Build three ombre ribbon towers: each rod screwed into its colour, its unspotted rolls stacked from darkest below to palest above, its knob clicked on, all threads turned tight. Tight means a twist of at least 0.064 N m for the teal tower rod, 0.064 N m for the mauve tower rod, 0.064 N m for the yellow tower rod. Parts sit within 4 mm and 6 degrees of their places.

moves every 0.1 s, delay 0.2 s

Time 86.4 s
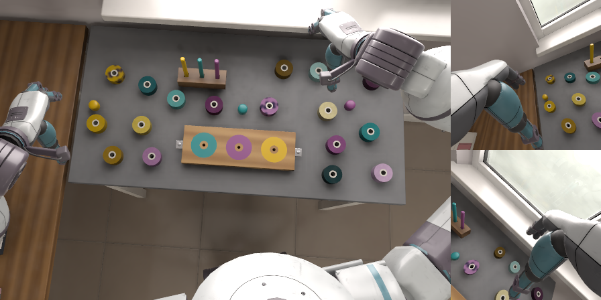C579 R552704345500600499479501598119t521486652i530630654m506630655e658698290 L405703304500600500520500402119t522514652i530370654m506370654e347708201

hold
R500499500
R500497500 L500501500
R500495500e497501502 Le500496496
R500492500 Le500493494
R500490500e497497502 Le500490492
R500488499e497495502 Le500490492
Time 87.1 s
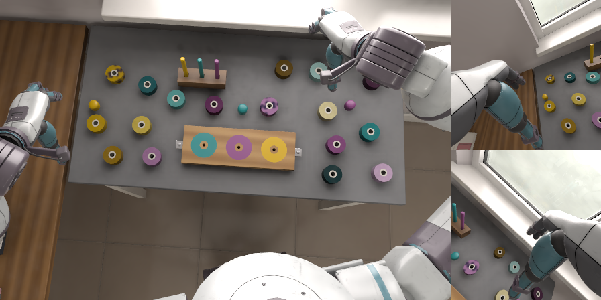C579 R552703345500600499479501598119t521486652i530630654m506630655e657698290 L405703304500600500520500402119t522514652i530370654m506370654e347706200

R500486499e497492501 Le500487491
R500484500e498489500 L500501500e500485489
R500482500e498487500 Le500484488
R500480500e497485500 Le500482488
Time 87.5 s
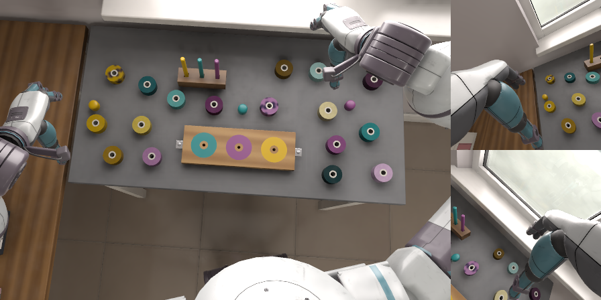C579 R552698345500600499479501598119t521486652i530630654m506630655e656695291 L405704304500600500520500402119t522514652i530370654m506370654e347702197

R500479500e498483500 Le500481488
R500478500e497483500 Le500481488
R500477500e497482500 Le500480488
R500476500e498480500 Le501479488
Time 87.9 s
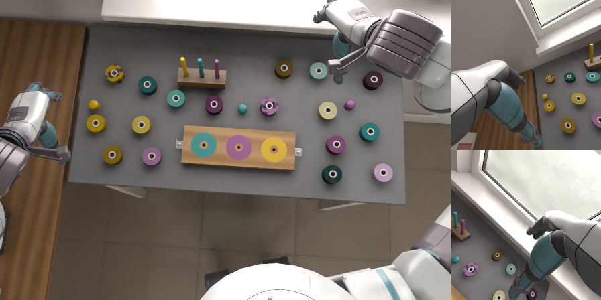C579 R552689345500600499479501598119t521486652i530630654m506630655e655688291 L405704304500600500520500402119t522514652i530370654m506370654e347694192

R500476500e498479499 Le500478488
R500476500e498479499 Le500478489
R500475500501500500500e498479499 Le501479490
R500476500e499478498 Le501479490
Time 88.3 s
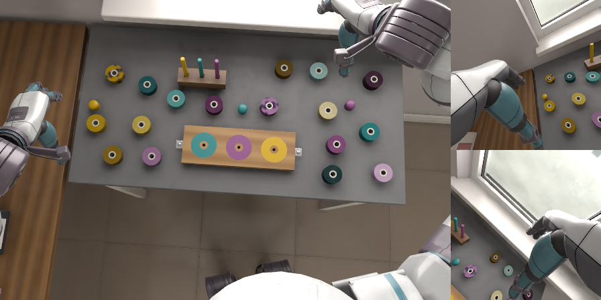C579 R552679345500600499479501598119t521486652i530630654m506630655e654680291 L405704304500600500520500402119t522514652i530370654m506370654e347686188

R499477500e499477498 Le501477490
R500478500e499478498 Le501478491
R500479500e499480498 Le501480492
R500480500e499480497 Le501481493
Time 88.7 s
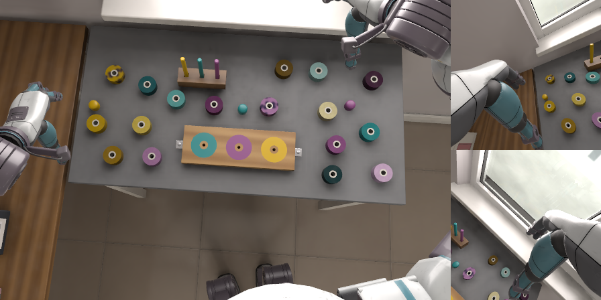C579 R552670345500600500479500598119t521486652i530630654m506630655e654671290 L405704304500600500520500402119t522514652i530370654m506370654e347677184

R500482500e500480496 Le501481494
R500485500e500483496 Le501483495
R500487500e500486497 L500499500e501486496
R500489500e499488498 Le501489496
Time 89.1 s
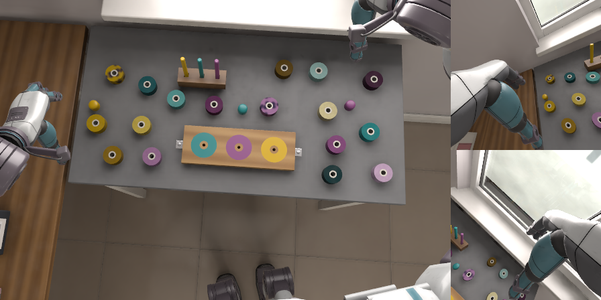C579 R552662345500600500479500598119t521486652i530630654m506630655e653664289 L405704304501600500520500402119t522514652i530370654m506370654e348670182

R500492501e499491498 L500499500e501492497
R500494501e499494499 Le501493498
R500496501499500500500
R500500500
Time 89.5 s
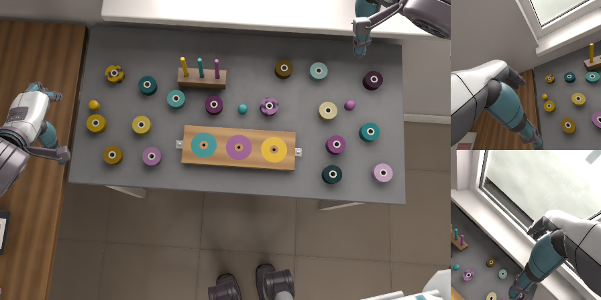C579 R552658345500600500479500598119t521486652i530630654m506630655e653660288 L405704304501600500520500402119t522514652i530370654m506370654e348666181

hold
hold
hold
hold
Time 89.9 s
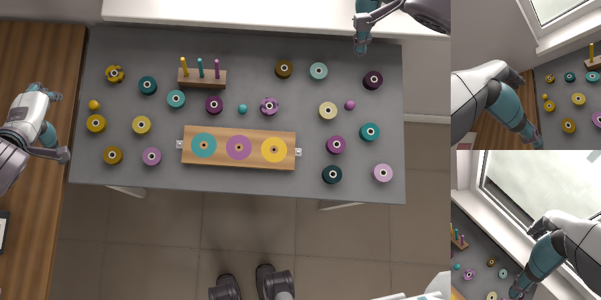C579 R552658345500600499479501598119t521486652i530630654m506630655e653660288 L405704304501600500520500402119t522514652i530370654m506370654e348666181

hold
L503495502500500499500t500497501i500503501m500503500
L508491505500501497500t500494501i500507501m500507500
L519491513500502493500t500491501i500510501m500510500
L530495520500502489500t500489501i500510500m500511500
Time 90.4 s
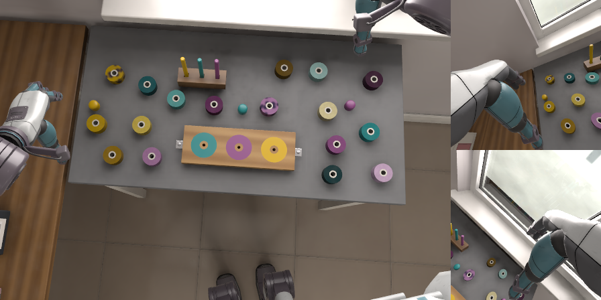C579 R552658345500600499479501598119t521486652i530630654m506630655e653660288 L406702305502600500520500402117t522511653i530374655m506373654e348667182

L540501528501503484500t500489500i500509500m500511500
L546505532501504480500t500489500i500510500m500511500
L547509533501505477500t500490500i500510500m500511500
L546511532501505476500t500490500i500510500m500511500e510526526
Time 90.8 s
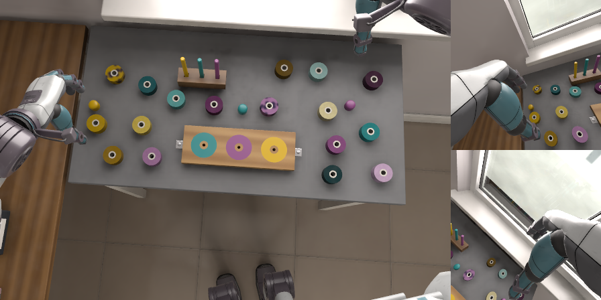C579 R552658345500600499479501598119t521486652i530630654m506630655e653660288 L421702315522598500515497401089t522497653i530387655m506387654e350675195

L544513530502505475500t500489500i500510500m500511500
L543514530502505474500t500490500i500511500m500511500
L542516529502505473500t500491500i500511500m500511500
L542516530501505472500t500491500i500511500m500511500
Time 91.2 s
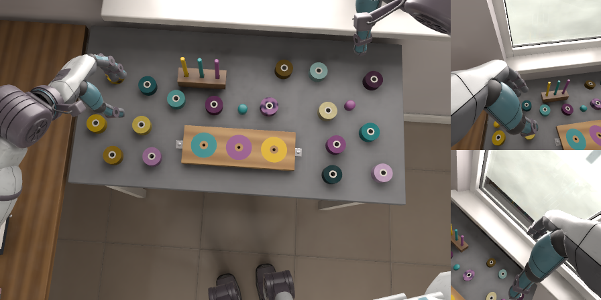C579 R552658345500600499479501598119t521486652i530630654m506630655e653659288 L441706327553585498506494400063t522484653i530401655m506401655e355686205

L542517530501505473500t500491500i500506500m500505500
L544518531502505473500t500491500i500506500m500505500
L545519531502504474500t500498499i500505499
L546521531501504474500t501486497i500514497m500508498e540552526
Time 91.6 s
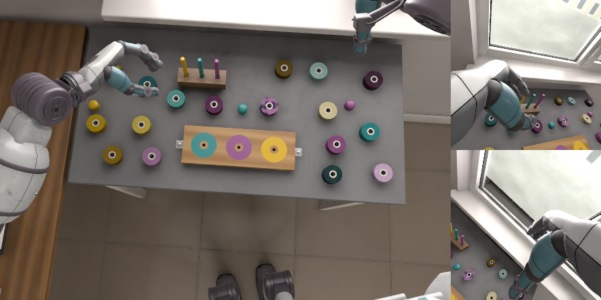C579 R552658345500600499479501598119t521486652i530630654m506630655e653659288 L459711339580560493496494400042t522474654i530411655m506411654e365703215

L548522532501504476500t500499500i500501500m500502500e546552528
L548525532501504478500t500494499i500503499m500502499e553552528
L544526528501503482500t499504501i500494501m500498501
L536525523501502486500
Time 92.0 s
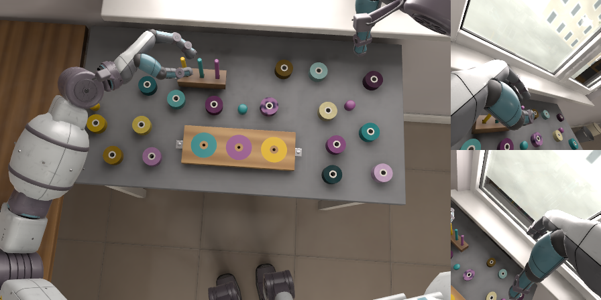C579 R552658345500600499479501598119t521486652i530630654m506630655e653660288 L479718351594531488488498401031t522467653i530417654m506415654e383724227

L523522514501500491500i500496501m500498501
L511516506
L502509501500499499500
hold
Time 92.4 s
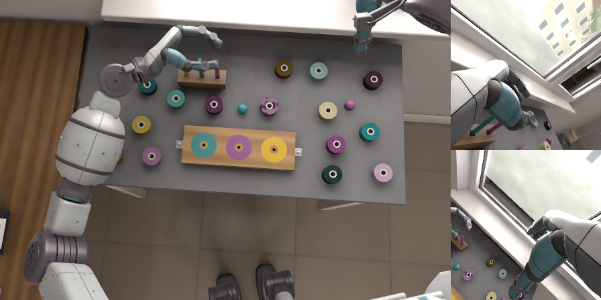C579 R552658345500600499479501598119t521486652i530630654m506630655e653660288 L490726358598517486486501401035t521469653i530414654m506414655e398736231

hold
hold
L501505501t500498500i500501500m500502500
L501510501500501500500t500495500i500504500m500505500
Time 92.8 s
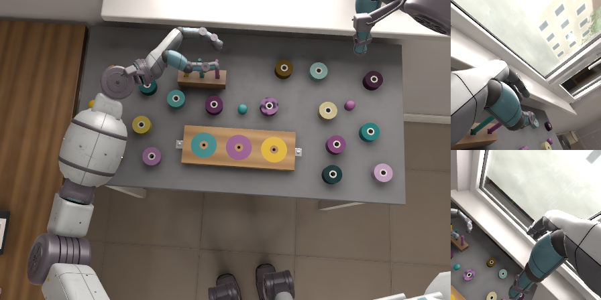C579 R552658345500600499479501598119t521486652i530630654m506630655e653660288 L489727358598517486486500401035t521470653i530414654m506414655e398736231

L501516500m500505500
L501518500t500496500i500504500m500505500
L500520501t500497500i500504500m500505500
L500519501t500497500i500504500m500505500
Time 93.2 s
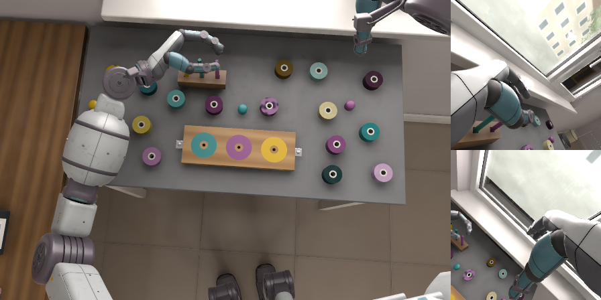C579 R552658345500600499479501598119t521486652i530630654m506630655e653660288 L490733358597517485485500401026t522465653i530418654m506419655e401738231

L500516500t500497500i500505500m500505500e503503498
L500513500t500497500i500505500m500505500
Lt500497500i500505500m500505500
Lt499496500i500505500m500505500
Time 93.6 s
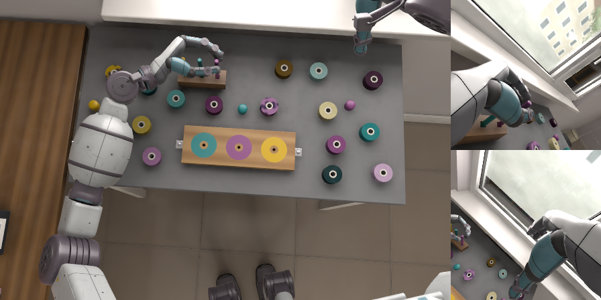C579 R552658345500600499479501598119t521486652i530630654m506630655e653659288 L490739358597517486485500401017t522461653i530423655m506425655e403740230

L500500500i500505500m500505500
Lt500496500i500505500m500506500
Lt500501500i500505500m500500499
L500499500i500506500
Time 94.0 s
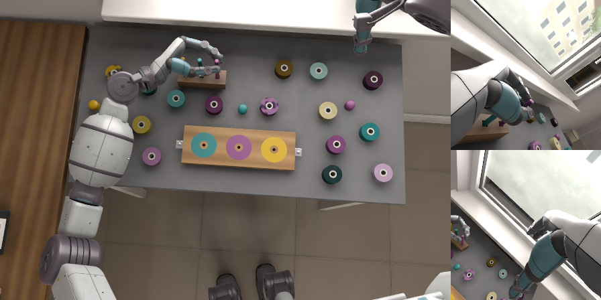C579 R552658345500600499479501598119t521486652i530630654m506630655e653659288 L490740358597517486485500401009t521459653i530429655m506430656e403740230

L500494500t500494499i500502499m500504499
L500486500t501487497i500505498m500506499
L500475500t502481495i500508496m500508498
L501468498t502482494i500510496
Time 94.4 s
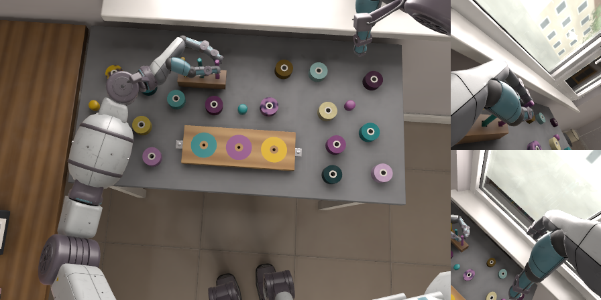C579 R552658345500600499479501598119t521486652i530630654m506630655e653659288 L490737358597517486485500401008t521459654i530431655m506431655e402740230

L503468491
L506473481m501508496
L511482464e478495477
L514489449
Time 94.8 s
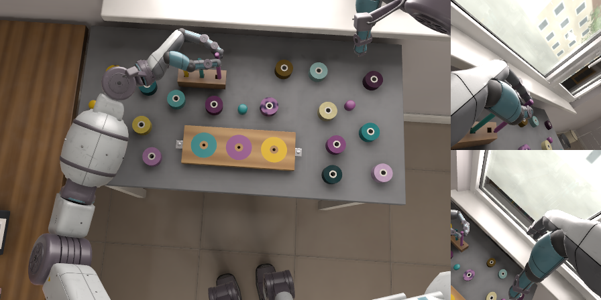C579 R552658345500600499479501598119t521486652i530630654m506630655e653659288 L491726355597517486485500401006t522457653i530431655m506431655e397736230

L517496438
L519501435
L520506435e480499455
L519510437
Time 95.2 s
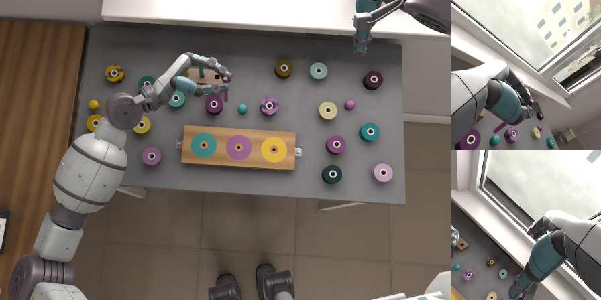C579 R552658345500600499479501598119t521486652i530630654m506630655e653660288 L497723332597518486486500401006t522458653i530431655m506431655e387735214

L516515445
L513519456
L508519474
L504517489
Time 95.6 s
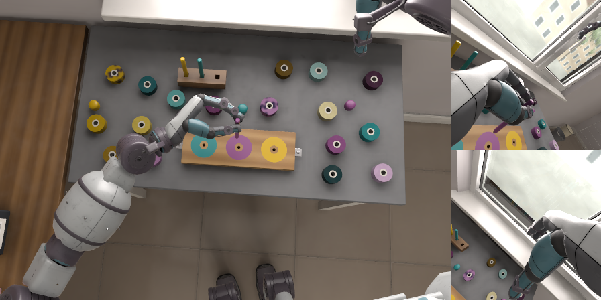C579 R552658345500600499479501598119t521486652i530630654m506630655e653660288 L504729310598517486486500401006t522458653i530431655m506431655e382735198

L501510498
hold
hold
L500500500
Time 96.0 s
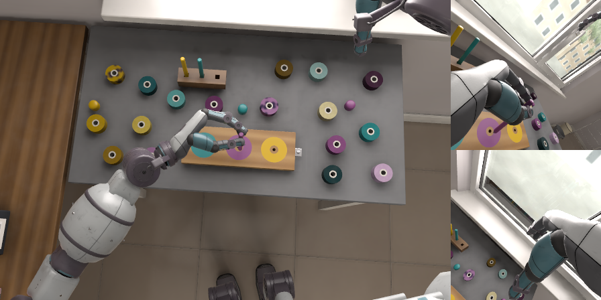C579 R552658345500600499479501598119t521486652i530630654m506630655e653659288 L505733307598517486486500401006t522458653i530431655m506431655e383737195

hold
L500500500501500501500
L500501501502500501500
L500501500503500501500
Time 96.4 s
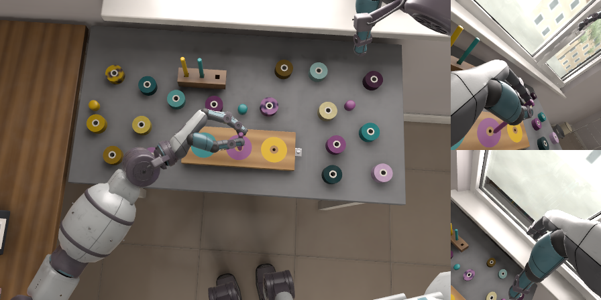C579 R552658345500600499479501598119t521486652i530630654m506630655e653659288 L505733307597517486485501401006t522458653i530431655m506431655e383737195

L501501500504500501500
L501501500503500502500
L500504500
L500504500
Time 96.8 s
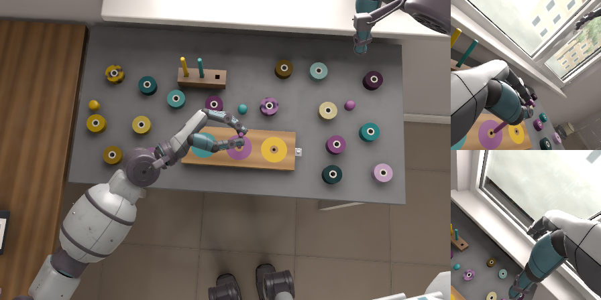C579 R552658345500600499479501598119t521486652i530630654m506630655e653660288 L505734307597520487485505401006t522458653i530431655m506431655e384738194

L500503500
hold
hold
L500501500
L500502500
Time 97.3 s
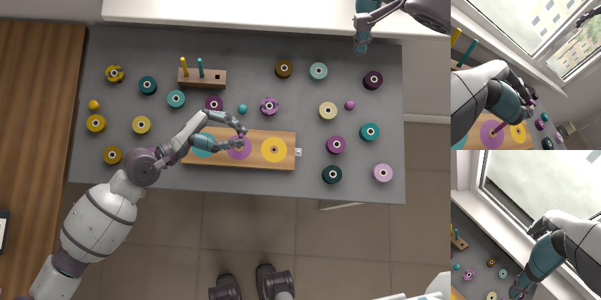C579 R552658345500600499479501598119t521486652i530630654m506630655e653659288 L505735307597520487485505401006t522458653i530431655m506431655e384738194

L500503500
L500503500
Li499510496m500509496
L500502500
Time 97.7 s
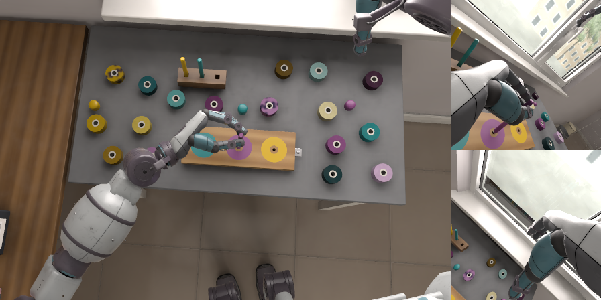C579 R552658345500600499479501598119t521486652i530630654m506630655e653659288 L505736307597520487485505401006t522458653i530431655m506431655e384739194

L500502500
L500502500
L500502500
hold
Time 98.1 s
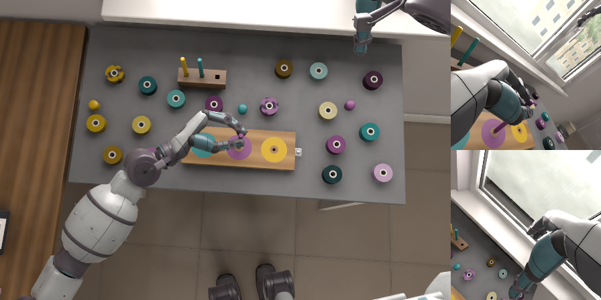C579 R552658345500600499479501598119t521486652i530630654m506630655e653659288 L505736307597520487485505401006t522458653i530431654m505432655e385739194

Lt501484495m501509495
L500501500500500500500
hold
R498502501500500501500t500503501i500497501m500497500 L500502500t500492498i500505498m500505498
R493505502500500502500t500506501i500493501m500493500 L500503500t500499500i500500501m500500501
R484513503499500504500t500510501i500490501m500490500 L500507498500500502500t500501500i500499500m500499500
R474521505498500508500t500511501i500490500m500489500 L499513494500500506500
R464529507497500513500t500511500i500491500m500489500 L498515488499500512500t499501500i500500499m500500499
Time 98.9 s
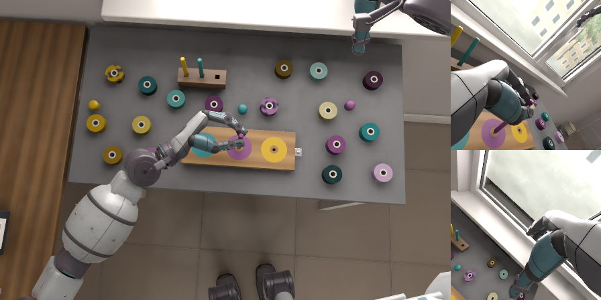C579 R550659345498600499479501598113t521491653i530624655m506625654e652661289 L505737307597520487485505401008t523459653i530430655m506431656e385739193

R458534508497500518500t500510500i500490500m500489500 L497513480499499518500t500502500i500500499m500501499
R455537508496500521500t500510500i500490500m500489500 L501510475499499517500t500505500i499499499m500500498e475472501
R454538507495500524500t500510500i500490500m500489500 L511507473499500511500t500508500i499498497m500497497
R455536507495500525500t500511500i500490500m500489500 L521506474t499510500i498499496m500499496
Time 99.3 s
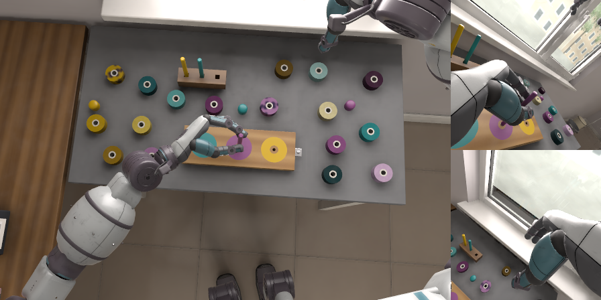C579 R535671348480598495479501598086t522505653i530611655m506611654e649672290 L504742303592536488486503401022t522460653i531419657m505417659e377730195

R457536507495500526500t500509500i500489500m500489500 L527505478t499511500i499499495m500502494
R457535506496501527500t500509500i500489500m500489500 L529502485t500510500i499500497m501501494
R457537507495501527500t500509500i500489500m500489500 L531502493499500500500t500506500i499503498
R458537507495500527500t500509500i500494500m500495500 L529500506t500502500i500504500m500499500
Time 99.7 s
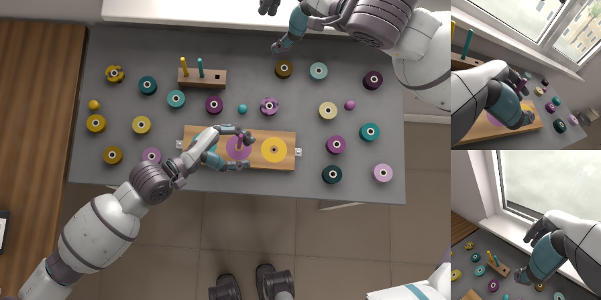C579 R516685351449585487478502598060t521517654i530598655m506597655e646688288 L512743296590542487486501401042t521471653i530407653m505411654e381735194

R458539508495500527500t500509500i500494500m500495500 L523501522t500499500i500506501m500499503
R458540507495501527500t500502499i500495499 L516501536i500506501
R457542508495501527500t501514497i500486497m500492498 L509500545i500502501
R454545509495501525500t500501500i500499500m500498500 L499500540i501500501
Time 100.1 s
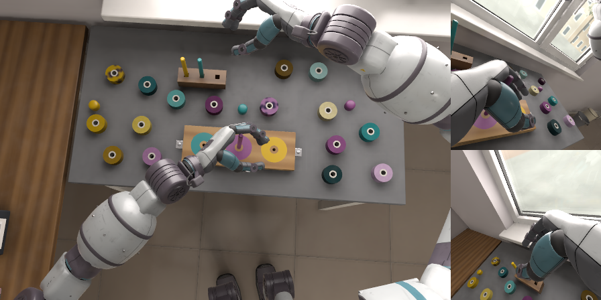C579 R498699354423561482478501598041t521527654i530588655m506589655e639708283 L521743301590541487485500401044t521475653i529410653m506410654e389742203

R453547509495501523500t500505500i500498500m500498500 L485500527i501498501
R456546508496501520500t499496501i500506501m500502501 L475500518
R464545509497501517500 L473501511t501494500e479479503
R475538507498501512500 L469500506t500491500
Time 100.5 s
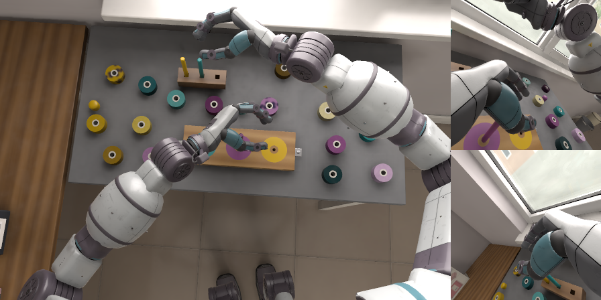C579 R479715356407532479478501598031t522532653i530583654m506585654e625728278 L519743313590542489487502401048t521479653i530410654m506410655e390740208

R486528504498501506500m500501500 L466499502t498487500
R493517502499501502500 L470499492t498485499
R498508502 L479499479t498484499
L487499468t497484498
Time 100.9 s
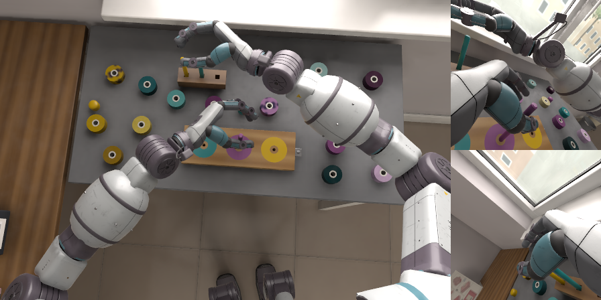C579 R470727359404518479479501598036t521530653i530586654m506586654e618733276 L509744314590542489487501401052t523482654i530410654m506410655e382734204

L491500462
L500500465t500502500
L512500472t501507501
L524500478t501508501i500506500m500504499
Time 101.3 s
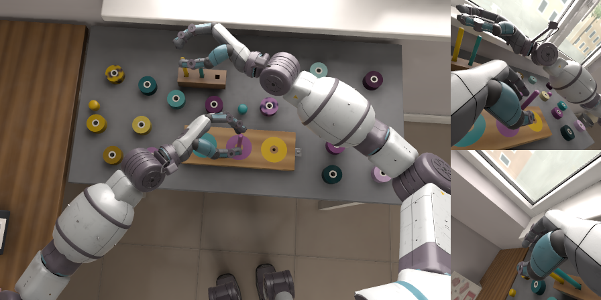C579 R470729359404517479479501598036t521530653i530586654m506586654e618734276 L503743301590542488486501401036t520465652i530408654m506409655e376729194

L532501480i500511499m500511498
L533500486i500511500m500515498
L533500491i500514500m500507499
L529500504i500515500m500502500
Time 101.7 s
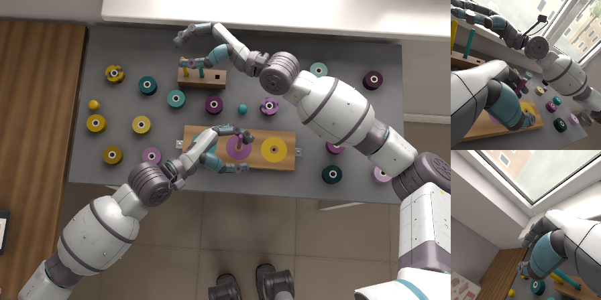C579 R470729359404517479479501598036t521530653i530586654m506586654e618734276 L511744296590542488486501401048t521473654i530402655m506409654e381735193

L525500520i500516499m500498501
L520500534i500512499e521511535
L512500546i500502499m500497500e518505539
L500500542i500494501e509498532
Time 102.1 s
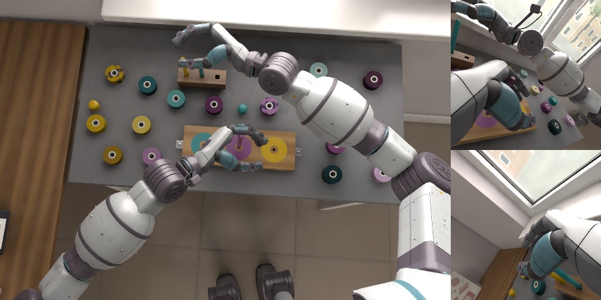C579 R469729359404518479479501598036t521530653i530586654m506586654e618734276 L520743301590541486485500401039t521474654i530417654m506412655e389741202

L485500529i500492501
L474501517
L472502512t499493500
L470501506t499492499
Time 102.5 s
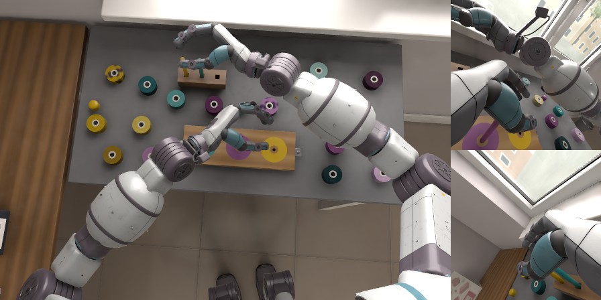C579 R469728358404518479479501598036t521530653i530586654m506586654e618734276 L519743313590542490488502401048t522479654i530412655m506410654e390740208

L465500503t497488499
L468499493t496485498
L478500479t497485498
L487500468t496485498
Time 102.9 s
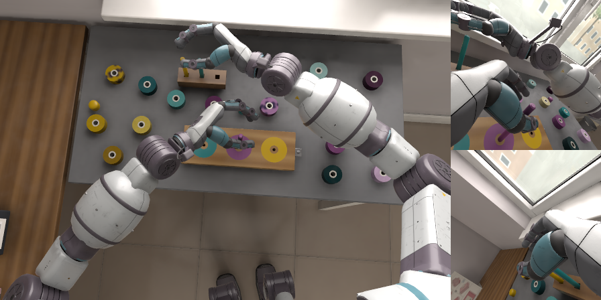C579 R470728359404517480479501598036t521530653i530586654m506586654e618734276 L509744314590542489488501401051t524482654i530411655m506410654e382734204

L492500463t498490498
L501499465t500503501
L512499472t501507501
L524500478m500503500
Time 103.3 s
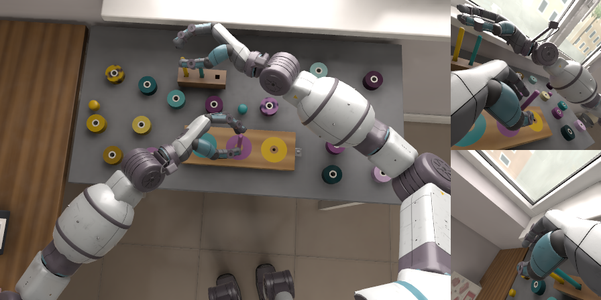C579 R470728359404517479479501598036t521530653i530586654m506586654e618734276 L503744302590542488486501401036t520466652i530409655m506410654e376730193

L533501479t501504501i500511499m501509500
L538501483i500512498m502516499
L535499490i500515498m501510498
L530499504i501515498m500502499
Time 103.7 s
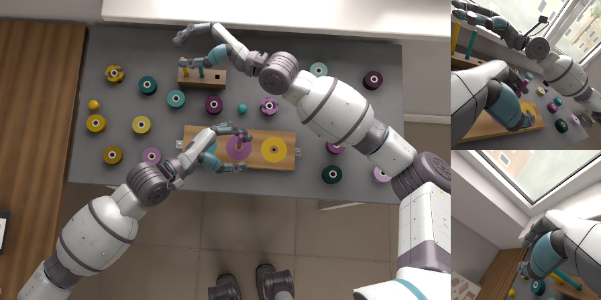C579 R470729360404517479479501598036t521530653i530586654m506586654e618734276 L511744296590542488487501401049t521473653i529400655m506408655e381736192

L526501520i501515499m500498500
L520500535e520510537
L512500546i500502501m500498501e517504541
L499500542501499501500i500494501
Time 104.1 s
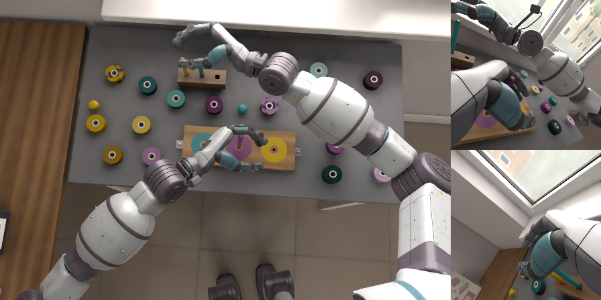C579 R469729359404518479479501598036t521530653i530586654m506586654e618734276 L521743301590541487485500401039t521474654i530417653m506412654e390742202

L485501529500498500500i500492501
L473501518500497500500
L471502512499499500500t500493499
L469501506499499500500t499492499
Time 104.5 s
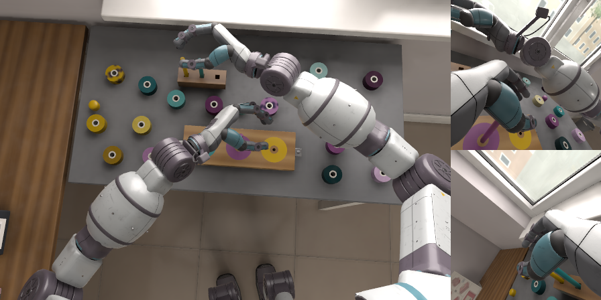C579 R469728358404518479479501598036t521530653i530586654m506586654e618734276 L519743313590542491489502401048t522479654i530412654m506410655e391741207

L465500501499500500500t497488499
L469495493498500495500t496486499
L479488484498500486500t496485499
L489485481498500482500t496485498
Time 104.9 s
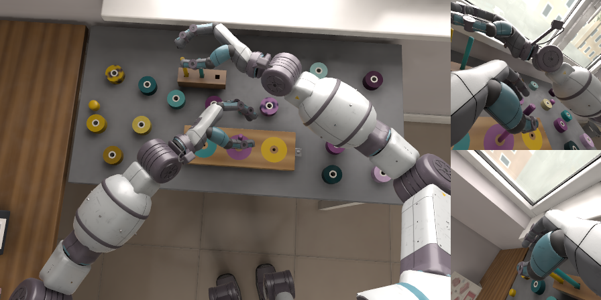C579 R470728359404517480479501598036t521530653i530586654m506586654e618734276 L509743314591542494493502400051t524482654i530410654m506410655e384737201

L494487484498500484500t499488498
L498491489499500490500t500496499
L499497494499500495500t501505501
Lt502508501
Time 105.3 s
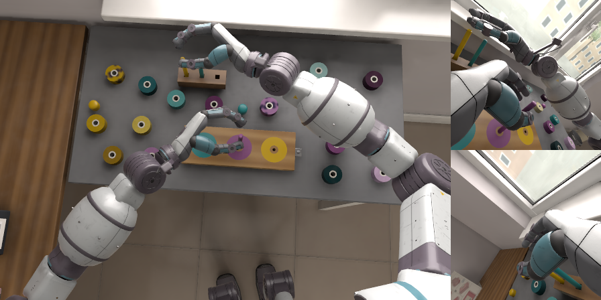C579 R470728359404517479479501598036t521530653i530586654m506586654e618734276 L504738307597522495494501400035t520466652i530410654m506410655e381735192

L500500500
hold
Lt500498500i500501500m500502499
R504496499 L501502500t500495500i500504500m500506499
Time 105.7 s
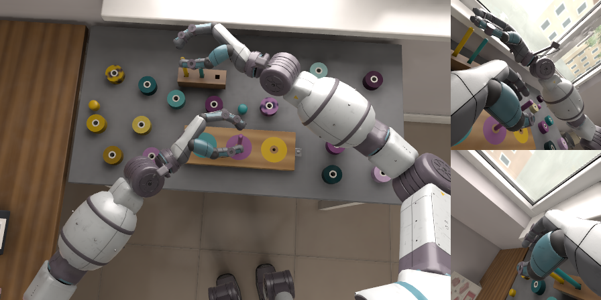C579 R470728359404517479479501598036t521530653i530586654m506586654e618734276 L504737307598520495494500400042t521473653i530410654m506410655e381736192

R510491499 L501503500m500505500
R521483495 Lt500496500i500504500m500504500
R531476489 Lt500497500i500504500m500504500
R541469480 L500500500t500497500i500504500m500505500
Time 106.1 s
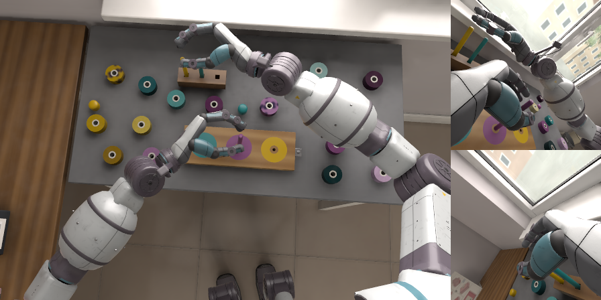C579 R472726359404517480479501598036t521530653i530586654m506586654e622733275 L504738307598520495494500400034t522469653i530414654m506415654e381736192

R547465473 Lt500497500i500504500
R548465468 Lt500497500i500504500m500504500
R548466466500499501500 Lt500497500i500504500m500505500
R547469466 Lt500497500i500504500
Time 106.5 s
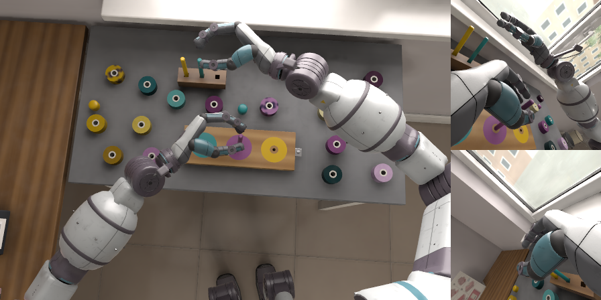C579 R489714350404518480480501598036t521530653i530586654m506586654e640726268 L504738307598520495494500400026t522465653i530419654m506420654e381736192

R545473468 Lt500496500i500504500m500505500
R538483472 Lt499496500i500504500m500505500
R530493478 Lt499496500i500504500m500505500
R517504486 Lt500496500i500505500m500505500
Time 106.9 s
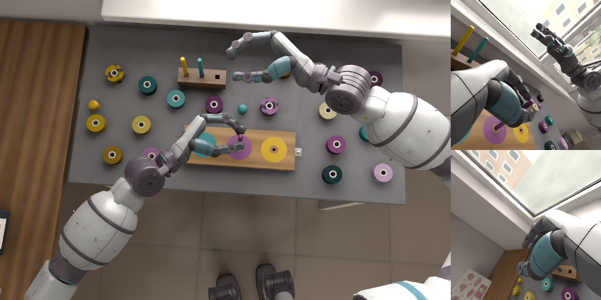C579 R507702337404517480480500598036t521530653i530586654m506586654e659713257 L504738307598520495494500400016t522461653i530424654m506426654e381736192

R508509494 Lt500496500i500505500m499500500
R501508499 Lt500501500i500505500
R500504500 Lt500499500i500501500m500502499
Lt501485495i500508496m501507497
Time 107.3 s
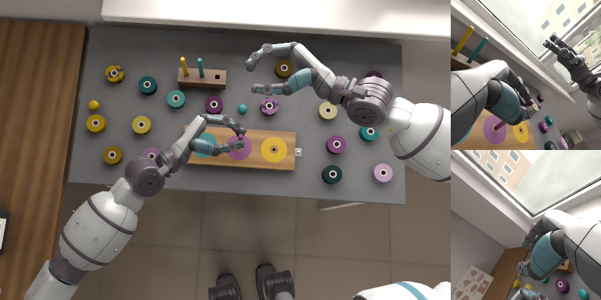C579 R514703332404517480480501598036t521530653i530586654m506586654e664708252 L504738307598520495494500400010t521458653i530429655m506428655e381736192

Lt503470488i499517492m501511495
R500500500 Lt505460482i499524488m501514493
L500500500500501500500t505462482i499524489
L500501502500507500500t505463483e501499510
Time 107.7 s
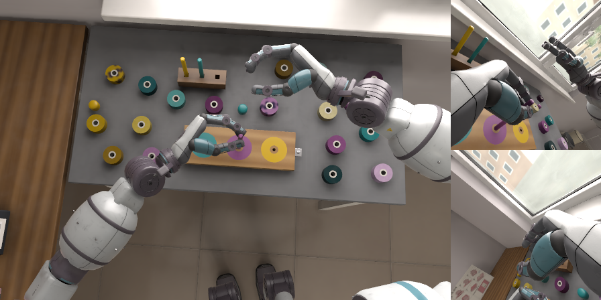C579 R514704332404517479479501598036t521530653i530586654m506586654e664708252 L505738307598520495494500400006t521456652i529430654m506430654e381736192

L500500504500515500500
L501500506500525500500
L503499507500533500500
L504499508501538500500
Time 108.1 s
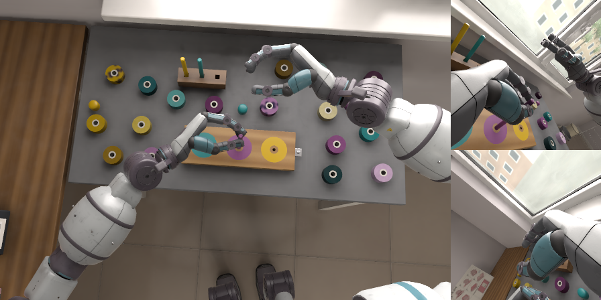C579 R514703332404517479479500598036t521530653i530586654m506586654e664708252 L505738307596520482481500402005t523456653i534431654m507430654e384738198

L504499507501539500500
L505499506500538500500
L505498505500535500500t503461482i495521490m500511496e532488570
L504498504500531500500
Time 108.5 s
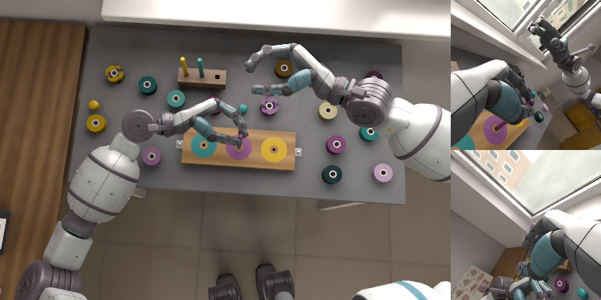C579 R514704333404517479479501598036t521530653i530586654m506586654e664708252 L506738308576521438437501423005t524457653i534432653m507432653e397739224

L503499503500525501500
L501499502500515501500t503459480m500509497
hold
Lt503459481m500507498
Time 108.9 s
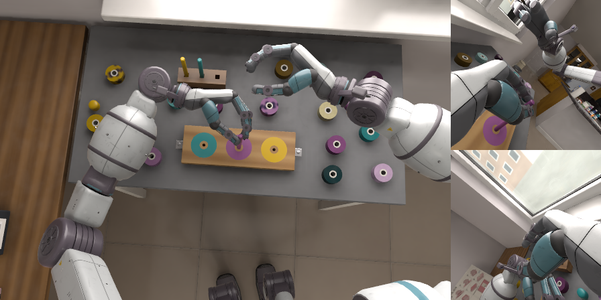C579 R514704333404517479479501598036t521530653i530586654m506586654e664708252 L507738308547521414412501452005t523458654i532433653m506434652e407735243

hold
hold
L499499499t501478493i498511496m501504499
Lt500501500i500501500m500501500
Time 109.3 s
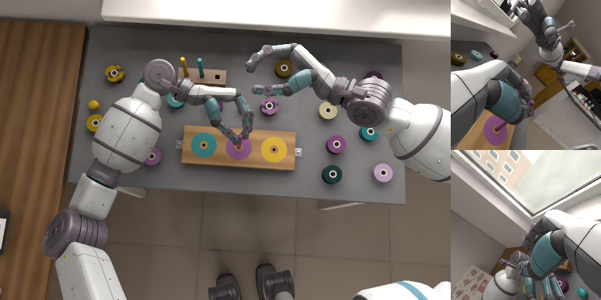C579 R514704333404517479479501598036t521530653i530586654m506586654e664708252 L506738308545521413411501454005t523458654i532433653m505433652e407735243

L499498499i500499500m500500499
Lm500500499
L500497498t500500499i500500499m500500499
L499496500t501501500m500499500
L495491508500497500500t501505500i500497499m500496500
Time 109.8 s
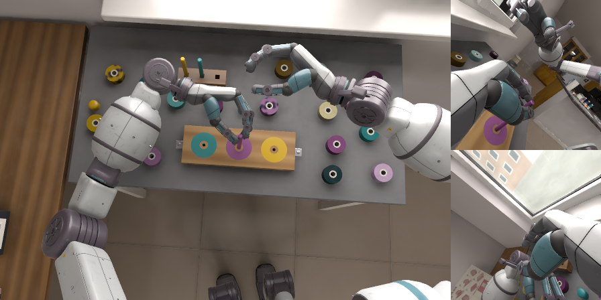C579 R514704333404517479479501598036t521530653i530586654m506586654e664708252 L506737308545521413411501455009t523460654i533430654m505431652e407734244

L489488517499493500500t500507500i500490500m500490501
L481484530499486500500t499508500i498484501m501486502
L476483538499480500500t498507500m501488502e482492492
L472483543499474499500i498494501e478493486
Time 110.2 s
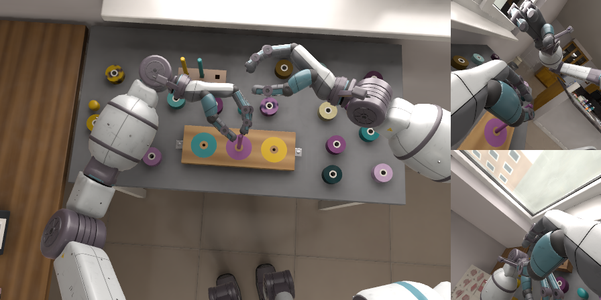C579 R514704332404517479479501598036t521530653i530586654m506586654e664708252 L504733313550521416414501450021t523465653i533423653m505424653e405733244

L472484543499471499500t499502500m500497500
L471486543499470499500
L471487542499469499500
L471490543499470499500
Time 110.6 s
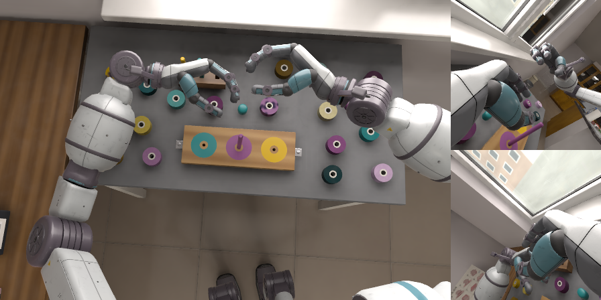C579 R514704332404517479479501598036t521530653i530586654m506586654e664708252 L494726331576519437436501423036t522470653i530414655m506414655e397731238

L471493544499471499500e486498483
L474498542500476499500
L478506536500481500500
L487513523500488500500
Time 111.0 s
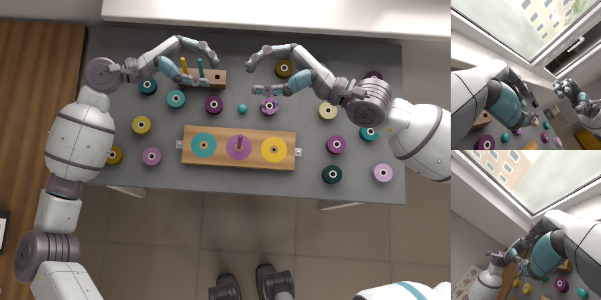C579 R514704332404517479479500598036t521530653i530586654m506586654e664708252 L483722350594517470470500405036t521470653i530414655m506414654e392730232

L495514512500493500500
L499510504
L500504501
hold
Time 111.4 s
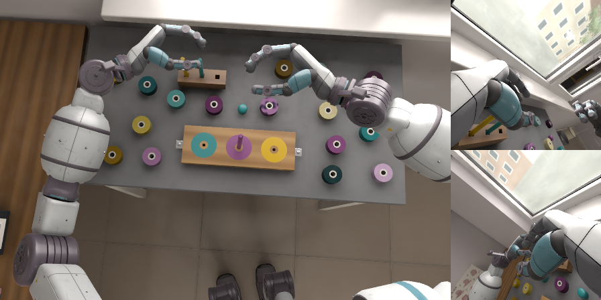C579 R514704333404517479479501598036t521530653i530586654m506586654e664708252 L478727359597517484484500401036t521470653i530414655m506414654e393732231

hold
hold
L500505499499499500500t500495500i500504500m500503500
L499511499t500494500i500505500m500505500
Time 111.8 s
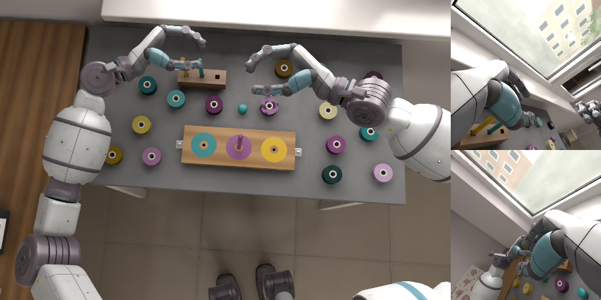C579 R514704332404517479479501598036t521530653i530586654m506586654e664708252 L478727359597517485484500401036t521470653i530414655m506414654e393732231

L499516499500499499500t500494500i500505500m500505500
L499518500t500495500i500505500m500505500
L500520500t500495500i500505500m500505500
L500520500500499500500t500495500i500505500m500505500e504505497
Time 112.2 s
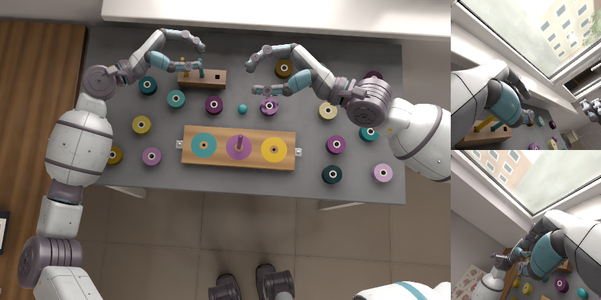C579 R514704332404517479479501598036t521530653i530586654m506586654e664708252 L478732359598517486486500401024t522464653i530420655m506419654e395735229

L501516500t500495500i500506500m500505500
L500511500t500495500i500506500m500505500
L500506500t500495500i500506500m500505500
L500503500t499495500i500506500m500505500
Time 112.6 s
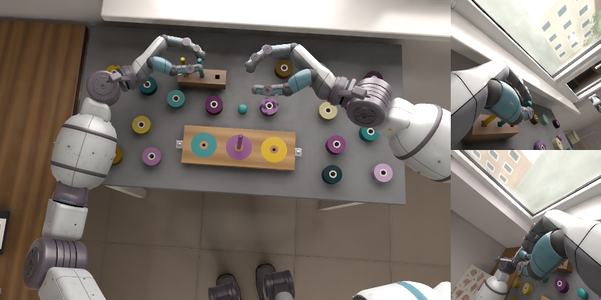C579 R514704332404517479479501598036t521530653i530586654m506586654e664708252 L478739359598516487486500401011t522458654i530427655m506426655e397736229

Lt499498499i499502499m500500499
Lt500492497i499505498m500501499
Lt501486495i499508496m500503498
L500500500t501482494i500512496m500505498
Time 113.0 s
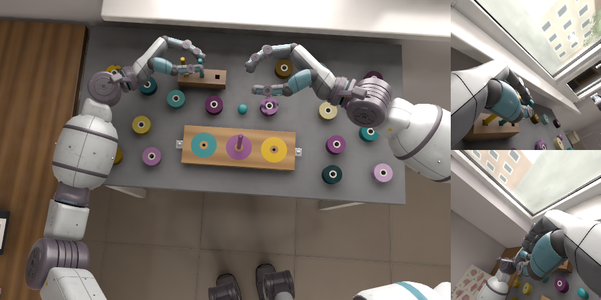C579 R514704332404517479479501598036t521530653i530586654m506586654e664708252 L478740359598516487487500401009t522457654i530429655m506427654e397737228

L500495500
L500487500t501484495m500505498
L500476500
L500468499
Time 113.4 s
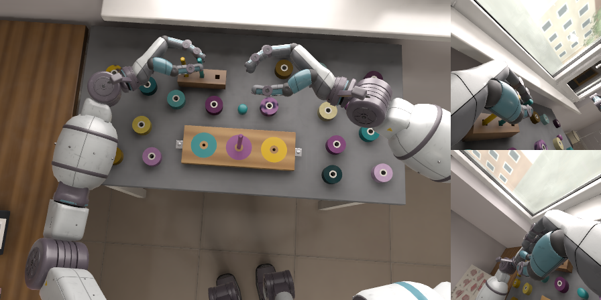C579 R514704333404517479479501598036t521530653i530586654m506586654e664708252 L478738359598516487487500401007t522455653i530429655m506428654e396736228

L500467493
L500473483500499500500
L501482465500497500500e473492469
L501488449500495500500
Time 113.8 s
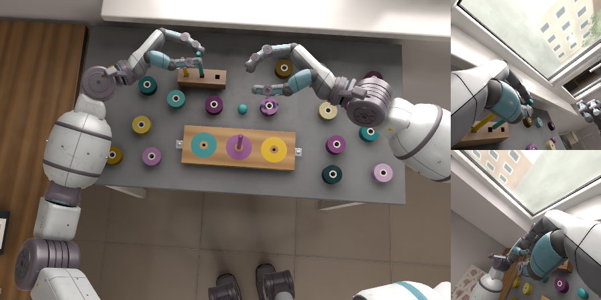C579 R514704333404517479479501598036t521530653i530586654m506586654e664708252 L478726356598517487487500401007t522456653i530429655m505428654e391732227

L501495437500494500500
L502499433500494499500
L503506432500494499500e471487436
L503510435500494499500
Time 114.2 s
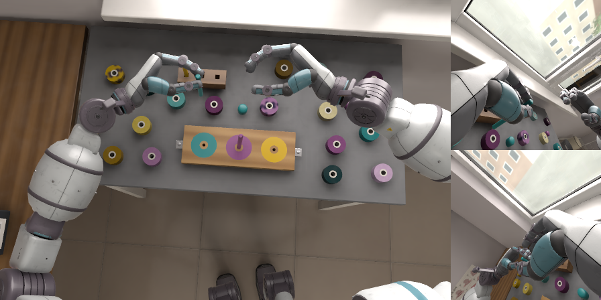C579 R514703332404517479479501598036t521530653i530586654m506586654e664708252 L478723333598517496496500400007t522456653i530429655m505428654e378728205

L502516445500495499500
L502519457500497499500
L501520474
L501516489500500500500
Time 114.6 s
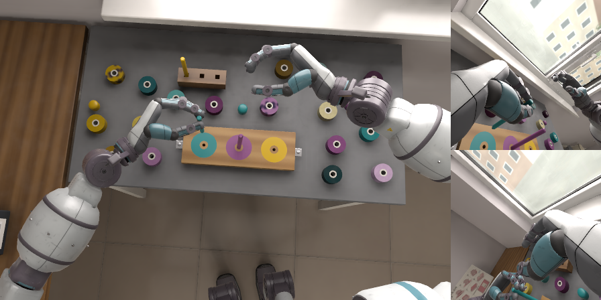C579 R514703332404517479479500598036t521530653i530586654m506586654e664708252 L479728311599517504504500400007t522456653i530429655m505428654e370723183

L500510498
hold
hold
hold
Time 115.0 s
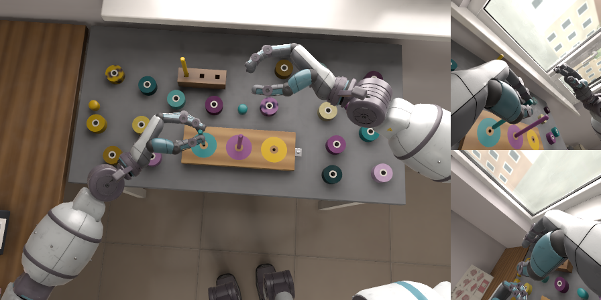C579 R514704333404517479479501598036t521530653i530586654m506586654e664708252 L479733308599517504504500400007t522456653i530429655m505428654e372726179

R498495501
R494492504
R483493510
R471500517
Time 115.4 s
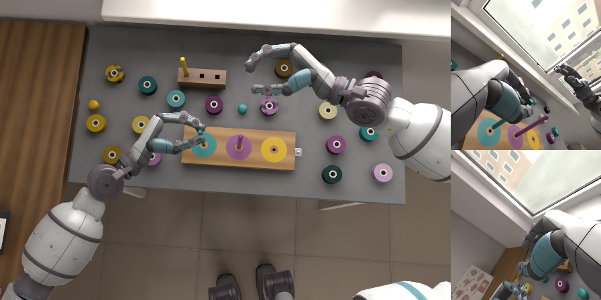C579 R513702333404517479479501598036t521530653i530586654m506586654e663709253 L479733308599517504504500400007t522456653i530429655m505428654e372726179

R459510524
R452518529
R448524531
R448527531
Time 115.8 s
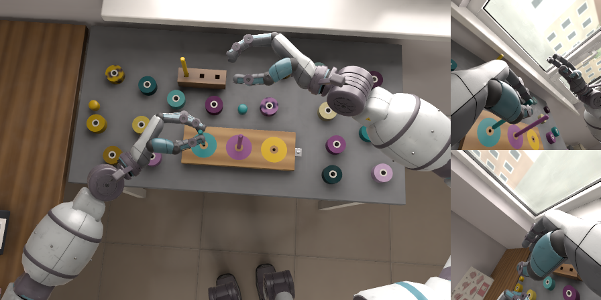C579 R498705342404517479479501598036t521530653i530586654m506586654e648721263 L479733308599517504504500400007t522456653i530429655m505428654e372726179

R449531530
R453533528 L500500500
R461535523500501499500
R471533518
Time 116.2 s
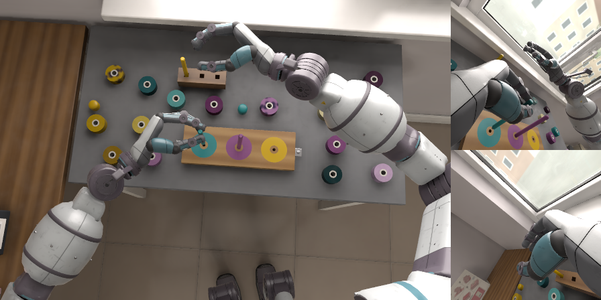C579 R478717353404517478478501598036t521530653i530586654m506586654e627731274 L479733308599517504504500400007t522456653i530429655m505428654e372726179

R483527511
R493518505
R499510502
hold
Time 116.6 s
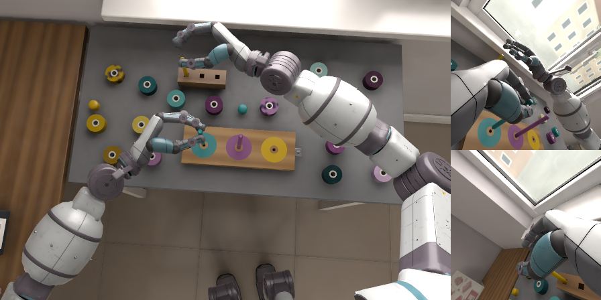C579 R469727358404517479479501598036t521530653i530586654m506586654e618734276 L479733308599517504504500400007t522456653i530429655m505428654e372726179

hold
hold
R501505500t500503500i500498500m500497500
R502510501t500505500i500496500m500495500
R502516501m500495500
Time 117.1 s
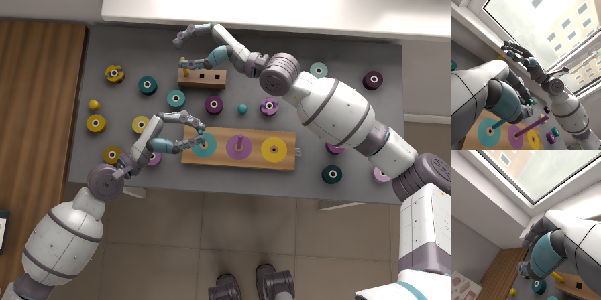C579 R469728358404517479479501598036t521530653i530586654m506586654e618734276 L479733308599517504504500400007t522456653i530429655m505428654e372726179

R501518501t500504500i500496500m500495500
R500521500t500503500i500496500m500495500
R500520500t500503500i500496500m500495500
R500517500t500503500i500496500m500495500
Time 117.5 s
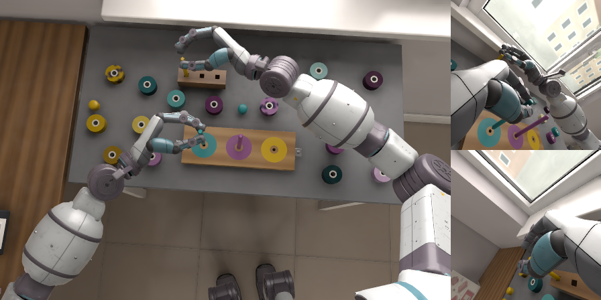C579 R470735359404517479479501598025t521535653i530581654m506580654e618735275 L479733308599517504504500400007t522456653i530429655m505428654e372726179

R500513500t500504500i500496500m500495500
Rt500504500i500496500m500495500
R500503500500501500500t500504500i500496500m500495500
Rt500504500i500496500m500495500
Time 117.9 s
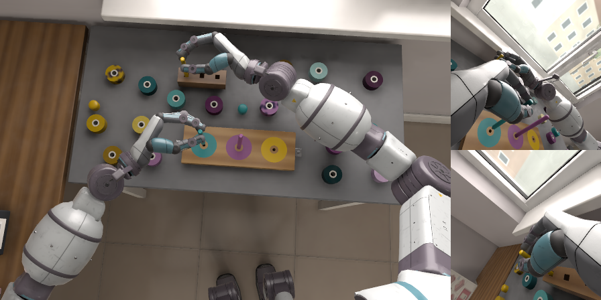C579 R470741359404517479479501598015t522539653i530576654m506574655e618736275 L479733308599517504504500400007t522456653i530429655m505428654e372726179

Rt500499500i500496500m500499500
Ri500496500m500500499
R500499500i500495500
R500494500i500495500
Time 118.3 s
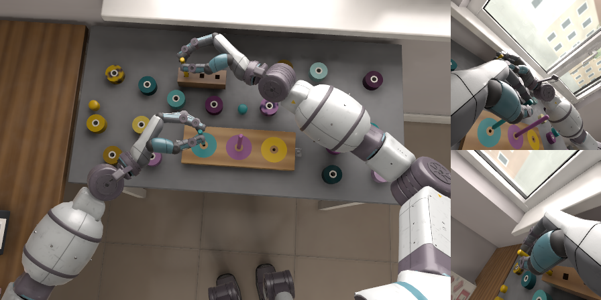C579 R470741359404517480480501598011t522540653i530571655m506571655e618736274 L479733308599517504504500400007t522456653i530429655m505428654e372726179

R500486500t500504499i500499499m500499499e503493505
R500475500t501511497i500496498m500497499
R502467499t502517495i500493496m500495498
R508469494t502517495i500490496m500495498
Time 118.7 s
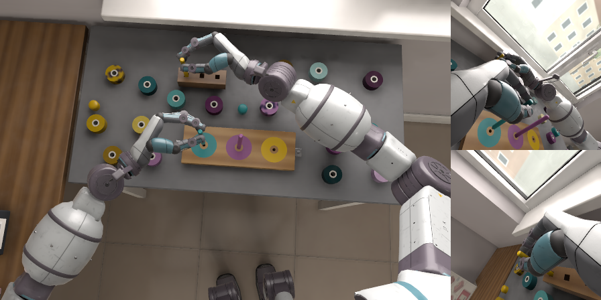C579 R470738359404517480480501598010t521540653i530569655m506571654e619734276 L479733308599517504504500400007t522456653i530429655m505428654e372726179

R516474486
R530483473500502500500t501515496
R542488463500503501500
R549494456500503501500m501495498
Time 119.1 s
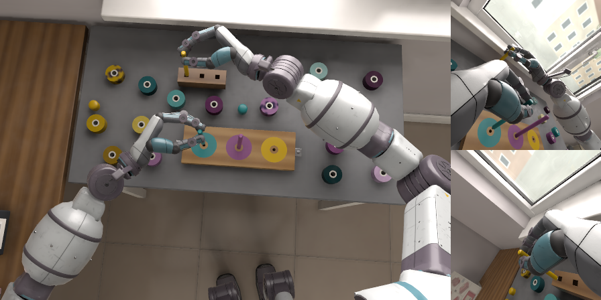C579 R474726355404518480480501598007t522543653i530569654m506570654e625734271 L479733308599517504504500400007t522456653i530429655m505428654e372726179

R551496454500503501500
R552500453500504500500
R552503453500504500500 Lt502485495i499512495m501506498
R549503455500504501500
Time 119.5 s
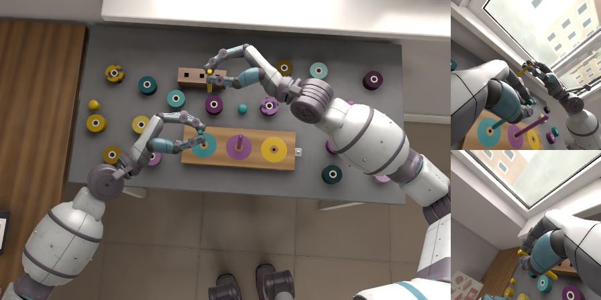C579 R494724339403518486486501599007t522543653i530569654m506570654e643735250 L479733308599517504504500400007t522456653i530429655m505428654e372726179

R547504457500503501500e545478447
R543506460500503501500e542473451
R541507462500503501500
R539509464
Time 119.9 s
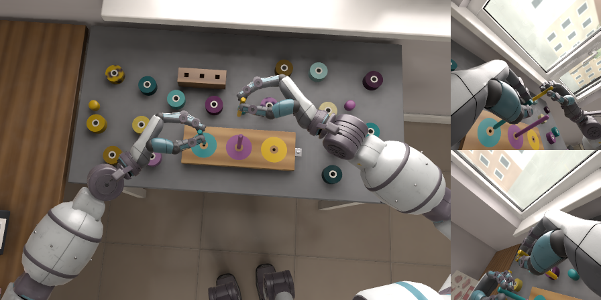C579 R513725321402518492492500600007t522543653i530569654m506570654e660729228 L479733308599517504504500400007t522456653i530430654m506428655e372726179

R537513467500501500500
R532516472500501500500
R521518481
R510515491
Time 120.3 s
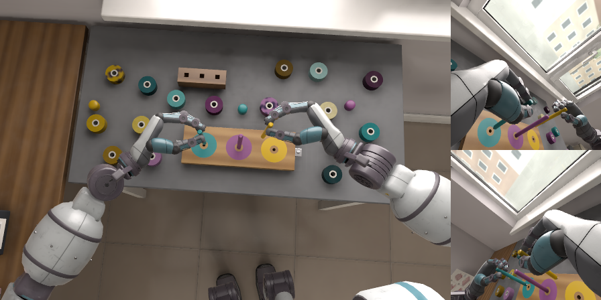C579 R529729308402518496496500600007t522543653i530569654m506570654e673716211 L479733308599517504504500400006t522456653i530430654m506428655e372726179

R503510498
R500504500500500500500
hold
R500500500
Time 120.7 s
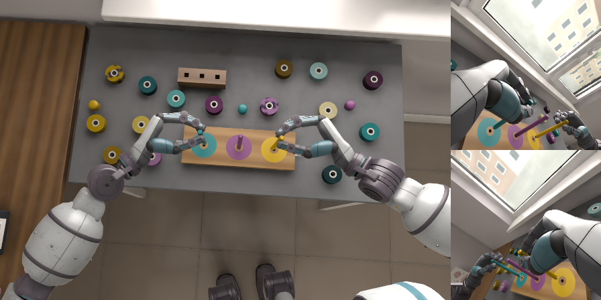C579 R533734304402517496496501600007t522543653i530569654m506570654e675713209 L479733308599517504504500400006t522456653i530430654m506428655e372726179

hold
R501501501499500499500 L500500500499500500500
R501501501499500498500 L500501500499500501500
R501501501498500497500t502514495m500494497 L501500500498500502500
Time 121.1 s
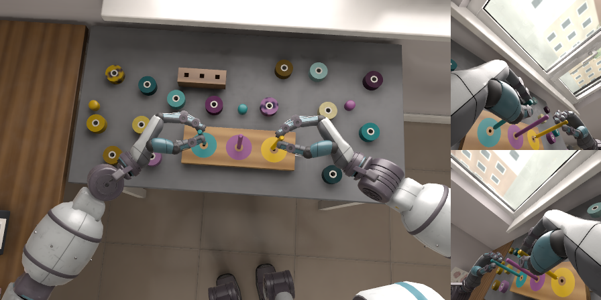C579 R533734304402517496496501600007t522543653i530569654m506570654e675713209 L479733308599517504504500400006t522456653i530430654m506428655e372726179

R501502501498500497500 L501501500498500503500
R501503501 L500502500
R500505500 L500504500
L501504500
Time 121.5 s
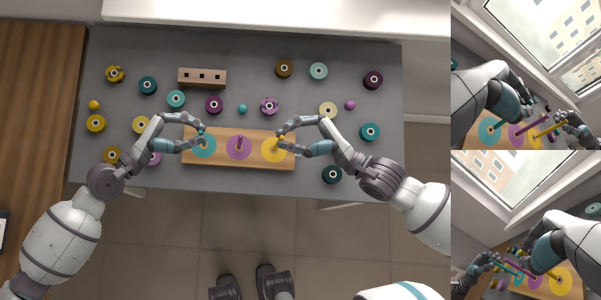C579 R533735305402521496496503600007t522543653i530569654m506570654e675713209 L480733308598520503504498400006t522456653i530430654m506428655e369722182

R500502500
L500501500
hold
hold
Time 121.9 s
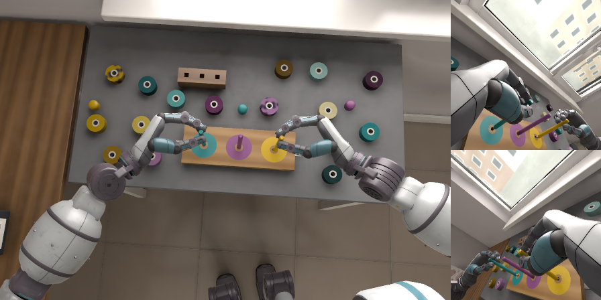C579 R533736305402521496496503600007t522542652i530569654m506570654e675713209 L480734308598520503504498400006t522456653i530430654m506428655e369722181

R499500501 L499501500
R498500502 L499502500
R498501502 L499503500
R499502501 L500502500
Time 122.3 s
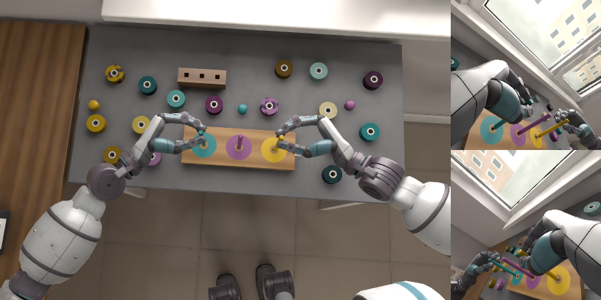C579 R533736305402521496496503600007t522542652i530569654m506570654e674714210 L480735308598520503504498400006t522456653i530430654m506428655e370723181

L500502500
L500502500
L500502500
L500502500
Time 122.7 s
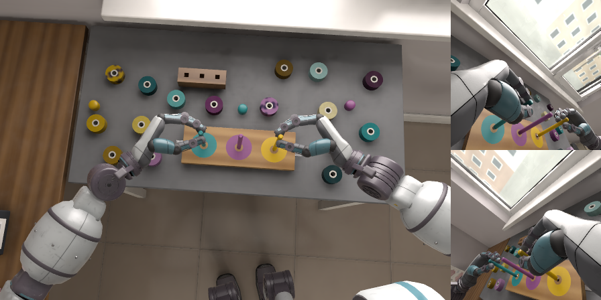C579 R533736305402521496496503600007t522542652i530569654m506570654e674714210 L480736308598520503504498400007t522456653i530430654m506428655e370724181

hold
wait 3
R500501500
R500502500
R500503500
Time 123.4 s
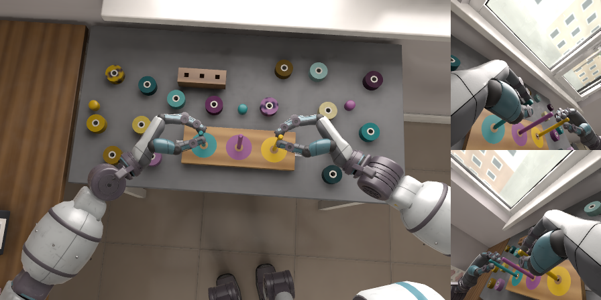C579 R533736305402521496496503600007t522542652i530569654m506570654e674714210 L480736308598520503504498400007t522456653i530430654m506428655e370724181

R499502500
R499502500
R499502501t503516495i499493497
hold
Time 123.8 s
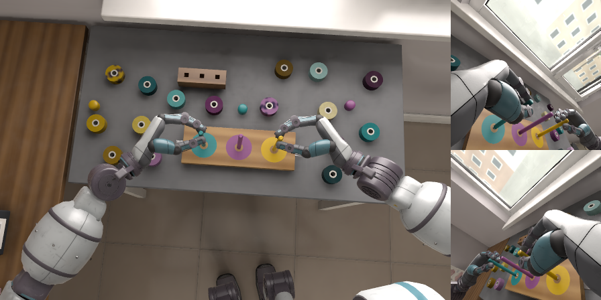C579 R533737305402521496496503600007t522541653i530568654m506569653e674714210 L480736308598520503504498400006t522456653i530430654m506428655e370724181

hold
R499503501t501508498i500496499m500498499 L500503500t501492498i500506498m500503498
R499505502500500499500t499500500i501500500m500499500 L500505500500500501500t500501500i500501500m500501500
R499510504500500496500t500499500m500501500 L500510496500500504500i500499500m500499500
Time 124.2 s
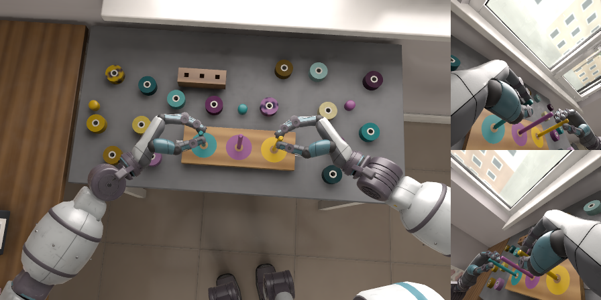C579 R533738305402521496496503600007t522541653i530568653m506569653e674714210 L480736308598520503504498400007t522456653i530430654m506428655e371724181

R499514508501501492500i500501500 L500515492500500508500t499501500
R499513512502501488500t499500500m500502500 L501514487500501513500i500500499m500499500e478466507
R499510515502500484500i500502500m500502500 L501511483501501516500t500502500i500502499m500501499e476461508
R496507516502500485500t497503498i500506500m500506500 L505509480500501515500t500505500i499501498m500500498e485476500
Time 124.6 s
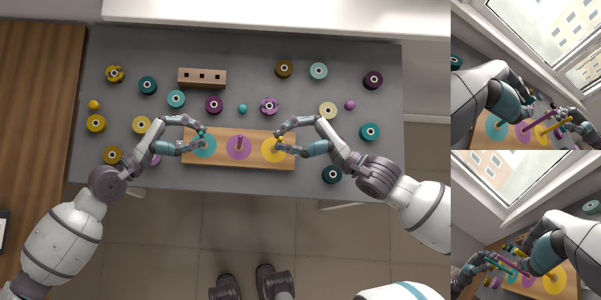C579 R532742307404527496497502600015t524534654i530569654m506570653e672717210 L479740307596526504504499400013t522457653i531424656m506423656e367718182

R487505516t496503498i500512501m500511501 L515510479499501509500t499508500i498501497m500501496e501503491
R477503514501501496500t494505497i500515501m500514501 L525508479t499510500i498501496m500502495e511520490
R472501511t494506497i500515501m500514501 L532506483t499511500i498501496m499505495
R470501506t495509497 L532504490t500509500i498502497m499505495
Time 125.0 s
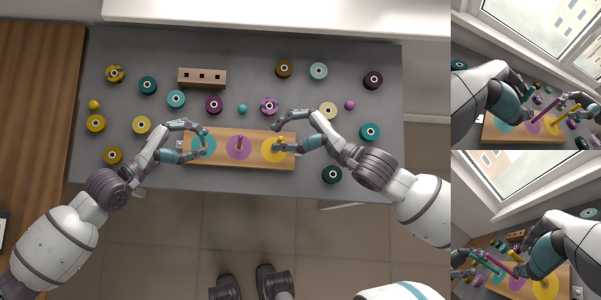C579 R529745311409542496497501600039t524519654i530578654m506579654e666725215 L482742302591541505504502400035t522463653i531410656m507405657e365716181

R469500501500500500500t497511498 L531502498t500506500m499500498
R474501491t499511499 L527502509i499506500m500499501
R486500475t501509500 L520502523i500508500m500498502
R495500461 L511502536i500507501m500499502
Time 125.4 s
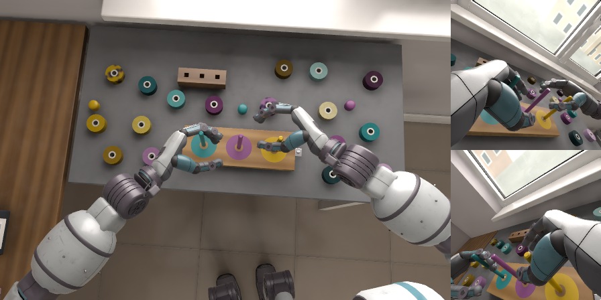C579 R517745312410543497497501600047t517522651i530590655m506590654e656737215 L492743300591541503504500400044t521473653i529406652m505412652e373727183

R499500455t503501501e494509451 L502500544i501502501
R505500460t502496502e494507447 L494500540i501498502
R515501473e503496458 L484499526i501497501
R525500485 L475500514
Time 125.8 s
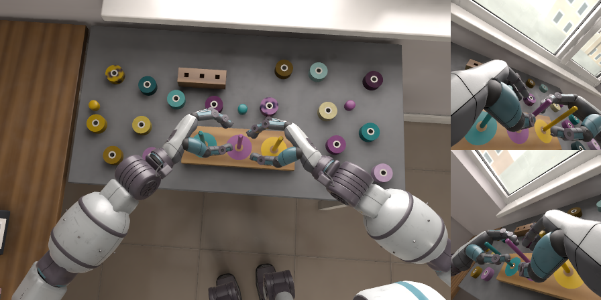C579 R516745297410543497497501600040t520529652i530590655m506590654e653741198 L497743314591541502503500400042t521474653i529413654m505410654e378731196

R530501490i499491499 L473500506t501493500
R530500496t501500500i499489499 L470499500t499488500
R527500506i499488499 L466499496t498484499
R523500515i499484499 L470499489t498483499
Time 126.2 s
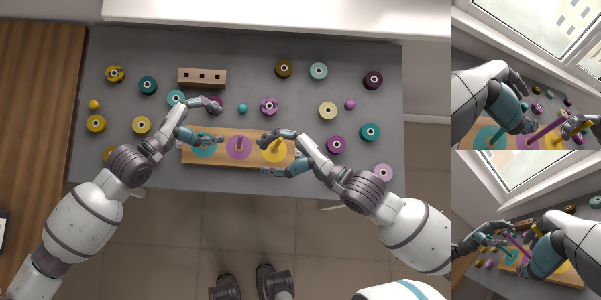C579 R526745294410543493494503600049t521526653i530598655m506591655e665728198 L489744318591542506506501400054t523485653i530410654m505410654e373726194

R517500526i499485499m499493498 L483498477t497482498
R509499534i500489499m499491497 L494498467t497481498e484477478
R502500538i500494499 L500499462t498486498
R494500535i500504500m500499500 L504500465t500501500
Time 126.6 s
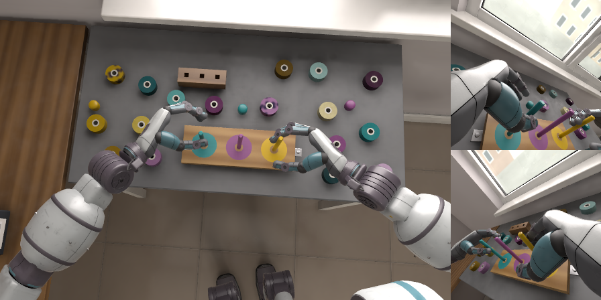C579 R532745301410543495495502600042t521526653i529585654m506591655e669722204 L480744311591542505505501400041t521472653i530410654m505410654e366717186

R484501525i500507501m500502501 L513501473t500508501
R477500516i500507501 L524500481t501509501
R472500510t500513499 L534501485i500509499m501509499
R472499505t500517499 L535501490i500511499m501516498
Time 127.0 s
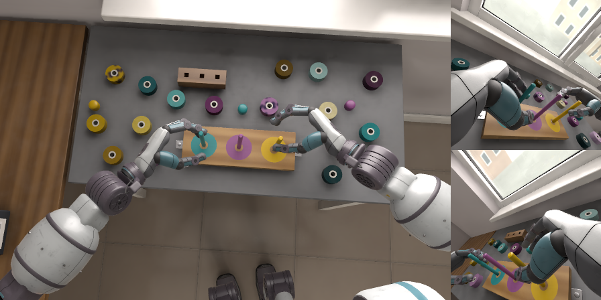C579 R529745312410542496496502600054t521514654i529587654m506589654e663729212 L481743300591542504505501400049t521470653i530402655m505399656e365716180

R470500501t502522499 L533500497i500515499m501510498
R473500492t503523499 L528500508i501516499m500505499
R484500476t504521499 L523501522i501517499m500498500
R493501462t505517499 L516502536i501514500m500496501
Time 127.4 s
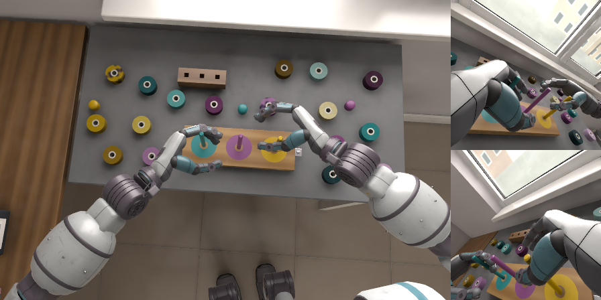C579 R518745313409542498497500600051t518519652i530589655m506590655e652741211 L492743299591541503504499400044t521473653i529403654m506414654e372726182

R499501454t503506500 L505501547i500505500
R506500457t500493501 L495500543i500495501
R515500472t499489502 L484499528i500492501
R525501486t498490501 L474500514
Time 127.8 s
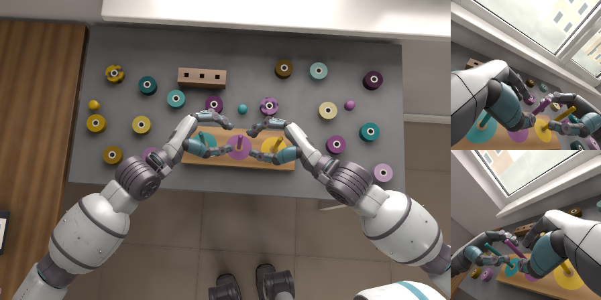C579 R516745298409542497498501600032t523538652i530589655m506590655e652742197 L497744314591541502503500400039t521474653i530419654m506411654e378732196

R532502491i499490500 L472501506t500494500i500496500e478474502
R533502496i499489500 L469498500t498489500
R527500505i500489500 L464497496t496486500
R524500516i499484499 L469498489t496484499
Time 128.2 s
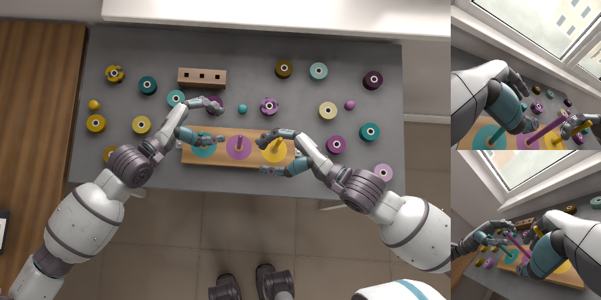C579 R526745294410544493494503600048t521527653i530598655m506591655e666727200 L489744318591542506506501400053t524484653i530411655m506411654e373726194

R518500526i499484498m499495498 L483499478t496483499
R511500534i499489498m499494497 L494498468t495482498
R503500538 L500499462t496487498
R494500536i500504501m500499500 L504500464t500501500
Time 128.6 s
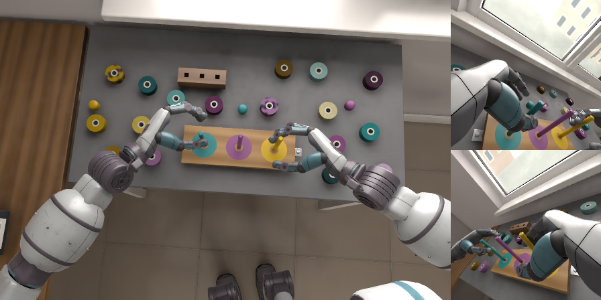C579 R532745301410543495495502600041t521526653i530585654m506591655e670721205 L480744311591542505505501400041t521472654i530410654m506411654e366717186

R484500526i500507501m500501501 L513500473t502507500
R476500516i500507501 L524500481t502508501
R471500509t502514499 L534501485i500509500m500510499
R472499505t503518499 L538501489t501503500i500512499m501516498
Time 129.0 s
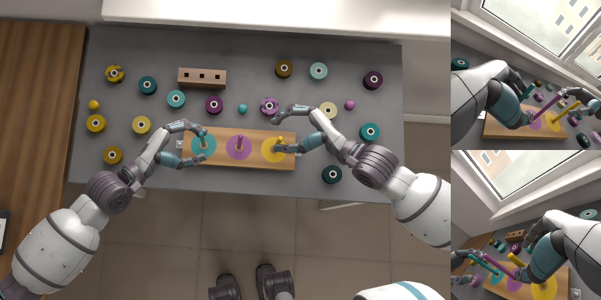C579 R529745313410543496496502600055t520513654i529587654m506590654e664728214 L481743300591542505505501400049t521470653i530402655m505399655e365716179

R470499501t505523499 L534500497i500516499m500511498
R472500492t505524499 L530501507t500501500i500518499m500506499
R484500476t505523499 L524502522i501517499m500499500e521524526
R493501462t506518499 L516502536i501515499m500496501e517516536
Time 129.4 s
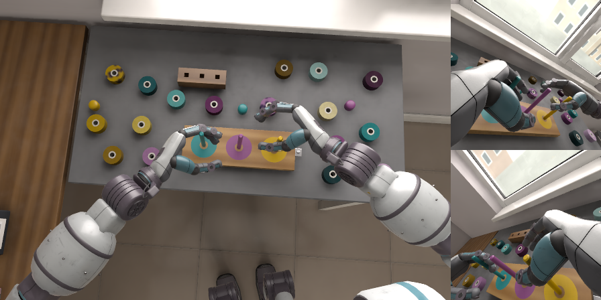C579 R518745313409542497497500600051t518519652i529590655m506590655e654740212 L491743299591541504504499400045t522474653i529403654m506414654e373727182

R499501454t503507500 L505501546i500506499e513510540
R504500457499497499500t499492501 L497500542i500495501e508504534
R513500471500492499500t498488502e532468494 L489499527i500491501m500499500
R521500484500487500500t498489501i500497500e547447519 L483499514
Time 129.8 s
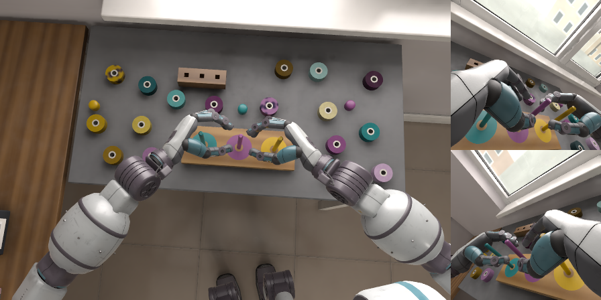C579 R516745298409542497497501600031t524539652i529590655m506590655e654741199 L497744314591541502503500400039t521475653i530419653m506411655e378732196

R525501486502489501500i500491500e542446516 L483501509t500493500
R520501490502493502500i500490500e529458511 L486499505t500490500
R513500494503496502500i500488500e517472506 L487499504t499487500
R508500496503497502500i499485499e512476506 L486498504t498485499
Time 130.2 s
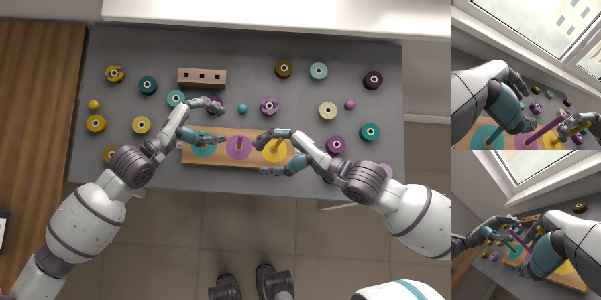C579 R524745293412543479478504597047t522527653i530599655m506590655e673715216 L492744318591542506506501400052t523483653i530411654m506410655e376730195

R510500498503498502500i499483499e513472509 L485498503t497483499
R512500499503498501500i499481499e512471510 L484498503t496481499
R513501499502497501500i500481499e510473509 L485499504t496480498
R515502503502497501500i500481499e508478505 L484498504t495479498
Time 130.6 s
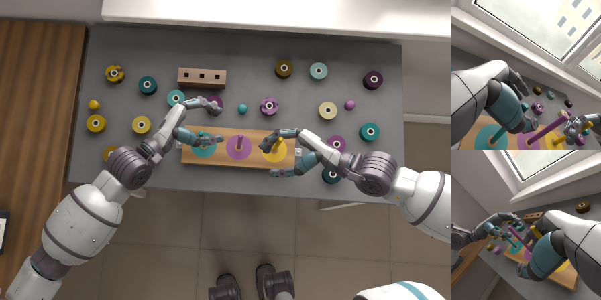C579 R527744293414543471469503595047t522526653i530596654m506590655e678701225 L489744317591541507507501400051t524482654i530411654m506410655e374728193

R519503510502496501500i500480498e504493496 L481498502t495478497
R522502516503494501500i499480498e497513488 L477498499t495476497
R521500519502491502500i498481497e488535481 L478498497t495475497
R514497520499491506500i498481497m500499499e475556480 L485495495499503496500t495476496
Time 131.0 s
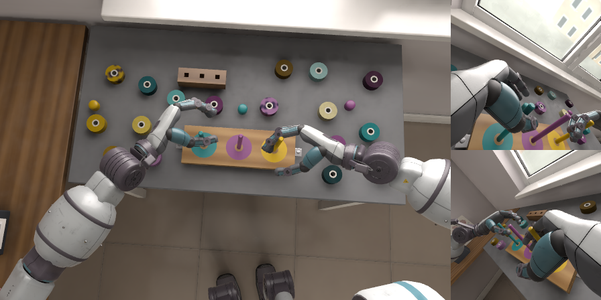C579 R530745294419543461458504591045t522526653i531593655m506590655e677702227 L484744316591542507507501400049t523480654i530411654m506410655e371723192

R508493522496492509500m500497498e464565483 L489491493500503491500t494476495
R502491520494492511500m500495497e456565491 L492489491500503488500
R498488520494491510500i499490497m500495498e454555502 L493487490500502488500
R496489517494491510500i499494497m500499500e457544510 L495488490500501488500
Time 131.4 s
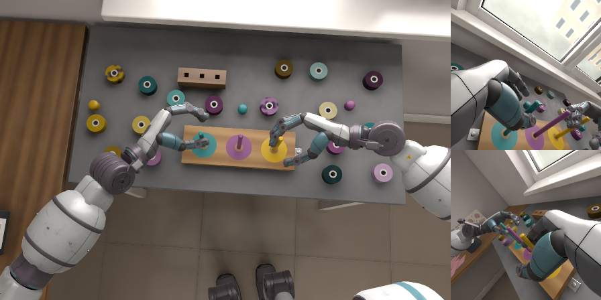C579 R533743300423535447444502583041t522526653i530583655m506592655e664726223 L481742312594535504504501400041t519471654i530411654m506410655e368720187

R495491514495492508500i499498498e465531513 L497490491500501490500t503488497
R497496508497495505500i500504500m500501501e480517508 Lt504494498
R499497503i501511502e492506504 Lt505500499
Ri501512502 L500499499500500499500t504504501
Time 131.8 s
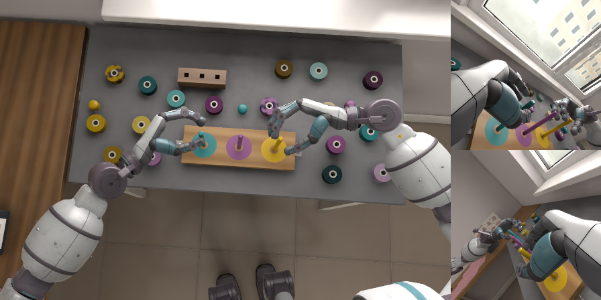C579 R532738305427522435434501575037t522526653i529576652m506589654e650740227 L479738308598522503503500400028t517459650i530411654m506410655e371725181

Ri501509502 Lt504507501
Lt502510502
Rt500502500m500499500 Lt500506502m500501500
R501502500t500505500i500496500m500496500 L501502500t499501502i500504500m500504500
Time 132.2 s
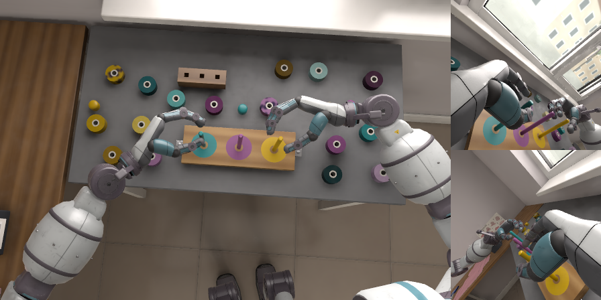C579 R532738306427521435433501575043t522526653i530589654m506590654e650740227 L479737308598521503503500400033t522463651i530411654m506410655e372725180

R502504499t500505500i500495500m500495500e493507494 L501503500i500505500m500505500
R502504499499500501500t499505500i500495500m500495500e492509494 L501503499t500497500m500505500
Rt499504500i500495500m500495500e495506496 Lt500496500i500505500m500505500
Rt500504500i500495500m500495500 Li500505500m500505500
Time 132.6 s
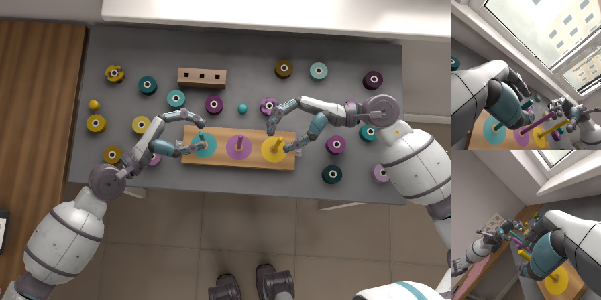C579 R532739305427521435434501575035t522531653i530586655m506586654e648742225 L480738308598520503503500400032t521467653i530415655m506414655e372726180

Rt500504500i500495500m500495500 Lt500497500i500505500m500505500
Rt500504500i500495500m500495500 Lt500497500i500505500m500505500
Rt500504500i500495500m500495500 Lt500496500i500505500m500505500
Rt500504500i500495500m500495500 Li500505500m500505500
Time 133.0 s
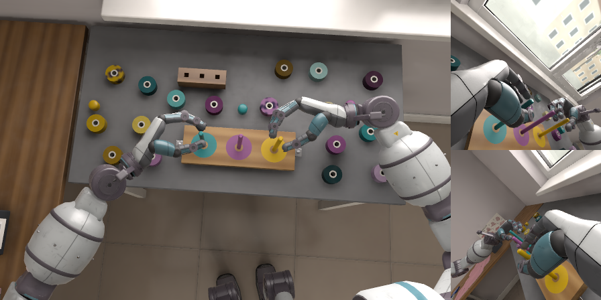C579 R532739305427520435434501575024t521535653i530580655m506580654e648742225 L480738308598520503503500400022t522463653i530420655m506420655e372726180

Rt500504500i500495500m500495500 Lt500496500i500505500m500505500
Rt500504500i500494500m500495500 Lt500496500i500505500m500505500
Rt500504500i500494500m500495500 Lt500496500i500505500m500505500
Rt500504500i500494500m500495500 Lt500499500i500505500m500501500
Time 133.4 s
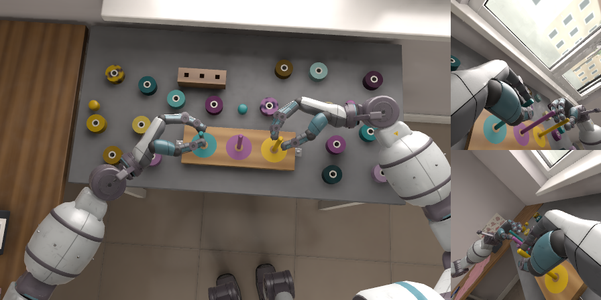C579 R532739305427520435433501575013t522540653i530574655m506573655e648742225 L480738308598520503503500400012t522459653i530426655m506426655e372726180

Rt500502499i500497499m500499499 Lt500491497i500506498m500504498
Rt501517494i499488495m500494497 Lt502476491i499515494m500508496
Rt503532487i499480490m500490494 Lt504463483i499523488m501513493
Rt505538482i499475487m501487493 Lt505463482i499524488m501513493
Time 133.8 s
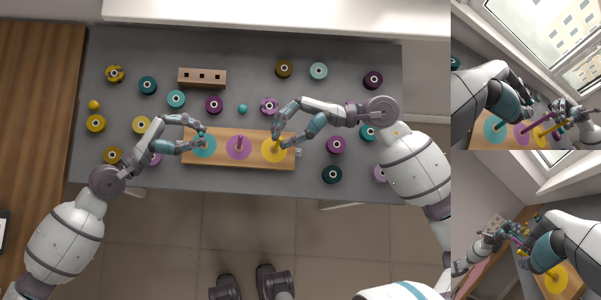C579 R532739306427520435434501575009t522542653i530570655m506571655e648742225 L479738308598520503503500400007t522457653i530429655m506428655e372726180

Rt505537483i499475488 Lt505463482i499525488m501514493
Rt505537483m501487494 L499500500t505464483
R501500501
R501499500500504500500 L499500502500505500500
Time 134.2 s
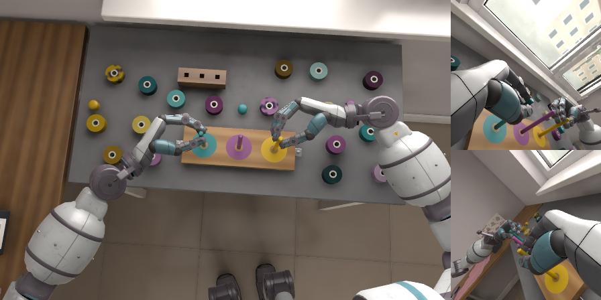C579 R532739305427520435434501575005t522544652i532569654m506570654e648742225 L480738308598521503503500400005t522455652i532430654m506429654e372726180

R502499498500511500500 L499500503500513500500
R503499497500519500500 L500500506500523499500
R503500496500526500500 L501500507500530499500e519517548
R503500495500530500500 L502499508501536500500e520511565
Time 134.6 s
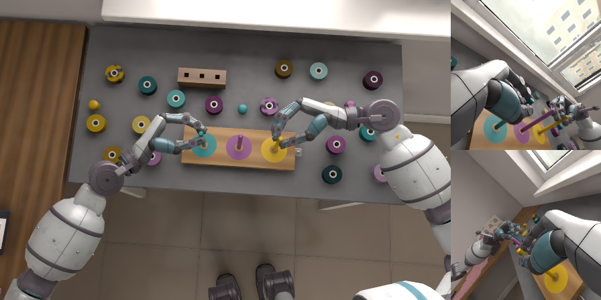C579 R532739305421520442441501581005t523544652i534569654m506570654e650742218 L480738308598521492492500400005t523455652i533431654m506429654e376731185

R503500494501532500500 L503499508501539500500e523505575
R503500494501530500500 L503499507500536500500e525501573
R502500495500525501500t504535484i495474487m501485492e504494459 L503499506500531500500t503462482m500511496e523497563
R500499496500521501500e480515455 L502499504500527500500e521495555
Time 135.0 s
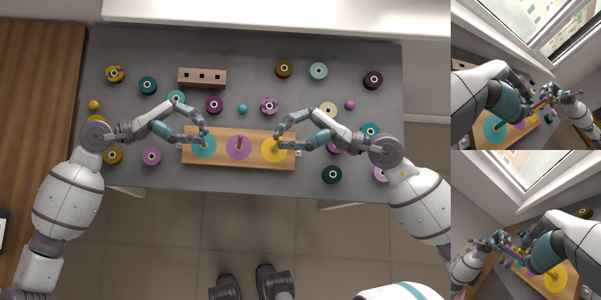C579 R533739304405522477477501597005t522546652i534570655m506572655e657737197 L480738309583520448447501415005t523456653i533432654m506431652e385734211

R500499497501520501500 L502499504500525500500
R500500498500520501500e440539442 L502499503500523500500t503460481i496522490
R501501499500514501500 L500499503500516500500m501508498
Rt507532486i498471487m501482491
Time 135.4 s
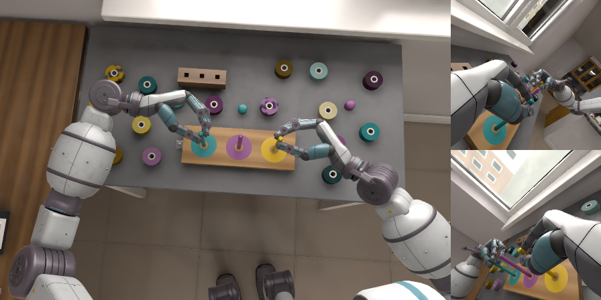C579 R533739304402521505505501600005t521547651i530571655m506573655e644746178 L481738309560521423421501438004t524457653i533433653m505432651e393732230

R502500502500502500500 Li503520491m501509497
hold
R501500502
Rt503518493i498483493m499490495 Lt502477492i500512495m501506498
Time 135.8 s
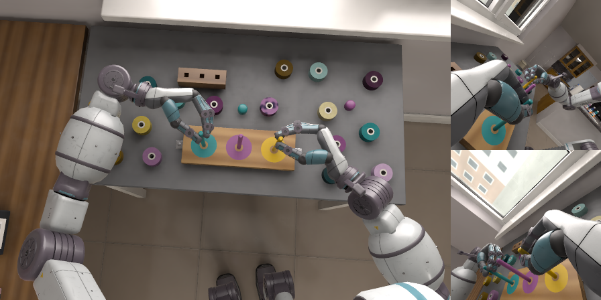C579 R533739303403521513514501599005t521547651i532571656m507573656e638749173 L482738309553521418416501446004t522456653i528433653m505431653e395732234

R501499502t500502500i500499500m500499500 L497499503t499498499i498502499m500501499
Rt500499500i500501500m500501500 Lt499501500i498500500m500499500
R501499502 L497499502i499500500
R499499502t501501499i500501499m500501499 L498498502500501500500t500500499i499500500
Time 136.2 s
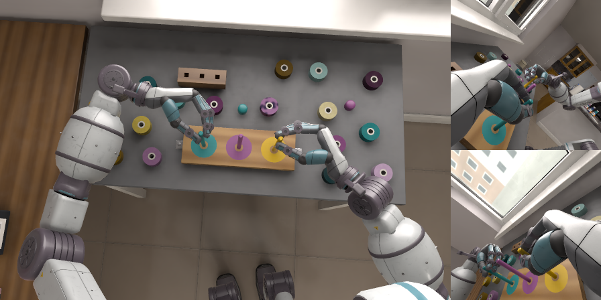C579 R533739304403521514514501599008t520544652i532572656m507574656e638749173 L481738309553521418416501446008t522458653i527431654m505429653e395732234

R499497501t501501500m500502500 L499497501t500500499i499500499m500500499
R504495502500500499500t501498499i500505500m501505500 L500492501t500504499i499497498m500497499
R513493504500500497500t502492500i499510500m500507500 L502483499501500501500t500508500i501491499m500491500
R526494510499500494500t502487500i499511499m499509499 L508472497503500502500t500510500i501486500m500487501
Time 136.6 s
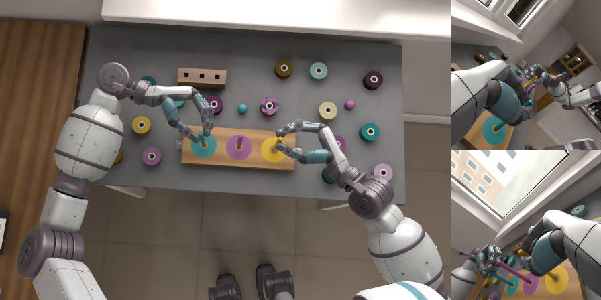C579 R533738304403521514515501599013t520542652i532574655m507576656e638749173 L481736310552521417415501447011t522459653i526428654m505428653e395731235

R538498518498500490500t502484501i499511499m499509499 L519463494506500504500t500510500i503486501m500487501
R548503526498500486500t500487501i499510499m499510499 L533462491508500505500t500509500i502488501m500488501e495489509
R552506531498500483500t500489501i499510500m499510500 L548468488510500507500t500510501i502490501m501489501e500490512
R552509534497500480500t499490501i499510500m500511500 L558480485512500508500t500511501i501490501m501489501e507495515
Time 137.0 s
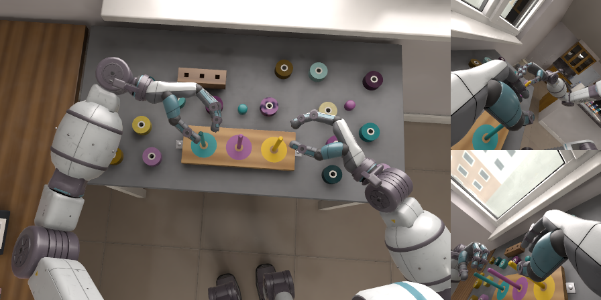C579 R547737310407533513515501599041t522526653i531588654m506587655e650741179 L488724307551529419415501447039t521471653i529412654m505412654e393728236

R551510535497500478500t500489500i500511500m500511500 L563489484514500508500t500511500i501489500m500489500e512498517
R550511536497500477500t500491500i500510500m500510500 L564498484515500508500t500510500i500490500m500490500e515500518
R548511536497500476500t500495500i500506500 L565504483515500509500i500494500m500495500e518499520
R547512537497501476500t500499500 L564508483516500510500m500498500
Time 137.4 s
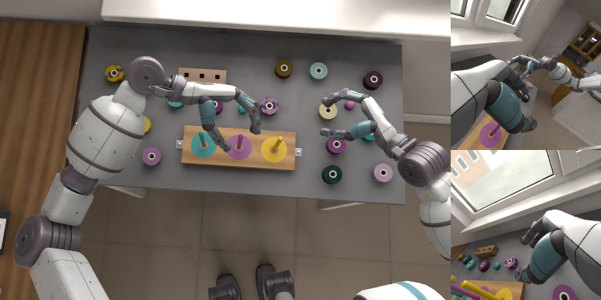C579 R568742324420559511514501599067t521514653i530601654m506601655e665728193 L512719301545549426414500448065t521484653i530399654m506399655e397726243

R547513537497501476500 L563511483517500510500
R547515538497501477500 L563515484517499509500
R547515540497500479500 L563518484516499509500
R543517539498500482500e508477537 L561522484516500509500
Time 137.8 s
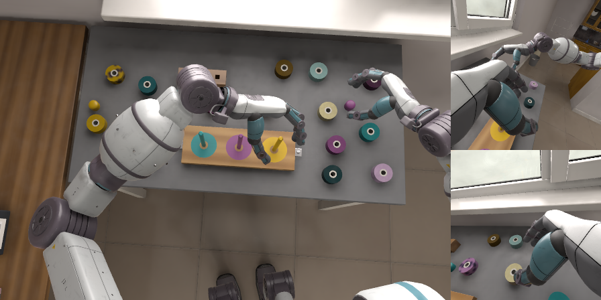C579 R588749339442581508514501599071t521512653i530603654m506604655e674714209 L536724295537570439414500449071t521488653i530397655m506397655e406725253

R537517537498500485500e502487532 L559527484516500509500
R526517530499501489500 L555535485515500509500
R515512521500501494500 L550541486514499508500
R506509511 L540546489512499507500
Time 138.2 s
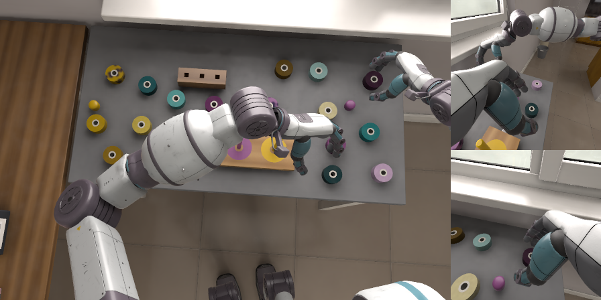C579 R604756353460592504514501599071t521513653i530603654m506604655e676707222 L559735289527585454414500449071t521488653i530397655m506397655e421727261

R501504504 L527547491509500505500
L515541495507500503500
R498500500 L506530498504500502500
L502518500e500504496
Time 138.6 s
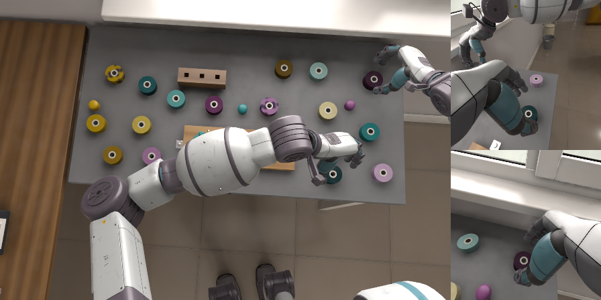C579 R606759356462592505515501599071t521513653i530603654m506604655e675708224 L571752286520592466414500449071t521488653i530397655m506397655e431732261

L500508500e499500499
Le498500500
hold
hold
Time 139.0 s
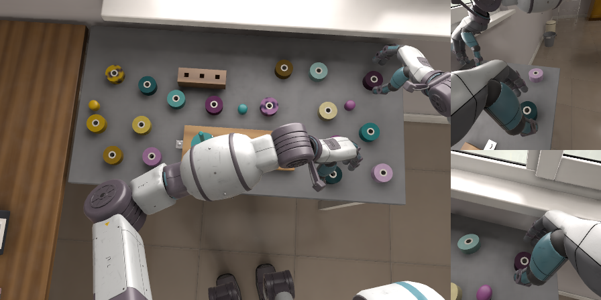C579 R606759356462592505515501599071t521513653i530603654m506604655e675708224 L572757286519592467414500449071t521488653i530397655m506397655e431733260

R500505500500499499500t500502500i500498500m500498500 L500505501501499500500t500498500i500501500m500501500
R500511499t500506500i500495500m500495500 L500512501t500494500i500505500m500505500
R500517499i500495500m500495500 L501518500501499500500
R501518500t500505500i500495500m500495500 L500518501i500505500m500505500
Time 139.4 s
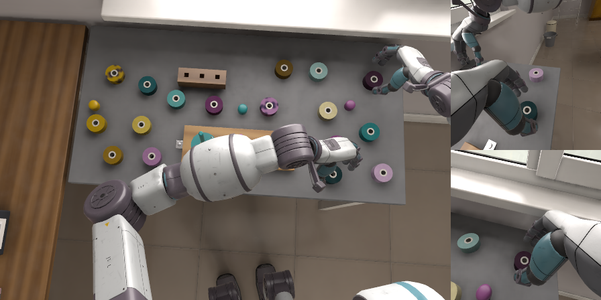C579 R606760356463593505514501599067t521514653i530601654m506602655e675709224 L572759286520593468415500448067t521486653i530398655m506398655e431734259

R501516500t500504500i500495500m500495500 L500516500500499500500t500496500i500505500m500505500
R501511500i500495500m500495500 L500511500i500505500m500505500
Rt500503500i500495500m500495500 L500506500t500496500i500505500m500505500
Rt500504500i500495500m500495500 Lt500496500i500505500m500505500
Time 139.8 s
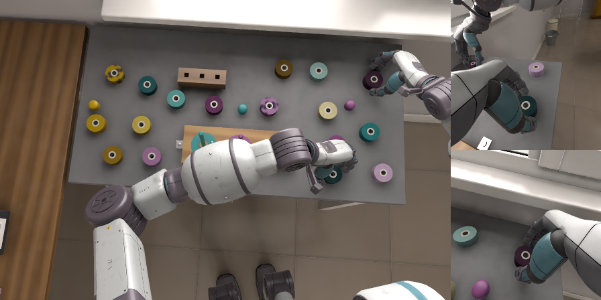C579 R606767356463593505514501599055t521520653i530595654m506595655e673711224 L572765287520593468415500447055t522480653i530405655m506405655e431737257

Rt500504500i500495500m500495500 Lt500496500i500505500m500505500
Rt500504500i500495500m500495500 Lt500496500i500505500m500505500
Rt500499500i500501500m500495500 Lt500501500i501500500m500505500
Rt500501500i500499500m500499500 L500499500t500496499i500502499m500501499
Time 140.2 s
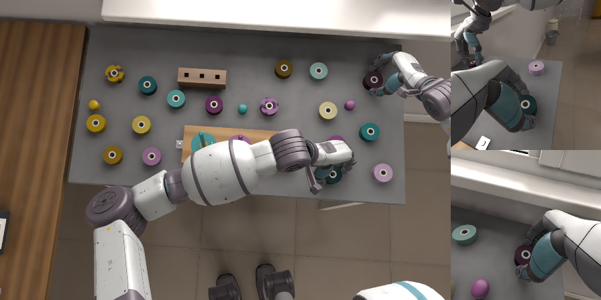C579 R606767356463593505514501599047t521522653i530590655m506590655e673712224 L572766287520593469415500447047t522478654i530410655m506410655e430737256

R499495500t500507499i500496499m500499499 L500494500t500490498i500505499m500501499
R498487498500499500500t501514498i500492499m500498499 L500485500t501484497i500509498m500502498
R493476492500496500500t501516497i500491498m500496498e508486499 L498471500500497500500m500504499
R485468484500493500500e511480498 L495458501500494500500i500510498m500506499
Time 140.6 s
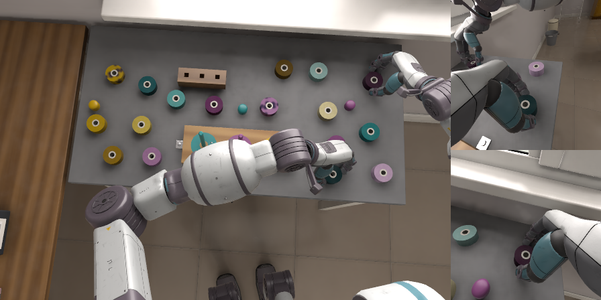C579 R606765356463593505514501599046t521523653i530590654m506589655e674710224 L572763287520593469415500447045t521476653i530410654m506410654e431736257

R472464476500489500500i500490498m500494499e511477500 L487446502500491500500
R460464472500486500500e510477504 L478440504500489500500m500505499
R451468472499483500500e506481511 L466442507500487500500
R447471473499481500500e502486517 L457450509500485500500
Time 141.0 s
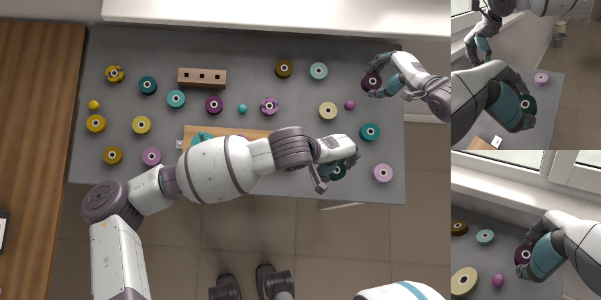C579 R596752347463593500500500600045t522524653i530589654m506588655e678702224 L567743288524593471422501438045t522476653i530410654m506411654e427731261

R446473475499479501500e498492520 L447459512500484500500
R446476475499478501500e494500523 L442468512499483500500
R445478476499478501500e489509526 L438476513499483500500
R444479476499478501500e483517529 L436482514500483500500
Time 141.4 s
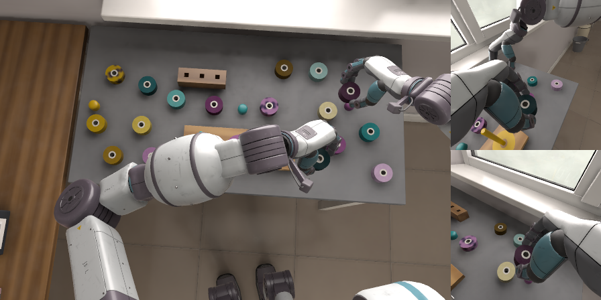C579 R575741336464593490473501596045t522524653i530589654m506588655e678699231 L548726292530593477437501422045t522476653i530410654m506411654e412724258

R444480477500477501500e478521532 L434488514500482501500
R443480477500477501500e472525536 L434492514499482501500
R443482477499477500500e467527540 L434495514499483501500
R442481477499478500500e462527543 L433495515500484500500
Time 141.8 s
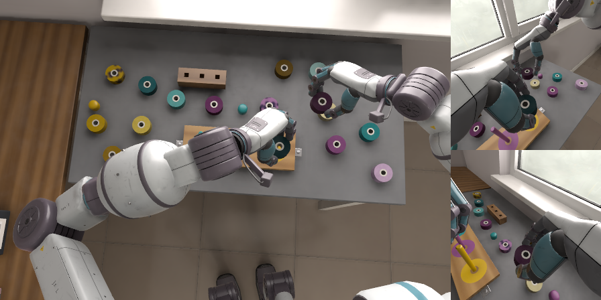C579 R553733326469593479445500584045t522524653i530589654m506588655e670706243 L522720298535593485458501409045t522476653i530410654m506411654e393720246

R441482476499478500500 L432498515500486500500
R440484475499479501500 L434501514500487500500
R440485475500481501500 L442504513500489501500
R441488475500484501500 L453509510500492501500e475485466
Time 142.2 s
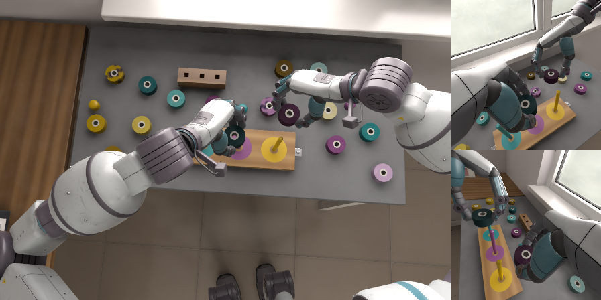C579 R530726316476593470423501564045t522524653i530589654m506588655e654716260 L495719305537592492478501402045t522476653i530410654m506411654e376713228

R448492478500488500500 L471512506500496500500
R459498483499491500500 L485513503500498500500
R474505489 L496509501
R488509495500498501500
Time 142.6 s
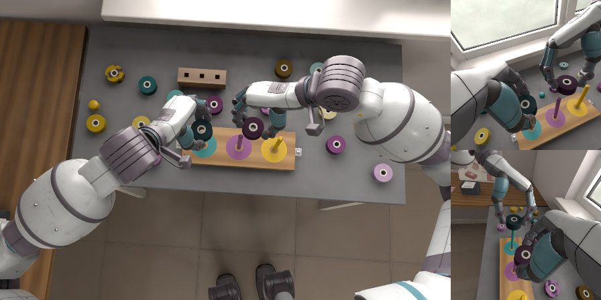C579 R509723307482593466413501549045t522524653i530589654m506588655e636722274 L481723308538592495485500401045t522476653i530410654m506411654e369710217

R497507498500499501500
R500503499
hold
hold
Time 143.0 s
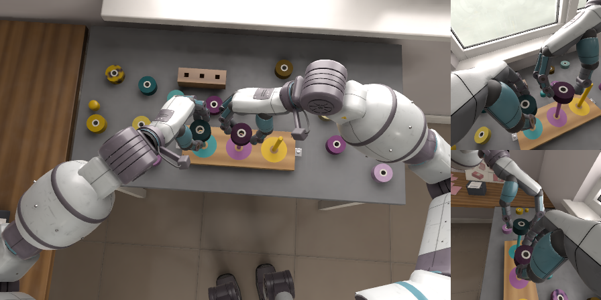C579 R506725306483592466411501546045t522524653i530589654m506588655e634724274 L482724308537593495486500401045t522476653i530410654m506411654e369710217

hold
R500501501 L500502500
R500503502 L500505500
R500505502 L499507500
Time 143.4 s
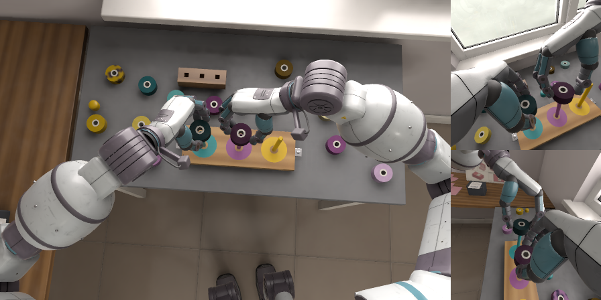C579 R506725306482592466411500547045t522524653i530589654m506588655e634724274 L481724308538593495486501401045t522476653i530410654m506411654e369710217

R500506501 L499506501
R500507500 L499506501
R500509500 L500509500
R501516500e500508492 L500516499
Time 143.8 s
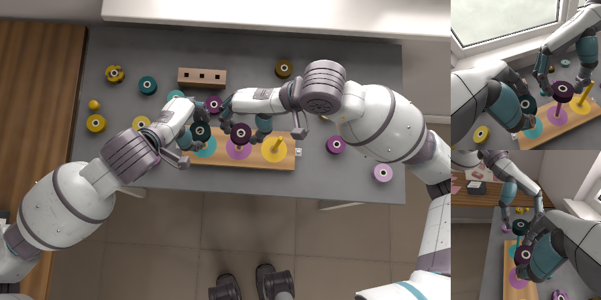C579 R506727306482592466411500547045t522524653i530589654m506588655e634725273 L481727308538593495486500401045t522476653i530410654m506411654e369711216

R501524500 L500523500
R500532500 L500531500
R500536500 L500536500
R500539500 L500540500
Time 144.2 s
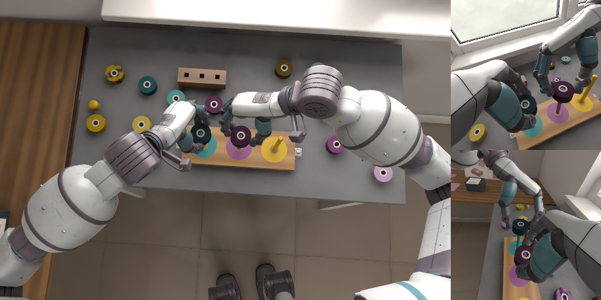C579 R506736306482592466411500547045t522524653i530589654m506588655e635728269 L481735308537593495486500401045t522476653i530411654m506411654e370714213

R500539500 L500540500e503511487
R500539500 L500539500
R500538500 L500538500
R500531500e506499494 L500531500
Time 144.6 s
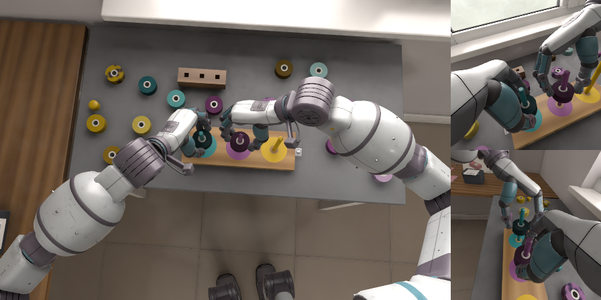C579 R506752306482592466411501547045t522524653i530589654m506588655e636733263 L481751308537593495485500401045t522476653i530411654m506411654e371719208

R500522500e510491502 L500523500
R501512500e508490504 L500512500
hold
hold
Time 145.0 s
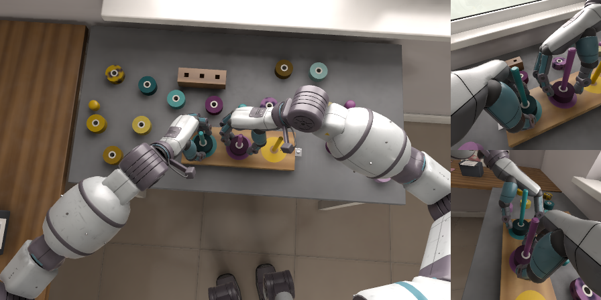C579 R506762306482592466412501547045t522524653i530589654m506588655e638731262 L481761308538592495486501401045t522476653i530411654m506411654e373722205

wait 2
R500500500t500507499i499495499m500497499 Lt500493499i499505499m500503499
R500499500t501500500i500499500m500499500 L500499500t500501500i500501500m500501500
Rt500499500i500501500m500501500 Li500499500m500499500
R500499500
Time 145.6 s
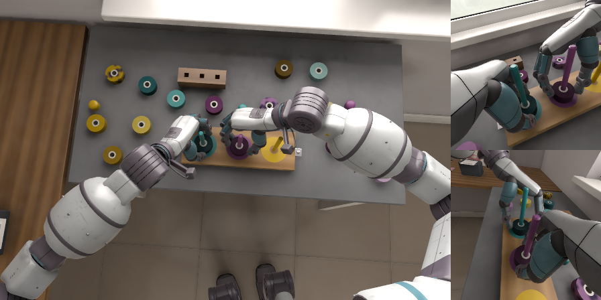C579 R506762306482592466412500547045t522523653i530589654m506588655e639731262 L481761308538593495486501401045t522476653i530411654m506411654e373722205

R500498500t499500500i500501500m500502500 L500498500t501500500i500498500m500498500
R501497502t500499500i500501500 L499497500t500501500m500498500
R505493509503501498500t500495500i500506500m500505500 L492492502t500505500i500494500m500495500
R511489519505502496500t500492500i500509500m500510500 L483487506t500508500i500491500m500491500
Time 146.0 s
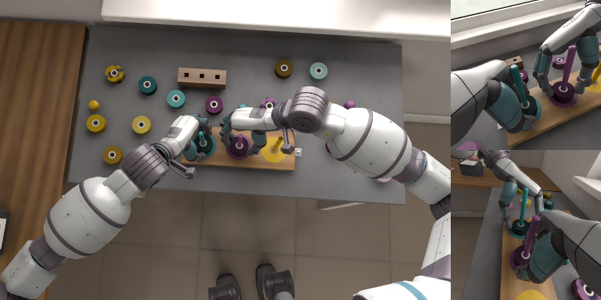C579 R506761306482592466412500547049t522521653i530591655m506590655e639731263 L481761308538593495486500401049t522478653i530409654m506409654e373722205

R518486532510503493500t500490500i500511500m500513500 L471481515t500509500i500490500m500489500
R525488541514505490500t500494500 L463480524t500505500
R529490546519507486500t500498500 L457482535
R530493548521509484500 L456486543t500501500
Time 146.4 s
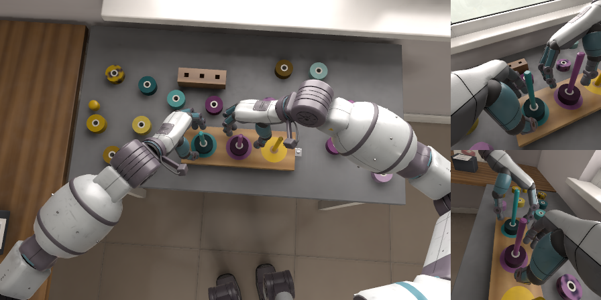C579 R511757315488596475413502549068t522513653i530601655m505601655e641725267 L473755312537593495486501401067t522486653i530399654m506399654e368715205

R529496548522510484500e508475517 L457491550i500499500e498486520
R528498548522510484500e510466520 L459495553e502490525
R529499550522510484500e507467521 L460500554
R528502551520511484500e501475518 L462504552
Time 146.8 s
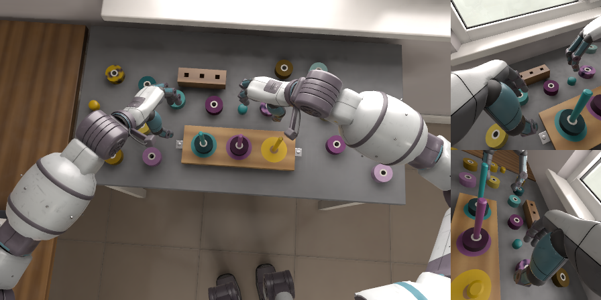C579 R524755336507600503421504561071t521512653i530603655m506604655e644715273 L456750329538592495485500401071t522488653i530397654m506397654e367710213

R526506549517510487500e497480517 L468511545
R521507546514508490500e496484515 L475515536
R514511533509505494500e495493510 L486519520
R506510521505502497500 L494515509
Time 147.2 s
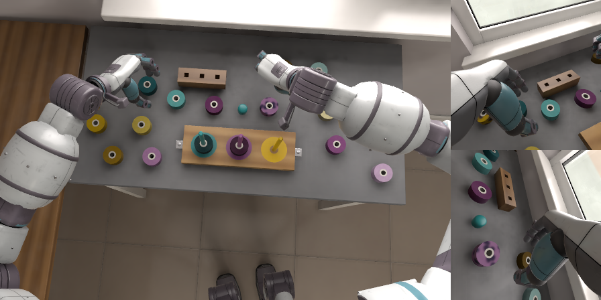C579 R536756356529593525431502572071t521512653i530603655m506604655e644707280 L442752349538592494485500401071t522488653i530397654m506397654e371710222

R501506508 L499509501
R500502502501500499500
hold
L500500500
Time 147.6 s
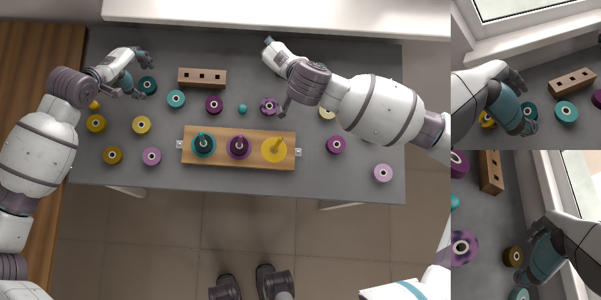C579 R539759364533590529433501574071t521512653i530603655m506604655e643707281 L440757353538592495485500401071t522488653i530397654m506397654e372711223

hold
R500503500t500505500i500496500m500496500 L500503500t500495500i500504500m500503500
R500508500t500507500i500495500m500495500 L500509500t500494500i500505500m500505500
R500514500i500495500m500495500 L500514500t500494500i500505500m500505500
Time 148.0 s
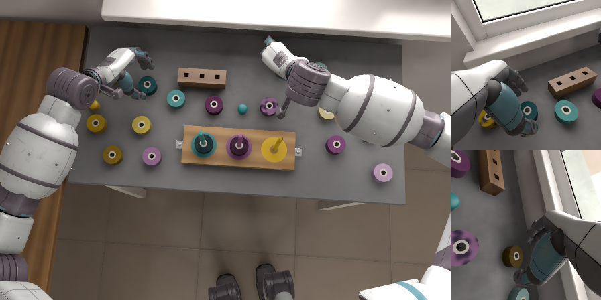C579 R539759364534589529433501574071t521512653i530603655m506604655e642707281 L440757353537593495486501401071t522488653i530397654m506397654e372712223

R500518500500500501500t500504500i500495500m500494500 L500518501t500496500i500505500m500505500
R500517500t500503500i500495500m500494500 L500517501t500496500i500505500m500505500
R500514500t500503500i500495500m500494500 L500514500i500505500m500505500
R500508500t500503500i500495500m500494500 L500508500t500497500i500505500m500505500
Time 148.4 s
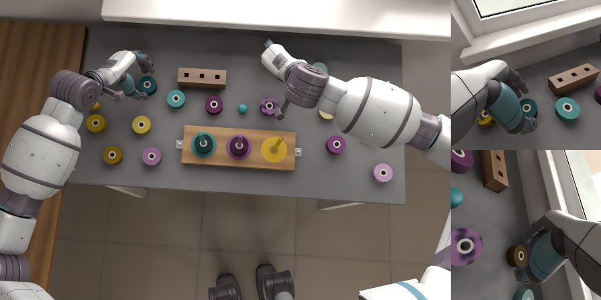C579 R539765364533590529433501574057t522519653i530597655m506597655e642709280 L439763353538593495486500401058t522481653i530403654m506403654e374714223

R500504500t500504500i500495500m500494500 Lt500496500i500505500m500505500
Rt500504500i500495500m500494500 Li500504500m500505500
R500501500t500499500i500495500m500499500 Lt500496500i500504500m500505500
Rt500502500i500499500m500499499 Lt499500500i499500500m500501500
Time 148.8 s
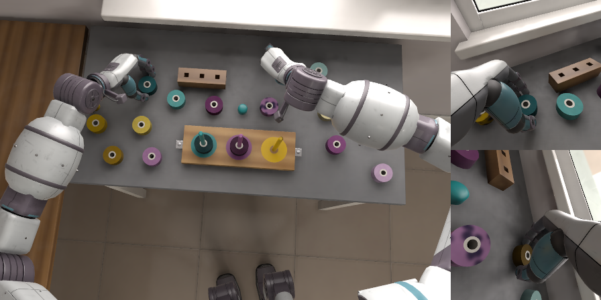C579 R539768364533590529433500574048t522522653i530591655m506590655e642710279 L439766353538593495486501401048t522478653i530409654m506409654e374715223

Rt500508499i500497499m500497499 Lt500495499i500503499m500501499
R500497500t501515498i500494499m500495499 L500497500t500489499i500506499m500502499
R500490500t501515498i499492499m500495499 L500490500t501485498i500508499m500504499
R500479495498502502500t501515497i499491498m501493498 L504479496500501500500
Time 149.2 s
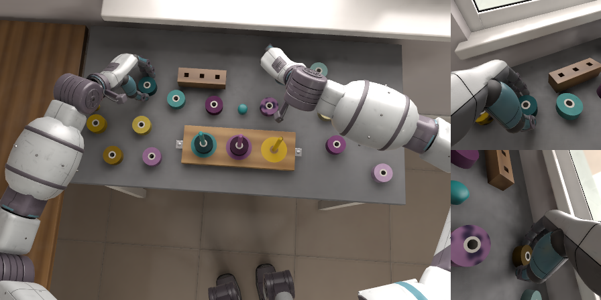C579 R539768364533590529433500574046t521523653i530589654m505589655e642710280 L439766353537593495486501401046t521477653i530411654m506410654e374715223

R498469486496504505500t501515498 L512468488500504500500t501486498i499510499m500506499
R497461475492508508500 L522459477499508500500i500510498
R496459465488512510500m500493498 L530455468499512500500
R495460460485517510500 L536455462500514500500e489483497
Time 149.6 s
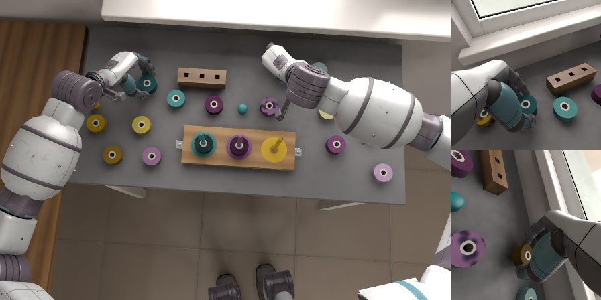C579 R538759361530592525436500577045t522524653i530589654m506588655e644706280 L442757350537593494482501402044t521476653i530411655m505411655e371711222

R493464458484521506500 L540458459500516500500e491484499
R492467458487523501500 L540460459499517500500
R491469457491525495500e472496525 L541462458499518499500
R491474461496523492500e471486530 L537467462499515499500
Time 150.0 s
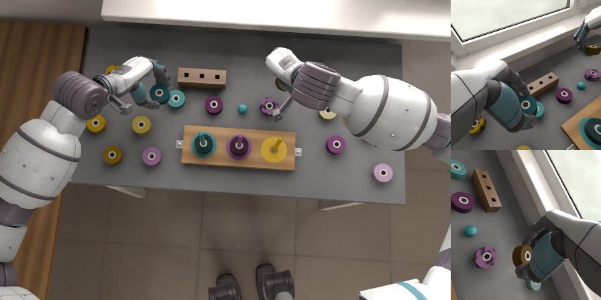C579 R536744344522597501456510589045t522523653i530588654m505588655e642704283 L457739335534593488464501407044t521476653i530411655m505411655e368705221

R493478469500518491500e474479530 L529475470499511499500
R495484475502514492500e478479526 L522483476499508499500
R494486477502512492500e479475526 L520485479499507499500
R494486478502510493500e481459528 L519486481499506500500
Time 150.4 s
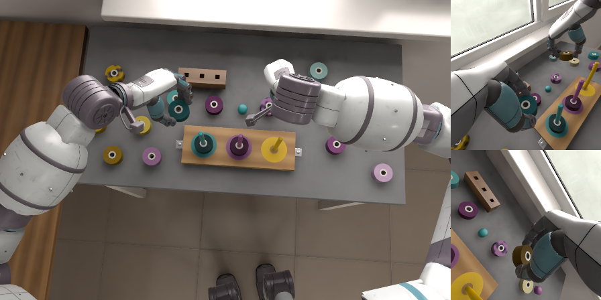C579 R533734329529595490483516597045t522523653i530588654m505588655e633698293 L470728320532593481448500415044t521476653i530412655m505411655e367703223

R494487479503508494500e484443529 L515490485499505500500
R496490480503507495500e485436527 L511496488
R496490481503507495500e482435525 L510497490500502499500
R496490482503507495500e478437522 L509497490500502499500
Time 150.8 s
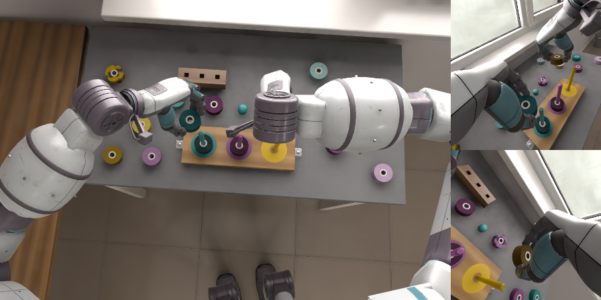C579 R532729320536593490497512599045t522523653i530588654m505588655e627679304 L476723313530593478441500419044t521476653i530412655m505411655e368702224

R496490481503507495500e474441519 L509497490500503499500
R495491477504507495500e468441518 L508502492
R494492471505507495500e459439517 L506507494
R495498474504505496500e461452512 L503508496
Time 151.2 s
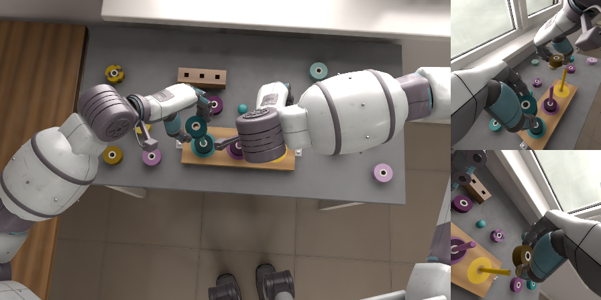C579 R531725313541591491507507599045t522523653i530588654m505588655e617655311 L480722309530593477439500421044t521476653i530412655m505411655e368703224

R497504484502503497500e473473507
R499508493e486491503 L500501500
R501505499500501500500
hold
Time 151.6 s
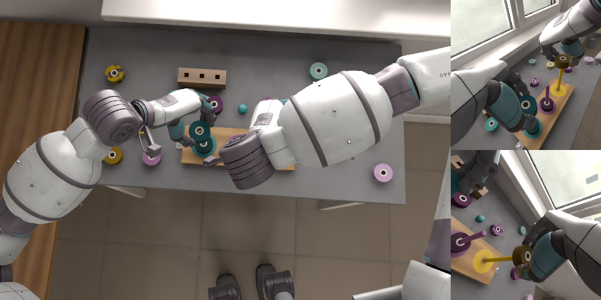C579 R529725304545589493513501599045t522523653i530588654m505588655e605643315 L481724308530592477439501421044t521476653i530412655m505411655e368704223

hold
R499500499
hold
hold
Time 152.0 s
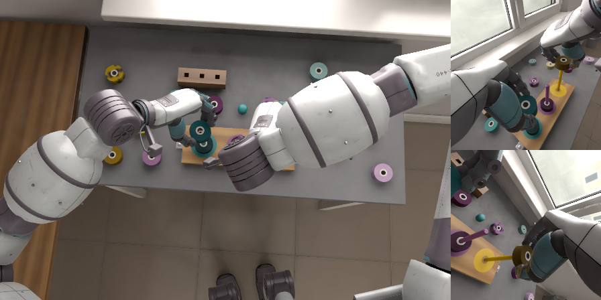C579 R529726304545589493514501599045t522523653i530588654m505588655e605642315 L481724308530593477439500421044t521476653i530412655m505411655e368704223

hold
R500500500
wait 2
R500502500e497496500 L500501501
R500504501e495491500 L501503501
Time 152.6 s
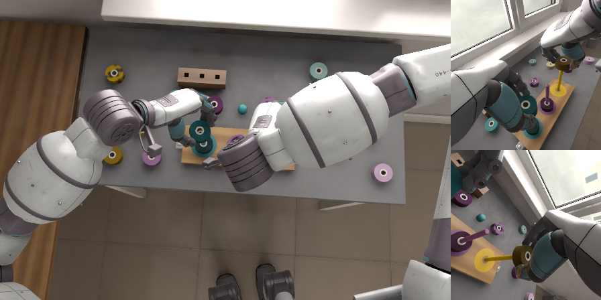C579 R529726304545589493514501599045t522523653i530588654m505588655e605642315 L481724308530593477439500421044t521476653i530412655m505411655e368704223

R500505501e493489500 L501505501
R500505501e494489500 L500506501
R500507499e495491501 L500507500
R500508500e494491501 L500509500t502485497i499509498
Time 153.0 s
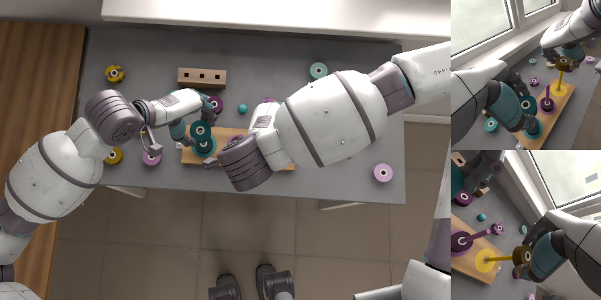C579 R529728304545589493514501599045t522523653i530588654m505588655e603639315 L481726308530593477439500421044t521476653i530412655m505411655e369705223

R500515500e488491501 L500517500
R500523500e483490502 L499524500
R500530500e479494503 L499533500
R500537500e483509505 L500541499500500501500
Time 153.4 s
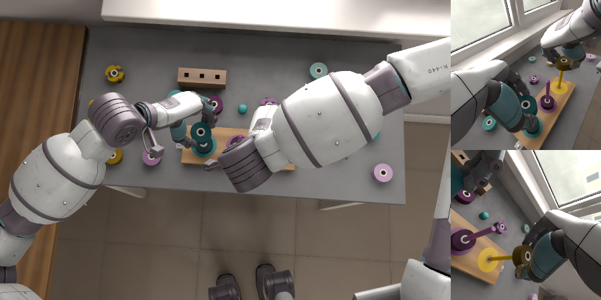C579 R529733304545589493514501599044t522523653i530588654m505588655e599635316 L482732308530593477439501421044t522476653i530411654m505411655e369706222

R500539500 L500542500
R500539500 L500539501
R500539500 L500533500
R500537500 L500524499
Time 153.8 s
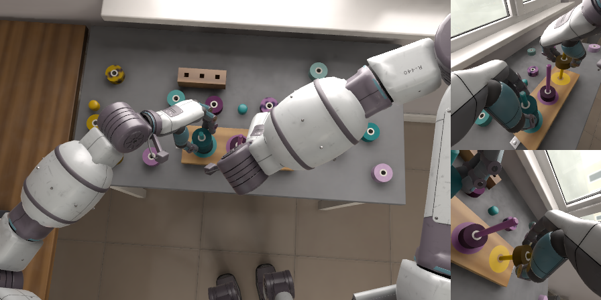C579 R529749304545589493514501599044t522523653i530588654m505588655e593641318 L481748308530593477438500421044t522476653i530411654m505411655e371712218

R500531499 L499513500
R500522499t500516497i500491499m500494499
R500512500
hold
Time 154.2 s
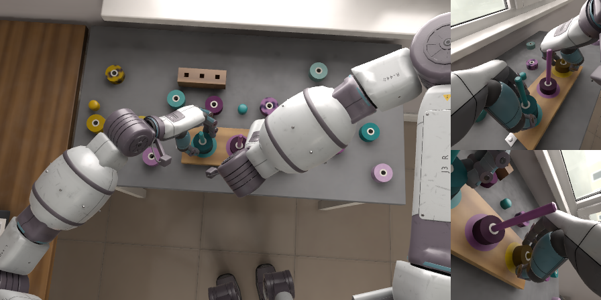C579 R529761304545589493514501599045t521524653i530589654m505588655e590650319 L481755308530593477439500421044t522476653i530411654m505411655e372715217

hold
Lt500485497m501505498
hold
Rt500508499i500496499m500497499 Lt500493499i500505499m500503499
R500499500t500501500i500499500m500499500 L500499500t501500500i500500501m499500500
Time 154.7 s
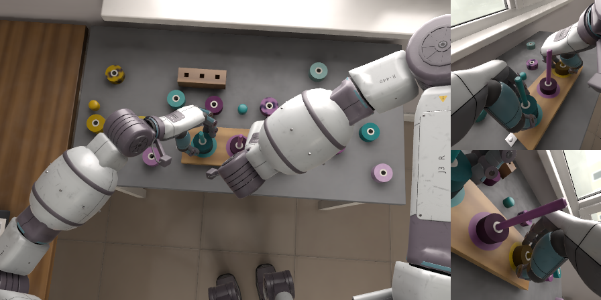C579 R529762304545589493514501599044t521524653i530589655m505588655e590651319 L481755308530593477439500421044t522476653i530411654m506411654e372715217

Rt500499500i500501500m500501500 Li500499500
L500499500t500501500m500499500
R500499500t500499500i500501500m500501500 L500499500i500499499m500499500
R500498500i500501500m500501500 L500498500t500501500i500499500m500498500
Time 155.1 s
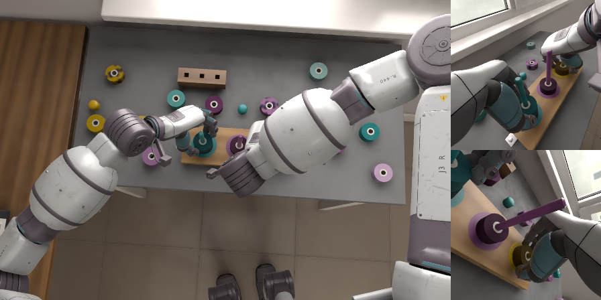C579 R529762304545589493514501599048t521522653i530590655m505589655e590651319 L481755308530593477439500421047t523478653i530410655m505411655e372715217

R500491500t500495500i500505500m500506500 L497494503500502500500t500504500i500495500m500495500
R500481500t500493500i500509500m500510500 L493489508500505500500t499508500i500491500m501491500
R501465501500498504500t500491500i500511500m501511499 L490484517500510500500t499510500i500489500m501489500
R502451501499496511500t500493500i500509500m501509499 L490482525500515500500t499507500m501491500
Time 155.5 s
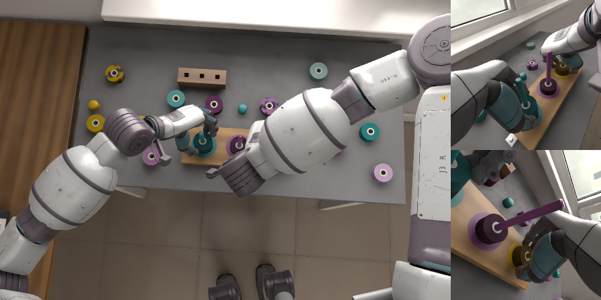C579 R529760304545589493514501599054t521519653i530593655m505593655e591648319 L481753309529593477437500422053t523480653i530406655m505407655e371714218

R504441504499494517500t500497500 L496484533499520500500t500503500m500495500
R507440508499492521500m500502500 L506491537499523500500
R509448515499492522500e586473459 L517500538499525500500i500499500
R510460522499493520500 L524507539500526500500e545500561
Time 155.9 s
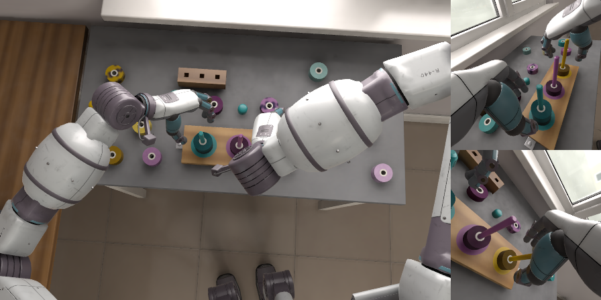C579 R529740305530595495508503600072t521512653i530604655m506604654e613634311 L477747319524593471422500438071t522488653i530397655m506397655e378712233

R511478530499493519500e576501455 L525513537501525500500
R512502536498492521500 L522524530500522500500
R513516545499492523500 L516520523501516500500
R516533547499492524500 L509520511500509501500
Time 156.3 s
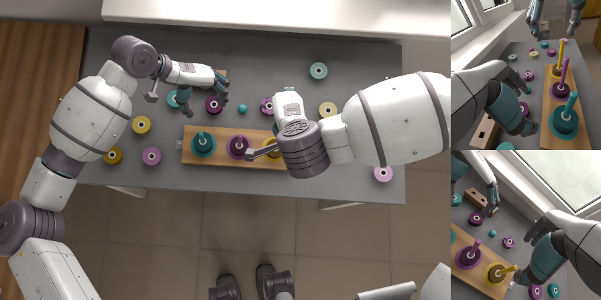C579 R532728314504600495496505600072t521512653i530604655m506604655e643633294 L486751333513592464405501469071t522488653i530397655m506396655e397712255

R517541545500492524500 L503516503
R515543538500493521500e528534473
R511540527500495515500e515527485
R506532516500497509500e508525492
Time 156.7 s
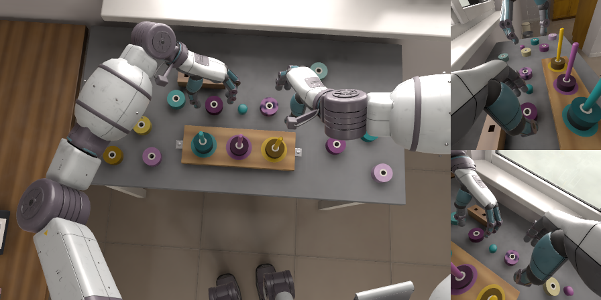C579 R536739332474596492483503599072t521512653i530604655m506604655e661647280 L489757338508593463402501480071t522488653i530397655m506396655e403714259

R502520507e505521495
hold
hold
hold
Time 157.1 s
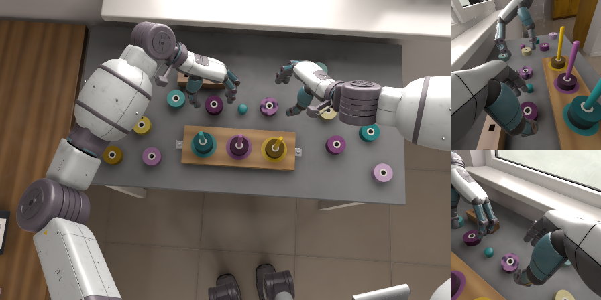C579 R538750337464593490479502598072t521512653i530604655m506604655e663654278 L489757338508593463402501480071t522488653i530397655m506396655e402714259

R500501500
hold
hold
R501501501
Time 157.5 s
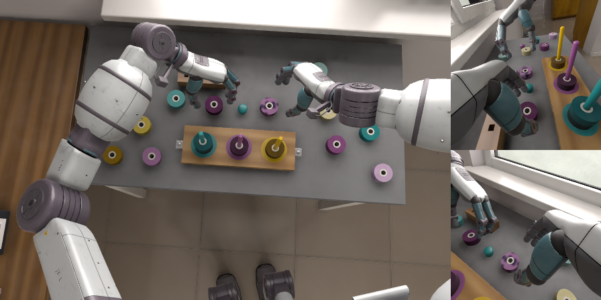C579 R538750337464593491479501598072t521512653i530604655m506604655e663655278 L489757338508593463402501480071t522488653i530397655m506396655e402714259

hold
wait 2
L500506500t500496500i500503500m500503500
L500512500t500494500i500505500m500505500
L500517500i500505500m500505500
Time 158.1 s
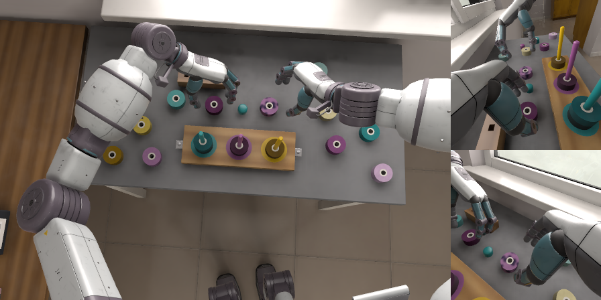C579 R538750338464593491479501598072t521512653i530604655m506604655e663655278 L489757338508593463402501480071t522488653i530397655m506396655e402714259

L500517501t499496500i500505500m500505500
L500516500501501500500t499496500i500505500m500505500
L500512500i500505500m500505500
L500506500t500496500i500505500m500505500
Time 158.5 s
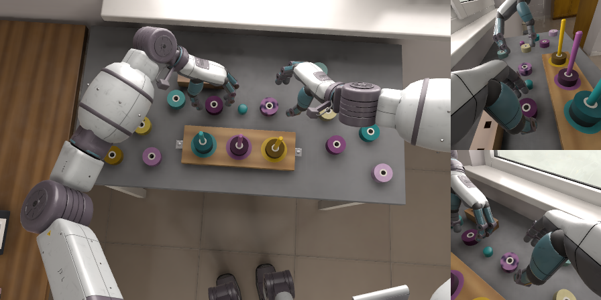C579 R538750338464593491479501598072t521512653i530604655m506604655e663655278 L489764338508593463402501480059t521482653i530403655m506403655e404717259

L500502500t500496500i500505500m500505500
Lt500496500i500505500m500505500
Lt500496500i500505500m500505500
Lt500501500i500499500m500505500
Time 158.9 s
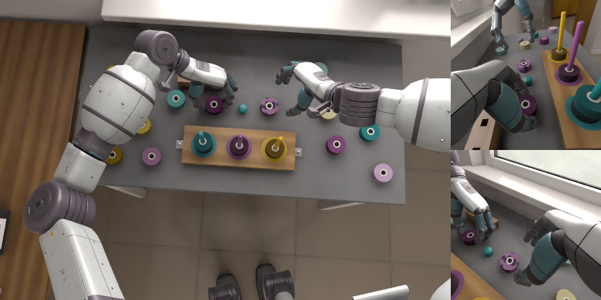C579 R538750338464593491479501598072t521512653i530604655m506604655e663655278 L489766338508593464402501480049t521478653i530409655m506409655e404717258

L500499500t500499500i500501500m500501500
L500495500t501493499i500504499m500501499
L500487501500499500500t501486498i500508499m500502499
L500475503500496500500t501484497i500510498m500504498e492488502
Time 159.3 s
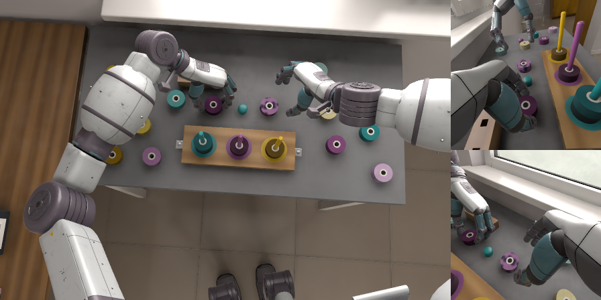C579 R538750338464593491479501598072t521512653i530604655m506604655e663655278 L489766338508593464402501480048t521479653i530410655m506412655e404717258

L501463502500492500500t501486498
L505453495500487500500t501485498i499511498m500506499
L510450484500482500500
L513451473500479500500
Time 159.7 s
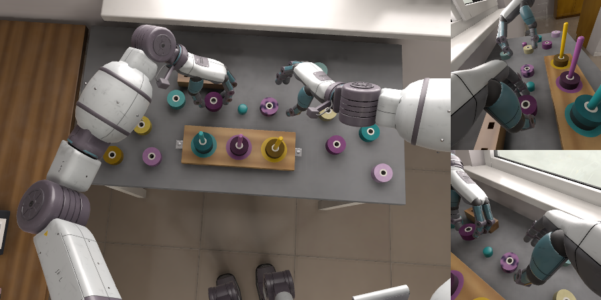C579 R538750338464593491479501598072t521512653i530604655m506604655e663655278 L489755339511593465404501473044t521476653i530411655m506412654e399713258

L516454466500477499500
L519460461499477499500e470492474
L520463459499478499500
L520466459499480499500
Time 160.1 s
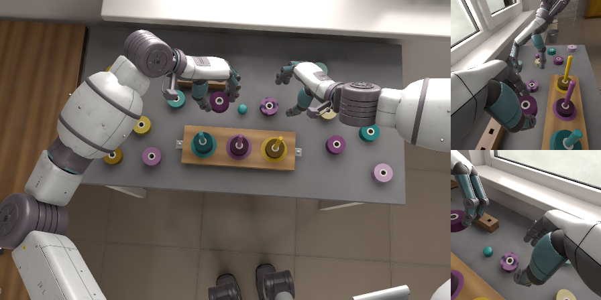C579 R538750338464593491479501598072t521512653i530604655m506604655e663655278 L495736328520593469416500446044t521476653i530411655m505412655e387710248

L519472460499482499500
L517482466500487499500
L513492473500491500500
L508503484
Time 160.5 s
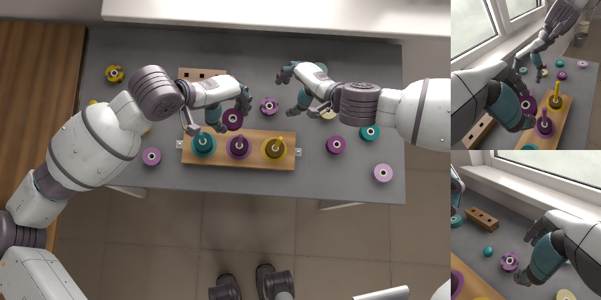C579 R538750338464593491479501598072t521512653i530604655m506604655e663655278 L503723312528593476433501426044t521476653i530411655m505412655e381707242

L504508493
L501508498499500499500
hold
hold
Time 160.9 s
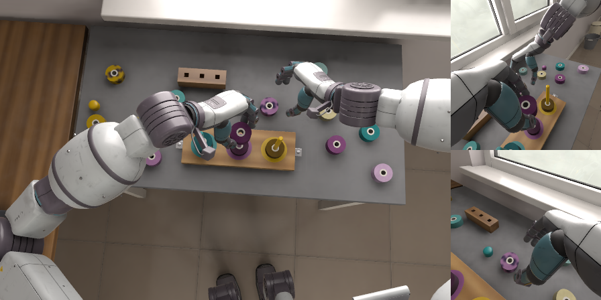C579 R538750338464593491479501598072t521512653i530604655m506604655e663655278 L506724306529593477437501422044t521476653i530411655m505412655e381709240

hold
hold
L501502501
L501504502
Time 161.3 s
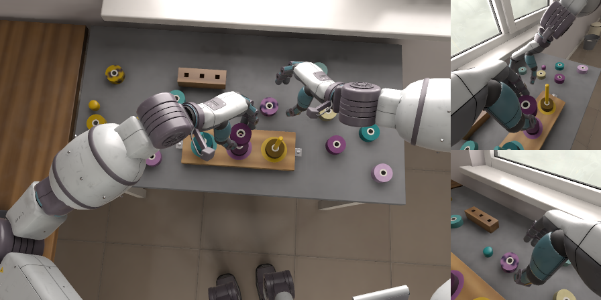C579 R538750338464593491479501598072t521512653i530604655m506604655e663655278 L506724306530593477438501422044t521476653i530411655m505412655e380709239

L501505502
L500506501
L500507500
L500510500
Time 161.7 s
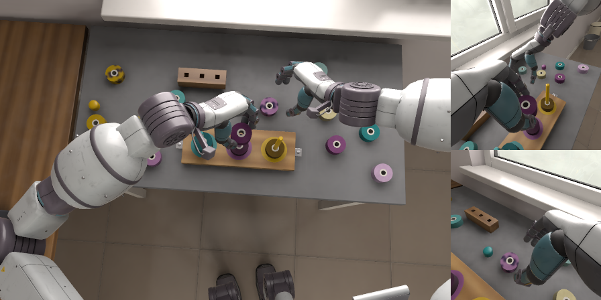C579 R538750338464593491479501598072t521512653i530604655m506604655e663655278 L507726307530593477437501422044t521476653i530411655m505412655e381710239

L500516500
L500525500
L500533500
L500539500
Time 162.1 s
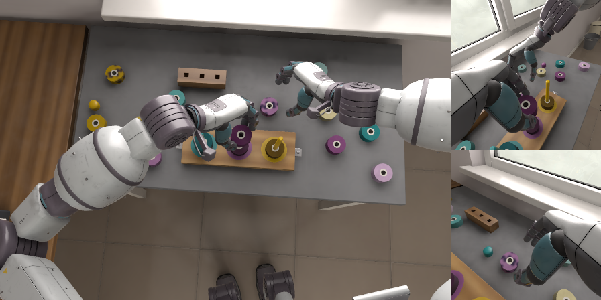C579 R538750338464593491479501598072t521512653i530604655m506604655e663655278 L507732307530593477437501422044t521476653i530411655m505412655e381713237

L500541500e501513488
L500541500
L500533500
L500524499
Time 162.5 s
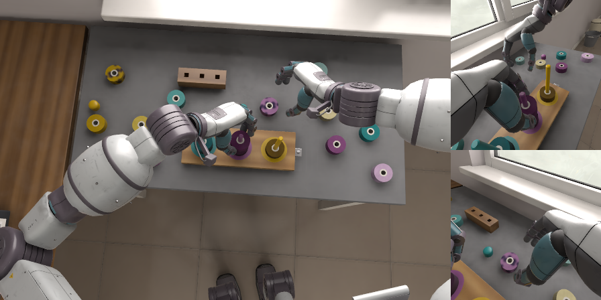C579 R538750338464593491479501598072t521512653i530604655m506604655e663655278 L507748307530593477438500422044t521477653i530411655m505413655e382718233

L500513500
R500500500 Lt500485497
hold
hold
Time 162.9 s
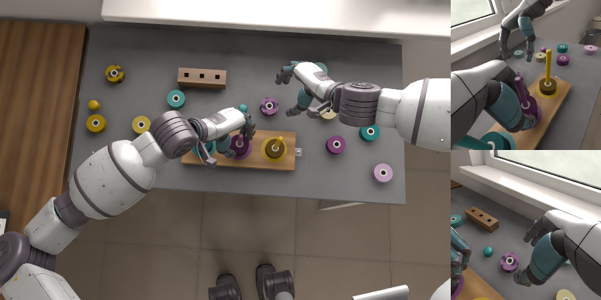C579 R538750338464593491479501598072t521512653i530604655m506604655e663655278 L507755307530593477438501422044t521477653i530412655m505413655e383721230

R499501498504501503500 L500500500t500488499i500507499m500503499
R497501496507502505500 L500499500t500496500i500502500m500501500
R498501495506502505500 L500499500t501500500i500499500m500499500
R498499497504501503500 Lt500501500
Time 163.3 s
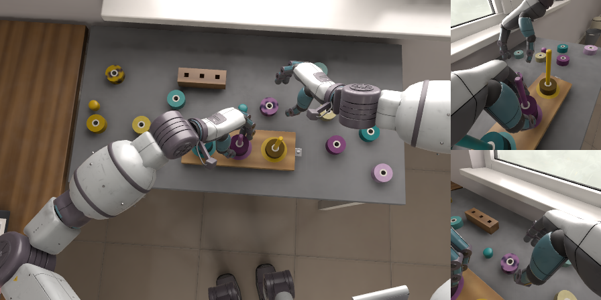C579 R537751337461592496481497598072t521512653i530604655m506604655e664658276 L507755307530593477438501422045t520477653i530411655m505412655e383721230

R499500498503501502500 Li500499500m500499500
R498501498503500502500 Lt500501500m500499500
R499500498503500502500 Lt500503500i500497500m500497500
R499500498503501502500 Lt500506500i500492500m500492500
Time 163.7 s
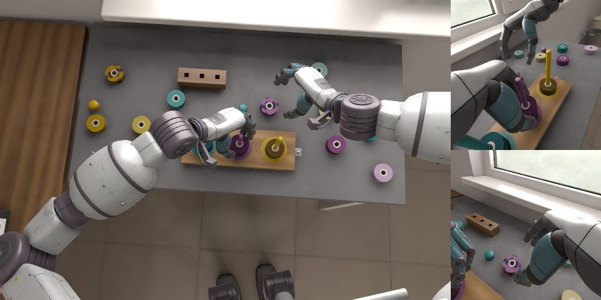C579 R537750336458591501482491598072t521512653i530604655m506604655e666661274 L507755307530593477438501422048t521479653i530409655m505411655e383721230

R495500497502500503500e504516493 Lt501508500i500490500m500489500
R492500496502500503500e504527490 Lt501508500i500490500m500489500
R493501496502500503500e505532487 Lt501505500
R497501498503501502500e506532484 L500500500t500501500
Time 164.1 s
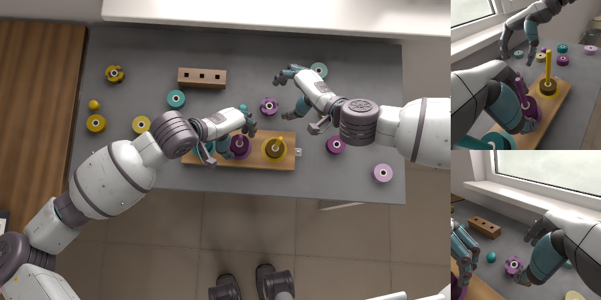C579 R535750335455589504482487598072t521512653i530604655m506604655e667667272 L507754307530593477438501422067t521486653i530399655m505400655e383721230

R502500500503501502500e507530481
R506499500503502501500e508528479
R502500498503501501500e505529481
R495498497503500502500e501532484
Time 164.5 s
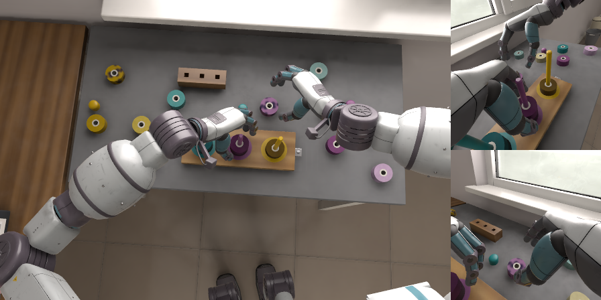C579 R535750335453588507484483597072t521512653i530604655m506604655e669678265 L507754307530593477438501422071t521488653i530397655m505397655e383721230

R492498498503499503500e499534484
R497501498503500502500e499534481
R503500500503502502500e500532477
R507500500503503501500e500531475 L500499500
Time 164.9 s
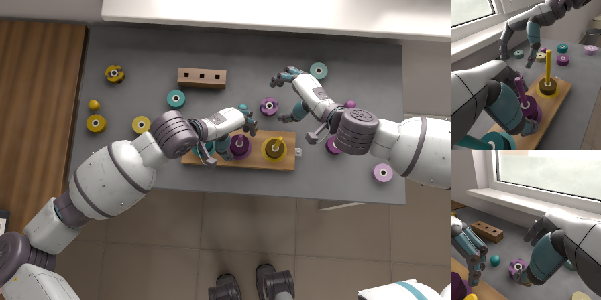C579 R533750334451587511484479597072t521512653i530604655m506604655e669691258 L507754307530593477438501422071t521488653i530397655m505397655e383721230

R503500499503502501500e497533477
R497499498503500501500e494534480
R493499498503500502500e491536481 L500500500
R496499499e491535478
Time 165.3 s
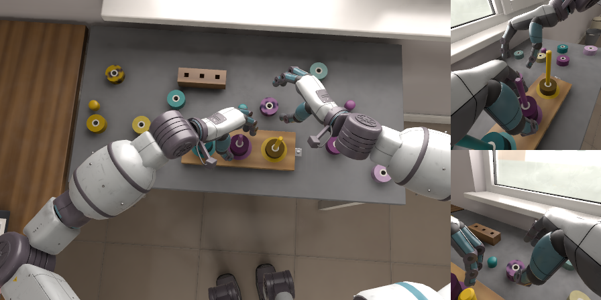C579 R534749334450585515487476596072t521512653i530604655m506604655e668704249 L507754307530593477438501422071t521488653i530397655m505397655e383721230

R501499499502502502500e491534475
R507500499503502501500e491532472
R506502498503502501500e491530474
R501500499503501501500e489527478 L500499500
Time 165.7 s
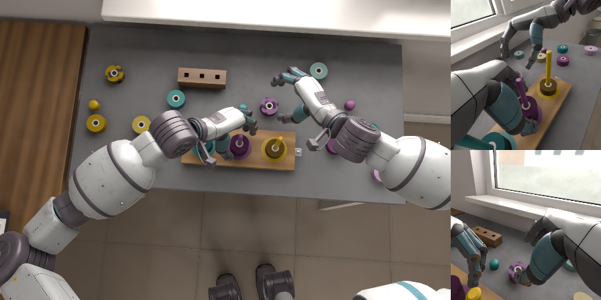C579 R534749334449584518489473595072t521512653i530604655m506604655e665717240 L507754307530593477438501422071t521488653i530397655m505397655e383721230

R497499499502501502500e487525482
R498499499503501501500e487524482
R500501498503501501500e488523481
R502501498502501501500e487523479 L500499500
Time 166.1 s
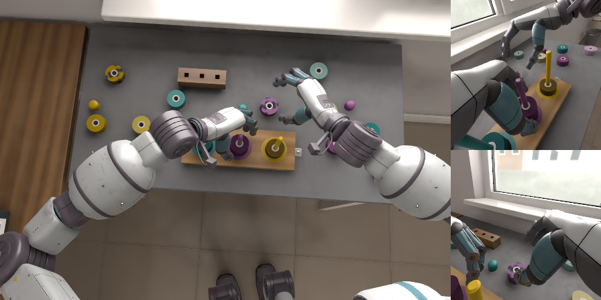C579 R535749334447582522490469595072t521512653i530604655m506604655e660727232 L507754307530593477438501422071t521488653i530397655m505397655e383720230

R501498498504502502500e476536468 L499496501
R503497496506504503500e459552451 L497494501500499500500
R504498494508505504500e447559440 L495494501
R506497494509505504500e442553440 L494492501500499500500
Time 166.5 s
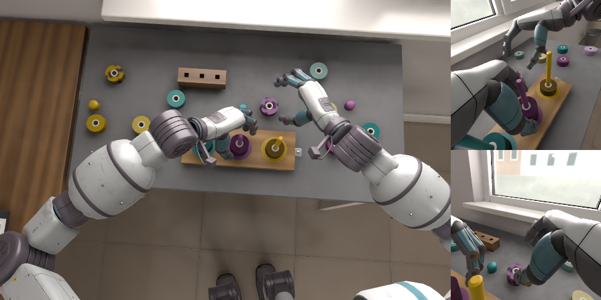C579 R535748333446579527494464593072t521512653i530604655m506604655e651741219 L506753307530593477438501422071t521488653i530397655m505397655e382720231

R505496495509505503500e443543446 L495492501
R507496495509506503500e442535449 L493491502500499500500
R515495494510508503500e436530443 L483489502500497500500
R524494492512511502500e430526438 L473487501500496500500
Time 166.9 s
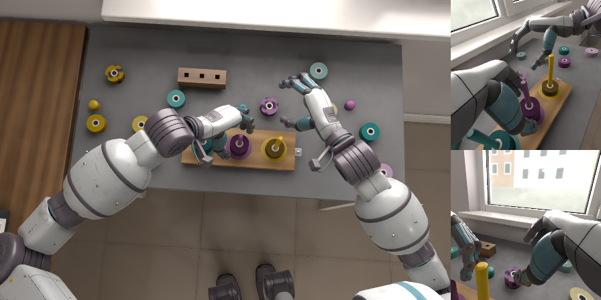C579 R538746331444573540502453588072t521512653i530604655m506604655e629758197 L504750307530593477439501421071t521488653i530397655m505397655e381718230

R530492491512513501500e433518441 L465485500500495500500
R543492491507513497500e458507457 L454488498500493500500
R557494494500511494500e491497475 L442492498500490500500
R566498494492506491500e533486493 L434498496499489501500
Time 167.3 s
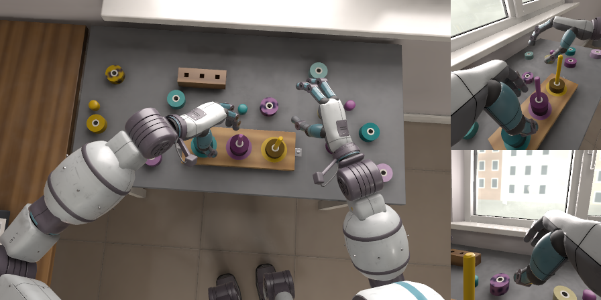C579 R551743329452566558516441579072t521512653i530604655m506604655e606765176 L490744308532593480445501417071t521488653i530397655m505397655e372712223

R566505493485501490500 L434500494499488501500
R559511492481496491500 L437503493500488501500
R551515493480493493500 L441505492500488500500
R543517493479490494500e582448519 L443507493500489500500
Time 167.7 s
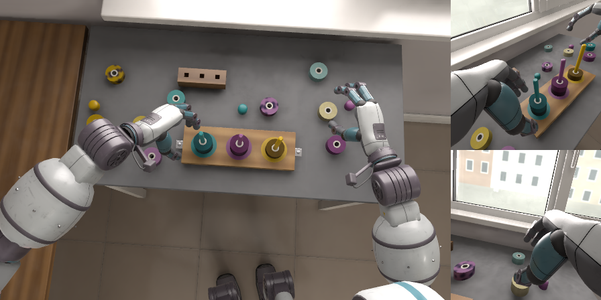C579 R576745325462580547511453588072t521512653i530604655m506604655e628756175 L464744306534593485459500409071t521488653i530397655m505397655e360701203

R539519492478488495500e575443522 L442508493500489500500
R535519492479487496500e566442524 L441509493500489501500
R529517492481487498500e552448524 L439512492499490501500
R522514493483488499500 L439515492499491500500
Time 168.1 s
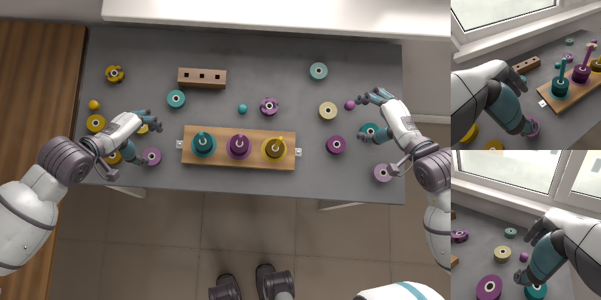C579 R593753320463591516494480598072t521512653i530604655m506604655e658734183 L441747303536593491474501403071t521488653i530397655m505397655e353689186

R516510494487490499500 L445517494500492500500
R511508496490493499500 L457519495500494500500
R506504497 L476518497
R502501500498499500500 L489515499
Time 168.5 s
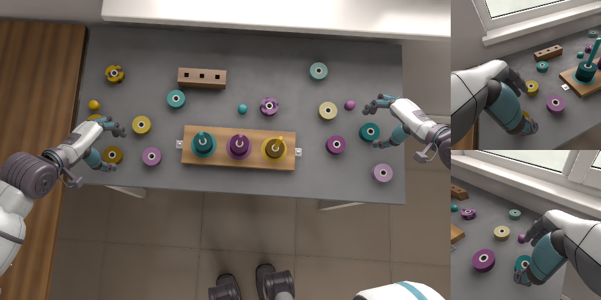C579 R600758317463593494480499598072t521512653i530604655m506604655e670720190 L419753301537593495485500401071t521488653i530397655m505397655e350679175

hold
L500502500500499501500
hold
hold
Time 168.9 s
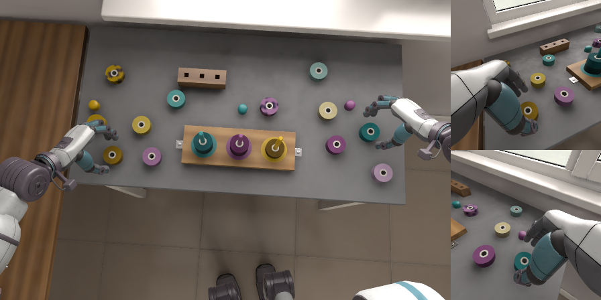C579 R600758317463592492479500598072t521512653i530604655m506604655e671719191 L417757301537593495486500401071t521488653i530397655m505397655e350679175

L500506500t500499500m501501500
L500512500501501499500t500495500i500503500m501505500
L500518500i500504500
L500518500t500496500i500504500m500506500
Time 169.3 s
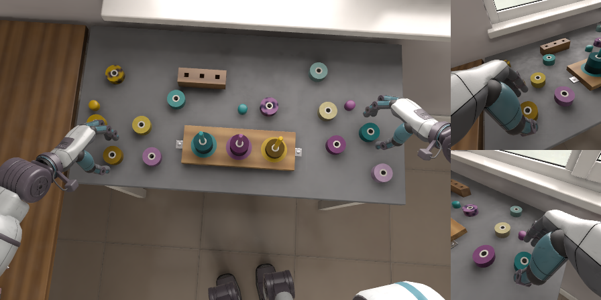C579 R600758317463592492479500598072t521512653i530604655m506604655e671719191 L417759301537593495486500401068t521486653i530397655m506398655e351680175

L500516500t500496500i500505500m500506500
L500511500i500505500m500506500e500501503
L500506500t500496500i500505500m500506500e500500502
L500502500t500496500i500506500m500506500
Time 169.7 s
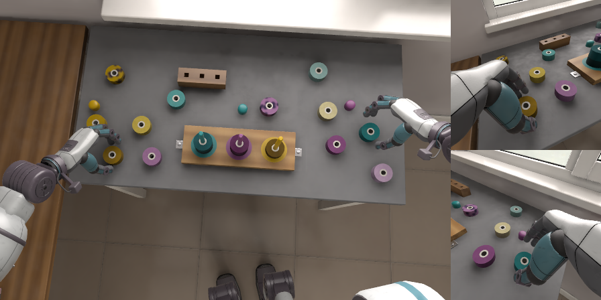C579 R600758317463592492479500598072t521512653i530604655m506604655e671720191 L417766301538593495485501401056t522481654i530403655m506406655e351683176

Lt500496500i500506500m500506500
Lt500496500i500506500m500506500
Lt499500500i500506500m500500499
L500499500t500499499i500502499m500502499
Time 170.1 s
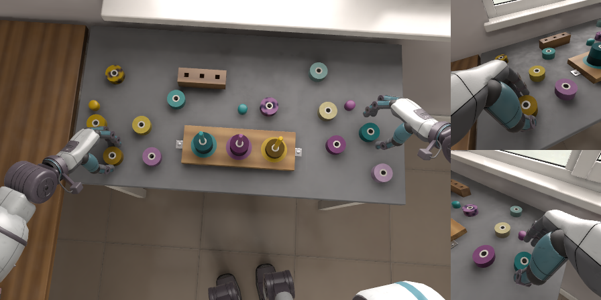C579 R600758317463592492479500598072t521512653i530604655m506604655e671719191 L417766301537593495485501401047t522478654i530410655m506412655e351683176

L500494500t500493499i500504499m500503499
L501485500t501486498i500506498m500505499
L505471501500501500500t501483498i500509499m500506499
L511458501500503500500i500509498
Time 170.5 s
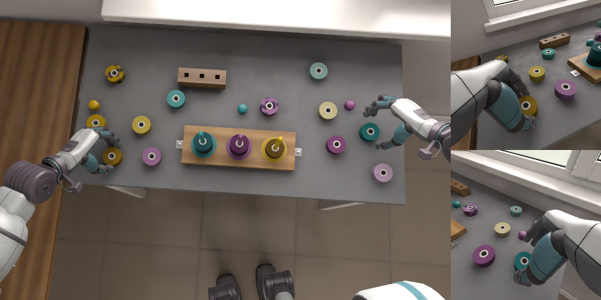C579 R600758317463592492479500598072t521512653i530604655m506604655e671720191 L417764301538593495485501401045t522478653i530412654m506413655e351682176

L525450502500505500500m500506498
L540449502499506500500
L552454503499507500500
L558460503500508500500e504516529
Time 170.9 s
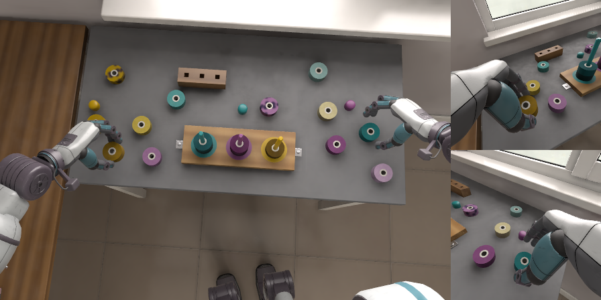C579 R600758317463592492479500598072t521512653i530604655m506604655e671719191 L426746301537593493480501402044t522477653i530412654m506413655e350679177

L562467503500509499500e507521536
L564471503500509499500
L566475503500510500500
L567477503500510500500
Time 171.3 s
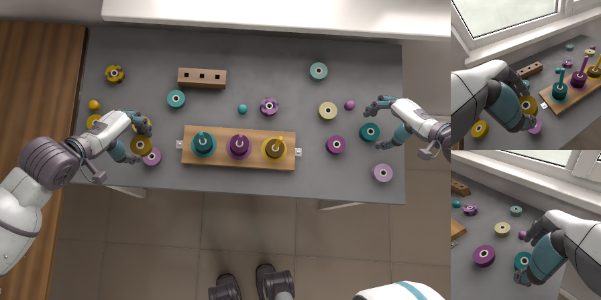C579 R600758317463593492479500598072t521512653i530604655m506604655e671719191 L450731302536593489469501405044t522477653i530412654m506413654e353687191

L568479504500510499500
L568481504500510499500e527525561
L569484503500510499500e531520563
L570485503500509500500
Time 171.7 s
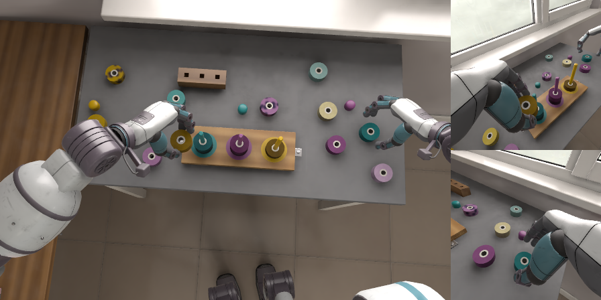C579 R600758317463593492479501598072t521512653i530604655m506604655e671719191 L477723303534593484456501410044t522477653i530412654m506413654e362699214

L570486503500509500500
L570489503500508500500
L570494503500507499500
L568499503500507499500
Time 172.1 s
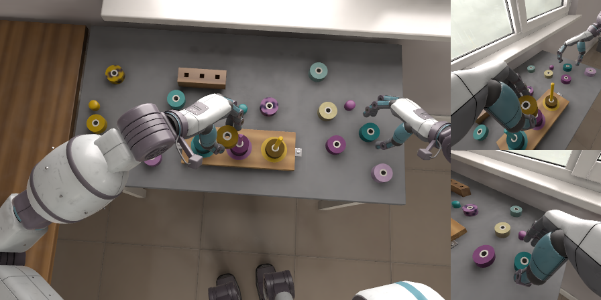C579 R600758317463593492479501598072t521512653i530604655m506604655e671719191 L505717304531593480445500417044t522477653i530412654m506413654e378706239

L558508502501506499500
L544516502501504500500e533512524
L525520500e518510509
L510517500
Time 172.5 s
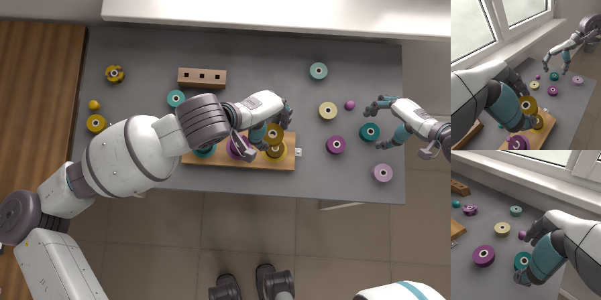C579 R601758317463592492479501598072t521512653i530604655m506604655e671719191 L529720304530593477438500421044t522477653i530412654m506413654e396712255

L500511500500500499500
hold
hold
hold
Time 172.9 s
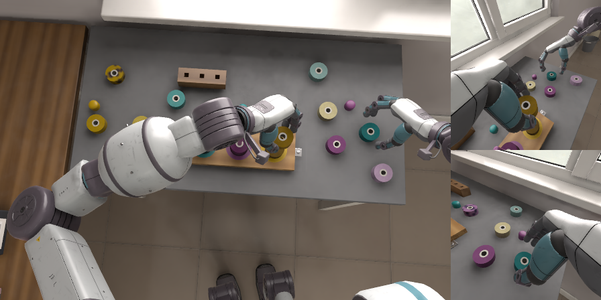C579 R600758317463592492479500598072t521512653i530604655m506604655e671719191 L531724304530593477438501422044t522477653i530412654m506413654e397714255

L501501501501500501500
L501502501501500502500
L501502501501500503500
L501503501501500503500
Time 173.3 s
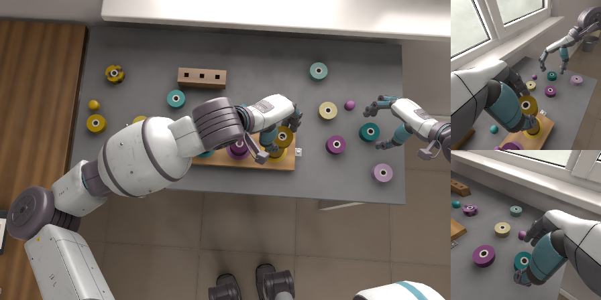C579 R600758317463592492479500598072t521512653i530604655m506604655e671720191 L531725305529593478438501422044t522477653i530412654m506413654e398714256

L501504501
L501505500
L500506500
L500509500
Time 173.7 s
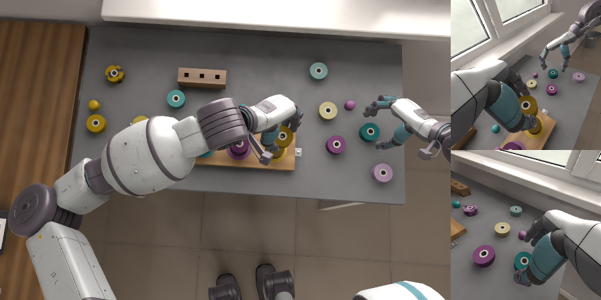C579 R600758317463592492479500598072t521512653i530604655m506604655e671720191 L532726305526594478438500422044t522477653i530412654m506413654e399714256

L500517500
L500525500
L500533500
L499539500
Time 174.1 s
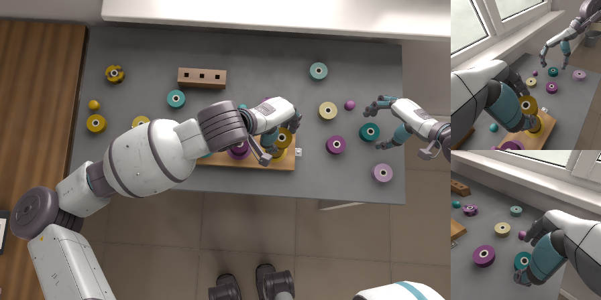C579 R600758317463592492479500598072t521512653i530604655m506604655e671720191 L532732305527594478438500422044t522477653i530412654m506413654e399717254

L500541500
L499540500e499514485
L500533500e499511488
L500524500e500508491
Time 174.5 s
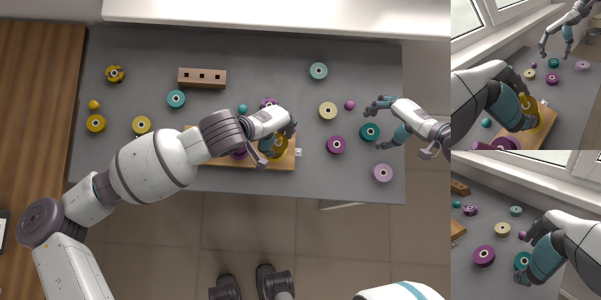C579 R600758317463592492479500598072t521512653i530604655m506604655e671720191 L532748305527594478437499422044t522477653i530412654m506413654e399723248

L500514499e500505495
hold
hold
hold
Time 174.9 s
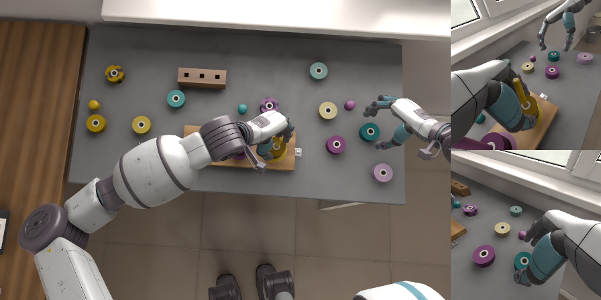C579 R600758317463592492479500598072t521512653i530604655m506604655e671720191 L532755305527594478438500422044t522477653i530412654m506413654e399725246

R501506500t500502500i500499500m500498500 L500500500t500488498i499506499m500505499
R501512500t500505500i500496500m500495500 L500499500t500496500i500502500m500502500
R500518500m500495500 Lt500501500i500499500m500499500
R500518500t500504500i500496500m500495500
R500516500t500504500i500495500m500495500 L500499500t500501500i500499500m500499500
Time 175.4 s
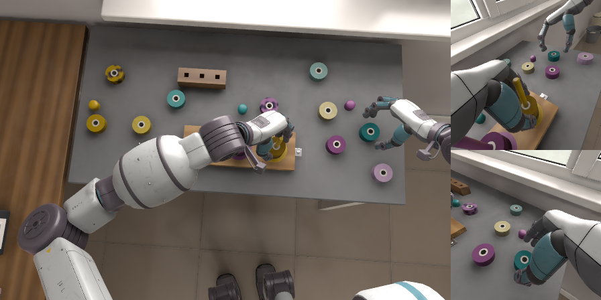C579 R601761317463592492479501598066t521515653i530602655m506601655e670720191 L532755305527594479438500422046t522478654i530412655m506413655e399725246

R500511500i500495500m500495500 L500496500i500499500m500499500
R500506500t500504500i500495500m500495500 L500487501t500503500i500497500m500497500
Rt500504500i500494500m500495500 L498476501t500505500i500493500m500491500
Rt500504500i500494500m500495500 L491462502t500507500i500490500m500488500
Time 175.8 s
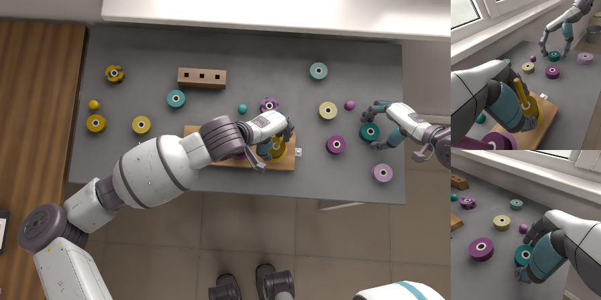C579 R601767317463592492479500598056t521519654i530596655m506595655e669722190 L532754305527594478438500422049t522480654i530410655m506411655e399725246

Rt500504500i500493500m500495500 L482454502500501500500t500508500i500489500m500488500
Rt500504500i500497500m500495500 L469452505500502500500t500504500i500493500
R500500500t500499500i500499500m500495500 L457459506499502500500
R500494500t500502499i500497499m500499500 L445469508499502500500e462470482
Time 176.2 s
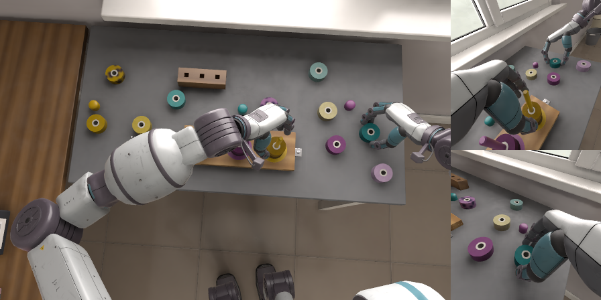C579 R601767317463592492479500598047t521522654i530590655m506589655e669722190 L527738306527594479437500422069t522487654i530399655m506398655e393717249

R498485500t500507499i500493499 L437478509499502499500e459471473
R493469500500498500500t501514498i500491498m500498499e506492509 L433488510499503499500
R486456499500496500500t501517498i500489498m500496499e510487516 L431496511
R471449498500493500500e512483526 L431502511499503500500
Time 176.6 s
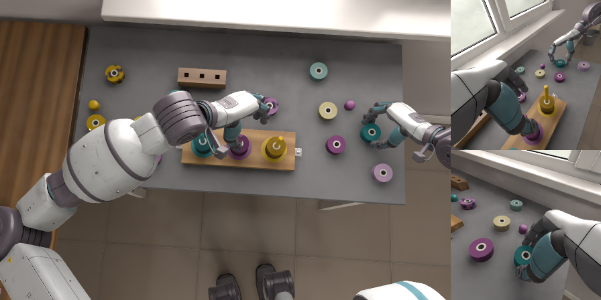C579 R600763317463592492480500598046t521522653i530588655m506588655e670720191 L505727309526594478435500424071t522488654i530397655m506396655e378706239

R458449498499492500500i499489498m500495499e512482537 L431506511499503500500
R446454497499490500500e511481547 L432509510499503500500
R441461497500489500500e508481552 L433512510499502500500
R443471496500490500500e504484551 L440512509499502500500
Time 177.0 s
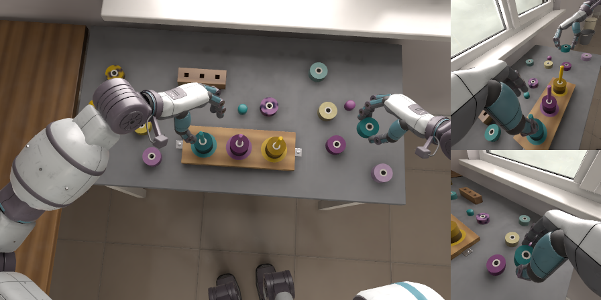C579 R588743316464592488470500596044t521523653i530588655m506588655e675713204 L477727313526594476432500427071t522488654i530397655m506396655e367699225

R449476497500491501500e503480549 L448510508500502500500
R454482497499491501500e505473548 L455512506500502500500
R457484497500492501500e498482544 L458509507500502500500
R459487497500493501500 L460510506
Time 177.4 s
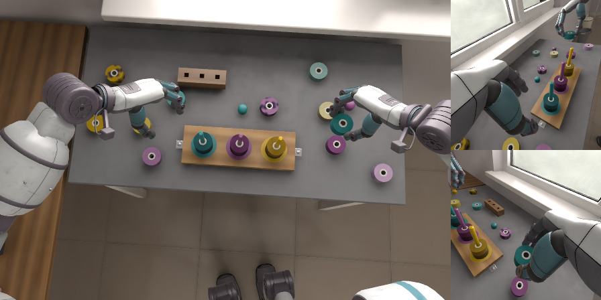C579 R566732314466593483458501591044t521523653i529588655m506587655e677705225 L454732317526593475430500429071t522488654i530397655m506396655e362697216

R459488498500493501500 L461511506499501500500
R457487498500492501500 L459512506500501500500
R451487497500491501500 L455514507500502500500
R446487496500490501500e455534547 L450517508
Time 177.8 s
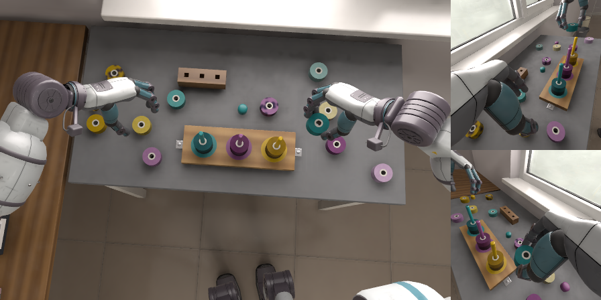C579 R549727313468593480448501586044t521523653i529588655m506587655e670708240 L438736319526593474428501430071t522488654i530397655m506396655e360696213

R438486496500489501500e446534552 L445522508499502500500
R432486496500488501500e438530556 L443527509
R428487496500488500500e433524556 L450532507500501501500
R428489495500489500500e430519552 L462534505500501501500
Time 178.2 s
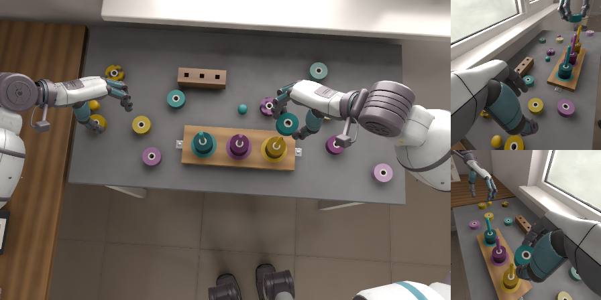C579 R527721311470592475437500577044t521523653i529588655m506587655e649721261 L417743322526593473426501432071t522488654i530397655m506396655e360697212

R428492494500490501500e430516544 L479528503
R431498494500491501500e433514536 L491520502
R440507495500493501500e444512524 L499509500
R453516496501495500500e459512511
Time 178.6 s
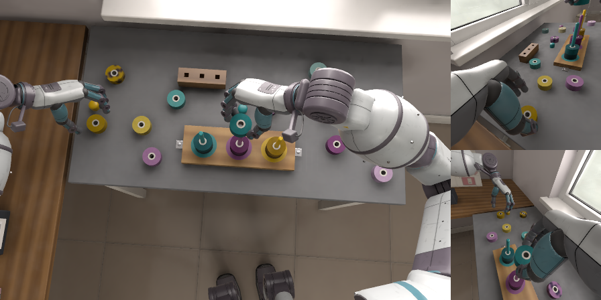C579 R498718309475592471425501567044t521523653i529588655m506587655e621728280 L404756324526593472426501433071t522488654i530397655m506396655e362700213

R472520497501497501500 L501500500
R489518499
R500512501500500501500
R502505500
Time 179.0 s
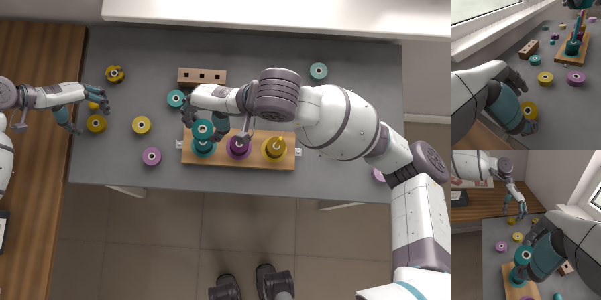C579 R481723307477592469421501561044t521523653i529588655m506587655e610732282 L403757324525593473426500433071t522488654i530397655m506396655e362700213

hold
hold
hold
R499501501501500499500
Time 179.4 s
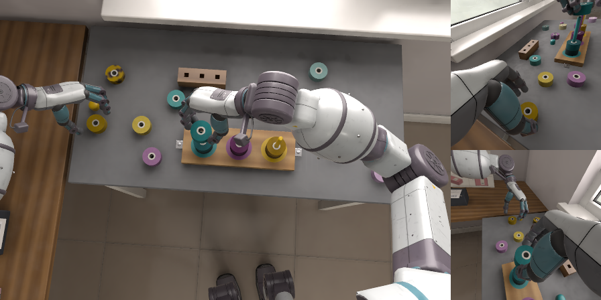C579 R481726307477592469421500561044t521523653i529588655m506587655e611732281 L404757325525593473426500433071t522488654i530397655m506396655e362700213

R498503502503500498500
R498504501
R499505500501500499500
R500506500
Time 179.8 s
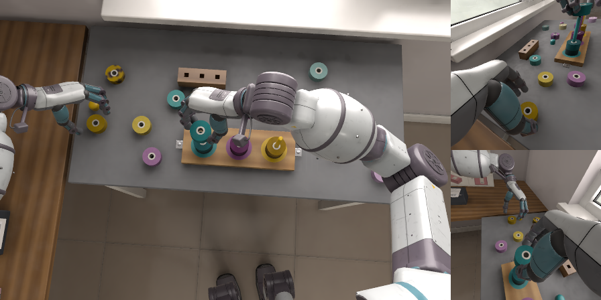C579 R481726308478593472421500561044t521523653i529588655m506587655e610732282 L404757325525593473426500433071t522488654i530397655m506396655e362700213

R500509501
R500518500
R500528500
R500538500e506515481
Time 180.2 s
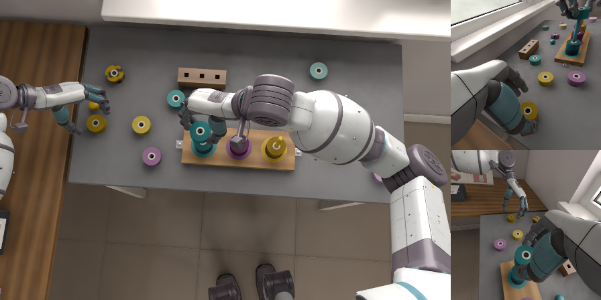C579 R480729308479594472421500561044t521523653i529588655m506587655e611733281 L404757325525593473426500433071t522488654i530397655m506396655e362700213

R500541500e506516480
R500537500e506514482
R501527500
R501514500
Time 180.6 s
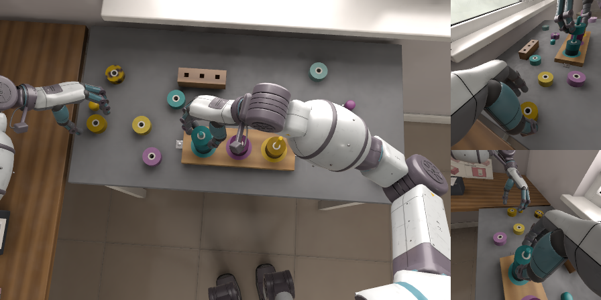C579 R480744307479593471421501561044t521523654i529588655m506587655e613739273 L404757325525593473426500433071t522488654i530397655m506396655e362700213

R500506500
Rt502516497m500495498
hold
hold
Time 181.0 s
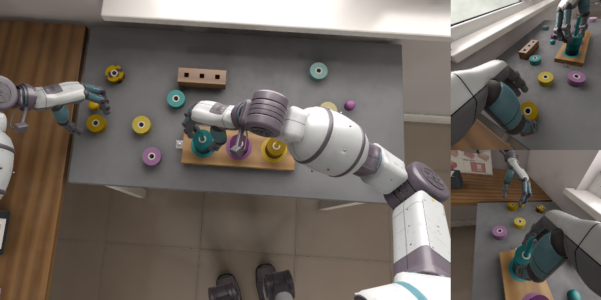C579 R481749308479593472421500561044t521523654i529588655m506587655e614740272 L404757325525593473426500433071t522488654i530397655m506396655e362700213

Rt501508499i500494499m500498499 L500506499t500495500i500504500m500504500
R500499500t499500500i500499500m500500501 L500512499500501500500t500494500i500505500m500505500
Ri500501500m500501500 L500517499i500505500m500505500
R500499500t500499500m500501500 L500518501t500496500i500505500m500505500
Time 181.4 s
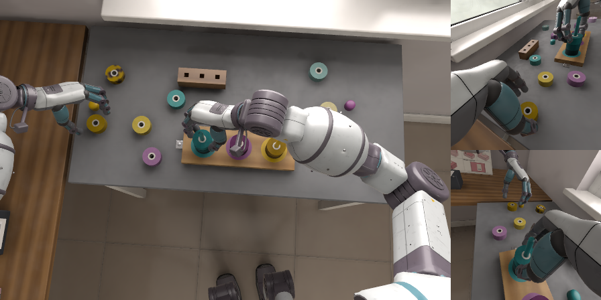C579 R481749308479593472421500561045t521523653i530588655m505587654e614740272 L404759324525593473426500433067t522486654i530399655m506398655e363701213

R500498500i500501500m500501500 L499516500t500497500i500505500m500505500
R501496501t500499500i500501500m500502500 L500512500t500496500i500505500m500505500
R505490507t500496500i500505500m500505500 L500506500t500496500i500505500m500505500
R512483514t500492500i500509500m500510500 Lt500496500i500505500m500505500
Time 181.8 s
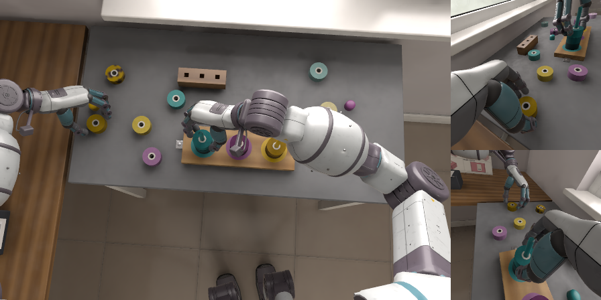C579 R481749308479594472421500561048t521521654i530590655m505589655e614740272 L404765324525593472425500434056t522481654i530405655m506405655e364703214

R520471526500501500500t501491500i500511500m501512500 Lt500496500i500505500m500505500
R527462533500502500500i500509500m501510500e513478515 Lt499495500i500505500m500505500
R537458537499503500500t500498500e520476513 Lt500500499i500499500m500505500
R547461535499504500500e528475507 L500499499t500496499i500502499m500501499
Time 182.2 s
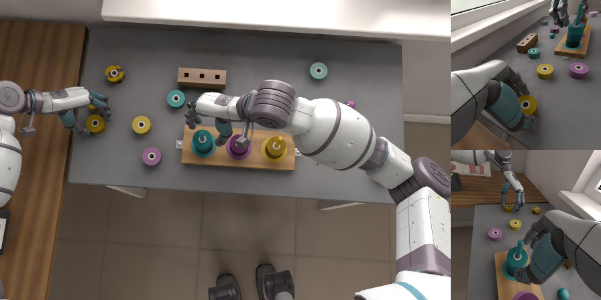C579 R486740315478594472421500562067t521513654i530600655m506600655e618733277 L404766324525593472425500434047t522478654i530410655m506410655e364704214

R556466531499505500500e538475499 L500494499t501490498i500506499m500502499
R562470526499506501500e543475491 L501485500t501484497i500509498m500503498
R566475522499506501500e547476484 L505471500m500504499
R568479519499505500500e547476479 L513459498500499500500t501485498i499509499m500505499
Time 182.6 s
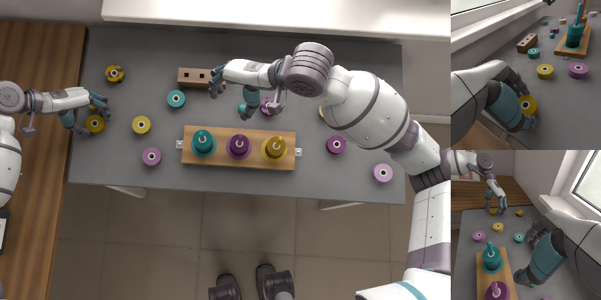C579 R505725328476593473425501566072t521512654i530604655m506603655e632723277 L404765324525593472425500434045t522477653i530411654m506411655e364703213

R569482518499505500500e546476477 L526451496i499509498
R568487517499505500500e543476474 L540451494500498499500i499510498e492484495
R560496515499504500500e537481475 L552458492499498499500e494488498
R548502513500503500500e528485478 L558461492500498499500
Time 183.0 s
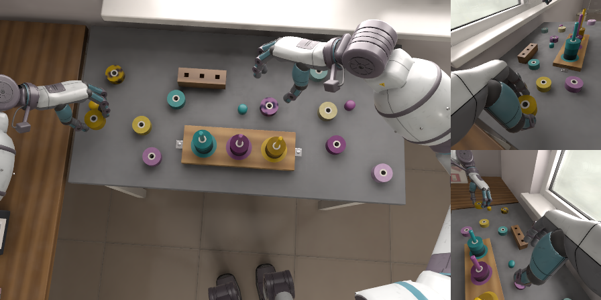C579 R533717336473593474431500572072t521512654i530604655m506604655e650714268 L411748323525593473426500433044t522476653i530411655m505411655e361697211

R530511508e517494484 L562469491500498499500
R514512504 L563472491500497499500
R503509501 L564476490500497499500
L565479490500497499500
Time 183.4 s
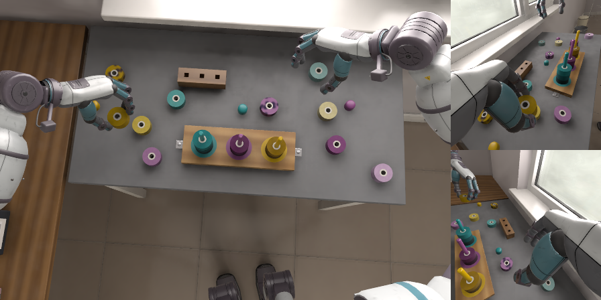C579 R550718340472592474433500574072t521512654i530604655m506604655e658710261 L434734320526593474428501430044t522476653i530411654m505411655e360694213

R500501500 L567480490500497499500
L568482490500497499500e512504525
L568484490500497499500
L568485490500497500500
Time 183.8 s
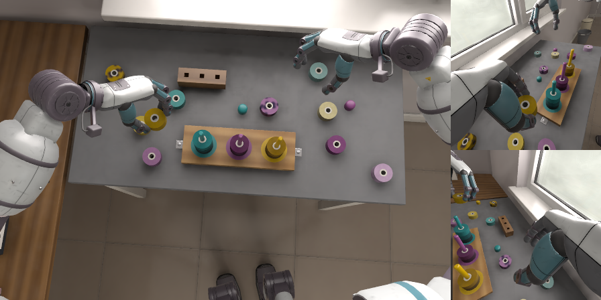C579 R550720340472593474433500574072t521512654i530604655m506604655e658710260 L460725315527593475431500427044t522476653i530411654m505411655e364696221

L568487489500497500500
L568487489500498499500
L568489490500498499500e529509540
L569492490500498499500
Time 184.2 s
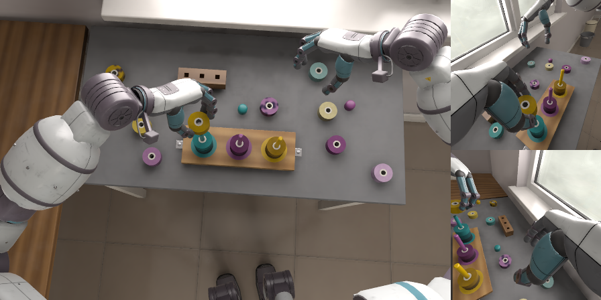C579 R550720340472593474433500574072t521512654i530604655m506604655e658710260 L488719311528593476434500425044t522476653i530411654m505411655e372700235

L569495490501497500500
L567501489
L557509491
L544517493500499499500
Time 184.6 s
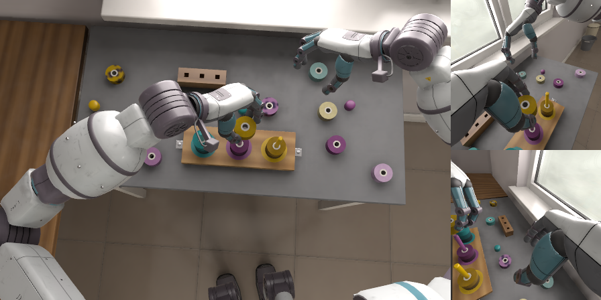C579 R550720340472593474433501574072t521512654i530604655m506604655e658710260 L515717307529593476437500423044t522476653i530411654m505411655e387705252

L525520496
L510517498
L501509500
L500504500
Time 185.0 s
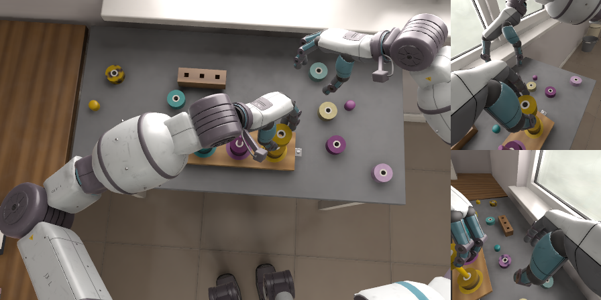C579 R550720341472593474433500574072t521512654i530604655m506604655e658710260 L531723304529593476438500422044t522476653i530411654m505411655e396711256

L500500500
hold
hold
L501501500502500501500e499496502
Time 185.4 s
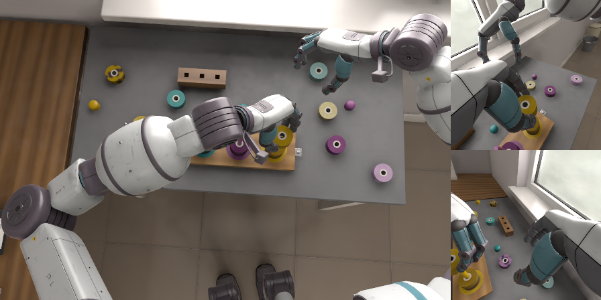C579 R550720340472593474433500574072t521512654i530604655m506604655e658710260 L531725304530593477438500422044t522476653i530411654m505411655e396712256

L501502500503500502500
L501504500
L501506500
L500507500
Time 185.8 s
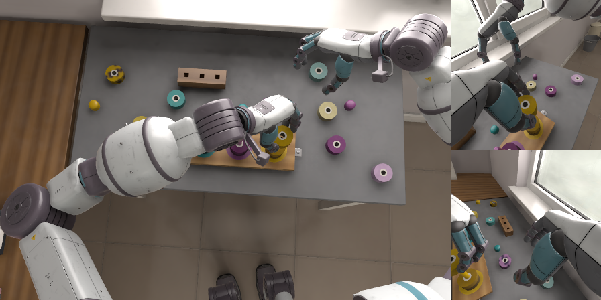C579 R550720340472593474433500574072t521512654i530604655m506604655e658710260 L531725304528594479438502422044t522476653i530411654m505411655e396711256

L500509500
L499517501
L500528500
L500537500
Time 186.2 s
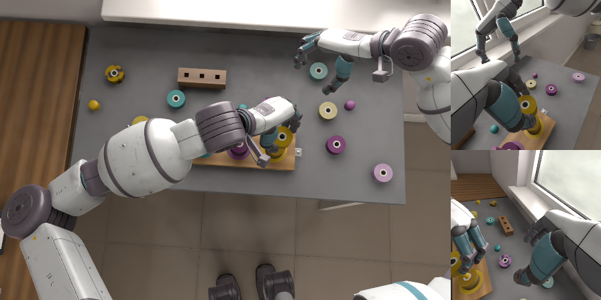C579 R550720340472593474433500574072t521512654i530604655m506604655e658710260 L532728304528594479438502422044t522476653i530411654m505411655e396713255

L500541500t500486497m501505498
L499536500
L500528500
L500516500
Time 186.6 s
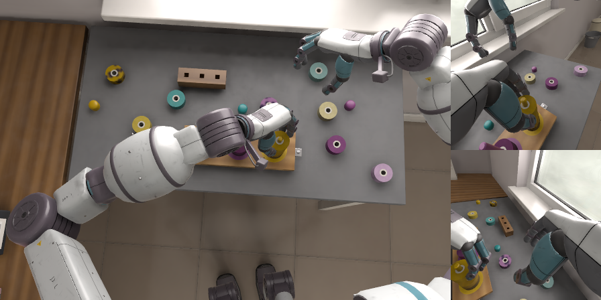C579 R550720340472593474433500574072t521512654i530604655m506604655e658710260 L532743305528594479437501422044t522476653i530411654m506411654e396720249

hold
hold
hold
Lt500493499i500505499m500503499
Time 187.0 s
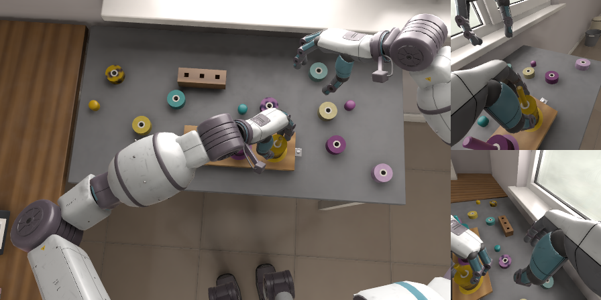C579 R550720340472593475433500574072t521512654i530604655m506604655e658710260 L532749305528594479438502422044t521476653i530412654m506411654e397721248

L500499500t499500500i500501500m500501500
L500498500t500501500i500499500m500499500
hold
L500498500t501500500i500499500m500498500
L499497500t500501500i500499500
L497488500500499500500t500505500i500494500m500494500
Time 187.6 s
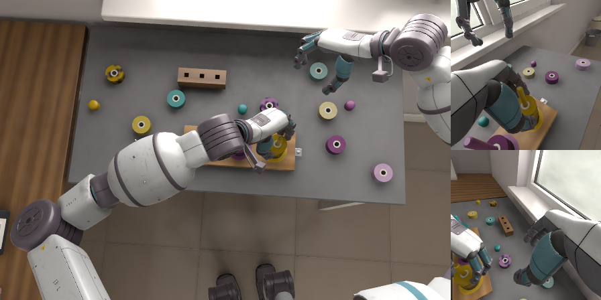C579 R550720340472593474433500574072t521512654i530604655m506604655e658710260 L532748305528594479438502422048t521478653i530410654m506410654e397721248

L491479501500498500500t500508500i500488500m500491500e492487504
L478471504500497500500t500510500i500488500m500489500
L463468507499495500500t500506500
L449469509499494500500t500502500
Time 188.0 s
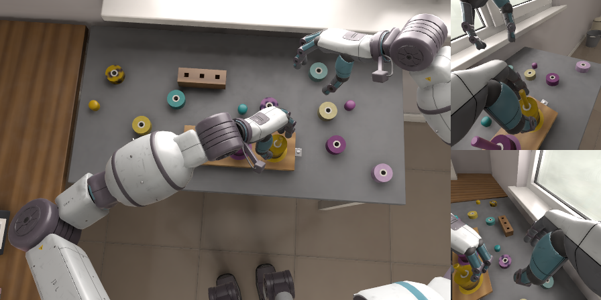C579 R550720340472593474433500574072t521512654i530604655m506604655e658710260 L529742305529594480439502421062t521484653i530401655m506402654e393717248

L440474511500493500500
L436480511500492499500
L435484511499490499500e461475463
L434487512499490500500e464474462
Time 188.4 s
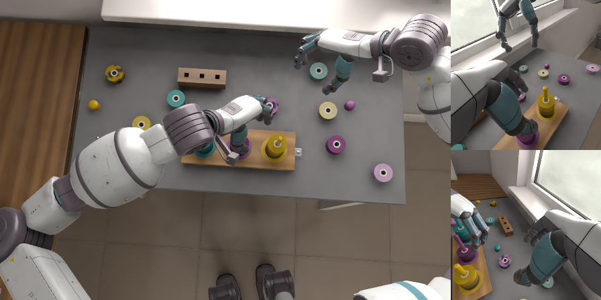C579 R550720340472593474433500574072t521512654i530604655m506604655e658710260 L509731309530594483446502416070t521488653i530396655m506397654e378708238

L434488512499490500500e468474462
L434492512499490500500e471477460
L433496512499489500500e474479461
L433501512500490500500e478481461
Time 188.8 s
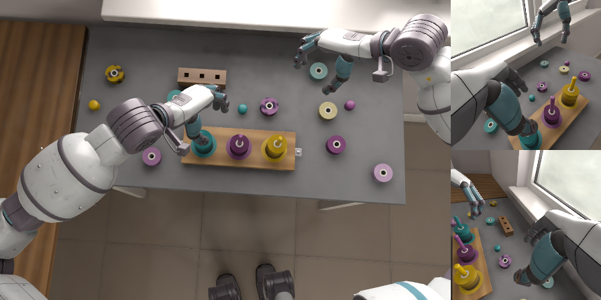C579 R550720340472593475433500574072t521512654i530604655m506604655e658710260 L482725314534593486459501409070t521487653i530396655m506397654e365698222

L434508511500490500500e481483462
L438518511499491500500e485487465
L443530510499491500500
L453542509500492500500
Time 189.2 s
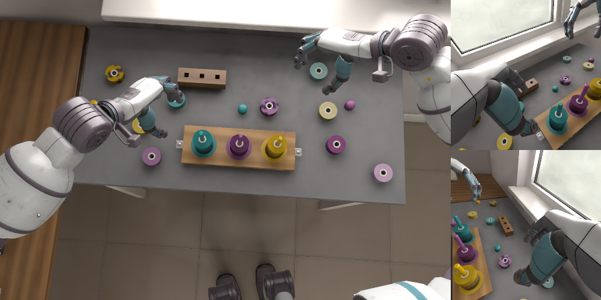C579 R550720340472593475433500574072t521512654i530604655m506604655e658710260 L456727319536593491472501404070t521487653i530396655m506397654e357691207

L464551506500492500500
L478553503500494500500
L488547502500496501500
L496535501500497501500
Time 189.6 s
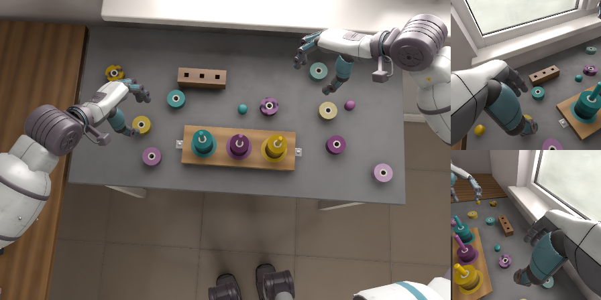C579 R550720340472593475433500574072t521512654i530604655m506604655e658710260 L438744322538592494483500402070t521487653i530396655m506397654e356693199

L499523500
L501510500
L501504499
hold
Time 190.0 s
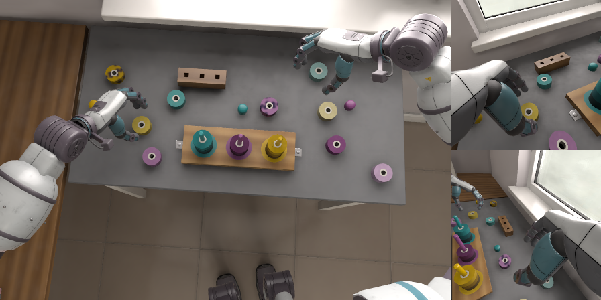C579 R550720341472593474433500574072t521512654i530604655m506604655e658710260 L436757323537593495486500401070t521487653i530396655m506397654e357697198

L500500500
hold
L500503501t500495500i500504500m500503500
L500508500t500494500i500505500m500505500
L501514500t500494500i500505500m500505500e501502501
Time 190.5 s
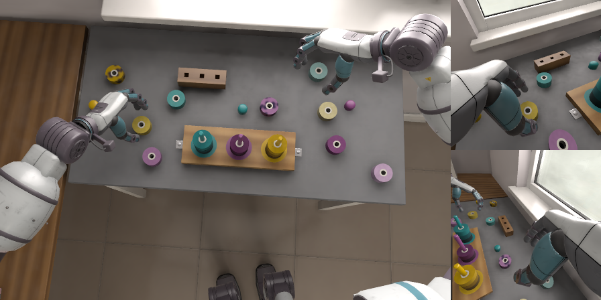C579 R550720340472593474433500574072t521512654i530604655m506604655e658710260 L436757323537593495486500401070t521487653i530396655m506397654e357697199

L501518500t500496500i500505500m500505500
L500518501t500496500i500505500m500505500
L500515500i500505500m500505500
L500509500501501500500t500497500i500505500m500505500
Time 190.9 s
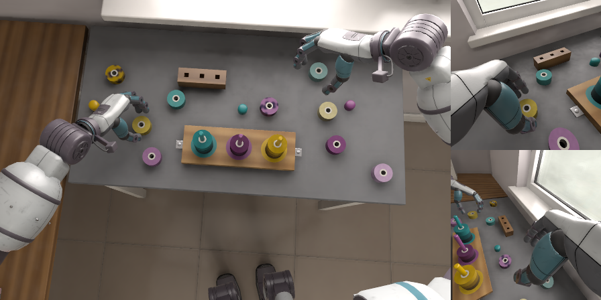C579 R550720340472593475433500574072t521512654i530604655m506604655e658710260 L437763323537593495486500401057t521481653i530403655m506403654e358699199

Lt500496500i500505500m500505500
L500501500500500500500i500505500m500505500
Lt500496500i500505500m500505500
Lt500498500i500501500m500501500
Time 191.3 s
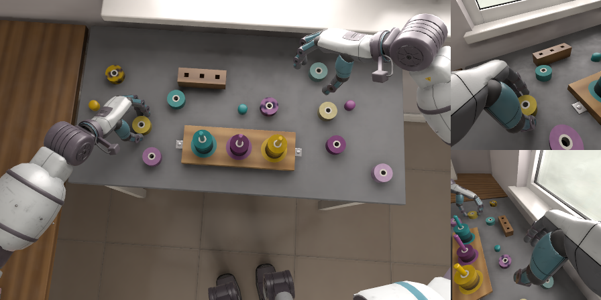C579 R550720340472593474433500574072t521512654i530604655m506604655e658710260 L437766323537593495485501401048t521477653i530409655m506409654e359700199

Lt500492499i500504499m500501499
L499497500t501486498i500507499m500502499
L499490500t501485498m500504499
L501477500500501500500t501485498i500510499m500506499
L504463499500503500500i500511498
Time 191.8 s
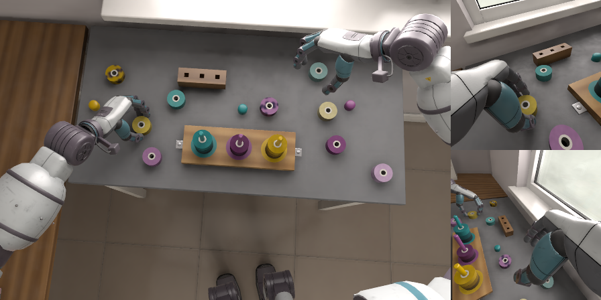C579 R550720340472593474433500574072t521512654i530604655m506604655e658710260 L436765323537593495486500401045t521476653i530411655m506410654e358699199

L510450498500504500500
L518441497500506499500
L530441495500508499500e498486516
L541445494500509500500
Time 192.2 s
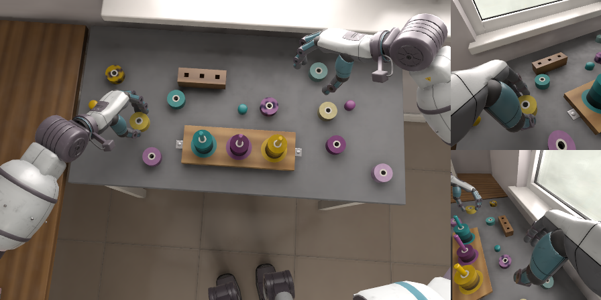C579 R550720340472593474433500574072t521512654i530604655m506604655e658710260 L439750322537593494482501402044t521476653i530411655m505411655e357694200

L552455492499510500500
L559462490500510500500
L563472489500511500500
L566479488500511500500e519510542
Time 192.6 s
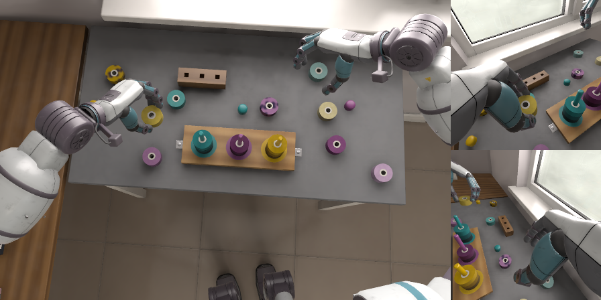C579 R550720340472593474433500574072t521512654i530604655m506604655e658710260 L456729319536593489470501405044t521476653i530411655m505411655e359693211

L568486489499511499500e523512545
L569489488499511499500e527513546
L569494488500511499500e531516547
L569494488500510500500e534515547
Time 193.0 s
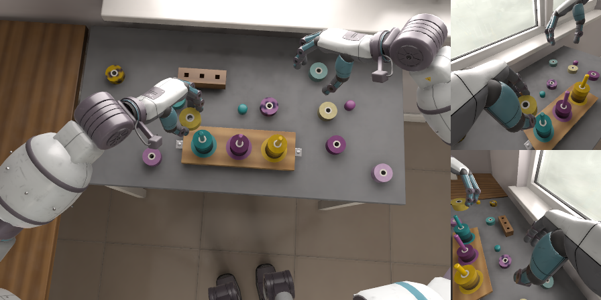C579 R550720340472593474433500574072t521512654i530604655m506604655e658710260 L482721314534593484456500410044t521476653i530411655m505411655e368698229

L569497487500509500500e538515547
L570497488500508500500e542513546
L565503488500507499500e541515540
L556506490500506499500
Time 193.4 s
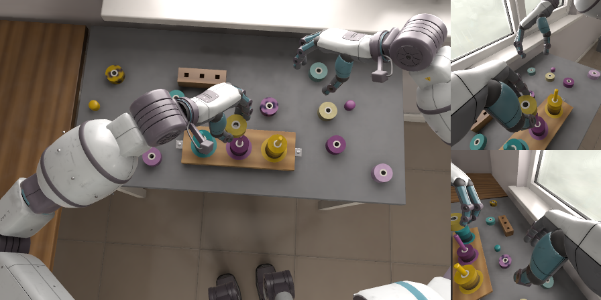C579 R550720341472593474433500574072t521512654i530604655m506604655e658710260 L510719308531593479444500417044t521476653i530411655m505411655e383703248

L539511493500504500500
L522512496
L508511498
hold
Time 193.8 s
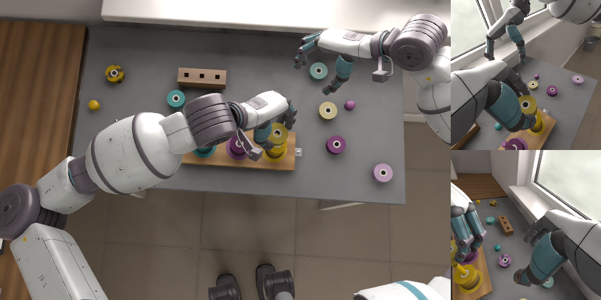C579 R550720341472593474433500574072t521512654i530604655m506604655e658710260 L530722305529593477438500422044t521476653i530411655m505411655e395708258

L500501500
hold
hold
hold
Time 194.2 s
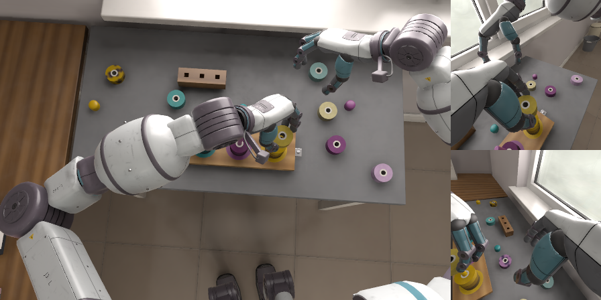C579 R550720340472593474433500574072t521512654i530604655m506604655e658710260 L531724304529593477438500422044t521476653i530411655m505411655e395709257

L500501500
L500503500
L500505500
L500505501
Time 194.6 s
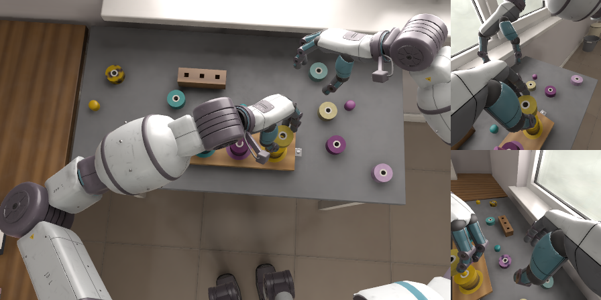C579 R550720340472593474433500574072t521512654i530604655m506604655e658710260 L531725304530593477438500422044t521476653i530411655m505411655e396710257

L500507500
L500509500
L500514500
L500519500
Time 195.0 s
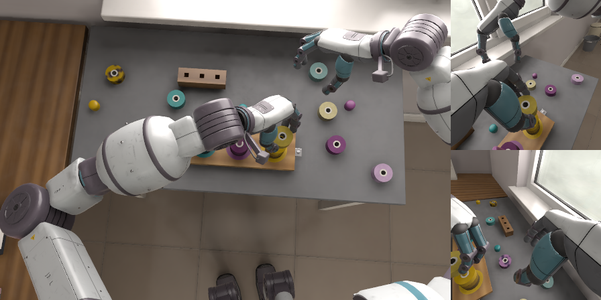C579 R550720340472593474433500574072t521512654i530604655m506604655e658710260 L531728304530593477438500422044t521476653i530411655m505411655e396711256

L500526500
L500530500t502485498i499509498
L499526500
L499518500
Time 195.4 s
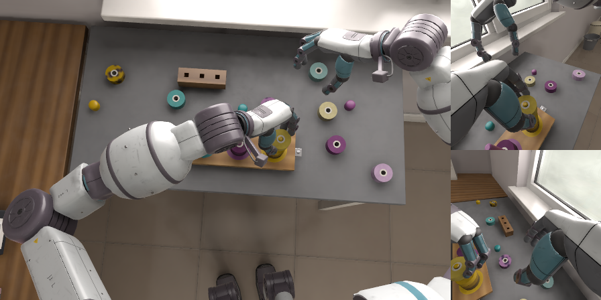C579 R550720340472593474433500574072t521512654i530604655m506604655e658710260 L532737305529593477438500422044t521476653i530411655m505411655e396716252

L500509500
L500504500
hold
hold
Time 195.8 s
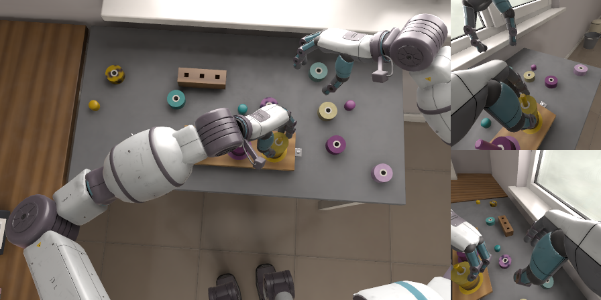C579 R550720340472593474433500574072t521512654i530604655m506604655e658710260 L531742305530593477438500422044t522476654i530411655m505411655e396718250

hold
R502502497500502500500 L500499500t500492499i500505499m500503499
R505506493500505500500 Lt500499500i500501500m500501500
R511512486500510500500 Lt500501500i500499500m500499500
R516517480500514500500 L500499500m500499500
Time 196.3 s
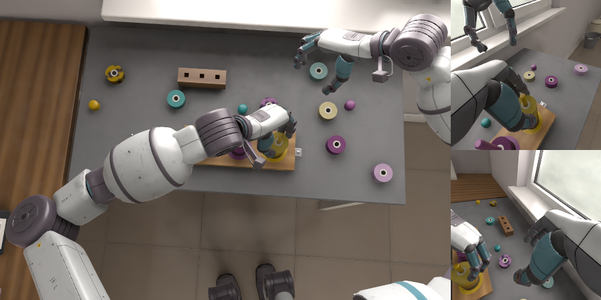C579 R550721340472593475434501575072t521512654i530604655m506604655e660710258 L531742305530593477438500422045t522476654i530411655m505411655e396718250

R519521476500516500500e534478459 L500498500t500501500i500499500m500499500
R520522474500515500500e534472458 Li500499500m500498500
R519522474500514500500 L500498500t500504500i500495500m500495500
R517521476500512500500 L497496502t500507500i500491500m500492500
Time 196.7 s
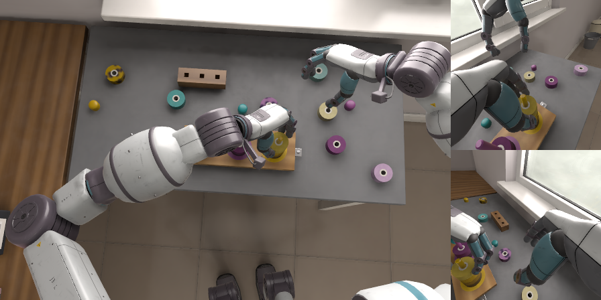C579 R557728332468593481450501587072t521512654i530604655m506604655e672702243 L531741305530593477438500422048t522478654i530409655m505410655e396718250

R516520479500510500500 L494493505t500509500i500490500m500490500
R515518480500508500500 L492491507i500492500m501491500
R515518480499508500500e513485473 L492490507e493490502
R514519480499507500500e505506469 L489487508500499500500
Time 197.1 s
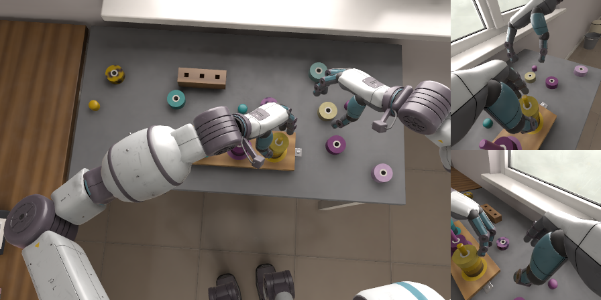C579 R564736323465593486465501594072t521512654i530604655m506604655e680693230 L530739306530593477438500421065t522486654i530400655m505400655e395716251

R515522480500506500500e496531460 L485483511500497500500
R516523480500505500500e492538455 L483480513500496500500
R516524480500505500500e495524459 L480479515500494500500
R515527481500505499500e500507466 L471479519500489500500
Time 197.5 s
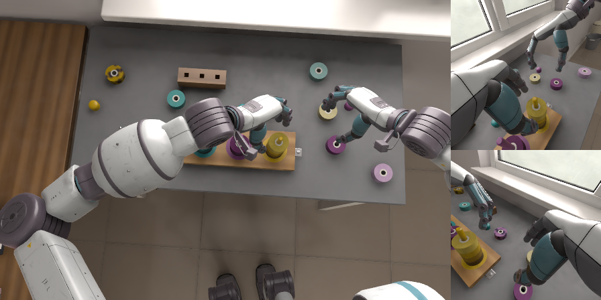C579 R569744315463592489474501596072t521512654i530604655m506604655e680701215 L525734310530593478440500420071t522488654i530397655m506396655e391711251

R513532483 L461482524500483500500
R508526489500502499500 L453490526500478500500
R503518495 L450502525500475500500
R500508499 L451513522500473500500
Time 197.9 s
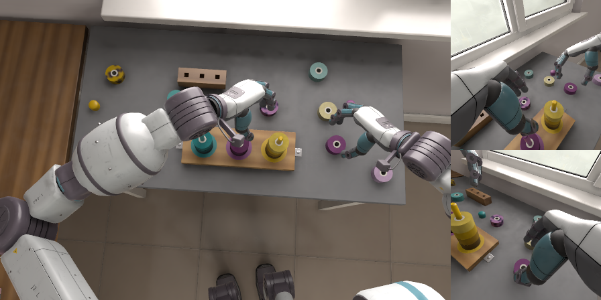C579 R575755308463593492479501598072t521512654i530604655m506604655e680704202 L513726318534593484455501411071t522488654i530397655m506396655e384707246

L453518521500473500500
L455522519500472501500e489507476
R500500500 L456524518500472501500
L457526517501473501500
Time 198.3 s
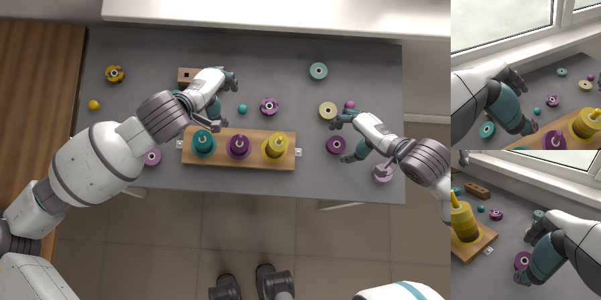C579 R576758307463593492480501598072t521512654i530604655m506604655e679705202 L493730328539592496490500401071t522488654i530397655m506396655e378709236

R500501500 L457529517501473501500
L456532518500474501500
L457535517500476501500e501513486
L463536515500480501500
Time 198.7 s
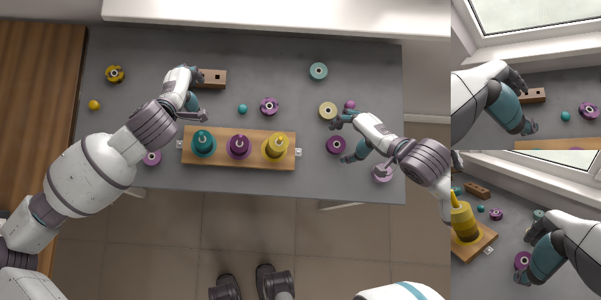C579 R576758307463593492480501598072t521512654i530604655m506604655e679705202 L476740336537592511527500404071t522488654i530397655m506396655e377714228

L471533512500485501500
L484527507500491501500
L493519503
L499511500501498501500
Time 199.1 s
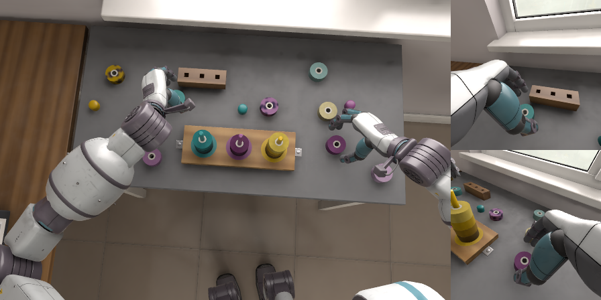C579 R576758307464593492480501598072t521512654i530604655m506604655e679705202 L462753342534592519550499414071t522488654i530397655m506396655e378719224

hold
L500501499500500500500
hold
hold
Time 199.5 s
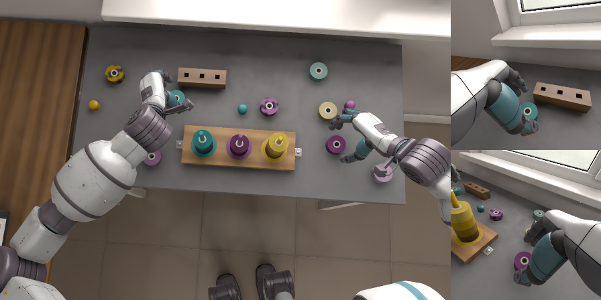C579 R576758307464593492480501598072t521512654i530604655m506604655e679705202 L461757342532592520553500415071t522488654i530397655m506396655e378720223

R500501500t500501500i500501500m500499500 L501501500t500499500m500501500
R501505500500500501500t500505500i500498500m500496500 L501506500t500496500i500503500m500504500
R501511500t500505500i500497500m500495500 L501512500t500495500i500504500m500505500
R500516500t500504500m500495500 L501517499i500504500m500505500e502504498
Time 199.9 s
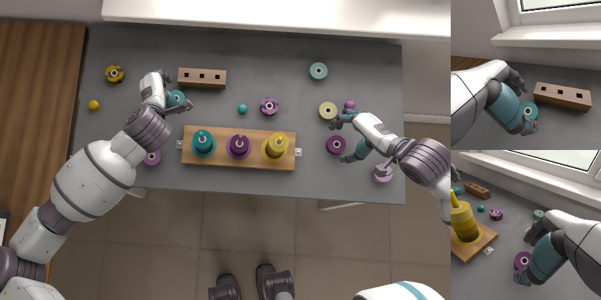C579 R576759307464593492480501598071t521512654i530604655m506603655e679705201 L461757342533592520552500415070t522487654i530397655m506396655e378720223

R500518500t500504500i500496500m500495500 L501517500500499500500t500497500i500505500m500506500e502504498
R500515500i500495500m500495500 L500515500t500497500i500505500m500506500
R500512500t500503500m500495500 L500512500t499497500i500506500m500506500
R500506500t500504500i500494500m500495500 L500507500t499496500i500506500m500506500
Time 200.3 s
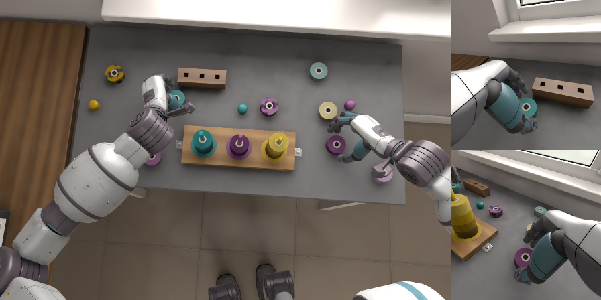C579 R576765307463592492480501598060t521518654i530600655m506597655e678708200 L461764342532593520553500415059t522483654i530403655m506404655e379722222

Rt500504500i500493500m500494500 Lt500496500i500506500m500506500
Rt500504500i500493500m500494500 Lt500495500i500507500m500506500
Rt500504500i500493500m500494500 Lt500495500i500507500m500506500
Rt500500499i500493500m500500499 Lt500498499i500502499m500501499
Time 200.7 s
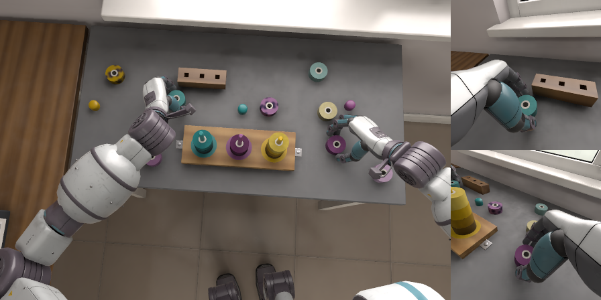C579 R576767307463592492480501598049t521522654i530592655m506590655e678708200 L461766342532593520553500415048t521479654i530410655m506410655e380723222

R500499500t500504499i500496499m500499499 L500500500t500492499i500504499m500502499
R500494500t500511498i500494498m500497499 L500495500t501486497i500507498m500503498
R500484500500499500500t501517498i500492498m500495499 L500487499500501500500t501483497i500509498m500505499
R499469500500496500500i500491498 L502474498500504500500
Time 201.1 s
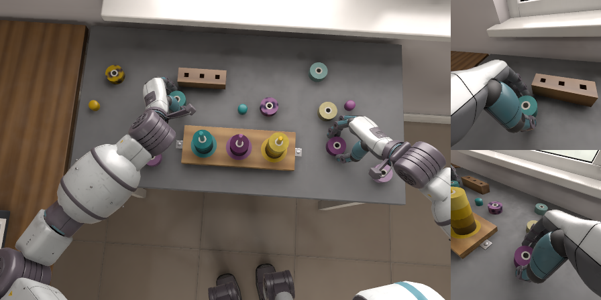C579 R576767307463592492480501598047t521521653i530588655m506588654e678708200 L461766342532593520553500415046t521478654i530412655m506412655e380723222

R498454501500492500500t502516498i500490498m500495499e516464520 L503463494500508500500i500511498m500506499e488481504
R490443502500487500500e517454532 L507454487500513500500e482473502
R481441501500483500500e515451541 L511452481500517500500e480471499
R478455501500486500500 L511463482500515500500
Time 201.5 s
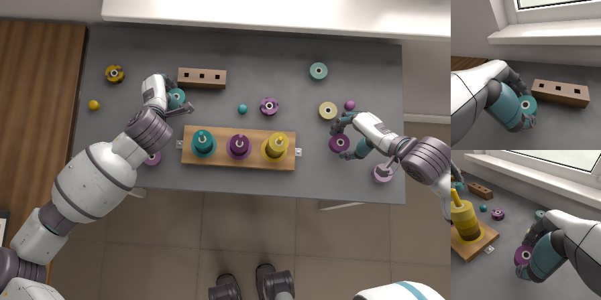C579 R575753307463592489473500596044t521523653i530588655m506588654e683696207 L462755341533593518547500412044t521477653i530412655m506412655e375716223

R481474500499491500500 L508478487499511500500
R484486500499495501500 L506488490499508500500
R485487500500496501500 L506487491500507499500
R485488500500496501500 L506488490500506499500
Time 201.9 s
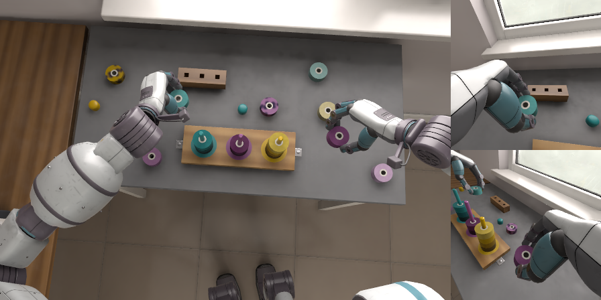C579 R567737307466593483457501590044t522523653i530588655m506588655e686682220 L466742334535593511530500405044t521477653i530413655m506412655e371710222

R485487500500496500500e500477522 L505488490500506500500
R485487500500495500500e497493518 L505488491500506500500
R483489500500496500500e493518513 L506488491500507500500
R480491500499496501500e488539512 L508488489499507499500
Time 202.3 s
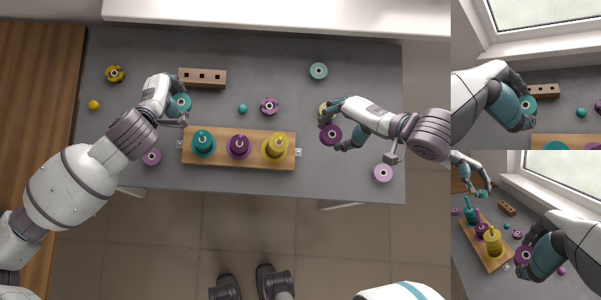C579 R561732307467593481452501588044t522523653i530588655m506588655e686675229 L468737330536593509521501402044t521477653i530413655m506412655e369707221

R479491500500496501500e484545513 L508488488499507500500
R478491500500496500500 L507488488500507500500
R478492499500496500500 L507489488500508500500
R478491499500496500500 L507488488500508499500
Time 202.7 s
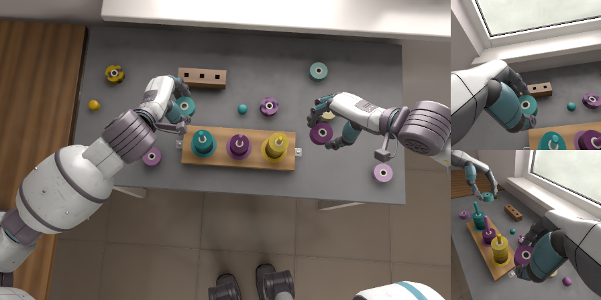C579 R554728307467592479447500585044t522523653i530588655m506588655e680691234 L471732325537593505512500401044t521477653i530413655m506412655e367704221

R472492499500495500500 L509486485499509499500
R461491499500494500500 L513483479500510500500
R451490499500493500500 L516480475500511500500e494487499
R442490499500494500500 L515485475500510500500
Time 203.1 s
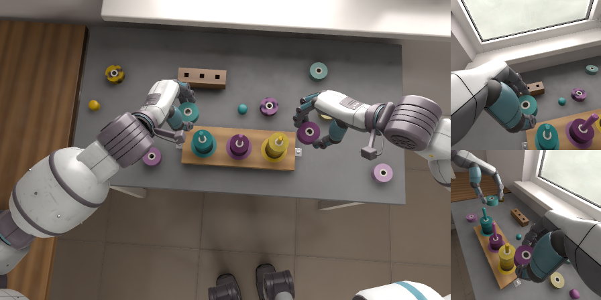C579 R543725307469592477442501581044t522523653i530588655m506588655e671704244 L475727319538593500500500400044t521477653i530413655m506412655e365701220

R435490499500494500500 L514491477499508499500
R436496498500495500500 L510501482499506499500
R444501499 L505507491
R462508499500499501500e463522518 L502508497
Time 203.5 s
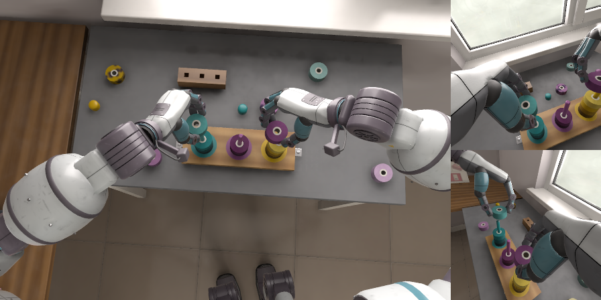C579 R520721306472592474434501576044t522523653i530588655m506588655e648719265 L481722309537593496488500401044t521477653i530413655m506412655e364698219

R480512499
R494511499
hold
R501501500501500500500
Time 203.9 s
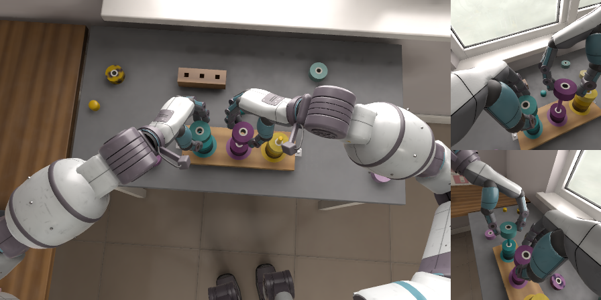C579 R506725306472592473433501574044t522523653i530588655m506588655e638726269 L481725308537593495486500401044t521477653i530413655m506412655e364700219

hold
Rt500515498m500494498
hold
hold
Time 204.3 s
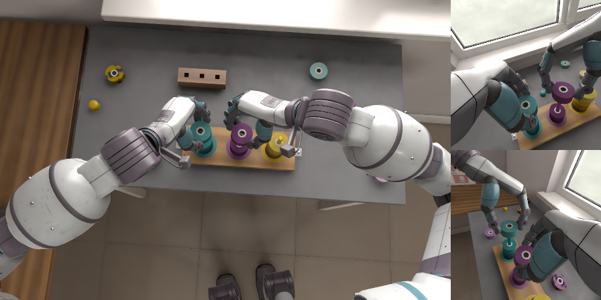C579 R506725306472592474433500574044t522523653i530588655m506588655e638726269 L482724308537593495486500401044t521477653i530413655m506412655e364700219

R501499500
hold
hold
R500500499
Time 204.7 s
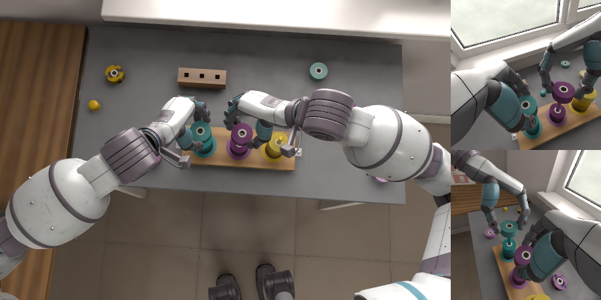C579 R506725306472592474433500574044t521523653i530588655m506587654e638726269 L482724308537593495486500401044t521477653i530413655m506412655e364700219

hold
hold
R499501501500500499500 L499502501
R499502501501500498500 L499504502t502485498i499510498m500506498
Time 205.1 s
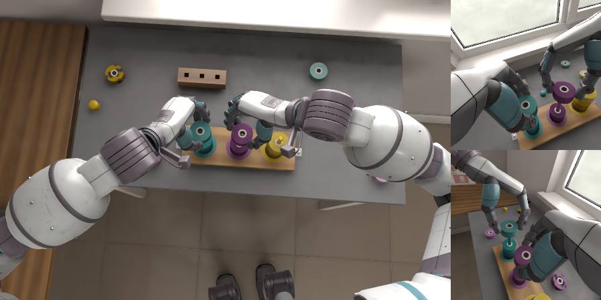C579 R506725305472592474433500574044t521523653i530588655m506587654e638726269 L482724308537593495486500401044t521477653i530413655m506412655e364700219

R498502501502500497500 L499506502
R498502500502500497500 L500506501
R498503500 L500506500
R500505500 L500508500
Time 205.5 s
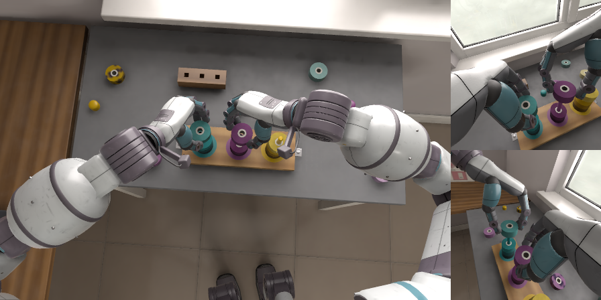C579 R506726306475594476433501574044t521523653i530588655m506587654e637726270 L481726308537593495486500401044t522477653i530413655m506412654e364700218

R500507500 L500513500
R500510500 L500520500
R500518500 L500527500
R500527500 L500530500e501508493
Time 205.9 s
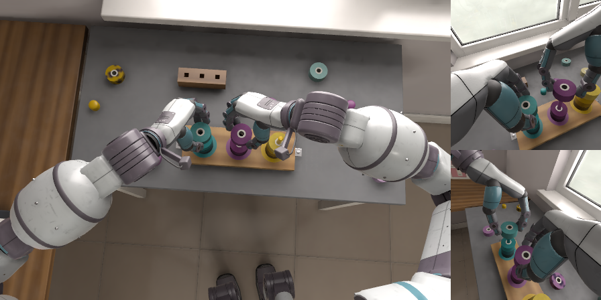C579 R506729306475594476433501574044t521523653i530588655m506587654e637726269 L481731308537593495486500401044t522477653i530413655m506412654e365702217

R500536500 L500526500e501506494
R500541500 L500518500
R501537500 L500509500
R501528499e502510485
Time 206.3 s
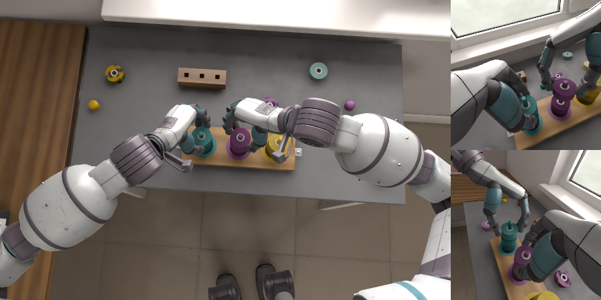C579 R506742306475594476433502574044t521523653i530588655m506587654e639730263 L481742308538593495486500401044t522477653i530413655m506412654e365705214

R500515500
hold
R500500500
Rt502515497i499490498
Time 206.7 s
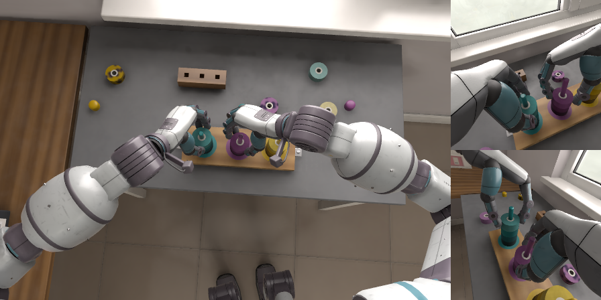C579 R506749306475594476433501574044t521523653i530588655m506587654e639733259 L481742308537593495486500401044t522477653i530413655m506412654e365706214

hold
Rt501508499i500495499m500497499 Lt500492499i500505499m500503499
R500499500t499500500i501500500m501500500 Lt500499500i500501500m500501500
Rt499499500m500501500 L500499500t500501500i500499500m500499500
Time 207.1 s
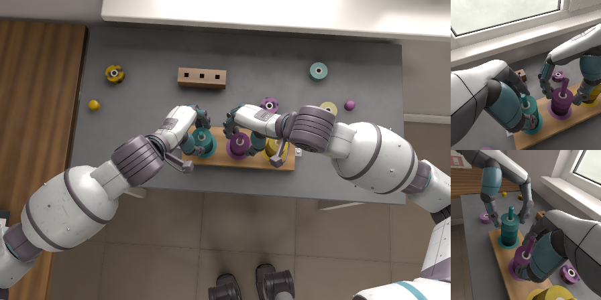C579 R506749306475594476433501574045t522523653i530588655m506587654e639733259 L481742308537593495486500401044t522477653i530413655m506412654e365706214

Ri500501500m500501500
R500499500t500499500m500501500 L500499500t500501500i500499500m500499500
R500498500i500501500m500501500 L500498500i500499500m500498500
R502492501t500495500i500505500m500506500 L494496500500501500500t500504500i500494500m500494500
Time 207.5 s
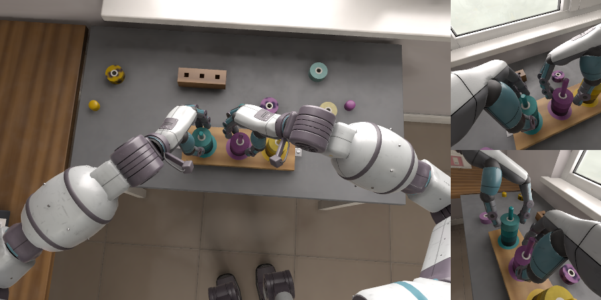C579 R506749306475594476433501574048t521521653i530590655m506589654e639733259 L481742308538593495486500401048t522479654i530411655m506411655e365706214

R505484504500501500500t500494500i500510500m500509500 L485492499500502500500t500507500i500490500m500491500
R510473509500502500500t500492500i500512500m500512500 L469494497500503500500t500509500i500488500m500489500
R517463513500503500500t500494500m500509500 L454501492500505500500i500491500m500491500
R527457517500505501500t500497500 L443512487500508500500t500503500
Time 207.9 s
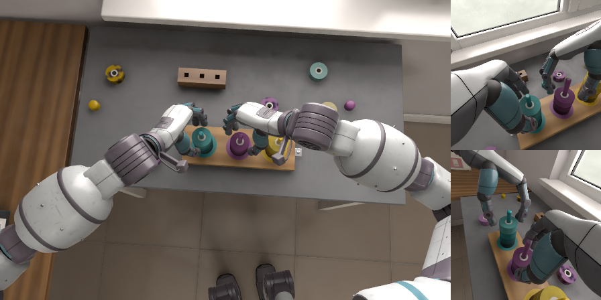C579 R508743307475594476434501575063t521515653i530599655m506598654e640730262 L476740308537593494484500401064t522486654i530401655m506402655e362701211

R537458521500506501500e525473501 L439520483500509500500t499500500
R546469523499507501500m500501500 L444527483500509500500t500499500
R553485524499508501500 L455532486500507500500
R557504523499509500500 L471531491499505500500
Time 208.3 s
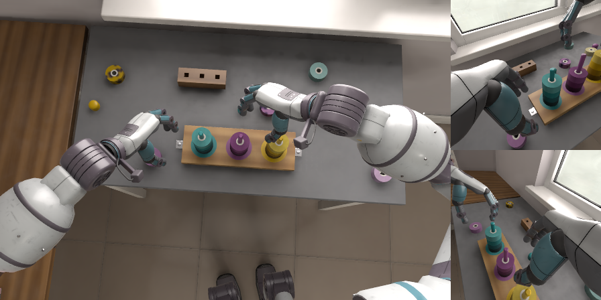C579 R521727315472594479440500580071t521512653i530603655m506603654e650720262 L453747302536593491473501404071t521488654i530397655m506397655e354689192

R559518521499509500500 L485525496
R557528519499508501500e538475459 L495515499500501500500
R556534518500508501500 L499507500
R553538516500508501500
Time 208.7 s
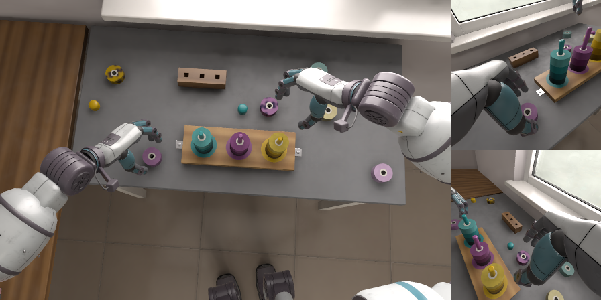C579 R544732324468593481450501587071t521512653i530603655m506603654e667708248 L445757300536593488468501405071t522488654i530397655m506397655e353687188

R551540515500508500500
R545541513500507500500
R537539511500505500500
R525532508500503500500
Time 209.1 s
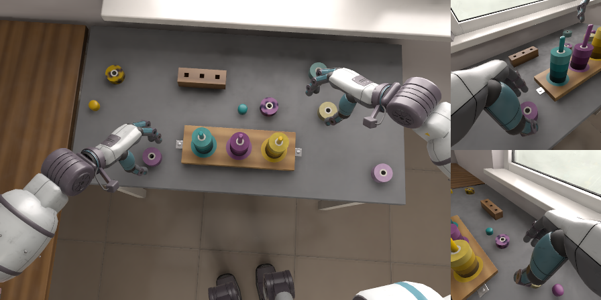C579 R564748330465592484460501591071t521512653i530603655m506603654e677699235 L445757300536593489468501405071t522488654i530397655m506397655e353687187

R513523504
R504514501
R500506500
hold
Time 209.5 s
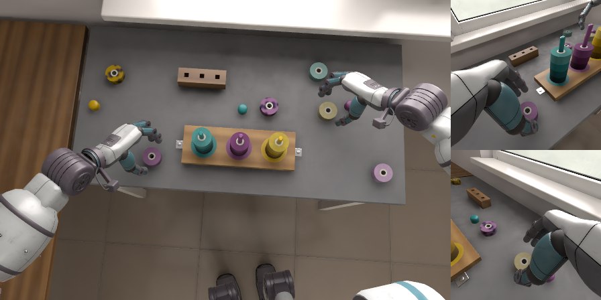C579 R571758332465592485462501592071t521512653i530603655m506603654e678698232 L445757300536593489468501405071t522488654i530397655m506397655e353687188

hold
hold
R500506500500501500500t501502500i499499500m500498500e497507498 L500506500t500499500i500501500m500502500
R500511500t501505500i499496500m500495500 L500512500t500496500i500504500m500505500
R499517500 L500518500499499500500m500505500
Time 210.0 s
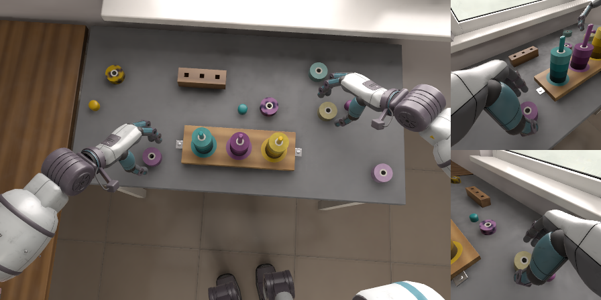C579 R571758332465592485462501593071t521512653i530603655m506603654e677699232 L445757300536593489468501405071t522488654i530397655m506397655e353688188

R499517501t500504500i500496500m500495500 L501518500t500496500i500504500m500505500
R500516500t500504500i500495500m500495500 L500516500t500496500i500505500m500505500e501504503
R501511500t500504500i500495500m500495500 L500511500t500496500i500505500m500505500
R500507500t500504500i500494500m500495500 L499506500t500496500i500506500m500505500
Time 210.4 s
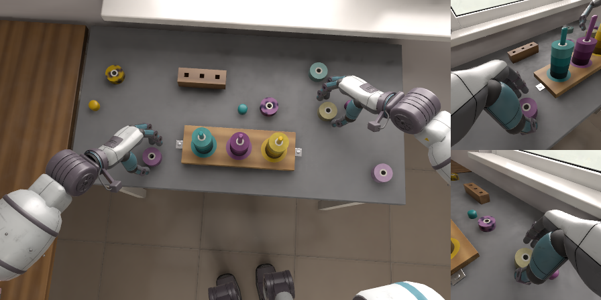C579 R571765333465592485463501593061t522517653i530599655m506598654e676703231 L445764300536593488469500405062t522484654i530401655m506402655e354690188

Rt500504500i500494500m500495500 Lt500496500i500506500m500505500
Rt500504500i500494500m500495500 Lt499496500i500506500m500505500
Rt500504500i500494500m500495500 Lt499495500i500506500m500505500
Rt499500500i500498500m500495500 Lt500495500i500507500m500505500
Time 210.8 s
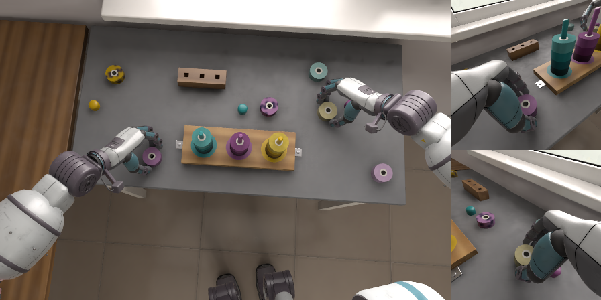C579 R571767333465592485463501593049t522522653i529591655m506591654e675704231 L445766300536593488469500405050t522479654i530409655m506409655e354691189

R500499499t500501499i500497499m499500500 L500499500t500498500i500503500m500501500
R500495499t500507499i500495499m500500499 L500494500t501493498i500505498m500501499
R499488499t501514498i500492498m500498499 L501486500t501487498i500508498m500503499
R494475497500499500500t501517498i500490498m500496499 L501471500t501484497i500510497m500504498
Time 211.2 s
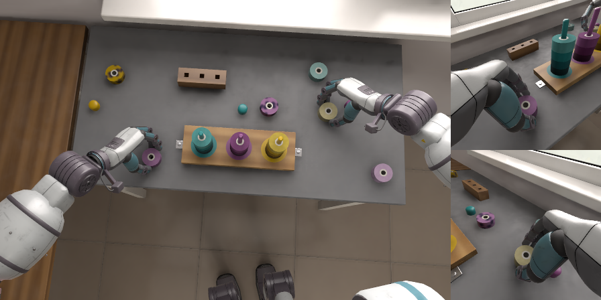C579 R571767332465592485463501593048t521521653i530589655m506589655e676704231 L445766300536593488469500405047t521478654i530412655m506411655e354690189

R487465492500497500500t501515498m500496499 L502458500m500504499
R478458484500494500500i500489498m500495499 L507446501t501485498i499511498m500505499
R469456477500491500500 L516440502t502485498i499510498
R462455474500489500500t502515498 L529442504e500493519
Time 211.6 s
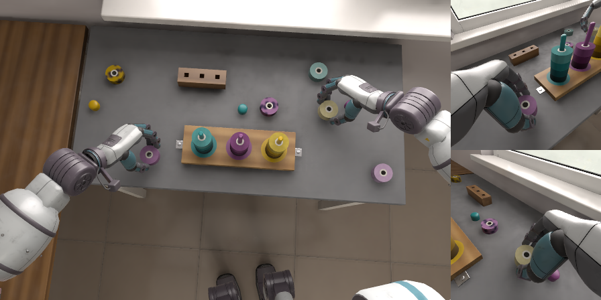C579 R567756330465593485461500592045t521524653i530588655m506589654e677699233 L445753300536593489469500405044t521477653i530412654m506411654e352685188

R460456473500488500500 L542448505
R459458472499488500500 L553459506
R459460471499488500500 L560468507
R459463471499489501500 L564477507
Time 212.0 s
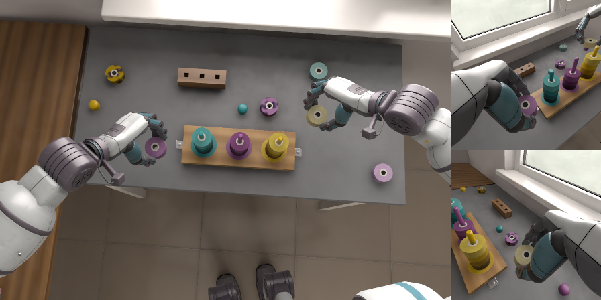C579 R553739320469593480447500585045t521523653i530588655m506588654e674700240 L458731301536593488469500405044t521477653i530412655m506412654e354686199

R460468472499490501500 L566482508e527525561
R466478477499493501500 L567486507e532523562
R474489482500496501500 L565490507e536522560
R485501489500498501500 L557498506e535522550
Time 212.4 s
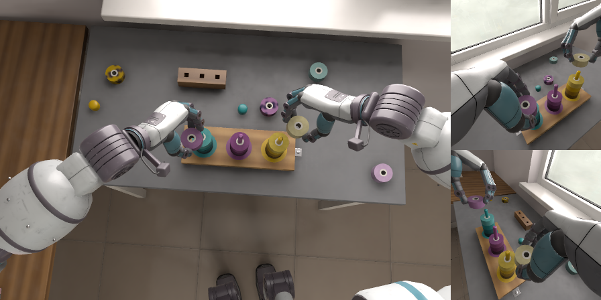C579 R537725308472593475436501577045t521523653i530588655m506588654e666706251 L483722304536593488469500405044t521477653i530412655m506412654e364696223

R493507495 L545505505
R498506498 L527510503
L512511501
L502508500
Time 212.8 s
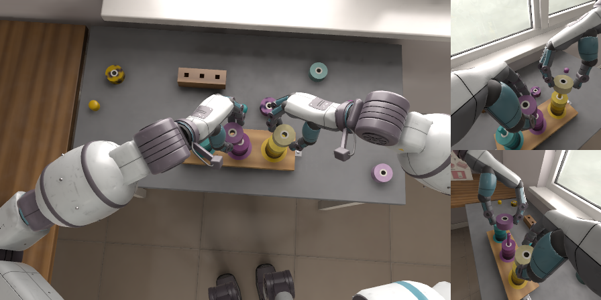C579 R531725304472593475434500575045t521523653i530588655m506588654e663710252 L505722306535593488469499405044t521477653i530412655m506412654e376704239

L500504499
hold
hold
hold
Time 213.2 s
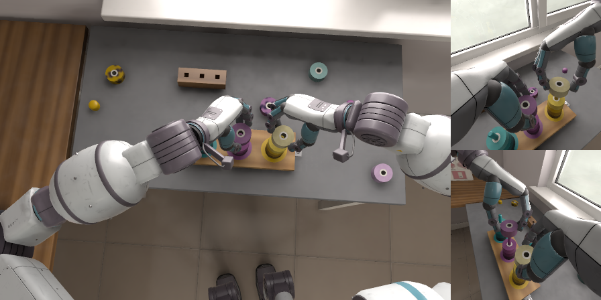C579 R531725304472592475434500575045t521523653i530588655m506588654e664710252 L506724306536593488469500405044t521477653i530412655m506412654e377705238

R500503501t503515498 L500502501
R499505501 L500504502
R499506501 L501505502
R500506501 L501505501
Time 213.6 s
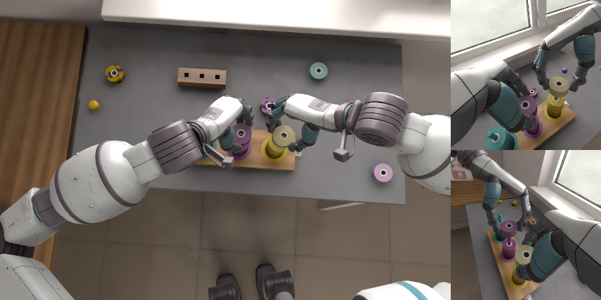C579 R531726304472592475434500575045t522523653i530588655m506588654e664710252 L506725306536593488469500405044t521477653i530412655m506412654e377705238

R500507500 L500507500
R500509500 L500509500
R500514500 L500514500
R500519500 L500520500
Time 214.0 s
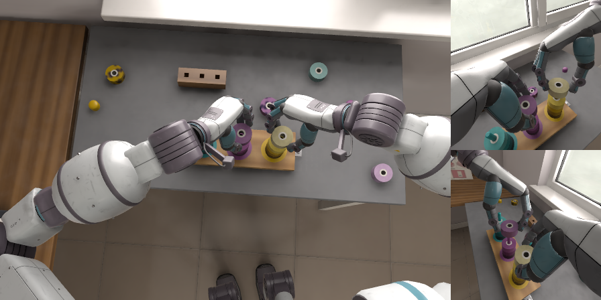C579 R531728304472592475434500575045t523523653i530588655m506588654e663711251 L507727307536593488469500405044t521477653i530412655m506412654e377707238

R500520500 L500527500
R500516500e498508494 L500529500
R500509500 L500526500e500508491
R500504500 L500518500
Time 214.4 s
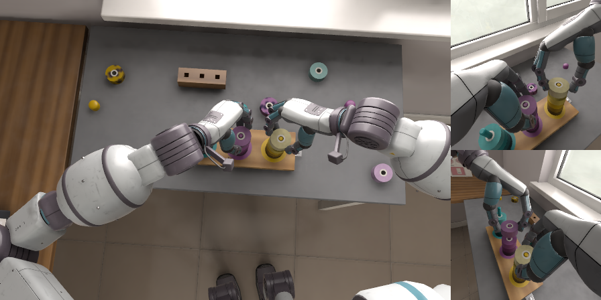C579 R531735304472592475434500575045t523523653i530588655m506588654e663713248 L507736307536593488469500405044t521477653i530412655m506412654e378711234

L499509500
hold
hold
hold
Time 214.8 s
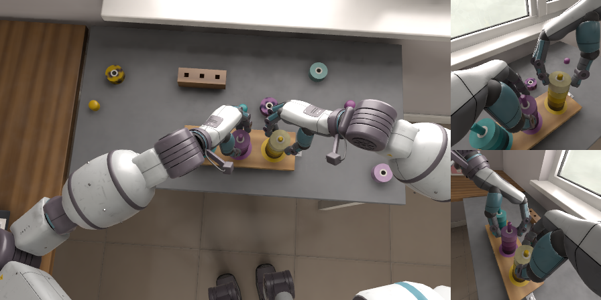C579 R531737304472592475434500575045t523523653i530588655m506588654e663714248 L507742306536593488469500405044t522477653i530412655m506412654e378712232

Rt500511498i499492498m500497499 Lt500488498i500508499m500504499
R500499500t500504500i500497500m500499500 L500499500t500496500i500503500m500501500
Rt500499500i500501500m500501500 Lt500501500i500499500m500499500
L500499501
R500499500i500501500m500501500 L500498501i500499500m500499500
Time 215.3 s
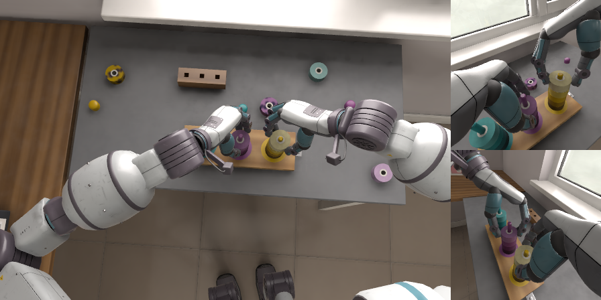C579 R531737304472592475434500575047t523522654i530589655m505589654e663714248 L506742306536593488469500405046t521478653i530412655m506411655e378712232

R501497501t500499500i500501500m500501500 L501496500t500501500i500499500m500499500
R506493504500503500500t500497500i500503500m500503500 L502486500501501501500t500503500i500497500m500497500
R514490508500508500500t500494500i500509500m500507500 L504475502502502503500t500506500i500491500m500492500
R528492513500514500500t499492500i500510500m500510500 L513465509503503506500t500508500i500489500m500489500
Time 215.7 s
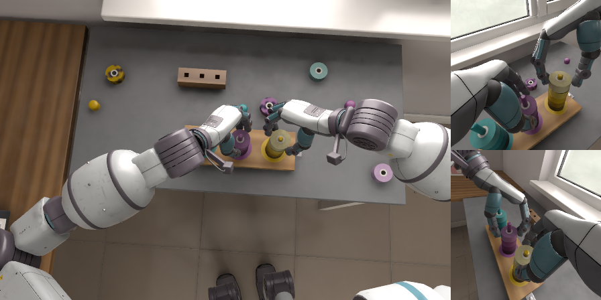C579 R532736305471592475435500576050t523520654i530591655m505590654e664713248 L507740307535593488469500405050t521480653i530410655m506409655e378712233

R541498516500517500500t499492500i500510500m500511500 L524465515504504509500t500508500i500489500m500489500
R548504516500518500500t499496500 L534475522505504511500t500504500e534486555
R549508513500517500500 L539488526506505511500t500501500e541489554
R542509509500515500500 L537498526506505510500e540493546
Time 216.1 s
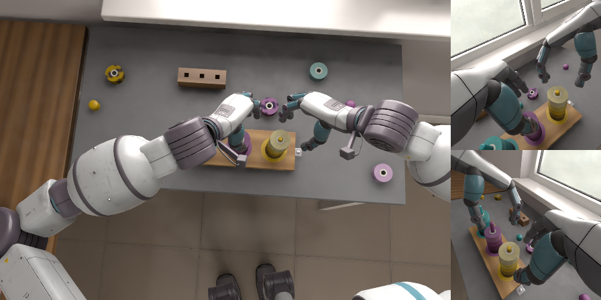C579 R546734311467593482452500588070t522512654i530603655m505602654e674701239 L514728312525597492464502407071t521488653i530397655m506397655e387706249

R529506505500511499500e519461484 L526501519504503508500
R519504501500507499500e513466491 L516503512503502505500
R514503499500504500500 L511504508503502504500
R514504498500504500500 L512505507503502504500
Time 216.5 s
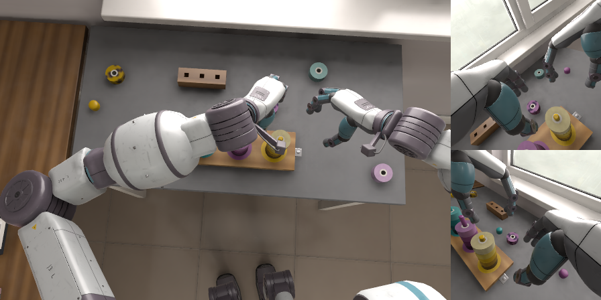C579 R559737314465593487467501594071t521512654i530603655m505603654e683685231 L525728320513599497459503409071t521488653i530396655m506396655e399704264

R514503499500504500500 L513504508503502504500
R515504499500504500500e506475494 L513505508502501504500
R514504500500504500500e504488491 L512505509502501504500
R513504499500504500500e503503485 L512504509502502504500
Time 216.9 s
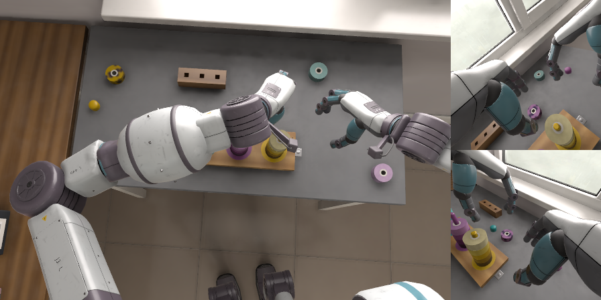C579 R564738313464593489472501596071t521512654i530603655m505603654e686673229 L530730324508600500457503410071t521488653i530396655m506396655e405704268

R515504498500504500500e501521476 L514505510503502504500
R522507494500505499500e500539460 L519509512504503506500
R529509490500507500500e497544449 L524512516505504508500
R533510487500507500500e495540445 L528514518505504510500
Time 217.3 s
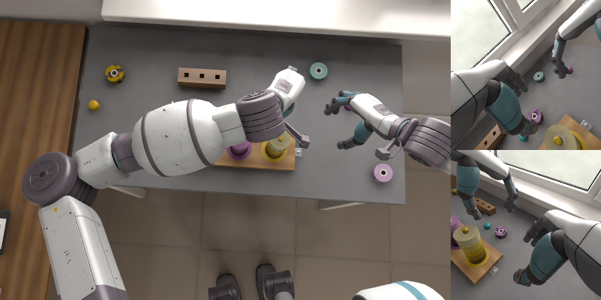C579 R571740312463593491478501598071t521512654i530603655m505603654e686680219 L535732328501600504454504411071t521488653i530396655m506396655e412703273

R534509485500507500500e493532444 L531515521506504511500
R537512478500507499500e490529435 L538521528508506513500
R542515469500507499500e486524424 L545528536509507516500
R544518460500506500500e482516415 L548532542510508517500
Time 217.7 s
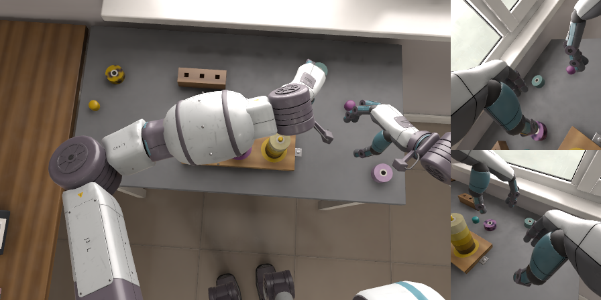C579 R585744306463593494488501599071t521512654i530603655m505603654e684694196 L547739337487598512448503415071t521488653i530396655m506396655e428700282

R544519457500505500500 L545533543509507515500
R539521463500503500500 L535530543508506512500
R531523474500502499500e488492454 L523529537506504508500e541499507
R519521487e497488479 L512522528504503504500
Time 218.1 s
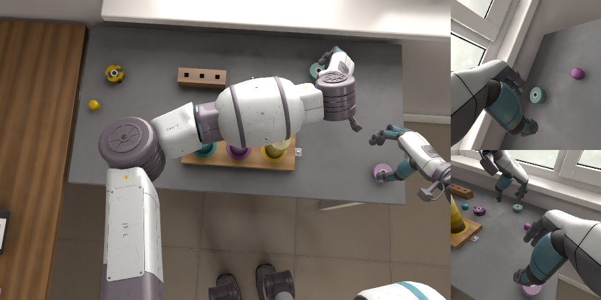C579 R602752290462593498495501600071t521512654i530603655m505603654e676698163 L564751354468592524440500420071t521488653i530396655m506396655e454697289

R509516496e503489494 L505515518
R502508500499500500500e503495502 L501507509501501500500
R500503500e501500500
Re500501500
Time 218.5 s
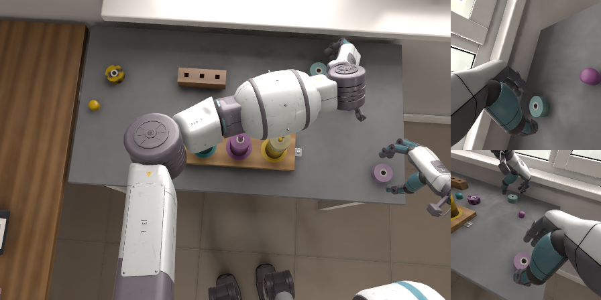C579 R607758287463593498496501600071t521512654i530603655m505603654e676694158 L567758363464589528438500422071t521488653i530396655m506396655e461697290

hold
Rt500502499m500499500 Lt500499500m500501500
R499504500t500505499i500497499m500496500 L500504500t500495500i500503500m500504500
R499509500501501500500t500506500i500496500m500495500 L500510499500499500500i500504500m500505500
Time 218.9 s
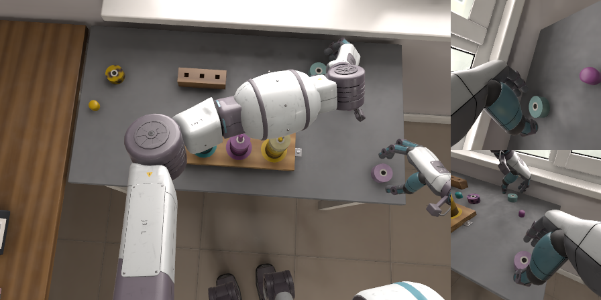C579 R607758287463593498496501600071t522512653i530603655m505603654e675694158 L567757363465589528437500422071t521488653i530396655m506396655e460697290

R500515500t500505500i500495500m500495500 L499516498t500495500m500505500
R501517500t500504500i500495500m500495500 L500518499t500496500i500505500m500505500
R500516500t500503500i500495500m500495500 L500516500i500505500m500505500
R499513500t500504500i500495500m500495500 L500513500t500497500i500505500m500505500
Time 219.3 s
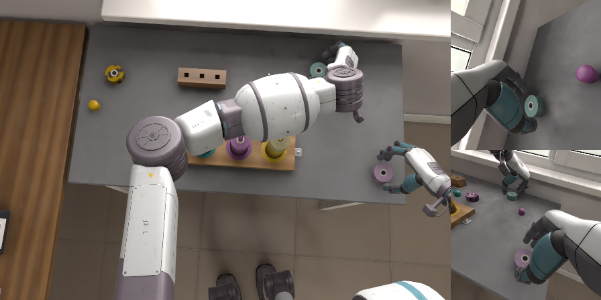C579 R607763287463593499497500600059t522519653i530598655m505597654e674697158 L567763362464589528438500421060t521482653i530401655m506402655e461700289

R500508500i500495500m500495500 L499508500t500496500i500506500m500505500
Rt500504500i500495500m500495500 Lt500496500i500506500m500505500
Rt499503500i500495500m500495500 Lt500496500i500506500m500505500
Rt499504500i500494500m500495500 Lt500496500i500506500m500505500
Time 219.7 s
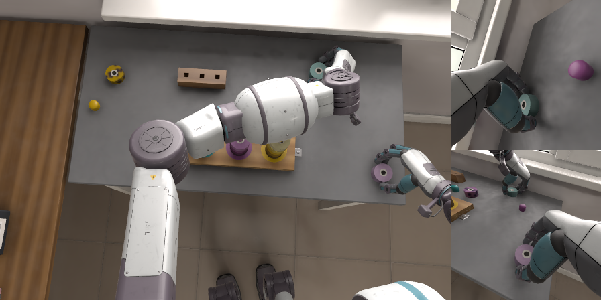C579 R607767287463593499497500600049t522522653i530592655m505591654e674698158 L567766362464589528438500421050t521478653i530408655m506409655e462702288

Rt500502500i500498500m500499500 Lt500499500i500502500m500501500
Rt501508499i500496499m500499499 Lt500493499i500505499m500501499
R500496500t501514498i500493498m500497499 L500496500t501487498i500507498m500502499
R499490501t501515498i500492498 L500489499t501485497i500509497m500504498
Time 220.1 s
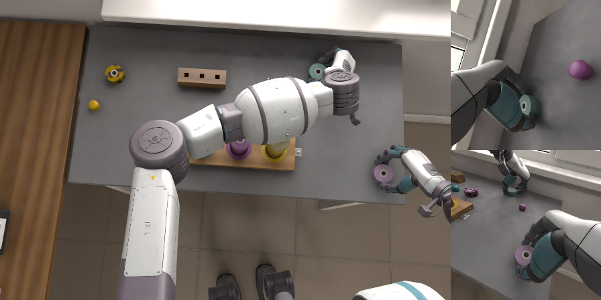C579 R607767287463593499497500600047t521523653i530589655m505589655e674698158 L567766362464589528438500421047t521478654i530410655m506411655e461702288

R494483510500498500500t501515498i500490498m501494499 L495478493497502500500i500509498e490486505
R486479521500495500500 L488469485493504500500t501485497i499511498m500506499e479481506
R486482521500495500500 L477464477488508500500e465478505
R491492512 L466465472484511500500e454479501
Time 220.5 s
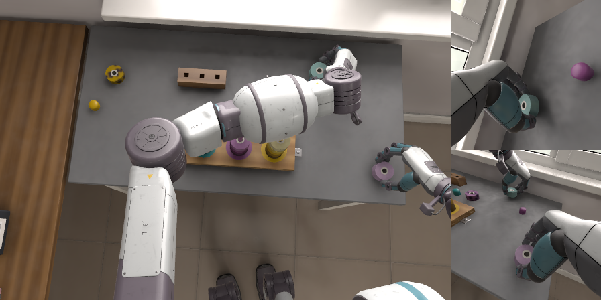C579 R605761290463593498494500600045t521524653i530589655m506589655e677697163 L565759359465590526436497423045t521476653i530411654m505411654e457698290

R486492516500497500500 L457466470482515499500e445480497
R471484531500493500500 L455467470483518497500e443482492
R459478543500490500500 L455474472485521496500
R456479547500490500500 L456478476487522495500
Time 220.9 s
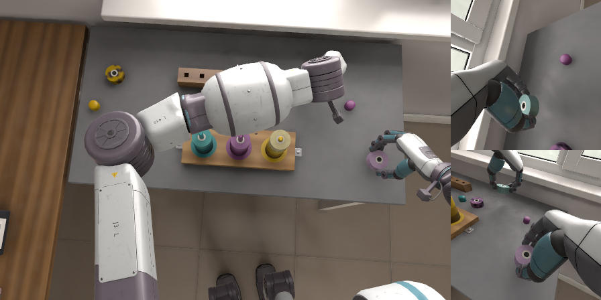C579 R598756298463593495488500599045t521524653i531589655m506589655e681695178 L551745347470594513422484439044t521476653i530411655m505412655e437690289

R464485537500492500500 L464485480490519495500
R477489523 L476489486495512496500
R487493510500498501500 L488493490498507497500
R491495505500498501500t502515497i499491498e502486520 L492495493499505498500
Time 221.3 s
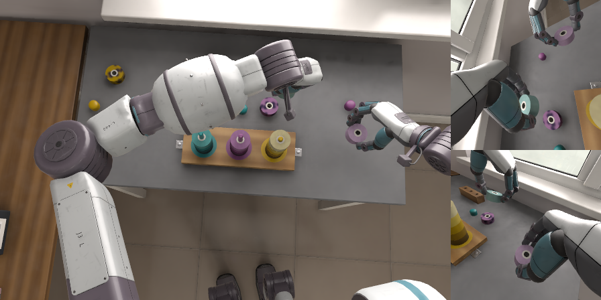C579 R583750314464593491477501597045t521524653i531589655m506589655e686685208 L536739339479597509409483463044t521476653i530411655m505412655e419688283

R492496507e502484520 L493496495499505499500
R490497509501499500500 L491498497499505499500
R490496509501498500500 L491497497499505498500
R490496508 L491496495499505498500
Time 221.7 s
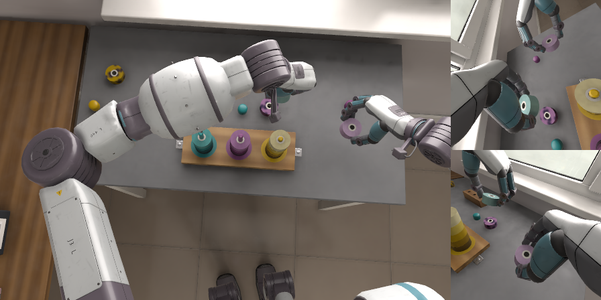C579 R580748316464593490475501597045t522524653i530589654m506589655e687679216 L534737337481598509406485470044t521476653i530411655m505412655e415688281

R491496507500498500500 L492496494499504499500
R490496507e499479523 L492496494499504499500
R491496508500498500500e498482521 L492497495499505498500
R491496508e497495515 L490497496500505498500e488497494
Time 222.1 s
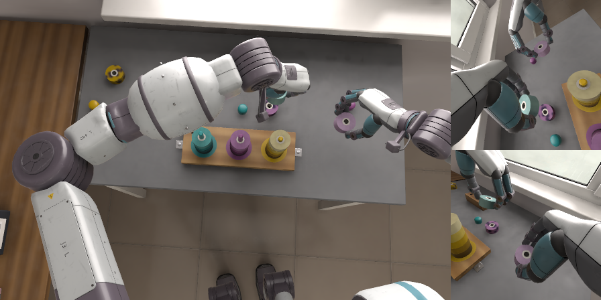C579 R576747319464593489472500596045t522524653i530589654m506589655e687671225 L530736335484598509404487476044t521476653i530411655m505412655e411688279

R490495508500498500500e496512509 L490496495500505498500
R489495507500498500500 L490496494501505498500
R488495507500498500500 L491496493501506498500
R487495507500498500500e491539502 L490496494501506498500
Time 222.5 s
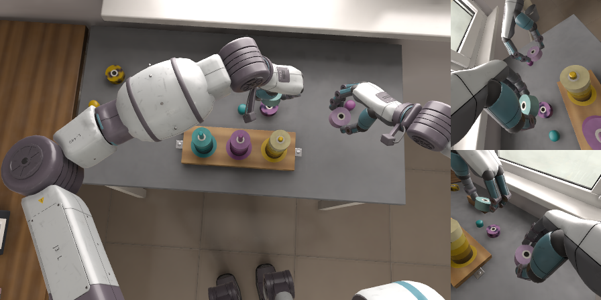C579 R572745322464593488470500595045t522524653i530589654m506589655e686674230 L527734333488599511402490483044t521476653i530411655m505412655e406688276

R487495507500498500500e489539503 L490496495501505498500
R487496507500498500500e488537504 L489497495501505498500
R487495507500498500500e487533506 L490496494501506498500
R488495507500498500500e488526509 L490496494501506498500
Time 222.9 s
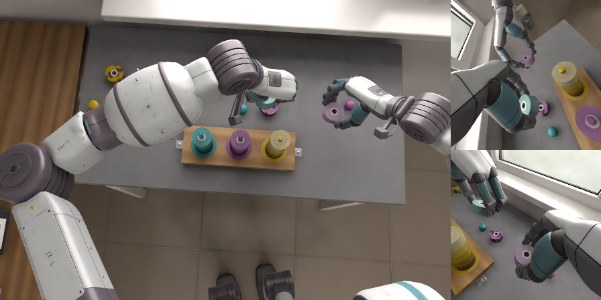C579 R567743325465593487467500594045t522524653i530589654m506589655e681689231 L523733331491599514401493490044t521476653i530411655m505412655e401688273

R484494508500497500500 L488496492501507498500
R473490510500495500500 L478494487503511497500
R460484512500494500500 L469489483506515495500
R451480508500493500500 L461487478508517494500
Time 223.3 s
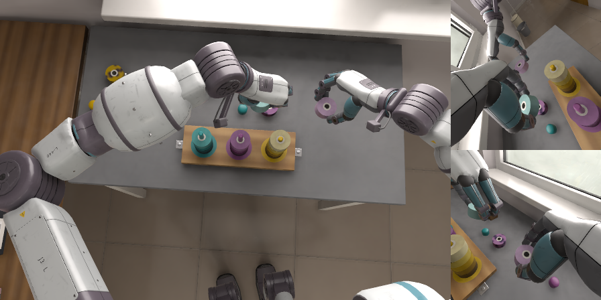C579 R560740328465593485463501593045t522524653i530589654m506589655e675700237 L518731327496598517400496501044t521476653i530411655m505412655e395689268

R443478500500493500500 L455486473510520494500e457497457
R442477491500493500500 L449485469511521495500e454495450
R449479484500494500500 L446486467512520495500e454494444
R460484477500496500500 L448490468511517496500e459495444
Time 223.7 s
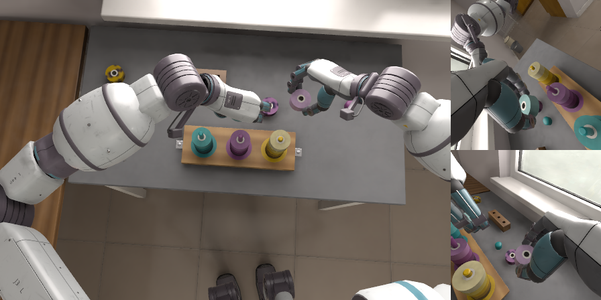C579 R538732329467592482454501589045t522524653i530589654m506589655e660714253 L501725318510595530404502527044t521476653i530411655m505412655e378688251

R470487469500497500500 L455495473509513497500e467494449
R472489462500497500500 L467501480506509499500
R466488456 L480507488503505500500
R459489460500498501500t503514498m500494498e468521518 L491509495
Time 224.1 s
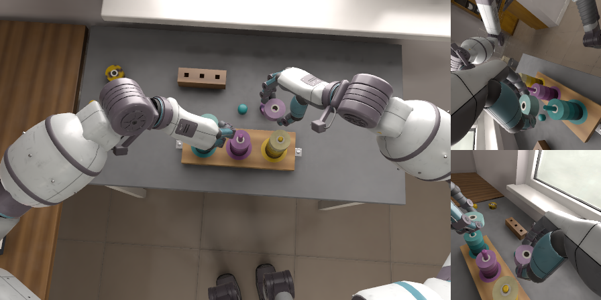C579 R524726317468593481450501586045t522524653i530589654m506589655e652719260 L483722308521589540411501545044t521476653i530411655m505412655e364686231

R457493473500498500500e461522522 L497506499500501500500
R465499488499498500500e465518519
R478505497 L500500501t500485498i500510498
R491509499t500515498
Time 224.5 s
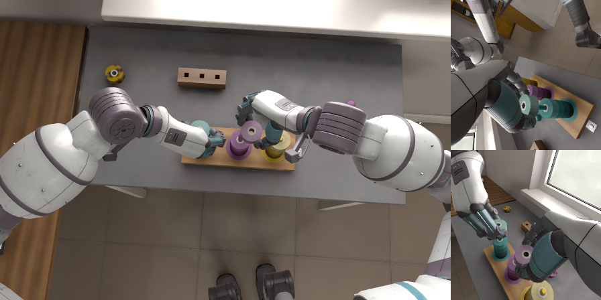C579 R508723306468593480447500585045t524524653i530589654m506588654e639726267 L481724306522589541412500547044t521476653i530411655m505412655e363687228

hold
R500501500
hold
hold
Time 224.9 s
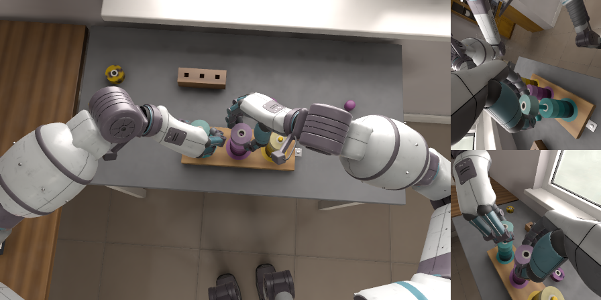C579 R506725305468592479447501585045t523524653i530589654m506588654e637728268 L481725306522589541412500547044t521476653i530411655m505412655e363687228

hold
hold
R501502500 L501502500
R501504501 L501505500
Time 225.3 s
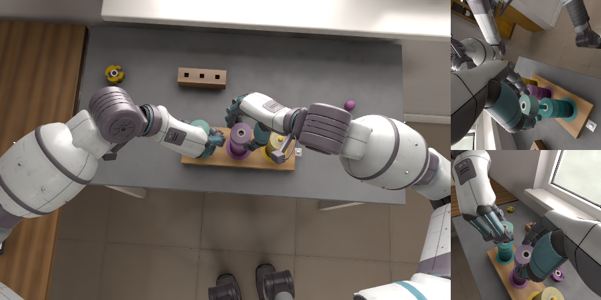C579 R506725306468592479447501585045t523524653i530589654m506588654e637728268 L481725306522589540412500547044t521476653i530411655m505412655e363687228

R500506501 L501506500
R500506501 L501506501
R500507500 L500507501
R500508500 L500509500
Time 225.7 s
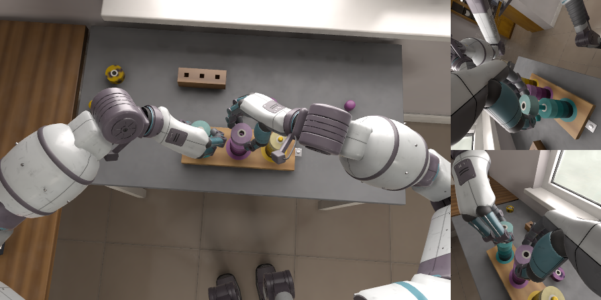C579 R506727306468592479447501585045t523524653i530589654m506588654e637729267 L481727306522589540412501547044t521476653i530411655m505412655e364688228

R500514500 L499514500
R500519500 L500518500
R500521500t499515498 L500520500
R500516500 L500517500
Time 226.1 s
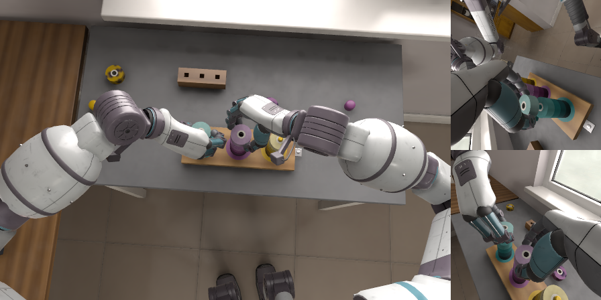C579 R506733306468592479447501585045t523524653i530589654m506588654e638730264 L481732307522589540412500547044t521476653i530411655m505412655e364690227

R501510500 L500510500
hold
hold
hold
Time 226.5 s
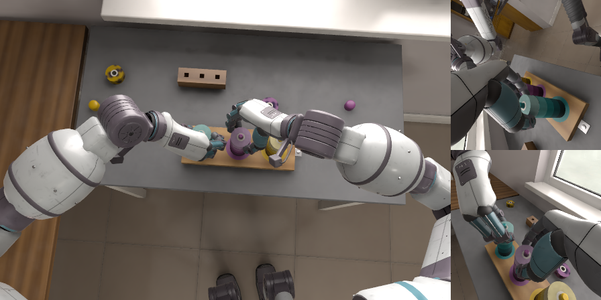C579 R506737306468592479447501585045t522524654i530589654m506589654e639731262 L481737307522589541412500547044t521476653i530411655m505412655e364692226

R500500500t501511498i500493499m500496499 Lt501489499i500508499m501504499
R500499500t500504500i500498500m500499500 L500499500t500496500i500503500m500501500
Rt500499500i500501500m500501500 Lt500501500i500499500m500499500
hold
R500499500t500499500i500501500m500501500 L500498500i500499500m500499500
R501497501m500501500 L499497499t500501500i500499500m500499500
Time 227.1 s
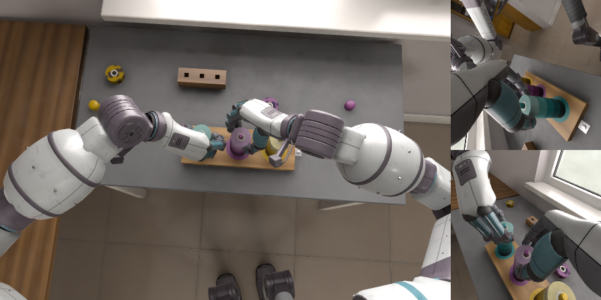C579 R506737306468592479447501585048t522522654i530590655m506590654e639731262 L481736307522589540412500547048t521478654i530410655m505410655e364692226

R506492505501499499500t500497500i500503500m500503500 L495491493499497500500t500503500i500497500m500497500
R512488511503498497500t500494500i500507500m500507500 L490486487498493499500t500506500i500492500m500492500e488486483
R516488519504497495500t500492499i500510500m500510500 L479480484497488498500t500508500i500490500m500489500
R514495526505497493500t500492500i500510500m500510500e502488512 L468480485496483498500t501508500i500490500m500489500
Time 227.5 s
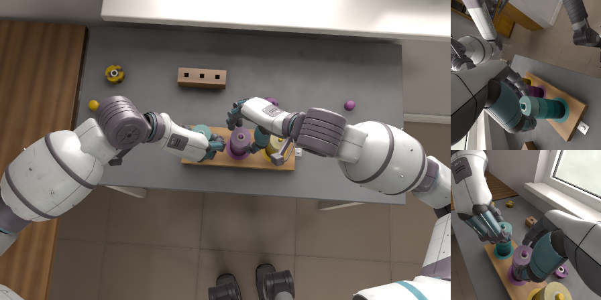C579 R509734308470593480446500584054t522519654i530594655m506593655e641728263 L479733304521589540410501543054t521481654i530406655m505407655e362690224

R506510533506495491500t500496500e493495514 L458486493494478497500t501504500m500494500
R497526537508494489500 L453493503493475496500
R491539538510493487500 L453502512493473496500
R488545535510493487500 L456507517493473496500
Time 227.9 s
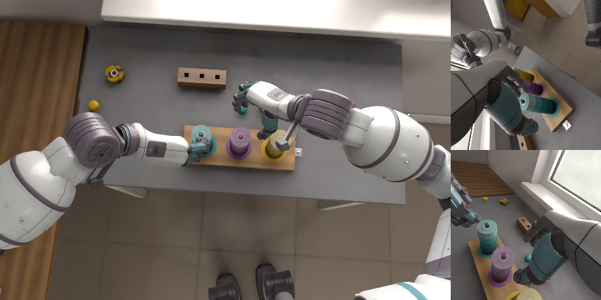C579 R512737320482597487441500581071t522512654i530603655m506603654e639725269 L464727301513591538402507516071t521488654i530397655m505397655e354681207

R489545528509493489500 L460510519493472497500
R491540520507495492500 L461511521493471497500
R495530511505497495500e490510498 L464512521493471496500
R497520504 L465513523493471496500
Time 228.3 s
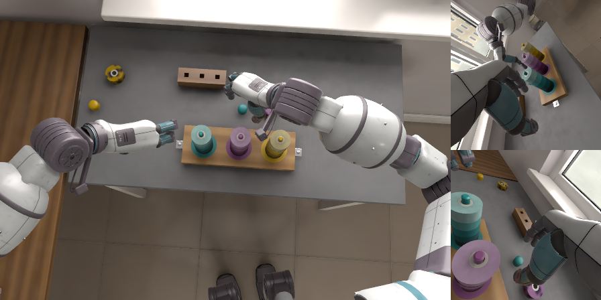C579 R509755333498600497434501575071t522512654i530604655m506603654e631727273 L447731308504595531404512476071t522488654i530396655m505397655e352678198

R499510501 L467514523493472497500e499497498
L466515524493472497500e500499501
L466516525493471497500e500501502
L465518525493471497500
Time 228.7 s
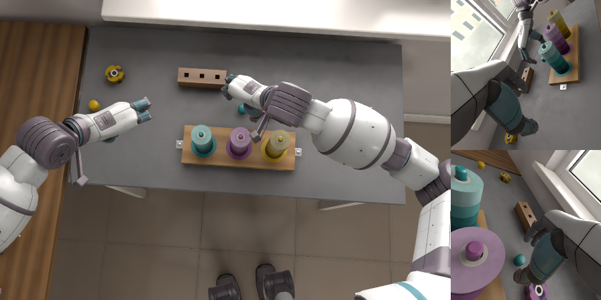C579 R508760334500600499433500574071t522512654i530604655m506603654e630730272 L433736317499598521421512440071t522488654i530396655m505397655e351677196

L464518526493472497500
L463520527494472497500
L462523528494472497500
L461525528494474498500
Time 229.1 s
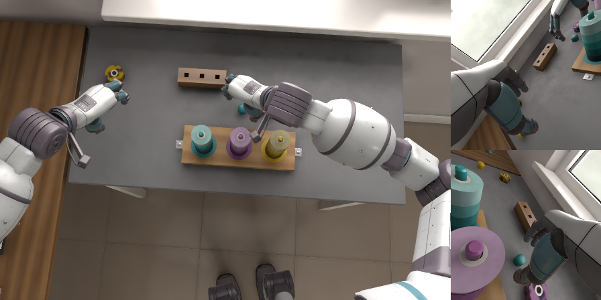C579 R508760334500600499433500574071t522512654i530604655m506603654e630730272 L418744327498599510451508413071t522488654i530396655m505397655e352680199

L464526526494478498500
L470527521496483499500
L481524514498489500500
L491518507499494501500
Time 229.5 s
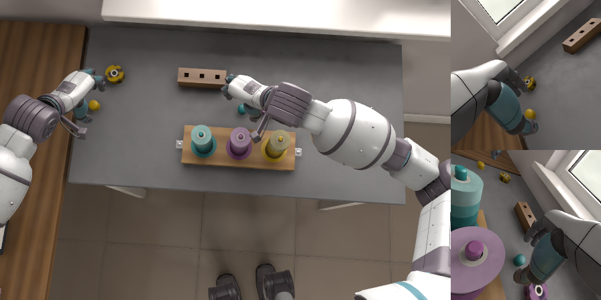C579 R508760334500600499433500574071t522512654i530604655m506603654e630730272 L404754337500600501480501402071t522488654i530396655m505397655e355685205

L498510502
hold
hold
L501500500
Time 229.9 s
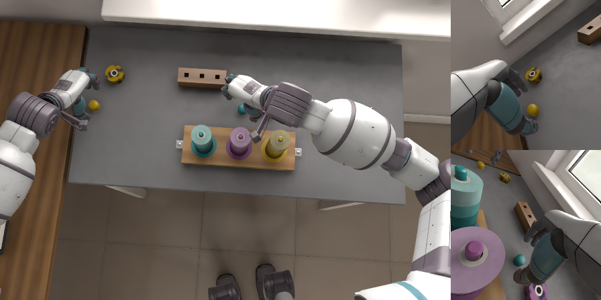C579 R508760334500600499433500574071t522512654i530604655m506603654e630730272 L401759338500600500486500401071t522488654i530396655m505397655e356687206

hold
R500503500500500499500t500504500i500497500m500496500
R500508500t500506500i500495500m500495500
R500513499m500495500
R500517499t499504500i500495500m500495500
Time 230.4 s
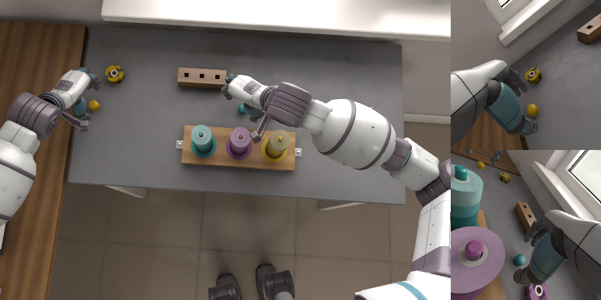C579 R508761334500600499433501574067t522514654i530602655m506601655e630730272 L402759338500600500486500401071t522488654i530396655m505397655e356687206

R500516500t499503500i500495500m500495500
R500514500t500503500i500495500m500495500
R500509500t500504500i500495500m500495500
Rt500504500i500495500m500495500
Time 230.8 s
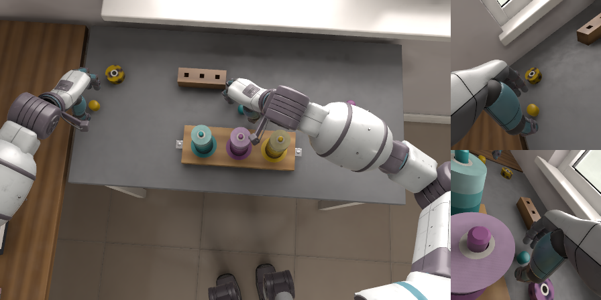C579 R508767334500600499433501574056t521519654i530596655m506595655e630732270 L402759338500600500486500401071t522488654i530396655m505397655e356687206

Rt500505500i500495500m500495500
Rt500505500i500495500m500495500
Rt500505500i500494500m500495500
Rt500505500i500494500m500495500
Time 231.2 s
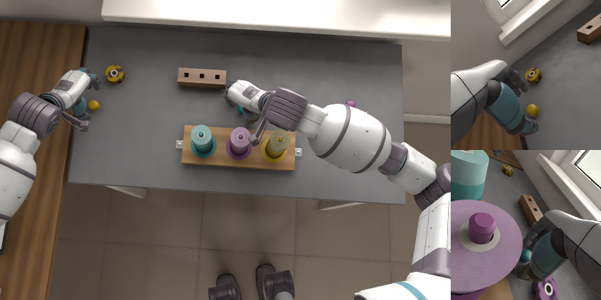C579 R508769334500600499433501574045t521524654i530590655m506589655e630732270 L402759338500600500486500401071t522488654i530396655m505397655e356687206

Rt500505500i500494500m500495500
Rt500506500i500494500m500495500
Rt500506500i500494500m500495500
Rt500506500i500494500m500495500
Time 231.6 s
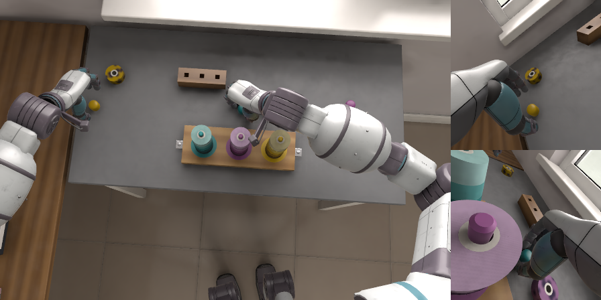C579 R508769334500600499433501574032t522530654i530582655m506582655e630732270 L402759338500600500486500401071t522488654i530396655m505397655e356687206

Rt500506500i500494500m500495500
Rt500503500i500497500m500495500
Rt500503499m500499499
Rt500508498i500495498m500499499
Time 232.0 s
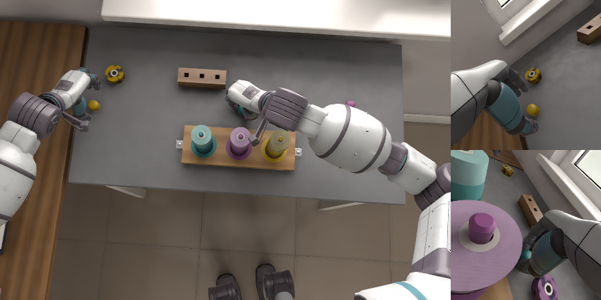C579 R508768334500600499433501574021t522535654i530576655m506577655e630732270 L402759338500600500486500401071t522488654i530396655m505397655e356687206

R500496500t501513496i499492497m500498498
R500490500t501516496i499490497m500496499
R500476500m500495498
R499461499500499500500t502514496e498490512
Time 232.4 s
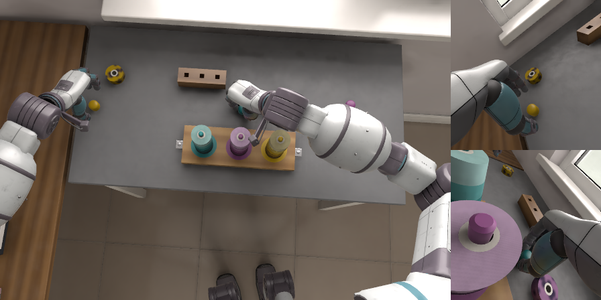C579 R508768334500600499433501574019t521537653i530576655m506577654e630731270 L402759338500600500486500401071t522488654i530396655m505397655e356687206

R494447495500497500500e494487519
R485440486500495500500e487486524 L500500500e499497501
R476441476500494500500e478487528
R466446467499493500500e468490529
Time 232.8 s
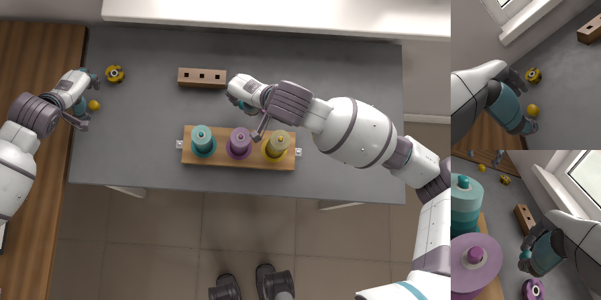C579 R507751332500600500431500572019t521537653i530575655m505576654e628727277 L402759338500600500486500401071t522488654i530396655m505397655e356687207

R460455461499493499500e460495528
R456461458499493499500e453497527
R459471460499494500500e454499522
R465484466499496500500e461502515
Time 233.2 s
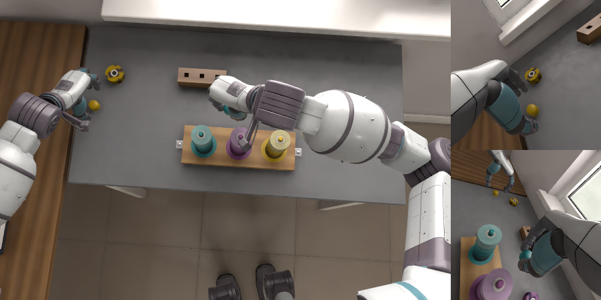C579 R493730319500600500425501566019t521537653i530575655m505576654e613724288 L402759338500600500486500401071t522488654i530396655m505397655e356686207

R476497476500497500500e474505506
R487507487
R496510495
hold
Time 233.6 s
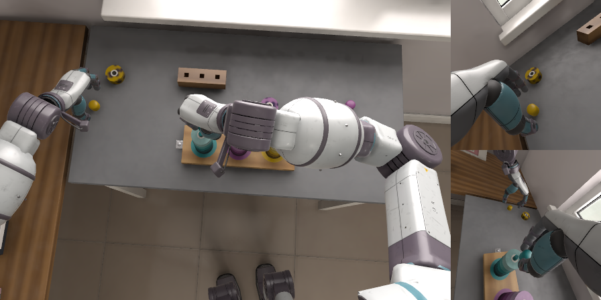C579 R481725307501600500421501561019t521537653i530575655m505576654e602725291 L401759338500600500486500401071t522488654i530396655m505397655e356687207

hold
hold
hold
hold
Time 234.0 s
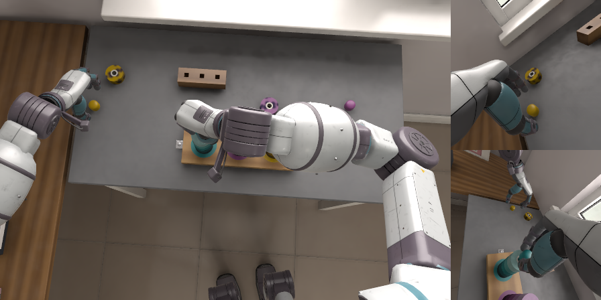C579 R480727306501600499421501561019t521537653i530575655m505576654e602726291 L402759338500600500486500401071t522488654i530396655m505397655e356687207

R500501500499500502500
R500503500499500503500
R500505500
R500506500
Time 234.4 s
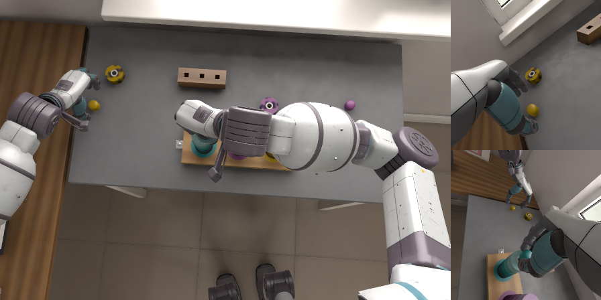C579 R480727306499600499421500561019t521537653i530575655m505576654e603727290 L401759338500600500486500401071t522488654i530396655m505397655e356687207

R500507500
R500508500
R500507500
R500505500
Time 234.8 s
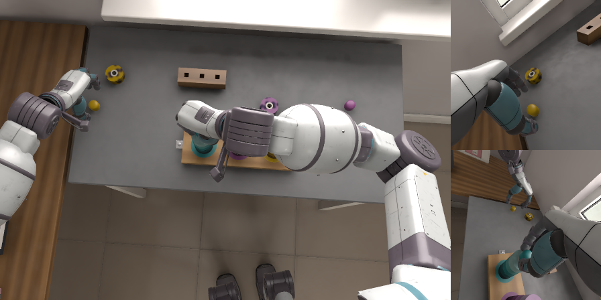C579 R480730306498600498421499561019t521537653i530575655m505576654e605728288 L402759338500600500486500401071t522488654i530396655m505397655e356687207

R500503500
hold
hold
R500500500t501507498i500495498m500498499
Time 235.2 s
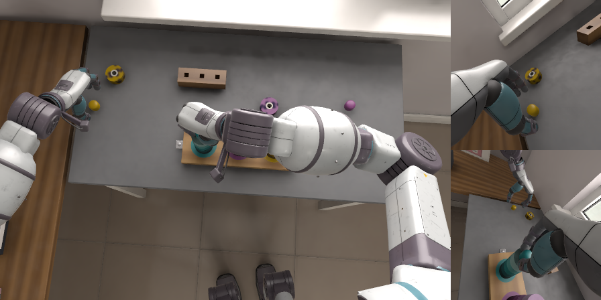C579 R480732306498600499421499561019t521537653i530575655m505576654e605728288 L402759338500600500486500401071t522488654i530396655m505397655e356687207

R500499500t500501500i500499500m500499500
Rt500499500i500501500m500501500
R500499500i500501500m500501500
R500499500i500501500m500501500
R500498500t500499500i500501500m500502500
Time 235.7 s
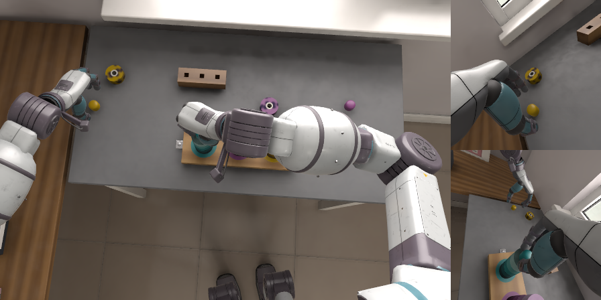C579 R480731306498600498421499561022t521535653i530577655m505577654e605728288 L402759338500600500486500401071t522488654i530396655m505397655e356687207

R500496500t500495500i500505500m500506500
R500493500t500492500i500511500m500508500
R500489500t500495500i500508500
R500486501t500499500i500504500m501503500e495497505
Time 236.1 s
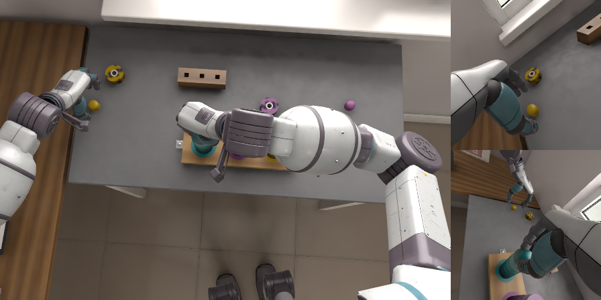C579 R480730306498600498421499561028t521532653i530580655m505582654e605727289 L402759338500600500486500401071t522488654i530396655m505397655e356687207

R497486505m501500500
R493489509
R490494514i500499500
R488498515
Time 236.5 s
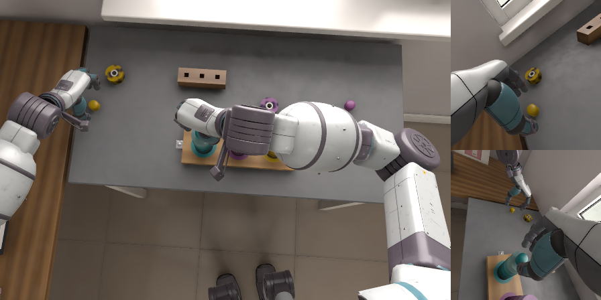C579 R480725307498600499421499561036t521530653i530586655m506586654e602726291 L402759338500600500486500401071t522488654i530396655m505397655e356687207

R491502511
R496504506
R499506502
R500508501
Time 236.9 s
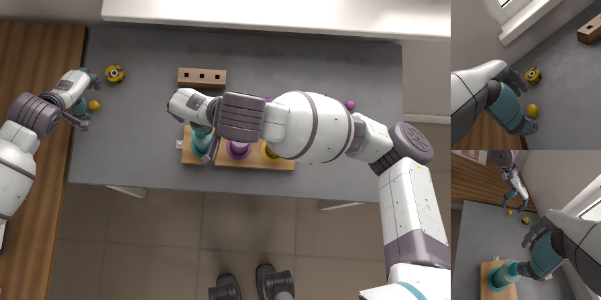C579 R476725312498600498421500561036t521530653i530586655m506585654e599724293 L401759338500600500486500401071t522488654i530396655m505397655e356687207

R500510500
R500514501
R500519502e505511491
R500523502t501500500
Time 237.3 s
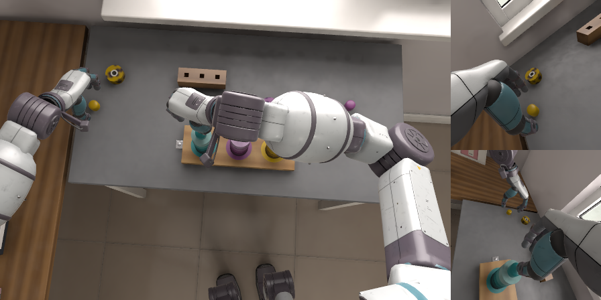C579 R476726312498600498421499561035t521530653i530586655m506585654e599725293 L402758338499600500486500401071t522488654i530396655m505397655e356686207

R500524502
hold
R499517502t501499502
R499510501
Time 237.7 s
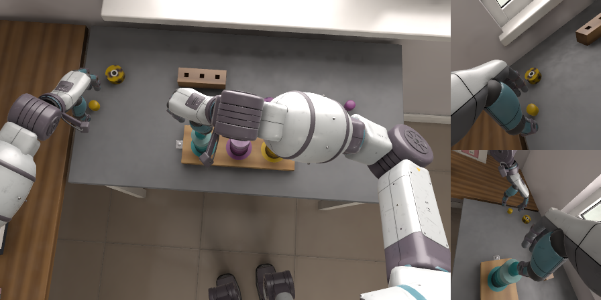C579 R476727312499600497421501561034t521531652i530586655m506585654e598725293 L402758337499600500486500401071t522488654i530396655m505397655e356687207

R499502500t500498502
R500496498t500498502
R504493494
R509493489e508502495
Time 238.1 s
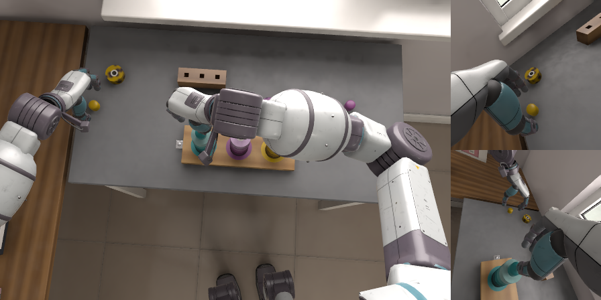C579 R476726313500600497421502561035t521530653i530586655m506585654e598725294 L402759338500600500486500401071t522488654i530396655m505397655e356687207

R512499485t500501499
R512506484
R508513490
R503516496
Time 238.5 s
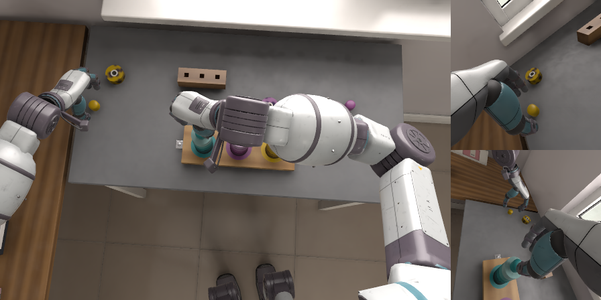C579 R479725308498600499421499561035t521530654i530586655m506585654e602726291 L402758338500600500486500401071t522488654i530396655m505397655e356687207

R500516499500500500500
R500512499
R500507500
R500503500
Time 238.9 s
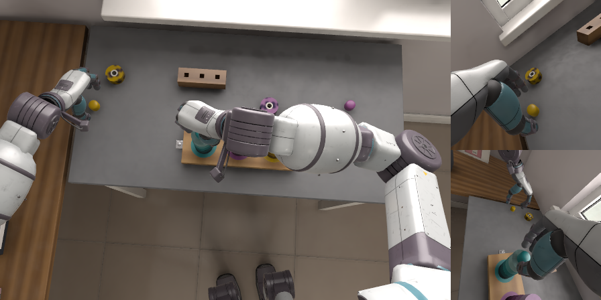C579 R480730306498600499421499561035t522530653i530586655m506585654e605728288 L402759338500600500486500401071t522488654i530396655m505397655e356687207

hold
hold
hold
hold
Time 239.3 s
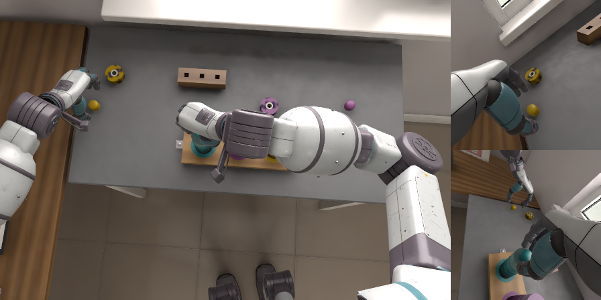C579 R480732306498600499421499561035t522530653i530586655m506585654e605728288 L402759338500600500486500401071t522488654i530396655m505397655e356687207

Rt500502500i500496500m500498500
Rt500505500i500493500m500495500
Rt500505500i500493500
Rt500505500i500493499m500495500
Rt500505500i500493499m500495500
Rt500501500i500498500m500495500
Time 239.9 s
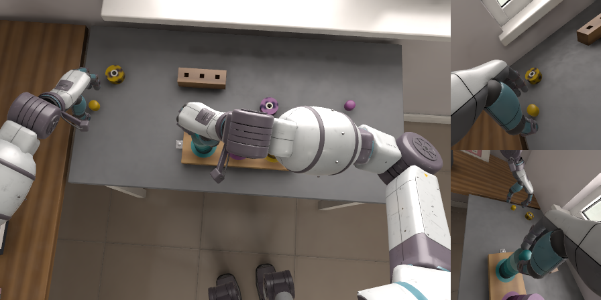C579 R480732306498600499421499561025t522535653i530579655m506581654e605728288 L402759338500600500486500401071t522488654i530396655m505397655e356687207

Rt500499500m500495500
Rt500504499i500497499m500500499
Rt500506498i500496498m500500499
Rt500506499i500496499
R500499500
R500498500
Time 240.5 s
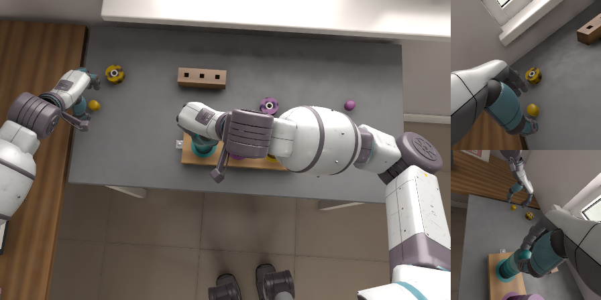C579 R480732306498600499421499561021t522536653i530577655m506578654e605728288 L402759338500600500486500401071t522488654i530396655m505397655e356687207

R500498500
R500497500
hold
R500497500
hold
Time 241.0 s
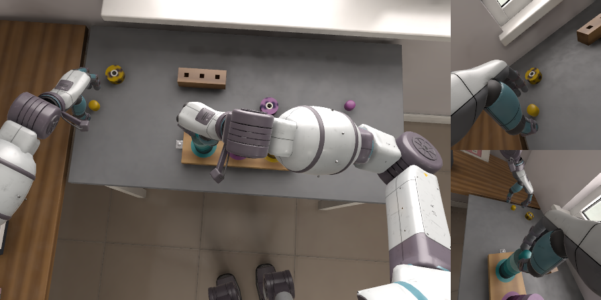C579 R480731306498600499421499561021t522536654i530577655m506578654e605728288 L402759338500600500486500401071t522488654i530396655m505397655e356687207

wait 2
R500498500t500502500i500498500 L500506500500500499500t500495500i500503500m501504500
R500497500t500501500i500501500m500501500 L501511499t500494500i500505500m501505500
R500497500t500499500e498502499 L501517499t500494500m500506500
R501495500m500501500 L501517500t500496500i500505500m500506500
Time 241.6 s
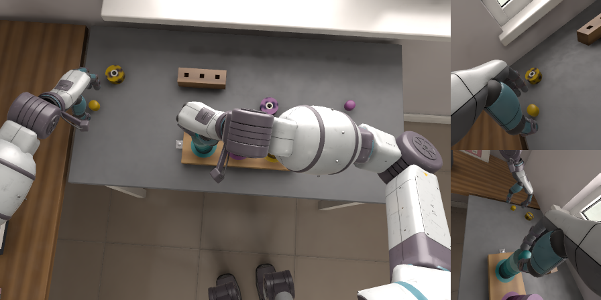C579 R480731306498600499421499561021t522536654i530577655m506578654e605728288 L402760338500600500486500401067t522485654i530398655m506398655e356687207

R505489501500501500500t500499500i500501500m500501500 L500516500t500496500i500505500m500506500
R512481503500502500500t500498500i500502500m500502500 L500512500i500505500m500506500
R528478508500503500500t500495500i500506500m500505500 L500506500t500496500i500506500m500506500
R544481513500504500500t500493499i500509499m500508500e537486495 Lt500496500i500506500m500506500
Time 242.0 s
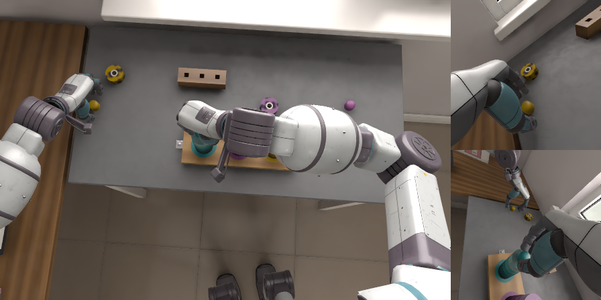C579 R481727307498600499422499562023t522535654i530578655m506579654e606726289 L402766338501600500486500401054t522480654i530404655m506406655e357690207

R559489517499506499500t500491499i500511499m500510500e552487485 Lt500496500i500506500m500506500
R566496519499508499500i500509500m500508500e560487476 Lt500495500i500506500m500506500
R569502520500509499500e565484470 Lt499495500i500506500m500506500
R568506520500509499500e565483465 Lt499495500i500506500m500506500
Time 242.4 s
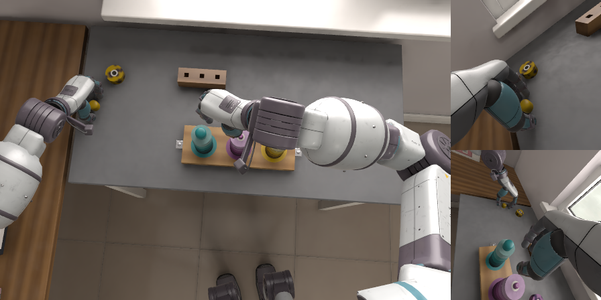C579 R500721312498600499426499567042t522527653i530589654m506589654e624721284 L402767338501600500486500401043t522475654i530412655m506414655e357690207

R567509520500509499500i499500500e563480462 Lt500495500i500506500m500506500
R567509520500510499500e560476459 Lt500494500i500506500m500506500
R567513519500510499500e557472457 Lt500494500i500506500m500506500
R567514519500510499500e553468456 Lt500494500i500506500m500506500
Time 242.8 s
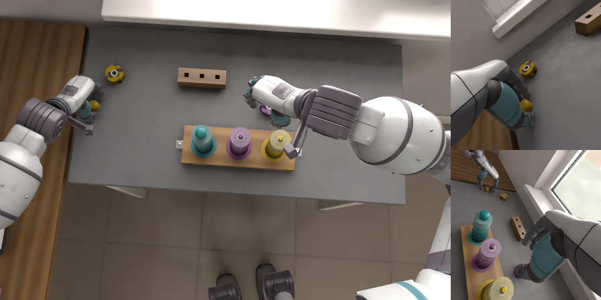C579 R527723320498600499435499576047t521525653i530592655m506592654e650713269 L402767338501600500486500401029t521469654i530419655m506421655e357690207

R566517519500510499500e549465456 Lt500497500i500506500m500503500
R565519519500510499500 Lt500497499i500502499m500502499
R564524519500510499500 Lt500492498i500504498m500503498
R562528518500509500500 L500499500t501487497i499506498m500504498
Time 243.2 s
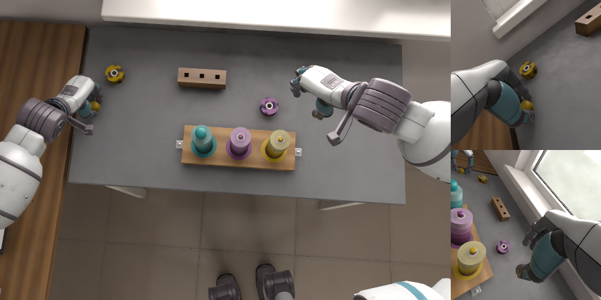C579 R554729327499600499446500584047t521524653i529592655m506592654e670699251 L402767338501600500486500401021t521467654i530425655m506425656e357690207

R557536517500509500500 L500494500
R551543515500508500500 L501485500
R537547511500506499500 L506470499500502500500
R525545507500504499500 L514458497500504500500
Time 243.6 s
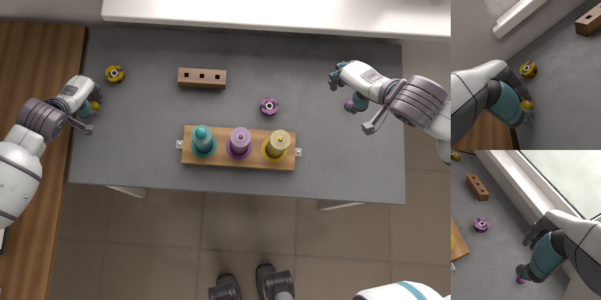C579 R578741334499600499457501591047t521524653i529592655m506592654e681683239 L402766338501600500486500401019t522465654i530425655m506426655e356689207

R511536503501503499500 L528451493500506500500i500507498m500505498e495483501
R505523501 L542452489500507500500t501487497i500508497e497485504
R500511499 L553456486500508500500t501486496e500490509
R500503499500500500500 L560463485499509499500t501485496i500509497m501505498e503496514
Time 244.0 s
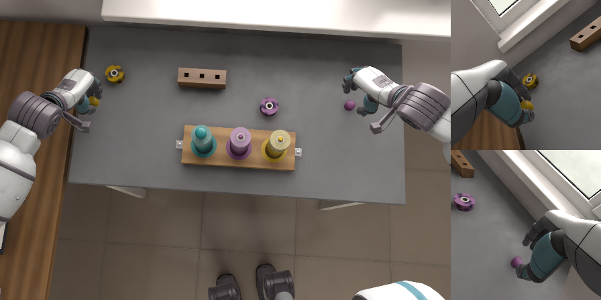C579 R587758337500600499463501593047t521524653i529592655m506592654e681685236 L409749336500600501480501402019t522465654i530425655m505426655e355683207

L564471484499510499500e505500518
R499500501 L565473484499511500500m501506498e507502522
L567477483499511500500e509504526
L567479483500511500500e511505530
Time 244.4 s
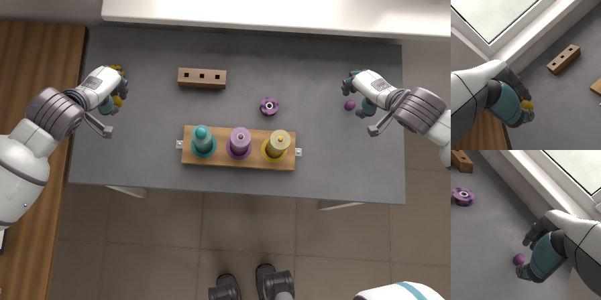C579 R587759337500600499463501593047t521524653i529592655m506592654e681686236 L433735330500600501468501405018t522464653i530425655m506426655e356683213

L568482482500512499500e514506533
L568482483499512499500e517507536
R500499500 L569484483499512499500e521507540
L569486483499512500500t500487497i499508498
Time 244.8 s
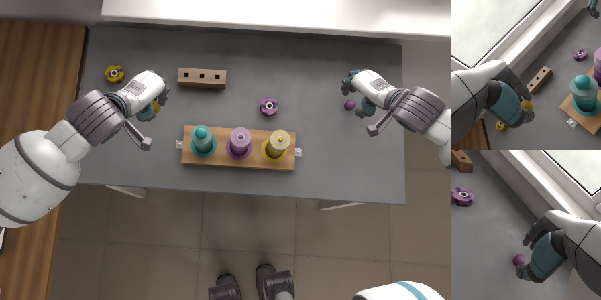C579 R587760337500600499463501593047t521524653i529592655m506592654e681686236 L460727322500600501453501412018t522464653i530425655m506426655e362685226

L569488482500511500500t500490498i499506498m500505498
L569487482500511499500
L569489482500510499500e535507547
L569492482500510500500t501487497i500507498e540506548
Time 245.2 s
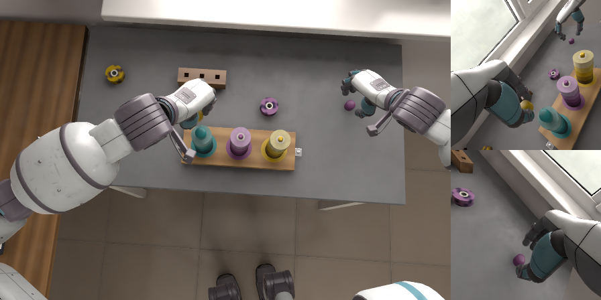C579 R587759337500600499463501593047t521524653i529592655m506592654e681686236 L488721315500600501440501420019t521465654i530425655m506426655e373689244

L570496482500509500500t501489497i500506498e545507547
L568501483500508500500e548510543
L559510485500507499500e543514533
L547517488500505499500e535516523
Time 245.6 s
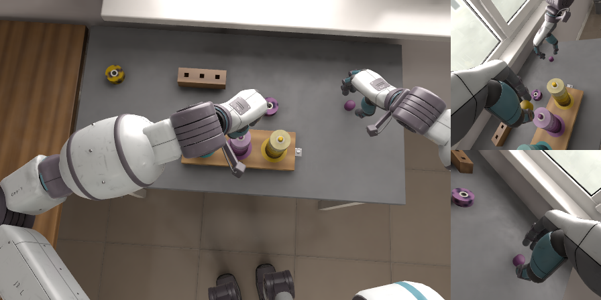C579 R587759337500600499463501593047t521524653i529592655m506592654e681686236 L516718308500600501430500429019t521465653i530425655m506426655e391691262

L528519492500503499500
L512517496
L501510499t501488497i499507498
L499505500t500490498i499506499
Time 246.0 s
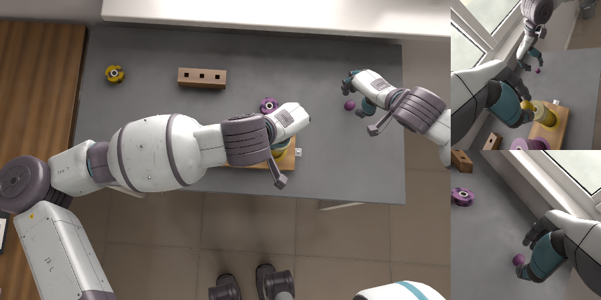C579 R587759337500600499463501593047t521524653i529592655m506592654e681686236 L532724303500600500425500433019t521465653i530425654m506426655e401697269

hold
Li500506498
hold
hold
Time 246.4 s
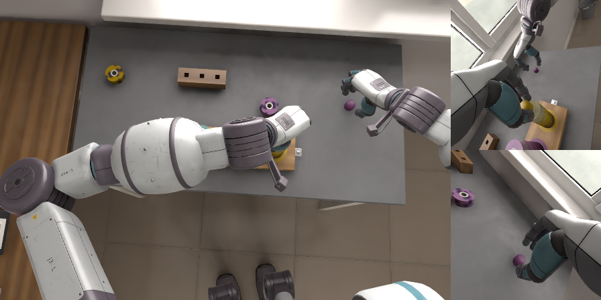C579 R587759337500600499463501593047t521524653i529592655m506592654e681686236 L532726303501600500425501433019t521465653i530425655m505426655e400698268

L501500502
L501502502
L501504501
L500507500
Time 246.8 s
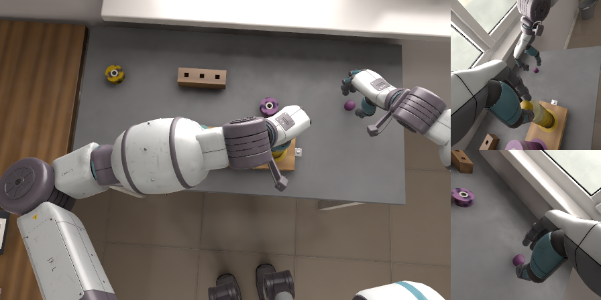C579 R587759337500600499463501593047t521524653i529592655m506592654e681686236 L532726304501600500425501433019t521465653i530426655m505426655e401698268

L500508500
L500508500
L500506501
L500504501
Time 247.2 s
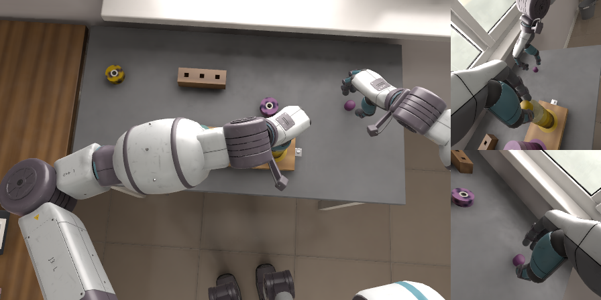C579 R587759337500600499463501593047t521524653i529592655m506592654e681686236 L532729304501600500425501433019t521465653i530426655m505426655e401700267

hold
hold
L500500500t501491498i500504499m500503499
L500499500t500497500i500501500m500501500
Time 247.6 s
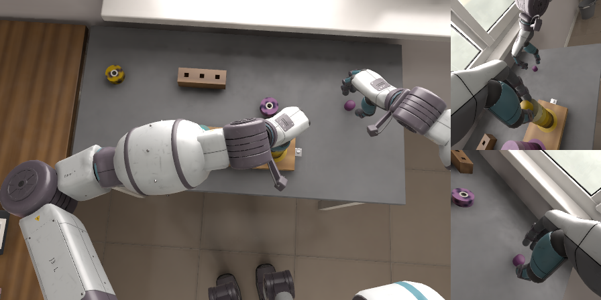C579 R587759337500600499463501593047t521524653i529592655m506592654e681686236 L532730304501600500425501433019t521465653i530426655m505426655e401700267

Lt500501500i500499500m500499500
L500499500
L500499500t500501500i500499500m500499500
L500498500t500501500i500499500m500499500
L500496500t500503500i500497500m500497500
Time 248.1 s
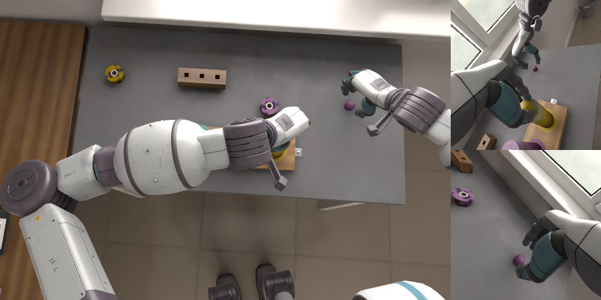C579 R587759337500600499463501593047t521524653i529592655m506592654e681686236 L532730304501600500425501433022t521467654i530424655m505425655e401700267

L500493500t500506499i500491499m500491499
L499490499i500491500m500490500
L499487499t501502500m500493500
L502487504t501499500
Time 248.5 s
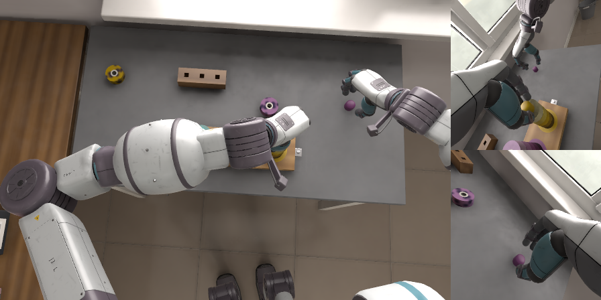C579 R587759337500600499463501593047t521524653i529592655m506592654e681686236 L532728304501600500425501433032t521471653i530418654m505419655e401699267

L506489510t501497500
L510494515t500498500
L511498516
L508502511
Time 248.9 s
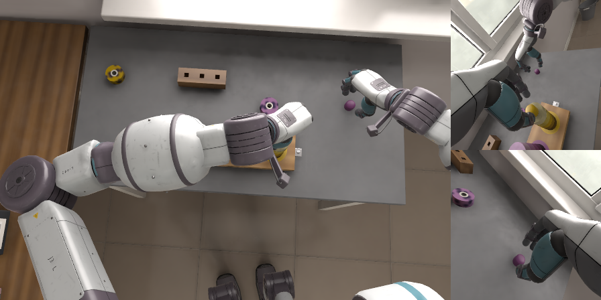C579 R587759337500600499463501593047t521524653i529592655m506592654e681686236 L534723306501600500425501433036t521470653i530414655m505414655e403697270

L504504506
L500506502
L499507500
L499509500e498502498
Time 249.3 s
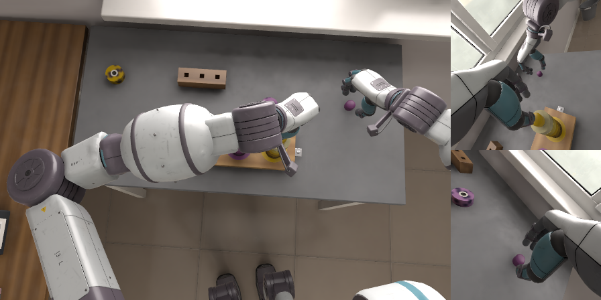C579 R587759337500600499463501593047t521524653i529592655m506592654e681686236 L537724310501600500425501433036t521470653i530414655m505414655e406697272

L500513501e498503497
L500518502
L500522503
L500523502
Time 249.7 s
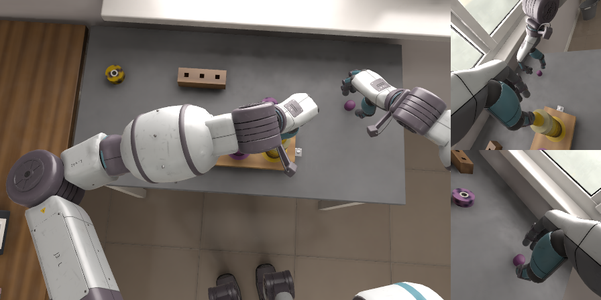C579 R587759337500600499463501593047t521524653i529592655m506592654e681686236 L536725310500600500425500433035t521470653i530414655m505414655e406696272

hold
L500516502
L499509501t501500502
L499502501
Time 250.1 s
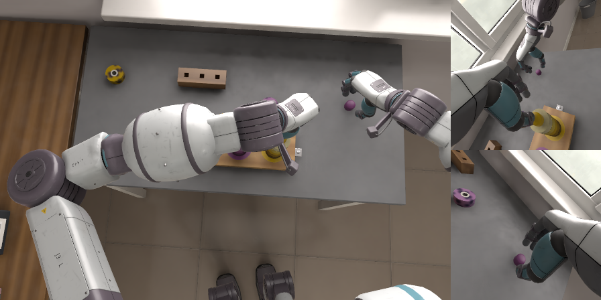C579 R587759336500600499463501593047t521524653i529592655m506592654e681686236 L536725310499600498425498434035t521470652i530414655m505414655e407696273

L499496499
L496493493
L492492487
L489499484t499500499
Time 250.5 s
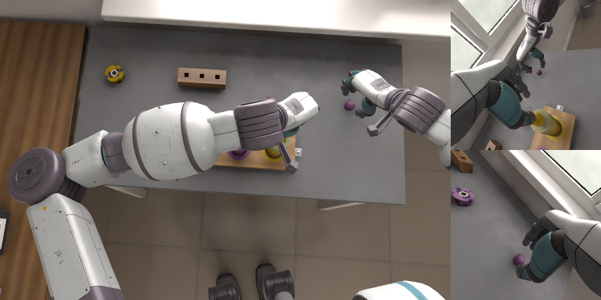C579 R587760337500600499463501593047t521524653i529592655m506592654e681686236 L536724310500600499425499433035t522470654i530414655m505414655e405696272

L490506484
L493513490
L497516496
L500516499
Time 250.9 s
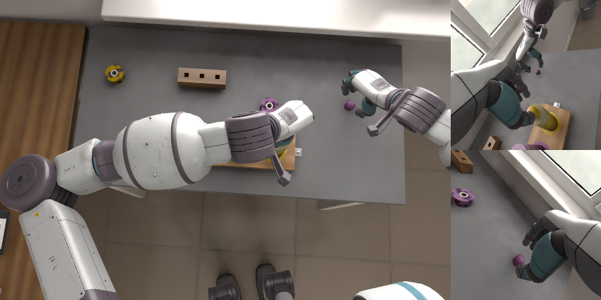C579 R587759337500600499463501593047t521524653i529592655m506592654e681686236 L532725304501600501425501433035t521469653i530414655m505414655e401698268

L500513500
L500507500
hold
hold
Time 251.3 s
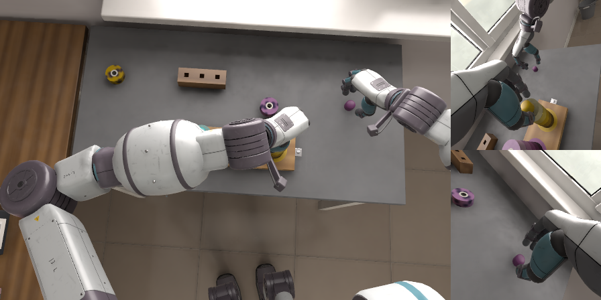C579 R587759337500600499463501593047t521524653i529592655m506592654e681686236 L532730304501600501425501433035t521470653i530414655m505414655e400701266

hold
Lt500497500i499504500m501505500
Lt500495500i499505500m501506500
Li500506500m500506500
Lt500496500i500506500m500506499
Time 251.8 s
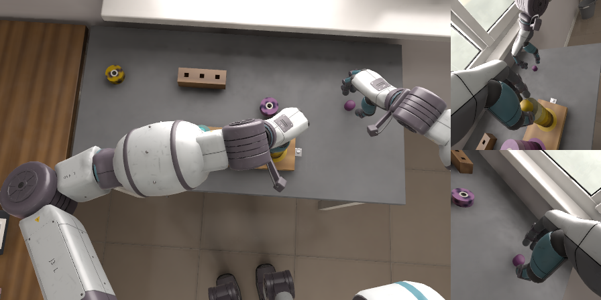C579 R587759337500600499463501593047t521524653i529592655m506592654e681686236 L532730304501600500425501433029t521467653i530417655m506418655e400701266

Lt500496500i500506500m500506500
Lt500496500i500506500m500506500
Lt500499499i500502499m500500499
Lt500497499i500502499m500500499
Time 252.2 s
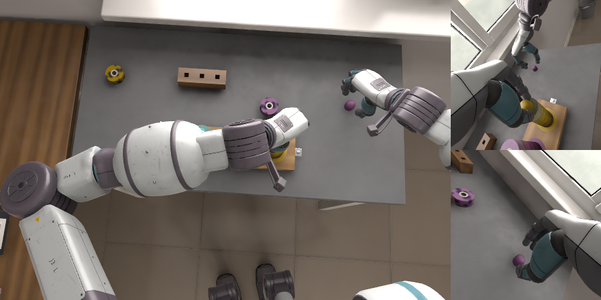C579 R587759337500600499463501593047t521524653i529592655m506592654e681686236 L532730304501600501425501433021t521465653i530423655m506423655e400701266

Lt500496499
Li500503499
L500499500m500502499
L500498500
L500497500
L500497500e499494502
L500497500e499494502
Le499496501
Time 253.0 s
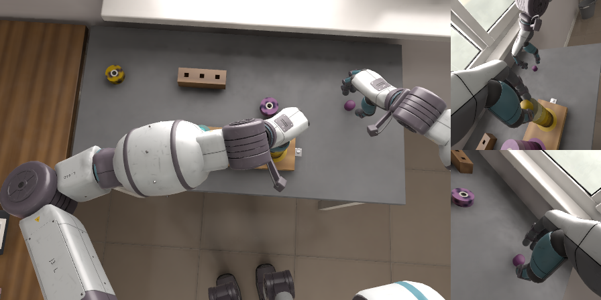C579 R587759337500600499463501593047t521524653i529592655m506592654e681686236 L532730304501600500425501433021t521464653i530423655m506423654e400700266

hold
hold
R500506500t500501500i500497500m500498500 L500498500i500502500m500501500
R500512500t500504500i500494500m500495500 L500497500t500499500i500501500
R500517499i500494500 L500497500t500501500i500499500m500499500
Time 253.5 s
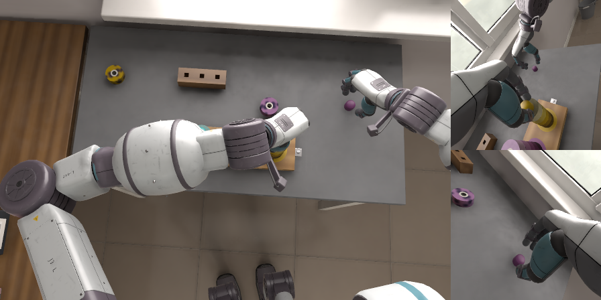C579 R587759337500600499463501593047t521524653i529592655m506592654e681686236 L532730304501600500425501433021t521464653i530423655m506423654e400699267

R500517500t500504500i500494500m500495500 L499495500
R500516500t500503500i500494500m500495500 L497488500t500501500i500499500m500499500
R500512500t500503500i500494500m500495500 L492479499t500501500i500499500m500498500
R500506500t500503500i500494500m500495500 L478471499t500503500i500496500m500495500
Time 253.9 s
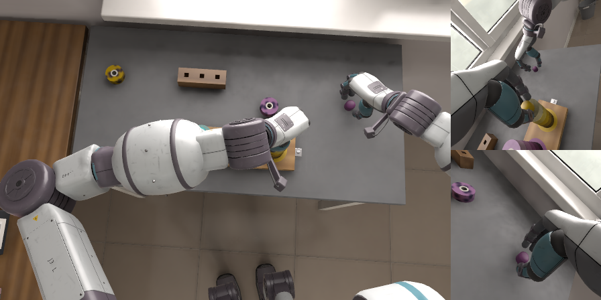C579 R587766337500600499463501593036t522529653i529584655m506586654e680691236 L532728304501600500425501433023t521465653i530422655m506422654e400698267

Rt500503500i500494500m500495500 L461469498t500506500i500492500m500492500
Rt500504500i500494500m500495500 L445473498t500509500i500490500m500490500
R499500499i500493500m500495500 L437480497t500509500i500491500m500491500
Rt499499500i500496499m500495500 L432488497t500505500e447480450
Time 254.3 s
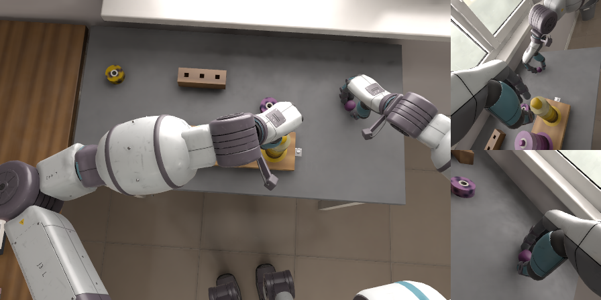C579 R587768337500600499463501593026t522532653i529577655m506579655e679691235 L521717303501600501425501433033t521469653i530416655m506416654e389691261

R500499500i500499499m500495500 L431492497e449480444
R501494500m500495500 L431496497e453482440
R499485500t500501500m500495500 L431497497e459483438
R492472497500498500500t501506499i500497499m500500499 L431502497e464483437
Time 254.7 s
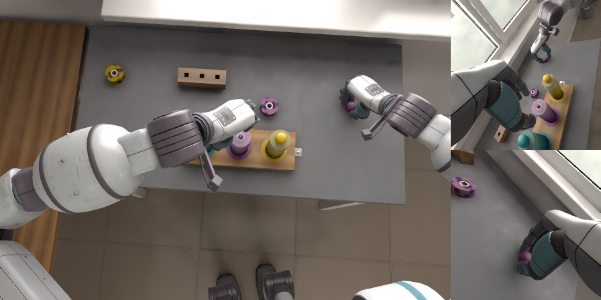C579 R587768337500600499463501593023t521531653i529574655m506574655e680691235 L494712302501600501425501433047t521476653i530409655m506409654e368683239

R482460494500496500500t501510498i500495498m500499498 L433504497
R469453488500494500500t501514497i500493498m500498498 L441509497
R457454483500492500500t501514497i500492498m500496498 L452513498
R448458479500490500500m500495498 L470515500
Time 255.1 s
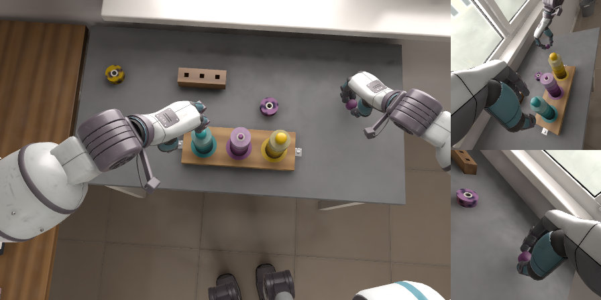C579 R582756335499600500459500591020t522532653i530573654m506573654e680687238 L467712301501600501425502433047t521476653i530409655m506408654e355677214

R444462478499489500500i500491497 L486514501
R442466478499488500500 L497509501
R441468478499487500500t500512497 L499504500
R440470477500487500500e460537540
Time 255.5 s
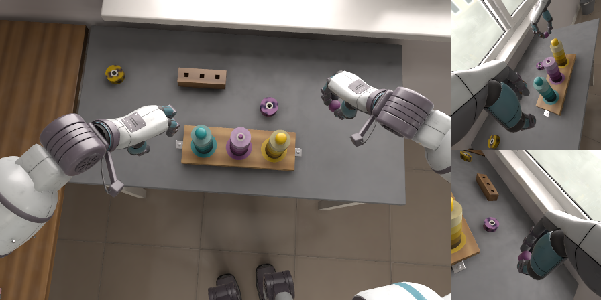C579 R562739327500600500447500585019t522533653i530572654m505573654e673697247 L457718301501600501425501433047t521476653i530409655m506408654e353677207

R439471475500487500500t500509499i499495499m501497499
R437474475499488500500
R437476476499489500500t500510498
R437482476499490500500t501511497i500493497m500496498
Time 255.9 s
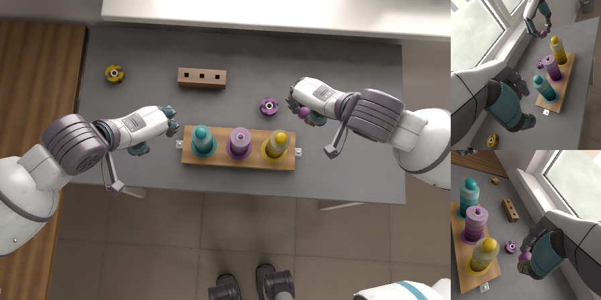C579 R538727317500600500433500574020t521533653i530572655m506573654e655710264 L456718301501600500425501433047t521476653i530409655m506408654e353677207

R440488476500491500500t501512497i500492497m500495498e441521538
R450500480500493500500t501513497e451520525
R463511484500495501500e466518511
R480518491499497501500t501511498e485514500
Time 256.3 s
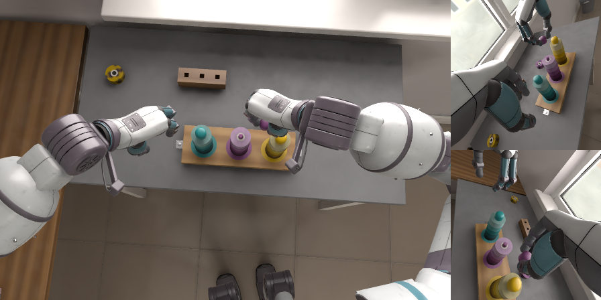C579 R513721308500600499423501564019t521533653i530572654m506573654e632719280 L456718301501600500425501433047t521476653i530409655m506408654e353677207

R492517496t500510498i500494498m500496498e496510494
R499510500t500509498
Rm500497499
R500501500 L500501500
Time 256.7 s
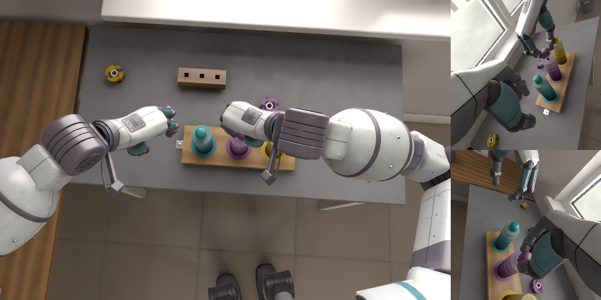C579 R505727305500600499421501562019t521533653i530572654m506573654e628723280 L457718301501600501425501433047t521476653i530409655m506408654e353677207

hold
hold
R500500501500500501500
R499501502499500501500
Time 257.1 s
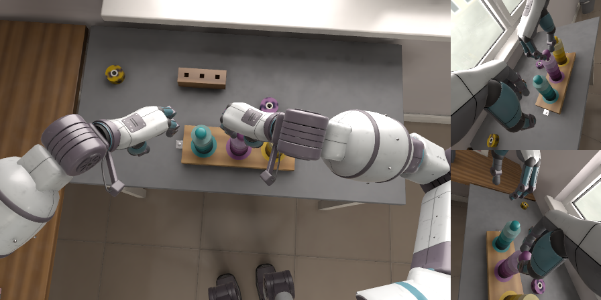C579 R505727305500600499421501562020t521533653i530572654m506573655e629723279 L456719301501600501425501433047t521476653i530409655m506408654e353677207

R499501502498500502500
R499501502498500502500
R499503502
R499506501
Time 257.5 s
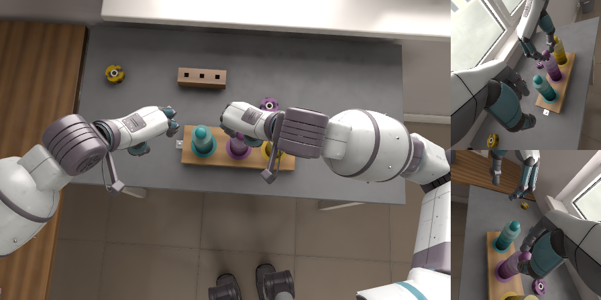C579 R505727305498600497421500562020t521533653i530572654m506573655e629724279 L457719301501600501425501433047t521476653i530409655m506408654e353677207

R500507500
R501508500
R500507500
R500506500
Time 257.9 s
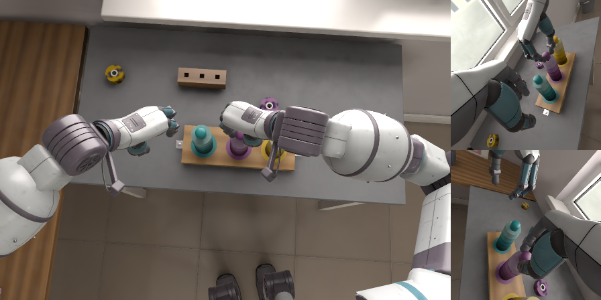C579 R505730305497600496421500562020t521533653i530572654m506573655e630724277 L457719301501600501425501433047t521476653i530409655m506408654e353677207

hold
hold
Rt501510498m501496498
Rt501512497i499493498m501495498
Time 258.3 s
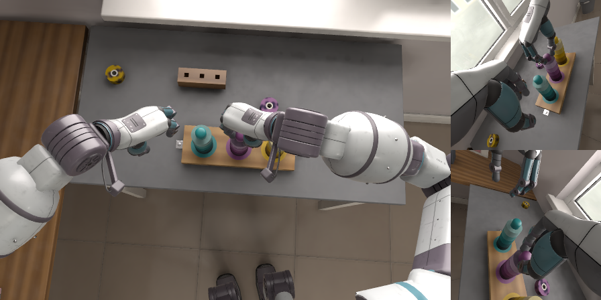C579 R505731305497600497421500562019t521533653i530572654m506573655e630725277 L457719301501600501425501433047t521476653i530409655m506408654e353677207

Rt501513497i499492498
Rt501507499i500496499m500498499
R500500500t500499500i501500500m499500500
Rm500501500
R500499500t500499500i500501500m500501500
Rm500501500
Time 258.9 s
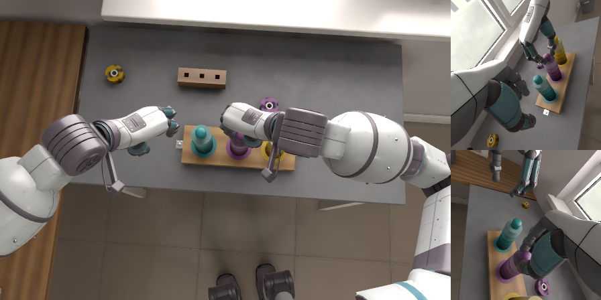C579 R505731305497600496421500562022t521532653i531573655m506574655e630725277 L457719301501600501425501433047t521476653i530409655m506408654e353677207

Rt500499500i500502500m500502500
R500497500t500495500i500506500m500505500
R500495500t500494500i500512500m500510500
R500492500t500496500
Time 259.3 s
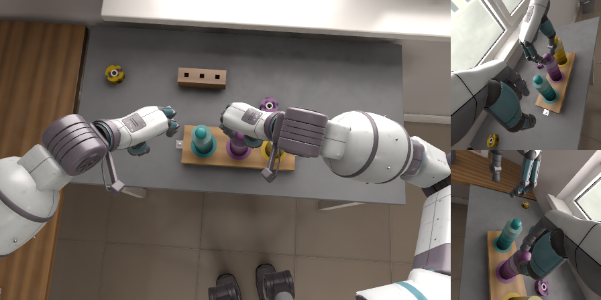C579 R505731305497600496421500562026t521530653i530576655m506577655e630724277 L457719301501600501425501433047t521476653i530409655m506408654e353677207

R502489499t501500500i500506500
R501487501t500502500
R496487506t500503500
R491491511t500503500
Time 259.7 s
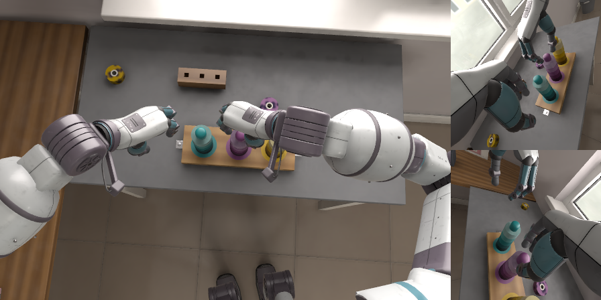C579 R505727305497600497421500562038t521527653i530586655m506585655e630723279 L457719301501600501425501433047t521476653i530409655m506408654e353677207

R488496515
R490501513e487503506
R494503508
R498505503
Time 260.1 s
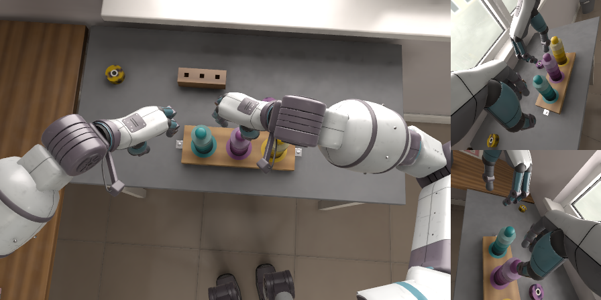C579 R501724310497600496421500562035t521530653i530586655m506585655e625722283 L456719301501600501425501433047t521476653i530409655m506408654e353677207

R500506501
R500509501
R500511501
R499516501
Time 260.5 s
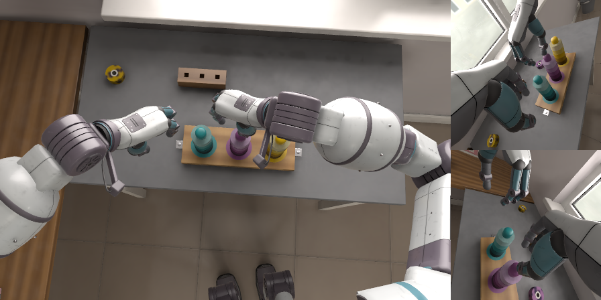C579 R501726311497600496421500562035t522530653i530586655m506585655e624723282 L457718301501600501425501433047t521476653i530409655m506408654e353677207

R499521502
R500524502
R500524502
R499521502t499500501
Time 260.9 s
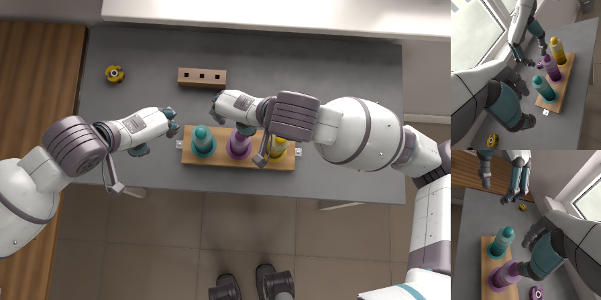C579 R501726311498600495421502562035t522531652i530586655m506585655e624723283 L457718300501600501425501433047t521476653i530409655m506408654e353677207

R499514501
R499507501
R499499500t498499502
R502495497e505502494
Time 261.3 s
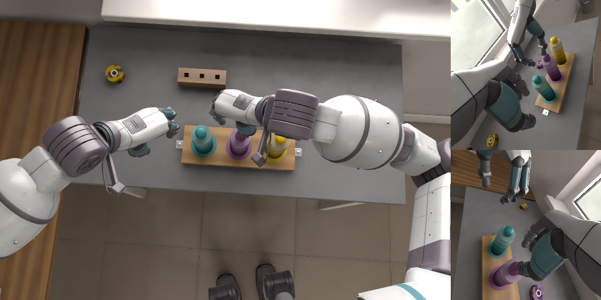C579 R501726311499600494421503562035t522531653i530586655m506585655e623722284 L457719301501600501425501433047t521476653i530409655m506408654e353677207

R507493491e508501493
R511496486t500500499
R512502484t501501499
R510509487
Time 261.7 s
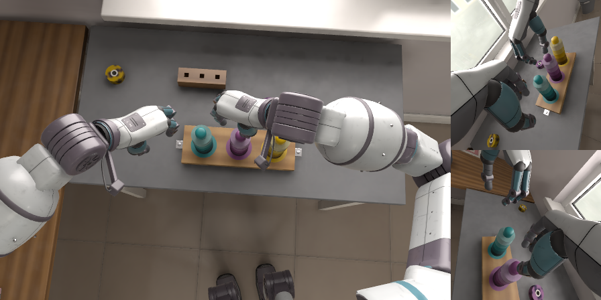C579 R503725308497600496421500562035t520530654i530586655m506585655e626723282 L457719301501600501425501433047t521476653i530409655m506408654e353677207

R505515493t501500500
R502517498
R500514500
R500509500
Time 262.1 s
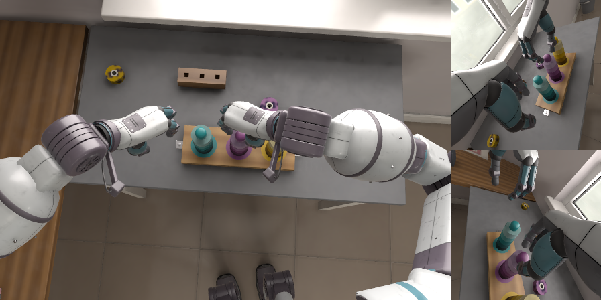C579 R505729305497600497421500562035t521531653i530586655m506585655e631724277 L457718301501600501425501433047t521476653i530409655m506408654e353677207

hold
hold
hold
R500501500
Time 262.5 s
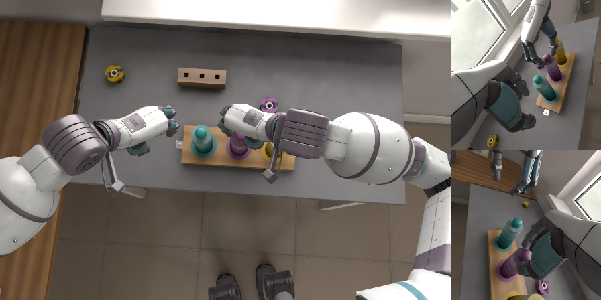C579 R505731305497600497421500562035t521530653i530586655m506585655e631724276 L457718301501600501425501433047t521476653i530409655m506408654e353677207

hold
R500502500
R499501500 L500500500
hold
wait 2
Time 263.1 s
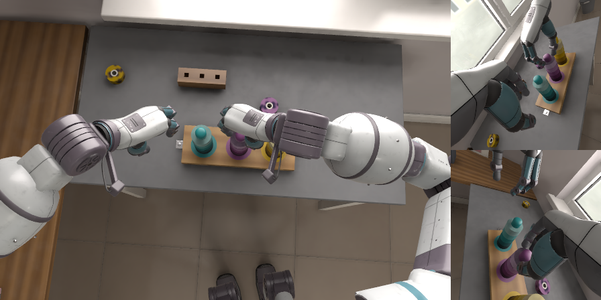C579 R505732305497600497421500562035t521530653i530586655m506585655e631725276 L457718301501600501425501433047t521476653i530409655m506408654e353677207

Rt500504500i499496500m500496500
Rt500506500i499495500m500494500
Ri500494500
Rt500505500i500494500m500494500
Rt500499500i500494500m500494500
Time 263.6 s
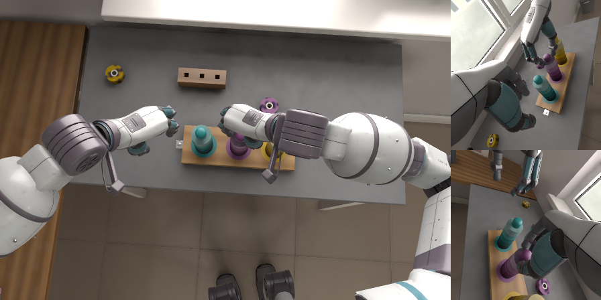C579 R505732305497600497421500562027t521534653i530582655m506581655e631725276 L457718301501600501425501433047t521476653i530409655m506408654e353677207

Rt500499500i500494500m500494500
Rt500502499i500499499m500499499
Rt500507499i500498499m500499499
hold
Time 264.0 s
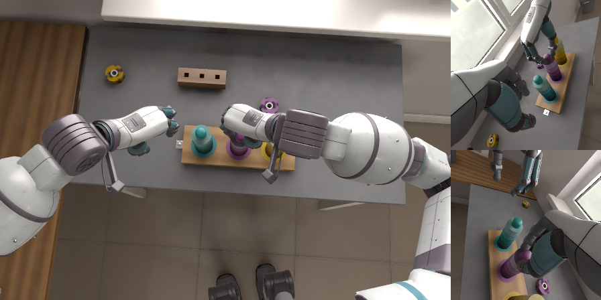C579 R505732305497600497421500562022t521534654i530576655m506576655e631725276 L457718301501600501425501433047t521476653i530409655m506408654e353677207

hold
R500499500
R500498500
hold
R500497500
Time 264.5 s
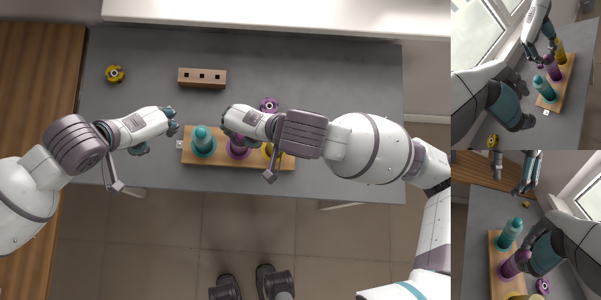C579 R505732305497600496421500562021t521536654i530577655m506577655e631725276 L457718301501600501425501433047t521476653i530409655m506408654e353677207

hold
R500497500
hold
hold
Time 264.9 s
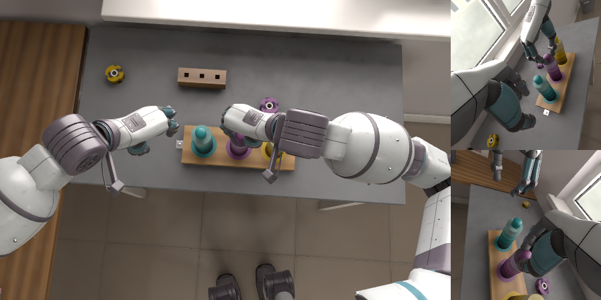C579 R505731305497600496421500562021t521536654i530577655m505577655e631724276 L457718301501600501425501433047t521476653i530409655m506408654e353677207

R500498500t500502499i500499499m500499499
R500497500t500501500i500501500m500501500
Rt500499500
R500495501m500501500
R503488504t500499500i500501500m500501500
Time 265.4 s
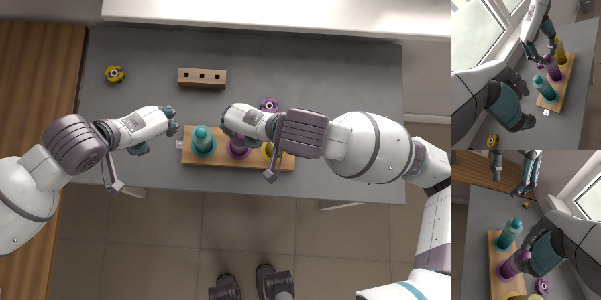C579 R505730305497600497421500562023t521535654i530578655m505578655e631724277 L457718301501600501425501433047t521476653i530409655m506408654e353677207

R508477509t500499500i500502500m500502500e501490507
R519467519t500496500i500506500m500506500e509481509
R529460529t500493500i500508500m500508500e517473509
R538458538t500491500i500510500m500510500e524468507
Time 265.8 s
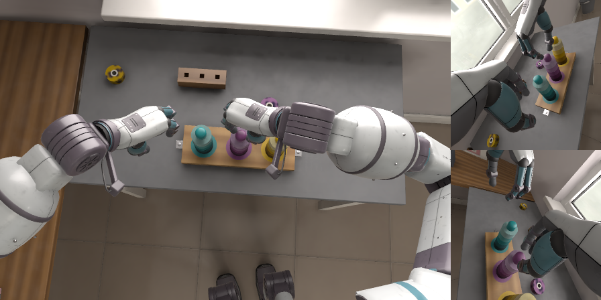C579 R508722308497600497421500562027t521533654i530580655m505581655e632720279 L456718301501600501425501433047t521476653i530409655m506408654e353677207

R541458542t500490500i500510500m500510500e524468503
R543462545t500490499i500511500m500510499e524470500
R543466544t500489499i500511500m500511499e521473499
R538477538t500489500i500511500m500511500e517481497
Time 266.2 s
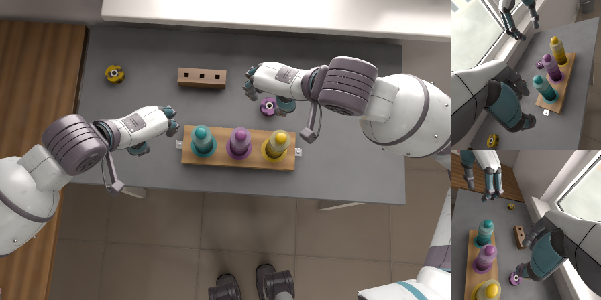C579 R524706324497600497421499561051t521522654i530593655m505593655e642707281 L457718301501600501425501433047t521476653i530409655m506408654e353677207

R530489530t500492500i500509500m500509500
R518501519
R509509510
R502509503
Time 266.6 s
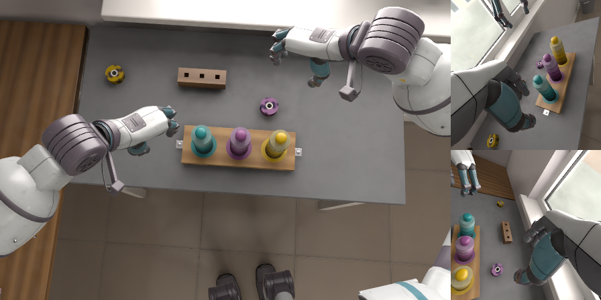C579 R537700337497600496421500561073t521511653i530605655m505605654e647702279 L457719301501600501425501433047t521476653i530409655m506408654e353677207

hold
hold
hold
hold
hold
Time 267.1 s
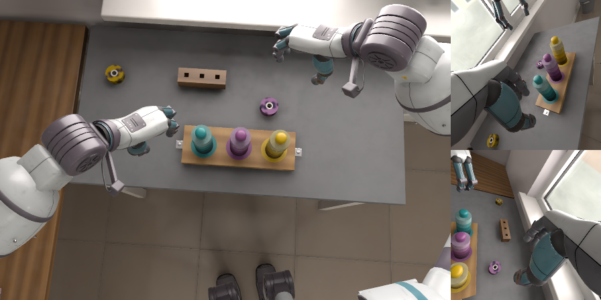C579 R537702338497600497421500562074t521511653i530605655m505605654e648703278 L457719301501600501425501433047t521476653i530409655m506408654e353677207

hold
R500499500
hold
hold
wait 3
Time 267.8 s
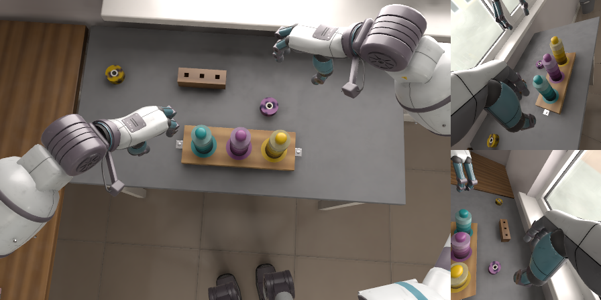C579 R537702338497600497421500562074t521511653i530605655m505605654e648702278 L457719301501600501425501433047t521476653i530409655m506408654e353677207

hold
hold
hold
hold
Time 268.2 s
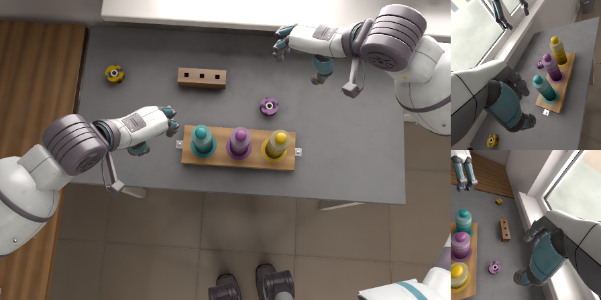C579 R537702338497600497421500562074t521511653i530605655m505605654e648702278 L457719301501600501425501433047t521476653i530409655m506408654e353677207

hold
hold
hold
hold
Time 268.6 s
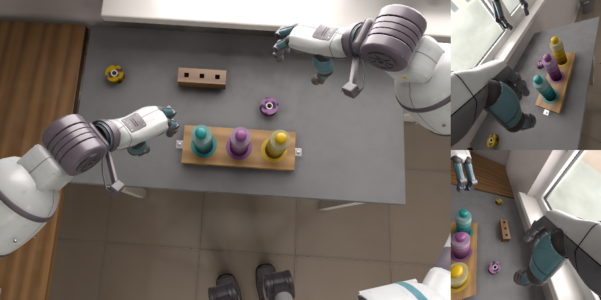C579 R537702338497600497421500562074t521511653i530605655m505605654e648702278 L457719301501600501425501433047t521476653i530409655m506408654e353677207

done
